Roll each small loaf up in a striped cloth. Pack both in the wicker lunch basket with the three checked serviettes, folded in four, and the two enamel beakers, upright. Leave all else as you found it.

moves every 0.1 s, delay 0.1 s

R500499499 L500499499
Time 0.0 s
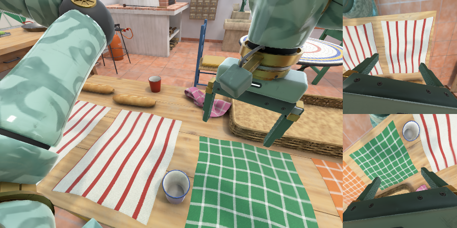C542 R533556299499600500417500555110e587506250 L392548330500600500417500555110e462515331 E533542

B500502502
B499509506
B498518512
R497500501 L497502501 B496527519
B495534525
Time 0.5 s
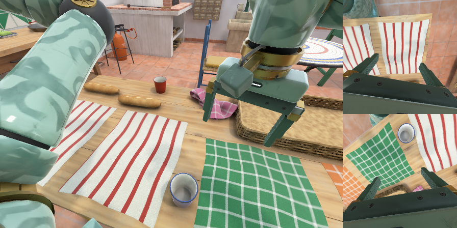C541 R533556299499600500417499555110e586506250 L392548330500600500417500555110e461515332 E533542

B495540529
B494545532
B493549535
B492551537
B492552537
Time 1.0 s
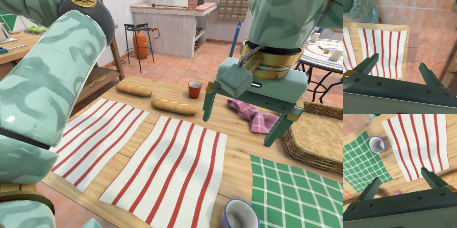C542 R533556299499600500417500555110e590506247 L392548330500600499417500555110e466515330 E533542

B493550535
B494546532
B494541529
B495535525
B496528520
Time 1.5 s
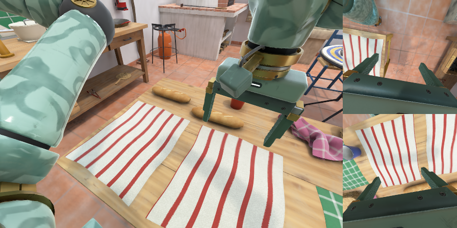C542 R533556299500600500417500555110e589506248 L392549330500600499417501555110e465515331 E533542

B498519514
B499510507
hold
hold
hold
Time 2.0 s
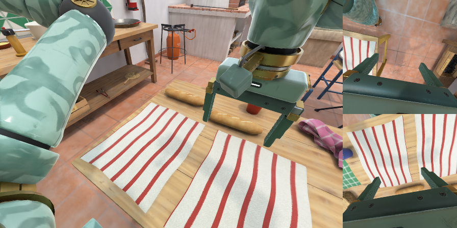C541 R533556299499600500417500555110e586506250 L392548330500600499417500555110e462515331 E533542

hold
E497500
E479499
E448497
E416495
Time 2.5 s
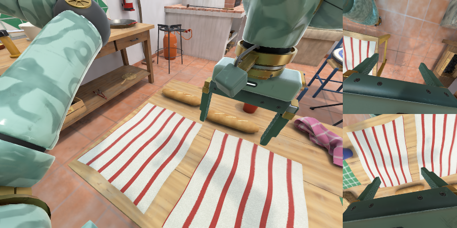C541 R530556300499600500414500552110e586506254 L388548325500600499414500552110e457515330 E530542

E396494
E397494
E418495
hold
hold
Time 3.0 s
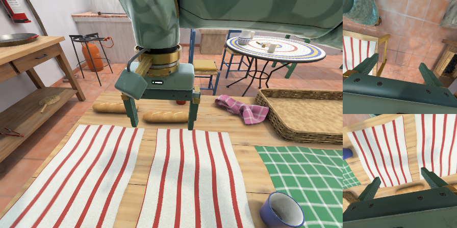C540 R494556306500600500400500506110e565507291 L357549261500600500400500506110e416515298 E503540

hold
hold
hold
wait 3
L499498500500501501500
L496496500499502503500
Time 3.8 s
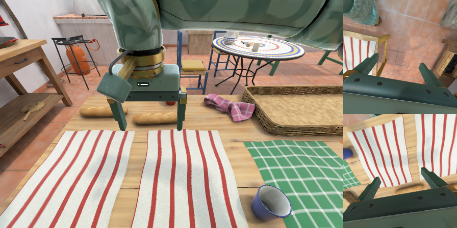C540 R490556305500600500400500501110e562507294 L355549254500600500400500501110e413515294 E500540

L493494501498503504500
L491492502497505506500e499509503
L488489503495507509500e500514505
L485486505494509511500e499516505
L483482507493511512500e499518505
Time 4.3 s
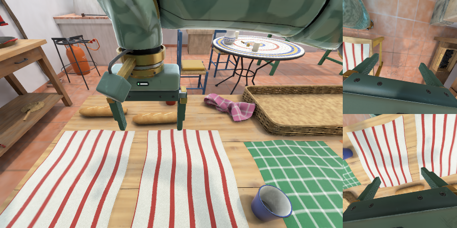C540 R490556305500600500400500501110e562507294 L350544256488599494401489511110e413519295 E500540

L482479510491513514500e499520505
L482477515488516515500e501523506
L482475520486519516500e501527506
L483473527483521516500e498529504
L485472533480523517500e499533503
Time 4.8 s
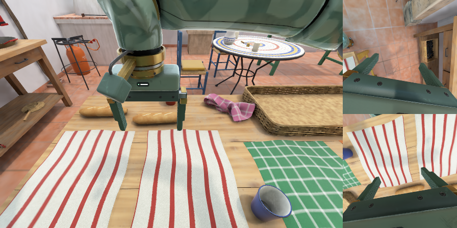C540 R490556305500600499400500501110e562507294 L341532264459589482415470543110e413530298 E500540

L488473541477525517500e499536502
L492476549475525516500e498538500
L497480555473523516500e497540497
L502486556473518517500e495541494
L507492553476511520500e492542490
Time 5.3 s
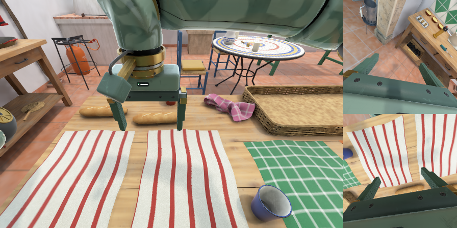C540 R490556305500600500400500501110e562507294 L337520290426561472451480585110e412549298 E500540

L510496547482503523500e488540486
L513498539490496528500e484536482
L515497530497493534500e480532479
L518493523500493540500e477528475
L523487518499495544500e473521473
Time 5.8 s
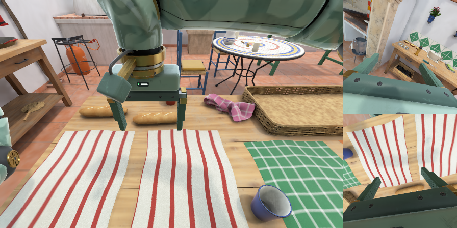C540 R490556305500600500400500501110e562507294 L343518310409515461458481589110e405569291 E500540

L532480514492497544500e469514471
L542472510478496539500e466505470
L551468506465488531500e466497470
L554470500461479522500e469490474
L551477497464473516500e473487477
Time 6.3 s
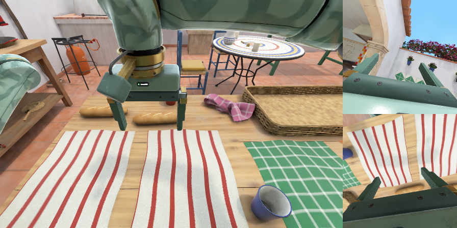C540 R490556305500600499400500501110e562507294 L362507318428441462466482592110e389574276 E500540

L546484496468469513500e477487480
L544489494471466512500e480486481
L543494493475464512500e481485480
L542500492477462512500e482484480
L541505491480459513500e482484479
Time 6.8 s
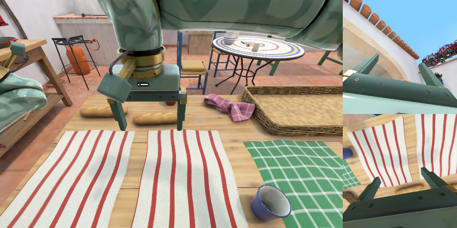C540 R490557305500600499400500501110e562507294 L387501317464410476420517558110e377568266 E500540

L542510490484456516500e484485479
L551514488490452523500e485484479
L569520490502452537500e490487486
L579524503512465549500e500496502
L571525527511481552500e509505517
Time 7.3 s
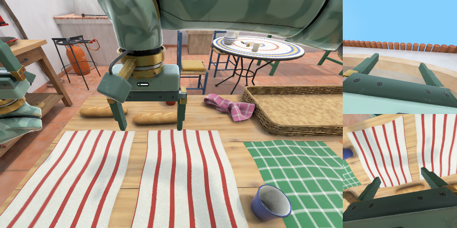C540 R490556305500600500400500501110e562507294 L418510312526405486407479470110e370560256 E500540

L552522550502489546500e515508527
L532519566492489537500e518508529
L517517576484485530500e520507528
L506519584480480524500e521505528
L501523586481477520500e523501528
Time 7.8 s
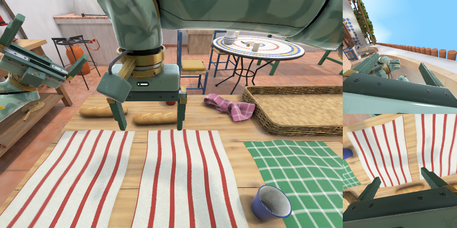C540 R490556305500600500400500501110e562507294 L438522344583445507452422459110e378564269 E500540

L506529577486478521500e523497528
L519534560496482526500e522491526
L534540539507489534500e520486524
L543546519517498542500
L543551504523507547500
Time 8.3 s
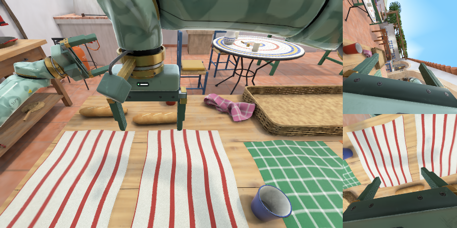C540 R490556305500600500400500501110e562507294 L448541375593489536507410456110e391562284 E500540

L533551496524513548500
L519548492523517546500
L506544492521519543500
L495538493518519540500
L485531495515519538500
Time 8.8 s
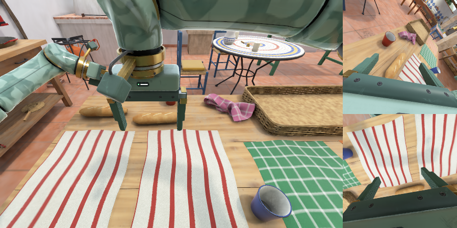C540 R490556305500600499400500501110e562507294 L459567373582554520544463418110e399550292 E500540

L477525496512518536500
L472518497510517533500
L469512499508516530500
L469506500506514527500
L469501500504512525500
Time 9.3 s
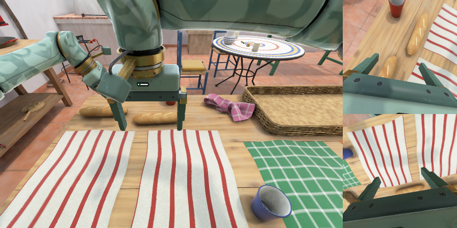C540 R490556305500600499400500501110e562507294 L445578372542590514524504403110e404538295 E500540

L470498500503510522500
L473496500502509519500
L476494500501508517500
L480493500501506514500
L484494499500504511500
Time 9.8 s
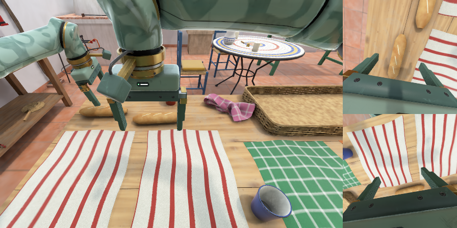C540 R490556305500600499400500501110e562507294 L430576373510599514503514401110e407529295 E500540

L488495499500503508500
L493496499500502505500
L497498499
hold
hold
hold
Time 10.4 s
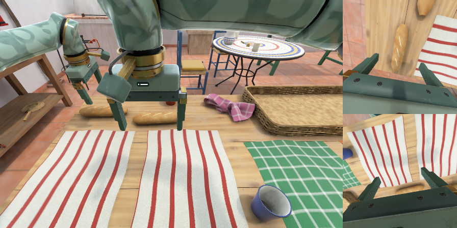C540 R490556305500600499400500501110e562507294 L426575373500599514498514401110e408526295 E500540

hold
hold
L500498499
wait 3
R501500503500504501500
R502500508500509502495 L500500499500500500497
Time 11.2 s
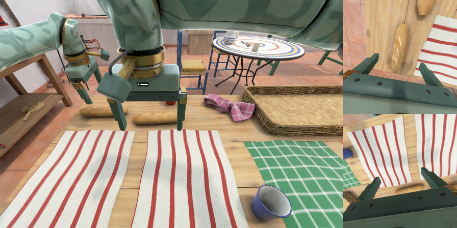C540 R490556305500600499400500501110e562507294 L426574373500599514498514401110e408526295 E500540

R503500513500513503500
R503501516500515503492 L500500499500499500500
R502503517500516503500
R501504518500517504497 L500499500500499500496
R501505518500517504500 L500500500
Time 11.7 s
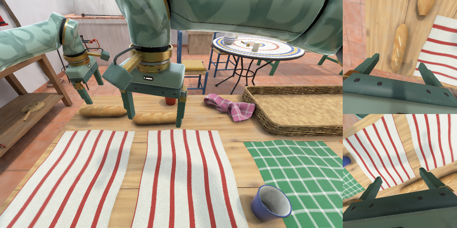C540 R491557312495600500403495525102e564510295 L426575372500599514499514401107e408526295 E500540

R502506519500517504497
R501507520500517504500 L500501499
R501507520500517504497 L500501500500499500496
R500508520500516504500 L500501500
R500509520500516503497 L500501499
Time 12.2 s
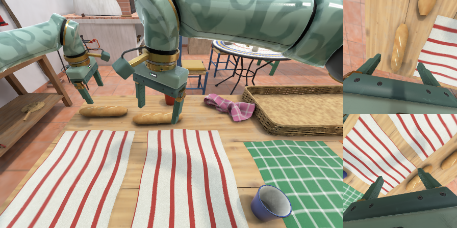C540 R492561323488599502416489554093e566515297 L426575373500599514500514401099e408527295 E500540

R500511521500516503500 L500502499
R500511522500517504497 L500502500500500500496
R500512522500517504500 L500502500500499500500
R500512522500517504497 L500502500
R499513522500516504500 L500503500
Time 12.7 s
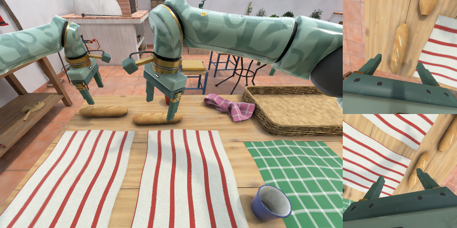C540 R492567335482598505438485577087e566521299 L426577373500599514501514401095e408527295 E500540

R499513523500516504497 L500503500500499500496
R500514524500517503500 L500504500
R500515523500517503497 L500504500501500500494
R498517523500516504500 L500507500
R497520524500516504496 L500510500500500500491
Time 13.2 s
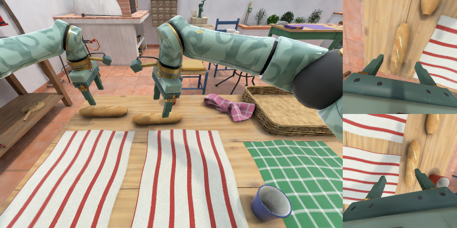C540 R492575348479597510466483592078e563528301 L425579373500599514502514401085e408529296 E500540

R496526526499516504500 L500518501
R494531525498515504500 L501525502500499499496
R494528520498512504500 L500524502
R496520514499509503500 L500517501500500500500
R498509506 L500507500
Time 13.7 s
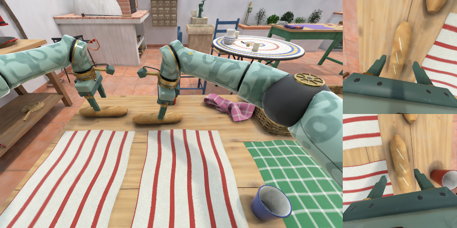C540 R490589361475596513494485599074e555538302 L426589374500599514502514401072e408534296 E500540

R499501501501501500497
R500499500501500500497
hold
hold
hold
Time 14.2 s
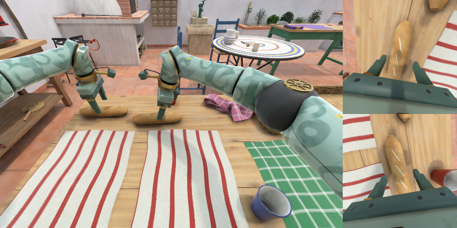C540 R489592363474596514498485599071e553540302 L425591375500599514502514401072e408535297 E500540

hold
R500499499
R500498498
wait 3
R498504500 L500504500
R497509501 L499509501500500500497
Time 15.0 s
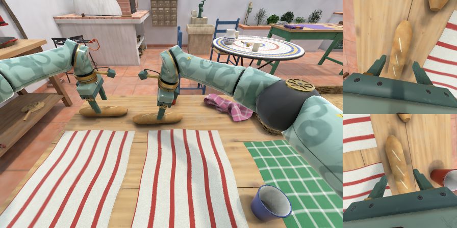C540 R489591363474596514498485599071e553540302 L425592375500599514502514401072e408535297 E500540

R496514502 L498514502
R496516503500500500497 L497517503
R495517502 L498518503
R495517502 L498517503
R496513502 L498514502
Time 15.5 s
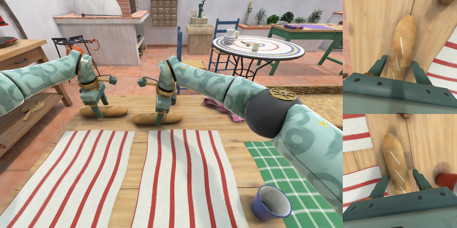C540 R487600364474596513498486599068e549544301 L424600376500599513502513401069e410540298 E500540

R498509501 L498509501
R499504500 L499504500
hold
hold
R500499499501500500497 L500499499501500500497
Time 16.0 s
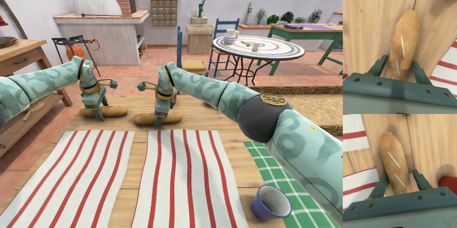C540 R486604365474596514498485599068e546547301 L423604377500599514502514401069e411543298 E500540

hold
R500499500500500500497 L500499499500500500497
hold
R500499499500500500497 L500499500500500500497
hold
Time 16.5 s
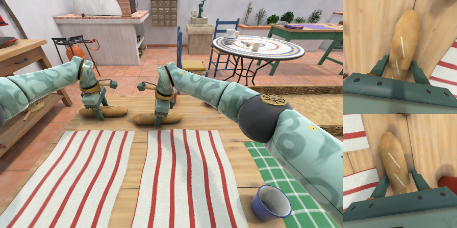C540 R486604365474596514498485599059e546547301 L423604377500599514502514401060e411543298 E500540

R500499499500500500497 L501499499500500500497
hold
R500500499500500500497 L500499499500500500497
hold
R500499500500500500497 L500499500500500500497
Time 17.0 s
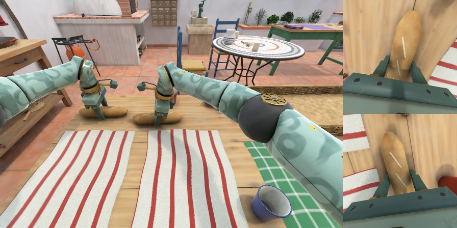C540 R486604365474596514498485599053e546547301 L424604377500599514502514401054e411543298 E500540

R500499500
R500499499500500500497 L500499499500500500497
L500499499
R501499499500500500497 L500499499500500500497
hold
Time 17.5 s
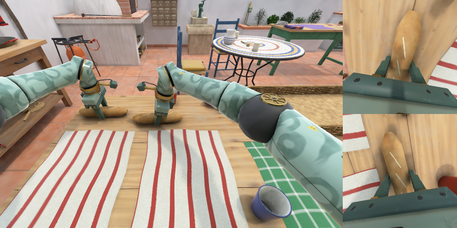C540 R486603365474596514498485599049e546547301 L423604377500599514502514401049e411542298 E500540

R500499500500500500497 L500499499500500500497
hold
R500499499500500500497 L500499500500500500497
hold
R500499499500500500497 L501499499500500500497
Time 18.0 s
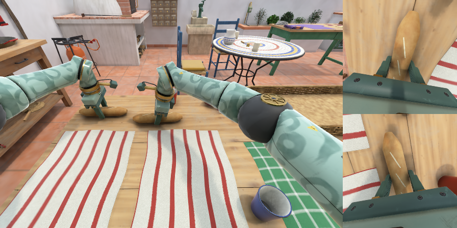C540 R486603365474596514498485599046e546547301 L423604377500599514502514401046e411543298 E500540

hold
L500499499500500500497
R500499500501500500497
hold
R501499499500500500500 L500499499500500500497
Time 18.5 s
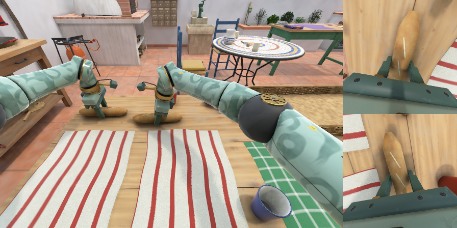C540 R486603365474596514498485599044e546547301 L423604377500599514502514401043e411542298 E500540

hold
R500499499500500500497
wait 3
R500495498 L500494498
R500489495 L500489496
R501484493 L500484493
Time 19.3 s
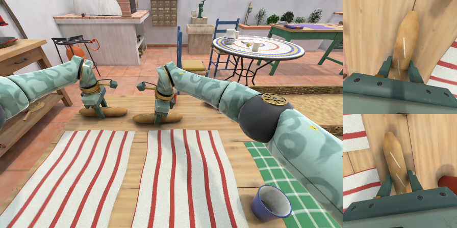C540 R486603364475596514498485599042e546546301 L423604377500599513502513401042e411542298 E500540

R500481492 L500481491
R500480492 L500479492
R500480492 L500480492
R501485493 L500484493
R501489495 L500489495
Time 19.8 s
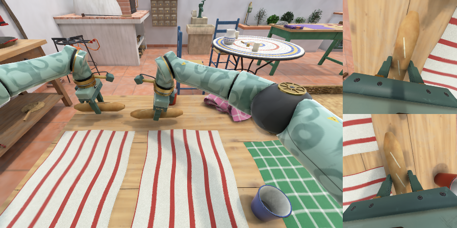C540 R486594361475596514498485599042e552541302 L424594373500599514502514401042e405536295 E500540

R500494497
hold
L500499499
hold
hold
R506499489 L501499485
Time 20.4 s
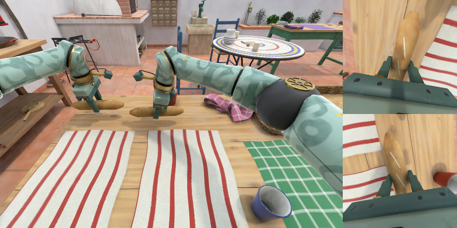C540 R486591360475596514498485599042e553539302 L423591372500599514502514401042e404535295 E500540

R512499478500501500500e531503502 L503499470
R517498468500502500500 L504497456500501500500
R520499462 L504497450
R521500460499501500500 L504499448500501500500
R520500460499502500500 L504499449
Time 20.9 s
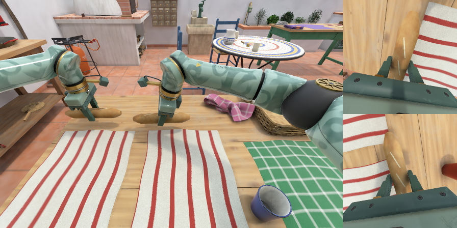C540 R491591350475596515500484599042e568540302 L425591359500599514501514401042e390533285 E500540

R519500461499502500500 L504499451499501500500
R518500463499502500500 L503499453
R517500464 L503500455499501500500
R515500464499501500500 L503500457
R514500465499502500500 L502499459499501500500
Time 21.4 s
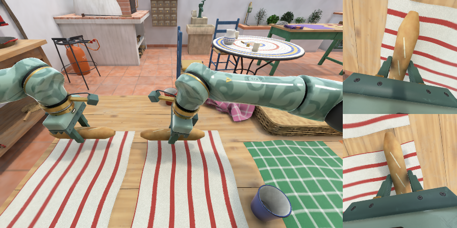C540 R502591328475595516503484599042e585540298 L427592331500599515500515401042e377534271 E500540

R513501466 L501499460
R512502466499501500500 L501501462499501500500
R511504465499501500500 L501504463499501500500
R510510464 L500510464
R509515465 L500515465
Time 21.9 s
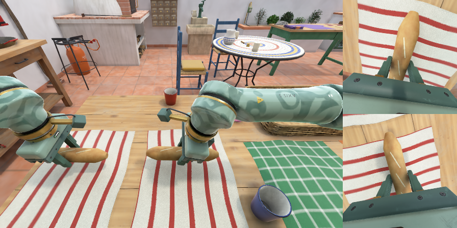C540 R508592310475595516506485599042e594541295 L427593311500599514498514401042e370536260 E500540

R507517472 L500516472
R505516480 L500515481
R503513489 L501513489
R501510495 L501510495
R500506498 L500506498
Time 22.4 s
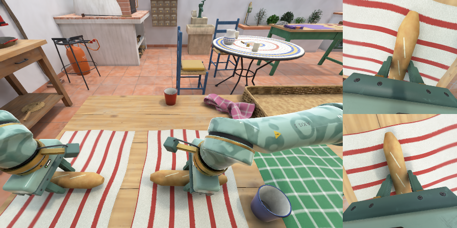C540 R512601298475596516506485599042e598546293 L427601298500599514498514401042e366540253 E500540

R500504499 L500503499
L500501499
hold
hold
hold
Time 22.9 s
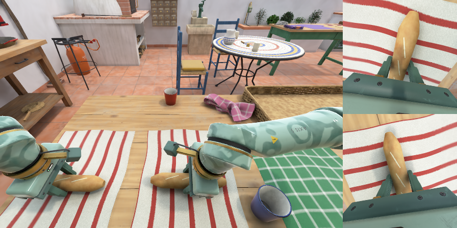C540 R512603297475596516506485599042e597547293 L427603298500599514498514401042e366541252 E500540

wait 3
R500500499500500500518 L500500500500500500518
hold
hold
R500500500
hold
hold
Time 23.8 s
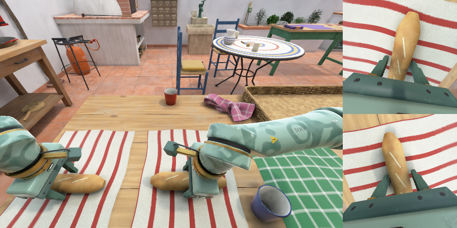C540 R512603297475596516506485599060e597547293 L427603298500599514498514401060e366541253 E500540

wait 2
R504488497 L500488498
R507476495 L500476496
R507471495500502499500 L500470495500498500500
R505473496499504498497 L500472496499496500496
R502478498497508497500 L500478498498491499500
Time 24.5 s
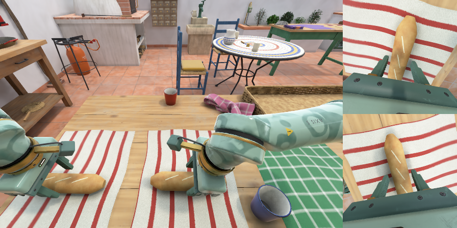C540 R514595296476596516507485599060e599542292 L427595297500599514499514401060e366539251 E500540

R500483499495512496497 L501484499498486499500
R497486500494514495500 L502487500498484499500
R494489500494514495497 L503489501497484499495
R490491502495514495500 L503491501497484499500
R488494502495514496500 L504494501498484499500e503494507
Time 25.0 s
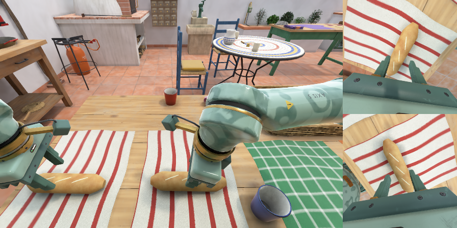C540 R513586295486598512527492596051e593535295 L428586296500599510523510403051e367536253 E500540

R488496502496511497500 L504497502499487499500
R491498502498507497500 L503498502499491499500
R495499501499504498500
hold
L501500500500500500500
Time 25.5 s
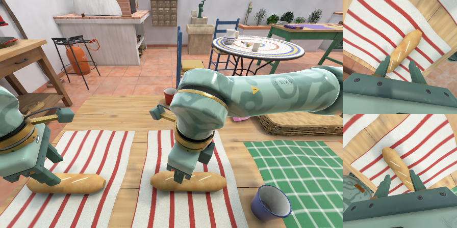C540 R508585297493600507542496590051e584533298 L430585297500600507542507410051e368534256 E500540

hold
hold
hold
L500499499
R501500500
hold
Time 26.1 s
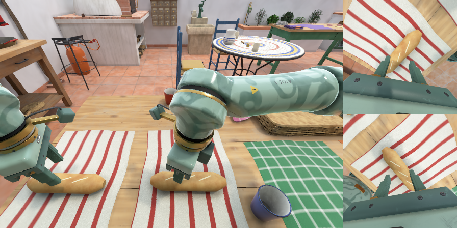C540 R508585297493600507543496590051e584533298 L430585297500600507542506410051e368534256 E500540

hold
R500500499
hold
B498502500
B493508501
B487516501
B480524501
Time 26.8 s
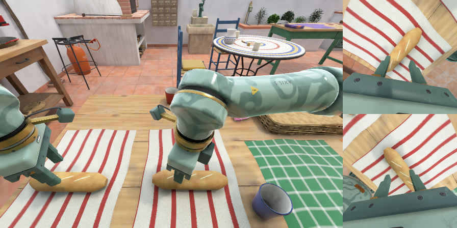C540 R508585297493600507543497590051e584533298 L430584297500600507542506410051e369534257 E500540

B475530501
B472533501
B471535502
B471534502
B474531502
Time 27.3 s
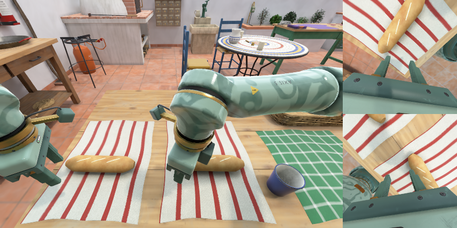C540 R508585297493600507543496590051e586533300 L430585297500600507542507410051e370534258 E500540

B478526501
B484519501
B491511501
hold
hold
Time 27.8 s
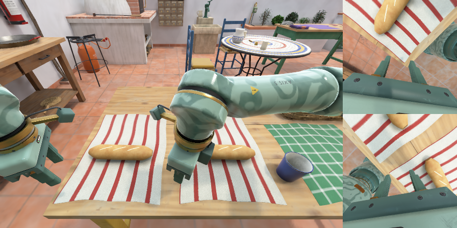C539 R508585297493600507543496590051e584533299 L430585297500600507542507410051e369534257 E500540

hold
hold
hold
hold
R497500499500504500500 L501500499500496500500
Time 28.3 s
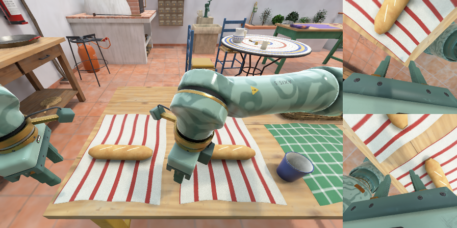C540 R508585297493600507543496590051e584533298 L430585297500600507542507410051e368534256 E500540

R492500498499509500497 L501500499499491500497
R489500497499514500500 L501500498499487500500
R487501497499517499500 L501501498499485499500
R486502497498518499500 L501503497499484499500
R486504496498518500500 L500504497499483500500
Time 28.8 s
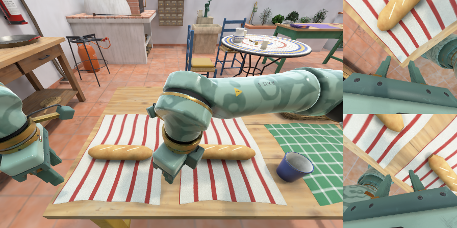C540 R503585296496600506562498579048e578534300 L430585297500600506560505420048e368534257 E500540

R487505496499518500500 L501504497499483500500
R487505496499518500500 L502504496499483499500
R487505495498518500500 L501505496499483499500
R487506495498518500497 L500506496499483500497
R488507495499518500500 L501507496499484500500
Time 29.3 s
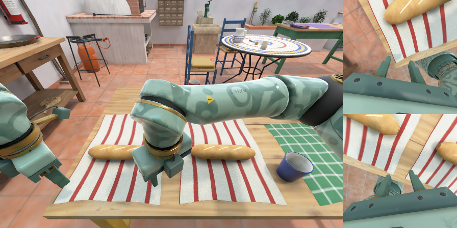C540 R496588294498600504585500553048e569538302 L431588295499600503582503443048e369536258 E500540

R488508495499518500500 L501508495499484499500
R488509494498517500500 L501509495498483499500
R488509495498517499500 L501509495499483500500
R488510495498518499500 L501510496499484500500
R488512494499517500500 L500511495499484499500
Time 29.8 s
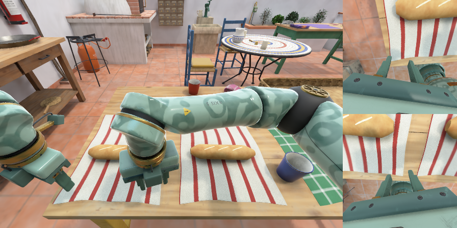C540 R490593292500600501597500526045e561543302 L431592293499600501595501468045e368539258 E500540

R489517494500515500500 L500516494499485499500
R490521494500513500500 L501520494500487500500
R492519495500510501500 L500519495500490500500
R494514496500507501500 L500514496500493500500
R497507498 L500507497
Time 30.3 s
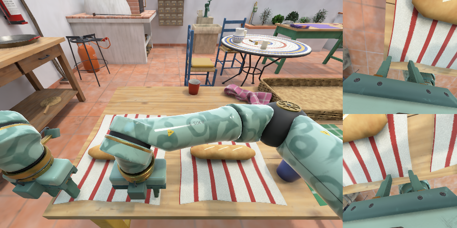C540 R484602289500600500600500498045e555551302 L431602290500600500600500494045e368543256 E500540

hold
hold
hold
R500501499 L502501500
R500504498 L505504500
R500505498 L505505500
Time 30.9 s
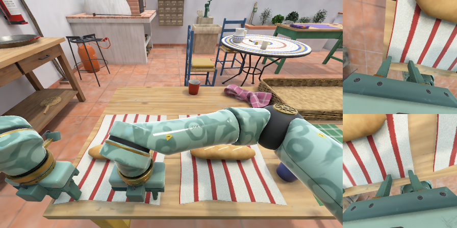C540 R483604288500600500600500496045e555553301 L431604290500600500600500496045e368544256 E500540

R501503498 L503504500
R500502499 L501502500
R500502499 L500501500
R500502500 L500502500
R500502500 L500502499
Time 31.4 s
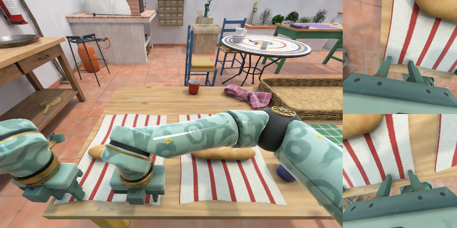C540 R483606288500600500600500496045e555555301 L432606290500600500600500496045e368544258 E500540

R500502500500500500497 L500502499
R500503499 L500502500
L500502500500499500497
L500503500
R500502500500500500494 L501503500500500500492
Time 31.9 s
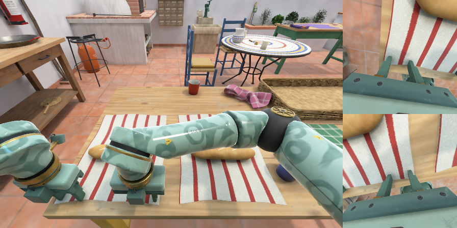C540 R483606288500600500600500496042e554555301 L432607291500600500600500497043e368545258 E500540

R498502500 L502502500
R497502500500500500495 L503502499500500499495
R496502500 L504502499
R497502500500500500494 L504502499500500500494
R497502500 L504502500
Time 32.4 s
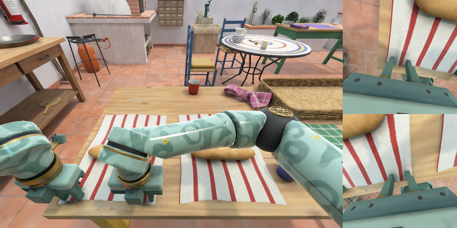C540 R482606288500600500600500496026e553555301 L434607290500600501600500497026e369545259 E500540

R497502500500500500494 L504502500499501499495
R496502500 L503502499
R496502500500500500495 L503502499500500500494
R496502500 L504502499
R496502500500500500495 L504502499500500500495
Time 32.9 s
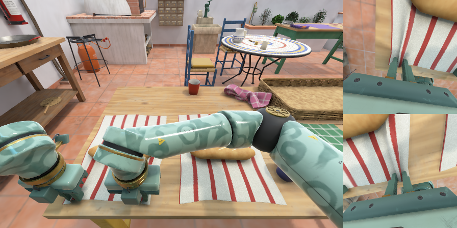C540 R480606288500600500600500496015e552555301 L435607290499600500600501496015e370545261 E500540

R496502499 L504502499
R496502499500500500495 L504502499500500499495
R497502500500500500495 L504502499499500499495
R497502500 L503502499
hold
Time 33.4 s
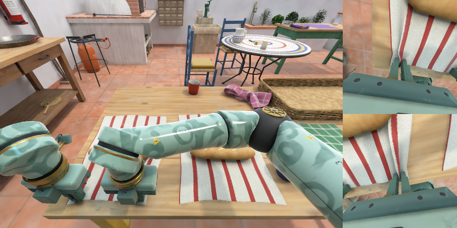C540 R479606288500600500600500496009e550554301 L437607290500600500600500496009e371545263 E500540

hold
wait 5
R500498503 L501497502
R500492505500500501500 L501492504500501500500
R500485507 L500485506
R501481508 L500480507
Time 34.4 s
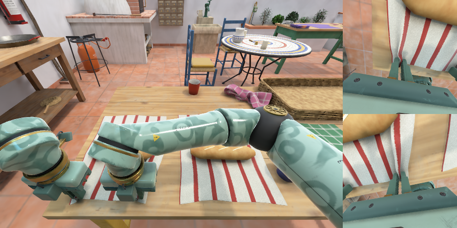C540 R478604289499600500600501496009e550553301 L438604291500600500600500496009e371545263 E500540

R502479508 L500479508
R501479509 L500479509
R501480510 L499480510
R501481510 L499482510499500500500
R501482512499500500500 L499483512
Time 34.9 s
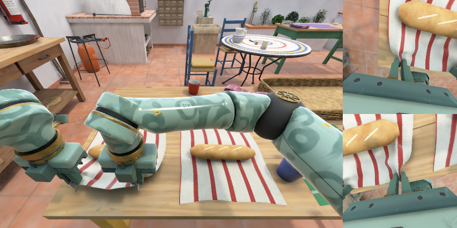C540 R479593295499600500600501496009e551546302 L437593296500600500600500496009e372540265 E500540

R501483515498500500500 L500484515498500500500
R501485516497500500500 L500485516497500500500
R501487517497500500500 L500486517
R501489518498500500500 L500488518498500500500
R501490518498500500500 L500491519497500501500
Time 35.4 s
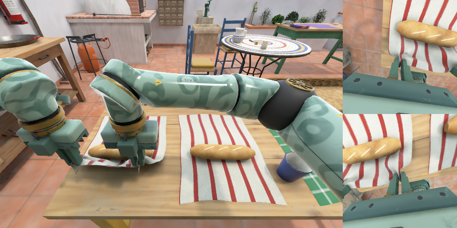C540 R479585303499600495600501496009e552540302 L437585305501600496600499496009e375537269 E500540

R501492519497500500500 L501492520497500501500
R500493520496500500500 L501493520497500500500
R500494521497500500500 L501495520496500500500
R500496521497500500500 L500497521496500500500
R501499521496500500500 L501499521496500500500
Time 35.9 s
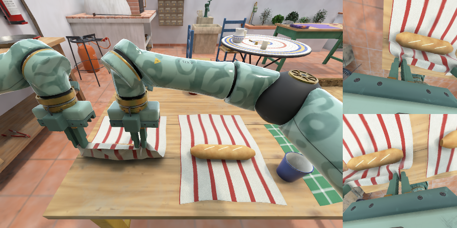C540 R480582314499599489600500496009e550536301 L438582316500599488600499496009e381534276 E500540

R501502520495500500500 L501502520496500500500
R500505520495500500500 L501505520496500500500
R500507519495500500500 L500507519495500501500
R501509518496500500500 L500509518495500501500
R501511517496500500500 L501511517496500500500
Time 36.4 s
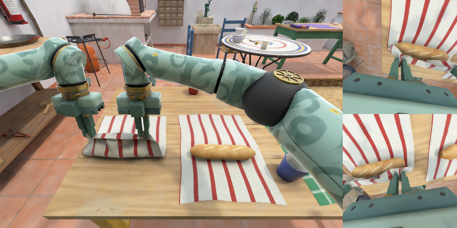C540 R480584325499598479600500496009e544535300 L438584327499598479600500496009e389533284 E500540

R500513515495500500500 L501513515496500500500
R499515512495500500500 L500516512495500500500
R500518509496500500500 L500518509495500500500
R500520507496500500500 L501520506496500500500
R500520503497500500500 L501521503497500500500
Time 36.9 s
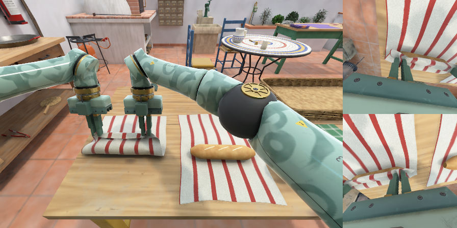C540 R480593332499595470600500497009e533539297 L438593333500595469600499496009e397535291 E500540

R500520500498500500500 L500520500498500500500
R500516499 L500516498
R499512497499500500500 L500514496499500500500
R499506498
hold
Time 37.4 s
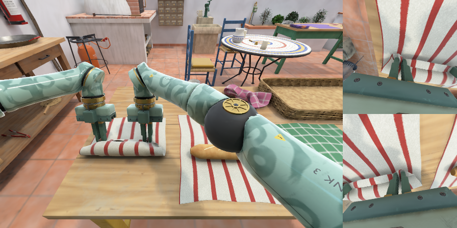C540 R480601332499594466600500496009e527545295 L438601333500594465600499496009e399540292 E500540

L500500499
hold
hold
hold
hold
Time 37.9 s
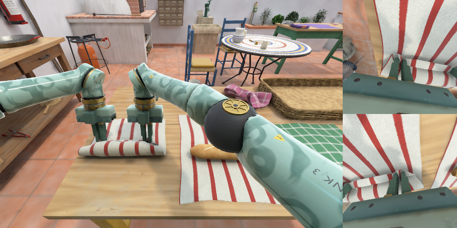C540 R480601332499594466600500496009e527545295 L438601333500594466600499496009e399541292 E500540

hold
R503500500500500500506 L497500500500500501506
R506501500500500500521 L495500500500500501521
R507501501 L494500501500500500500
R506500501500500500514 L494500501500500500514
R506500500 L494500501
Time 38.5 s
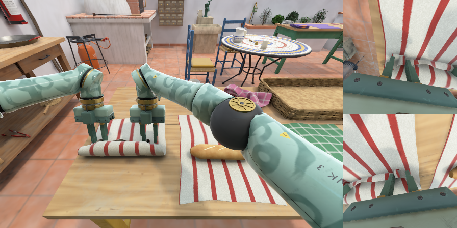C540 R482602332499594466600500496043e530545296 L436602334499594466600499496043e399541292 E500540

R506500500 L495500501
L497500500
hold
hold
hold
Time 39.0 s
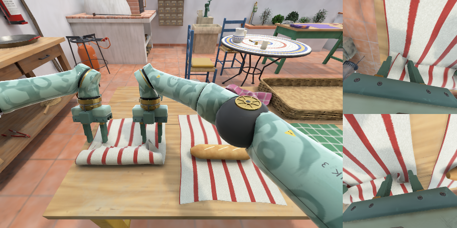C540 R484602332499594466600500497044e533545297 L434602334499594466600500496044e398541292 E500540

hold
hold
hold
hold
hold
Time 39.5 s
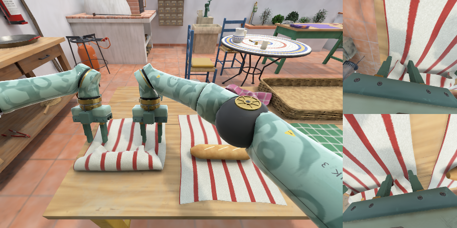C540 R484602332499594466600500497044e533545297 L434602334499594466600500496044e398541292 E500540

hold
R501494505504500500500 L500493505504500500500
R501488510507500500500 L500487510508500499500
R502482510510500500500 L501482509510500499500
R502479506511500500500 L501480506511500500500
R506478502511500500500 L503478502511500500500
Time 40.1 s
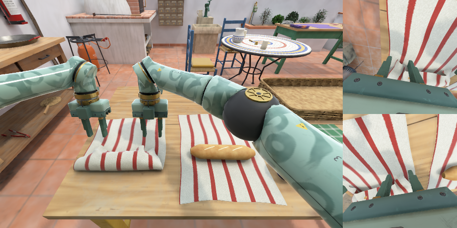C540 R485597336499597477600500497044e537542298 L434597338500597477600499496044e396539290 E500540

R511478499511500500500e533490507 L505478499511500500500
R516479495511500500500 L508479495511500500500
R519480492510500500500 L509480492511500500500
R517484490508500500500 L508484490508500500500
R512489490505500500500 L506489491505500499500
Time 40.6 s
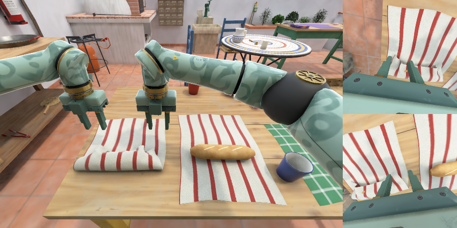C540 R492586334499600497600501496044e554536302 L438586336500600497600500496044e390535285 E500540

R507495494502500500500 L503495494
L501498497501500500500
hold
hold
L511499488501500500510
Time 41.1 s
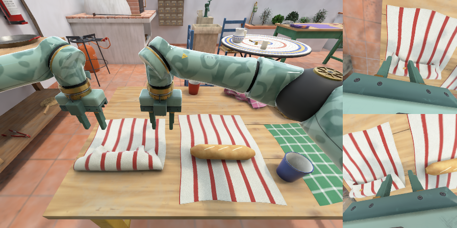C540 R494584332499600500600501496044e560535302 L439584334500600501600500496044e388534283 E500540

L522499475503499500526
L529500466505499500500
L531500462506499500516
L529501463506499500500
L524501468506499499514
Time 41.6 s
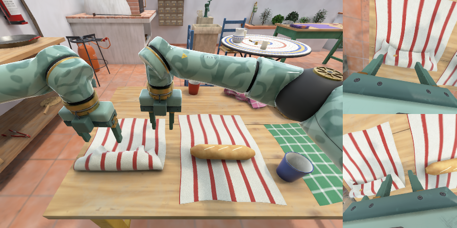C540 R494584332499600500600501496044e560535302 L450584321500600508600500497086e387535283 E500540

L517502475505499499500
L510504480505499500500
L505515484503499500500
L502525488
L500525493
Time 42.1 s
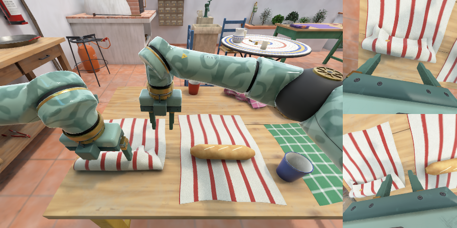C540 R494584332499600500600501496044e560535302 L458587309500598518600500499100e388538284 E500540

L500518496
L500510498
L500504499
L500501500
hold
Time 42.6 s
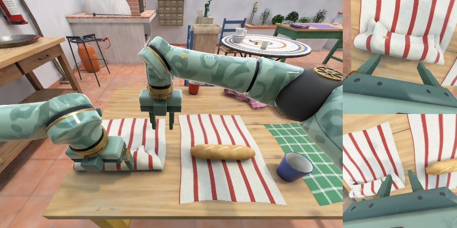C540 R494584332499600500600501496044e560535302 L458596307500598517600500499100e387542284 E500540

hold
L500500499
L500501500
L500502500
L500502500
L500501500
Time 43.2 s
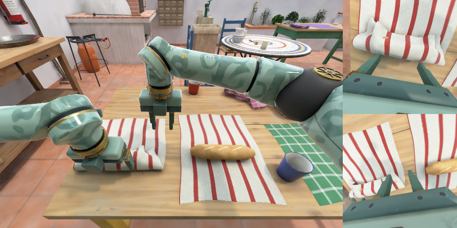C540 R494584332499600500600501496044e560535302 L458597307500598517600500499100e387543284 E500540

L500501500
L500501501
L500500504
L500499507
L501498509
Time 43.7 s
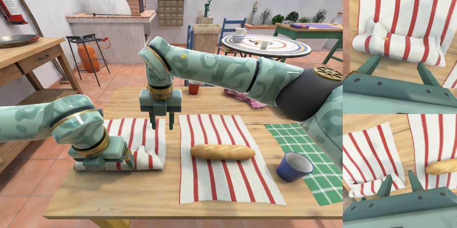C540 R494584332499600500600501496044e560535302 L458597309500598517600500499100e388543284 E500540

L501499511
L500499511
L500500510
L500500510
L500499511
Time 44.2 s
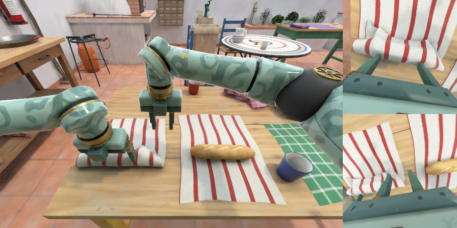C540 R494584332499600500600501496044e560535302 L458596314500598517600501499100e389543285 E500540

L501499511
L501499511
L500500510
L501500510500500499500
L501500511
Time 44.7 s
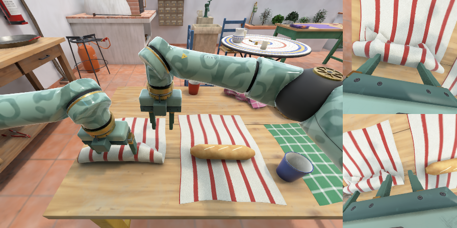C540 R494584332499600500600501496044e560535302 L458595320500598517600501499100e390542286 E500540

L500500511
L500500510
L501500510
L501501511
L500501511
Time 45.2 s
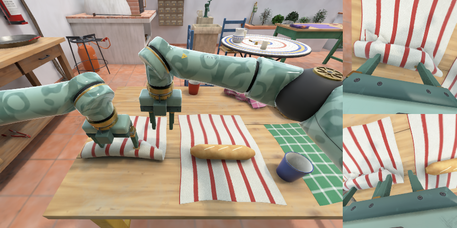C540 R494584332499600500600501496044e560535302 L458595326500599517600500499100e392542288 E500540

L500501510
L500502510
L501502510
L501502509
L500502506
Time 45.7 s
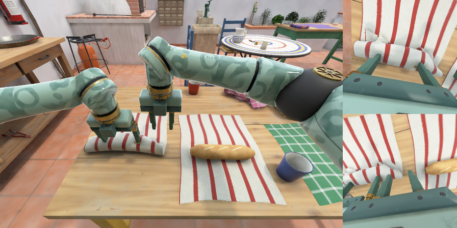C540 R494584332499600500600501496044e560535302 L458595331500599517600500499100e394542289 E500540

hold
L500502500
hold
L500502500
L500502503498500499500
L500501507496500499500
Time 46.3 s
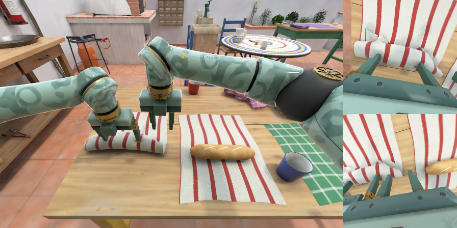C540 R494584332499600500600501496044e560535302 L458595332500599517600500499100e394542290 E500540

L500501509496500499500
L501501509496500499500
L501501509495500500500
L500501509495500500500
L500501509495500499500
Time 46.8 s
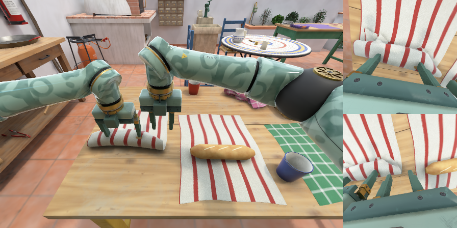C540 R494584332499600500600501496044e560535302 L458595337500600508600500500100e398541292 E500540

L500502509495500499500
L501503509495501499500
L501503508495501499500
L500504508496500499500
L500504508496500499500
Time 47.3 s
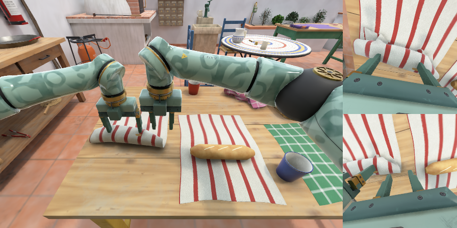C540 R494584332499600500600501496044e560535302 L458595341500600499600500500100e403540295 E500540

L501504509495501499500
L501505509495501499500
hold
hold
hold
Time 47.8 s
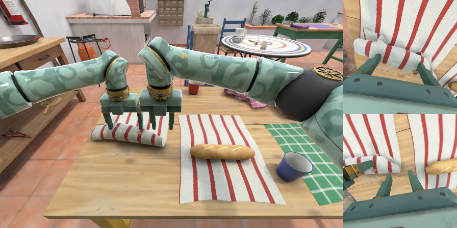C539 R494584332499600500600501496044e560535302 L458595345498600491600502500100e409539298 E500540

hold
R505500498 L500499501
R510500495 L500494501
R516499492 L500487500
R521499488 L500482499500500499496
R525499485 L502486498500500499500
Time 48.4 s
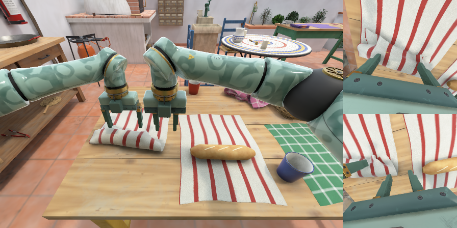C540 R498584330499600500600501496044e565535302 L458592345500600492600500500100e409537297 E500540

R529500484 L505492496501501499492
R533501481 L510496489502501499500
R536501477 L517497482502501500492
R540500474 L526497475502501500500
R543501473 L532498469502501500492
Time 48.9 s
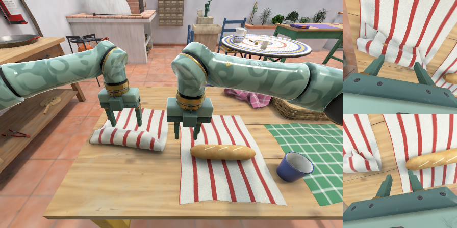C540 R514584321499600501600501496044e584536299 L463588340501600494600499498080e408536297 E500540

R543502472 L535498465502501499500
R543502471 L537498463502501499492
R541502472 L538498462502501499500
R539502473 L537498463501501500494
R535503476 L534499466501501500500
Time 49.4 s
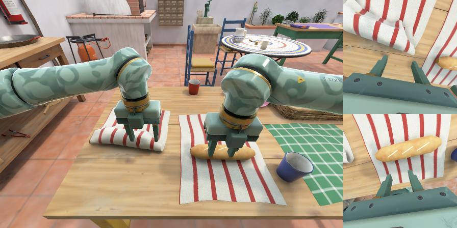C540 R537585306499600501600501496044e607537287 L482587322502600499600498497064e413537299 E500540

R532504478 L532500467501501500496
R530506479 L532503467
R529509480499500500500 L533506466500500499496
R528513481 L533509466
R526515482 L531512467499500500495
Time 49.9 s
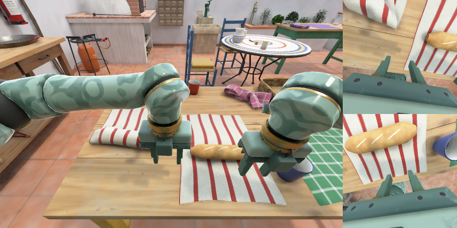C540 R554588294499600501600501496044e623540271 L500588304502600501600498496050e427540303 E500540

R522516484 L527514471
R517516488 L523515477e525517501
R512517492 L516516484
R508517495 L510517491
R505518497 L506518495
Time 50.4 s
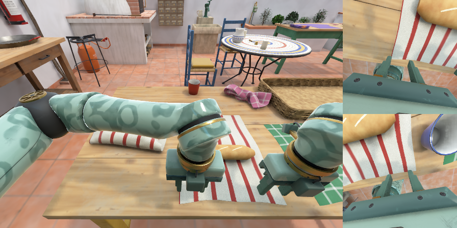C540 R564597287499600500600501496044e631543258 L513596291502600500600498496045e442547304 E500540

R503518498 L504518497
R502515499 L502515498
R501510499 L500510499
R500505499 L500505499
hold
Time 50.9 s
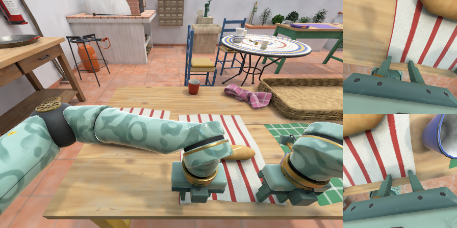C540 R566606286499600500600501496044e632547255 L515605289502600500600498496045e444552303 E500540

hold
hold
R500500501 L500500501
R500501503 L502501503
R500502503 L503502504
R500502501 L502503502
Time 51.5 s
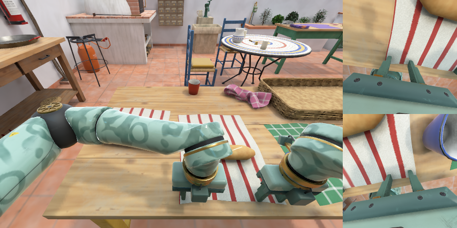C540 R566606287499600500600501496044e632547256 L516606290502600500600498496045e444553303 E500540

L500503500
L500502500
L500502500
L500503500
L500502500500500499497
R500503500 L500502500500500499496
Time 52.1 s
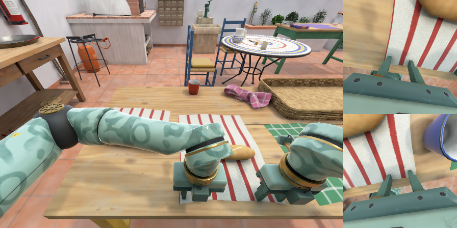C540 R566607287500600501600500496044e632547256 L516607291502600500600499496045e445553303 E500540

R499502500500500500492 L501502500500500500494
R498502500 L502503500500500500500
R497502500499500501490 L503502500500500499495
R497502500499500501496 L504502499
R497502500500500500490 L504502499500500499493
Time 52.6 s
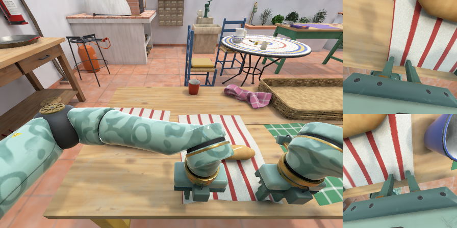C540 R566607288500600500600500496034e632547257 L517607291502600500600499496032e445553303 E500540

R497502500 L504502499
R496502499500500500497 L503502500500500500495
R496502499 L503502500
R497502499500500501493 L504502500500500499494
R497502500 L504502500
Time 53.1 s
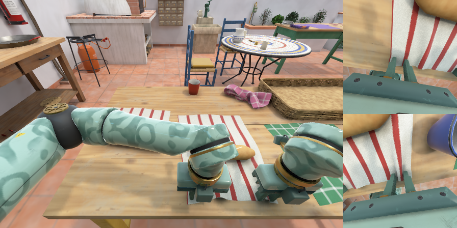C540 R564607288500600500600500496014e631547259 L518607291501600501600499496015e447553303 E500540

R497502500499500500496 L504502500500500499495
R497502499 L503502499
R497502499500500500495 L503502499499500500495
R496502499500500501495 L504502499499500500495
hold
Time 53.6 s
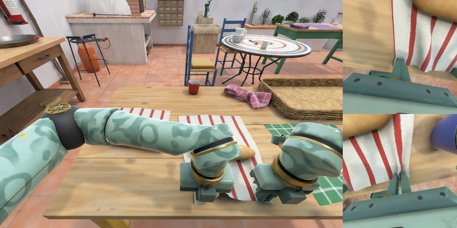C540 R562607288500600500600500496009e630548260 L520607290502600500600498496000e448553303 E500540

hold
hold
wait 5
L499502500500500500511
L497502500
L495502500500500500518
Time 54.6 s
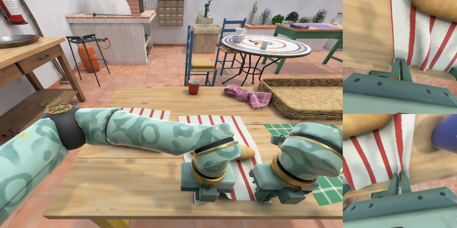C540 R562607288499600500600501496009e630548261 L520607290502600500600498496011e448553303 E500540

L494502500
L494502500500500500511
L494503500
L494502500500500500511
L493502500
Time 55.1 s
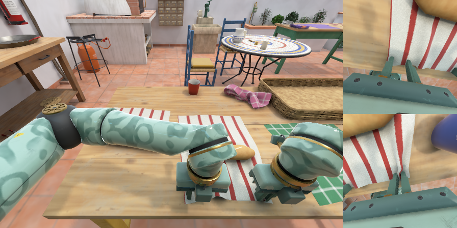C540 R562607288499600500600501496009e630548261 L518607291502600501600498495044e446553303 E500540

L495503500
L497503499
hold
hold
L499502500
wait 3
L499502500500500501500
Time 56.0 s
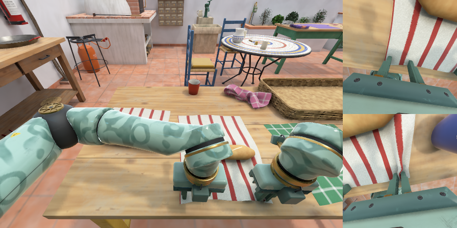C540 R562607288499600500600501496009e630548261 L516607291502600501600498495044e444553303 E500540

L499502500500500503500
L500503499500500504500
L500502499
hold
L499503500
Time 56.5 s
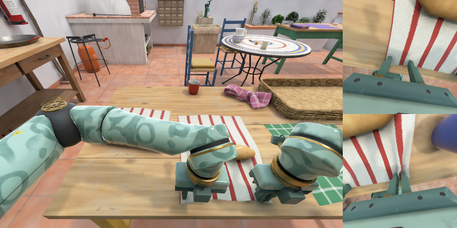C540 R562607288499600500600501496009e630548261 L516607291498600501600502495044e447552303 E500540

hold
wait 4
L499503500499500500500
L499503500499500499500
hold
hold
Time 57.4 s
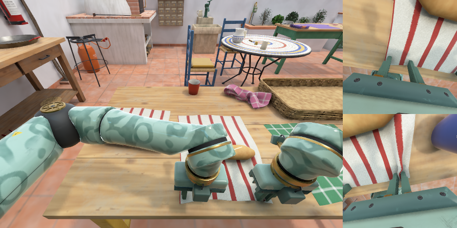C540 R562607288499600500600501496009e630548261 L516607291500600500600500495044e445552303 E500540

hold
hold
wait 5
L500503500500500500492
L502503500
L503503499500500500495
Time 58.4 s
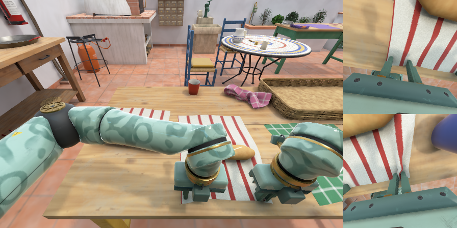C540 R562607288499600500600501496009e630548261 L516607291500600500600500495036e446552303 E500540

L503503499
L503503500500500500494
L503503500
L503502500500500500494
L504503500
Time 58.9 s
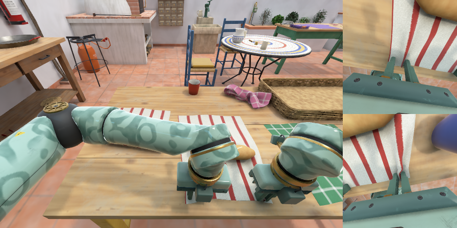C540 R562607288499600500600501496009e630548261 L518607291500600500600500495020e447552303 E500540

L503503500500500500495
L503503499
L503503499500500500494
L504503500
L503502500500500500495
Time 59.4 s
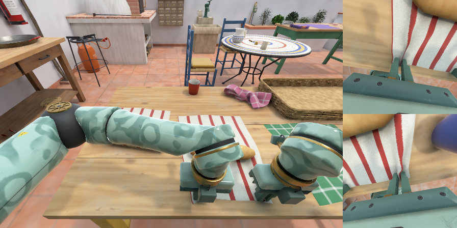C540 R562607288499600500600501496009e630548261 L519607290499600501600501496009e449552303 E500540

L503503500
L503503500
hold
hold
L501502499500500500490
hold
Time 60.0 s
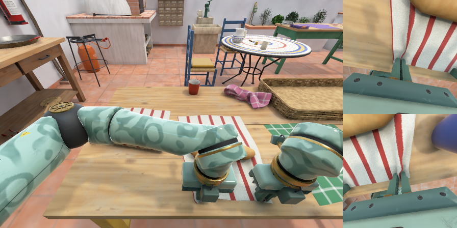C540 R562607288499600500600501496009e630548261 L520607291499600501600501496003e450552303 E500540

hold
L500503500
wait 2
R500497502 L500498501499500500500
R500492505500500499500 L500492502
R500486508500500499500 L501485505499500499500
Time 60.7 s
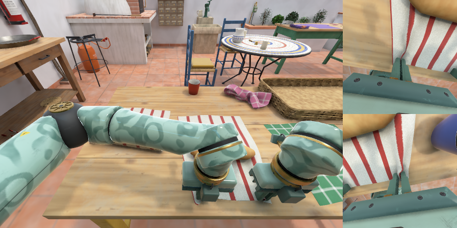C540 R562606288499600500600501496009e629548261 L520606291499600500600501496003e450552303 E500540

R500481509 L500481507
R500480510 L500480509
R500481511 L500481510
R500482512499500500500 L500482512
R500483513 L499483514499500500500
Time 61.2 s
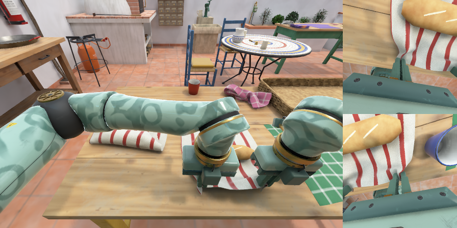C540 R562596294500600500600500496009e628544263 L521596295500600499600500496003e449546303 E500540

R500484515498500500500 L500484515498500500500
R501485516497500500500 L500486516497500500500
R501487517497500499500 L500487518497500500500
R500489518497500499500 L500489519498500500500
R500491519497500500500 L500491519497500500500
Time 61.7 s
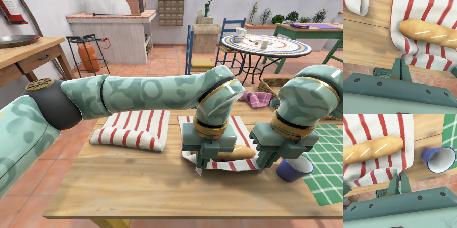C540 R562588302500600495600500496009e625540268 L521588304500600495600500496003e449540303 E500540

R500493520497500500500 L501493519496500500500
R500495520496500500500 L501494520496500500500
R500495520496500500500 L501496521497500500500
R500498520496500500500 L500498520496500500500
R500501520495500500500 L500501520495500500500
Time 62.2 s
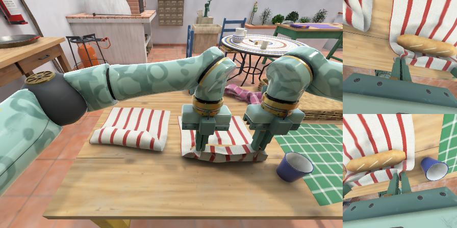C540 R563585313500599487600500496009e620537275 L521585315500599487600500496003e452536303 E500540

R501503520495500500500 L501503520495500499500
R501505520495500499500 L501506520495500499500
R500508518495500499500 L501508518495500500500
R500510517494500500500 L500511517495500500500
R500514515494500500500 L501514515494500500500
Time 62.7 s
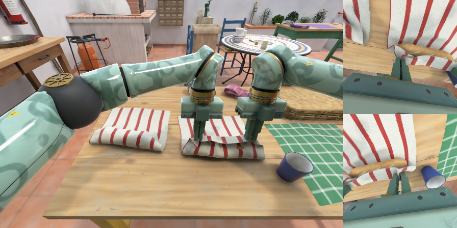C540 R563588324500597477600499497009e613536282 L521588326500597477600499496003e459537301 E500540

R500516512494500500500 L501516513494500500500
R500518509495500500500 L501518509495500500500
R500518506496500500500 L500519506496500500500
R500515502497500500500 L500516502497500500500
R500511500 L500511500
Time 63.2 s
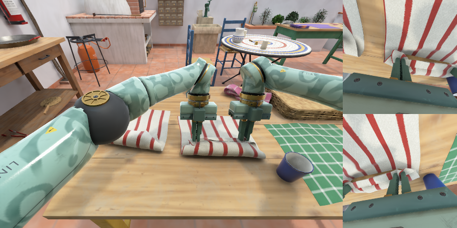C540 R563596329499594467600499496009e605540288 L521597331500594467600499496003e471542297 E500540

R500507500 L501509499500500501500
hold
L501508500
hold
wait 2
R504502500500500500506 L499509500501500501512
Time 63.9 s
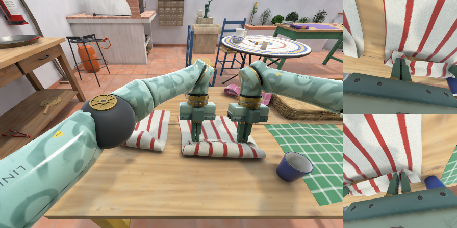C539 R563599330499594466600500497009e604541289 L521598332500594465600498497003e474543297 E500540

R506502500500500500521 L496509501501500501527
R507502501 L495508501
R507500501500500500514 L494502501500500501515
R506499500 L493500500
R506500500 L494500501
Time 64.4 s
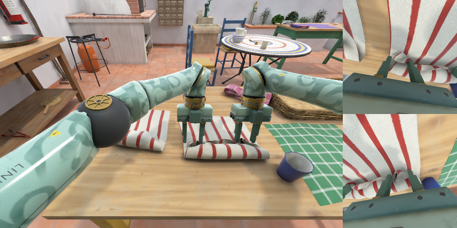C540 R565600330499594466600500497044e605541288 L519600332500594465600499496045e471544297 E500540

hold
hold
hold
hold
hold
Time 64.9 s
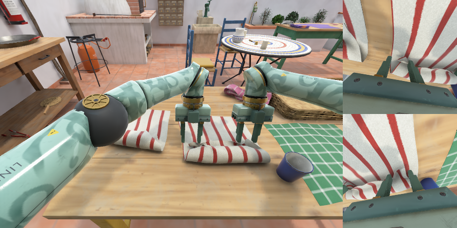C540 R567600330499594466600500497044e606541288 L517600332499594465600499496045e470544298 E500540

hold
hold
R500493506504500500500 L500493505504500500500
R500486511508500499500 L499487510509500500500
R498481509512500499500 L497481510512500499500
R495479503514500500500 L495478506514500499500
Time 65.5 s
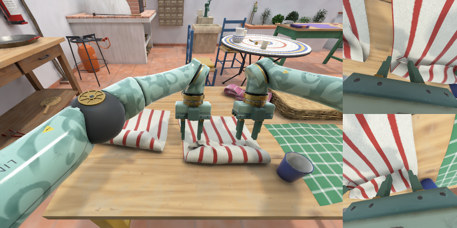C540 R567597333500596471600499496044e606540287 L517597335499596471600500496045e468542299 E500540

R489479495515500501500 L490475502515500500500
R484481488515500500500 L484476498515500500500
R484486486512500500500 L483481496512500499500e464491505
R487491487508500500500 L487487495507500499500e474496502
R493497491 L494494496503500500500
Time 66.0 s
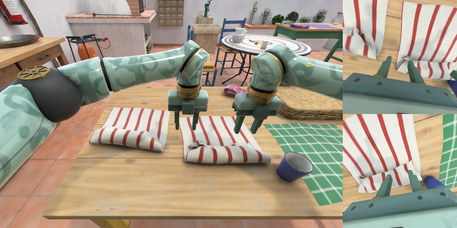C540 R561587330500600497600499496044e613537282 L512586336500600497600499496045e449534303 E500540

R498499496501500501500 L498498498
hold
hold
hold
hold
B501503500
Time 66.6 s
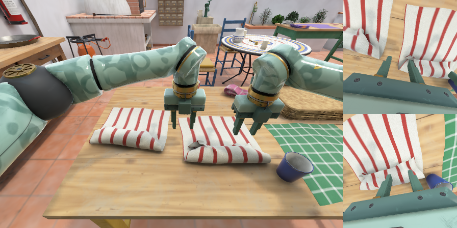C540 R559586328500600500600500496044e614537281 L510584335500600499600499496045e445533303 E500540

B504509500
B508515499
B512520499
B514525499
B516529499
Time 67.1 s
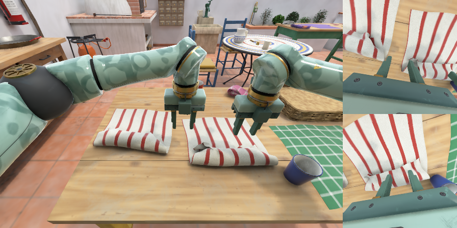C540 R559587328500600500600500496044e614537281 L510584335500600499600500496045e445533303 E500540

B517531499
B518533499
B518534499
B518532499
B517530499
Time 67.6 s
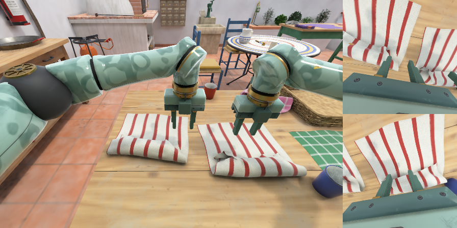C540 R559587328500600500600500496044e614537281 L510584335500600499600500496045e445533303 E500540

B515527499
B512523499
B510518499
B507512500
hold
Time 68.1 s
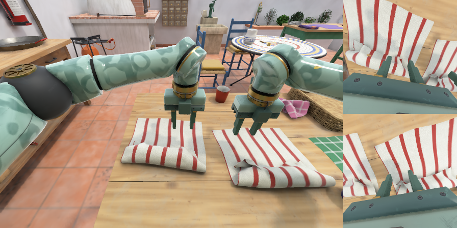C540 R560586328500600500600500496044e615537281 L510584335501600499600499496045e446533303 E500540

hold
hold
hold
hold
R489500509 L489501509
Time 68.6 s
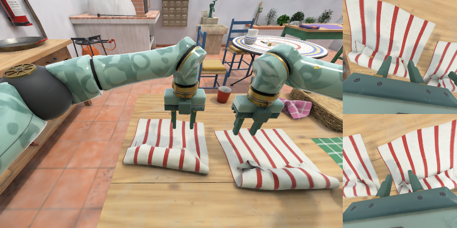C540 R559587328500600500600500496044e614537281 L510584335500600499600500496045e445533303 E500540

R477501520500501500500 L477503519500501500500
R466504530 L466506529
R462506534500502500500 L462508533501502500500
R463507533501502500500 L462509532501502500500
R466508530 L466510529501502500500
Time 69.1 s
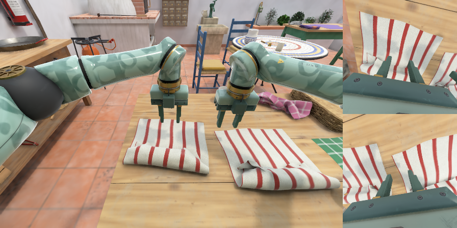C540 R547588340500600499600500494044e601538291 L497587346500600499600500494045e439534303 E500540

R470509527501501500500 L470512526
R474510524501502500500 L474513523501501500500
R478511520501502500500 L478512520501502500500
R482512516 L482512516
R486514512501501500500 L487514512
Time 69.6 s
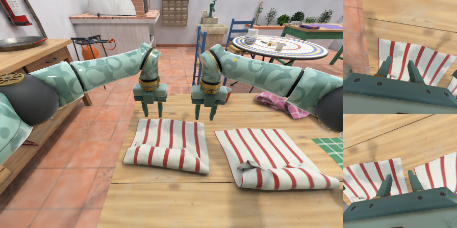C540 R532593354500600499600500491044e580540300 L481593360501600500600499491045e437538304 E500540

R490515510 L490516510
R492517509 L492517508
R493518507 L494518506
R495515504 L497515504
R498510501501500500500 L499510501
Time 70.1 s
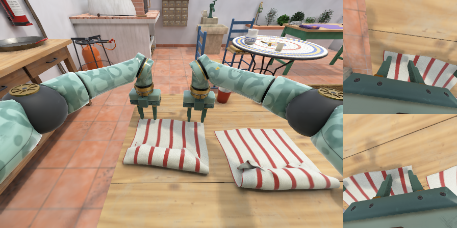C540 R526602359500600499600500491044e570545302 L476602365500600500600500491045e439543304 E500540

R500505500 L500504500
R500501499
hold
hold
L500500499
R500501499 L500501499
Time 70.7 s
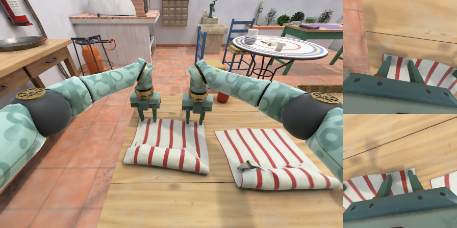C540 R526606360500600500600500490044e569547302 L476605366500600500600500491045e439545304 E500540

R500502499 L500502499
R500503500 L500503500
R500503500 L500503500
R500503499 L500504499
R500504500
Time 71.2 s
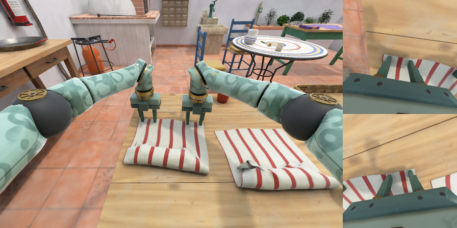C539 R526607360500600500600500490044e569548302 L476606366500600500600500491045e440545304 E500540

hold
hold
hold
R500503500
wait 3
L500503500500500500500
L500503500500500501500
hold
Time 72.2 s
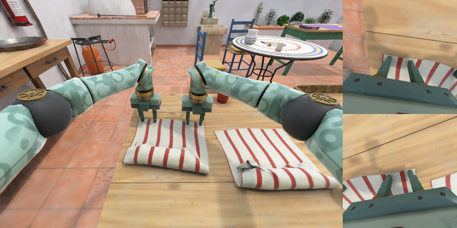C539 R526607360500600500600500490044e569548302 L476606366499600501600501491045e440545304 E500540

hold
L500504499
hold
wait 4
R500503500500500500500
hold
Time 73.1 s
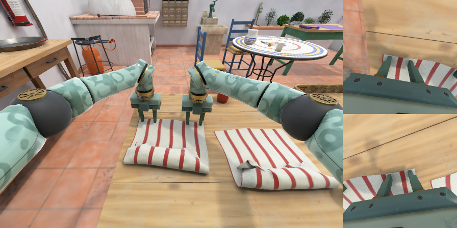C539 R526607360500600500600500490044e569548302 L476606366499600501600501491045e439545304 E500540

hold
R500504500
hold
hold
R500503500
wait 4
R500504500500500500492 L500504500499501500490
R498504500 L501504499499501500490
R497503500500500500490 L503504499
R497503500 L503504499500500500497
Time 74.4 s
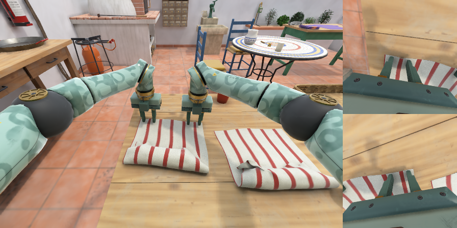C539 R525607360499600500600501491032e569548302 L476606366499600501599501490035e440545304 E500540

R497504500500500500494 L504504499500500500490
R497504500 L503504499
R497503500499500500494 L503504499499500500496
R497503500 L504504499
R497504500500500500495 L504504499499500500494
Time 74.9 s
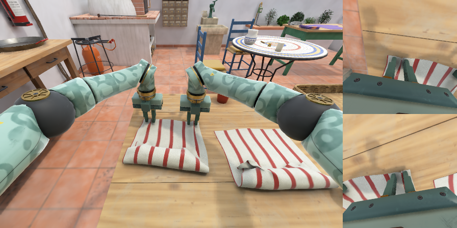C539 R524607360500600500600500490020e567548302 L477606366499600501600501490021e441545304 E500540

R496504500 L504504499
R497503500500500500495 L503504499500500500495
R497503500 L504504500
R497504500500500501495 L504504500500500500495
R496504500500500501495 L504504499499500500495
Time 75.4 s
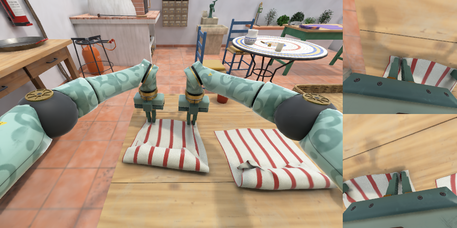C539 R522607360500600500600500491008e566548302 L479606366499600501600501490003e443545304 E500540

L503504499
R498503500
hold
R500504500
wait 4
R500498496499501500500 L500499497500501500500
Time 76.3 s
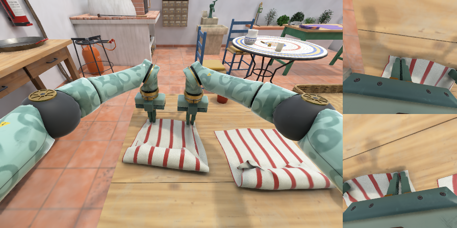C539 R521607360499600501600501491008e565548302 L480606366499600500600501491003e444545304 E500540

R501491492499502499500 L500493494500502499500
R501483488 L498485491500502499500
R500477484500501500500 L498478487500502499500
R499476484500501500500 L498476485
R498478484 L498477484
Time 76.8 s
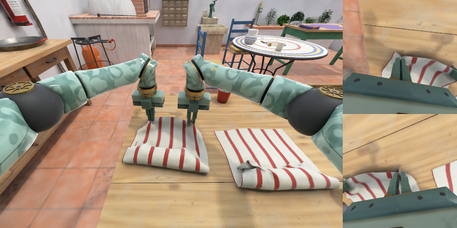C540 R521599355500600500599500488008e570544302 L479599362500600501599500487003e437542304 E500540

R498478483500500500500 L498478482
R498479482 L498478481500500500500
R498480481501500500500 L497479480501500500500
R498481480502500500500 L497480480501500500500
R497482478502500500500 L497482479501500500500
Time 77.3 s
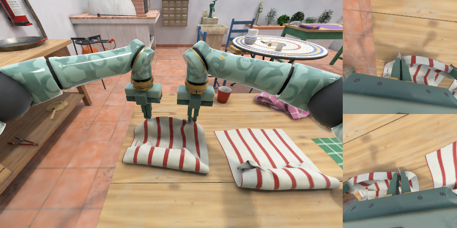C540 R520588345500600502599500488008e577537300 L478588352500600503599500488003e426534302 E500540

R498483477502500500500 L497484477502500500500
R498486477502500500500 L497486476502500499500
R497489476502500499500 L497488476502500499500
R497491475503500499500 L497491475503500500500
R497492474503500500500 L497492474504500500500
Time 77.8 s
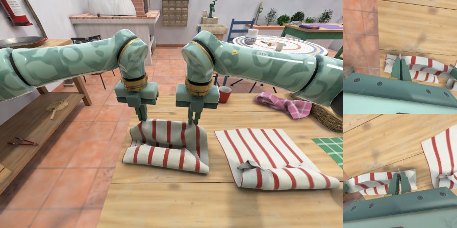C540 R519580333501600507599500488008e583533298 L477580340501600507599500488003e416530299 E500540

R497493473503500500500 L497493473503500500500
R497495473503500500500 L496495473503500500500
R497497473504500499500 L496498474504500499500
R497500473504500499500 L497500474504500499500
R497503474504500500500 L497503473504500500500
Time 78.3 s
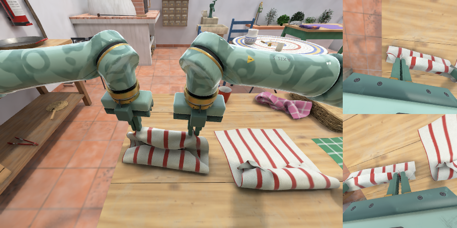C540 R517578319502599515599500488008e587532297 L475578326502599515599500488003e406528295 E500540

R497506474505500500500 L497506473505500500500
R498509474505500499500 L497509474505500499500
R497511476505500499500e496509503 L497511476505500499500
R498514479505500499500e495510503 L497514479505500499500
R498518482506499499500 L498518482505500500500
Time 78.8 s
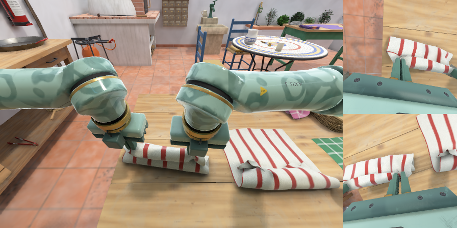C540 R516581307503597524599500487008e586534298 L473582314503597524599500488003e400531292 E500540

R498521484506499499500 L498521485506500500500
R499523487506500500500 L498523488506500499500
R499525492505500500500 L499525492505500499500
R499525495505500499500e493508503 L500524495505500499500
R500520498e495502502 L500520497
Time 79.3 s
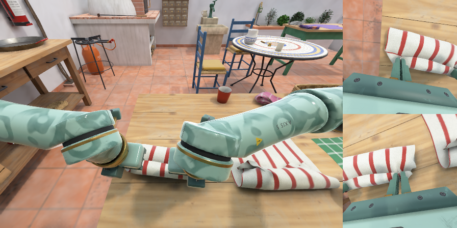C540 R515595300504594535599500488008e583539299 L472595307504593535599500488003e398537292 E500540

R501513500e499500500 L500514499
R500507500 L500507500
R500502500
hold
hold
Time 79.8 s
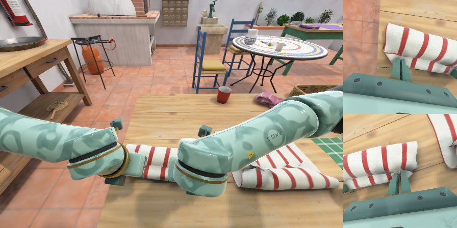C540 R515600300505593537599500488008e581540300 L472600307505593537599500488003e398541292 E500540

hold
R503500498500500500507 L498500500500500500512
R505500498500500500521e504495499 L495500499500500500527
R506500497e505494499 L494500498
R506500497500500500515 L494500499501500500514
R506501497 L494500499
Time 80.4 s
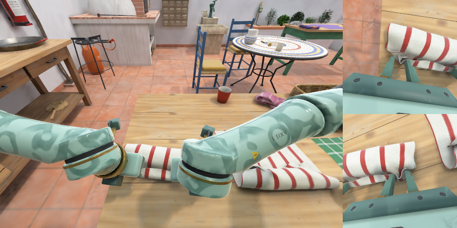C540 R516600300505593537599500488029e583539299 L471600306505593537599500488030e397541291 E500540

R506501498 L494500499500500500500
R504500498 L496500499
hold
hold
hold
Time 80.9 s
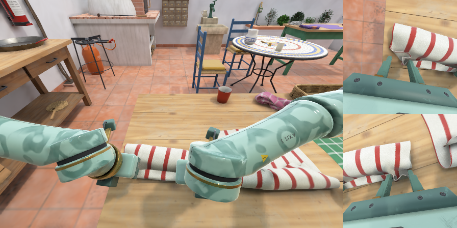C540 R519600298505593537599500488044e585539298 L468600306505593537599500488044e394541289 E500540

hold
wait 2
R500495493496500501500 L500495493496500501500
R500490487491500501500 L499490487491500501500
R500485489488499501500 L499485488488499501500
R500482494487498501500 L499482493487498502500
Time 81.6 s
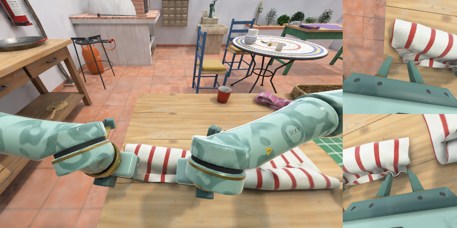C540 R519597295504596529599500488044e586539298 L468598303504596529599500488044e394540289 E500540

R502480502488497501500 L500479500487497502500
R505479511489497501500 L501478505488496501500
R508478520489496501500 L500478512489496501500
R509478527489496501500 L500479517490497501500
R508482527492497500500 L500483518492497500500
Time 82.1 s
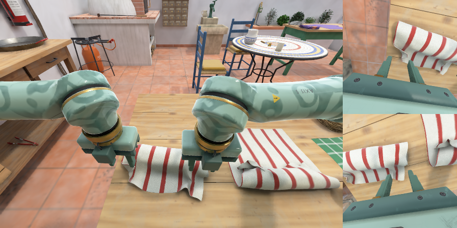C540 R521586301500600507600500495044e593536295 L468586306500600507600500494044e396534290 E500540

R506488521495498500500 L500488515494498500500
R503494511497499500500 L500493509
R501498504
R500499500
hold
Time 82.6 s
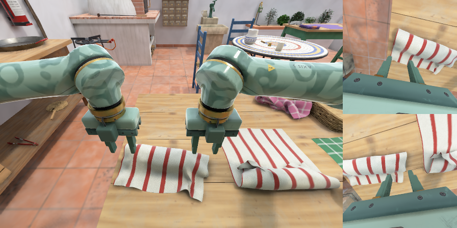C540 R523582308500600499600500497044e594532294 L468582311500600500600500496044e399531291 E500540

L500500499500499500500
B499495500
L500499500 B498487500
B496478500
B495469500
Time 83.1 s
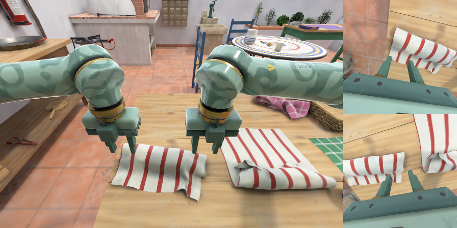C540 R523582308500600500600500497044e595532294 L468582311501600500600499497044e399531291 E500540

B494461501
B492454501
B491448501
B491444501
B490441501
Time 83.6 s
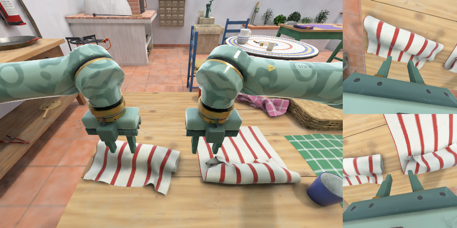C540 R523582308500600500600500497044e591532295 L468582311500600500600500497044e396531292 E500540

B490440501
B490441501
B490443501
L499500499 B491446501
B492452501
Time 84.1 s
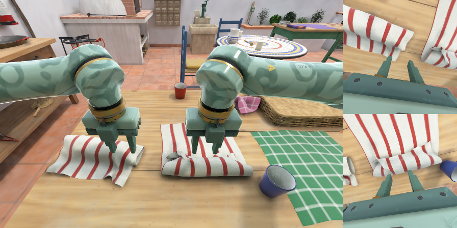C540 R523582308500600500600500497044e591532294 L468582311500600500600500497044e396531292 E500540

B493459500
B494466500
B496474501
B498484500
B499493500
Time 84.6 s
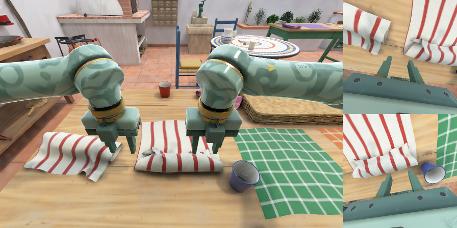C540 R523582308500600500600500497044e593532294 L468582311500600500600500497044e397531292 E500540

hold
hold
hold
hold
R502500511 L502500510
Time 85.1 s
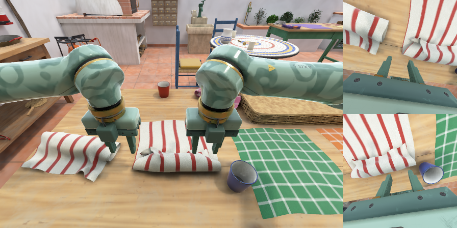C540 R523582308500600500600500497044e594532294 L468582311500600500600500497044e399531291 E500540

R504500524500499500500 L504501521500499500500
R506503535 L507502531
R506505540500499500500 L508504536500499500500
R506506541501499500500 L508506538501499500500
R506508540501498500500 L507508537501498501500
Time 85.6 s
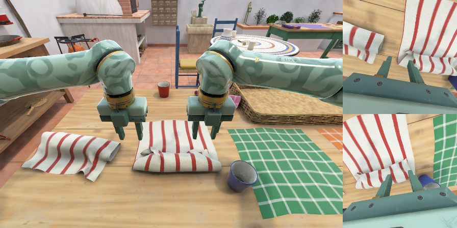C540 R526584324500600499600500499044e593532295 L471584325500600499600500499044e405531295 E500540

R505510538 L507509535
R504511537501499500500 L507510534501499500500
R503512535502499500500 L506512533501499500500
R502513533 L505513532501498500500
R501516533501499500500 L505515532
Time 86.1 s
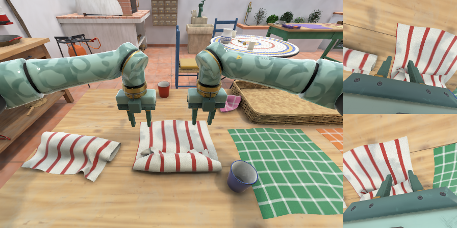C540 R528590344500600499600500501044e586534298 L474589344499600499600501501044e417533300 E500540

R501518532 L504517532
R500521529 L504521529
R500523526 L504523526
R499522518 L503521518
R499518510 L501518510
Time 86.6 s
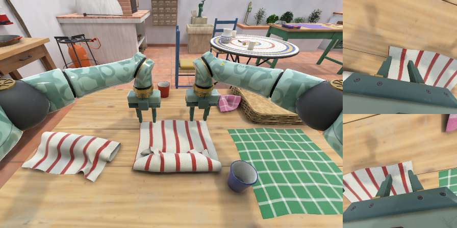C540 R529600359499600499600501502044e573540301 L476600359499600499600501502044e430540303 E500540

R499512503 L500512504
R500507501 L500506501
L500503500
hold
hold
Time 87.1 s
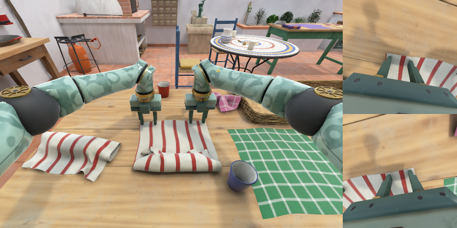C540 R529606361499600500600501502044e570544302 L476605361499600500600501502044e434543304 E500540

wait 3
R500501499 L500500499
R500502499 L500502499
R500503499 L500503499
R500503500 L500503500
R500503499 L500503500
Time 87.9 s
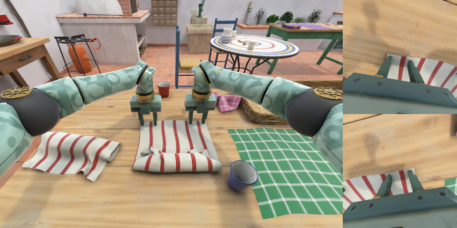C540 R529606361499600500600501502044e570544302 L476606361499600500600501502044e434544304 E500540

R500504499
L500504499
hold
R500503500 L500503500
hold
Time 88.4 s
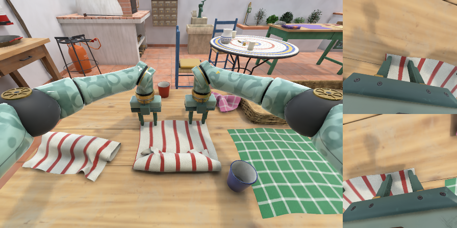C539 R529607362499600500600501502044e570545302 L476606361499600500600501502044e434544304 E500540

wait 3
R500503499500500500492 L500503499500500500492
R499503499 L501503500
R498503500500500500495 L502503500499500500495
R497503500 L503503499
R497504500499500500494 L503503499500500500494
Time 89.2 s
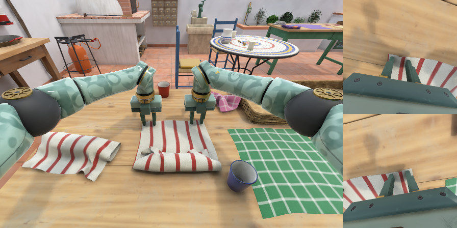C539 R528606362499600501600501502032e570545302 L477606361499600500600501502031e434544304 E500540

R496503499 L504503500
R496503499500500500495 L503504500500500500495
R496504500 L503504500
R497503500500500500494 L503503499499500500494
R497503500 L504504499
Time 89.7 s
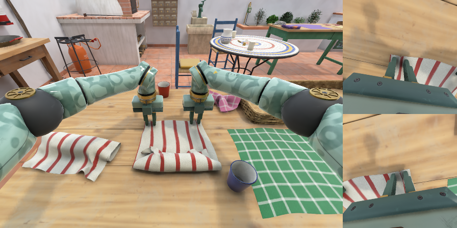C539 R527606362500600501600500502021e568545302 L478606361499600501600501502020e435544304 E500540

R497504499500500500495 L504504500500500500495
R496504499 L504503500
R496503500499500500495 L503503500499500500495
R497503500499500500495 L503504499499500500495
R497503499 L503504499
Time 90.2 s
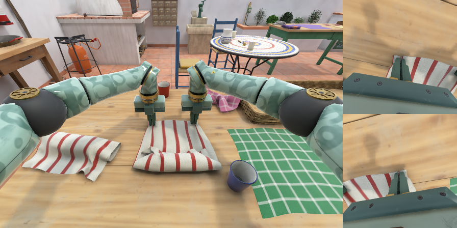C539 R525606362500600500600500502003e567545302 L480606361499600500600501502003e437544304 E500540

R497504499 L503504499
hold
R499503500 L501503500
hold
L501504500
R499504500
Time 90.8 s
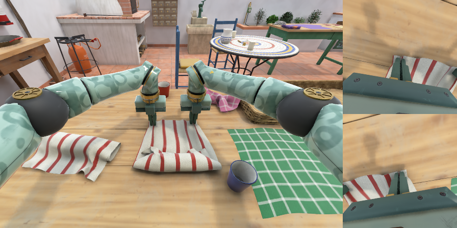C539 R524606362500600500600500502003e566545302 L481606361499600500600501502003e438544304 E500540

hold
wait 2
R501498496 L500498496
R502492492 L499492492
R502483488 L498484489500500499500
R501477485 L499478486
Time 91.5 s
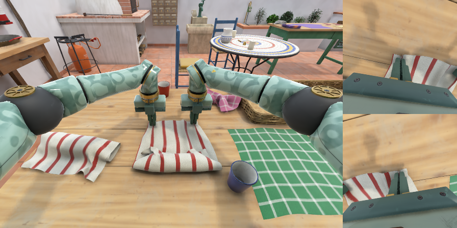C540 R525604359500600500600500502003e568543301 L480604359499600500600501502003e436543303 E500540

R501476485 L499476485
R501477485 L500476485
R500477484 L500477484
R500478482 L500478482
R500479481501500500500 L501479481500500500500
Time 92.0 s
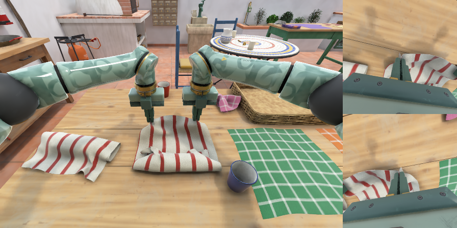C540 R525593352500600501600500502003e576536300 L480593352500600501600500502003e428536303 E500540

R501481480 L500481480501500500500
R501482479501500500500 L500481479
R501483478 L500483478501500501500
R501485477501500500500 L500485477
R500487477 L501487476501500500500
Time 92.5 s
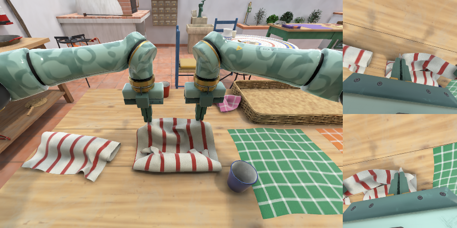C540 R525582340500600503600500502003e584530297 L481582340499600503600500502003e421530300 E500540

R500489476501500500500 L500489475502500500500
R501491474502500500500 L500491475
R501492473 L500491474501500500500
R501493473501500500500 L501492473502500500500
R500495473502500500500 L500495473502500500500
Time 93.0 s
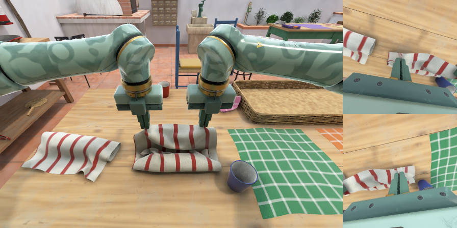C540 R525577327500600507600500502003e591527294 L481576327500600507600500502003e414526298 E500540

R501497473502500500500 L500497473502500500500
R501500473502500500500 L500500473502500500500
R501503473502500500500 L501503472502500501500
R501506473503500500500 L500506473503500501500
R501509474503500500500 L500509474503500500500
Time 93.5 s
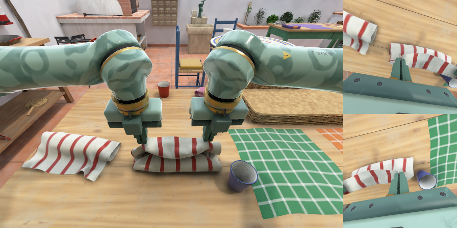C540 R526577313500599512600500502003e597527292 L481576313499599512600500502003e411526296 E500540

R500511476503500500500 L500511476503500500500
R500513479503499500500 L500513479503500500500
R501517482504499500500 L501517482504500500500
R501521484504500500500 L501521484504501500500
R500523487504500500500 L500524487504501500500
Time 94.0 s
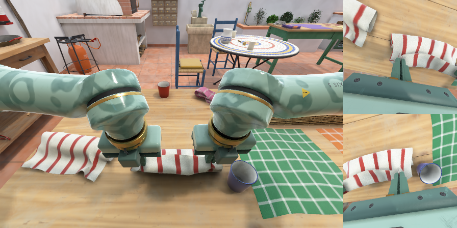C540 R526585302500598519600500502003e599530291 L482584302500598519600500502003e410529297 E500540

R500525490504500500500 L500525490504500500500
R500525493504500500500 L500525493504500500500
R500525496503500500500 L500524496503500500500
R500520500 L500520500
R500514502 L500514501
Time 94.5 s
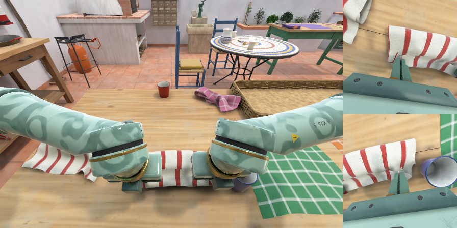C540 R526598298500597526600500502003e598538293 L482598298500597526600500502003e412537298 E500540

R500507501 L500507501
hold
hold
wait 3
L501499500
hold
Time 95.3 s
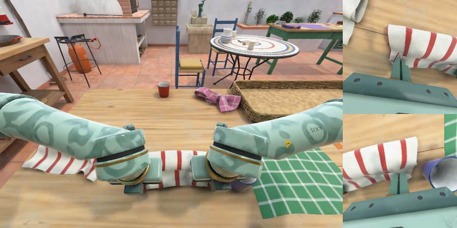C540 R526601299500597526600500502003e598540293 L482600299500597526600500502003e412539299 E500540

hold
hold
R502500499500500500512 L497500499500500500512
R504500498500500500527 L495500498500500500527
R505500498 L494500497
R505500498500500500514 L493501498500500500540
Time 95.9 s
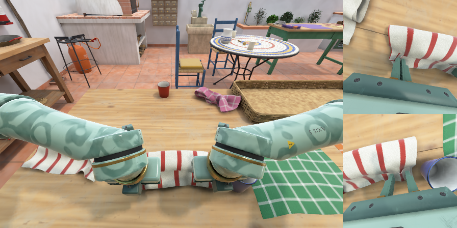C540 R527601298500597526600500502030e599540292 L480600298500597526600500502003e411539298 E500540

R504500498 L493501498500500500533
R504500498 L494500498
hold
hold
R500500500 L500500499
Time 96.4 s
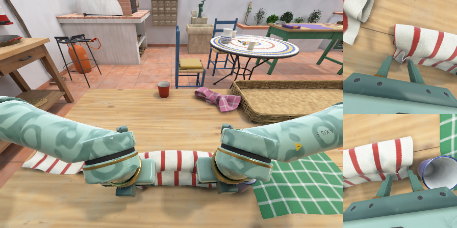C540 R529601298500597526600500502044e601540291 L478601298500597526600500502045e408539297 E500540

hold
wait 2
R499493493496500500500 L500492493496500500500
R498485488492499500507 L499484488492501500506
R496475492490497499500 L494475492490505501500
R493469500489494499508 L489470500489509501508
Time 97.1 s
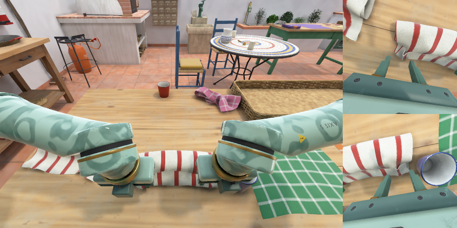C540 R529597295500598518600500503051e601539291 L477597295500598518600500500051e407538297 E500540

R490468507488492499500 L481469507488512501500
R489472511488490499507 L474472511488514501507
R488482511492487499500 L472481514492516501500
R489491510497485499506 L473491515496517500506
R490496510499483499500 L474496516499518500500
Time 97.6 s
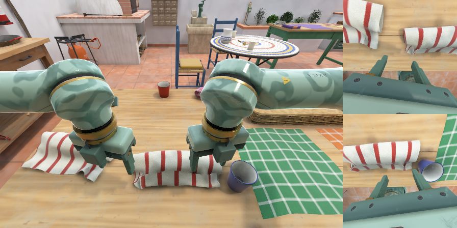C540 R523584299500600500598500522072e596531293 L465583300500600500597500475072e396530289 E500540

R490496510500482500507 L473497516500518500507
R490497509500482500500 L472498517501518500500
R491498508500481500506 L471497518501518500506
R490498509501482500500 L471497518500519500500
R490497508501482501506 L470498519500519500506
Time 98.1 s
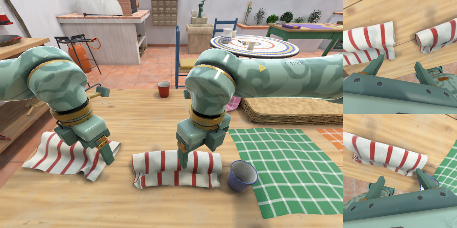C540 R518582304501600500584500554085e590528295 L450582309500600500583500444085e385528280 E500540

R491498507500482500500 L469499520501518500500
R491499507500482500507 L468498521501518500507
R490499507500482500500 L467498522501518500500
R490499506500482500500 L468499521501518501500
R493499504500486500500 L474499517501515501500
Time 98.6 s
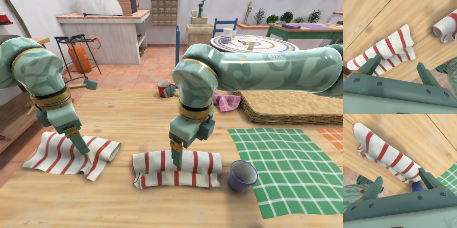C540 R513582308500600500564500577098e584525297 L435581319501600500562499422098e379528273 E500540

R496499502501490501500 L482499512500510500500
R498499501 L491500506500505500500
R499499500500499500503 L497500502500501501503
hold
hold
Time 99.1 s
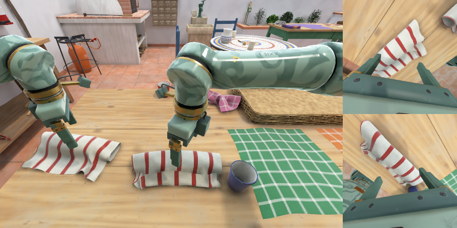C540 R511581310500600500551500586101e582524297 L426581325500600500549500413101e378527272 E500540

hold
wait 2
R498501501499496501500 L497500501500505500500
R495502502497492501500 L494502503500510499497
R492504503496489501500 L491504505501513499500
R490506503495487501500 L489506506501515500500
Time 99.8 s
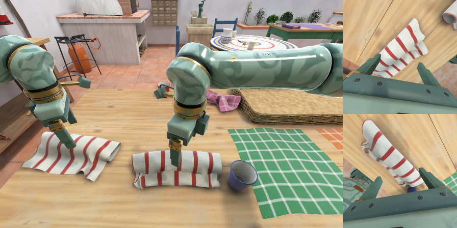C540 R510582310499600498546502589101e581525297 L425582326500600500542500409098e378528271 E500540

R491507502495487501500 L490508505500517500500
R492508501495486501497 L491509505500518500497
R493509501495486502497 L492510505500517500500
R494510500495486502500 L493511504500517500500
R496511500495486501500 L495511503500517500500
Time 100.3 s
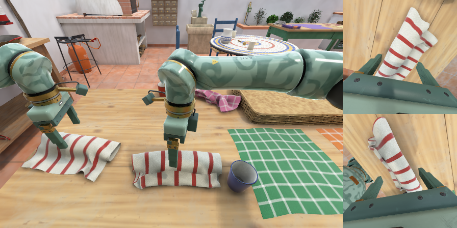C540 R505586312499599488523512597098e576528299 L420586329500600500513500401095e377529271 E500540

R497511499495487501500 L496511502501516500497
R498512499496489501500 L497513500501513500500
R499513499497492501500 L499514499500510500500
R500515498 L500515500
R500517497499499500497 L500517500500501500497
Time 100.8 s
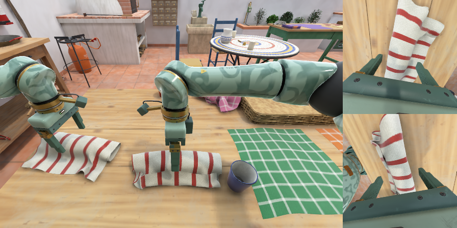C540 R504593312500598480501520598098e572531301 L418594330500600500486500401092e377531271 E500540

R501518496500500500500 L500519499
R500519496 L500519499
R500516497 L501515499
R500511497 L501511499
R500505498 L500505499
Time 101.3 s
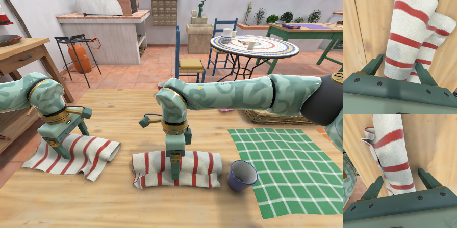C540 R503602310500598479500521598095e572537301 L418603330499600500485500401089e377536272 E500540

hold
hold
R501500499500500500497 L500500500500500500497
R501500499500500500497 L500500500500500500497
R500500499499500500497 L500499499500500500497
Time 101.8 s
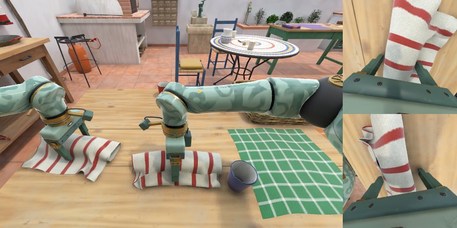C540 R504604310500598480500520598092e572538301 L418605330499600500485500401086e377536272 E500540

hold
R500500499500500500497 L500499500500500500497
hold
R500499499500500500497 L501500499500500500497
hold
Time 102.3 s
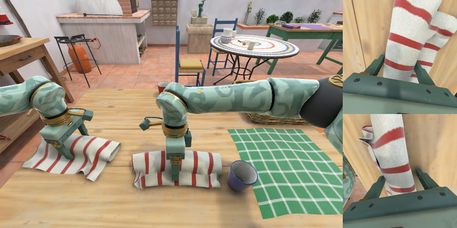C540 R504604310500598479500521598086e572538301 L418605330499600500485500401080e377536272 E500540

R500499500500500500497 L500499500500500500497
hold
R500500500500500500497 L500499499500500500497
hold
R500500499500500500497 L500499499501500500497
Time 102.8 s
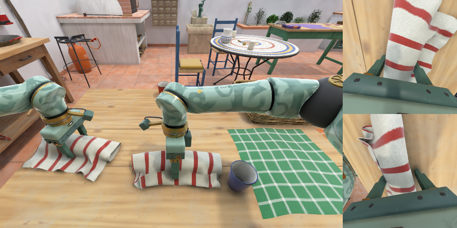C540 R503604310500598479500521598077e572538301 L418605330500600500485500401071e377536272 E500540

hold
R501499499500500500497 L500500500500500500497
hold
R500499500500500500497 L500500500500500500497
L500499499
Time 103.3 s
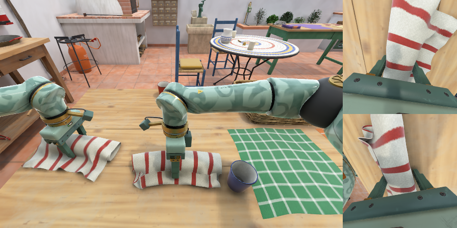C540 R504604310500598479500521598071e572538301 L418605330500600500485500401065e377536272 E500540

R500500499500500500497 L500499499500500500497
hold
R500500500500500500497
R500499500
hold
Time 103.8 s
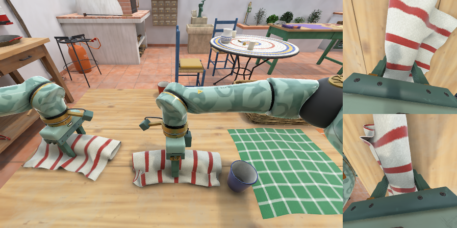C540 R504604310500598479500521598062e572538301 L418605330500600500485500401059e377536272 E500540

hold
R500500499501500500497 L500499500500500500497
hold
R500499500500500500497
L500500499500500500497
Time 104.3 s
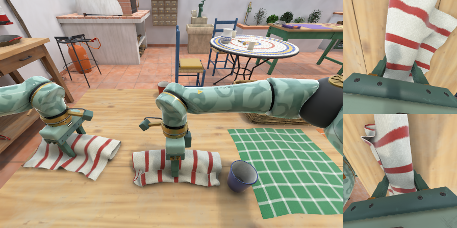C540 R503604310500598480500520598056e572538301 L418605330500600500485500401059e377536272 E500540

R500499500500500500497 L500500499500500500497
hold
R500500499500500500497 L500499500500500500497
hold
R500500499500500500497 L500500500500500500497
R500499500500500500497 L500500499501500500497
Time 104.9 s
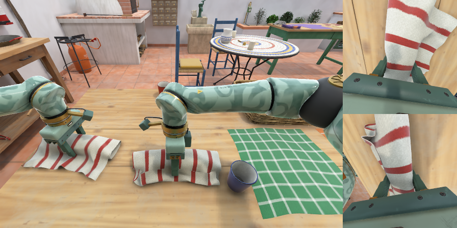C540 R503604310500598479500521598053e572538301 L418605330500600500485500401057e377536272 E500540

R500499500500500500497 L500499499501500500497
R500500500500500500497
R500500499500500500497
hold
R500499499500500500497
R501499499500500500497
R501499499500500500497
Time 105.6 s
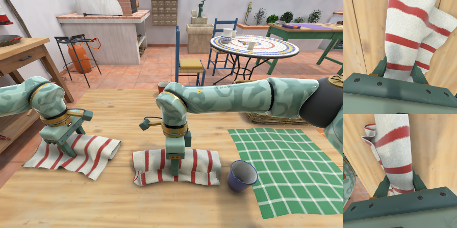C540 R503604310500598479500521598053e572538301 L418605330500600500485500401057e377536272 E500540

R500500500500500500497
R500500500500500500497
hold
R500498500500500500497 L500498500
R500492500500500500497 L500492500
R500484499500500500497 L501484500
R500477499501500501497 L501477499
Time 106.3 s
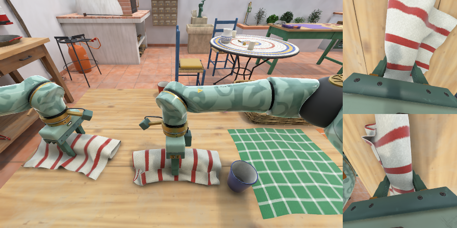C540 R504603310501598479500521598053e572537301 L418604330500600500485500401057e377536272 E500540

R500473499 L500473499
R501473500501500500500 L500474499
R502476501501500499500 L502476500501499500500
R505478504503500500500 L507478502502498500500e503488501
R509479508504500500500 L512479503502497500500
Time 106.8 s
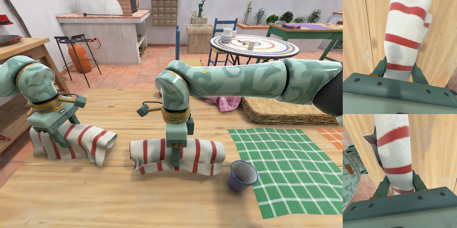C540 R504590310500598481500519598053e573530300 L418591330500600501486501401057e377531271 E500540

R515480511504501500500 L518480503503497500500
R520481515505501500500 L523481504503497500500
R525482519505500500500 L528482506503497500500
R529483521504500500500 L533483507503497500500
R533484524505501500500 L539484508503497500500
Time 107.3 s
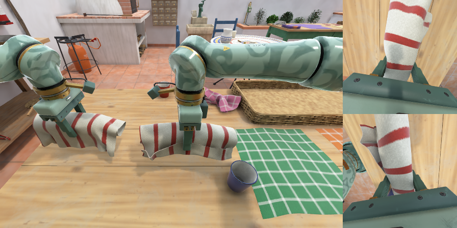C540 R513580317500599489500511599053e581522297 L429581333500600506491506401057e381526275 E500540

R537485527505501499500 L543485508503497499500
R540486530505500499500 L547487509504497499500
R540487531505500500500 L547489510504497499500
R535491525504500500500 L540492508503498500500
R525494517 L529494505
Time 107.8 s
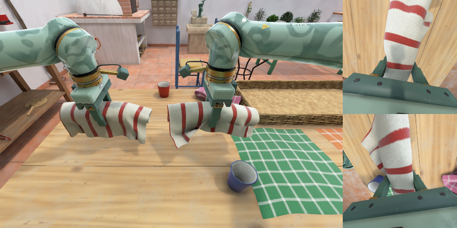C540 R533573332500600498501502600053e592518291 L452574338500599512497512401057e395521286 E500540

R512497508501500499500 L514497502
R503498502 L504499500
hold
hold
hold
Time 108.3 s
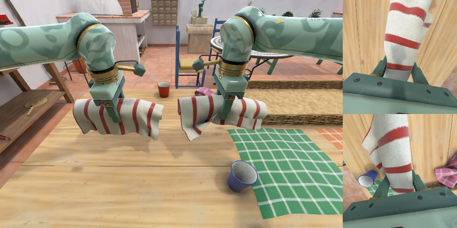C540 R539571337500600500501500600053e595517290 L460573339500599514498514401057e401520290 E500540

hold
R500499499
L499498499
hold
hold
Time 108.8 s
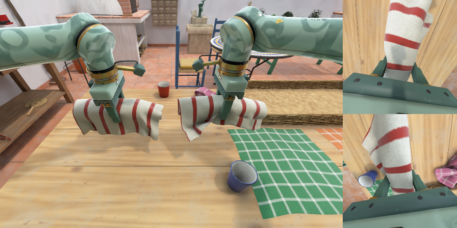C540 R539571337500600500501500600053e595517290 L460573339500599514498514401057e401520290 E500540

hold
hold
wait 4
B500499500
B500498500
B500496500
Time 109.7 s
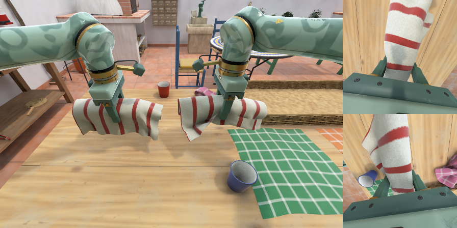C540 R539571337500600500501500600053e595517290 L459573339500599514498514401057e401520290 E500540

R500499499500500500497 B501495500
R500499499500500500497 B501495500
R500499500500500500497 B501494500
R500499499501500500497 B501493500
R501499499501500500497 B501492500
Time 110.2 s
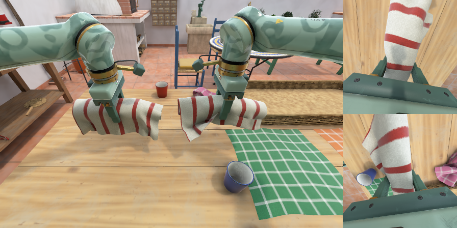C540 R539571337500600500501500600053e594517290 L460573339500599514498514401057e401520290 E500540

B501491500
B501490500
B501490500
B501489500
B502489500
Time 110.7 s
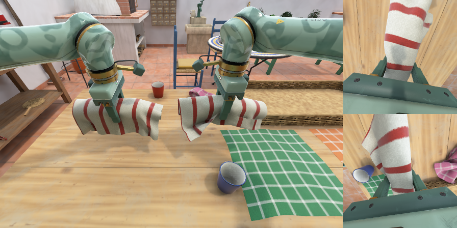C540 R539572337500600500501500600053e594517290 L459573339500599514498514401057e400520290 E500540

B502490500
B501490499
B501489499
B501490500
B501491500
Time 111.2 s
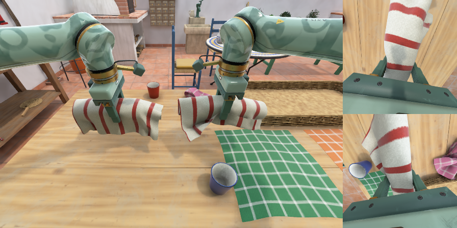C540 R539571337500600500501500600053e594517290 L459573339500599514498514401057e400520290 E500540

B501491500
R499499499500500500497 B502492500
R500499499500500500497 B501493500
R500499499500500500497 B501493500
R500498499500500500497 B501494500
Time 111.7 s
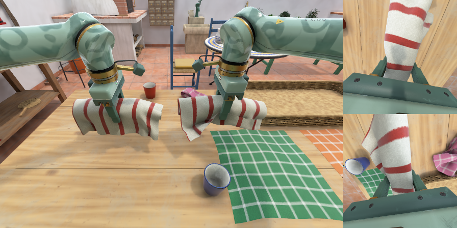C540 R539572337500600500501500600053e595517290 L459573339500599514498514401057e401520290 E500540

R500498499500500500497 B501496500
B500497500
R499499499500500500497
R501499499500500500497
B500499500
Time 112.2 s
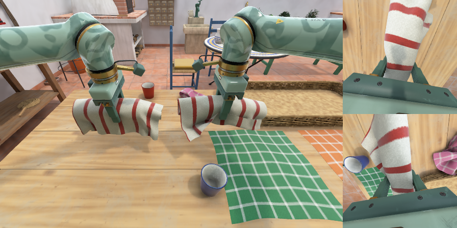C540 R539571337500600500501500600053e595517290 L459573339500599514498514401057e401520290 E500540

R500499499500500500497 B500498500
R500499499500500500497 B501497500
R500499499500500500497 B501496500
R500499500 B501495500
B501494500
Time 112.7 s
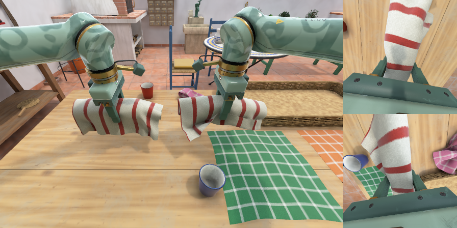C540 R539572337500600500501500600053e594517290 L459573339500599514498514401057e401520290 E500540

R500498499500500500497 B501493500
R500499499 B501492500
B501491499
B501491499
B501490500
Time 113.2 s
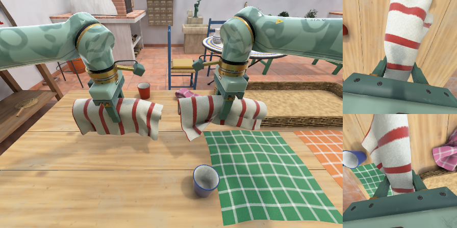C540 R539572337500600500501500600053e594517290 L459573339500599514498514401057e400520290 E500540

B501490500
L500499499 B501489500
B501489500
B502489500
B502490500
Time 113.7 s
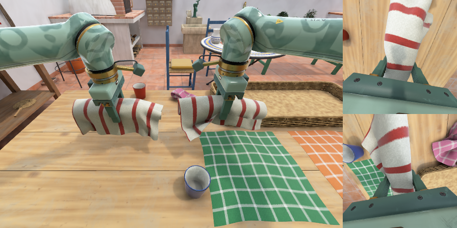C540 R539572337500600500501500600053e594517290 L459573339500599514498514401057e400520290 E500540

B501490500
B501490500
B501491500
B501491500
B501492500
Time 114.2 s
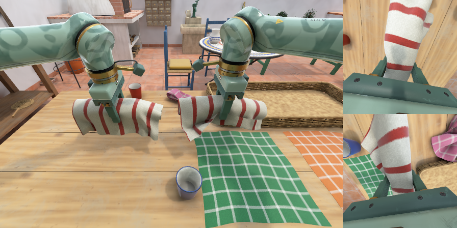C540 R539572337500600500501500600053e594517290 L459573339500599514498514401057e400520290 E500540

B501493500
B501494499
B501495500
B501496500
B500497500
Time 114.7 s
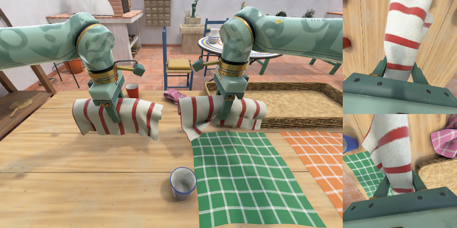C540 R539572337500600500501500600053e594517290 L459573339500599514498514401057e401520290 E500540

hold
hold
B500499500
B501498500
B501497500
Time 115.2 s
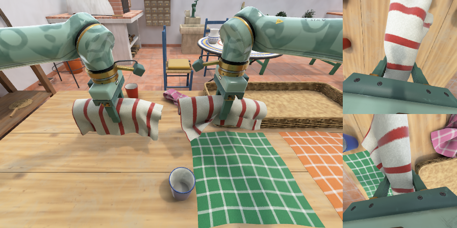C540 R539572337500600500501500600053e595517290 L459573339500599514498514401057e401520290 E500540

B500496500
B500495500
B501494500
B501492500
L500499500500499500500 B501492500
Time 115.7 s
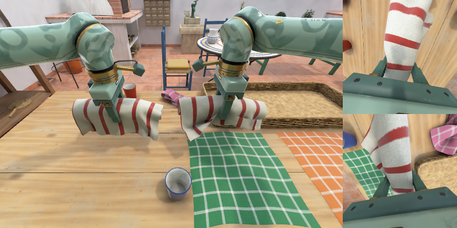C540 R539572337500600500501500600053e594517290 L459573339500599514498514401057e401520290 E500540

B501491500
B501490499
B502490500
B502490500
B501490500
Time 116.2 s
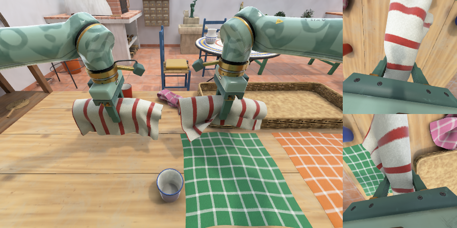C540 R539572337500600500501500600053e594517290 L459573339500599514499514401057e401520290 E500540

B501490500
B501489500
B501489500
B502490500
B502490499
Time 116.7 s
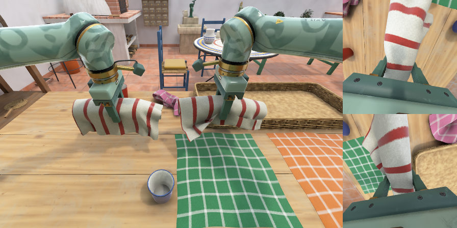C540 R539572337500600500501500600053e594517290 L459573339500599514499514401057e400520290 E500540

B501490499
B501491500
B501492500
B501493500
B501494500
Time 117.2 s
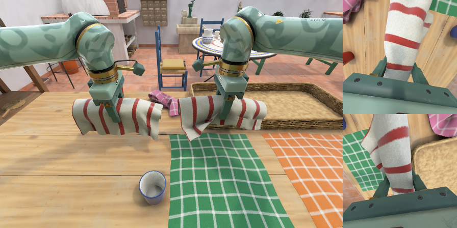C540 R539572337500600500501500600053e594517290 L459573339500599514499514401057e401520290 E500540

B501495500
L500499499 B500496500
hold
B500499500
hold
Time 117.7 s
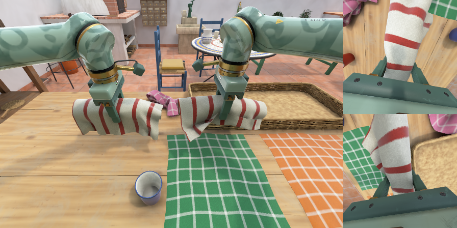C540 R539572337500600500501500600053e594517290 L459573339500599514499514401057e401520290 E500540

B500499500
B500498500
B501497500
B501496500
B501495500
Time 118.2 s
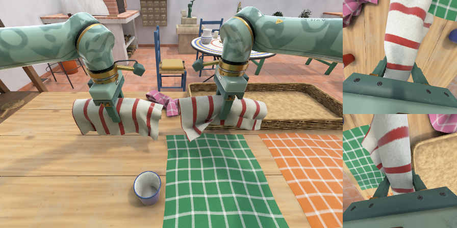C540 R539572337500600500501500600053e594517290 L459573339500599514499514401057e401520290 E500540

B501493500
B501492500
B501492500
B501492500
B501491500
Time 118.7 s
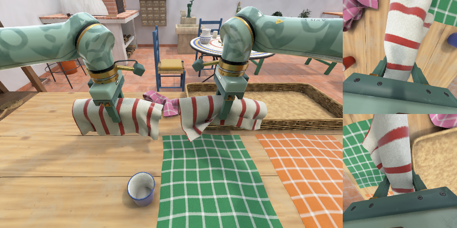C540 R539572337500600500501500600053e594517290 L459573339500599514499514401057e401520290 E500540

B501490500
B501489500
B501489499
B502489499
B502490500
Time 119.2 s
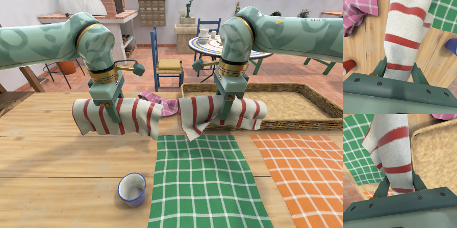C540 R539572337500600500501500600053e594517290 L459573339500599514499514401057e400520290 E500540

B501490500
B501490500
B501490500
B501490500
B501491500
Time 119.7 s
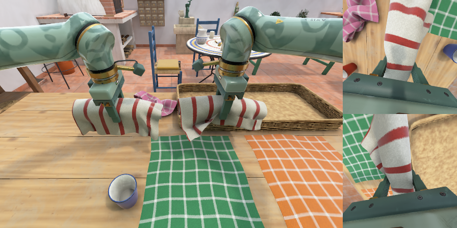C540 R539572337500600500501500600053e594517290 L459573339500599514499514401057e400520290 E500540

B501493500
B501494500
B501494500
B501495500
B501496500
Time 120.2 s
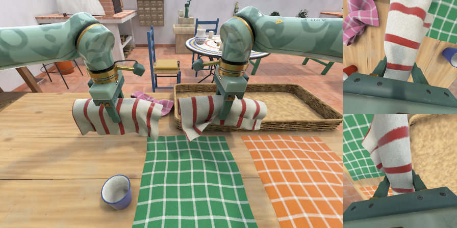C540 R539572337500600500501500600053e594517290 L459573339500599514499514401057e401520290 E500540

hold
B500499500
hold
B500498500
B500497500
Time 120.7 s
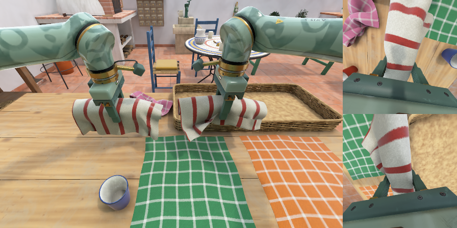C540 R539572337500600500501500600053e595517290 L459573339500599514499514401057e401520290 E500540

B500497500
B501496500
B501495500
B501494500
B501493499
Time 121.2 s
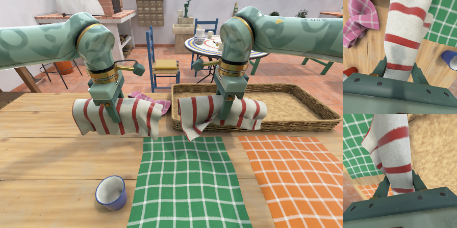C540 R539572337500600500501500600053e594517290 L459573339500599514499514401057e401520290 E500540

B501492500
B501491500
B501490500
B501490500
B501490500
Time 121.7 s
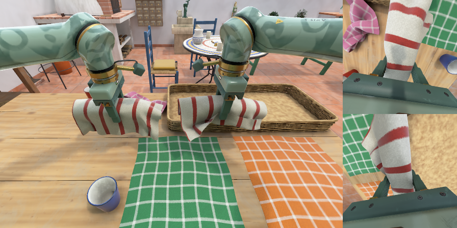C540 R539572337500600500501500600053e594517290 L459573339500599514499514401057e400520290 E500540

B502490500
B502489500
B501489499
B501489499
B501490500
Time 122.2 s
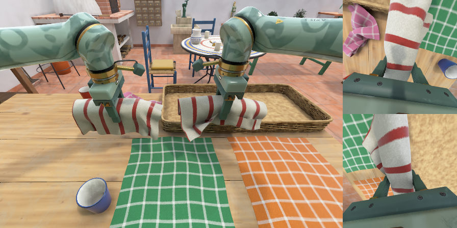C540 R539572337500600500501500600053e594517290 L459573339500599514499514401057e400520290 E500540

B501490500
B501490500
B502491500
B501492500
B501493500
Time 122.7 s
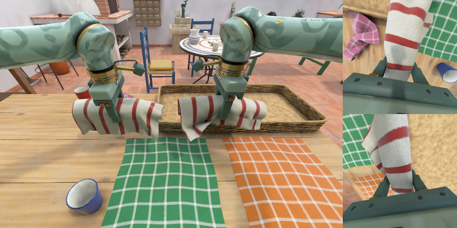C540 R539572337500600500501500600053e594517290 L459573339500599514499514401057e400520290 E500540

B501494500
B501494500
B501495500
B500496500
hold
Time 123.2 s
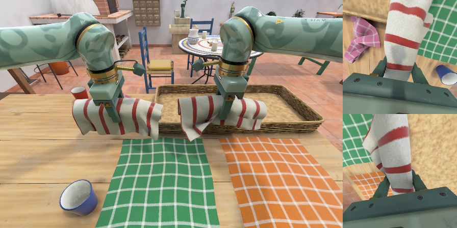C540 R539572337500600500501500600053e594517290 L459573339500599514499514401057e401520290 E500540

hold
hold
B501499500
B501497500
B500496500
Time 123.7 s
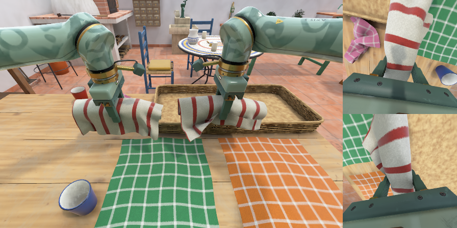C540 R539572337500600500501500600053e595517290 L459573339500599514499514401057e401520290 E500540

B500496500
B501495500
B501494500
B501493500
B501492500
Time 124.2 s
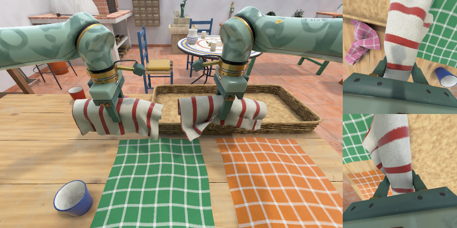C540 R539572337500600500501500600053e594517290 L459573339500599514499514401057e401520290 E500540

B501491500
B501490500
B501490499
B502490499
B502489500
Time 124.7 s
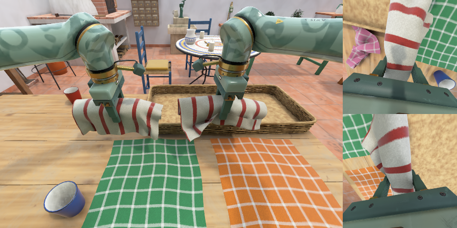C540 R539572337500600500501500600053e594517290 L459573339500599514499514401057e400520290 E500540

B501489500
B501489500
B501490500
B501490500
B502490500
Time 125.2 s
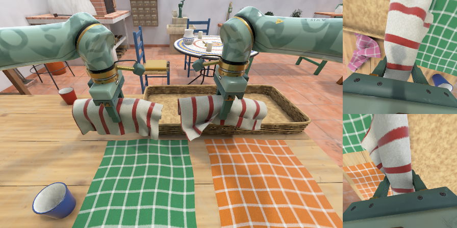C540 R539572337500600500501500600053e594517290 L459573339500599514499514401057e400520290 E500540

B502490500
B501491500
B501492500
B501492500
B501493500
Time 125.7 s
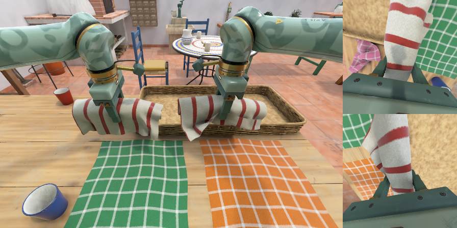C540 R539571337500600500501500600053e594517290 L459573339500599514499514401057e401520290 E500540

B501494500
B501495500
B500496500
L500499499
B500498500
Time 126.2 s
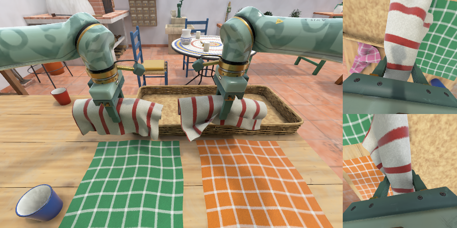C540 R539572337500600500501500600053e594517290 L459573339500599514499514401057e401520290 E500540

hold
hold
B500499499
B501497500
B501496500
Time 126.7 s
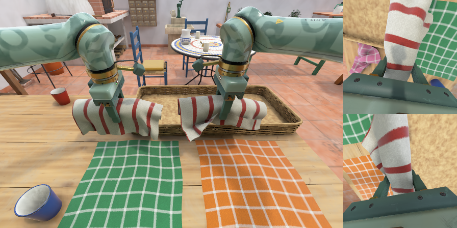C540 R539572337500600500501500600053e595517290 L460573339500599514499514401057e401520290 E500540

B501495500
B501494500
B501493500
B501492500
B501491500
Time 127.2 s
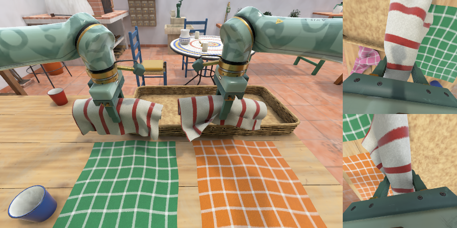C540 R539572337500600500501500600053e594517290 L459573339500599514499514401057e401520290 E500540

B501490500
B501490500
B501490500
B501490499
B501489499
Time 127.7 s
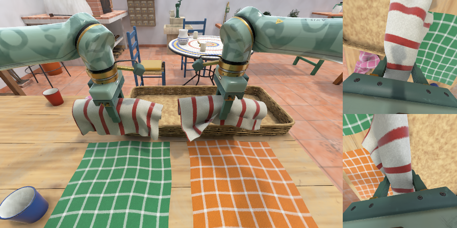C540 R539572337500600500501500600053e594517290 L459573339500599514499514401057e400520290 E500540

B502489500
B502489500
B501490500
B501490500
B501491500
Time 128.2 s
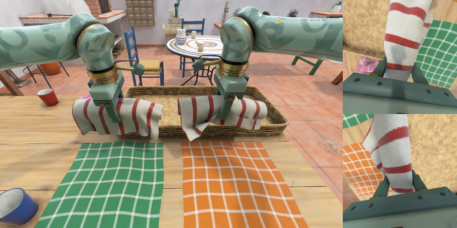C540 R539572337500600500501500600053e594517290 L459573339500599514499514401057e400520290 E500540

B501491500
B501492500
B501493500
B501494500
B501495500
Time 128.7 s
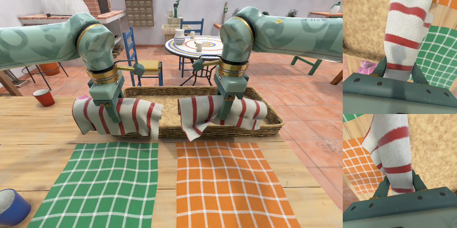C540 R539572337500600500501500600053e594517290 L459573339500599514499514401057e401520290 E500540

B501496500
B500497500
B500498500
hold
B500499500
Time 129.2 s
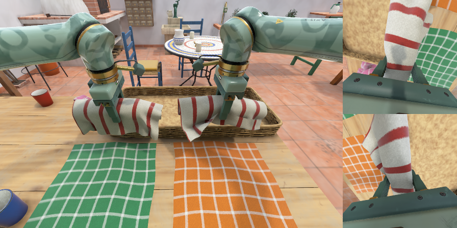C540 R539572337500600500501500600053e594517290 L459573339500599514499514401057e401520290 E500540

B500498500
B500497500
B501496500
B501495500
B501494500
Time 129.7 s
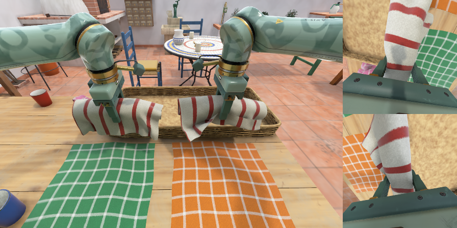C540 R539572337500600500501500600053e594517290 L459573339500599514499514401057e401520290 E500540

B501494499
B501493499
B501491500
B501491500
B501491500
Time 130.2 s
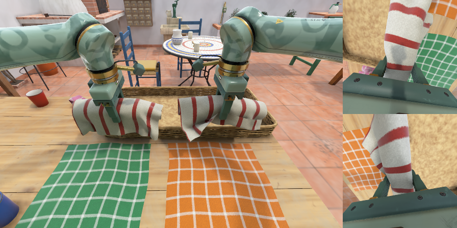C540 R539572337500600500501500600053e594517290 L459573339500599514499514401057e401520290 E500540

B501490500
B501489500
B502489500
B502489500
B501489500
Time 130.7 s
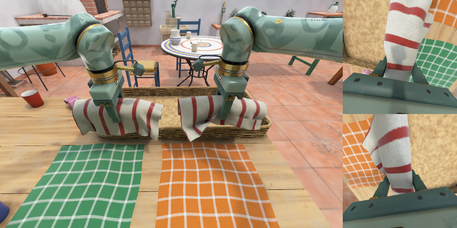C540 R539572337500600500501500600053e594517290 L459573339500599514499514401057e400520290 E500540

B501490500
B501490500
B501490500
B502491500
B502492499
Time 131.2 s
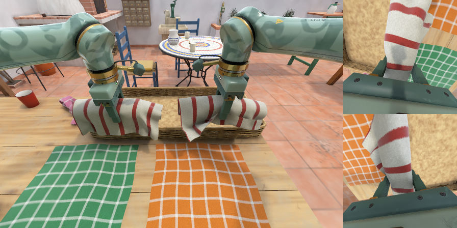C540 R539572337500600500501500600053e594517290 L459573339500599514499514401057e400520290 E500540

B501492500
B500493500
B501494500
B501495500
B500495500
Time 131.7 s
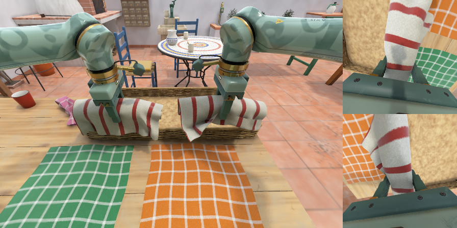C540 R539571337500600500501500600053e594517290 L459573339500599514499514401057e401520290 E500540

hold
B500498500
hold
hold
B501499500
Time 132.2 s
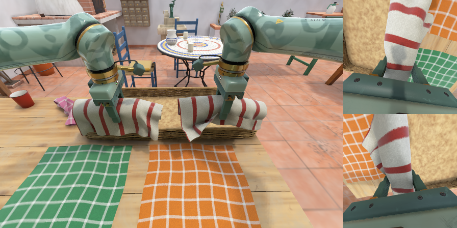C540 R539572337500600500501500600053e595517290 L459573339500599514499514401057e401520290 E500540

hold
hold
hold
hold
hold
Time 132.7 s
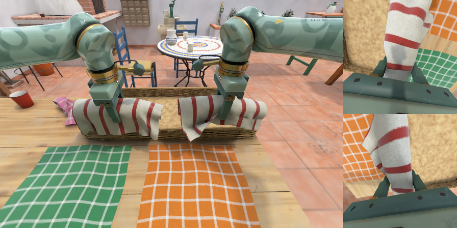C540 R539572337500600500501500600053e595517290 L459573339500599514499514401057e401520290 E500540

hold
hold
hold
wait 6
R500499510503500500500 L500499509502500500500
R500499521507500500500 L501499521505500500500
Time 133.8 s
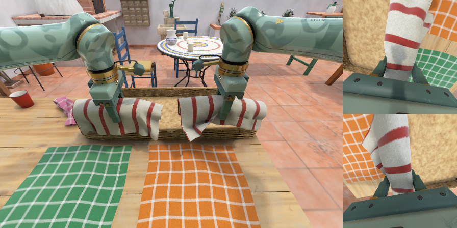C540 R539572337500600500501500600053e595517290 L459573339500599514499514401057e401520290 E500540

R500500531510500500500 L501500531508500500500
R500500537513500500500 L502500536510500500500
R500499539514499500500 L501499538510500500500
R500499538514499500500 L501500537510500499500
R500500537514500500500 L501500537511499499500
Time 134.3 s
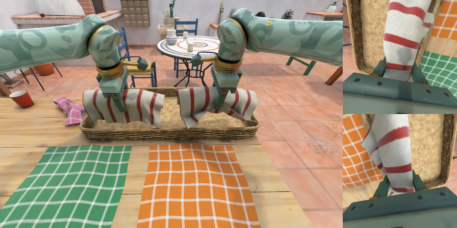C540 R540572354500598518501482598053e591519292 L460573356500597526499526404057e406522293 E500540

R500501537514500500500 L502500536511499500500
R500501536514499501500 L501501535511500500500
R499501535514499501500 L501501535511500500500
R499501534514500500500 L500501534510500499500
R500502533512500500500 L500502533510500499500
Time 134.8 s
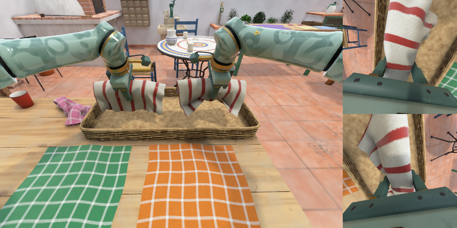C540 R540573373500591541500459591054e587524295 L460574375500590543500543410057e413527297 E500540

R499506534510499500500 L501507533509500500500
R499510534508499500500 L501510534508500500500
R499515533507500500500 L501514534507500500500
R500517530507500500500 L500517531507500500500
R500518524507500500500 L500518524507500500500
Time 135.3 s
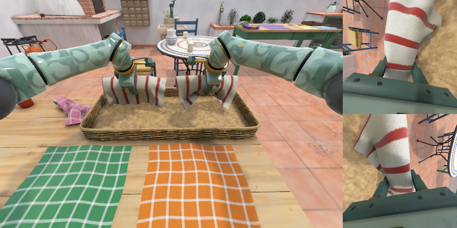C540 R540578392500583555500445583055e578532299 L460579393500583555500555417057e422534301 E500540

R499517517506500500500 L500518517506500500500
R499517511504500500500 L501518511504500500500
R500518507 L500517507
R500517503500500500506 L501516503500500500500
R500515499499500500500 L500515499498500499500
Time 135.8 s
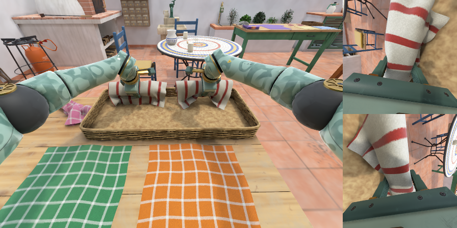C540 R540589401500579561500439579055e571541301 L460590402500579561500561421057e430542303 E500540

R500513495497500500500 L501513495497500499500
R500510493496500500500 L500510493496500500500
R500507492497500500500 L500507492496500501500
R500504493498500500500 L500504493
R500501496 L500501495499500500500
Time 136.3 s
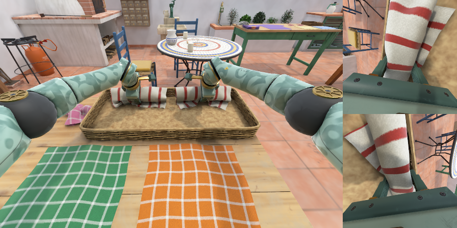C540 R540596399500582558500442582055e570544302 L460597401500582557500557418057e432545303 E500540

hold
R500499498
hold
hold
hold
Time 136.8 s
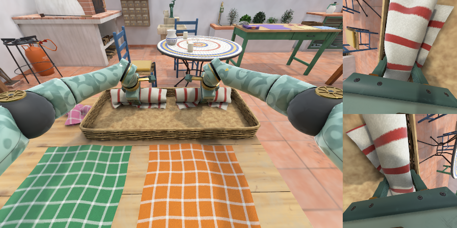C540 R540596398500582557500443582054e571544301 L460597400500583556500556417057e431545303 E500540

hold
hold
R500498499
hold
hold
L500499499
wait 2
R500500498499500500500 L500500497499500500500
R500501496 L500501496
R500502495498500500500 L500502495498500500500
R501502495498500500500 L500502495498500500500
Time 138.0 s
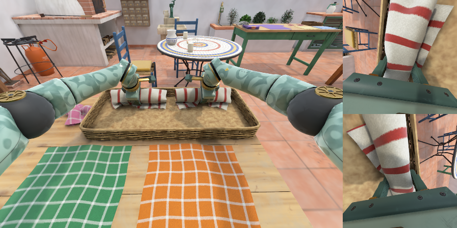C540 R540597398500583556500444583054e571544301 L460598399500583555500555417057e430546303 E500540

R500502494498500500500 L500502495498500500500
R500502494498500500500 L500503494497500500500
R500502495498500500500 L500504494497500500500
R500498501500500500500 L500499502501500500500
hold
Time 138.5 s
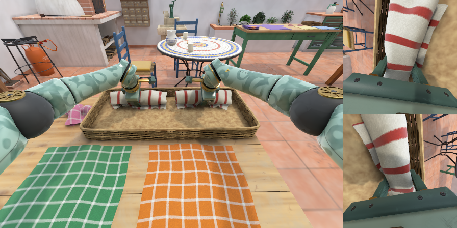C540 R540598395500585553500447585054e572544302 L461599397500586552500552414057e430545303 E500540

hold
hold
L500499499500500500500
hold
R500496500 L500496500
R500491501501500500500 L500491501501500500500
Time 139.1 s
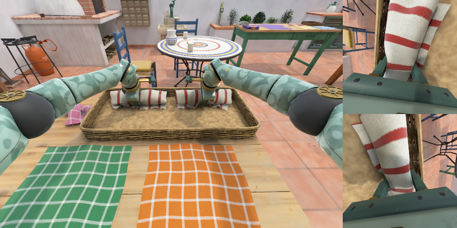C540 R540598396500584554500446584054e571543301 L460599398500585553500553415057e431545303 E500540

R499485503503500500500 L500485503503500500500
R500481504504500500500 L500481504504500500500
R500479505504500500500 L500479505505500500500
R500478506504500500500 L500478506505499500500
R500478508505500500500 L499478507505500500500
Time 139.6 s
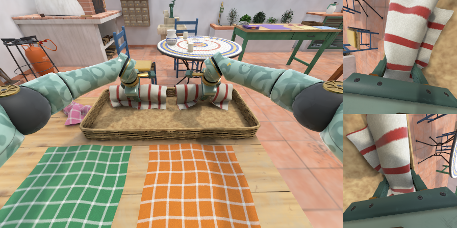C540 R540591398500582557500443582054e572540301 L461591400500582557500557418057e430542303 E500540

R500478509505500500500 L499477509505500500500
R500481510505500500500 L499481511505500500500
R500486513505500500500 L500487514505500500500
R500491514505500500500 L501492515505500500500
R499495512504500500500 L500495513504500500500
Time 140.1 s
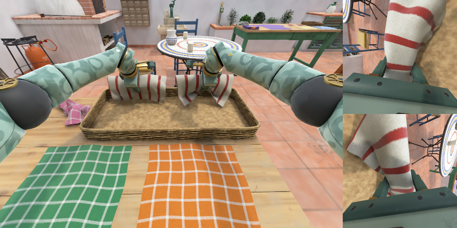C540 R540581404500577564500436577055e568538302 L460582405500577564500564423057e433540303 E500540

R499497508 L500497508
R500498503501500500506
hold
hold
hold
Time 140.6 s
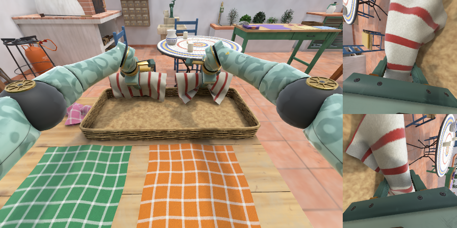C540 R540580408500574567500433574052e563539302 L460581409500575566500566425057e439541304 E500540

hold
hold
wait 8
R500501496 L500500496
R500504492 L500503492
R500506489499500500500 L500505489499500500500
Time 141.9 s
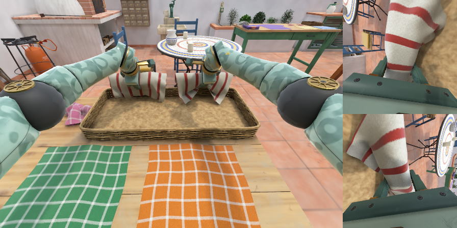C540 R540581407500574567500433574052e564539302 L460581409500575566500566425057e437541304 E500540

R500507487498500500500 L500507487
R500508486497500500500 L500509487498500500500
R500510487497500500500 L500510486496500500500
R500510488496500500500 L500510487496500500500
R500511488495500500500 L500510488496500500500
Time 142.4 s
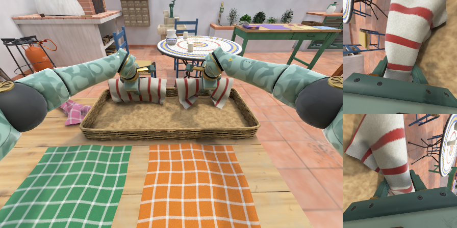C540 R540584402500576565500435576052e573539301 L461585404500576565500565424057e429541303 E500540

R500511488495500500500 L500510488495500500500
R500511488495500500500 L500510488494500500500
R501511489494500500500 L500511488493500500500
R500511489493500500500 L500511489493500500500
R500509491494500500500 L500509491495500500500
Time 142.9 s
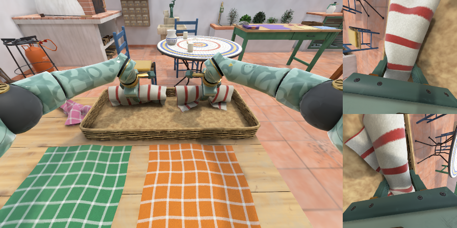C540 R540592396500582557500443582052e575540301 L460592397500583556500556417057e427542303 E500540

R500505494496500500500 L500506494497500500500
R500502497 L500502496498500500500
hold
hold
hold
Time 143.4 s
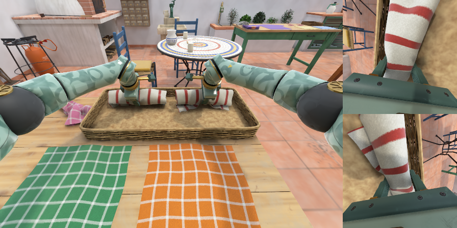C540 R540595393500586551500449586052e574541301 L460596394500586551500551414057e427542303 E500540

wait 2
R500499499 L500500499
R500501498 L500501499499500500500
R500503498499500500500 L500502498
R500504498498500500500 L501503498498500500500
R500504497498500500500 L500504497
R500504497 L500504497498500500500
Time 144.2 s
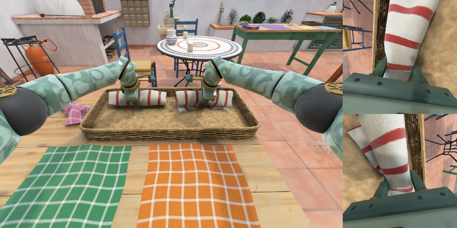C540 R540597393500587550500450587052e573541301 L461597394500587549501549413057e428543303 E500540

R500505498499500500500 L500504498498500500500
R500505498498500500500 L501504498498500500500
R500504498 L500503498498500500500
R500503498499500500500 L499502498
R500498499500500500500 L500498499500500500500
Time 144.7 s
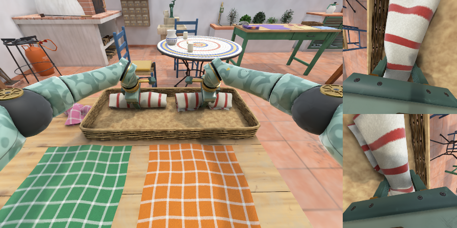C540 R540599392500588548500452588052e572543301 L461600393500589545501545411057e430544303 E500540

hold
hold
hold
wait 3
R500498500499500500517 L500499500500500500515
R500497500
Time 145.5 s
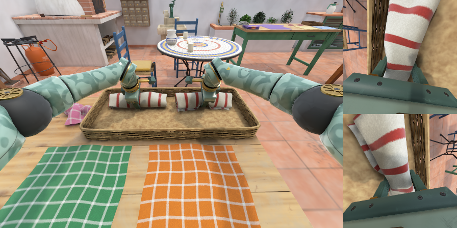C540 R540599392500588548500452588052e572542301 L461600393500589546501546411057e430544303 E500540

R500497500500500500500 L500501499
hold
hold
hold
hold
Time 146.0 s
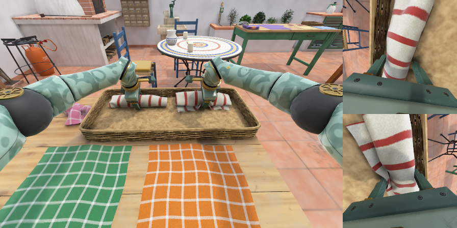C540 R540598392500588547500453588069e572542302 L460599394500589545501545411072e430544303 E500540

hold
hold
hold
R500494499 L500496499
R500488498 L500490498
R500482495 L500483495
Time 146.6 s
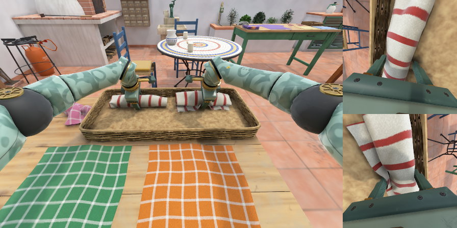C540 R540597392500588547500453588069e572542301 L461599393500589545501545411072e430544303 E500540

R500480491 L500480492
R501481489 L499480489
R501483487500500500497 L500482487499500500497
R501485485498500500497 L500484485498501500500
R501487482495500500497 L501486483496501500496
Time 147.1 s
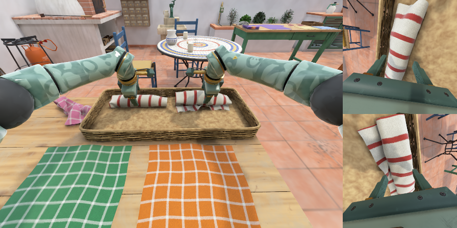C540 R540588388500588548500452588066e578535300 L461589389500589545501545411069e424537302 E500540

R501489478492500500500 L504488478493500500500
R504489474491500500496 L507489473491500500496
R506490469490500500500 L511489468491500500500
R507491465490500500497 L514489464491500501495
R508492461490500500500 L517490459490500501500
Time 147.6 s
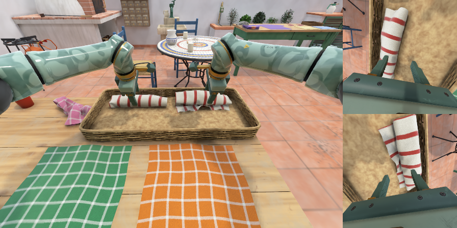C540 R541582376500593536500464593059e584528297 L463583377500594535500535406061e420531300 E500540

R510493457489500500496 L519491455490500500496
R511494453489500500500 L522492451490501500500
R510495452490500500500 L522494450490501500500
R509497461492501500500 L519496458492500500500
R506498472493501500500 L513498470494500500500
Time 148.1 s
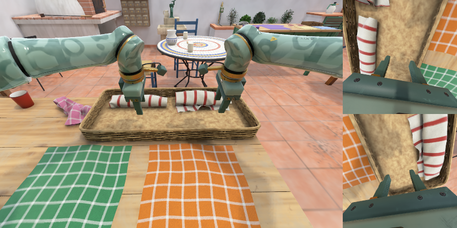C540 R546579355500598521500479598052e597523290 L473579356500598521499521402052e417524298 E500540

R503500485 L507499484
R501500494498500499497 L503499494498500500497
R500499498499500500497
R500499500500500500500 L500499500500500500500
R500500500500500500497
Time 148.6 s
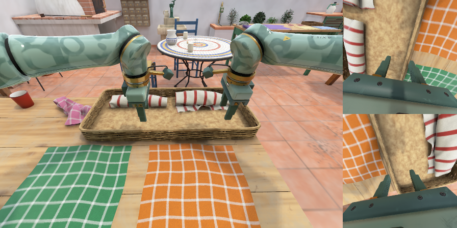C540 R548578345500599513500487599052e600521288 L478578345500599514500514401049e418523298 E500540

hold
R500499499
hold
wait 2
R497500515503500500504
R494500531505500500510
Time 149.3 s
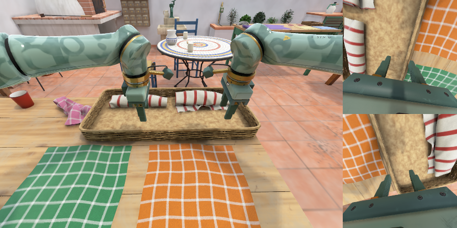C540 R548578345500599513500487599049e600521288 L478578345500599514500514401049e418523298 E500540

R491502544507500500500
R490503551509500500505
R490504551510499500500
R491505547511499500506
R492507543511500500500
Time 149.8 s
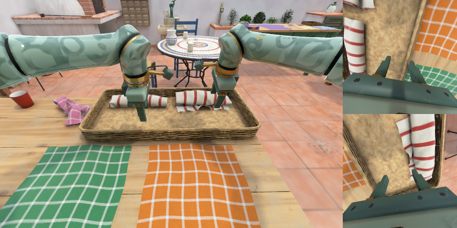C540 R544580365500597523500477597064e587525296 L478578345500599514500514401049e418523298 E500540

R493508538511500500505
R494508533511500500500
R496509527510500500503
R498510521508500500500
R499512517506500500500
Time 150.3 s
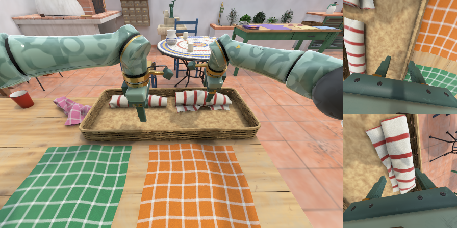C540 R541585387500591541500459591078e575533300 L478578345500599514500514401049e418523298 E500540

R499514513504500500500
R500516509
R500514505
R500510502
R499505500
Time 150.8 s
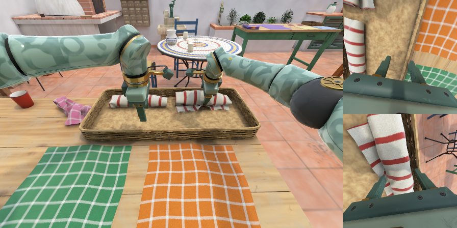C540 R541593393500589546501454589078e570539302 L478578345500599514500514401049e418523298 E500540

hold
hold
hold
hold
R500501500
R500503501500500500497
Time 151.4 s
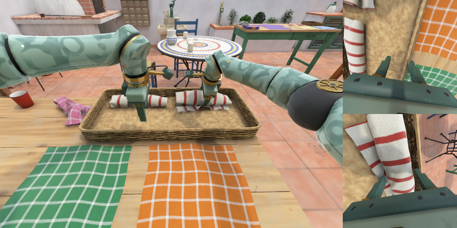C540 R540594394500589546500454589078e569540302 L478578345500599514500514401049e418523298 E500540

R500504502
R500504502
R500505502
R500504502
R500504502
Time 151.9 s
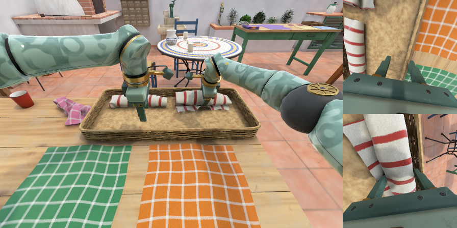C540 R540597395500589546501454589075e567542302 L478578345500599514500514401049e418523298 E500540

R500504502
R501504502
R500503502
hold
hold
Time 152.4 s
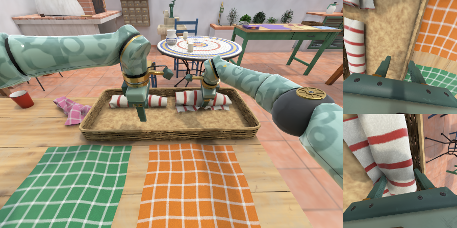C540 R540599396500589546500454589075e563544302 L478578345500599514500514401049e418523298 E500540

hold
R500502501501500500497
R500504502
R500504501500500500497
hold
R500503501500500500497
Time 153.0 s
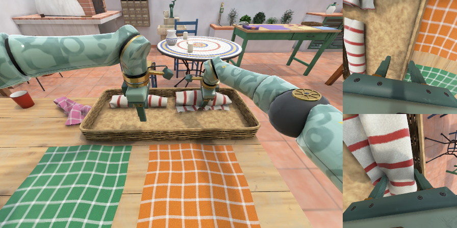C540 R541600397500589546501454589069e562545303 L478578346500599514500514401049e418523298 E500540

hold
R500502500501500500497
hold
R500501501501499500497
hold
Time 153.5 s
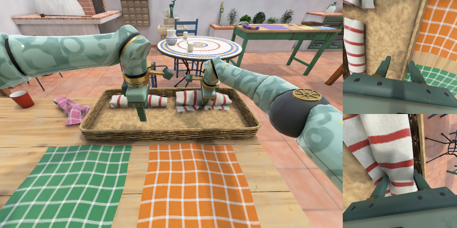C540 R541600397500589546501454589063e562545302 L478578346500599514500514401049e418523298 E500540

R500501500500500499497
hold
R500500500500500500497
hold
R500500499500500500497
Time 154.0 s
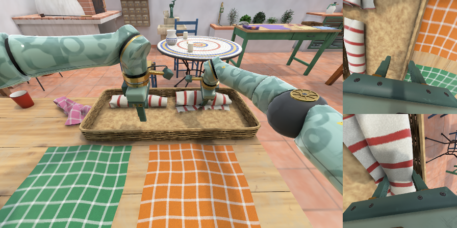C540 R541600397500589546500454589056e561545302 L478578346500599514500514401049e418523298 E500540

R500500499500500500497
R500500500500500500497
R500500499500500500497
R500500499500500500497
hold
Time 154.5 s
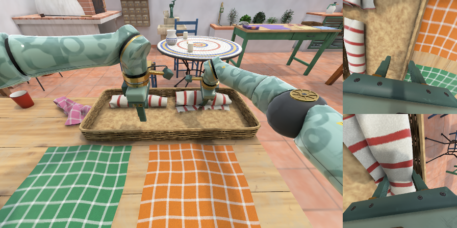C540 R541600397500589546500454589056e561545302 L478578346500599514500514401049e418523298 E500540

R500500500500500500497
hold
R500500499500500500497
hold
hold
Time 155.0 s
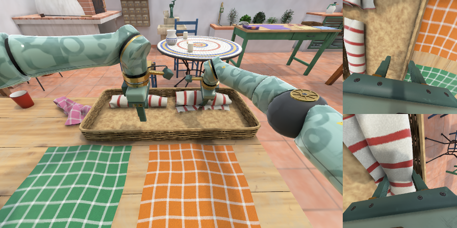C540 R541600397500589546500454589056e561545302 L478578346500599514500514401049e418523298 E500540

hold
R500494500501500500500
R500487500502500500500
R500479501503500500497
R500474500504500500497
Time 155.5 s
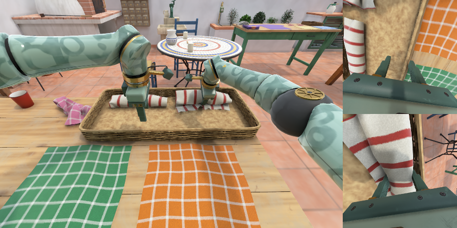C540 R540598397500588548500452588056e563544302 L478578345500599514500514401049e418523298 E500540

R500473501505500501497
R501473503507500501497
R500473506508500500497
R499474509508500500497
R499476511508500500497
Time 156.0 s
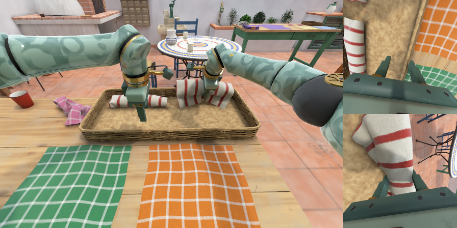C540 R541585399500582557500443582056e570537301 L477578345500599514500514401049e418523298 E500540

R500479513509500500497
R500481518511500500497
R500483521512500500497
R499488518510500500497
R499492514507500501497
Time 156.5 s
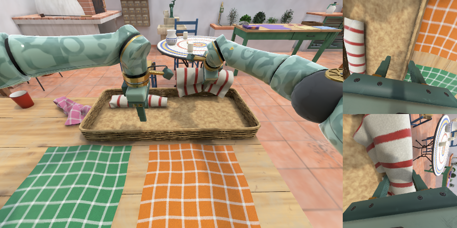C540 R541574408500571570500430571056e568535302 L478578345500599514500514401049e418523298 E500540

R499496507504500500497
R500498502502500500497
R500498500501500500497
R500499499501500500497
R500499499500500500497
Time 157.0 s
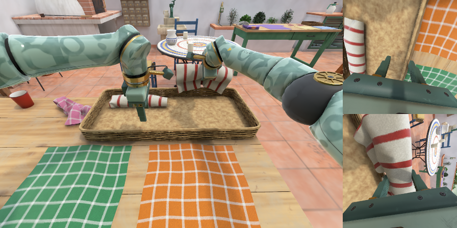C540 R541572412500566575500425566056e565537302 L478578345500599514500514401049e418523298 E500540

R501498499500500500497
R500498499
hold
R500499499500500500497
R500499499500500500497
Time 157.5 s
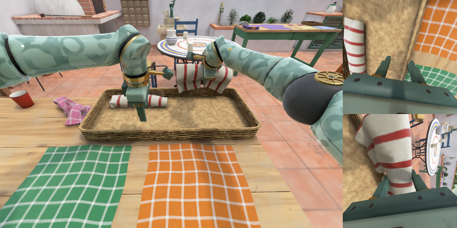C540 R541572412500566575500425566056e565537302 L478578345500599514500514401049e418523298 E500540

hold
hold
hold
hold
hold
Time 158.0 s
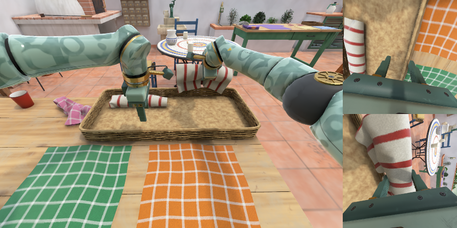C540 R541572412500566575501425566056e565537302 L478578345500599514500514401049e418523298 E500540

hold
hold
hold
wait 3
R500502497
R500505493
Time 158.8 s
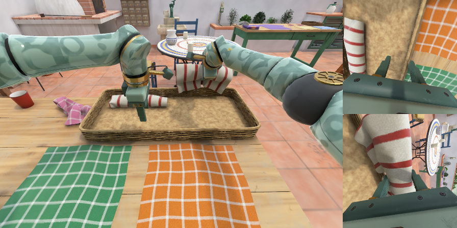C540 R541572412500566575501425566056e565537302 L478578345500599514500514401049e418523298 E500540

R500509490499500500500
R500511489498499500497
R500513490497500500500
R501513491496500500500
R500513491496500500500
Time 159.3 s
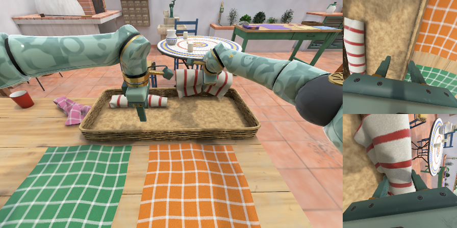C540 R541578407500568573500427568056e571537301 L478578345500599514500514401049e418523298 E500540

R500513490495500500500
R500513489495500500500
R500512488495500500500
R500511487494500500500
R500511486494500500500
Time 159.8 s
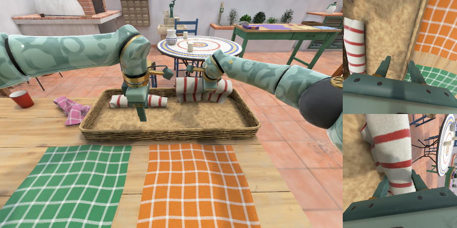C540 R541585402500574567500433574056e574538301 L478578345500599514500514401049e418523298 E500540

R500512487494500500500
R501512487493500500500
R501512487492500500500
R500511487492500500500
R500508489493500500500
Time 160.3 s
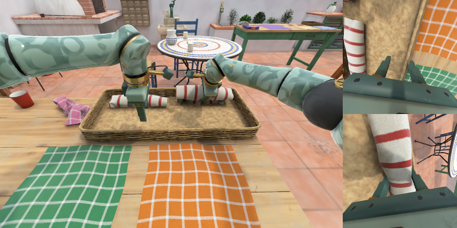C540 R541592396500582557500443582056e575539301 L478578345500599514500514401049e418523298 E500540

R500505492496500499500
R500502496498500500500
hold
hold
hold
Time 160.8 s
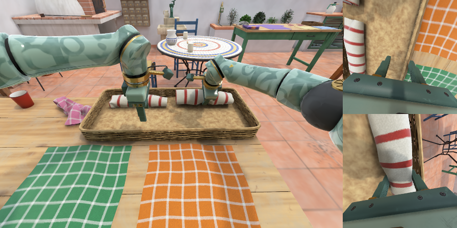C540 R541595392500586551500449586056e575540301 L478578345500599514500514401049e418523298 E500540

R500499499
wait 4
R500500499
R500502498499500500500
R500504498498500499500
R500504498
R499504497499500500500
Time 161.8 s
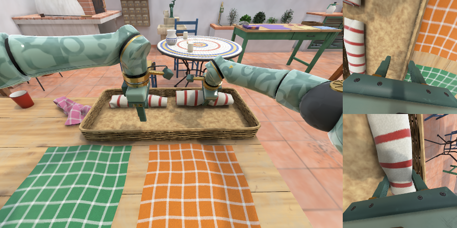C540 R541596392500587550500450587056e574540301 L478578345500599514500514401049e418523298 E500540

R500504497498500500500
R500505497498500500500
R500505497
R500503498499500500500
R500502498
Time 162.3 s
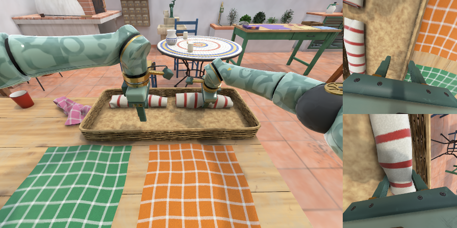C540 R541599391500588548500452588056e574541301 L478578345500599514500514401049e418523298 E500540

hold
R500499499
R500499500
hold
hold
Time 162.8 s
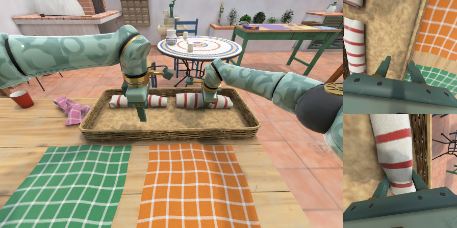C540 R541600391500588547500453588056e573542301 L478578345500599514500514401049e418523298 E500540

hold
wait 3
R500498500500500500516
hold
R500497500
hold
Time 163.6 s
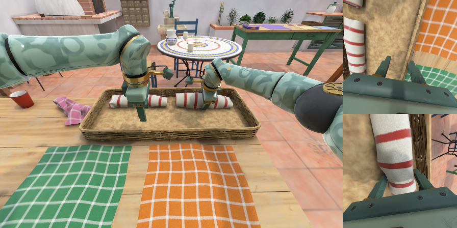C540 R540599391500589547500453589072e573541301 L478578345500599514500514401049e418523298 E500540

hold
hold
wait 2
R500493499
R500487498
R500482494
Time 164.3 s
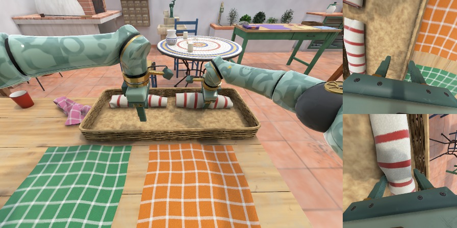C540 R540597391500588547500453588072e573541301 L478578345500599514500514401049e418523298 E500540

R500479491
R501480488
R501482485500500500495
R501485482497500500500 L500499498499500500500
R502488477493500500490 L500499497498500500497
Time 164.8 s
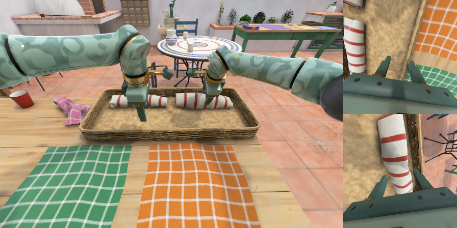C540 R541588385500588547500453588067e580534299 L477578345500599513500513401049e418523298 E500540

R504489469490500500500 L501500495497501500500
R507490461489500500493 L502500492496501500500
R509491454488500500500 L503500490496501500500
R511492450488500500493 L503500488496501500496
R511493447488500500500 L503501486496501500500
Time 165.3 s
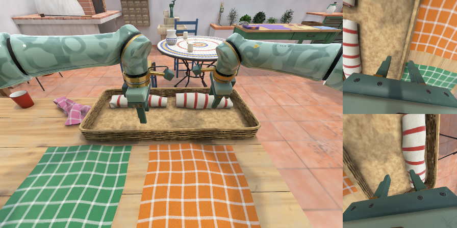C540 R544582366500595531500469595046e589526295 L478579342500600507498507400042e418523298 E500540

R510494445488500500494 L503501485496501500500
R509496447488500500500 L503501483496501500500
R507498449488500500500 L503501482496500500500
R505501450491501500500 L505503478
R504505450494501500500 L506506472499500500497
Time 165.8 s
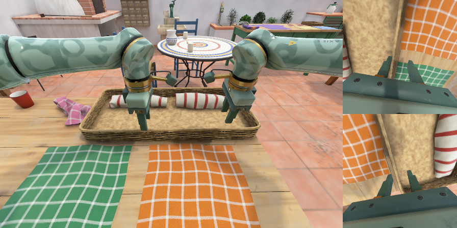C540 R548580339500599512500488599040e603521286 L480580333500600500497500400042e418523298 E500540

R504509449495501500500 L507508465
R504512448495501500500 L508510460
R503514450495501500500 L508513458
R503516454496501500500 L507514458
R502517460496501500500 L506515462
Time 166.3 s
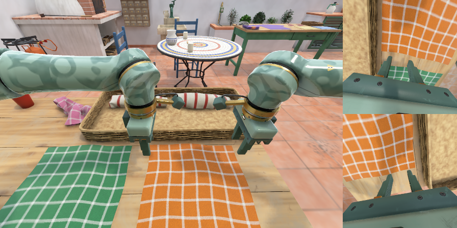C540 R550586312500600505502495600040e614523278 L484586314500600500497500400042e414526298 E500540

R501517466496500500500 L504515468
R500517474 L502515476
R500516480498500500500 L501516481
R500517484 L500517484
R500518486 L500518486
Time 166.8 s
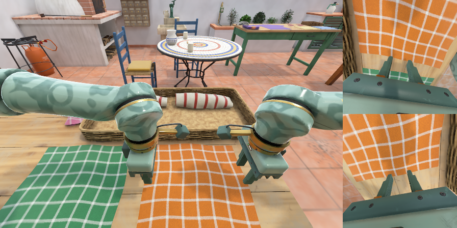C540 R550595298500600501502499600040e618528275 L486594300500600500497500400039e414531299 E500540

R500519489 L500519489
R500519491 L500519491
R500516494 L500515494
R500510497 L500510497
R500505499 L500505499
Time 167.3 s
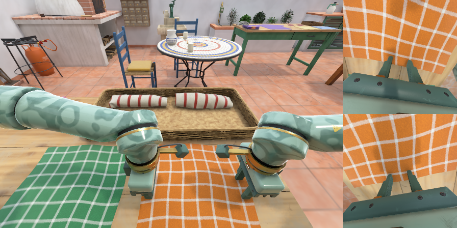C540 R550605293500600500502500600040e619534276 L486604295500600500497500400039e415537300 E500540

hold
hold
hold
R500500500 L500500501
R500501500 L501501503
R500502499 L502502503
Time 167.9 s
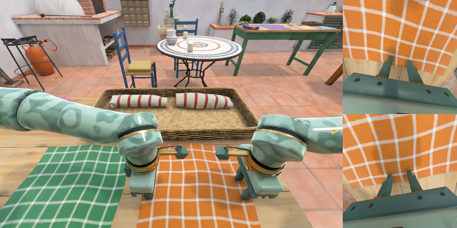C540 R550606293500600500502500600040e619534276 L486605296500600500497500400039e415538300 E500540

R500502499 L501503501
R500502499 L500503500
R500503500 L500503499
L500503499
L500502500
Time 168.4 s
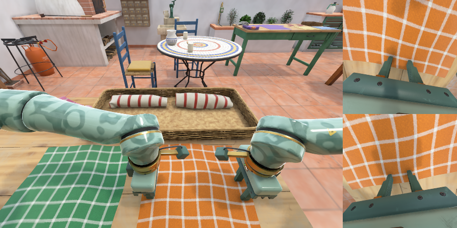C540 R550607293500600500502500600040e619535276 L486607297500600500497500400039e416539300 E500540

R500502500 L500503500
hold
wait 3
L500502499500500500500
hold
L500502500500500500500
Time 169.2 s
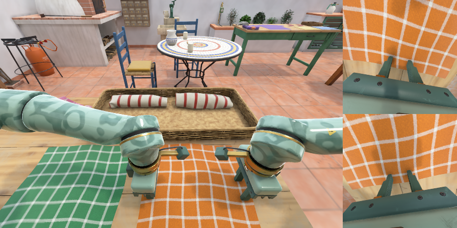C540 R550607293500600500502500600040e619535276 L486607297500600501497501400039e416539300 E500540

hold
L500503499
hold
hold
L500502500
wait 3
L500503499500500500500
hold
hold
L500502500500500500500
hold
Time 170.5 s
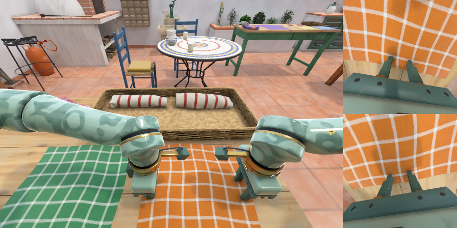C540 R550607293500600500502500600040e619535276 L486607297500600502497502400039e416539300 E500540

hold
L500503499
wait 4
R500503500500500501492 L500502500500500500493
hold
R500502500
L500503500
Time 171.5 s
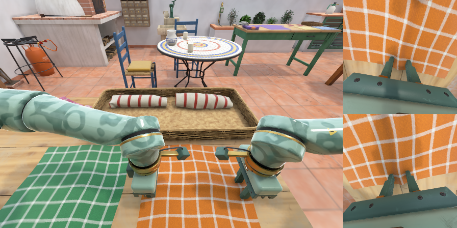C539 R550607294500600500502500600032e619535276 L486607297500600502497502400032e416539300 E500540

R500503500500500500495 L500503500500500500495
hold
hold
R500502499
R500502499500500500494 L500502500500500500493
hold
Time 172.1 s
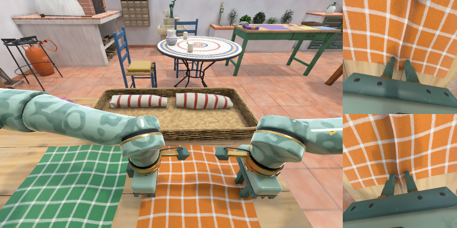C540 R550607293500600500502500600022e619535276 L486607297500600502498502400021e416539300 E500540

R500503500
L500503499
R500502500500500500494 L500503499500501500495
hold
R500503500
hold
R500503500500500500494 L499503500500500500494
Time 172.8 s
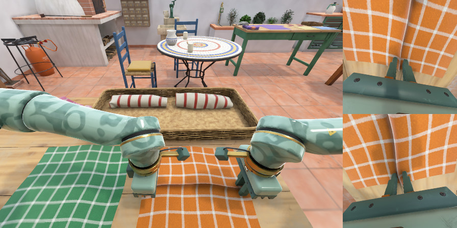C540 R550607293500600500502500600016e619535276 L486607297500600502497502400016e416539300 E500540

R500502500
hold
L500502500
R500503500500500500495 L500502500500500500495
R500503500500500500495 L500503500500500500495
hold
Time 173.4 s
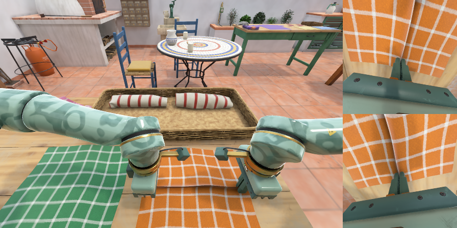C540 R550607293500600500502500600002e619535276 L486607296500600502497502400002e416539300 E500540

R500502500
hold
hold
R500503500
hold
L499502500
hold
R500502500 L500503500
hold
hold
R501503500
hold
hold
R500502500
hold
R500503500 L500502500
hold
hold
L500503500
R501502500
hold
R500503500
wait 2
L500502500
R500502500
L500503500
hold
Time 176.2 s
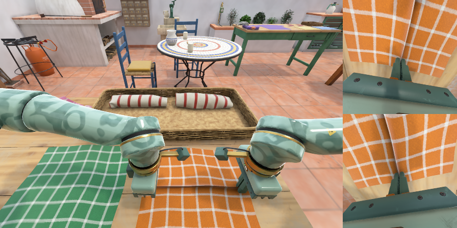C540 R550607293500600500502500600002e619535276 L486607296500600502497502400002e416539300 E500540

hold
R500503500
L500502500
hold
L500503500
R500502500
hold
hold
R500503500
L500502500
hold
R500502500 L500503500
hold
hold
R500503500
hold
L500502500
R500502500
L500503500
hold
R500503500
hold
hold
R500502500
L500502500
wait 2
R501495500 L499494500499500500500
R501486500499500501500 L498486499498499500500
R500476499498499500500 L498476498497499500500
R501471498497499500500 L498470496496499500500
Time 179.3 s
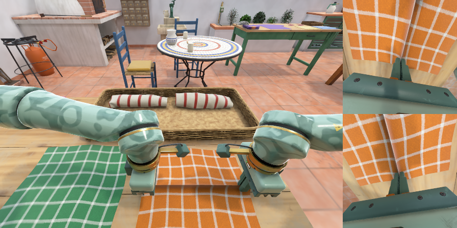C540 R550604293499600500502500600002e619534275 L486604296500600500498500400002e415537300 E500540

R501469498496500500500 L499469495495499500500
R501469497494500500500 L499469495494500500500
R501469494493500499500 L499468494493500501500
R501468492493500499500 L499468493492500501500
R501468491492500499500 L499469491492500501500
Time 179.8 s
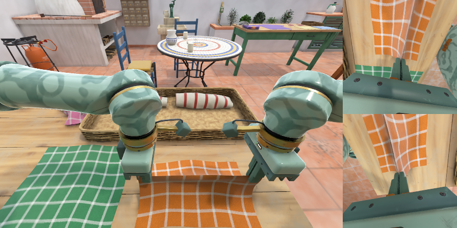C540 R550586291499600490501510600002e619526273 L486586293500599489499489401002e414529298 E500540

R501469490492500500500 L499469490493500501500
R501470488493500500500 L499470488493500501500
R501472485493500499500 L499472486493500501500
R501478487494500499500 L499477487494500501500
R501485491495500499500 L499484491496501501500
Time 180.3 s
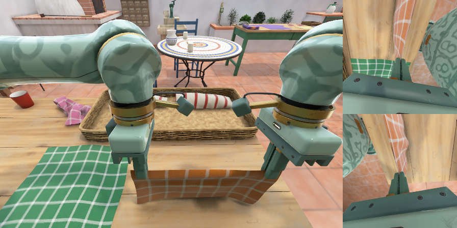C540 R550570285499597478501522597002e619520271 L486570288500597477499477403002e414522297 E500540

R501492495 L499492495
L499498498499500500500
L499500499
hold
R501500499
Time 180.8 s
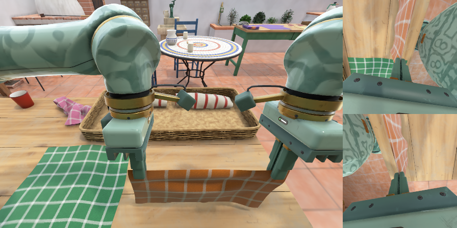C540 R550567283499597475501525597002e618518271 L486567286500597474498474403002e414521296 E500540

hold
hold
hold
L499501499500500501500
hold
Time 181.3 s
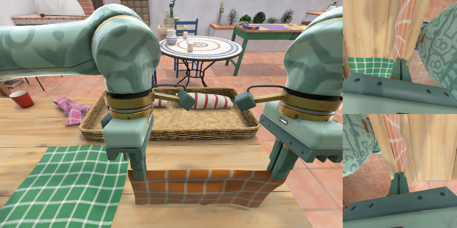C540 R550567283499597474501526597002e618518271 L486567286500597474498474403002e414521296 E500540

L499500500
L499500500
hold
hold
hold
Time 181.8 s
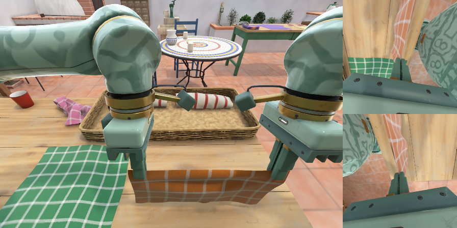C540 R550567283499597474501526597002e618518271 L486567286500597474498474403002e414521296 E500540

hold
hold
hold
hold
R500505502 L500505502
R499511504 L501510505
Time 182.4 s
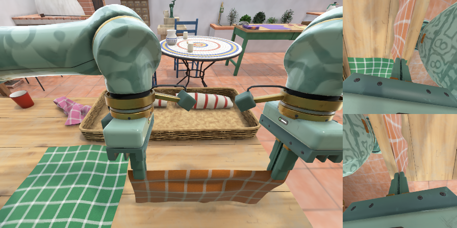C540 R550567283499597474501526597002e618518271 L486567286500597474498474403002e414521296 E500540

R499514508 L501514508
R500515512e497503505 L500516511499500500500
R500515515499500500500 L500515514499500500500
R500514516 L500514516
R500513516499500500500 L500513516499500500500
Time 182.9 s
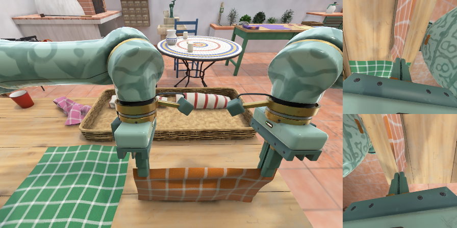C540 R550574289499596473501527596002e617520274 L486574291500596473499473404002e415524298 E500540

R500513516 L500513516
R499514515 L500514516
R500515515500500500500 L500515515500500500500
R500515514 L500515514499500500500
R500515514500500500500 L500515514
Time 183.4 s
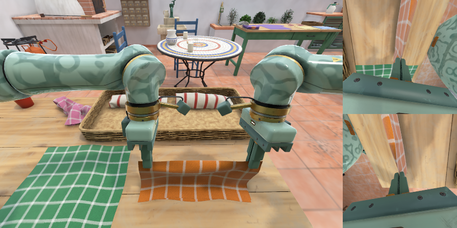C540 R550582297499596472501528596002e614523278 L486581300499596471499471404002e417528299 E500540

R500514515499500500500 L500515514
R500515515 L500515514500500500500
R500515514 L501515514
R499515514 L501515514
R499515514500500500500 L500515514499500500500
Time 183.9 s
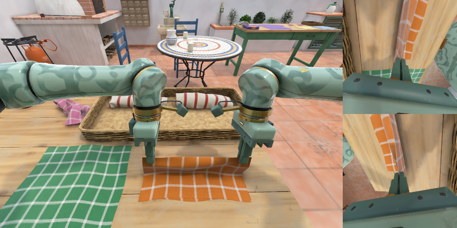C540 R550590305499595470501530595002e611527282 L486590308499595470499470405002e419532300 E500540

R500515514 L500515515
R500515514 L500515514
R500515514500500500500 L500515514
R500514515 L500514514
R500514515 L500514514500500499500
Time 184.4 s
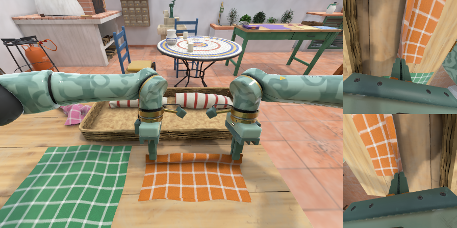C540 R550598313499595470501531595002e606531286 L486598316499595469499469405002e423536302 E500540

R500511511 L500511511
R500507507 L500508508
R500503503
hold
hold
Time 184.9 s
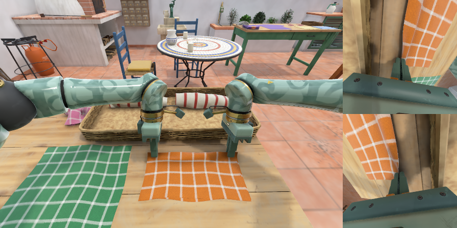C540 R550604319499595469501531595002e603534289 L486604321500595468498468405002e425539302 E500540

hold
R500498501500500500534 L500499501500500500534
R500497503 L500498502
L500498502
hold
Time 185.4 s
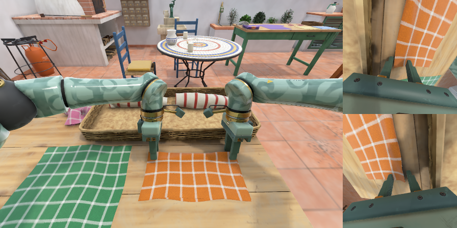C540 R550603320499595470501530595036e603534289 L486603322500595469498469405036e426539302 E500540

hold
hold
R499492502502500500500 L500493502503500500500
R499485504505499500500 L500485504505499500500
R500480505507499500500 L500479505507499500500
R500479505508500500500 L500478505508499500500
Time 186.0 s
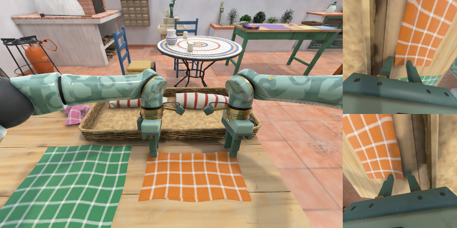C540 R550600321499596473500527596036e603532289 L486600323500596472499472404036e425537302 E500540

R499480504507506499500 L498479504507496501500
R498484501505513498503 L496481502505494501500
R498487500504516498500 L493482500504493501500
R497488499504516499500 L490483500504493501500
R495488497504516499500 L487483499504493501500
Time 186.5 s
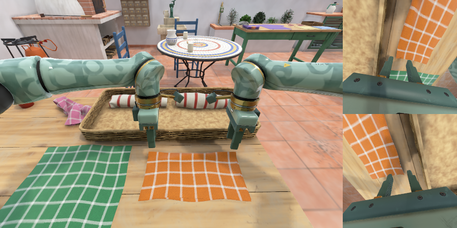C540 R549591322499599484516516597039e606527286 L485590325500599483507483402036e421530301 E500540

R494489496504516498500 L484485497504493501500
R493490495504516498500 L480486497504493501500
R493492494504516499503 L477487496504493501500
R492493492504516499500 L474487495504493501500
R491493490504516499500 L472489494504493501500
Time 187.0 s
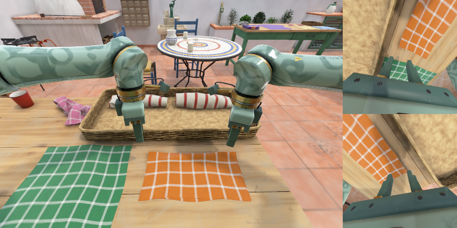C540 R546586320498600492545508589042e608526284 L475582324501600491520491402036e411525296 E500540

R490494489504516498500 L469491492504493501500
R490496488504516498500e497496501 L469493491504493501500
R491498489503512499500e497497501 L474495492503494501500
R494499492502508500503e497498501 L481497493502496501500
R497500495501504500500 L490499496
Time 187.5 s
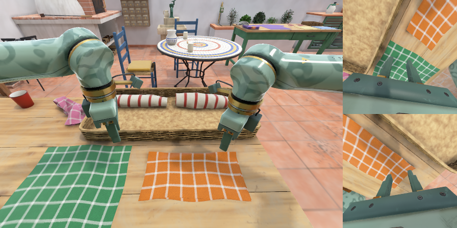C540 R541584315499600500568501574042e607525284 L460578320501600499533499405036e396523288 E500540

hold
hold
hold
hold
hold
R496500498500505500500
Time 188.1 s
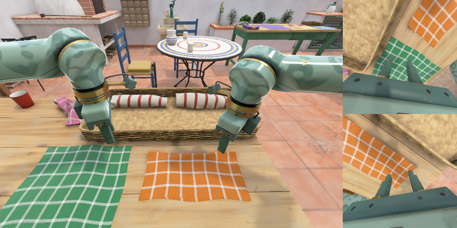C540 R540584314499600501570500571045e607524285 L457578320500600500534500406036e394523286 E500540

R491501496500510500500
R486503494500513500500
R484504492500516500503
R484506492500517500500
R485508493500517500500
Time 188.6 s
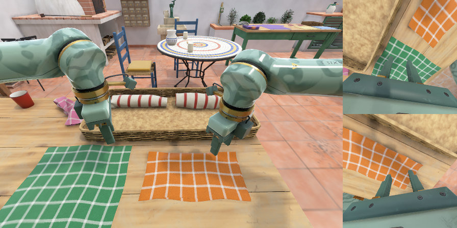C540 R535585312500600500582500557048e603526287 L457578320500600500534500406036e394523286 E500540

R485509493500517501500
R485510494500517501500
R487511494500517500500
R488511494500517500503
R488512495500517500500
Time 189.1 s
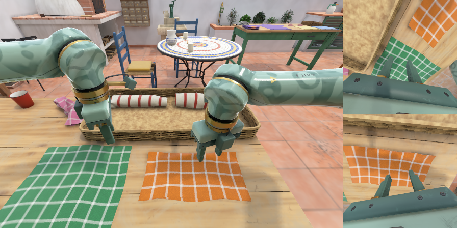C540 R527590309500600500596500528048e598530292 L457578320500600500534500406036e394523286 E500540

R488513495500517501500
R489513495500515501500
R490514495500512500500
R491516496501507500500
R492518497
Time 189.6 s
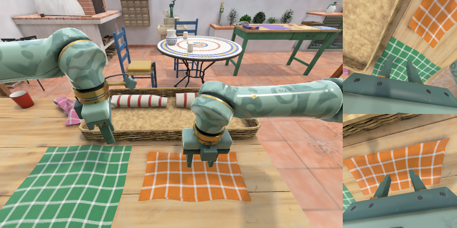C540 R521598307499600500600501499051e593537295 L457578320500600500534500406036e394523286 E500540

R494515498500500500500
R497511498
hold
R499501499
hold
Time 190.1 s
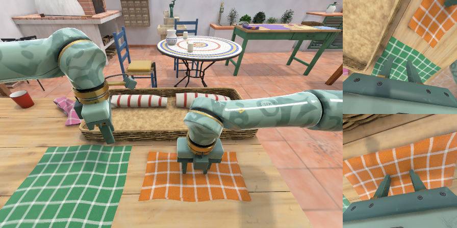C540 R519605306500600500600500497051e590541296 L457578320500600500534500406036e394523286 E500540

hold
hold
R501501499
R501503499
R500503500
R500503500
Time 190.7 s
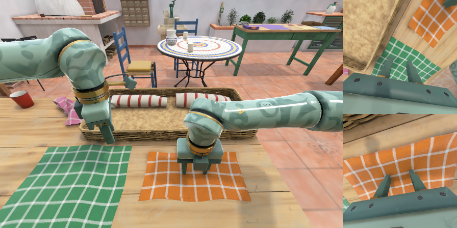C540 R519605306499600500600501497051e590542296 L457578320500600500534500406036e394523286 E500540

R500503499
R500503499
R500503500
hold
hold
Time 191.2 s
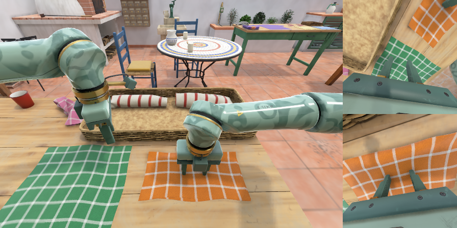C540 R518607306500600500600500497051e590542297 L457578320500600500534500406036e394523286 E500540

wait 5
R500502499500500501492
hold
hold
R500503500500500500503
R500503500500500500496
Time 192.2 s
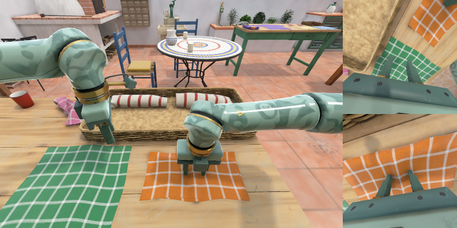C540 R518606306499600500600501497044e590542297 L457578320500600500534500406036e394523286 E500540

hold
hold
hold
R500502499500500500492
hold
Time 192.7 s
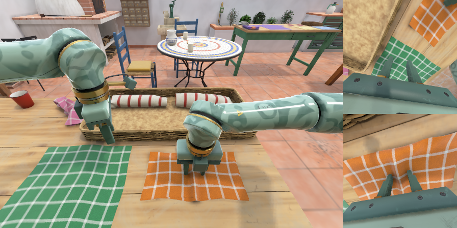C540 R518607306499600500600501497032e590542297 L457578320500600500534500406036e394523286 E500540

R500503500500500500503
hold
R500503499500500500491
hold
hold
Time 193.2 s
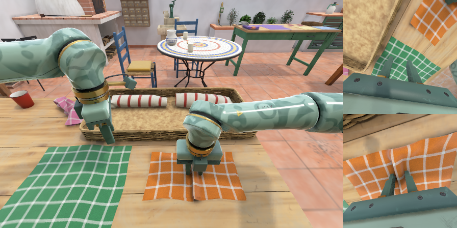C540 R518607306500600500600500497026e590542297 L457578320500600500534500406036e394523286 E500540

R500502500500500500503
R500503500500500500496
hold
hold
hold
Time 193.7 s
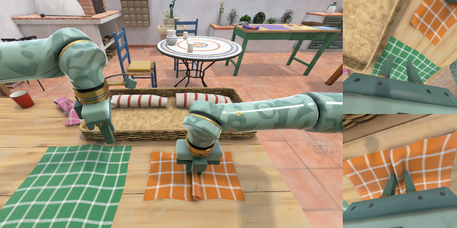C540 R518607306500600500600500497022e590542297 L457578320500600500534500406036e394523286 E500540

R501502499500500500493
R501503499
hold
hold
R501503500500500500494
hold
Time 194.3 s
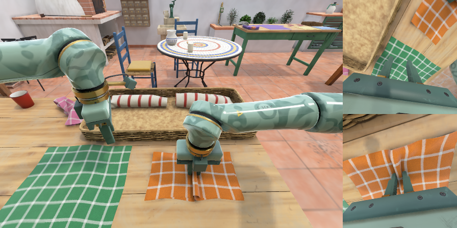C540 R518607306499600501600501497012e590542297 L457578320500600500534500406036e394523286 E500540

hold
hold
R500503499500501500494
R500503499500500500494
R501503499500500500495
R501503500500500500495
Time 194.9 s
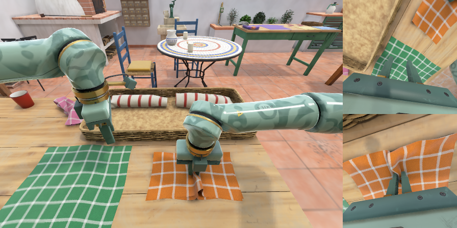C540 R518606306499600501600501497009e590542297 L457578320500600500534500406036e394523286 E500540

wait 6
R502503499
hold
hold
R501503500
hold
R501499499
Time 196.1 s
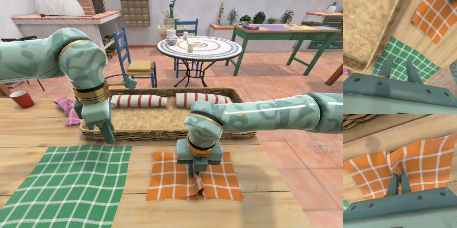C540 R518606306499600501600501497009e590542297 L457578320500600500534500406036e394523286 E500540

R501492499
R501484500499499499500
R500475500500498499500
R500471499500498500500
R500470499500498500500
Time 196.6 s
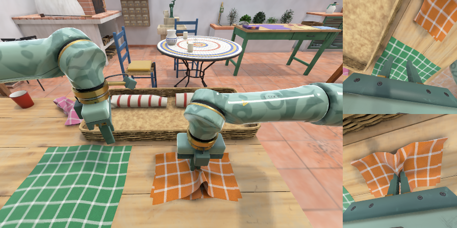C540 R518600306500600501600500498006e590538296 L457578319500600500534500406036e394523286 E500540

R501471500
R500470500
R500470499
R500469499
R500470500
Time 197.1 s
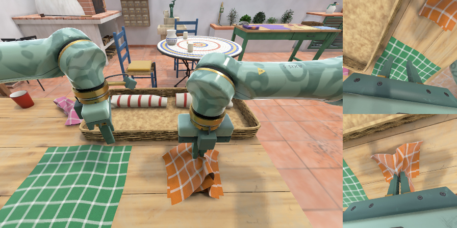C540 R519582306499600501600501500006e591529295 L457578320500600500534500406036e394523286 E500540

R500471500
R501473500
R502474501
R504475503
R509476508
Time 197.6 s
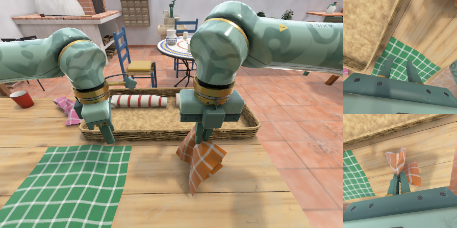C540 R519567306499600501600501500006e590520293 L457578320500600500534500406036e394523286 E500540

R513477512
R517478515
R517482514
R513487511
R508492507
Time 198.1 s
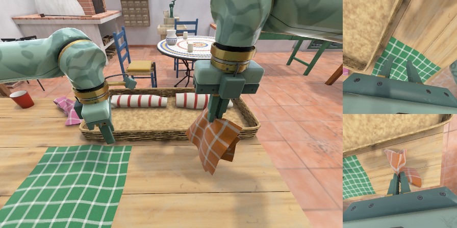C540 R527556313499600500600501500006e594513288 L457578320500600500534500406036e394523286 E500540

hold
R501499500
hold
hold
hold
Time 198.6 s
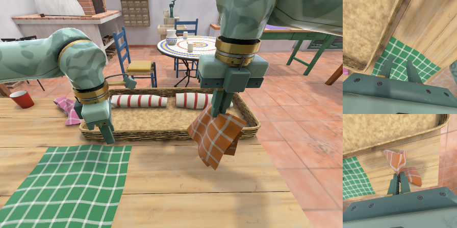C540 R528555314499600500600501500006e595512287 L457578320500600500534500406036e394523286 E500540

hold
hold
hold
hold
R500500500
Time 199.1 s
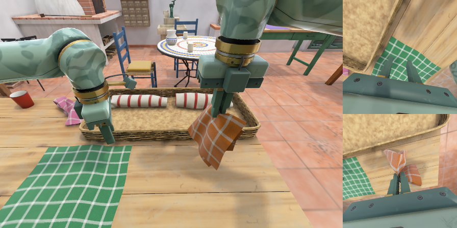C540 R528555314499600500600501500006e595512287 L457578320500600500534500406036e394523286 E500540

hold
R500500499
hold
hold
hold
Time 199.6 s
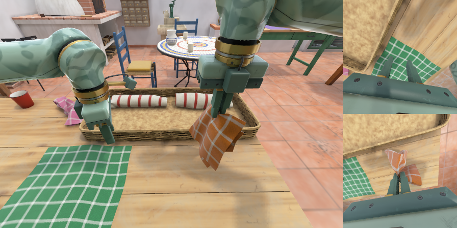C540 R528555314499600500600501500006e595512287 L457578320500600500534500406036e394523286 E500540

hold
hold
hold
hold
hold
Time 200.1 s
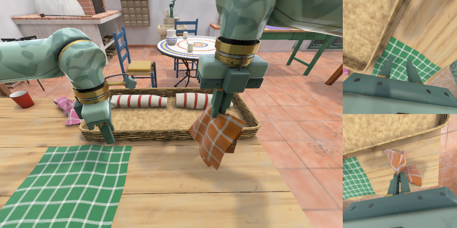C540 R528555314499600500600501500006e595512287 L457578320500600500534500406036e394523286 E500540

hold
hold
hold
hold
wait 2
R508497507
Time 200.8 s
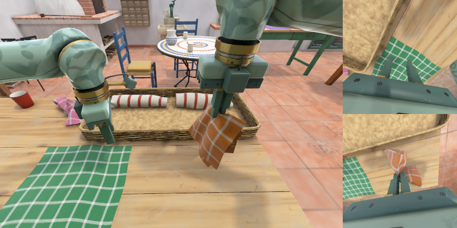C540 R528555314499600500600501500006e595512287 L457578320500600500534500406036e394523286 E500540

R516495516501500500500
R524493524502500500500
R528493528
R529494530502500500500
R529496530503500499500
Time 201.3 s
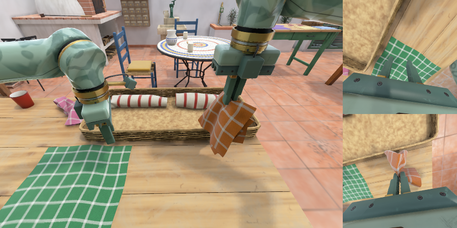C540 R539553325499600502600501500006e598511285 L457578320500600500534500406036e394523286 E500540

R529496529
R528497528502500500500
R526498527503500500500
R526500527
R526500527501500498500
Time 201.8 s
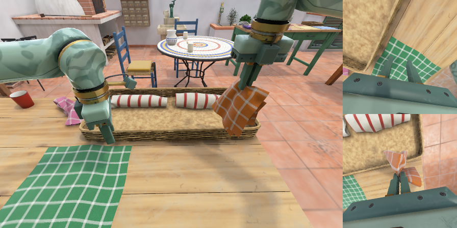C540 R554552340499600506600501501006e601511283 L457578320500600500534500406036e394523286 E500540

R527502527500500497500
R528506528499501497500
R528510529498501496500
R525513527498500496500
R521514522498500496500
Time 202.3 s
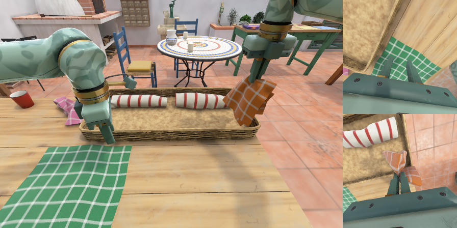C540 R569555356504600503600496500006e595512287 L457578319500600500534500406036e394523286 E500540

R515515515499500495500
R508517508499500495500
R503518503500500494500
R501519500500500494500
R500515499500500495500
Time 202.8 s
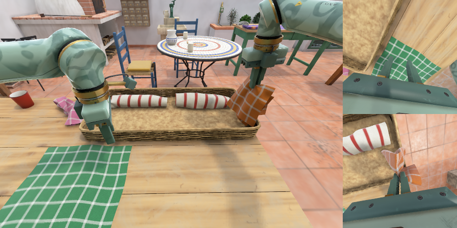C540 R575564361513599500599487500006e589517292 L457578319500600500534500406036e394523286 E500540

R499511499501500496500
hold
R499501499
hold
hold
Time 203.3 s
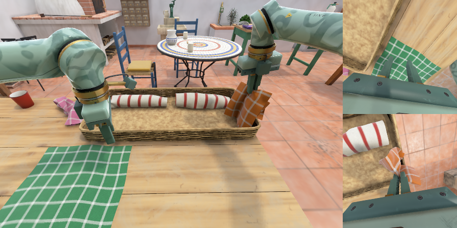C540 R574569361517599501599483500006e590518293 L457578320500600500534500406036e394523286 E500540

hold
hold
hold
hold
hold
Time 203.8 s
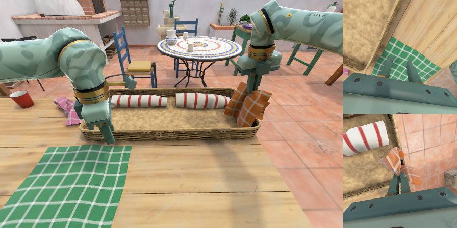C540 R574569361517599501599483500006e590518293 L457578320500600500534500406036e394523286 E500540

hold
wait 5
R497501499500500499500
R492503499500500498500
R488505499500500496500
R486506500500500495500
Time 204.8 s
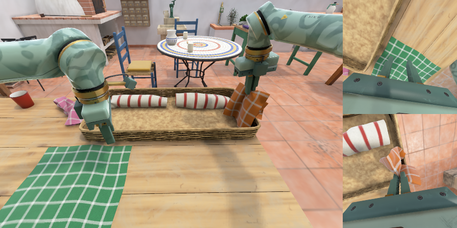C540 R573569361518598501598482500006e589519293 L457578320500600500534500406036e394523286 E500540

R486507499500500496500
R486508499500500497500
R486508499500500496500
R486508499500500496500
R487509499500500496500
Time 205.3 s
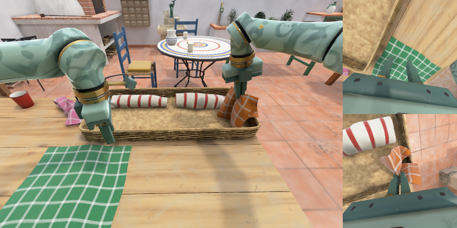C540 R564574361527596500596473500006e583520296 L457578320500600500534500406036e394523286 E500540

R487510499500500496500
R487510500500500496500
R487510500500500497500
R488511499501500496500
R489511499501500496500
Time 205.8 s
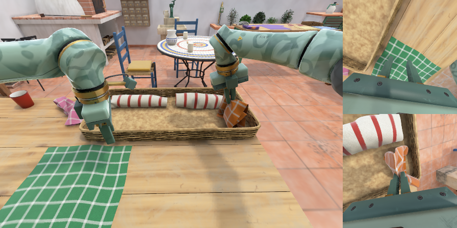C540 R558580361533594500594467500006e576523298 L457578319500600500534500406036e394523286 E500540

R489511499500499496500
R489511499500499496500
R489511499500500496500
R489511500500500497500
R489512500500500497500
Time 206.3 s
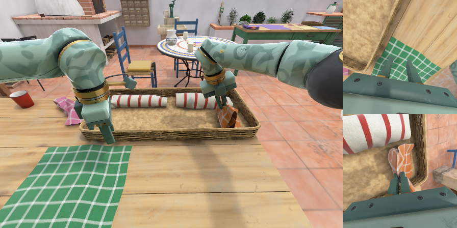C540 R552586361540592500592460500006e569526300 L457578320500600500534500406036e394523286 E500540

R489512499501500497500
R489512499501500497500
R489512499500500497500
R489512499500500497500
R489512499500500497500
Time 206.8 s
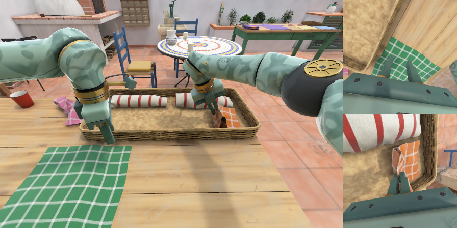C540 R546593361545589500589455500006e561531301 L457578320500600500534500406036e394523286 E500540

R489511500501500497500
R489511500501500496500
R488511499500500496500
R488510499500499497500
R491508499500500498500
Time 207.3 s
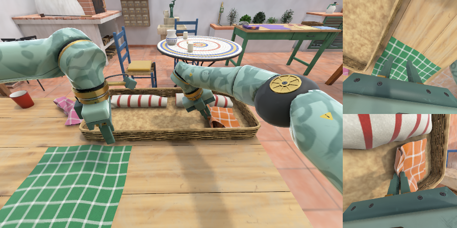C540 R540600361551586500586449500006e551537302 L457578319500600500534500406036e394523286 E500540

R494505499500500498500
R496502499
R499500500
hold
hold
hold
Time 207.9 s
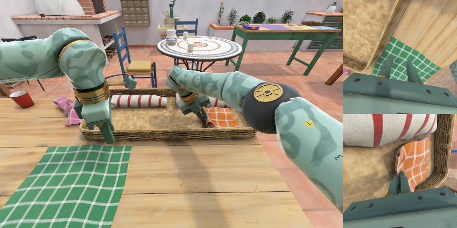C540 R537602361553585500585447500006e546540301 L457578320500600500534500406036e394523286 E500540

R496498499500500500526
R493497499
R494497499
hold
hold
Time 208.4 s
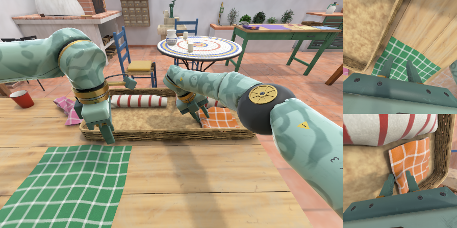C540 R535601361553585500585447500032e544541300 L457578320500600500534500406036e394523286 E500540

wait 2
R498495500
R495490500
R491485499
R490483499
R490482499
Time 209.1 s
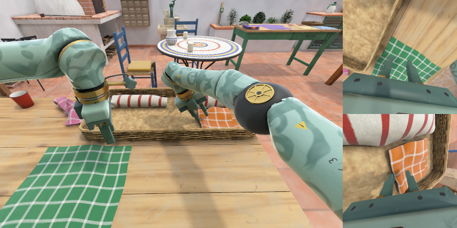C540 R533598361553585500585447500032e541540300 L457578319500600500534500406036e394523286 E500540

R489483499500499501500
R488485498498495504500
R488486497497491508503
R489487495496488510500
R488486492495488510500
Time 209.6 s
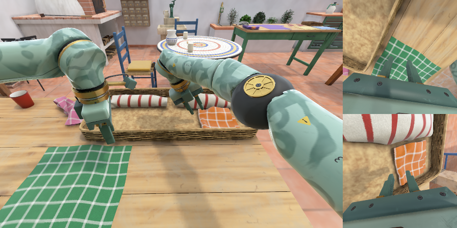C540 R527589361548588502588452508035e540534299 L457578320500600500534500406036e394523286 E500540

R487487489495488510500
R487487487495488510503
R487488485495488510500
R487488484495488511500
R487489482495488511500
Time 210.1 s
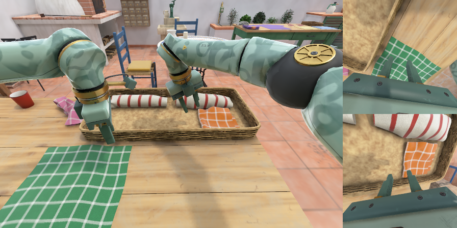C540 R520583355530595503590470532038e552525300 L457578320500600500534500406036e394523286 E500540

R488489481495489510500
R491492484496491507500
R493494488497494505503
R496497494499497503500
hold
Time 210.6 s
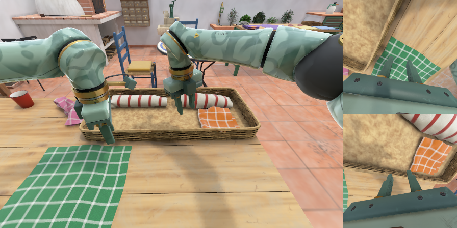C540 R514578347515599501586487549041e561521299 L457578320500600500534500406036e394523286 E500540

hold
R500499499
hold
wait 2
R509505505500504501500
R518511511500508501500
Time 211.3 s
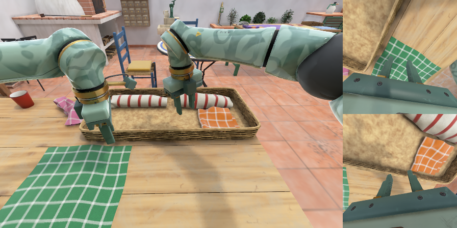C540 R514577347514599501586488550041e562521299 L457578320500600500534500406036e394523286 E500540

R526516516501512502500
R529517518502515502500
R529518518502516503500
R526518516502516503500
R522518514502516502500
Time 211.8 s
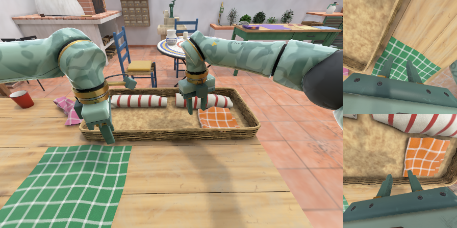C540 R527586355510599500595491529041e569528300 L457578320500600500534500406036e394523286 E500540

R517517511502515502500
R511516508502514502500
R506515505502512502500
R504515503501507501500
R502515501
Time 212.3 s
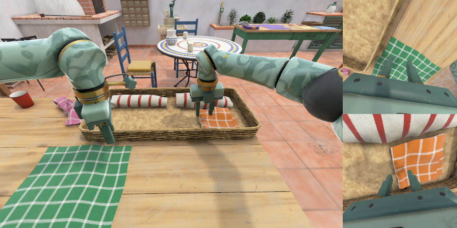C540 R535595360506600500600494502041e573535301 L457578319500600500534500406036e394523286 E500540

R501514501
R501513501
R501510500
R500507499
R500503499
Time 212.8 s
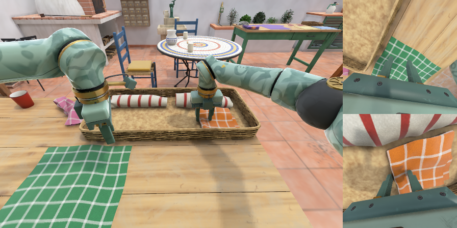C540 R536603361506600500600494500041e573539301 L457578319500600500534500406036e394523286 E500540

hold
hold
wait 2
R501499500
hold
hold
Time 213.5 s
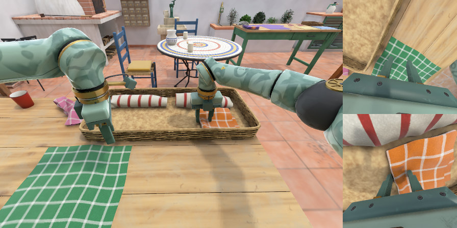C540 R536604361506600500600494501041e573540301 L457578320500600500534500406036e394523286 E500540

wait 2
R500501499
R500502499
R500502500
R500501500
R500502499
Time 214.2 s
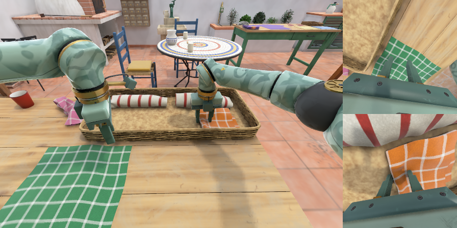C540 R536604361506600500600494500041e573540301 L457578320500600500534500406036e394523286 E500540

R500502499
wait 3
R500502499500500500500
R500502499500500502500
hold
R500502499500500501500
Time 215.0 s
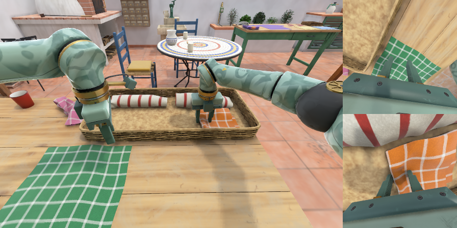C540 R536605362504600501600496500041e574541301 L457578320500600500534500406036e394523286 E500540

hold
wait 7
R500502499500500500493
R499502499
R498502499500500500494
R497503499
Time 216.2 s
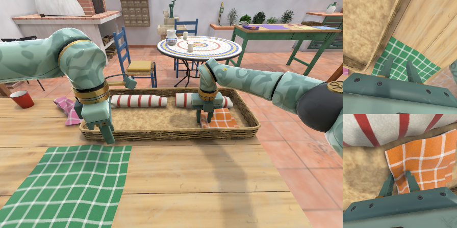C540 R536605361504600501600496500029e574541301 L457578320500600500534500406036e394523286 E500540

R496502499500500501490
R496502500499500501490
R497503500499500500497
R497503499500499500500
R497502499500499501490
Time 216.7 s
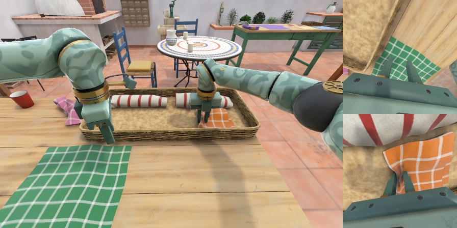C540 R534605362504600500600496500020e572541302 L457578320500600500534500406036e394523286 E500540

R497502499500500501490
R497502499500500500490
R497503499500500500495
R497502499500500500495
hold
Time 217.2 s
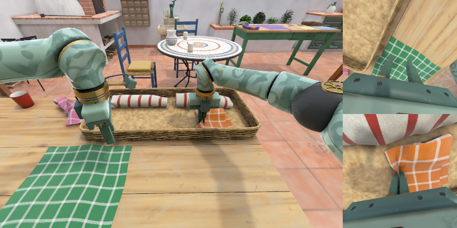C540 R533605362503600500600497500003e572541302 L457578320500600500534500406036e394523286 E500540

hold
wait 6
R502495499500500501500
R505486499
R508477500500500502500
R511472500
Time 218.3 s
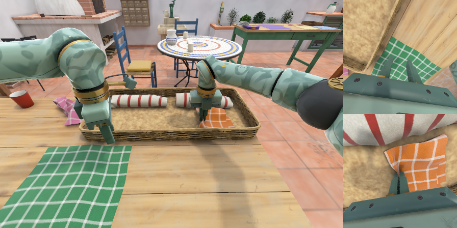C540 R534601361503600500600497500003e573539301 L457578319500600500534500406036e394523286 E500540

R512470499500500502500
R514471499
R515472500500500501500
R516472500
R517473499
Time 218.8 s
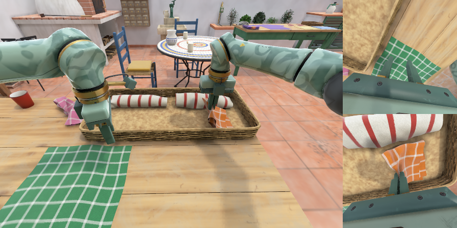C540 R542586361500600501600500500003e579531299 L457578320500600500534500406036e394523286 E500540

R519473499
R520474499
R520474499
R521475499
R522476498
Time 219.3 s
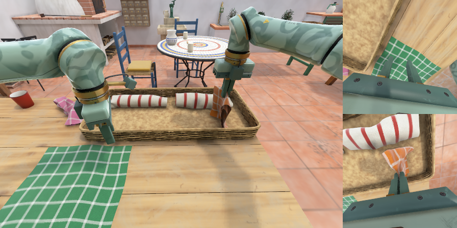C540 R552571361500600501600500500003e584523296 L457578319500600500534500406036e394523286 E500540

R523478498
R523479499
R524479499
R525480499
R526481499
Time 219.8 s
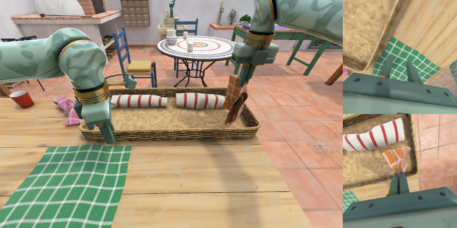C540 R565560361500600501600500500003e588517293 L457578319500600500534500406036e394523286 E500540

R526482499
R521486499
R515490499
R508495499
hold
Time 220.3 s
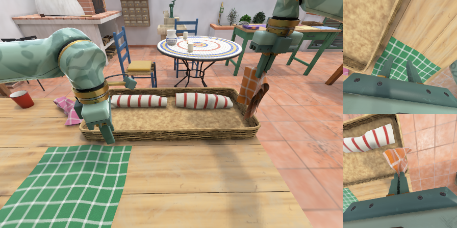C540 R575553360500600501600500500003e590513290 L457578320500600500534500406036e394523286 E500540

hold
hold
hold
hold
hold
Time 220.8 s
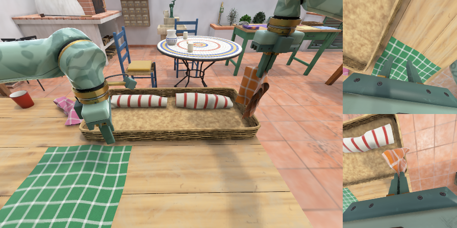C540 R576553360500600501600500500003e590513290 L457578320500600500534500406036e394523286 E500540

hold
hold
hold
hold
hold
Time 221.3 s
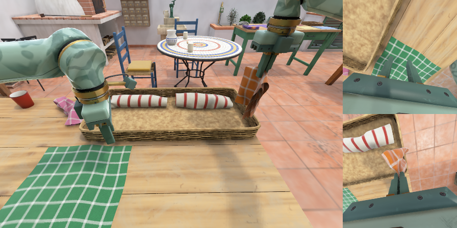C540 R576553360500600501600500500003e590513290 L457578320500600500534500406036e394523286 E500540

hold
hold
hold
hold
hold
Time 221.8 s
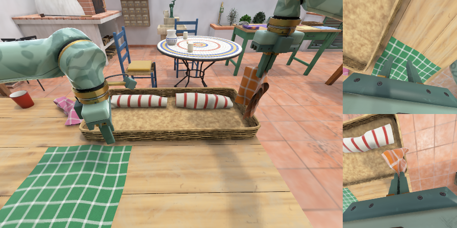C540 R576553360500600501600500500003e590513290 L457578320500600500534500406036e394523286 E500540

hold
hold
hold
hold
hold
hold
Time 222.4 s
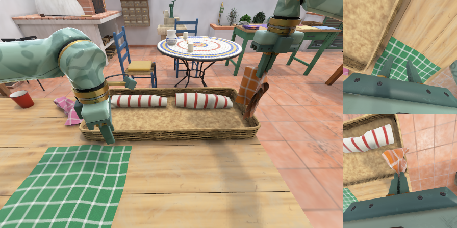C540 R576553360500600501600500500003e590513290 L457578320500600500534500406036e394523286 E500540

hold
hold
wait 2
R509500500500500498500
R519500500500500496500
R528501500500500495500
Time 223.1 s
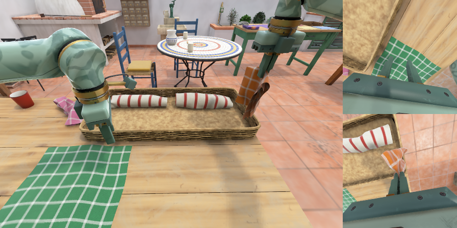C540 R578553360502600501600498500003e590513290 L457578320500600500534500406036e394523286 E500540

R531503500500500494500
R530505500500500492500
R528506500500500492500
R524507500500500493500
R521508500500500493500
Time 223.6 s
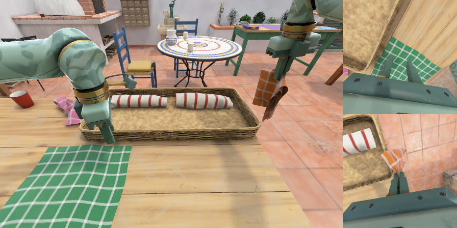C540 R593556361514599500599486500003e593513289 L457578320500600500534500406036e394523286 E500540

R516512500500500493500
R513516500500500494500
R511521500500500495500
R508525499501500496500
R503527499501500496500
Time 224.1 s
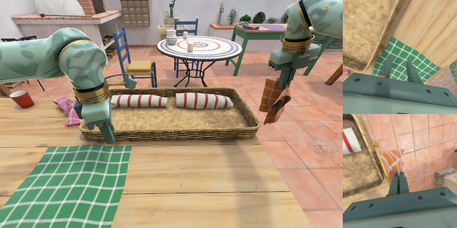C540 R601565361524597500597476500003e596517289 L457578320500600500534500406036e394523286 E500540

R500526499500500495500
R495525500500500495500
R492524499500500495500
R489520499501500494500
R485516499500500494500
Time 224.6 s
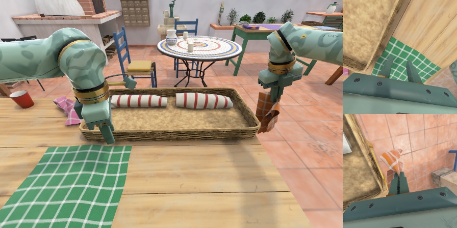C540 R600579361533594500594467500003e598523290 L457578319500600500534500406036e394523286 E500540

R481512500500500494500
R477510499500500494500
R475508499500499494500
R476506499500500495500
R476505499501500495500
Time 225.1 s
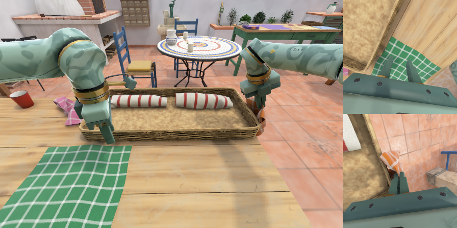C540 R588585361544590500590456500003e592525294 L457578320500600500534500406036e394523286 E500540

R476504499501500495500
R480502499500500496500
R486501499
R494500499500500499500
hold
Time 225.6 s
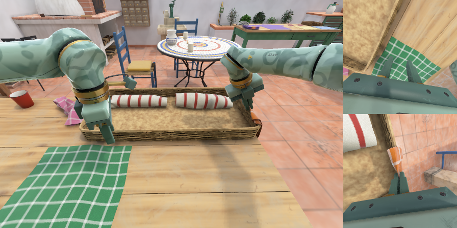C540 R578587361549587501587451500003e584525297 L457578319500600500534500406036e394523286 E500540

hold
hold
hold
hold
hold
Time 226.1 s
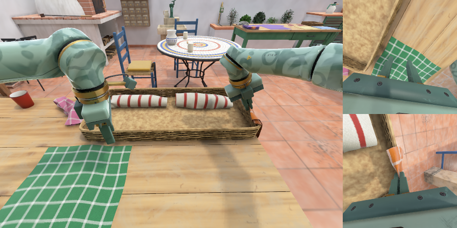C540 R578587361550587501587450500003e583525297 L457578320500600500534500406036e394523286 E500540

hold
R495500499500500499500
R489502499
R485504500500500498500
R482505500500500497500
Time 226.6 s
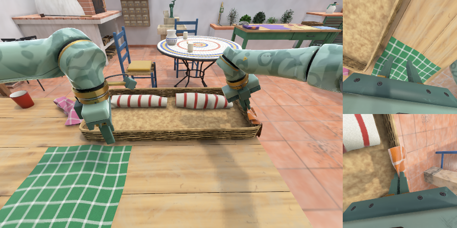C540 R576588361551586500586449500003e581526298 L457578320500600500534500406036e394523286 E500540

R482505499500500497500
R482505499500500497500
R482506499500500497500
R482507499500500497500
R482507499
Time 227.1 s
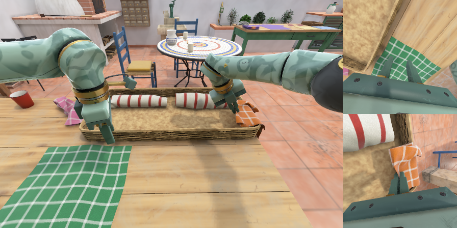C540 R566591361555583500583445500003e572528300 L457578320500600500534500406036e394523286 E500540

R482508499501499499500
R482509499501500499500
R482509500500500498500
R483509500
R482508499
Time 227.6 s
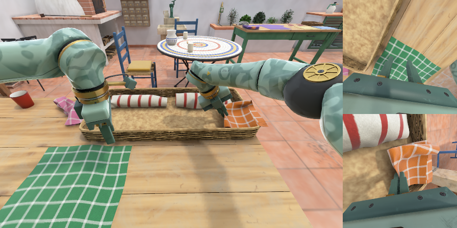C540 R557596361558582500582442500003e563532302 L457578320500600500534500406036e394523286 E500540

R482507499
R482507499
R482507499
R482507499501500499500
R485505500
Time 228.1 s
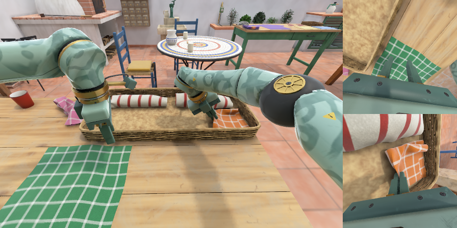C540 R546601361558581500581442500003e554537302 L457578320500600500534500406036e394523286 E500540

R490503500
R495502499
R499500499
hold
hold
hold
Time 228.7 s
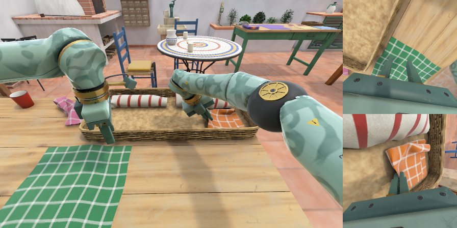C540 R543602361559581501581441500003e549540301 L457578320500600500534500406036e394523286 E500540

R496497500500500500527
R493496500
R494497499
hold
hold
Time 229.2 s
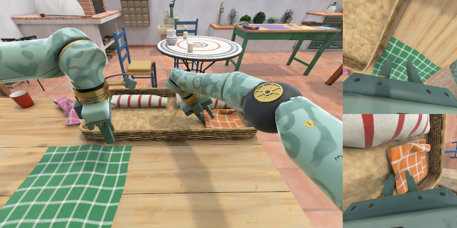C540 R541601361559581500581441500030e546540301 L457578320500600500534500406036e394523286 E500540

R497494499
R493489499
R490486499
R489485499
R489484499499499502500
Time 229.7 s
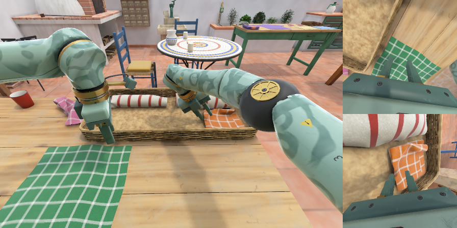C540 R537597361559581501581441500030e544539300 L457578320500600500534500406036e394523286 E500540

R489485499499498505504
R490487497498497509500
R491489496498495512505
R490490494497494515500
R490490491497495515500
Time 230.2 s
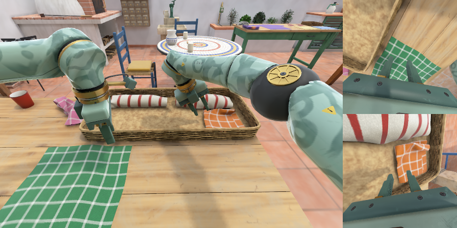C540 R532590360546589502588454507037e547532300 L457578320500600500534500406036e394523286 E500540

R491490489497495515500
R492490489497494515504e533495501
R494493490498496512500
R496496492498497508500
R498498496499498504500
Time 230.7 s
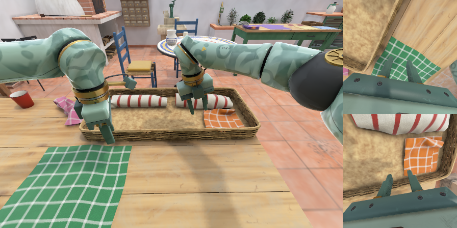C540 R527585355523597501596477516041e562527301 L457578319500600500534500406036e394523286 E500540

R499499498
hold
hold
R507507503503502504490
R514514507506505507474
R520520509508506510500
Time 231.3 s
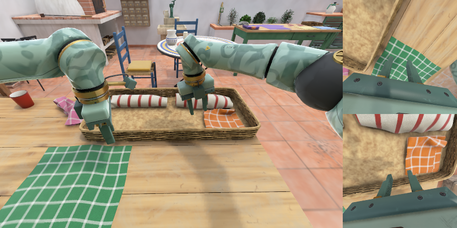C540 R528586355519598502597481517041e567528301 L458578320500600500534500406036e394523286 E500540

R519523510510507511485
R515522509512508512500
R511519507511507511500
R507517503507504507500
R503516501
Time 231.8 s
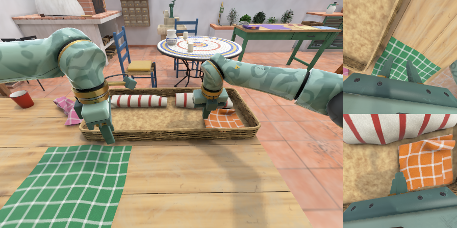C540 R537597360502598519600498501000e587539298 L457578319500600500534500406036e394523286 E500540

R502512500
R504507500
R508503500
R511502500
R514501500
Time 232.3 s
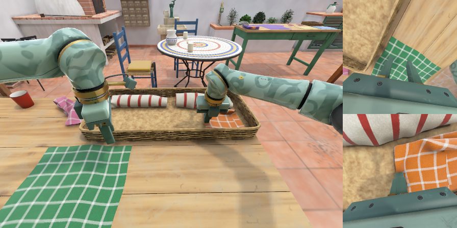C540 R539603360500598521600500500000e590543297 L457578319500600500534500406036e394523286 E500540

R516500501
R518499502
R519499502
R522499503
R524499505
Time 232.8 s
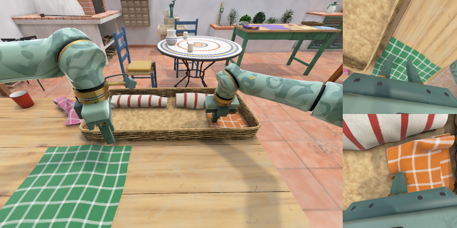C540 R548604361500598521600500500000e595543294 L457578319500600500534500406036e394523286 E500540

R524499506
R522499507
R518499508
R515499509
R512500509
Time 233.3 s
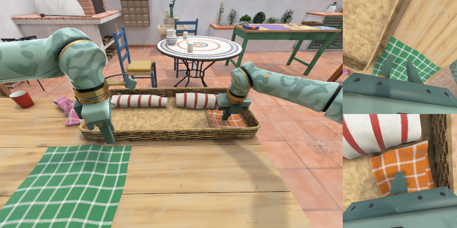C540 R560603365500598521600500500000e599543292 L457578319500600500534500406036e394523286 E500540

R511499510
R511499512
R511499513
R511499513
R511499514
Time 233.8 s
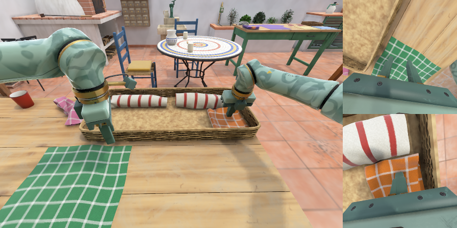C540 R566604371500598521600500500000e597544294 L457578319500600500534500406036e394523286 E500540

R512499514
R511498513
R508496510
R504493506
R501483502
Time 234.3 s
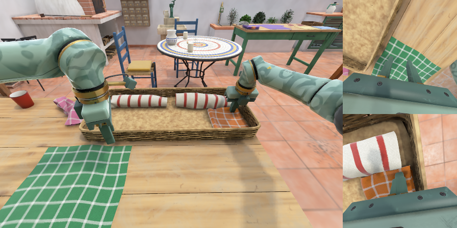C540 R572603378499598521600501501000e591544296 L457578319500600500534500406036e394523286 E500540

R498473498
R493470493
R487472488
R479476481
R474478477
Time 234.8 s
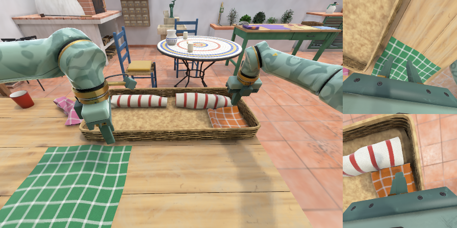C540 R570592377500598522600500501000e593537295 L457578320500600500534500406036e394523286 E500540

R476482478
R481488483
R489495490
hold
hold
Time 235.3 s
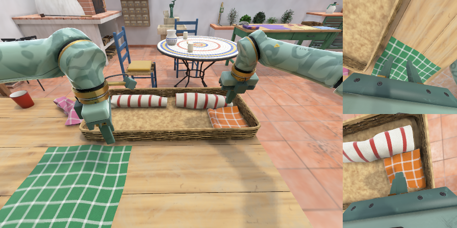C540 R558583367500598522600500500000e596532293 L457578320500600500534500406036e394523286 E500540

hold
B500501500
B500507500
B500519501
B500533501
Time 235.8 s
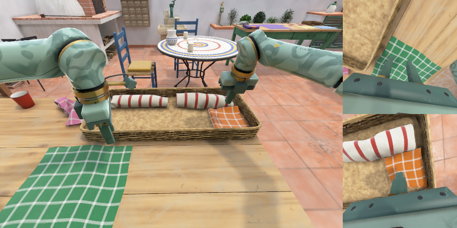C540 R558583367499598521600501501000e596532293 L457578319500600500534500406036e394523286 E500540

B500544501
B499552502
B499557502
B500558501
B500555502
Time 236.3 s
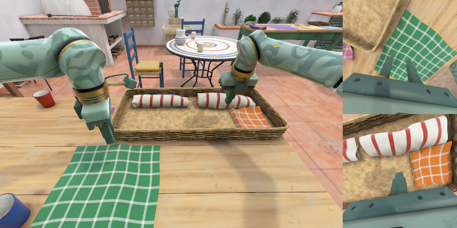C540 R558583367500598521600500501000e596532293 L457578320500600500534500406036e394523286 E500540

B499548502
B499538501
B500526501
B500513501
hold
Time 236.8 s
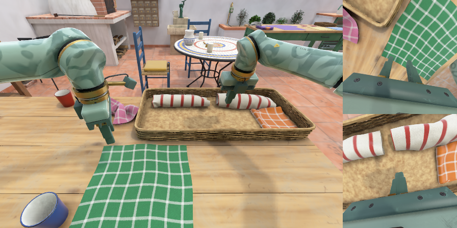C540 R558583367500598521600500500000e597532293 L458578320500600500534500406036e395523286 E500540

hold
hold
hold
hold
hold
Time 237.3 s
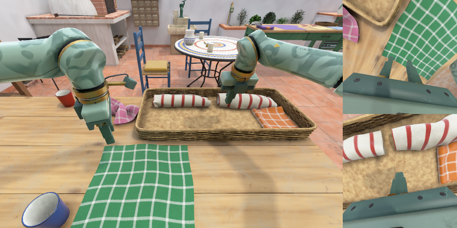C540 R558583367500598521600500501000e596532293 L457578319500600500534500406036e394523286 E500540

R496497492499496499510 L499499496500501500500
R491495483499491498508 L498500493500503500500
R486493475498486498500 L496500489500504500500
R483493471497483498504 L496500487500504500503
R482495470497482497500 L496500487500504500500
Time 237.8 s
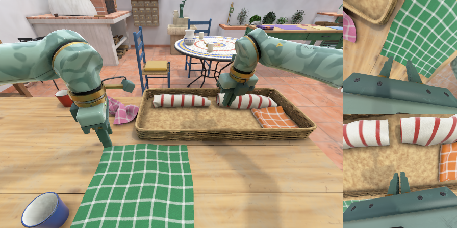C540 R554581359499598519599498516007e598531292 L456578316500600500530500405036e392523285 E500540

R482496469497482497504 L496501488500505500500
R482497468496482497500 L496502488500505500500
R482498469496482497504 L496502488500505500500
R481499469496483497500 L495502489500505500500
R481499469497483497504 L496502490500505500500
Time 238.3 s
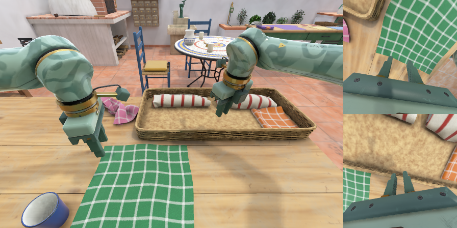C540 R544580343500599514588494548018e600527290 L454579310500600500521500402039e389524282 E500540

R481499469497482498500 L496503490500504500500
R480500469497482499503 L496503490500504500500
R479501468497482499500 L496505490500504500500
R478503467497482499504 L496506490500504500500
R477506466497482499500 L496508490500504500500
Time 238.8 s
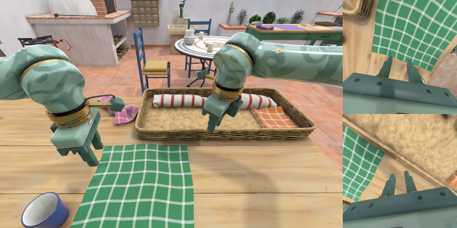C540 R533580327499600509567494574029e599525290 L452581305500600500513500401039e385525279 E500540

R477508466497482499503 L496509491501504500500
R477509466497482499500 L496511492501504500500
R477510467497482499504 L496512491500504500500
R478513468497482500500 L497514491500504500500
R480514470497482500503 L497515492501504500500
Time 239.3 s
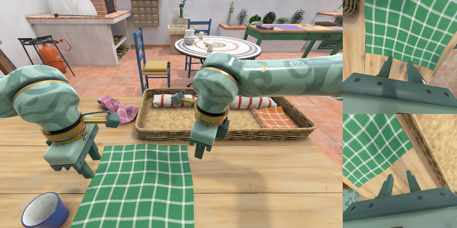C540 R520585309500600504538496592036e593526293 L450587301500600501505501400039e382528277 E500540

R482516473498482499500 L497517493501504500500
R484519476498483499500 L497518494500504500500
R487524480498485500500 L497522494
R490529484498487500500 L498526495500501500500
R493529488499491500500 L499524496
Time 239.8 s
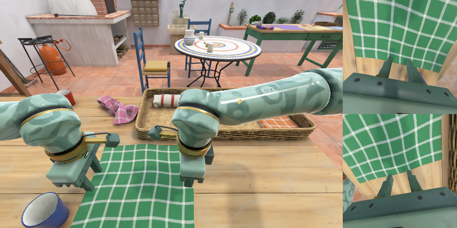C540 R512597297500600500508500600039e584531298 L448598298500600502499502400039e380533276 E500540

R495525492500495500500 L499518497
R498514496 L500509498
L500503499
L500500499
hold
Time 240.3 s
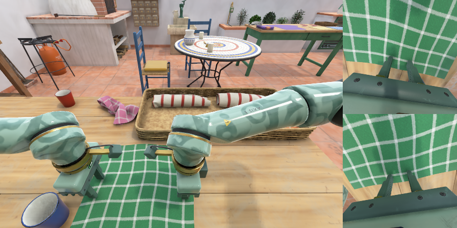C540 R510605294500600500502500600039e581536299 L448605297500600502499502400039e380537276 E500540

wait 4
R500501500 L500500500
R500502500 L500502500
R500503499 L500503499
R500503499 L500502499
R500502499 L500502499
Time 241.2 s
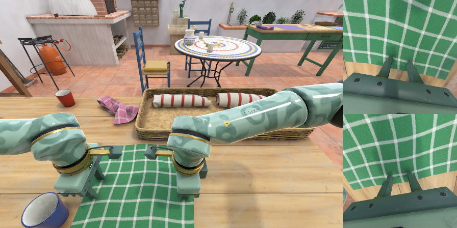C540 R510606294500600500502500600039e581537299 L448606297500600502499502400039e380538276 E500540

R500502500 L500503500
R500503500 L500503500
L501503500
R500502500
L500503500
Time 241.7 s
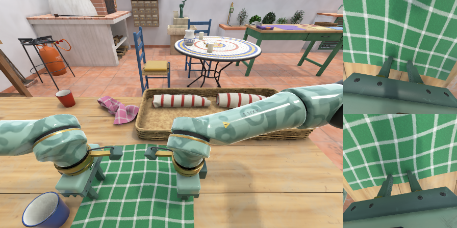C539 R510607294500600500502500600039e580537300 L448607297499600502499502400039e380538277 E500540

hold
hold
hold
L500502500
R500502500500500500493 L500502500500500499493
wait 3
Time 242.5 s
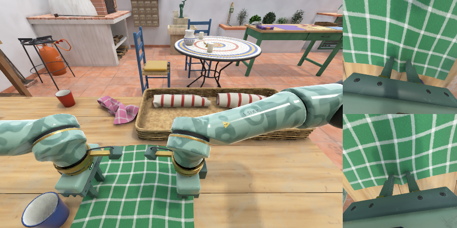C540 R510607294500600500502500600032e580537300 L448607297500600502499502400033e380538276 E500540

R500503500500500501495 L500502500501500500494
L500503500
R500502500500500500500
L500502500
R500502500500500500493 L500502500500500500495
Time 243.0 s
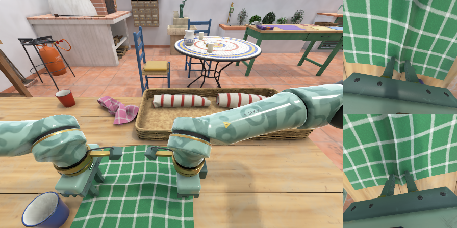C540 R510607294500600500502500600028e581538300 L448607297500600502499502400027e380538276 E500540

hold
L500503500
R500503500
R500503500500500500495 L500502500500501500493
hold
R501502500
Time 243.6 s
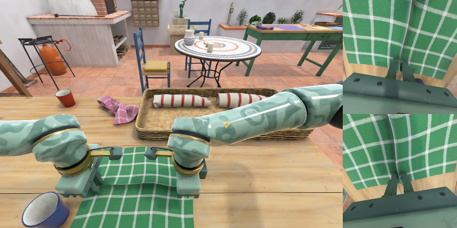C539 R510607294500600500502500600016e581538300 L448607297499600502499502400015e380538277 E500540

L500503500
R500502500500500500494 L500503500500500499495
R500503500
hold
L500502500
R500502501500500500495 L500502500500500500495
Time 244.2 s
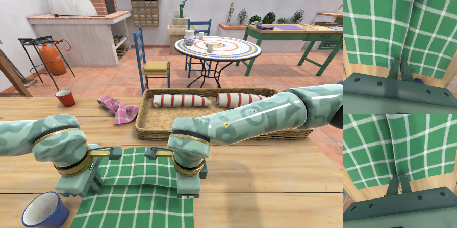C539 R510607294500600500502500600010e581538300 L448607297500600502498502400010e380538276 E500540

R500502500500500500495 L500503500500500500495
hold
R500503500
L500502500
hold
hold
R500502500 L500503500
hold
hold
R500503500
L500502500
hold
L500503500
R500502500
hold
hold
R500503500 L500502500
hold
hold
L500503500
R500502500
hold
R500503500
hold
L500502500
hold
R500502500 L500503500
hold
hold
R500503500
L500502500
hold
L500503500
hold
R500502500
hold
R500503500
L500502500
hold
hold
R500502500 L500503500
hold
hold
R500503500
hold
L500502500
hold
L500503500
R500502500
hold
R500503500
L500502500
hold
hold
R500502500 L500503500
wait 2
R500496500 L500496500
R500489500499500500500 L501489499499500500500
R500480498498500500500 L501480498497500500500
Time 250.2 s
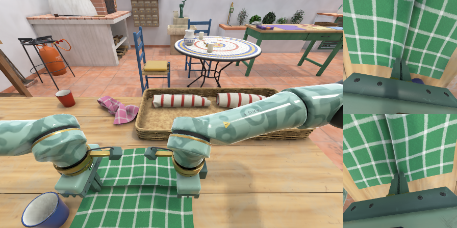C540 R510606294500600500502500600002e581537300 L448606297500600502498502400002e380538276 E500540

R500476497498500500500 L502474496496500500500
R499474497497500500500 L501472496496500500500
R499474496496500500500 L500473496496500500500
R500473495495500500500 L500473496495500500500
R500473495494500500500 L500472495494500501500
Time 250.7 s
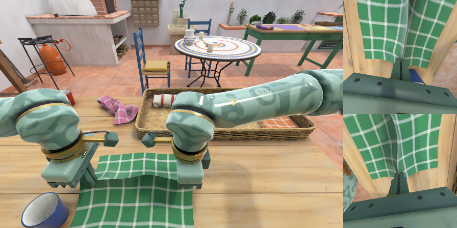C540 R509594293500600495502505600002e582530298 L448593295500600496499496400002e380532275 E500540

R500473494493500500500 L500473494493500501500
R500473493493500500500 L500473493493500500500
R500473492494500500500 L500473492494500500500
R500473491494500500500 L500474491494500500500
R500474489494500500500 L500475488493500501500
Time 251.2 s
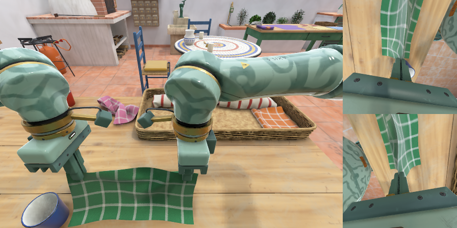C540 R510579289499599484501516599002e582524297 L448578292500599484499484401002e381525275 E500540

R500476487494500499500 L500476487493500501500
R500481489495500499500 L500481489495500500500
R500487492496500500500 L500487492497500500500
R500493495 L500493496
hold
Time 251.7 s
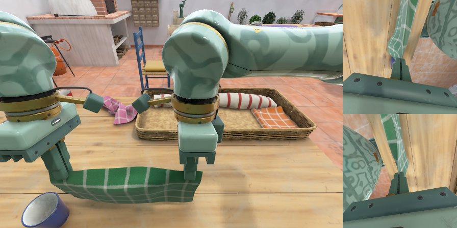C540 R509568284500597474501526597002e582520296 L448568286500597475499475403002e382521274 E500540

L500500499
hold
hold
hold
hold
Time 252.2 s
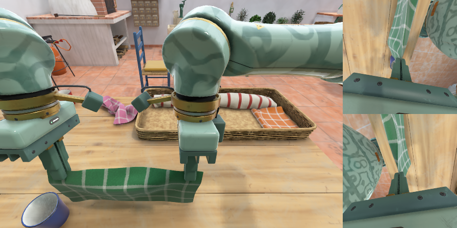C540 R509567283500597474501526597002e582519296 L448567286500597475499475403002e382521274 E500540

R500501500
hold
hold
hold
hold
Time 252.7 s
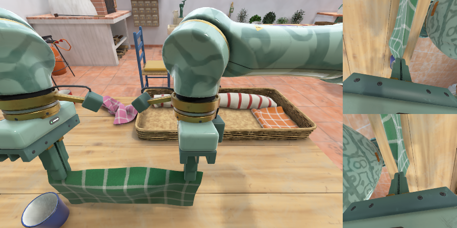C540 R509568284500597474501526597002e582520296 L448567286500597474499474403002e382521274 E500540

hold
hold
hold
hold
hold
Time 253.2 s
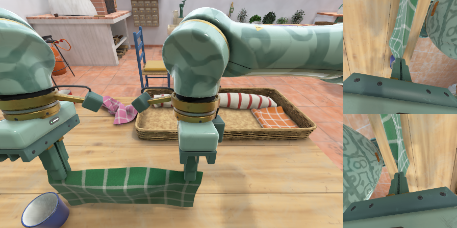C540 R509568284500597474501526597002e582520296 L448567286500597475499475403002e382521274 E500540

hold
hold
hold
hold
hold
hold
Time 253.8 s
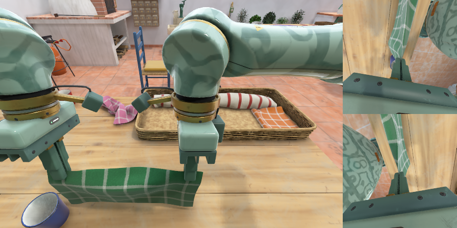C540 R509568284500597474501526597002e582520296 L448567286500597475499475403002e382521274 E500540

hold
hold
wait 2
R500504501 L500504502
R500510504 L500510505
R500514509 L500514508
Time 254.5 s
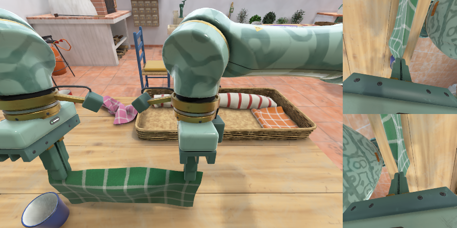C540 R509568284500597474501526597002e582520296 L448568286499597475499475403002e382521274 E500540

R500515512 L500515511499500500500
R501514514499500500500 L500514514
R501513516 L501513516499500500500
R500513516499500500500 L501513517e506501507
R500514515 L500513516
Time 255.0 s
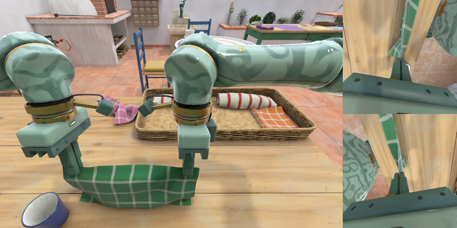C540 R510576291500596473501527596002e582524297 L448575293499596473499473404002e384524277 E500540

R500514515 L500514515500500500500
R500514515500500500500 L500515514499500499500
R500515515499500500500 L501514515
R500515514 L501514515500500500500
R500515514 L500515514
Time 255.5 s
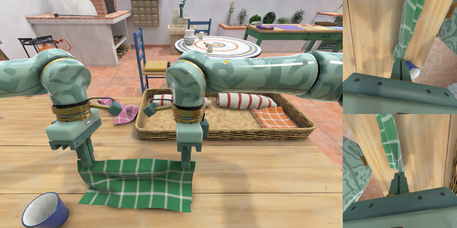C540 R510584299500596471501529596002e580528298 L449584302500596471499471404002e387527281 E500540

R500515515500500500500 L500515514500500500500
R500514515 L500515514
R501515514499500500500 L501515514499500500500
R500515513 L501515514
R500515514 L501515515
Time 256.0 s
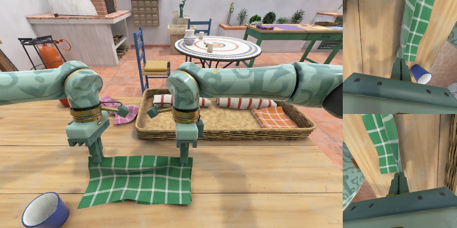C540 R510592307500595470501530595002e578532300 L449592310499595470499470405002e391531285 E500540

R500515514 L500515515
R500515514500500500500 L500515514500500500500
R500515515 L500515514
R501514514 L500514514
R500511511 L500511511
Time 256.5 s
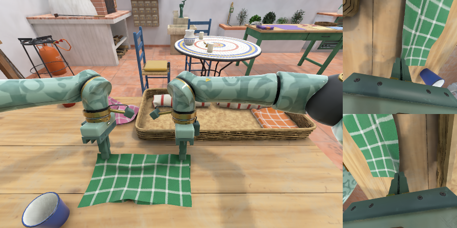C540 R510601315500595469502531595002e574537301 L449600318499595469499469405002e395535289 E500540

R500507508 L501507507
L501503503
L500501501
R500500499
hold
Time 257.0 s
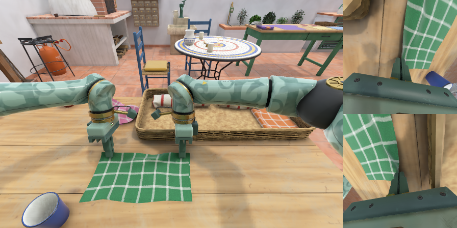C540 R510604319500595469502531595002e572539301 L449604321499595469499469405002e397536291 E500540

R500500500500500500534 L500499499500500500534
R500498500 L500498500
R500497499 L500497500
hold
hold
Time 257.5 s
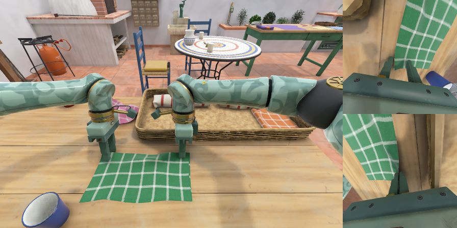C540 R510604319500595469502531595002e572539301 L449604322499595469499469405036e397536291 E500540

hold
hold
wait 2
R500485502502500500500 L500485502502500500500
R500471504504500500500 L500471504504499500500
R500467504506503500500 L500466506506498500500
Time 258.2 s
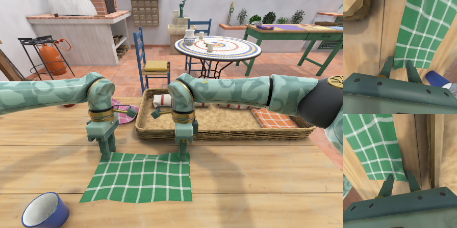C540 R510602319500595470502530595036e573537301 L449601322499595470499470405036e397535291 E500540

R500473503506506499503 L499470507507496500500
R498481501505511498500 L498477508507492501500
R497488497504515497500 L496483508507488502500
R496492494504517497500 L493487507507487502500
R494494492504517497500 L491489506507487501500
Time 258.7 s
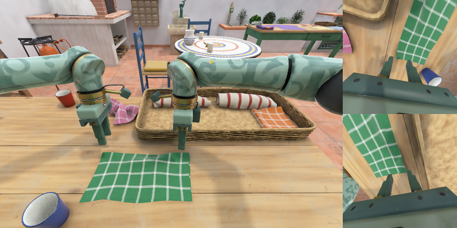C540 R509590321499598479517521596039e575529300 L448587326501598482511482402036e394528288 E500540

R493495491504517497500 L489490506507487501500
R492496491503517498504 L488491507507487502500
R492496491503517498500 L488493507506487502500
R493497491504517497500 L489494507506487501500
R492498491504517497500 L489493508507487501500
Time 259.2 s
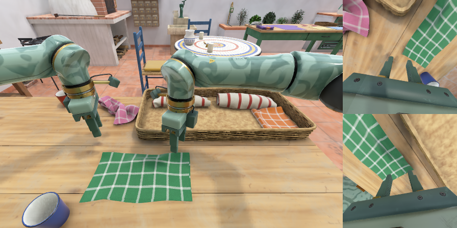C540 R505587316498599486548513587043e575528300 L442582330501600495534495406036e389527283 E500540

R491499491504517497503 L490493508507487501500
R491499492503518498500 L491493509507486499500
R491500494502518499500 L492492510508485498500
R491500494501518500500 L493492510508484497500
R490500493501517500500 L493493511508484496500
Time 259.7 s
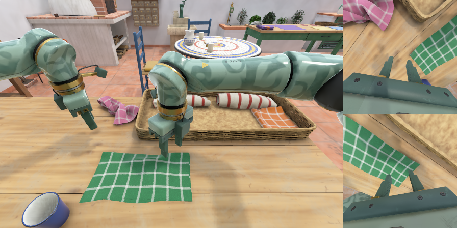C540 R501587313499600493574505567046e572528300 L437579335502600509558506419036e385527279 E500540

R489501493502517499500 L493493511508485496500
R488501494502518499503 L493494511508485496500
R488502494502518499500 L494494512508484496500
R488502495502517499500e489508502 L494494513508484497500
R487503495502517500500e488509502 L493493513508484497500
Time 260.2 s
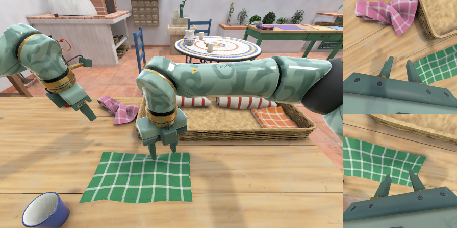C540 R495588310499600496592502539049e567530301 L433576341505597524579511440036e381529276 E500540

R486503494502518500500 L493494513508485496500
R485504494502518499500 L493495513508485496500
R486504495501517499503 L494495513507485497500
R489504497501513500500 L495496511506488497500
R492502498501509500500 L497497508505492498500
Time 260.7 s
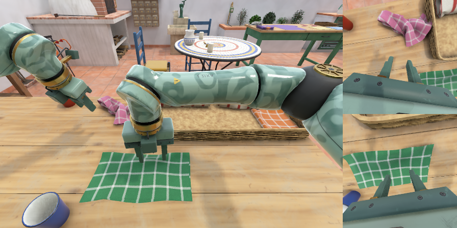C540 R487590307500600499600500507052e560534302 L429573349502592538594512467036e380531275 E500540

R496501498501505500500 L499498503502495499500
L500499501
hold
R500499499
hold
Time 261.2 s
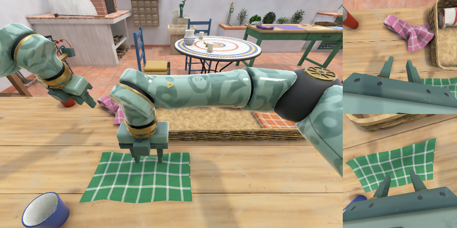C540 R485591306500600500600500498052e558535302 L429572351501591542596511476036e380531275 E500540

L500499499
R499500499
R496505499 L500499499
R492510498
R489515497
R488519497
R489522497
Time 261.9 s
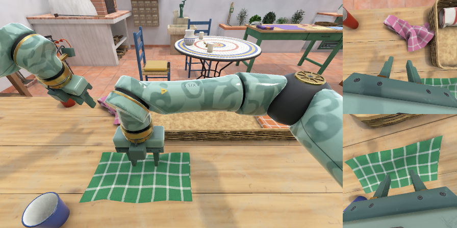C540 R482595306500600500600500498052e554537302 L429572351501591542596511476036e380531275 E500540

R492521498
R495518498
R498513499
R499506499
R500501499500500501500
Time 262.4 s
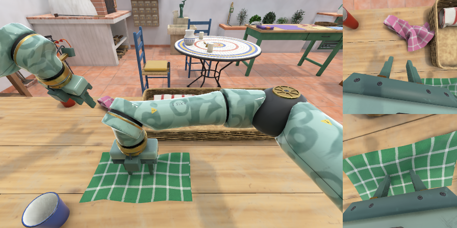C540 R478605305500600500600500498052e550544302 L429572351501591542596511476036e380531275 E500540

hold
hold
hold
R500500500
R500502500
R500503499
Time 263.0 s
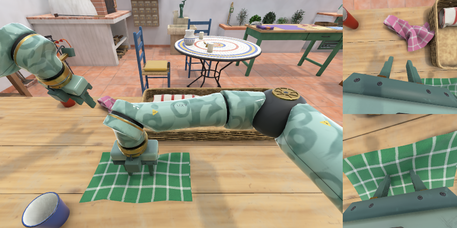C540 R478605305499600500600501498052e551544302 L429572351501591542596511476036e380531275 E500540

R500503499
R500503499
R500503500
R500503500500500500497
R500504500500500500509
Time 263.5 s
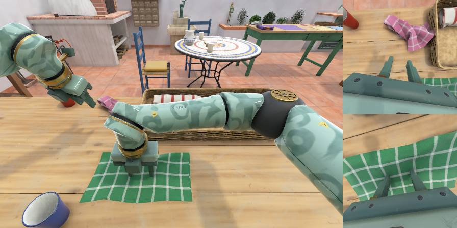C540 R478607305499600500600501498052e550545302 L429572351501591542596511476036e380531275 E500540

hold
R501503499
hold
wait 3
R500503500500500499500
hold
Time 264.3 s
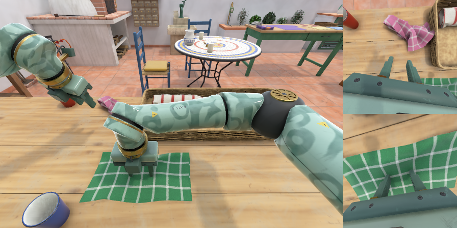C540 R478607305499600500600501498051e550545302 L429572351501591542596511476036e380531275 E500540

hold
hold
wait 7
R501503499500500500493
hold
hold
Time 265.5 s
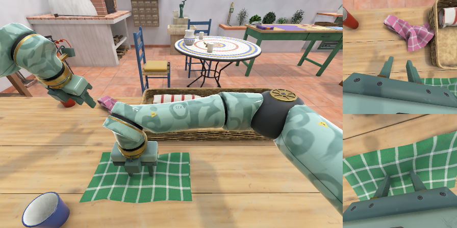C540 R478607305500600500600500498051e550545302 L429572351501591542596511476036e380531275 E500540

R500503500
R500503500500500499494
hold
hold
hold
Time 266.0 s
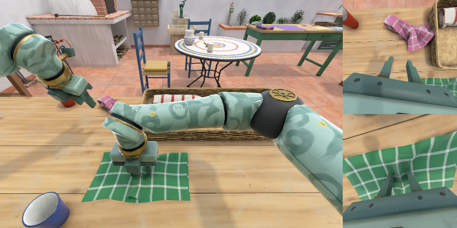C540 R478607305500600500600500498039e550545302 L429572351501591542596511476036e380531275 E500540

R501503499500500500494
hold
hold
hold
R501503500500500499494
hold
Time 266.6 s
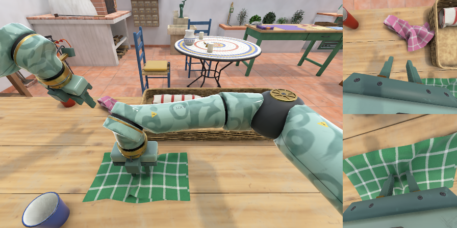C540 R478607305500600500600500498033e550545302 L429572351501591542596511476036e380531275 E500540

hold
hold
R501504499500500500494
hold
R501503499
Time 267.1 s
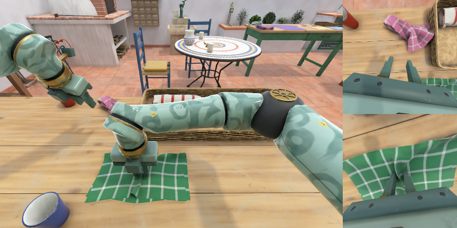C540 R478607305500600500600500498022e550545302 L429572351501591542596511476036e380531275 E500540

hold
R501503500500500499494
hold
hold
hold
R501503499500500500494
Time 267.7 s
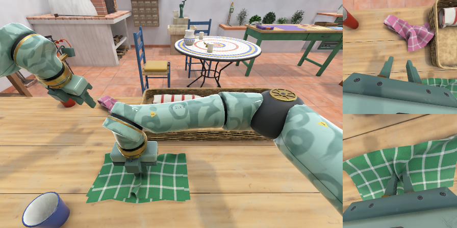C540 R478607305500600500600500498016e550545302 L429572351501591542596511476036e380531275 E500540

hold
hold
hold
R501503500500500499495
R501503500500500499495
hold
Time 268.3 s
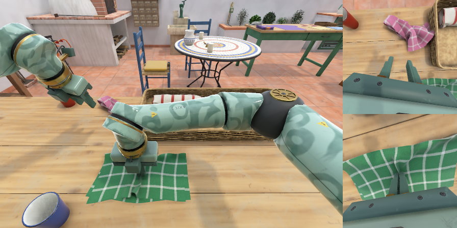C540 R478607305500600500600500498002e550545302 L429572351501591542596511476036e380531275 E500540

R501503499500500500495
hold
hold
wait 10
R501503499500499500510
hold
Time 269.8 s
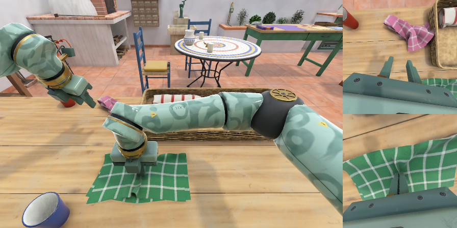C540 R478607305500600500600500498002e550545302 L429572351501591542596511476036e380531275 E500540

R501502498500500499506
hold
R500501498500500500505
R500501497
R500502498500500500505
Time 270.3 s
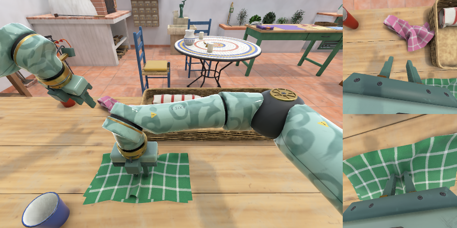C540 R478607305500600500600500498022e550544302 L429572351501591542596511476036e380531275 E500540

R500501498
R500501498500500500505
R500502497
R500501497500500500505
hold
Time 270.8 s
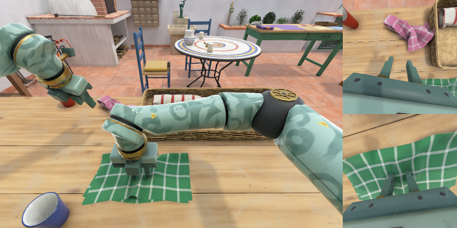C540 R478607304500600500600500498032e550545302 L429572351501591542596511476036e380531275 E500540

R500502498499500500506
hold
R501501499
hold
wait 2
R500494499
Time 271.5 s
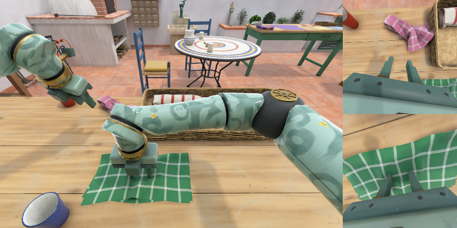C540 R478607304500600500600500498042e550545302 L429572351501591542596511476036e380531275 E500540

R500487501500499499503
R500483505
R500483509500500500505
R500485516
R500488521
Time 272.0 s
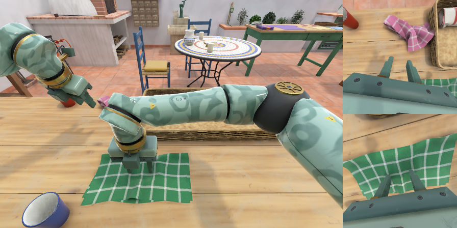C540 R478601306500600500600500499050e550540302 L429572351501591542596511476036e380531275 E500540

R500493520
R500496515
R500499508
R500499503501500500503
hold
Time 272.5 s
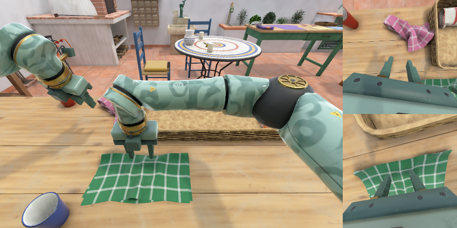C540 R478597314500600499600500499050e549538301 L429572351501591542596511476036e380531275 E500540

hold
R500500499
hold
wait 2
R501504504
R501509508
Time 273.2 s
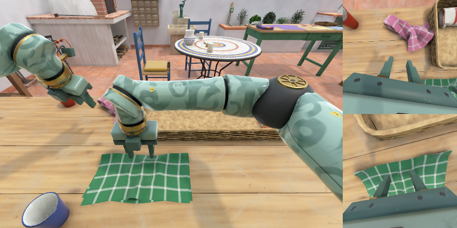C540 R478597315500600500600500499053e549538301 L429572351501591542596511476036e380531275 E500540

R501511509
R500511507
R500512504
R500512502
R500508501
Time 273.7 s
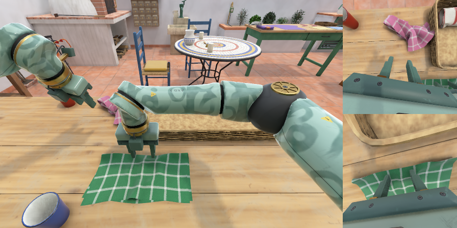C540 R478603318500600500600500499053e548541301 L429572351501591542596511476036e380531275 E500540

hold
hold
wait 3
R501501500
R501502500
R500503499
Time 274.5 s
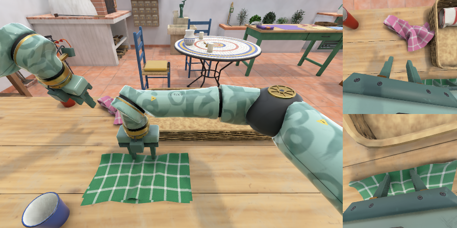C540 R478605319500600500600500499053e548543301 L429572351501591542596511476036e380531275 E500540

R500503499
R500503499
R500503500500500500497
hold
R501503499
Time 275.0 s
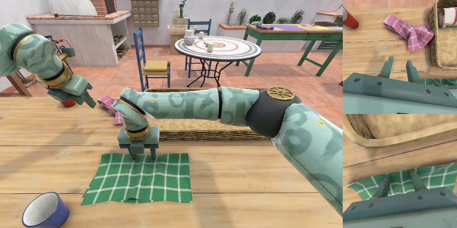C540 R478607319500600500600500499050e548544301 L429572351501591542596511476036e380531275 E500540

hold
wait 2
R501503500500500500503
hold
R501503499500500499490
R500503499500500499490
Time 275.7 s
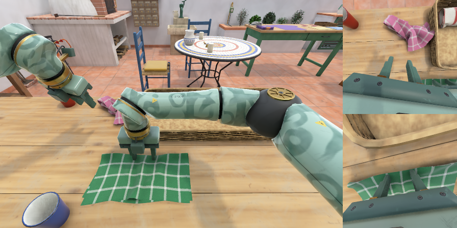C540 R478607319500600500600500498050e549544302 L429572351501591542596511476036e380531275 E500540

R500503500500500500503
hold
R501503499500500500492
hold
hold
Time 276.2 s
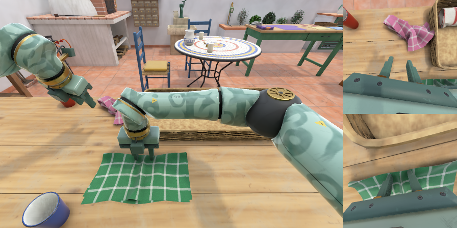C540 R478607319500600500600500498038e548544302 L429572351501591542596511476036e380531275 E500540

hold
R500502500500500499495
hold
R500503500
hold
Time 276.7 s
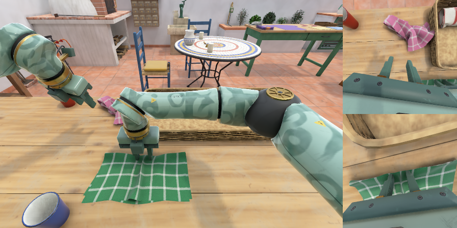C540 R478607319500600500600500498033e548544301 L429572351501591542596511476036e380531275 E500540

R501503500500500500494
hold
hold
hold
R501503500500500500494
hold
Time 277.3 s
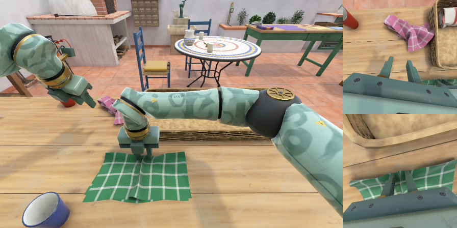C540 R478607319500600500600500498028e548544301 L429572351501591542596511476036e380531275 E500540

hold
hold
R500503499500500499493
hold
hold
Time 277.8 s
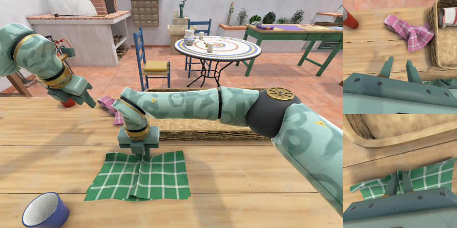C540 R478607319500600500600500498016e548544301 L429572351501591542596511476036e380531275 E500540

hold
R501503500500500500495
hold
hold
hold
R500503499500500500494
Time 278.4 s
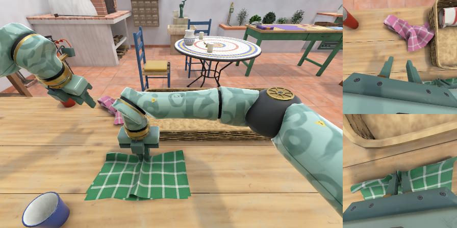C540 R478607319500600500600500498011e548544302 L429572351501591542596511476036e380531275 E500540

R500503499500500500494
hold
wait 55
R500499499
R500495497
R500489496
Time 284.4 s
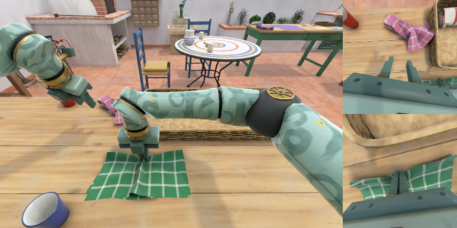C540 R478606319500600499600500498002e548543301 L429572351501591542596511476036e380531275 E500540

R500485495
R500484495
R500485495
R501488496
R500492497
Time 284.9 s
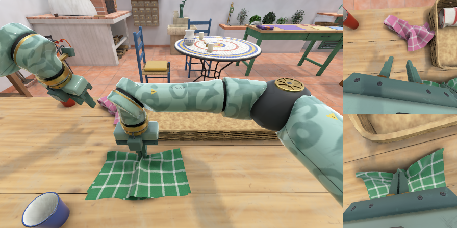C540 R478599316500600500600500498002e549539301 L429572351501591542596511476036e380531275 E500540

R500496498
R500498499
hold
hold
hold
R500502499501500500519
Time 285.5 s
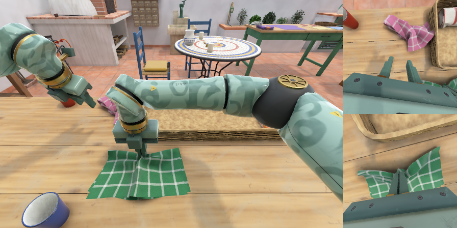C540 R478597316500600500600500498002e549538301 L429572351501591542596511476036e380531275 E500540

R500504499501500500540
R500505497500500500540
R500504494500500500539
R500503489
R500502485500500500508
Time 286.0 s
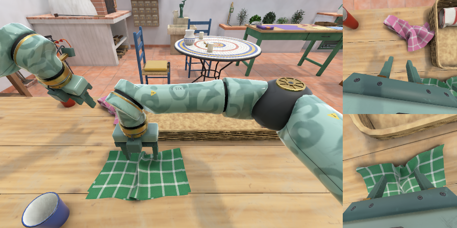C540 R478600314500600500600500498075e549539301 L429572351501591542596511476036e380531275 E500540

R500502481
R500503479500500500503
R500506483
R500509488
R500510493
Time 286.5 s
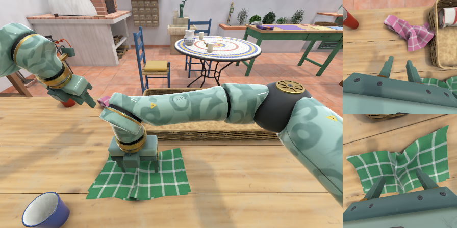C540 R478602305500600501600500498085e550540302 L429572351501591542596511476036e380531275 E500540

R500509497
R500506499
R500502499
hold
hold
hold
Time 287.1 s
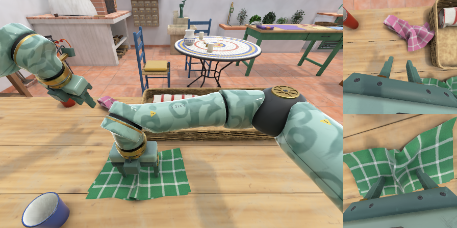C540 R478605304500600500600500498085e550543302 L429572351501591542596511476036e380531275 E500540

R500500501500500500495
R500501501500500500487
R500501501
R500501502500500500492
hold
R501501501
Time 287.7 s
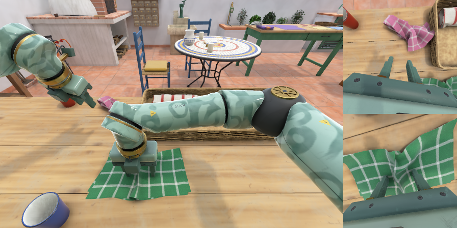C540 R478606305500600500600500498064e550543302 L429572351501591542596511476036e380531275 E500540

R501500501500500500492
hold
hold
hold
R500500499500500500492
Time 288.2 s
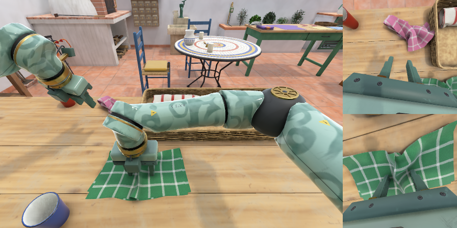C540 R478606305500600500600500498056e550543302 L429572351501591542596511476036e380531275 E500540

hold
R500499499500500500493
hold
hold
hold
R500500500500500500493
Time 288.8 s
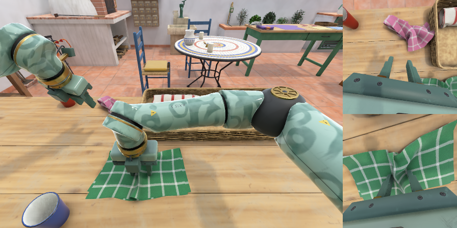C540 R478606305500600500600500498041e550543302 L429572351501591542596511476036e380531275 E500540

hold
hold
R500499499500500500494
hold
hold
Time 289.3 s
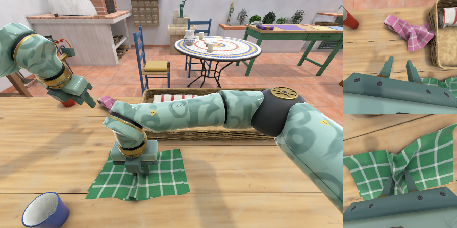C540 R478606305500600500600500498028e550543302 L429572351501591542596511476036e380531275 E500540

hold
R500500499500500500492
hold
R500500500500500500495
hold
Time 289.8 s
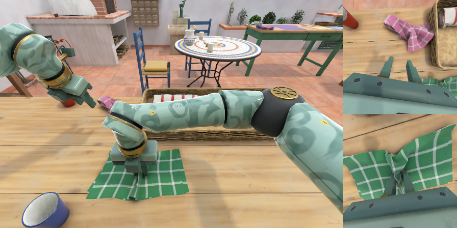C540 R478606305500600500600500498015e550543302 L429572351501591542596511476036e380531275 E500540

hold
R500499499500500500494
hold
hold
R500500500500500500495
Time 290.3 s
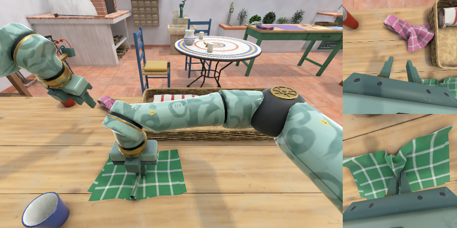C540 R478606305500600500600500498008e550543302 L429572351501591542596511476036e380531275 E500540

hold
R501500499
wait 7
R500495500
R500490500
R500485499
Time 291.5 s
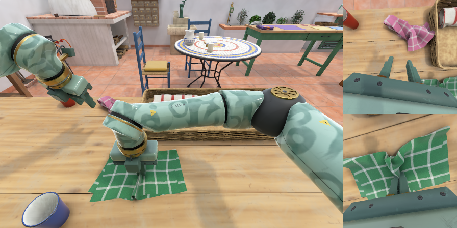C540 R478606305500600500600500498003e550543302 L429572351501591542596511476036e380531275 E500540

R500482499
R500480500
R500481500
R500485499
R501490499
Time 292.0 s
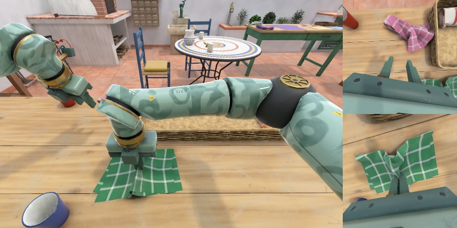C540 R478596305500600500600500498003e550537301 L429572351501591542596511476036e380531275 E500540

R500494500
hold
hold
hold
hold
R500493499
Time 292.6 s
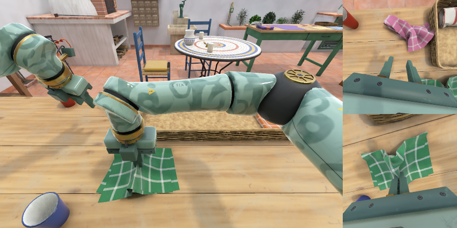C540 R478594305500600499600500498003e550535301 L429572351501591542596511476036e380531275 E500540

R500485499
R500479500
R500475500
R500474500
R500473500
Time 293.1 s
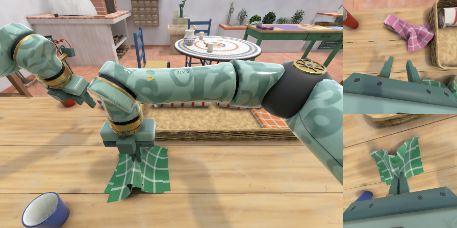C540 R478586305500600500600500498003e550530301 L429572351501591542596511476036e380531275 E500540

R500473500
R501473500
R501474501
R502474502
R502473502
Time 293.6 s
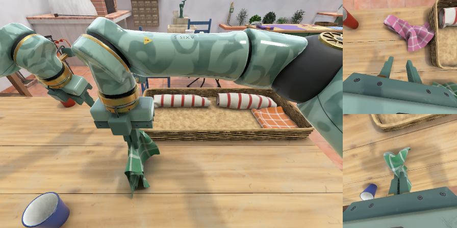C540 R478572306500600499600500498003e550521299 L429572351501591542596511476036e380531275 E500540

R503473503
R503474503
R504475504501500500500
R503480503e500490496
R502485502e501496498
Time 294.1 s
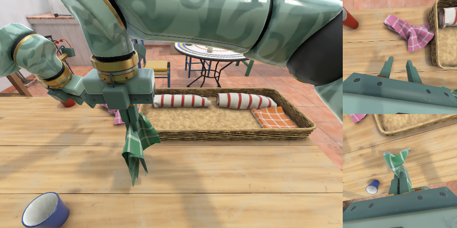C540 R480558308500600500600500499003e550512296 L429572351501591542596511476036e380531275 E500540

Re499498499
R501497500
hold
hold
hold
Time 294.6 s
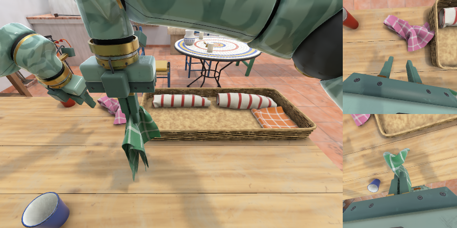C540 R480554308500600500600500499003e550511295 L429572351501591542596511476036e380531275 E500540

hold
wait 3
R502497510500497501500
R504495521501494502500
R507494530502491503500
R508493535502489504500
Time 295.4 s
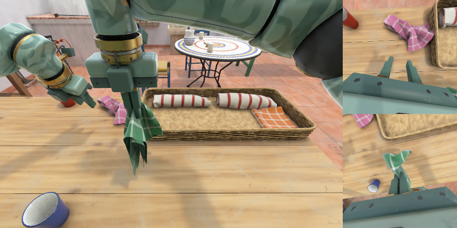C540 R481553313499600500600501503003e551510295 L429572351501591542596511476036e380531275 E500540

R509494537502489504500
R509496537503489504500
R509497536503488503500
R509498534503488503500
R510500534504488504500
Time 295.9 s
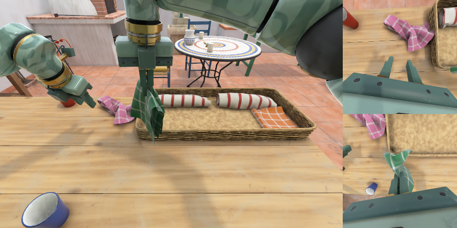C540 R485551330492600503597507521003e552511295 L429572351501591542596511476036e380531275 E500540

R510503536504489504500
R511506536504489503500
R511508534505489503500
R511509530505489503500
R510511525504489503500
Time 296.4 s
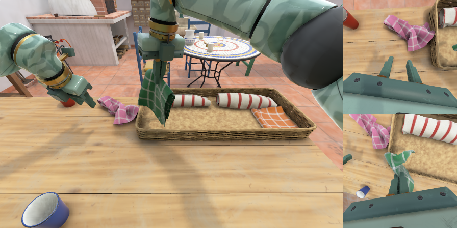C540 R492553351484599506589511544003e550515297 L429572351501591542596511476036e380531275 E500540

R508513517503492503500
R508515511502495502500
R508519506500497501500
R508522504499499500500
R508524503498500500500
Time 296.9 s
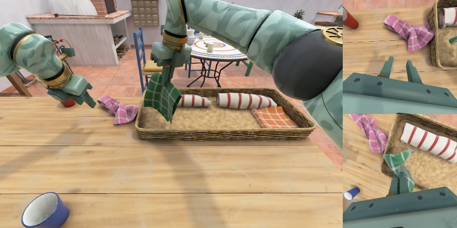C540 R497561360479597508582513556003e551521299 L429572351501591542596511476036e380531275 E500540

R508523502498500500500
R510520501498499500500
R513517500498499501500
R515515499498499502500
R518513499497500502500
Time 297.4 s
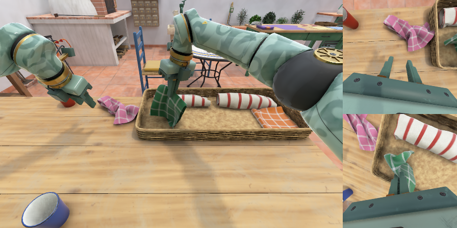C540 R502573361479598504581515556003e556528301 L429572351501591542596511476036e380531275 E500540

R519510499497500502500
R519508498498500502500
R519506498498500502500
R520505499499501503500
R521505499499502503500
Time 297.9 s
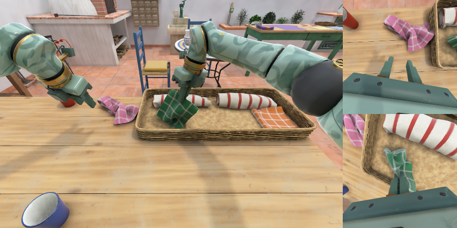C540 R512579361475597500581521555003e567531301 L429572351501591542596511476036e380531275 E500540

R521504499499502503500
R521503499499502502500
R521502499499501502500
R518501499500501502500
R512500499500501501500
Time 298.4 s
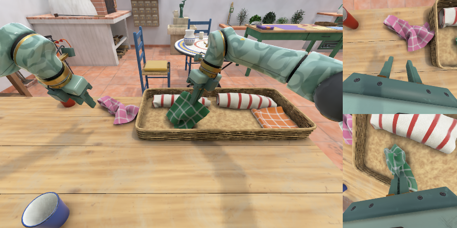C540 R523581361470595500581525553003e578534300 L429572351501591542596511476036e380531275 E500540

R506499499
hold
hold
hold
R505500500499503501500
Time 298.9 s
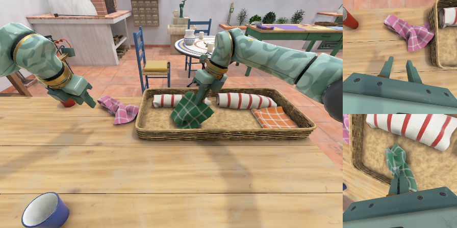C540 R526581361469595500581526552003e581534299 L429572351501591542596511476036e380531275 E500540

R510501500498505502500
R515502500497508503500
R518502499497509503500
R519503499496510503500
R519503499496510504500
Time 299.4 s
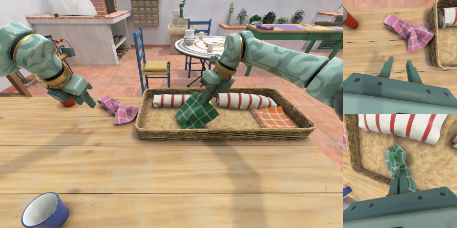C540 R533582361465594500586532540003e586536298 L429572351501591542596511476036e380531275 E500540

R520503500496511504500
R520503500496510503500
R519504499496510503500
R518505499496510503500
R519505500495509504500
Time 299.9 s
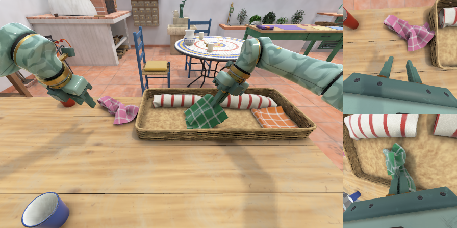C540 R543584361460591501590540520003e594539295 L429572351501591542596511476036e380531275 E500540

R519505500495509504500
R519505499496510504500
R518505499496510503500
R518506499496509503500
R518507500496507504500
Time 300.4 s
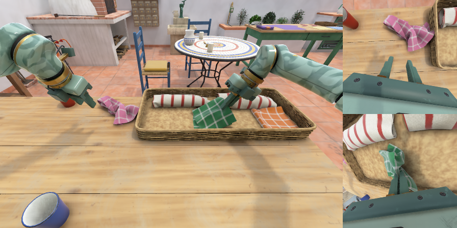C540 R553587361453588501588547501003e600542292 L429572351501591542596511476036e380531275 E500540

R518507500497504504500
R518507499499502503500
R518508499500502502500
R518508499500501503500
R518508500499501503500
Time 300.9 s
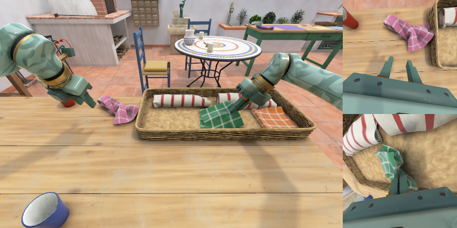C540 R562591361449586501586551494003e604545289 L429572351501591542596511476036e380531275 E500540

R517508500499501503500
R517509499500501502500
R517509499500500502500
R518509499
R517509499500499501500
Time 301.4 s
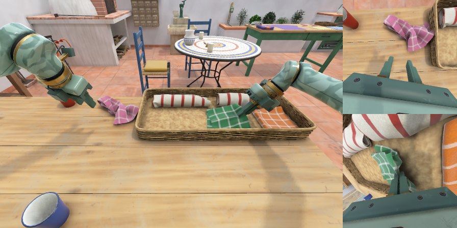C540 R573597361444583501583556493003e606548288 L429572351501591542596511476036e380531275 E500540

R518508499501499501500
R517508500501499501500
R514507500501499500500
R509505499501499500500
R505502499
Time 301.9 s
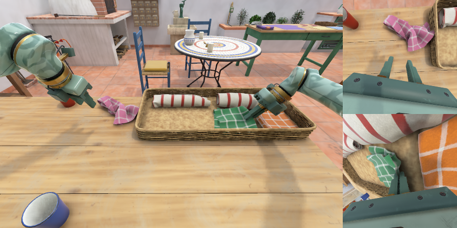C540 R581601360443582501582557495003e605550288 L429572351501591542596511476036e380531275 E500540

hold
hold
hold
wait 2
R503498499500500500526
R505496499
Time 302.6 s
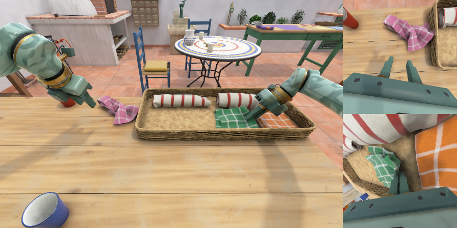C540 R582602360443582501582557495003e605550288 L429572351501591542596511476036e380531275 E500540

R504496500
hold
hold
hold
R504495499
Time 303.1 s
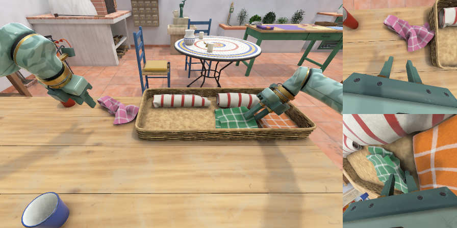C540 R583601360443582501582557495029e605550288 L429572351501591542596511476036e380531275 E500540

R508491499
R511488499
R511485500
R508485499501500498500
R505486499502500495496
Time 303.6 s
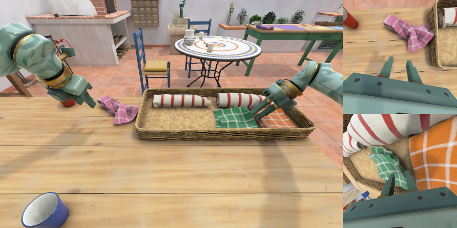C540 R587596360443582501582557495029e604547289 L429572351501591542596511476036e380531275 E500540

R504486498503501491500
R503486497504501488495
R502487494505500486500
R502487493505500487500
R502490494504501489500
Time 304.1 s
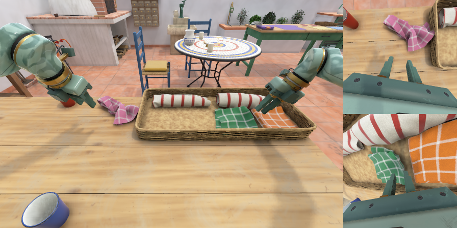C540 R589589359461592507592540498022e612541283 L429572351501591542596511476036e380531275 E500540

R501493496503501492500
R500496497
hold
hold
hold
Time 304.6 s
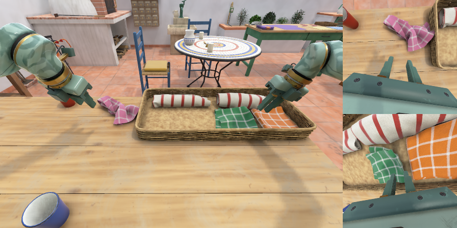C540 R590586357469595511595531498022e616539279 L429572351501591542596511476036e380531275 E500540

R495500510502500496493
R489502520505500492486
R485504527507501489500
R485505528508502487495
R489506522507501487500
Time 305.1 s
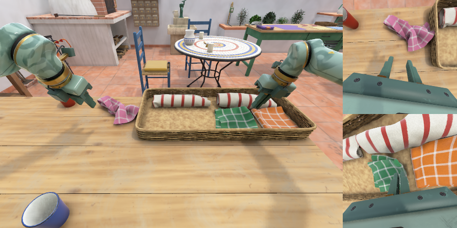C540 R585588366481597518598519499000e611538284 L429572351500591542596511476036e380531275 E500540

R494508514506501490500
R498510507
R499513503501500498500
R499516501
R499517500
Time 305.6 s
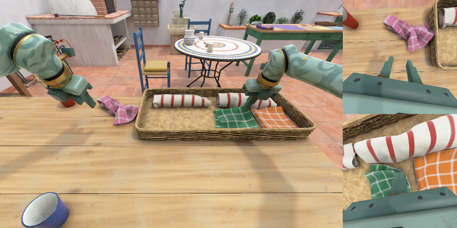C540 R583594372493597524600507499000e605539289 L429572351500591542596511476036e380531275 E500540

R500514500
R500509500
R500504499
R500501499
hold
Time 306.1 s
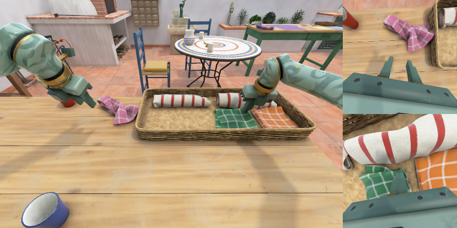C540 R583599372493597524600507499000e605543289 L429572351501591542596511476036e380531275 E500540

hold
R500500499
R500502499
R500504500
R500504500
R499504500
R499505499
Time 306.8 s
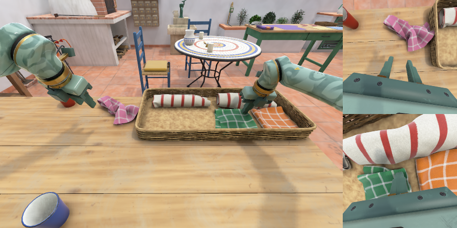C540 R583601372493597524600507499000e604544289 L429572351501591542596511476036e380531275 E500540

R500505499
R500505500
R500505500
R500505500
R500504499
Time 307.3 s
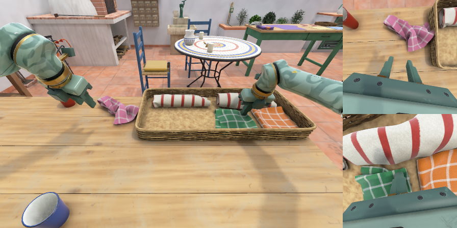C540 R583604373493597524600507499000e604545289 L429572351501591542596511476036e380531275 E500540

R500500499
hold
hold
hold
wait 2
R498498500502500498500
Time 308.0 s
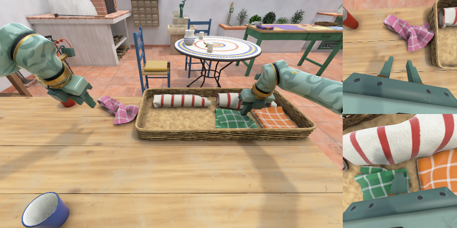C540 R583604372493597524600507499000e604545289 L429572351501591542596511476036e380531275 E500540

R496497501504500497500
R492497501503501498500
R489499501
R486499501501500499500
R484499501
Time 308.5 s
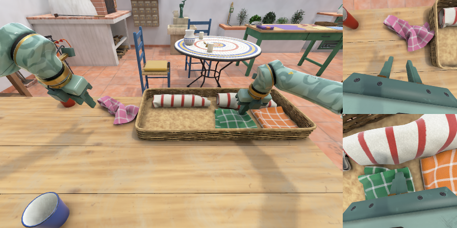C540 R579603373497596527600504498000e604545289 L429572351501591542596511476036e380531275 E500540

R482499501
R482499502
R483499502
R482499502
R482499503
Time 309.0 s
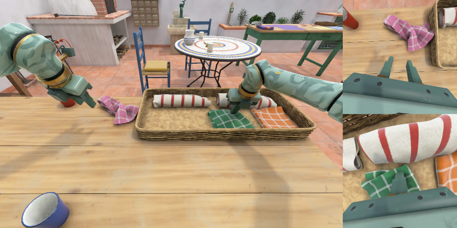C540 R570603374497596528600503498000e600545292 L429572351500591542596511476036e380531275 E500540

R483499504
R483499504
R484499505
R486498504
R489494501
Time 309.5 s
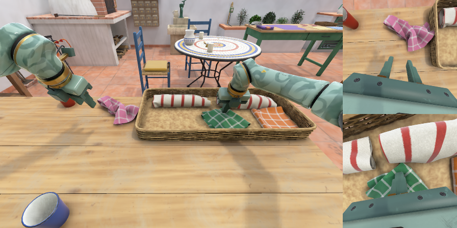C540 R561603377497596528600503498000e593545295 L429572351500591542596511476036e380531275 E500540

R493483498
R495473496
R493470491
R490472486
R486474479
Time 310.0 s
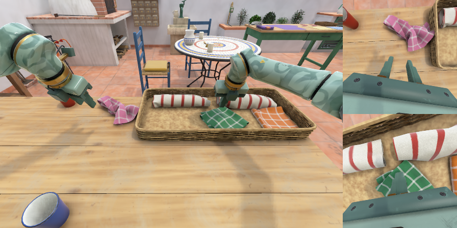C540 R557593375497596528600503498000e592539296 L429572351501591542596511476036e380531275 E500540

R483475474
R485479476
R488486481
R494493489
hold
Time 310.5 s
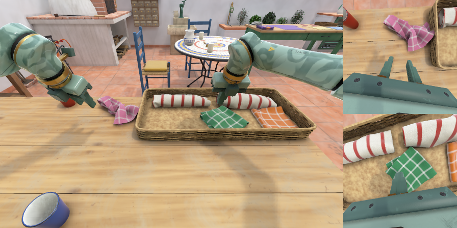C540 R549582364498596528600503498000e597532293 L429572351501591542596511476036e380531275 E500540

hold
hold
R506506507
R513513515
R518518520
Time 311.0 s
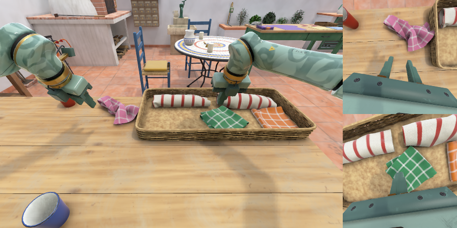C540 R551583366497596528600503498000e597533293 L429572351501591542596511476036e380531275 E500540

R519520521
R516521519
R511521515
R508520512
R505519509
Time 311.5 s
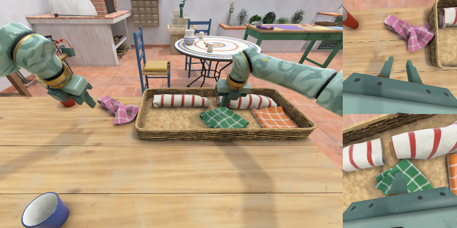C540 R558595375497596527600504498000e593539295 L429572351500591542596511476036e380531275 E500540

R503516505
R502513501
R501511499
R501508499
R504504499
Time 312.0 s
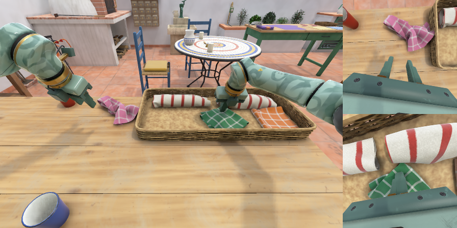C540 R560603377497596528600503498000e591544296 L429572351501591542596511476036e380531275 E500540

R508501498
R512499496
R515499496
R515499496
R515500496
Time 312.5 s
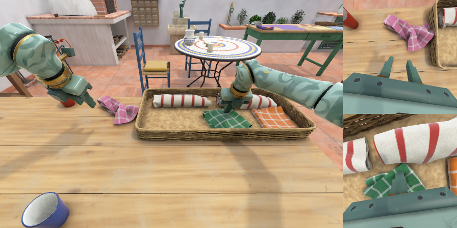C540 R564603376497596528600503498000e595545294 L429572351501591542596511476036e380531275 E500540

R515500496
R515500496
R515499497
R515499497
R515499498
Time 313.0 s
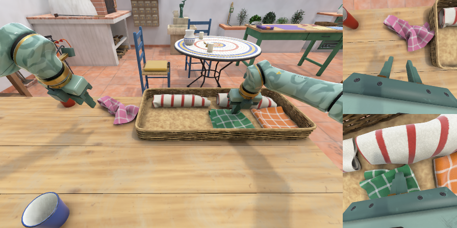C540 R573603374497596528600503498000e600545292 L429572351501591542596511476036e380531275 E500540

R514500498
R513500498
R514499498
R513499499
R512499499
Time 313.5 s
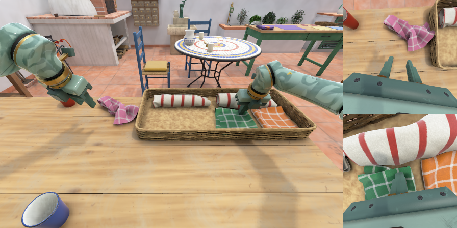C540 R581603374497596528600503498000e604545289 L429572351501591542596511476036e380531275 E500540

R510500499
R507499499
R503499500
R501499500
hold
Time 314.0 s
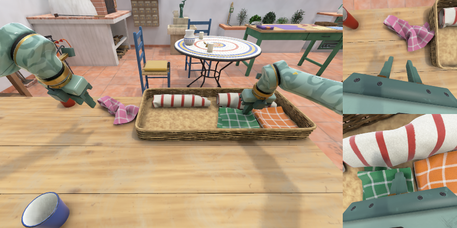C540 R585603374497596528600503498000e605545288 L429572351501591542596511476036e380531275 E500540

hold
R500495499
R500490499
R500485499
R500482499500500500510
R499479498500500500508
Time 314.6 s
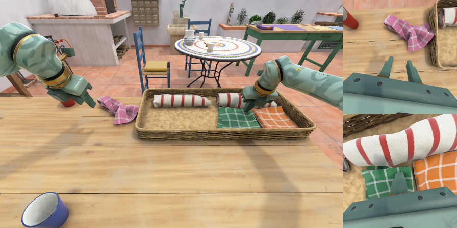C540 R585599373497596528600503498000e606543288 L429572351501591542596511476036e380531275 E500540

R497478496500500500507
R493477492
R488476488500500500510
R483475483
R480475481499500500504
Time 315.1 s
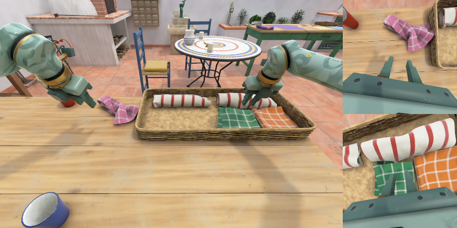C540 R581587370497596528600503498026e608537286 L429572351501591542596511476036e380531275 E500540

R483480483
R487485487
R493492493
hold
hold
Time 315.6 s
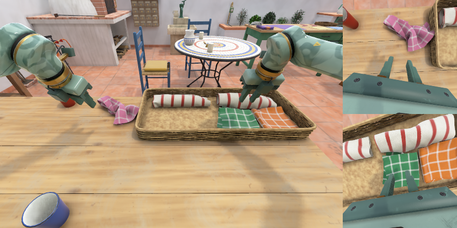C540 R574579363498596528600503498030e610532284 L429572351501591542596511476036e380531275 E500540

hold
L502500500499504501500
L505502501497509502500
L507504502495513504500
L507505502494515505500
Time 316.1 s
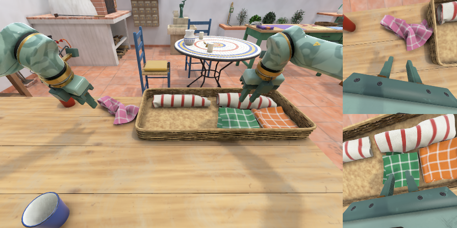C540 R574579363497596527600503498030e609532284 L430573351502592539594512467036e381531276 E500540

L508506502494516505500
L508507502495517504503
L507508503495517504500
R499499499 L506509503494516505500
L506509502494516505500
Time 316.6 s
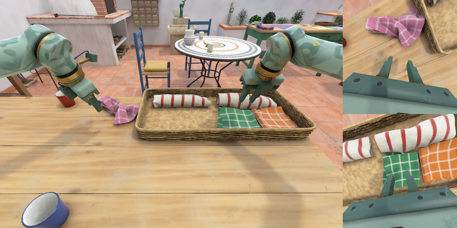C540 R574579363497596527600503498030e609532284 L434577353504596528578515439039e386530281 E500540

L506509502494516504500
L506510502494516504500
L505511503495517505500
L505511503495517504500
L505511502495517503500
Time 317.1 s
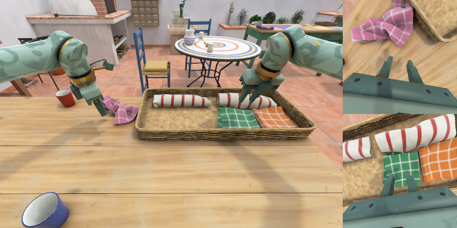C540 R574579363497596527600503498030e609532284 L437583355501599516554513417039e393530287 E500540

L505512502496517502500
L504514503496517502500
L504515503496517501500
L505516503497518501500
L504518503497518501500
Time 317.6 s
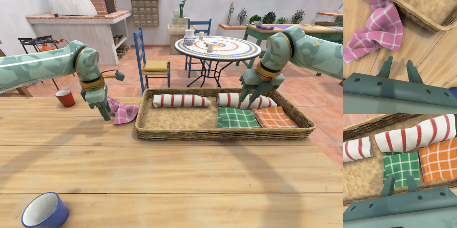C540 R574579363497596527600503498030e609532284 L439590356501600507524506403039e399531292 E500540

L504517503497517501500
L502514502497513501500
L502509501498509501500
L501504500
L501501499500502500500
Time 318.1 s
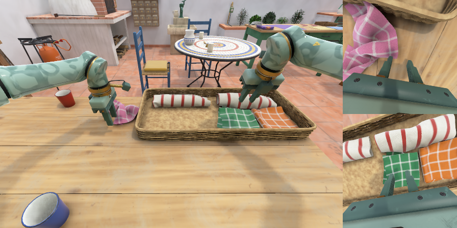C540 R574579363497596527600503498030e609532284 L441598358500600501500501400039e405535295 E500540

hold
hold
L498502497
L497505495
L496507494499500500500
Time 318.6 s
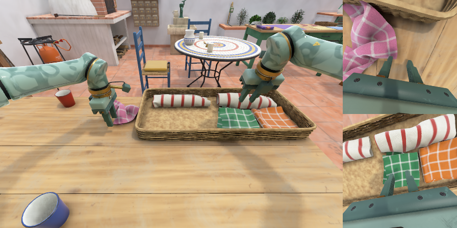C540 R574579363497596527600503498030e609532284 L440599357500600501499501400039e404535295 E500540

L497509494498499500500
L498510495
L499510497
L500509499
L500506499
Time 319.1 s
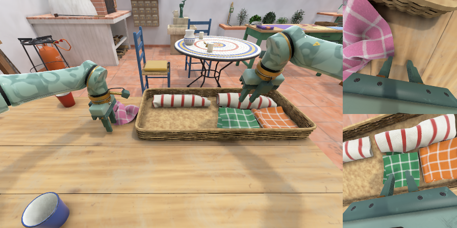C540 R574579363497596527600503498030e609532284 L439604355500600499499499400039e403538294 E500540

L500502499
L500500499
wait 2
L500500500
hold
L500501499
L500501499
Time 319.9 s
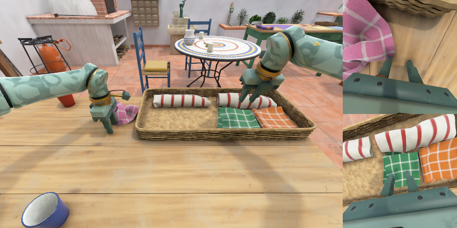C540 R574579363497596527600503498030e609532284 L439606355500600499499499400039e403539294 E500540

L500501499
L500502500
hold
L500502499
L499502497
L499501495
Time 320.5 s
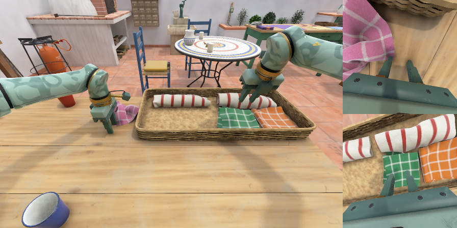C540 R574579363497596528600503498030e609532284 L439606355500600500499500400039e403539295 E500540

L498501492499500500500
L498501490
L497501488
L497501487
L497501487
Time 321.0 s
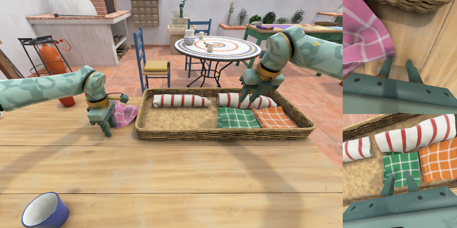C540 R574579363497596527600503498030e609532284 L439606351500600500499500400039e399539293 E500540

L497501487
L497501487
L497501488
L497501489
L498501490
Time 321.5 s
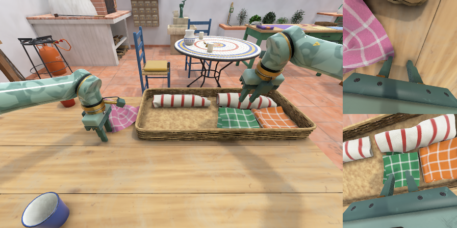C540 R574579363497596527600503498030e609532284 L437606345500600500499500400039e394538289 E500540

L498501493
hold
hold
hold
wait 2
L500501497499499500500
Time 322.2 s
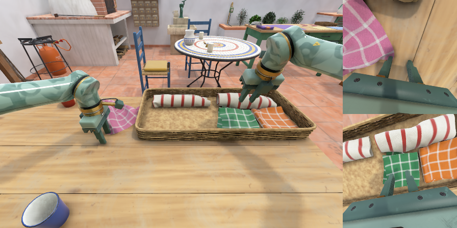C540 R574579363497596527600503498030e609532284 L437606343500600500499500400039e392538288 E500540

L502501494499496500500
L503502491500493500500
L503502490500491501500
L503501488499490501500
L504501487499489500500
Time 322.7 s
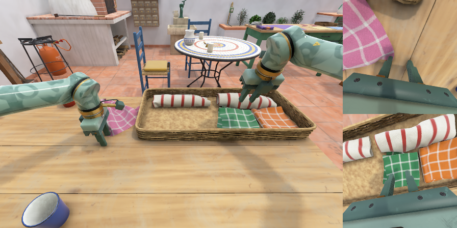C540 R574579363497596528600503498030e609532284 L438606340500600500510500400039e391538287 E500540

L504501486499489500500
L504501486499489500500
L504501487499488500500
L504501487499488500500
L505501486499488500500
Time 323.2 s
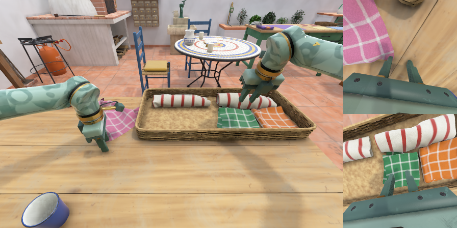C540 R574579363497596527600503498030e609532284 L440606333500600500530500405039e389539285 E500540

L505501486499488500500
L504501487499488500500
L504501487499489500500
L504501488499490500500
L503501489499490500500
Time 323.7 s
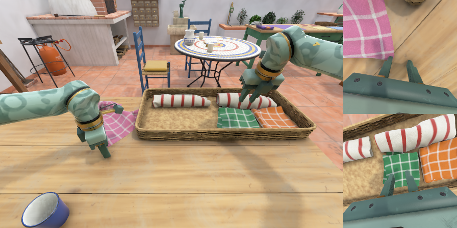C540 R574579363497596527600503498030e609532284 L443606327501600500549500413039e387540283 E500540

L502502492499493500500
hold
L500502498499499500500
hold
hold
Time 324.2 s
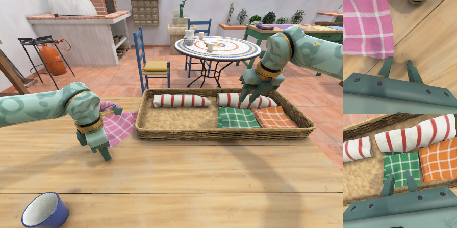C540 R574579363497596527600503498030e609532284 L444606325501600500556500417039e386541283 E500540

hold
hold
hold
hold
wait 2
L500501497
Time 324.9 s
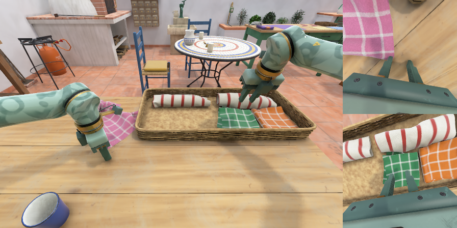C540 R574579363497596527600503498030e609532284 L444606325501600500556500417039e386541283 E500540

L502501494499499500500
L504501490499498500500
L506501487499497500500
L507501485499497500500
L507501484499497500500
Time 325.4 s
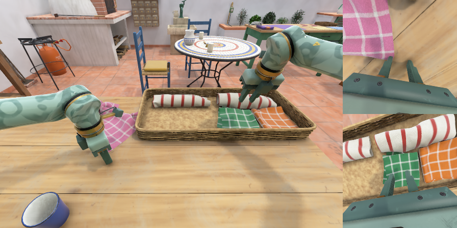C540 R574579363497596527600503498030e609532284 L446606321501600500559499419039e386541282 E500540

L508501483500496500500
L508501482500496500500
L508501482499497500500
L508501483499497500500
L508501484499497500500
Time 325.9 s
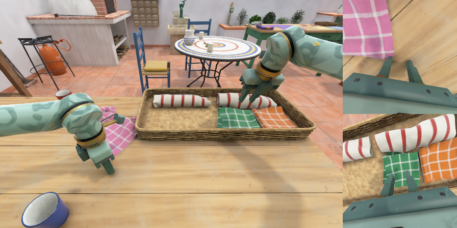C540 R574579363497596527600503498030e609532284 L450607312500600500564500423039e385542282 E500540

L507501485499497500500
L506501487499497500500
L504501490
L503501493499499500500
hold
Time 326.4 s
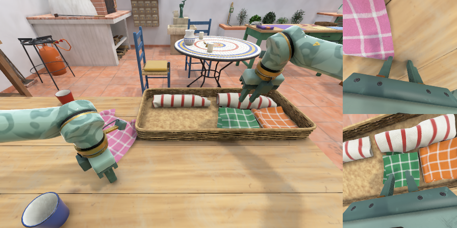C540 R574579363497596527600503498030e609532284 L453607306500600500567500426039e386542282 E500540

hold
L500501498
hold
R498499498500499500503 L500499499
R494497492498496499500 L500493499
R488496486495492497503 L500486499
R483495480493489495500 L499480499
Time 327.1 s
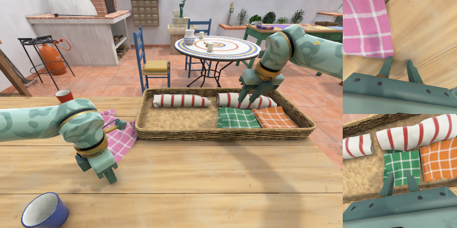C540 R572578361497597525600502502034e609532284 L453605305500600499567499426039e386542282 E500540

R479497477493488495500 L499478500500502500500
R478498476494488496500 L500479501500508500500
R477500475494488498500 L500481502500513500500
R477499475495489499500 L500482505500515500500
R477500475495489499503 L500483507500516500500
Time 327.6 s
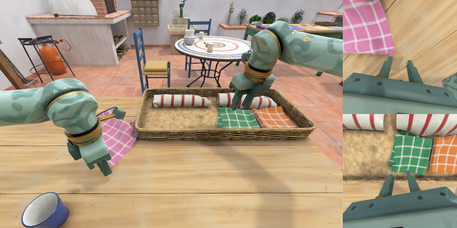C540 R561578350500599515597497522034e607528285 L453595306500600499559499419039e386536282 E500540

R477500475495489499500 L500483510500517500500
R476500475495489500500 L500484512500517500500
R476500475496489500500 L500485514501516500500
R476501474496489499500 L500487515501516500500
R475502473495490499500 L499488517500516500500
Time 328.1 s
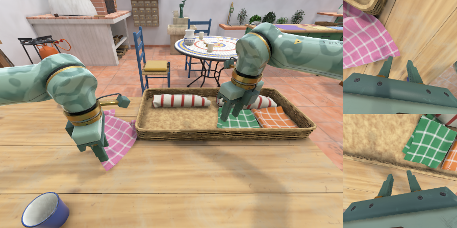C540 R547578336499600506590498544037e604526287 L453585313500600500529500404039e388530283 E500540

R477502476495491499503 L499490517500515499500
R483501482497492500500 L500493514500512499500
R489500487498495500500 L500495509501508500500
R495500493
hold
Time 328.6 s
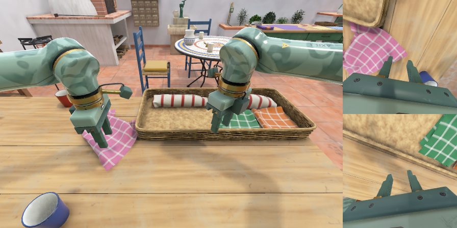C540 R538579326500600500583500556040e600525289 L453581320500600500508500400039e390527284 E500540

L500500500
hold
hold
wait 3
B500506500
B500518500
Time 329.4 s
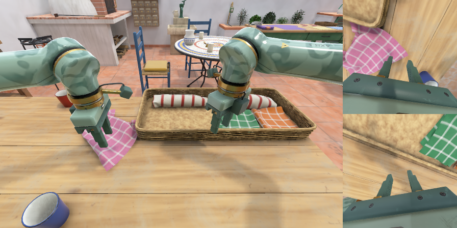C540 R538579326500600500583500556040e600525289 L453581320500600500508500400039e391526284 E500540

L498500499 B500532499
B499544499
B499551500
R499499499 B499552500
B500548499
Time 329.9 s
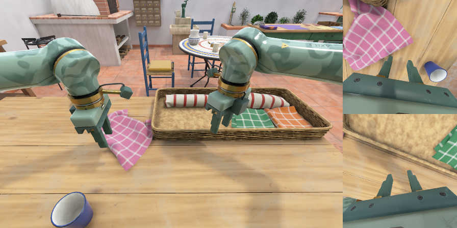C540 R538579326500600500583500556040e600525289 L453581320500600500508500400039e390526284 E500540

B500540499
B500528500
B500514500
hold
hold
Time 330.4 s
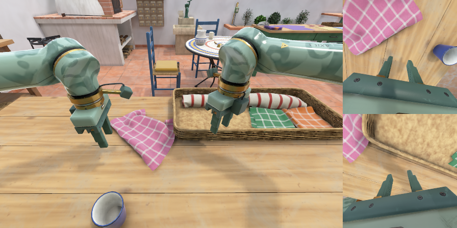C540 R538579326500600500583499556040e601525289 L453582320501600500508500400039e391527284 E500540

hold
R499499499500499500500
hold
hold
hold
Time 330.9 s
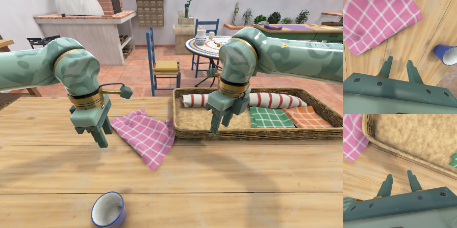C540 R538579326500600500583500556040e600525289 L453581320500600500508500400039e391527284 E500540

hold
L501500506501496500500
L503500514502491499500
L504500521503486499500
L504500524504483498500
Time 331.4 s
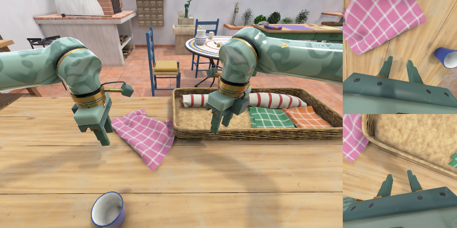C540 R538579326500600500583500556040e600525289 L454582323501600501514501401039e392527285 E500540

L504500525504482498500
L504500526504482498500
L504501527504482499500
L504501526504482499497
L505501525504482498500
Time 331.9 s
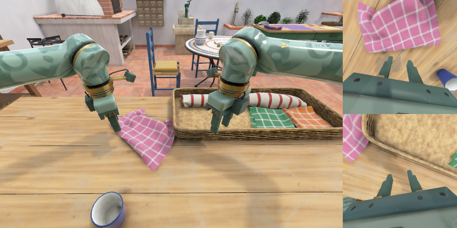C540 R538579326500600500583500556040e600525289 L456582337502600508545506411039e397529290 E500540

L504501525504482498500
L504502525504482499500
L504502525505482499500
L504502524505482498500
L503502524504482498500
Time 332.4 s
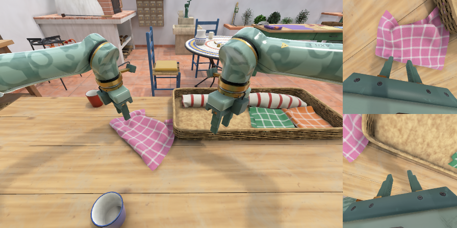C540 R538579326500600500583500556040e600525289 L458583350501599515573510432036e404531294 E500540

L504504525504483497500
L505505527504483496500
L505508527504483496500
L505510527504482496500
L505512526505482496500
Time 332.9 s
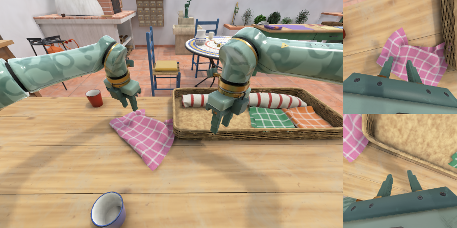C540 R538579326500600500583500556040e600525289 L460586364501598522591508460036e412535298 E500540

L504513525505483496497
L503514522504483496497
L502515519504483496500
L502517514503487497500
L501516510503492498500
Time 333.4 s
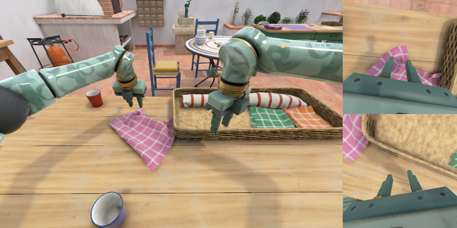C540 R538579326500600500583500556040e600525289 L462594377500596529600502492033e421542302 E500540

L500514506
L500510503501499500500
L500505501
hold
hold
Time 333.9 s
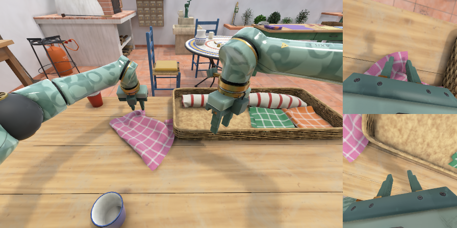C540 R538579326500600500583500556040e600525289 L462600380499595531600501499033e424546302 E500540

hold
L500502501
L499505502
L499507502
L500507502
L500506502
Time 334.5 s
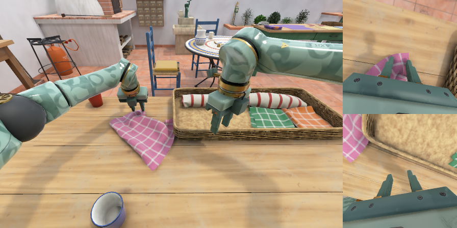C540 R538579326500600500583500556040e600525289 L462603381499595531600501499033e425547302 E500540

L500505502
L499503501
hold
hold
L500499499
hold
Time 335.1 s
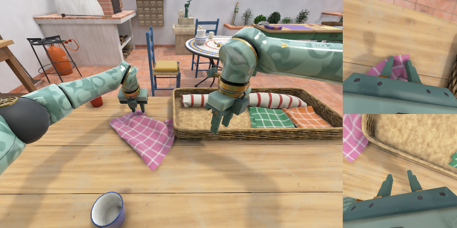C540 R538579326500600500583500556040e600525289 L462605382499595531600501499033e427549303 E500540

L500500500
L500502500
L500503500
L500502500
L500503500
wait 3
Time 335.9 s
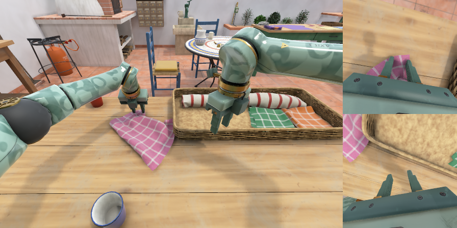C540 R538579326500600500583500556040e600525289 L462606383499595531600501499033e427549303 E500540

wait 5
L500503500500500500493
hold
hold
hold
L500502500500500500495
L500503500
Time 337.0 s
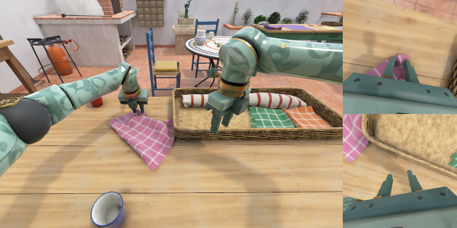C540 R538579326500600500583500556040e600525289 L462606383499595531600501499022e427549303 E500540

hold
hold
L500503500500500500494
hold
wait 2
L499503500500500500494
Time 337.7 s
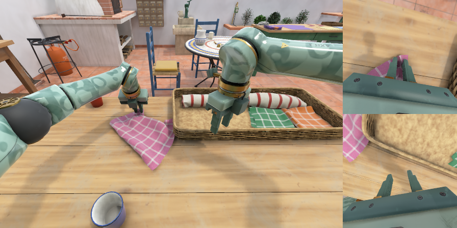C540 R538579326500600500583500556040e600525289 L462606383499595531600501499016e427549303 E500540

hold
hold
hold
L500503500499500500495
L500503500499500500495
L499503500500500500500
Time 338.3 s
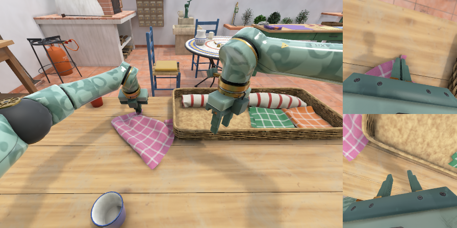C540 R538579326500600500583500556040e600525289 L462606383499595531600501499002e427549303 E500540

hold
hold
hold
hold
hold
hold
hold
hold
hold
hold
hold
hold
hold
L500504500
hold
L499503500
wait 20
L500504500
hold
L499503500
hold
hold
hold
hold
hold
hold
hold
hold
hold
hold
hold
hold
hold
hold
hold
hold
R499499500500498501500 L499496498501499500500
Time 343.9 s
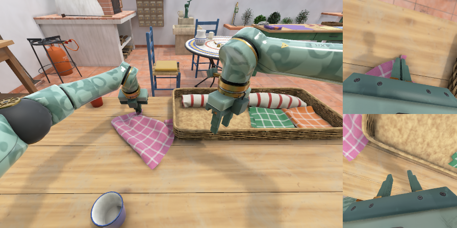C540 R538579326500600500583500556040e600525289 L462606383500595531600501499002e427549303 E500540

R498499499500496503500 L497486496501498500500
R497498498500494505500 L496475494502497500500
R496497497501493506500 L497469492503496500500
R496498497501493506500 L496468492503495500500
R495499498500492506500 L494468492503495500500
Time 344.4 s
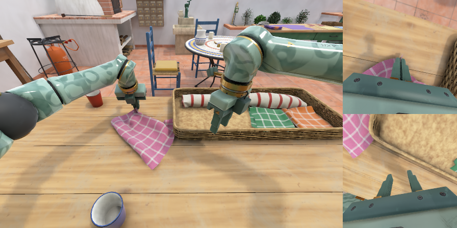C540 R537578326494600501578505563040e602526288 L461597381498594534600501504002e422544302 E500540

R495498499500492506500 L494468491503494500500
R494498499502492507500 L494468490503493501500
R494498498502492508500 L493469489503491501500
R493498498502492509500 L493469488503489501500
R491498498503491510500 L492469488504488502500
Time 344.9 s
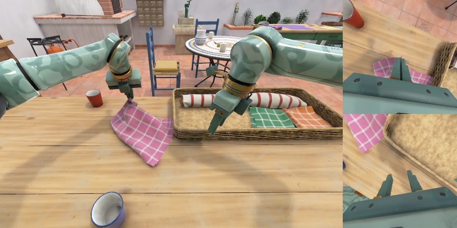C540 R534577325481598501567512574040e606530287 L457580376493592540599500516002e415535299 E500540

R491498498503491509500 L492469487504488502500
R491497499503491509500 L491470486504488502500
R490498498503491509500 L491470486504488502500
R490498498503492509500 L491470486504488502500
R490498498502492510500 L491470485503488502500
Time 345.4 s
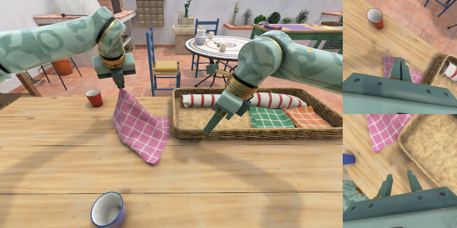C540 R529576325465594502551517584040e609535285 L453563369482588544593500538002e411524296 E500540

R490497498503492510500 L490471485503488502500
R489497497504492510500 L489471485503487502500
R488497497504493510500 L489471484503485503500
R487497497504494511500 L489471483502484503500
R487497497504494511500 L489471482501484503500
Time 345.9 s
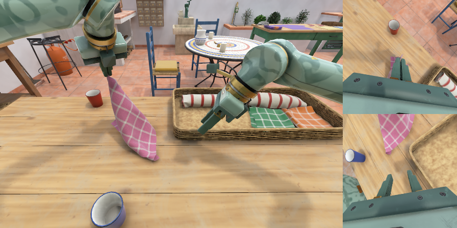C540 R523575324449586501534519592040e611540284 L448548361468584544581500559002e410513292 E500540

R486497496505494511500 L488471482501484503500
R485497496505495511500 L488471481502484503500e509472487
R485497496504495511500 L488472481502483503500
R485496496504494511500 L488473480501483503500
R485496497505494511500 L488474480501484503500
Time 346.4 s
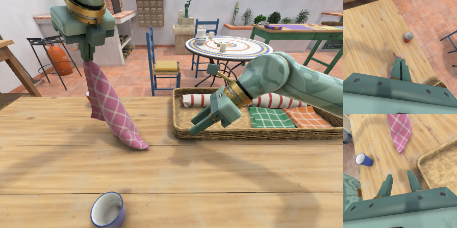C540 R516573322433574502521517596040e612547283 L441532351453581535560500580002e413499285 E500540

R484496498505495511500 L487474480501483502500e511475483
R484495499506495512500 L487475479501483502500
R484495499506495513500 L488476478501483502500
R483495499506496513500 L488477478500482502500
R482496499506496512500 L487478478500482502500
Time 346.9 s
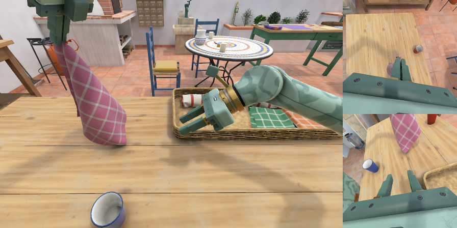C540 R507571322418558501508510599040e611555282 L435519340442578521533500594002e418487277 E500540

R483495499506496512500 L488479479500483502500
R487495499505497510500 L490484483500486502500
R491497499504498507500 L494489487500490502500
L497494493500495501500
hold
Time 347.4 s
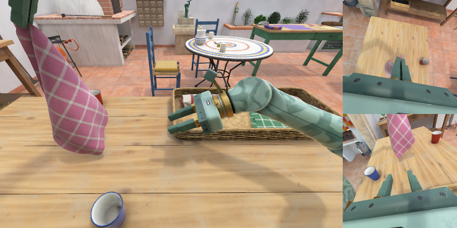C540 R499569322409542501501500600040e608563283 L429510331436577504506500600002e424480270 E500540

hold
hold
hold
hold
R499499500
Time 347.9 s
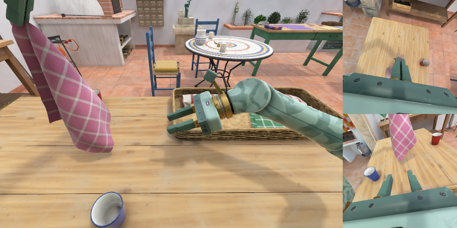C540 R499569322409541501501500600040e608563282 L429510330436577503505500600002e424480270 E500540

hold
hold
hold
hold
hold
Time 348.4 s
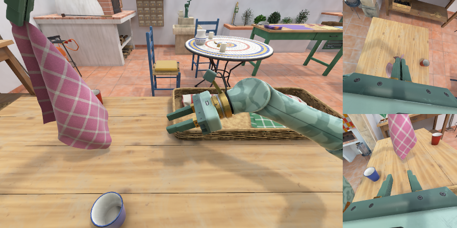C540 R499569322409541501501500600040e608563283 L429510330436577503505500600002e424480270 E500540

R500500499
hold
hold
hold
hold
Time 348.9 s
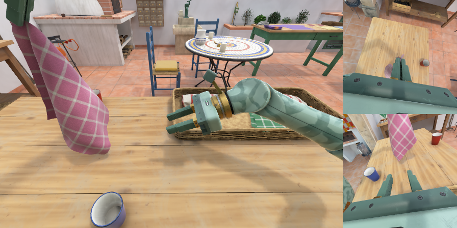C540 R499569322409541501501500600040e608563283 L429510330436577503505500600002e424480270 E500540

hold
hold
hold
hold
hold
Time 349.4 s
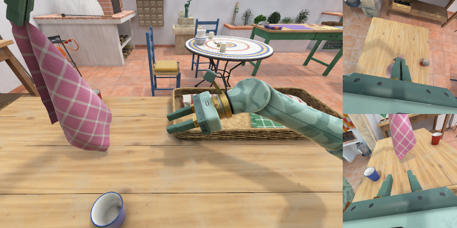C540 R499569322409541501501500600040e608563283 L429510330436577503505500600002e424480270 E500540

hold
hold
hold
hold
hold
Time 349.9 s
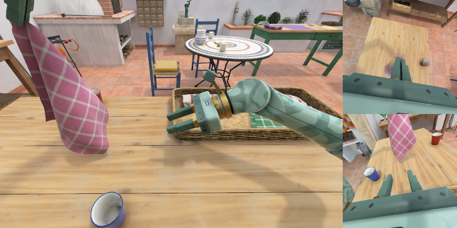C540 R499569322409541501501500600040e608563283 L429510330436577503505500600002e424480270 E500540

hold
hold
hold
hold
hold
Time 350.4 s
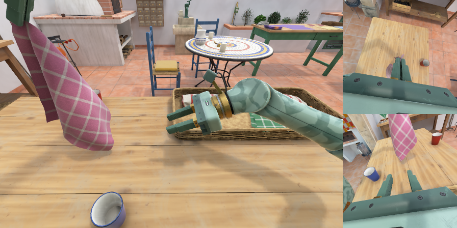C540 R499569322409541501501500600040e608563283 L429510330436577503505500600002e424480270 E500540

hold
hold
hold
hold
hold
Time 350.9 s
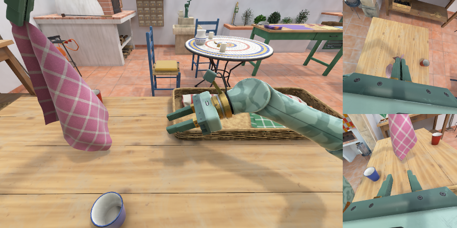C540 R499569322409541501501500600040e608563283 L429510330436577503505500600002e424480270 E500540

hold
hold
hold
hold
hold
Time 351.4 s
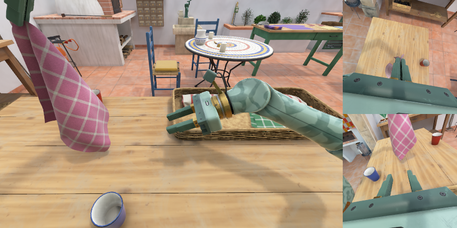C540 R499569322409541501501500600040e608563283 L429510330436577503505500600002e424480270 E500540

hold
hold
hold
hold
hold
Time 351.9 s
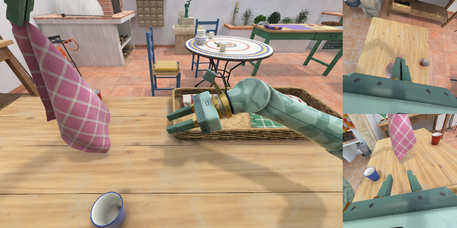C540 R499569322409541501501500600040e608563283 L429510330436577503505500600002e424480270 E500540

hold
hold
hold
hold
hold
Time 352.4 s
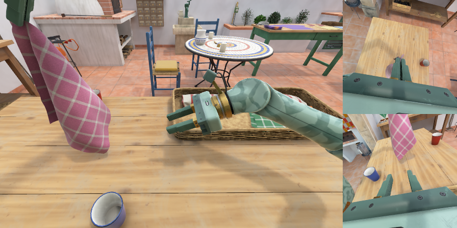C540 R499569322409541501501500600040e608563283 L429510330436577503505500600002e424480270 E500540

hold
L501499498500504500500
L502499497500509500500
R500499499 L503499497500514500500
L504499497500516500500
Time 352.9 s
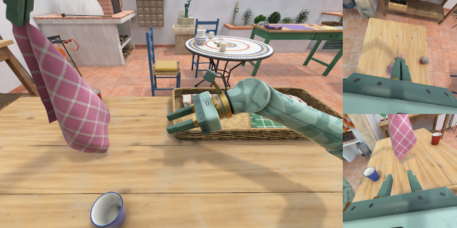C540 R499569322409541501501500600040e608563283 L429510330436577509514500599002e422480269 E500540

L505499497500517500500
L505500497500518499500
L504500497500518499500
L504499497500518500500
L504499497500518500500
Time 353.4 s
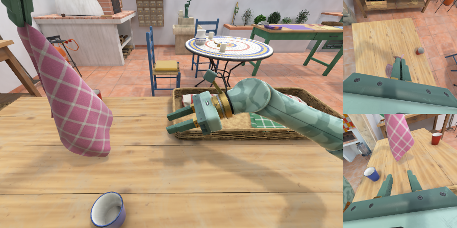C540 R499569322409541501501500600040e608563283 L432510329443577529545500589002e412481266 E500540

L504500497500518499500
L503500497500517499500
L502500497500517500500
L502499497500518500500
L502499497500518500500
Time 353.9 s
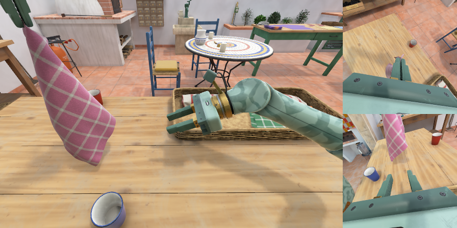C540 R499569322409541501501500600040e608563283 L433510327453576545569500572002e402485263 E500540

L501499498500518500500
L501500498501518500500e479517500
L501500497501518500500e479521503
L501500497501517500500
L501499497501517500500e482520501
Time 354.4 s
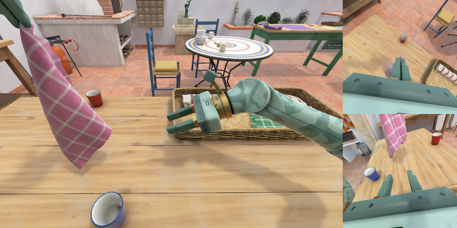C540 R499569322409541501501500600040e608563283 L434510326472576559591500542002e391493262 E500540

L501498497501518500500
L500500497500518500500
L501500497500518500500
L501499498501518499500
L501499498501518499500
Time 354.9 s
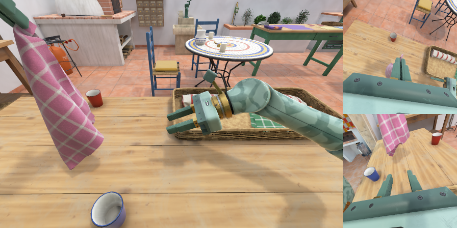C540 R499569322409541501501500600040e608563283 L435510325493575566599500511002e383502261 E500540

L501500498501518500500
L502499498501518500500
L502499497500517499500
L501499497500517499500
L500499498501518499500
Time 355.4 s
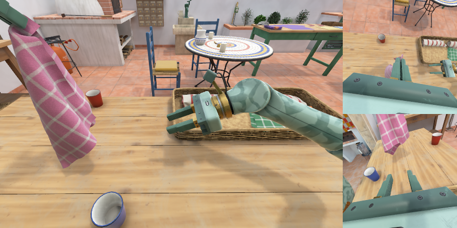C540 R499569322409541501501500600040e608563283 L435510324515574566598500478002e377510258 E500540

L500499497501518499500
L501500497501518499500
L501499497501518499500
L501499497501518499500
L501499497501518499500
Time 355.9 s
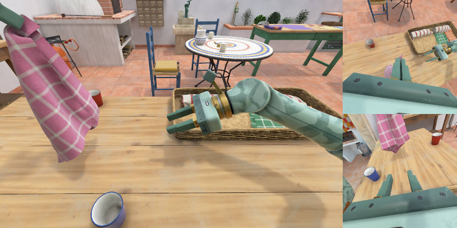C540 R499569322409541501501500600040e608563283 L435510323537573558585500447002e373516257 E500540

L502499497500518499500
L502499497500517499500
L502500497501517499500
L502499497501518499500
L501499498500518500500
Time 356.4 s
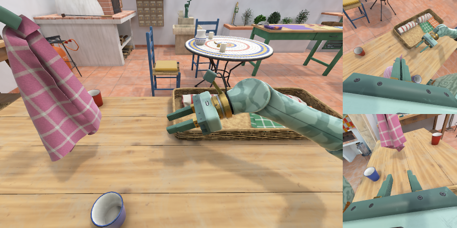C540 R499569322409541501501500600040e608563283 L436510322554571544563500422002e372519257 E500540

L501499499500518500500
L502499498500518499500
L502500498500518499500
L501499498500517500500e506494507
L501499499500517500500
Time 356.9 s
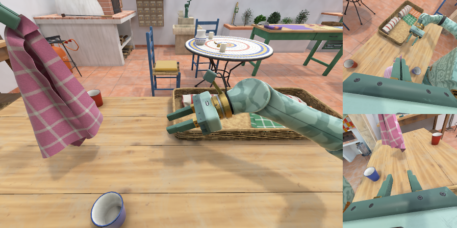C540 R499569322409541501501500600040e608563283 L437510322566571523534499406002e374519261 E500540

L501499499501518499500
L501500499500517499500
L500500499500514500500
L500499499500510500500
hold
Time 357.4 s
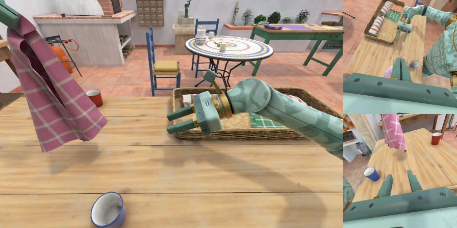C540 R499569322409541501501500600040e608563283 L437510321571571503505500400002e378516266 E500540

hold
hold
hold
hold
hold
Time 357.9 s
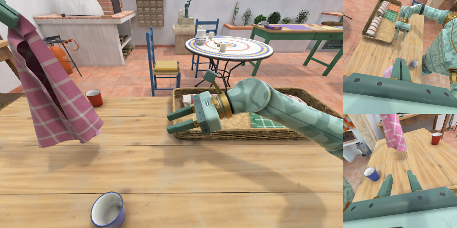C540 R499569322409541501501500600040e608563283 L437510321571571502503499400002e379516267 E500540

hold
hold
hold
hold
hold
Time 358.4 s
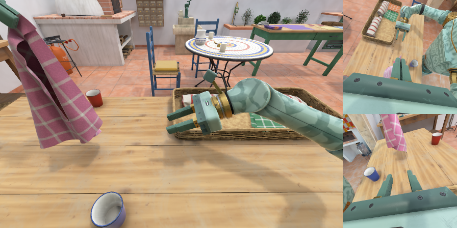C540 R499569322409541501501500600040e608563283 L437510321571571502503499400002e379516267 E500540

hold
hold
hold
hold
hold
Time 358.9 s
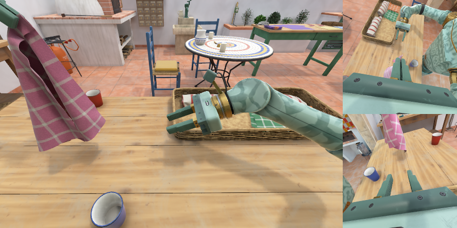C540 R499569322409541501501500600040e608563283 L437510321571571502503499400002e379516267 E500540

hold
hold
hold
hold
hold
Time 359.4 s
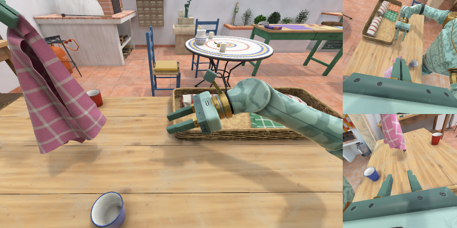C540 R499569322409541501501500600040e608563283 L437510321571571502503499400002e379516267 E500540

hold
hold
hold
hold
hold
hold
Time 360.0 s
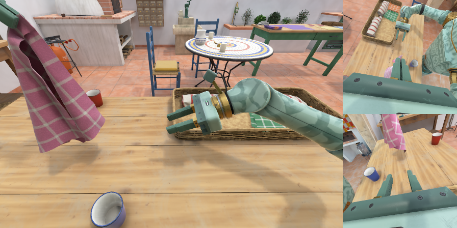C540 R499569322409541501501500600040e608563283 L437510321571571502503499400002e379516267 E500540

hold
hold
hold
hold
hold
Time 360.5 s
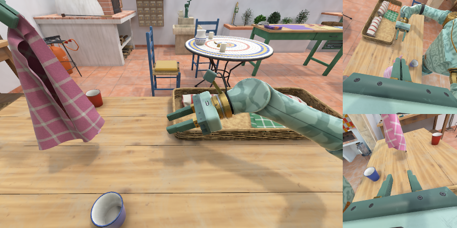C540 R499569322409541501501500600040e608563283 L437510321571571502503499400002e379516267 E500540

hold
hold
hold
hold
hold
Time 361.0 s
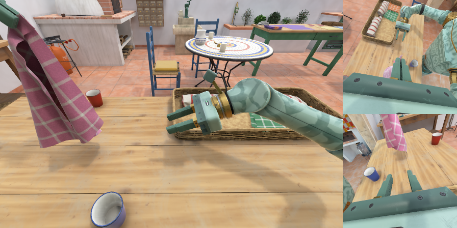C540 R499569322409541501501500600040e608563283 L437510321571571502503499400002e379516267 E500540

hold
hold
hold
hold
hold
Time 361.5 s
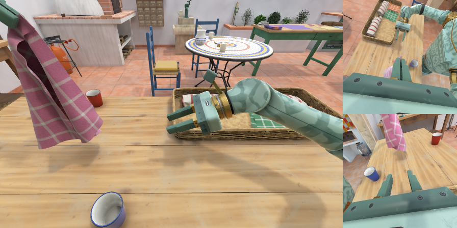C540 R499569322409541501501500600040e608563283 L437510321571571502503499400002e379516267 E500540

hold
hold
hold
hold
hold
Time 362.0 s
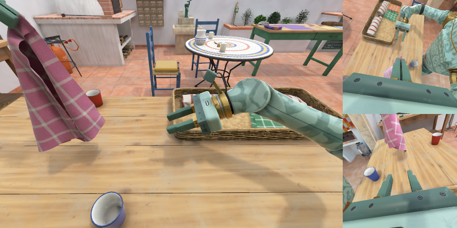C540 R499569322409541501501500600040e608563283 L437510321571571502503499400002e379516267 E500540

hold
hold
hold
hold
hold
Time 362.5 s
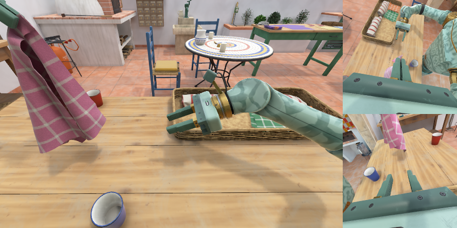C540 R499569322409541501501500600040e608563283 L437510321571571502503499400002e379516267 E500540

R496498499500499501500 L500500499501503500500
R492497499500497502500 L500500498501506501500
R488496499500495503500 L500500498500509501500
R487496500499494503500 L501500497500510501500
R485495500499493503500 L501500497501510502500
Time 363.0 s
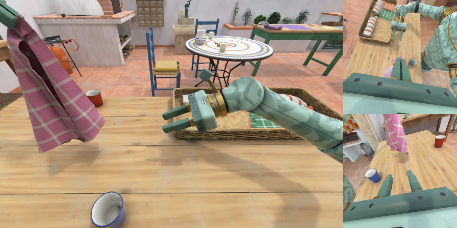C540 R495568322408538495495500600040e605564284 L437510321570571495493500400002e380515269 E500540

R485494499500493503500 L501499497501511502500
R485494499500493503500 L500499497500511501500
R485495499499494503500 L500500497500511501500
R485495500499494502500 L500500497500511502500
R486495499500494502500 L500500497501511502500
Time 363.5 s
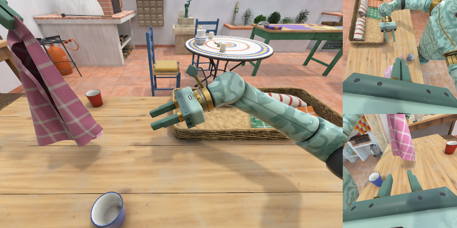C540 R487566322407533483483501598040e596566290 L437510319566573482473501404002e385511272 E500540

R486495499500493503500 L500500497501510501500
R485495499500493503500 L500500497500510501500
R485495500499494503500 L500500498500511502500
R486495499499494503500 L501500497500511502500
R486495499500494503500 L501499497501511501500
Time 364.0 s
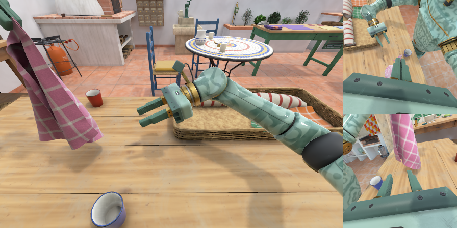C540 R479563322408528471470501596040e586566294 L437510318559575470455500411002e390506274 E500540

R486495499500494503500 L499500497501510501500e513480498
R489496500500495502500 L500500498500509502500e516477494
R493496500500497501500 L500499498500506501500e514479494
R496498499500498501500
hold
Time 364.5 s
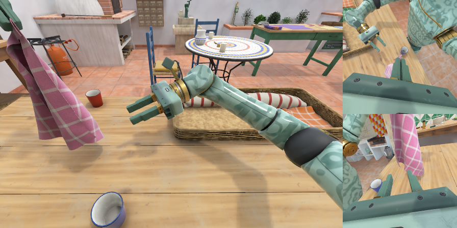C540 R474561322410524463462500592040e577565297 L437510318553576463442500418002e397497273 E500540

hold
hold
hold
hold
hold
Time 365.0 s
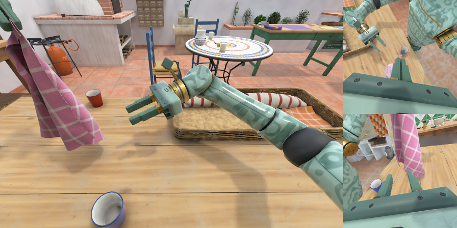C540 R473561322410524463461500592040e576565297 L437511318552576463442500419002e397496273 E500540

hold
hold
hold
hold
hold
hold
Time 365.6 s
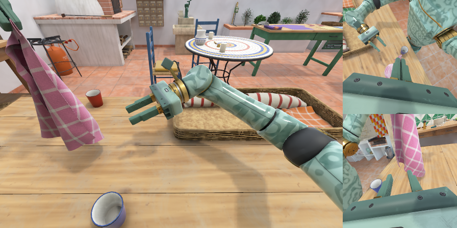C540 R473562322410524463461500592040e576565297 L437511318552576463442500418002e397496273 E500540

hold
hold
hold
hold
hold
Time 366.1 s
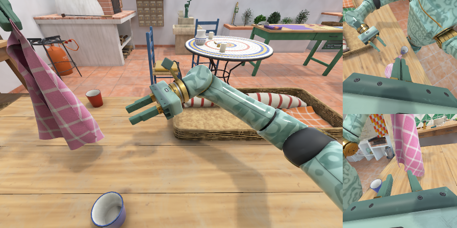C540 R473562322410524463461500592040e576565297 L437511318552576463442500418002e397496273 E500540

hold
hold
R499500499500500500497
R494501496
R487503493500499500496
R481505490
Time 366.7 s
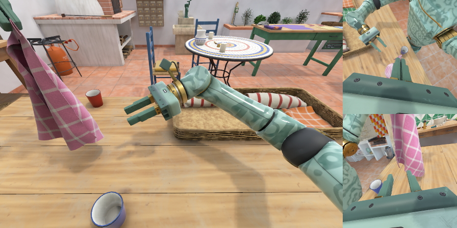C540 R472562322410524463461500592037e576566297 L437511318552576463442500418002e397496273 E500540

R478505489500498501496
R478505488
R478505488500498501497
R480505489
R482505490500499500500
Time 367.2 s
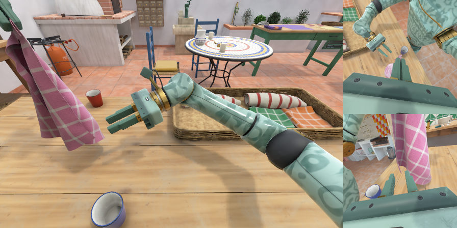C540 R460565316412523459458500591028e568568298 L437511318552576463442500419002e397496273 E500540

R484504491500499500500
R484503491
R485503492
R486503492
R488503493
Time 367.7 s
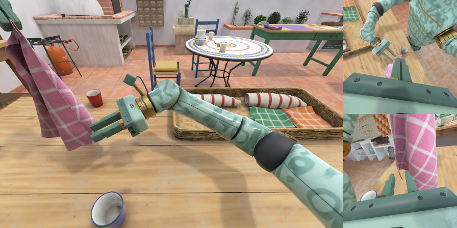C540 R451567311412523458457500590028e561569298 L437511318552576463442500419002e398496273 E500540

R489503494
R491502495
R495501497
R498500498
hold
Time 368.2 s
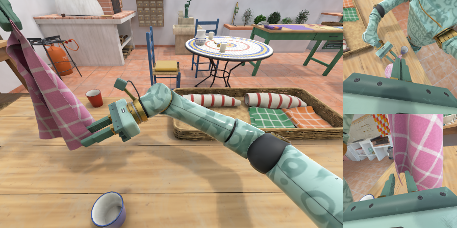C540 R446569309412523458457500590028e557570297 L437511318552576463442500418002e398496273 E500540

R500499499
hold
hold
hold
R500499499500500500472
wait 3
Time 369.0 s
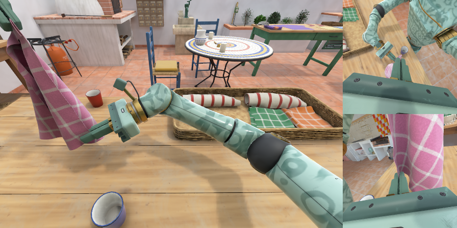C540 R446569309412523458457500590002e557570297 L437511318552576463442500418002e397496273 E500540

hold
hold
hold
hold
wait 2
R506496503502502497500 L497498502501499499500
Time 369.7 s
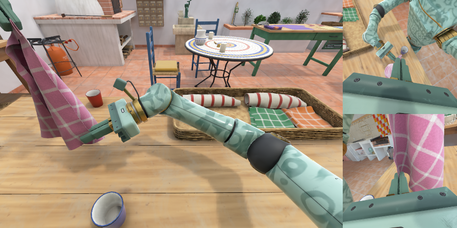C540 R446569309412523458457500590002e557570297 L437511318552576463442500418002e397496273 E500540

R512493507503504494500 L494497506501497499500
R517489510505505491500 L492497509502495498500
R519487511506506489500 L492497510502494498500
R520486512507507487500 L490498511502493497500
R520486513507507487500 L491498511503493497500
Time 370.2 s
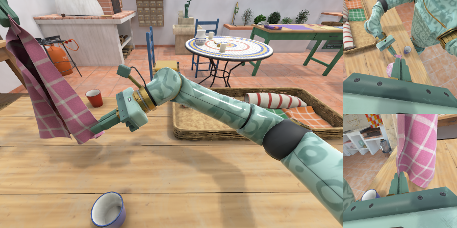C540 R454564314413538468465498594002e564562300 L434509322558576469449504414002e398497273 E500540

R520485513507507488500 L491499511503494497500
R520484513507507488500 L491499511502494497500
R520484513507507488500 L492501511502493498500
R519483513507507487500 L492502511503493498500
R518483513507507487500 L493502510503494497500
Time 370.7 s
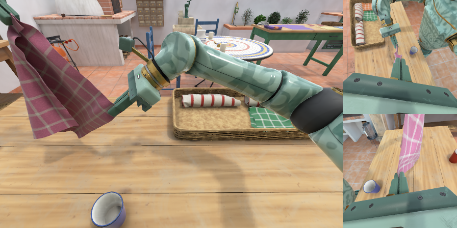C540 R465556321422560485477493597002e572544301 L429510328565574479460510409002e396500275 E500540

R518482514507507488500 L493504509502494497500
R517482514507507488500 L495505509502493497500
R516482514507507487500 L496505510503493498500
R515483513507507487500 L496506510503493498500
R515483513507507488500 L496508510502494497500
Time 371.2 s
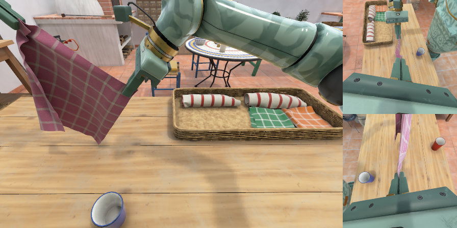C540 R474547328437578503486486598002e573525299 L426512334570571491472516405002e392504274 E500540

R514482514507507488500 L497509510502494497500
R513481514507507487500 L498510510503493497500
R512481514507507487500 L498511509503493497500
R511481513507507488500 L499511508502493497500
R511482514507507488500 L501511509502493497500
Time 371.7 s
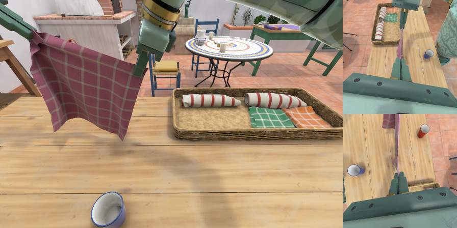C540 R481538336458589519494476597002e568509295 L425518340574567502484521403002e387510273 E500540

R510482514508507487500 L502512509502493497500
R509482514508507487500 L502513509503493497500
R508482513507507488500 L502513509503494498500
R506485511506506491500 L502511507502495498500
R504489507504504494500 L502507504501496499500
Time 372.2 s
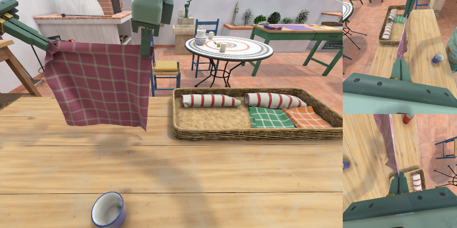C540 R485529343479592533499466594002e556498288 L426525345576563513495525403002e381517271 E500540

R503494503502502496500 L501503502
L500501500
hold
hold
L499499499
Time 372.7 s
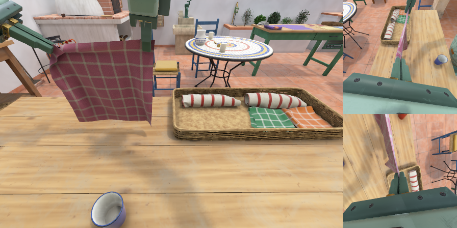C540 R486527345487592537500463593002e552496286 L427527346577562516499525403002e380519270 E500540

hold
hold
hold
hold
L499499499500500500500
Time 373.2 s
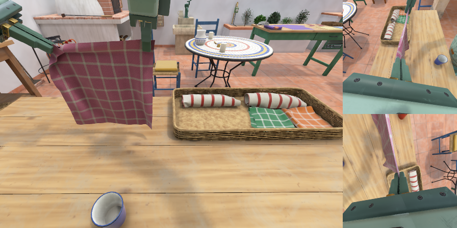C540 R486527345487592537500463593002e552496286 L426527346577562516499525403002e380519270 E500540

hold
hold
hold
hold
hold
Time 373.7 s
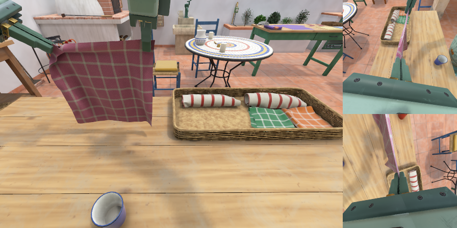C540 R486527345487592537500463593002e552496286 L426527346577562516499525403002e380519270 E500540

hold
hold
hold
hold
hold
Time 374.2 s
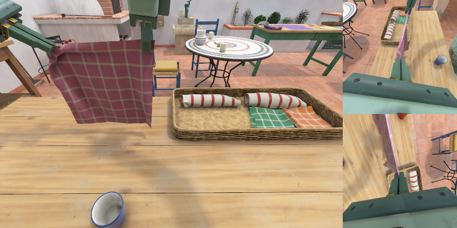C540 R486527345487592537500463593002e552496286 L426527346577562516499525403002e380519270 E500540

hold
hold
hold
hold
hold
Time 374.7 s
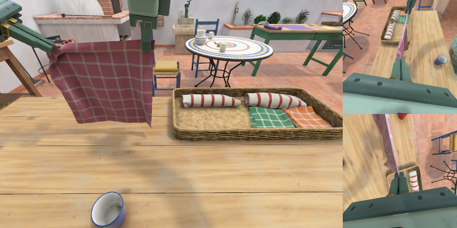C540 R486527345487592537500463593002e552496286 L426527346577562516499525403002e380519270 E500540

hold
hold
hold
R500501511502500500500 L500502511502500501500
R500503523505500500500 L501504523504500501500
R500506532506500500500 L501506532506500500500
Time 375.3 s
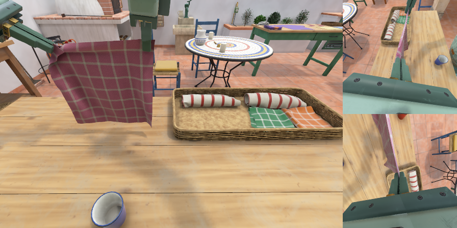C539 R486527346487592538500462592002e551496287 L427527348577562516499527404002e381519272 E500540

R499507534508500501500 L501507534507500500500
R498508530509500501500 L501508530507500500500
R499509524508500500500 L501509524507499500500
R499510516507500500500 L500510515507499500500
R498512507506500501500 L500511506506500500500
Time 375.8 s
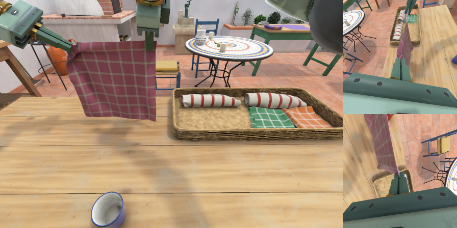C540 R486531362487586549501451587002e546502289 L427531364577559523499537407002e391520282 E500540

R499514499503500501500 L499513499e491505494
R499516493499499500500 L499514494
R498516491 L498515490
R497515489498500500500 L498515488
R498512486497500500500 L497512486499500500500
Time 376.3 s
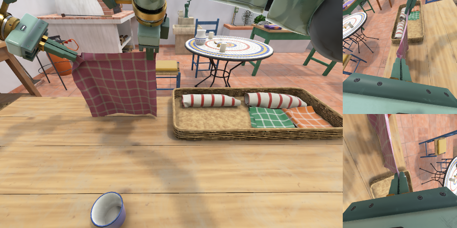C540 R485539362486584552500448585002e550504292 L427539363577558526499542409002e386524279 E500540

R498510484496500500500 L497509484
R496508482496500500500 L496508482498500500500
R495507480497500500500 L495507480498500500500
R496506478497500500500 L495506478498500500500
R497506478496500500500 L496505477498500500500
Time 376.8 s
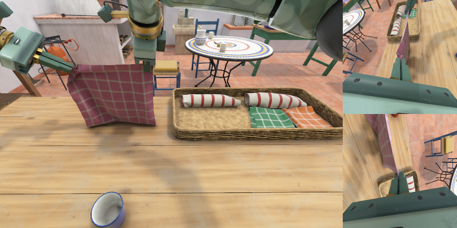C540 R483544354487587547500452588002e553504292 L425545355577559525499540408002e378527271 E500540

R497506478496500500500 L497506478497500501500
R497507478496500500500 L497506479
R497507478496500500500 L497506478498500501500
R497506478496500500500 L497505477497500501500
R497505478497500500500 L497505477497500501500
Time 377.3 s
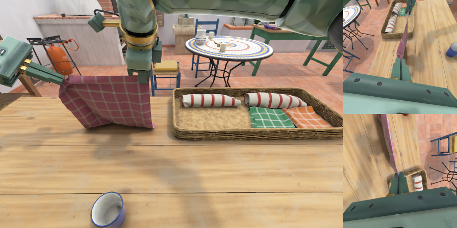C540 R481548342486590541500458591002e555503291 L423548344576560523500536407002e371530261 E500540

R498506477497500500500 L497506477498500501500
R498506476496500500500 L498506476498500501500
R499505477496500500500 L498505477497500501500
R499504482497500500500 L498504482
R499503487 L499502487499501501500
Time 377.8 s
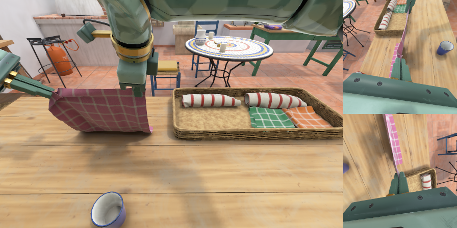C540 R480551330486592536500464593002e557502291 L421552332575563521500532405002e366533251 E500540

R500501493499500500500 L500501493
hold
L500499499499500500500
hold
hold
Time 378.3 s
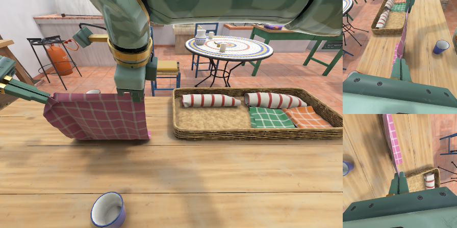C540 R479552327486593534501465594002e557502291 L421552328575564520499531405002e365534249 E500540

hold
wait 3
R502500493499500500500 L503500494499500501500
R505500486497500500500 L505500487498500501500
R507500481496500500500 L507500481497499501500
R508501478496500500500 L507501478497499501500
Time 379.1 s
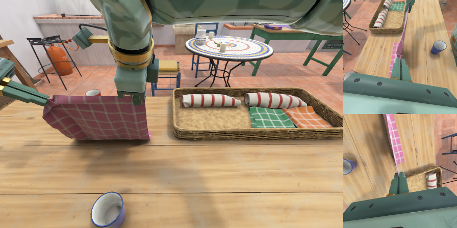C540 R481552323486594532501468595002e559502291 L422553325574565519499529404002e365535248 E500540

R508502478496500500500 L507502478496500501500
R507502479496500500500 L506502478496500502500
R506503480495500500500 L505503479496500502500
R505505480495500500500 L504504480495500501500
R503508481494500499500 L503507481494500501500
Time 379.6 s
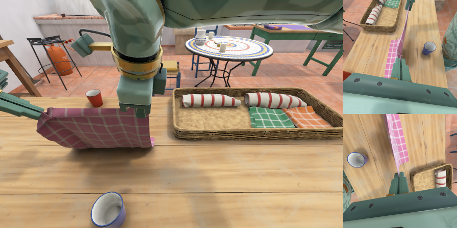C540 R484554312486596525501475597002e563501291 L425554314572568515500522402002e363537241 E500540

R502511481493500499500 L503511481494500502500
R502515481493500500500 L502515482494500502500
R502518483493500500500 L502517483494500502500
R502519487492500500500 L501518486493500502500
R501519489490500500500 L500519489492500502500
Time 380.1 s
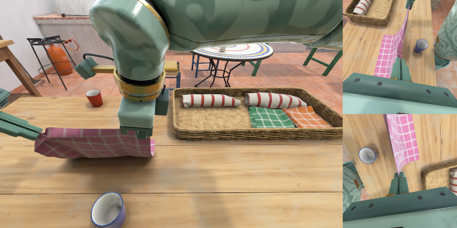C540 R485562303486598513500487599002e565505293 L427562304570571508500511401002e362540236 E500540

R501519490489500500500 L500520490491500502500
R500519492490500500500 L500519492491500503500
R500516494492500500500 L500515494493501502500
R500512496494500500500 L500511496495501501500
L500505498497500501500
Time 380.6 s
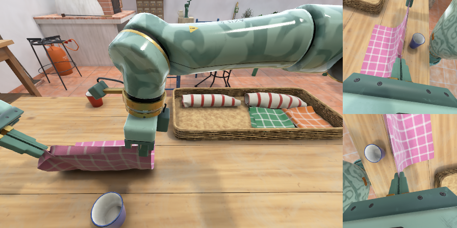C540 R485571299486599498501502600002e565514297 L427571301567574497499497400002e362541236 E500540

R501501499 L500501499
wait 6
R501499500
hold
hold
R500499499
hold
hold
hold
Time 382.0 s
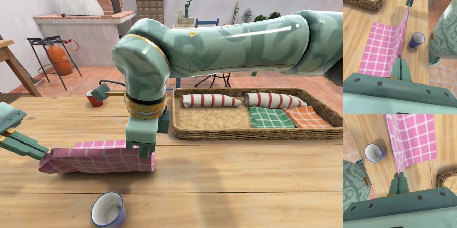C540 R485572299486599495501505600002e565515297 L427572300567574495499495400002e362541237 E500540

R500503503498500500500 L500502503498500500500
R499506507496500500500 L499506506496500500500
R499510510495500500500 L499509509495500500500
R499512512494500500500 L499511511494500500500
R499512512494500500500 L499511511494500500500
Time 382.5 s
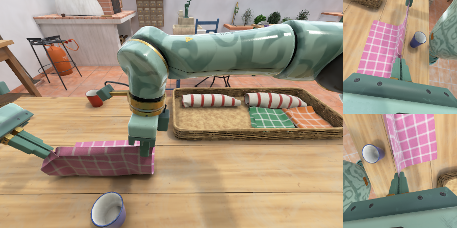C540 R485575302486598489501511599002e564518298 L426575303567574491499489401002e363540240 E500540

R498512513494500500500 L499512512494500501500
R498511514494501500500 L499512512495500501500
R499511513495501500500 L498511512495500501500
R498511513495500500500 L498511512495500501500
R498512513495500500500 L498511513495500501500
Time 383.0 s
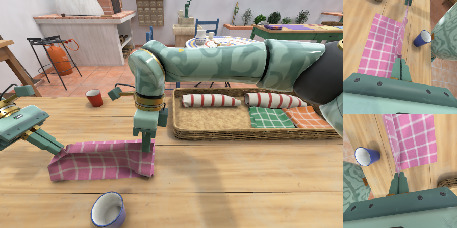C540 R484582310486597478501522598002e561524300 L425582310566573483499478402002e366539250 E500540

R498512514495500500500 L498512513495500501500
R499512513495500500500 L499512513495500501500
R499511513496500500500 L499512512496500501500
R499512513496500500500 L498512512496500501500
R498512514496500500500 L498512512496500501500
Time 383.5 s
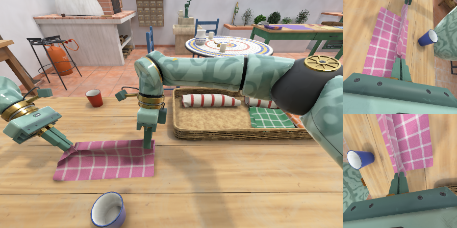C540 R483588317486594469501531595002e555530301 L425588317565572476499469405002e370540260 E500540

R498512513497500500500 L499512512497500501500
R499512513497500500500 L499512512497500501500
R499512513497500500500 L499513512497500501500
R499513513497500500500 L499513512497500501500
R499513513497500500500 L499514511497500500500
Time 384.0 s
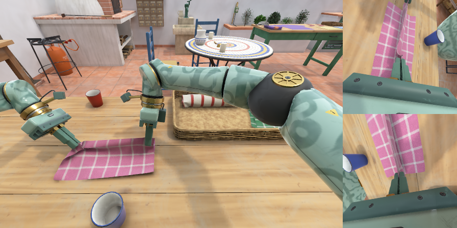C540 R482595325486592463501538593002e547536301 L424595324564571471499463407002e375542270 E500540

R499514512497500500500 L499514511497500500500
R499514511498500500500 L499513510497500501500
R499511509499500500500 L499510508e510502512
R499507506499500500500 L499507505499500500500e507501508
R500503502 L499504502e504501505
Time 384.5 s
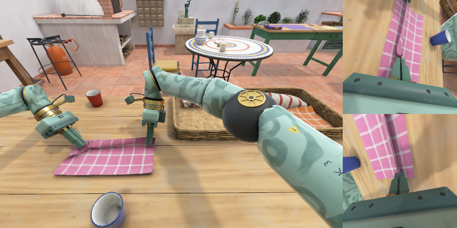C540 R481602330486590458500542591002e536543298 L423602329564570467499458409002e381544278 E500540

hold
hold
hold
L500499500
R500499500500500500528 L500499501500500500528
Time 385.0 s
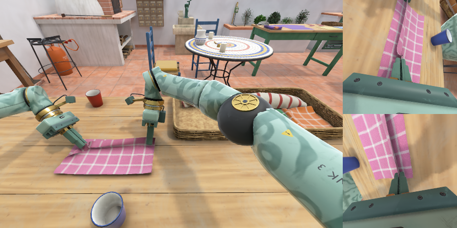C540 R481603331486590458501542591002e534544298 L423603330564569467499458409002e382545279 E500540

R501498504 L498498504
R500496506 L497497508
R499496504 L498498506
L499499502
hold
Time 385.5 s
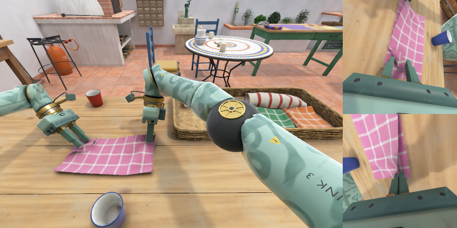C540 R481602333485590458501542591005e529545295 L422602332564569467499458409030e385545281 E500540

hold
hold
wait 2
R501495503502500500500 L496497504501500501500
R502490506504500500500 L492494508503500501500
R503486508505500500500 L489492512504501501500
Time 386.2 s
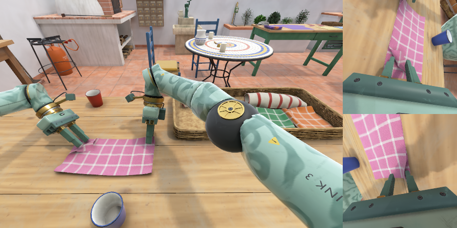C540 R481601333486590459501542591030e528545295 L421602333564570467499458409030e385544281 E500540

R503484507506500500500 L487491513505501502500
R503485506507501500500 L486490511505501502500
R503485504507503499503 L487489507505501503500
R503486501507507498500 L488489503506501504500
R503487499507512497500 L488489501507501506500
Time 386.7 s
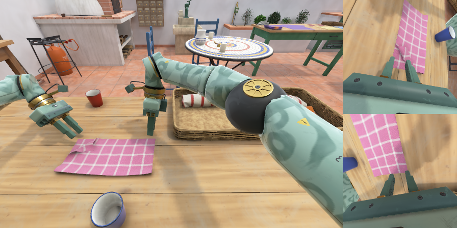C540 R483595337486594469502532595030e537537298 L415598338562574471499465406030e387542284 E500540

R503487496507515497500 L488489500508501507500
R503488493507515496504 L489489501508501507500
R502489490507514496500 L490488500508501506500
R502489487507515496500 L490488500508502506500
R503490485508515496500 L490488499508502506500
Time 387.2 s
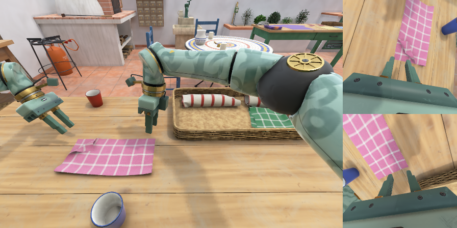C540 R484588335488598486528517594037e550528300 L409591340552584482500479402030e382536278 E500540

R504491483507514496503 L492488499507501506500
R503493485505511497500 L493489499506501505500
R502496488503508498500 L496492500504501504500
R501498493502504499500
L500499499
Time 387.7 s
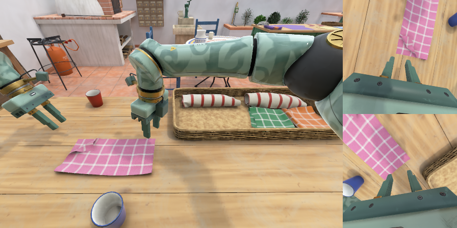C540 R486584327492600499549504587040e556521299 L404586340543590491499491400030e378533273 E500540

hold
hold
L506499495500496503496
L511500491499492505491
L515501487498489507500
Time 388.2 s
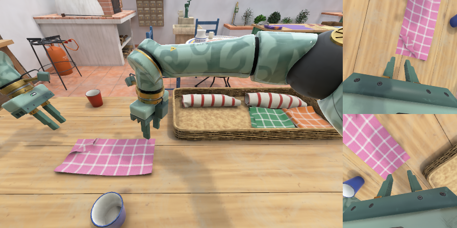C540 R486584327493600500550503586040e556520299 L406586338540591493503491400021e377532271 E500540

L519503485498487509494
L520504485498485510500
L519504485498485509494
L517505485498485509500
L516506486498485509500
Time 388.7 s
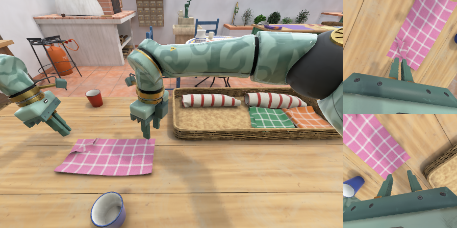C540 R486584327493600500550503586040e556520299 L416588331526597498530490405008e373532266 E500540

L516507486498485510500e502495502
L515507487498485510492e504494505
L515508487498486509500e505496507
L515510488498487507500e505499508
L516514488499488506500e506500509
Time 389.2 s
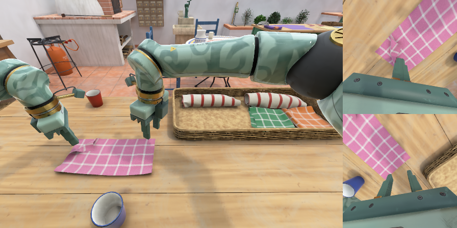C540 R486584327493600500550503586040e556520299 L424593324509600500556495417000e375530267 E500540

L516517488499490505500
L512518490499491505500
L507518494500492504500
L503516498500495502500
L500513499
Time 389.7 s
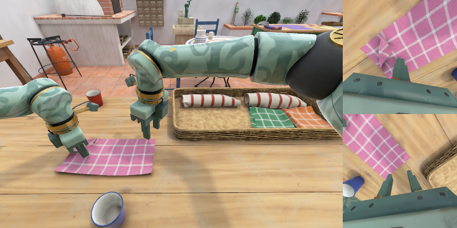C540 R486584327493600500550503586040e556521299 L430602320500600500570500428000e378532272 E500540

L498508501
L497505503
L495503505
L493501506
L490499508
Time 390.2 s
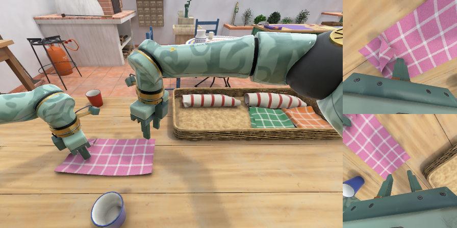C540 R486584327493600500550503586040e556521299 L428606322500600500570500429000e378534273 E500540

L489499510
L489499510
L490500510
L490500510
L490499509
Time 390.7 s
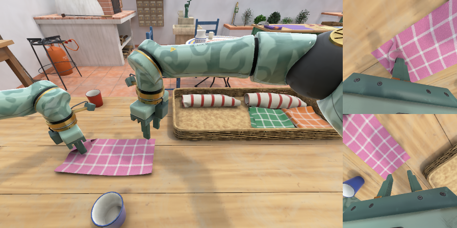C540 R486584327493600500550503586040e556521299 L423606327500600500570499429000e378534273 E500540

L491499508
L491499509
L491500509
L491500509
L491499509
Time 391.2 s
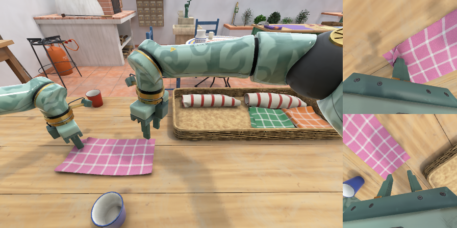C540 R486584327493600500550503586040e556521299 L417606332500600499570499428000e379534274 E500540

L490499510
L490499510
L490500510
L489499510
L489499511
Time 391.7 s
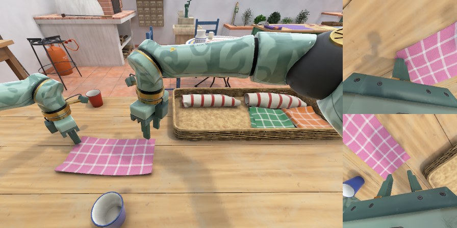C540 R486584327493600500550503586040e556521299 L412606338500600499570499428000e380534276 E500540

L489499511
L489497512
L488487514
L488477516501499500510
L490472515502498500506
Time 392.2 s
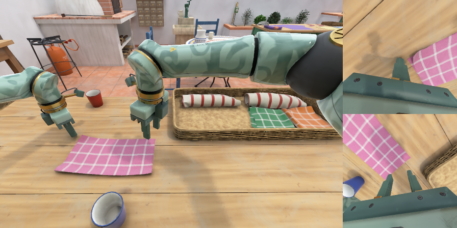C540 R486584327493600500550503586040e556521299 L406604344500600499570499428000e382534278 E500540

L494473514503495500500
L496476514506491499509
L497479514508487499517
L498481513509485498500
L499483511509484498507
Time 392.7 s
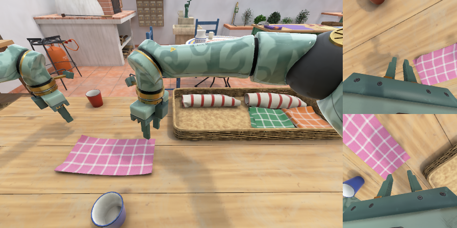C540 R486584327493600500550503586040e556521299 L403590353501600509580504441019e384530278 E500540

L499485510509485498500
L499486509509486499504
L499490507507488499500
L500494504505492499500
L500497502503496499500
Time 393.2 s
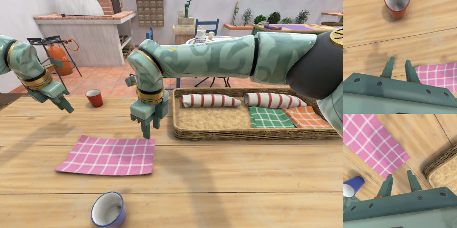C540 R486584327493600500550503586040e556521299 L402583358500597524593508464030e381529276 E500540

hold
hold
hold
B500504500
B499514501
B499527501
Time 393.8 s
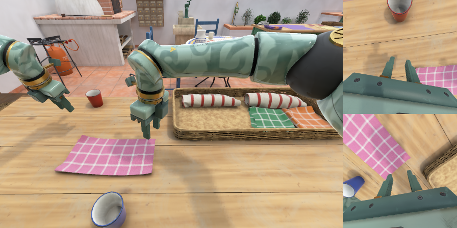C540 R485584327492600500550504586040e556521299 L402583358500597526594509466030e380529275 E500540

B499536501
B498538501
B498532501
B499521501
hold
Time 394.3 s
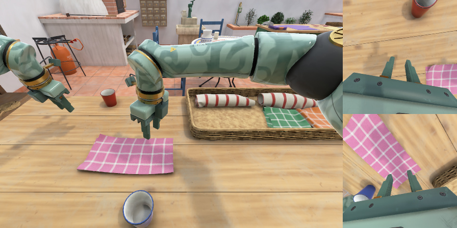C540 R486584327493600500550503586040e557521299 L402583358501597526594508466030e381529275 E500540

hold
hold
hold
hold
hold
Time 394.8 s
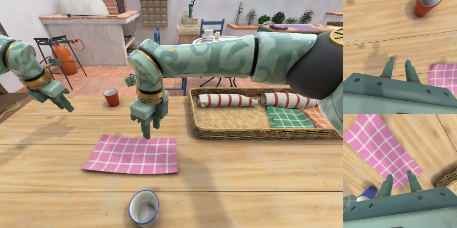C540 R486584327493600500550503586040e556521299 L402583358501597526594509466030e381529275 E500540

hold
R497500499500504500500
R493500499500509500504
R491501499499514499500
R489502499499516499500
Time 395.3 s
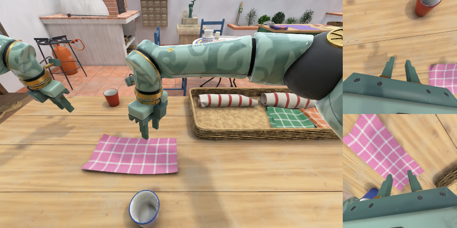C540 R484584327493600501556504583044e555521299 L402583358501597526594509466030e381529275 E500540

R489504498499517499500
R489505498499518499504
R490506498500518500500
R490507497500517500500
R491508497499517499500
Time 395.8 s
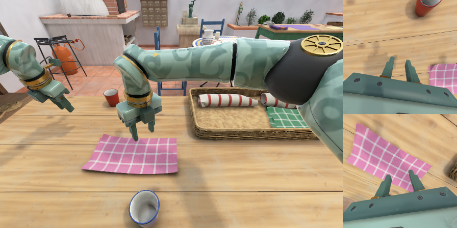C540 R478587327495600500579504561048e548523299 L402583358501597526594509466030e381529275 E500540

R491508497499517499504
R492508497500518499500
R492509497500517499500
R493511497500517499500
R493513496500517499500
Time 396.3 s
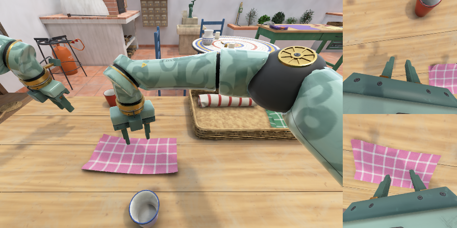C540 R474591325497600500594503535052e542526298 L402583358501597526594509466030e380529275 E500540

R493514495500518499500
R494516495500517499500
R495517496500513499500
R497518497500509499500
R498515498500505500500
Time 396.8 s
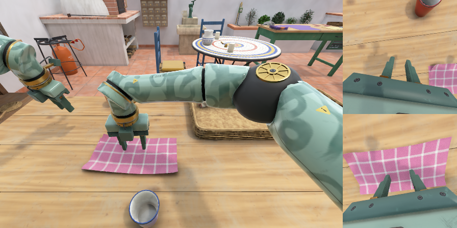C540 R470600323499600500600501502052e537532298 L402583358501597526594509466030e381529275 E500540

R499511499500502500500
R500505499
hold
hold
hold
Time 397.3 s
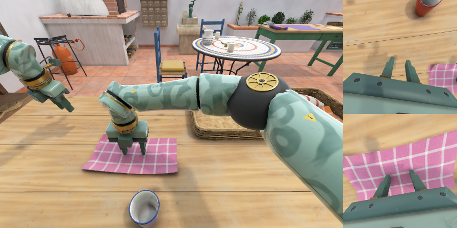C540 R470605323500600500600500498052e536535298 L402583358501597526594509466030e380529275 E500540

R500500499
R499502499
R499504499
R500504499
R500504499
R500504499
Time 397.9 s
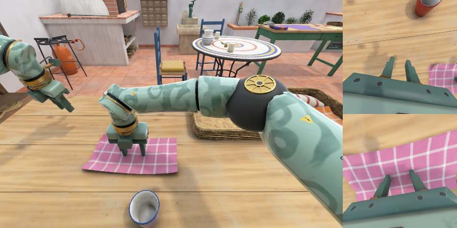C540 R469607323500600500600500498052e536536298 L402583358501597526594509466030e381529275 E500540

R500504499
R500505499
hold
R500504499
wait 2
R500504499500500500490
R500504499500500500490
R500504499500500500490
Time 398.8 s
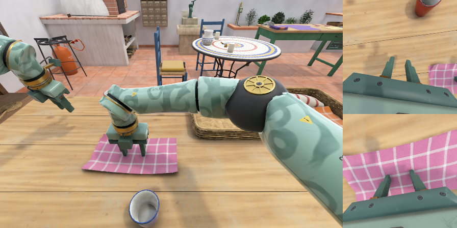C540 R469607323500600500600500498052e536536298 L402583358501597526594509466030e380529275 E500540

R500504500500500500504
R500504500500500500497
hold
hold
hold
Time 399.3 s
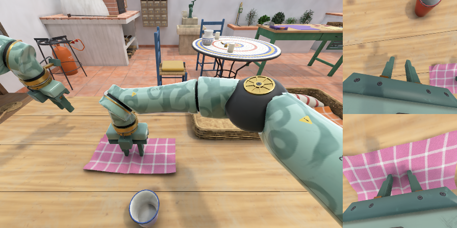C540 R469607323499600500600501497040e536536298 L402583358501597526594509466030e380529275 E500540

R501504499500500500491
hold
R500504499500500500496
hold
hold
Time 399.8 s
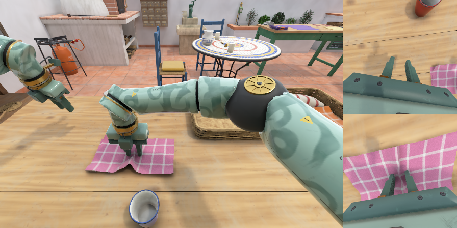C540 R469607323499600500600501497028e536536298 L402583358501597526594509466030e380529275 E500540

hold
hold
hold
R500504500500499500492
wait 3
R501504499500500500495
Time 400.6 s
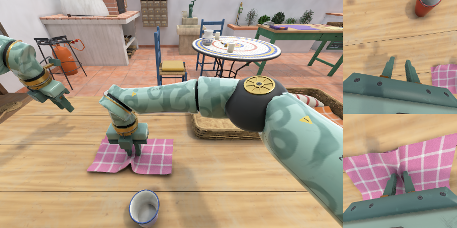C540 R469607323499600500600501498020e536536298 L402583358501597526594509466030e380529275 E500540

hold
hold
hold
R500504499500500500494
hold
hold
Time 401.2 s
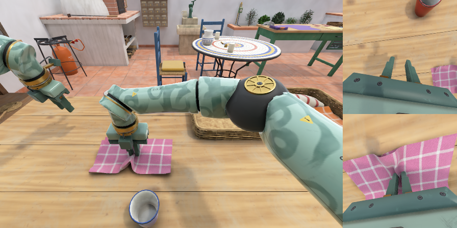C540 R469607323499600501600501498011e536536298 L402583358501597526594509466030e380529275 E500540

hold
R500505499499500500495
R500504499499500500495
hold
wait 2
R500504499500500500490
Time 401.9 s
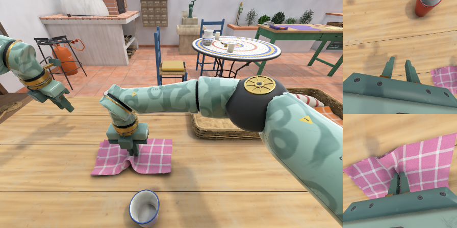C540 R469607323499600500600501498005e536536298 L402583358501597526594509466030e380529275 E500540

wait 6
R501505500
hold
hold
hold
hold
R501501499
R501496499
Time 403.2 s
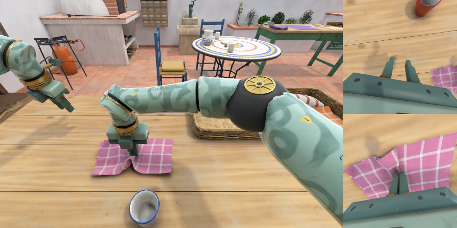C540 R469607323499600500600501498002e536536298 L402583358501597526594509466030e380529275 E500540

R500490500
R500485500
R500484499
R501485499
R501488500
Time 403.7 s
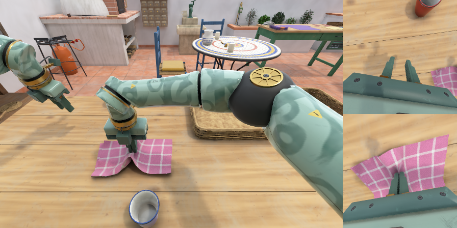C540 R469601323499600500600501498002e536533298 L402583358501597526594509466030e381529275 E500540

R500492500
hold
R500498499
hold
hold
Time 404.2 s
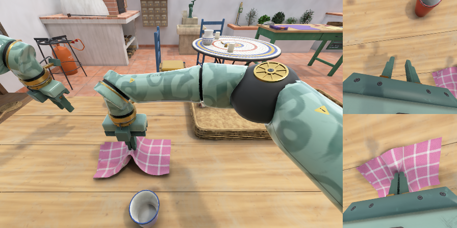C540 R469598323499600500600501498002e537531298 L402583358501597526594509466030e381529275 E500540

R500494500
R500487500
R500481499
R501477500
R501476500
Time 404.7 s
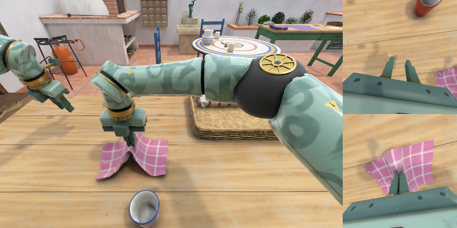C540 R469592323499600500600501498002e537528297 L402583358501597526594509466030e381529275 E500540

R501476500
R500476500
R501476501
R502477502
R502477504
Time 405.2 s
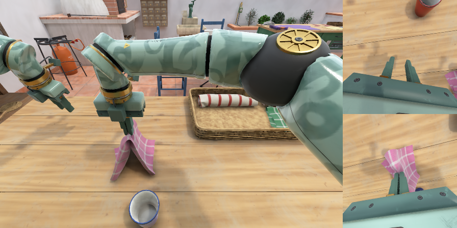C540 R470579323499600500600501498002e537520295 L402583358501597526594509466030e381529275 E500540

R503477505
R504477506
R505477508
R505478509
R504483508
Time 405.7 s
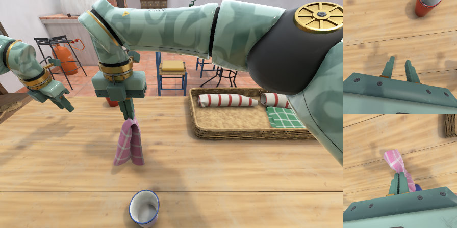C540 R472567327499600500600501498002e536514293 L402583358501597526594509466030e380529275 E500540

R503488505
R502494502
hold
hold
hold
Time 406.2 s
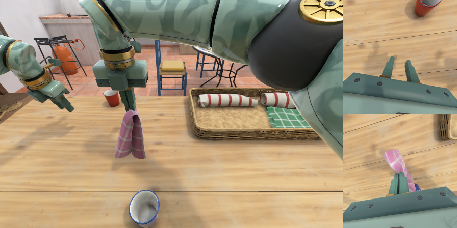C540 R473563329499600500600501498002e535512292 L402583358501597526594509466030e380529275 E500540

hold
hold
hold
hold
hold
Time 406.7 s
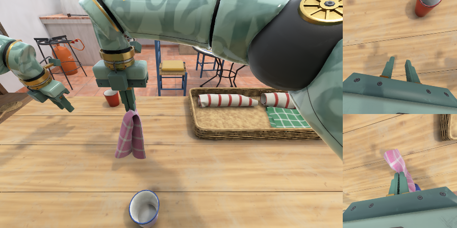C540 R473563329499600500600501498002e535512292 L402583358501597526594509466030e381529275 E500540

hold
R500500506501503501500
R500502513501505503500
R502503519501507504500
R503504523502509505500
R504505524502510506500
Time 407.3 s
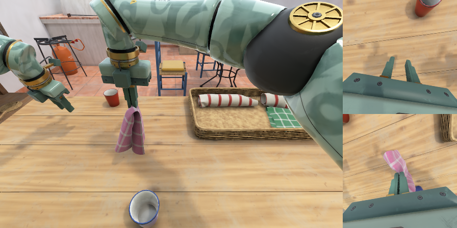C540 R473564335495600501599505489002e535514292 L402583358501597526594509466030e381529275 E500540

R505505523502510506500
R506505522502509506500
R506506522502509506500
R508508521502509506500
R509509521502508505500
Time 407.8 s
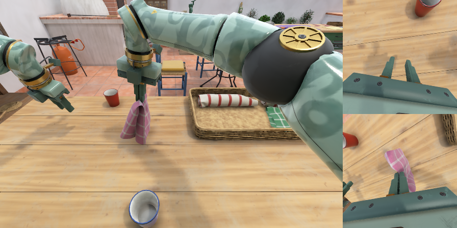C540 R476568348485599506595516472002e537520295 L402583358501597526594509466030e380529275 E500540

R511510520502507505500
R513510520502507505500
R514510517501507505500
R515509515501507505500
R516508512501504504500
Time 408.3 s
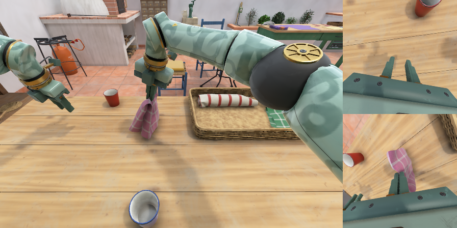C540 R483573358477597511588525460002e543525298 L402583358501597526594509466030e380529275 E500540

R519506509501501503500
R521505507500499503500
R523505506500498504500
R524504504499498503500
R525504503499498503500
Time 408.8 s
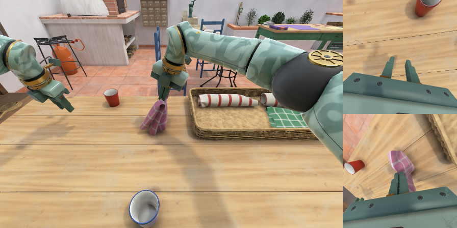C540 R494577363471595512586531460002e555528301 L402583358501597526594509466030e381529275 E500540

R524503501500496503500
R524503500500495503500
R524502500500494502500
R524501500499494502500
R524501499499494503500
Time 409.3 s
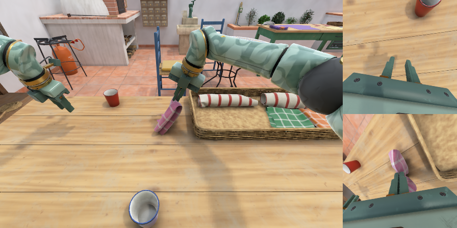C540 R507579364466594509588535468002e568530301 L402583358501597526594509466030e380529275 E500540

R524502499500494503500
R524503499500494502500
R524503498500495502500
R524502499500495502500
R525502499500495502500
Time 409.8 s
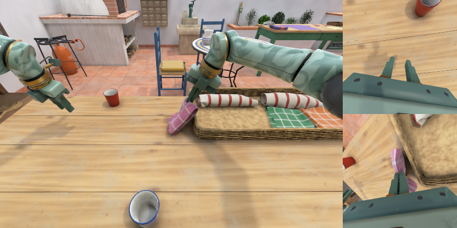C540 R520580363461592505589539477002e579532299 L402583358501597526594508466030e381529275 E500540

R524503499500496502500
R523503499501496502500
R519502499501497501500
R513501499500498501500
R506501499
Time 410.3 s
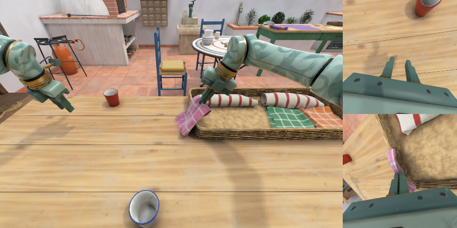C540 R531582363458591503589542483002e587534297 L402583358501597526594509466030e380529275 E500540

R502500499500499500500
hold
hold
R500499500
hold
hold
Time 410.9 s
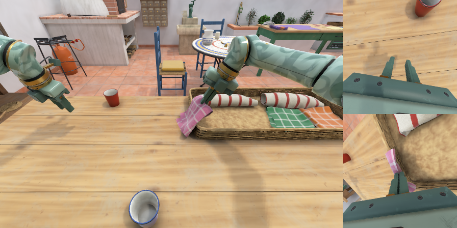C540 R532582363458591503589542484002e588534297 L402583358501597526594509466030e380529275 E500540

R505500499
R511500499500500501500
R516501499
R519501499499500501500
R520502499
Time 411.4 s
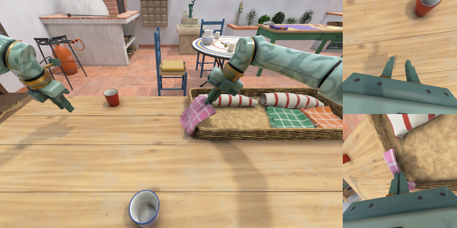C540 R537583363457590502589543484002e591534296 L402583358501597526594509466030e380529275 E500540

R521502499500500501500
R521503499500499502500
R520503499
R520503499
R520503499500500501500
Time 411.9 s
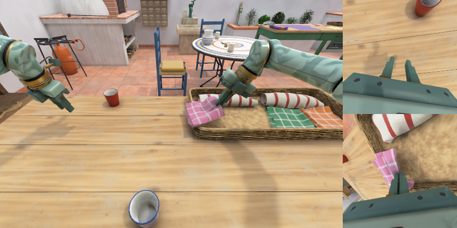C540 R548584363455589502588545485002e596536293 L402583358501597526594509466030e380529275 E500540

R520504499
R520505499500499501500
R520505499501499501500
R520505499
R520505499501499501500
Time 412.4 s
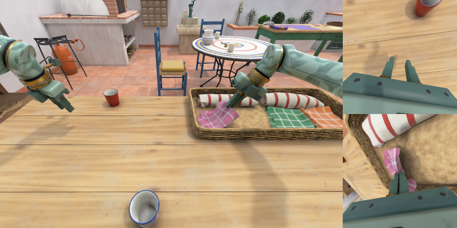C540 R559587362453588502587547486002e601538291 L402583358501597526594509466030e380529275 E500540

R519505499501499501500
R520505499
R520506499501500501500
R519506499
R519506500502499501500
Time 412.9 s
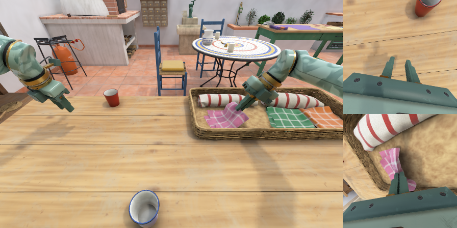C540 R570591362451587503586549487002e604540289 L402583358501597526594509466030e380529275 E500540

R519507499
R519507499501500500500
R519507499501501500500
R520508499502500501500
R519508499
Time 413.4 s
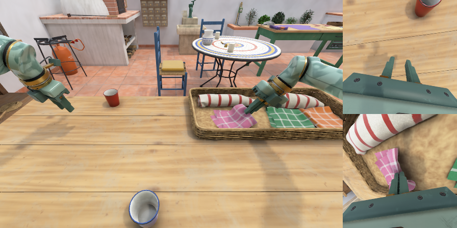C540 R579594362451587505586549488002e607542287 L402583358501597526594509466030e380529275 E500540

R519507499501500500500
R518508499501500500500
R519508499502500500500
R519509499
R518509499501500500500
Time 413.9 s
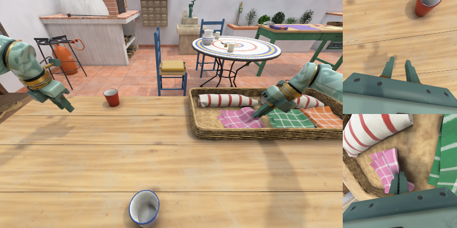C540 R590599362450586507586551490002e608545286 L402583358501597526594509466030e380529275 E500540

R514507499501500500500
R509504499
R505502499501500499500
hold
R500499500
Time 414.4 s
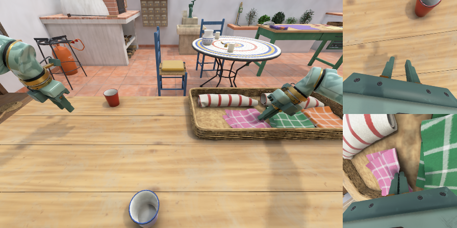C540 R596602361450586508586550491002e608547286 L402583358501597526594509466030e380529275 E500540

hold
hold
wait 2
R501500501
R503500503501501500500
R503500504
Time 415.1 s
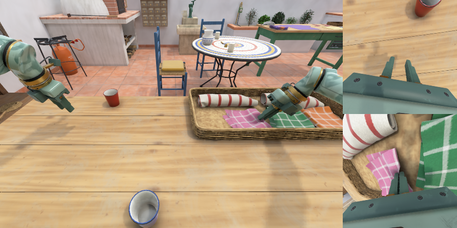C540 R596602362450586508586550491002e607547287 L402583358501597526594509466030e380529275 E500540

R504500504501501499500
R503500504501501499500
R503500504501502499500
R502499503
hold
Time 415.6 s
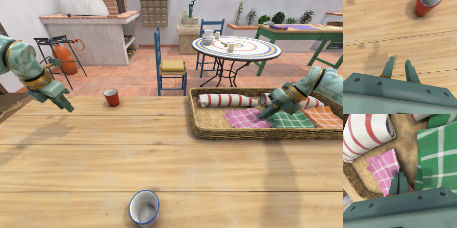C540 R598603364452587511586550490002e605547289 L402583358501597526594509466030e380529275 E500540

hold
hold
R503498499500500500526
R505496499
R504496500
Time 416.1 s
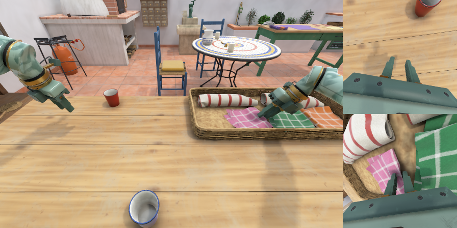C540 R598602364452587511586549489017e604547289 L402583358501597526594509466030e380529275 E500540

hold
hold
hold
R504495499
R508489498
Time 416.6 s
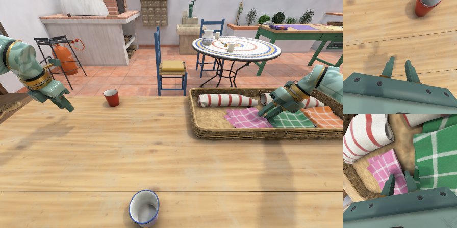C540 R599601365452587511586549489028e602547290 L402583358501597526594509466030e380529275 E500540

R509484497
R508482497501500499497
R505482495501498493500
R502482492502497487496
R497481488503496484500
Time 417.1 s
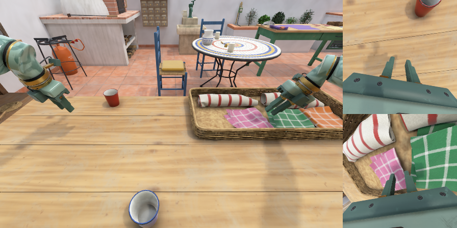C540 R603593363458590511590543491021e606542288 L402583358501597526594509466030e380529275 E500540

R495481486504496484500
R493485488503497487500
R493490491502498491500
R496495494
R499498497500499499500
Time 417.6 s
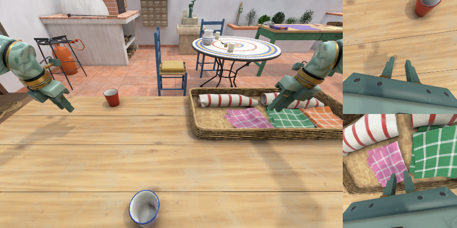C540 R600586358479597515598521498021e617533277 L402583358501597526594509466030e380529275 E500540

R500499499
hold
hold
hold
R495507499500500496489
R491515498500500491479
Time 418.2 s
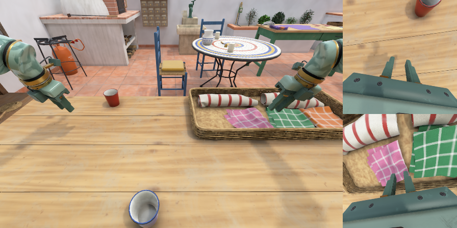C540 R600586357480597515598520498018e618533277 L402583358501597526594509466030e380529275 E500540

R492521498500500489500
R495523498500500490500
R497522499
R499519499500500498500
R500516499
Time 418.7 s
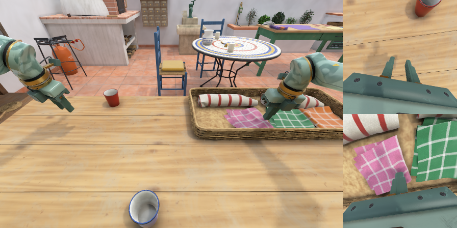C540 R597597357495599514600506498000e616535279 L402583358501597526594509466030e380529275 E500540

R500515499
R500512500
R500508500
R500499499
R499491499
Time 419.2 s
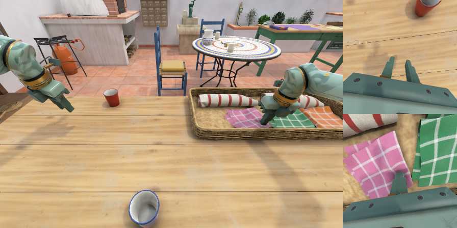C540 R597604357495599514600505498000e616539279 L402583358501597526594509466030e380529275 E500540

R498481500
R495476502
R486481504
R476490506
R462496510e480494516
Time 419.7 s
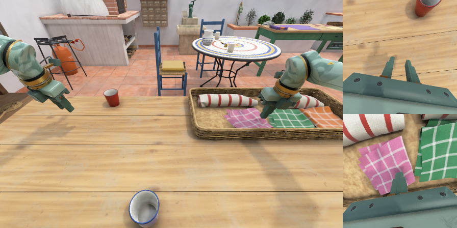C540 R593595358495599514600505498000e615535280 L402583358501597526594509466030e380529275 E500540

R451497513
R449497514
R454498513
R466503510
R478508507
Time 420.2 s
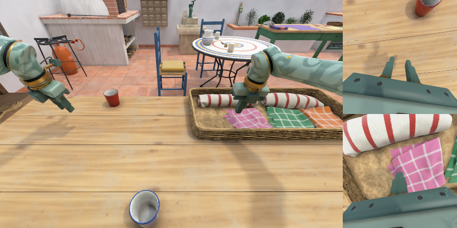C540 R569594365495599514600505498000e601533290 L402583358500597526594509466030e381529275 E500540

R488514504
R493517502
R497517501
R500513500
R501509499
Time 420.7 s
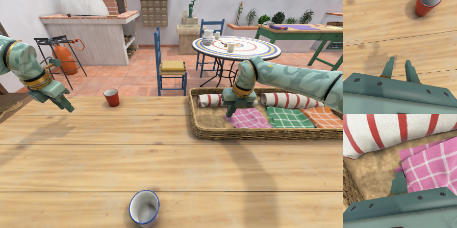C540 R564603367495599514600505498000e596538294 L402583358501597526594509466030e381529275 E500540

R500505499
R500502500
hold
hold
R500501501
R501501503
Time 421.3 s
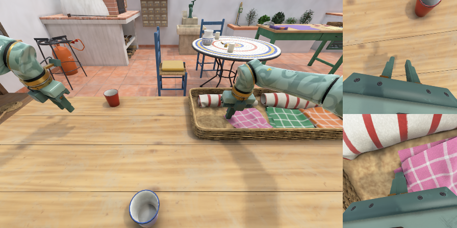C540 R564605368495599514600505498000e596539294 L402583358501597526594509466030e381529275 E500540

R501500505
R501500507
R501500508
R502500507
R501500507
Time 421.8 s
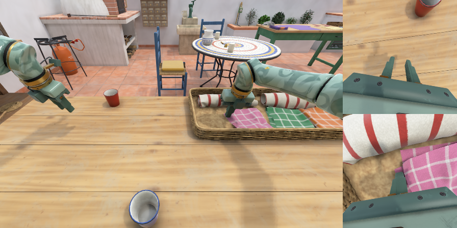C540 R564605371495599514600505498000e592540296 L402583358501597526594509466030e381529275 E500540

R501500507
R501500506
R501500504
hold
hold
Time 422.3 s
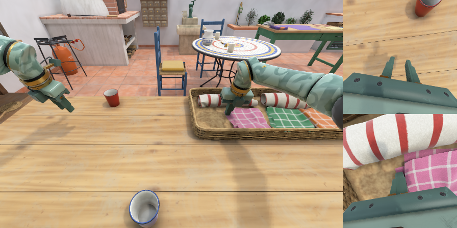C540 R565605374495599514600506498000e588541297 L402583358501597526594509466030e381529275 E500540

hold
R500498500
R499495499501500500510
R497490498501500500507
R496484497500500500505
R495479495
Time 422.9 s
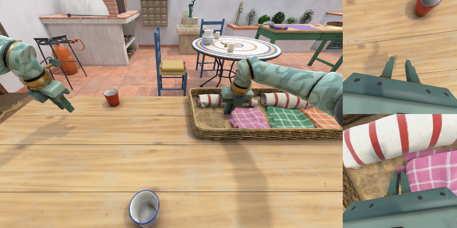C540 R564603373495599514600505498004e589540297 L402583358501597526594509466030e380529275 E500540

R494476493500500500512
R493475491499500500500
R491477487498500499514
R487479481497500498500
R485480474496500498513
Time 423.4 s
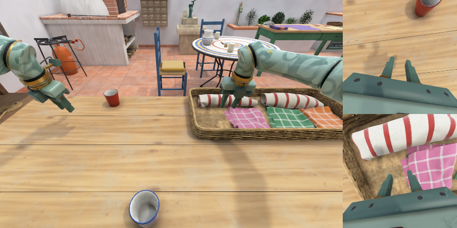C540 R561591370496599513600505498041e591532295 L402583358501597526594509466030e380529275 E500540

R482482467496500498500
R480484463496500498506
R482487467496500499500
R487491475497500499500
R493496486
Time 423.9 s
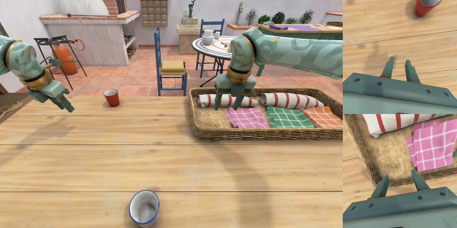C540 R551582354499600507600501498060e595524292 L402583358501597526594509466030e381529275 E500540

hold
hold
R500500500499500500500
hold
R500499499
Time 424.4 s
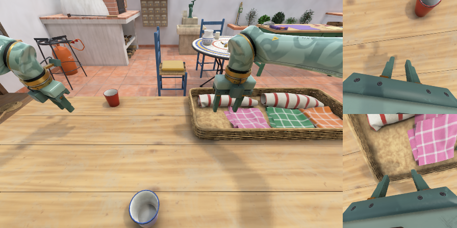C540 R549581350500600506600500498060e595523291 L402583358501597526594509466030e380529275 E500540

R500499499
hold
R495498494500500500503 L502499501501499500506
R488497485 L506497504502498499500
R479495474499500500506 L510496507502497499511
R472494466 L512495509503497499500
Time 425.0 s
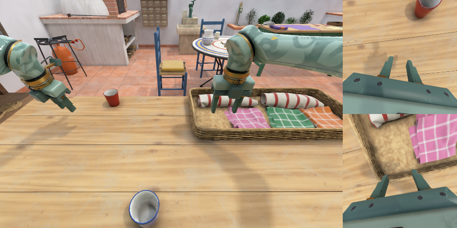C540 R547580347500600505600500498063e596522291 L403583359501596527594509467036e381529275 E500540

R469494462499500501505 L514495512504496498511
R468495460498500501500 L514496513505495498500
R468495461498500500505 L515497514504495498511
R468496462498500500500 L514497514504496498500
R468497462498500500506 L513496515505496498510
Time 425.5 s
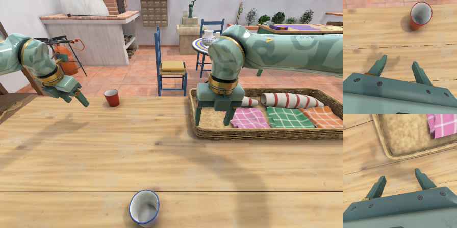C540 R531578328500600503600500498079e594520291 L410581366501594533597508475069e385530280 E500540

R469499462 L513497516505495499500
R469499463498500501505 L513498516504495499511
R470499464 L513498516504496498500
R469500464 L513498518505496498500
R467501462 L513499518504496498500
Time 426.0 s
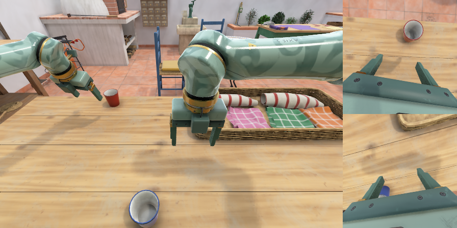C540 R514577309500600501600500498090e585519295 L417580374501591540598506484090e390530285 E500540

R466502461e467499507 L514500520503496498500
R465503460e463499506 L515501522503495498500
R466505461 L514501522504495498500
R469507465 L512501522504496498500
R474507472 L510502521504496498500
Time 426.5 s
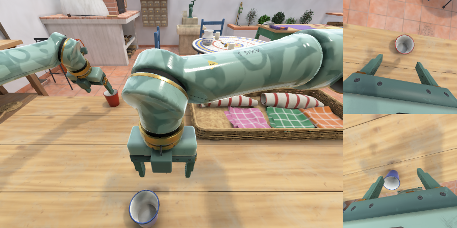C540 R495579289500600501600500498090e567519298 L425580386501589546600503492090e400532292 E500540

R481508479 L507503519503496498500
R488511487 L504507517503497498500
R494514493 L502514514
R497515496 L500516511
R499512498 L500514507
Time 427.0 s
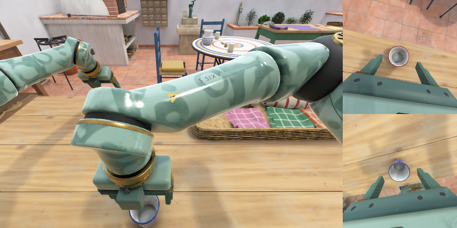C540 R486584279500600500600500498090e555523300 L428583395501587550600500498090e410537298 E500540

R499508499 L500509503
R500503499
hold
hold
hold
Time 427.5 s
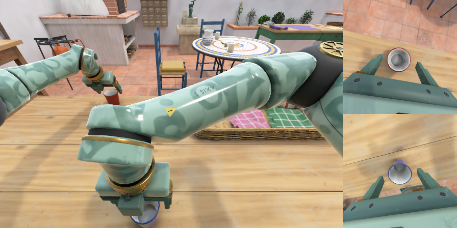C540 R486588279500600500600500498090e555525300 L428588398501587550600500498090e413540299 E500540

R500504499 L500503502
R500509499500500500497 L500507504500500500497
R500514499 L501510506
R500516500500500500496 L500512507
R500517500 L500512507
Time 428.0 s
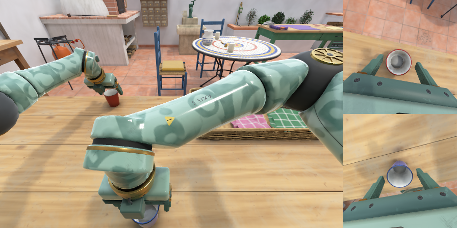C540 R486593279500600500600500498085e554527301 L428592400501587550600500498087e416542300 E500540

R500516499 L500512507500500500497
R500513499 L500509506
R501509499 L500507504
hold
hold
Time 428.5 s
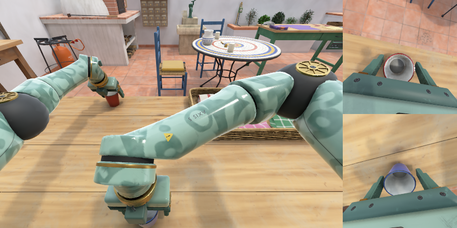C540 R486600279500600500600500497085e553532301 L428598403502587550600500498084e427546303 E500540

hold
hold
R500500500500500500497 L500499499500500500497
hold
R500500499500500500497 L500499500501500500497
hold
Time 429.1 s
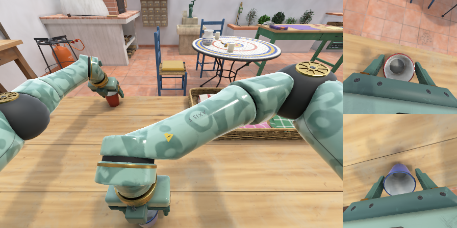C540 R486600279500600500600500497082e554532301 L428597403501587550600500498081e428546303 E500540

R500499499500500500497 L499500499500500500497
hold
R500499500500500500497 L500499499500500500497
hold
R500500499500500500497 L500499500500500500497
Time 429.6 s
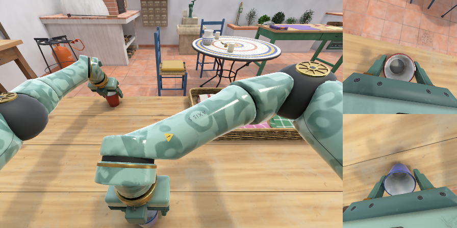C540 R486600279500600500600500497073e554532301 L428598403501587550600500498072e427546303 E500540

R500500499
R500500499500499500497 L501499499500500500497
hold
R500499499500500500497 L500499499500500500497
hold
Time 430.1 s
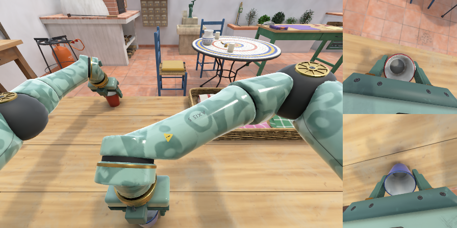C540 R486600279500600500600500498067e553532301 L428598403501587550600500498066e427546303 E500540

R500499500500500500497 L500499500500500500497
hold
hold
R500499499501500500497
hold
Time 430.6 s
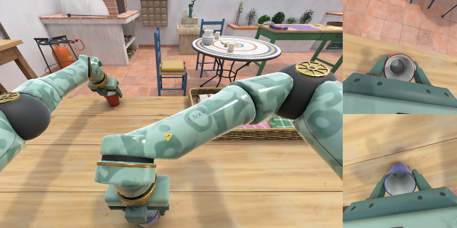C540 R486600279500600500600500498065e553532301 L428598403501587550600500498065e428546303 E500540

hold
hold
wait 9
R501495500 L500495498
R501490501 L500490497
R501486502 L499485497
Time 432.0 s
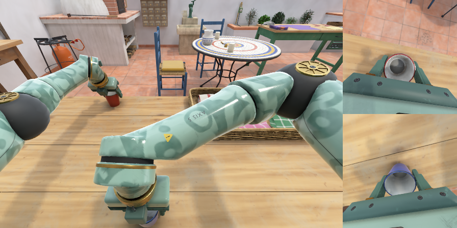C540 R486599279500600500600500498065e553532301 L428597403502587550600500497065e427546303 E500540

R501484502 L500483496
R501482502 L500482496
R501483502 L500482496
R501487501 L500485497
R501490501 L500489498
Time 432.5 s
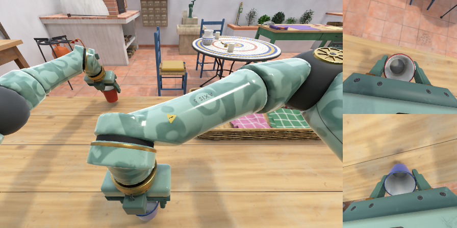C540 R486592280500600500600500498065e555527300 L428590401501587550600500498065e421541301 E500540

L500495498
R500498500
hold
hold
R506495506 L502495496
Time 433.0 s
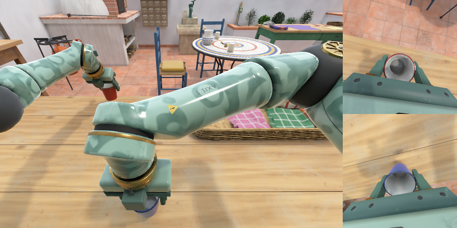C540 R487589281500600500600500498065e556525300 L428586401501587550600500498065e419540301 E500540

R511491514 L505492493
R516487521 L508489490
R519485525 L509489487
R521485528 L509490486
R521487529 L509490486
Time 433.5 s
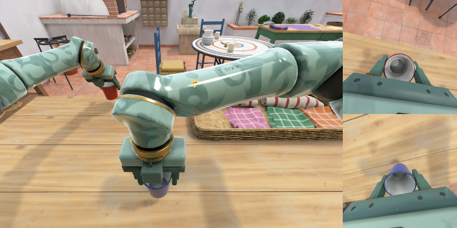C540 R494583290500600500600500498065e564522299 L431582396501586550600500498065e413536299 E500540

R522490530 L510491487
R522493530 L510492488
R522495532 L510495488
R523497533 L509496488499501500500
R524498535 L510496488
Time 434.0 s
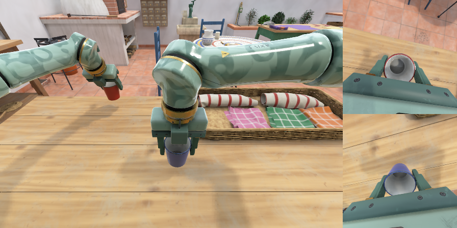C540 R505579306500600500600500498065e577519297 L436579391501586550600500498065e407533296 E500540

R525498536 L510496488500502500500
R525499538 L510496488500502500500
R525499538 L509497488
R525498538 L510497489500501500500
R526498538 L510497489500502500500
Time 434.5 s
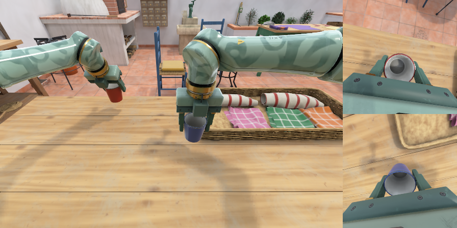C540 R520579327500600500600500498065e584520295 L441578384503586550600500495065e404531294 E500540

R525499538 L511497488
R523499537 L511497488499502500500
R522499536 L511498489
R521499535 L512498488500501500500
R519499534 L513497487500501500500
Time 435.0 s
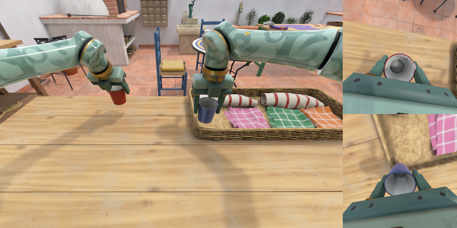C540 R532579346499600500600501498065e584521295 L447577379504587550600500492065e402529293 E500540

R517500533 L513497487500502500500
R517503534 L514498487500502500500
R517507535 L516498486500502500500
R514510532 L518498485
R511511526 L517498486499502500500
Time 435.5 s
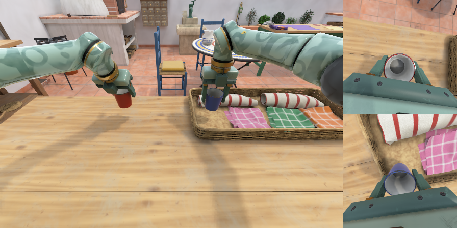C540 R543581366499600500600501498065e574525299 L455576372505586550599500489065e402528292 E500540

R507512517501500499500 L514498489
R502513509 L512498492500501500500
R500514504 L511498493500501500500
R499515501 L509499493500501500500
R499516500 L508499494500501500500
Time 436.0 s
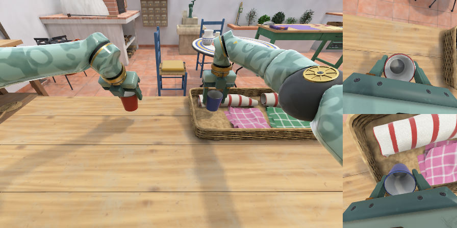C540 R546588373499600500600501498065e562534302 L462575367506587550599500487065e404527293 E500540

R500517500 L507499495
R500514500 L505499497
R500509500 L503499499500501500500
R499504499
hold
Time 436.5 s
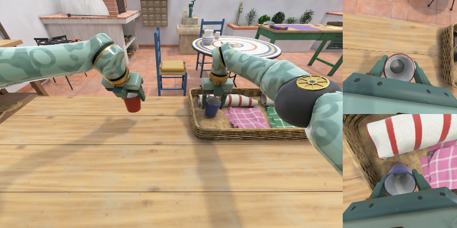C540 R546596373500600500600500498065e562538302 L465576366507587549599500486065e405526294 E500540

hold
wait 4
R500498500
hold
hold
hold
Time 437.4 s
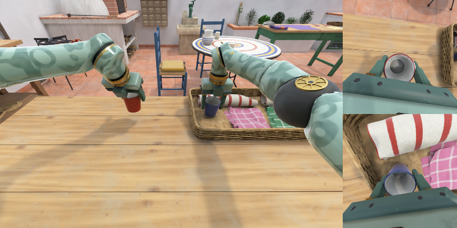C540 R545596373500600500600500498065e561538302 L465576366507587549599500485065e405527294 E500540

hold
R500500499
R500502499
R500503499
R500503499
R500502499
R500502499
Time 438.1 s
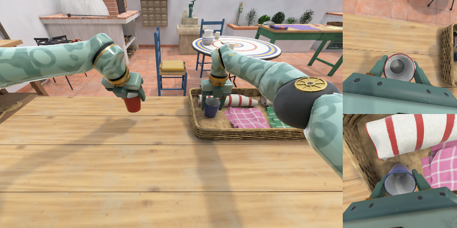C540 R545598373500600500600500498065e562539302 L465576366507587549599500485065e405527294 E500540

R500503499
R500503499
R500499499
hold
hold
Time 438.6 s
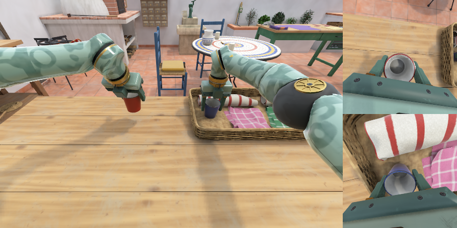C540 R545598373500600500600500498065e562540302 L465576366507587549599500485065e405527294 E500540

hold
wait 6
R499499499500500500521
hold
hold
hold
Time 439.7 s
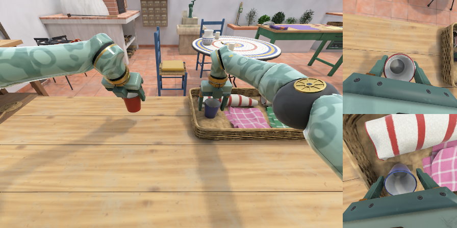C540 R545598373500600500600500498086e561540302 L465576366507587549599500485065e405527294 E500540

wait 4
R501494499
R501488499
R500482499
R499479499
R500479498
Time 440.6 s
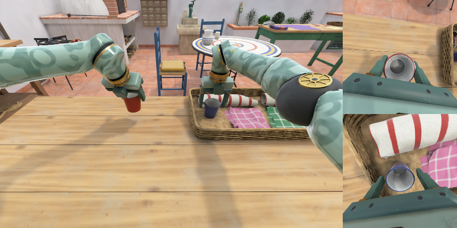C540 R545593373500600500600500498086e562537302 L465576366507587549599500485065e405527294 E500540

R500479498
R501483499
R500488499
R500494499
hold
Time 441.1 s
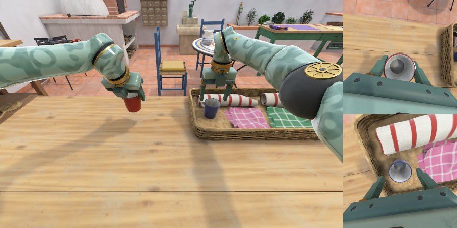C540 R545585373500600500600500498086e561532302 L465576366507587549599500485065e405527294 E500540

hold
hold
hold
R508493493 L502499499
R516487487 L505499498
R525481481 L510498497500501500500
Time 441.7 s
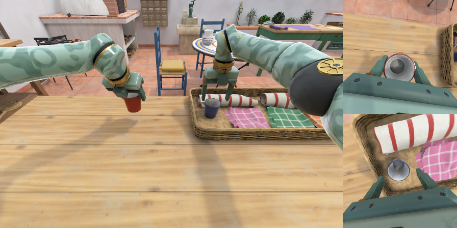C540 R548583371500600500600500498086e565531301 L466576366507587549599500486065e405526294 E500540

R530479477 L513498496
R532480474499500500500 L516499496500501500500
R532484473499499500500 L519499496
R533487472499497500500 L522499495500502500500
R534489471499494500500 L525499494
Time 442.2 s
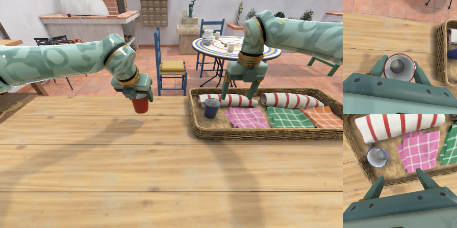C540 R563574359500600501600500499086e590520293 L474576364508587549599500484065e409526296 E500540

R535491469499493500500 L530499493500502500500
R536493468499493500500 L534499493500502500500
R536493468499493500500 L537499492500502500500
R535494468499493500500 L539499492501502500500
R534494468499492500500 L540499493501502500500
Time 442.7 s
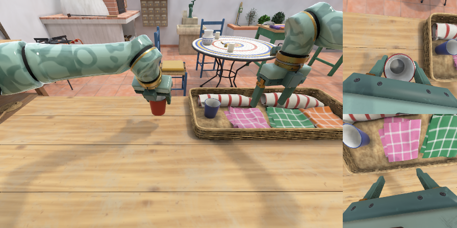C540 R582570343500600501599500512086e611517278 L491576361510587549598500480065e421525300 E500540

R532495469499492500500 L541499494500502500500
R530495471499493500500 L540499495500502500500
R528495472499492500500 L540500496500502500500
R527495473499491500500 L542500497500502499500
R526495473499491500500 L546500497500502499500
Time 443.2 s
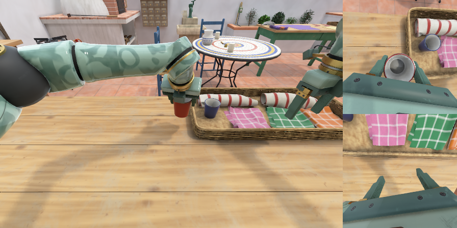C540 R596568329500600500597500525086e625518262 L511576358511587548597501477065e440525302 E500540

R525495474499491500500 L548500497501502500500
R523496475499491500500e515516476 L548501497501502500500
R521496477499491500500e513518479 L542501498501502500500
R519497480499491500500 L534502499501502499500
R515497484500492499500 L523502499
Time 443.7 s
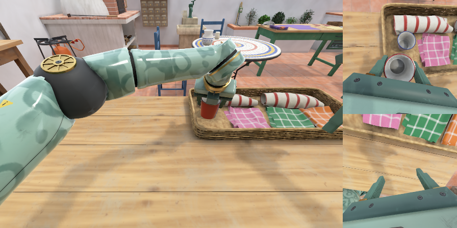C540 R610565314500600500591500542086e633524248 L537577357513587548596501473065e464528299 E500540

R511498487500493499500 L512504499
R509499489499495500500e504508492 L505507500500501500500
R508500490499496500500e504509492 L503510500
R507500492500497500500 L503514500
R506499493500497500500 L501517499
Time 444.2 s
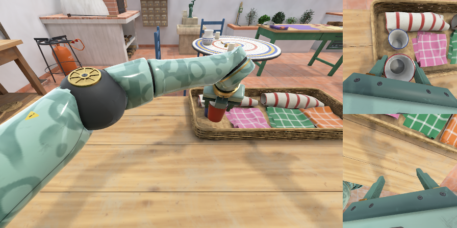C540 R616565308500600500586500551086e636529241 L543581357514587547596500472065e472532296 E500540

R505499494499497500500 L500520499
R504499496500497500500 L500521500
R502499497500498500500 L500517499
L500512499
R500499499
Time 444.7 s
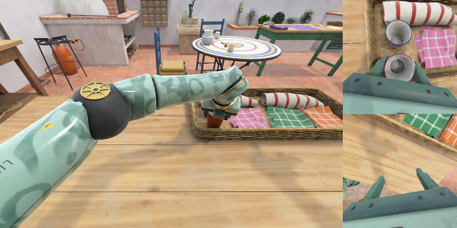C540 R618565306500600500583500555086e636531239 L543591357514587548596500472065e472538297 E500540

L500501499
L500499499
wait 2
L500501500
L500502500
L500503499
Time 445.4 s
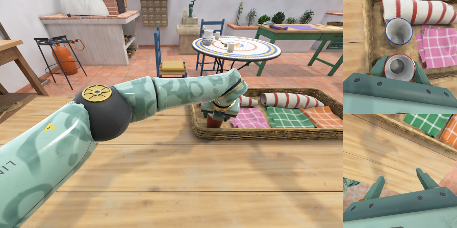C540 R618565306500600500584500555086e636531239 L543593357514587548596500472065e473539297 E500540

L500502499
L499502499
L499503499
L500503500
L500503500
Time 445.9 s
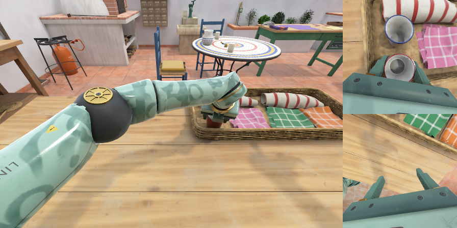C540 R618565306500600500584500555086e636531239 L543595357514587548596500472065e472540297 E500540

L500503499
L500499499
hold
hold
hold
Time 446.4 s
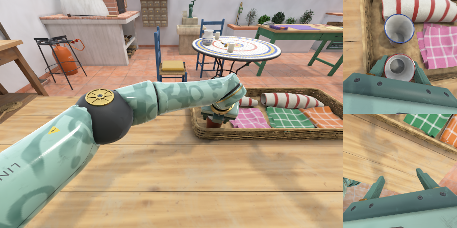C540 R618565306500600500584500555086e636531239 L544596357514587548596500472065e473541296 E500540

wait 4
L499499499
hold
L499499500500500500521
hold
L500499499
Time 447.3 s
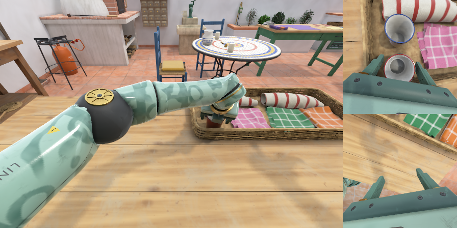C540 R618565306500600500584500555086e636531239 L543595357514587548596500472086e473541297 E500540

hold
hold
hold
L499489497
L499477494
L498468491
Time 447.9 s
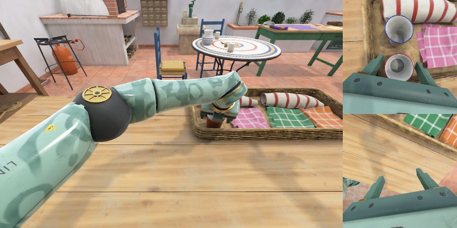C540 R618565306500600500584500555086e636531239 L543594356514587547596500472086e472540297 E500540

L497465488
L494467487
L490471486
L481474484
L472476482
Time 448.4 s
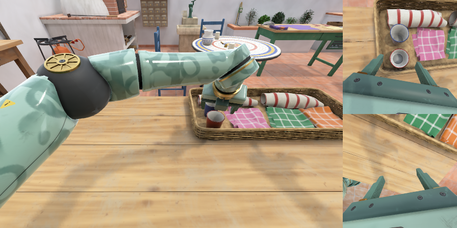C540 R618565306500600500584500555086e636531239 L541577351514587548596500472086e466528298 E500540

L466480481
L463483481
L463489482
L464493483
L464496483
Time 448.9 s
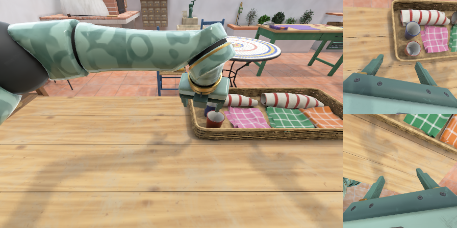C540 R618565306500600500584500555086e636531239 L522567340515586548596499472086e445518300 E500540

L465497483
L465498483500500501500
L465498484
L464498484
L464499484
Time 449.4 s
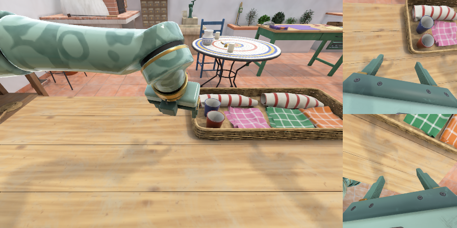C540 R618565306500600500584500555086e636531239 L504565332515586549596500471086e426515298 E500540

L463499484
L463499485
L463499485
L462499485
L461499485
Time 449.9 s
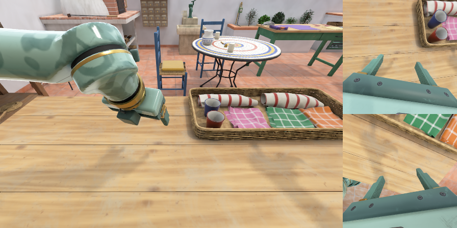C540 R618565306500600500584500555086e636531239 L484565324515586548596500471086e406515291 E500540

L461499485
L460500486
L461500487
L468500489
L478500492
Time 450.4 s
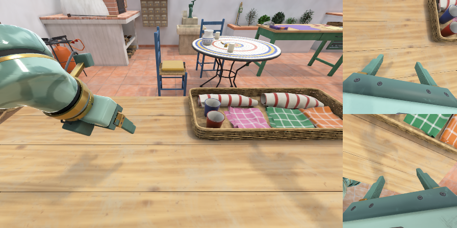C540 R618565306500600500584500555086e637531239 L465565317515586548596500471086e386519278 E500540

L489500496
L496500499
hold
hold
hold
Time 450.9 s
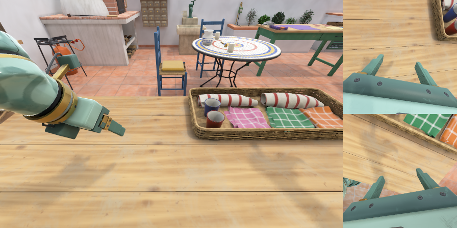C540 R618565306500600500584500555086e637531239 L459565315514587548596500472086e381521273 E500540

hold
hold
hold
hold
hold
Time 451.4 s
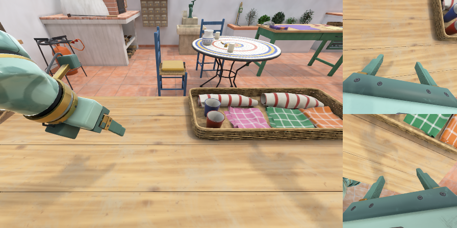C540 R618565306500600500584500555086e637531239 L459565315514587548596500472086e381520273 E500540

done
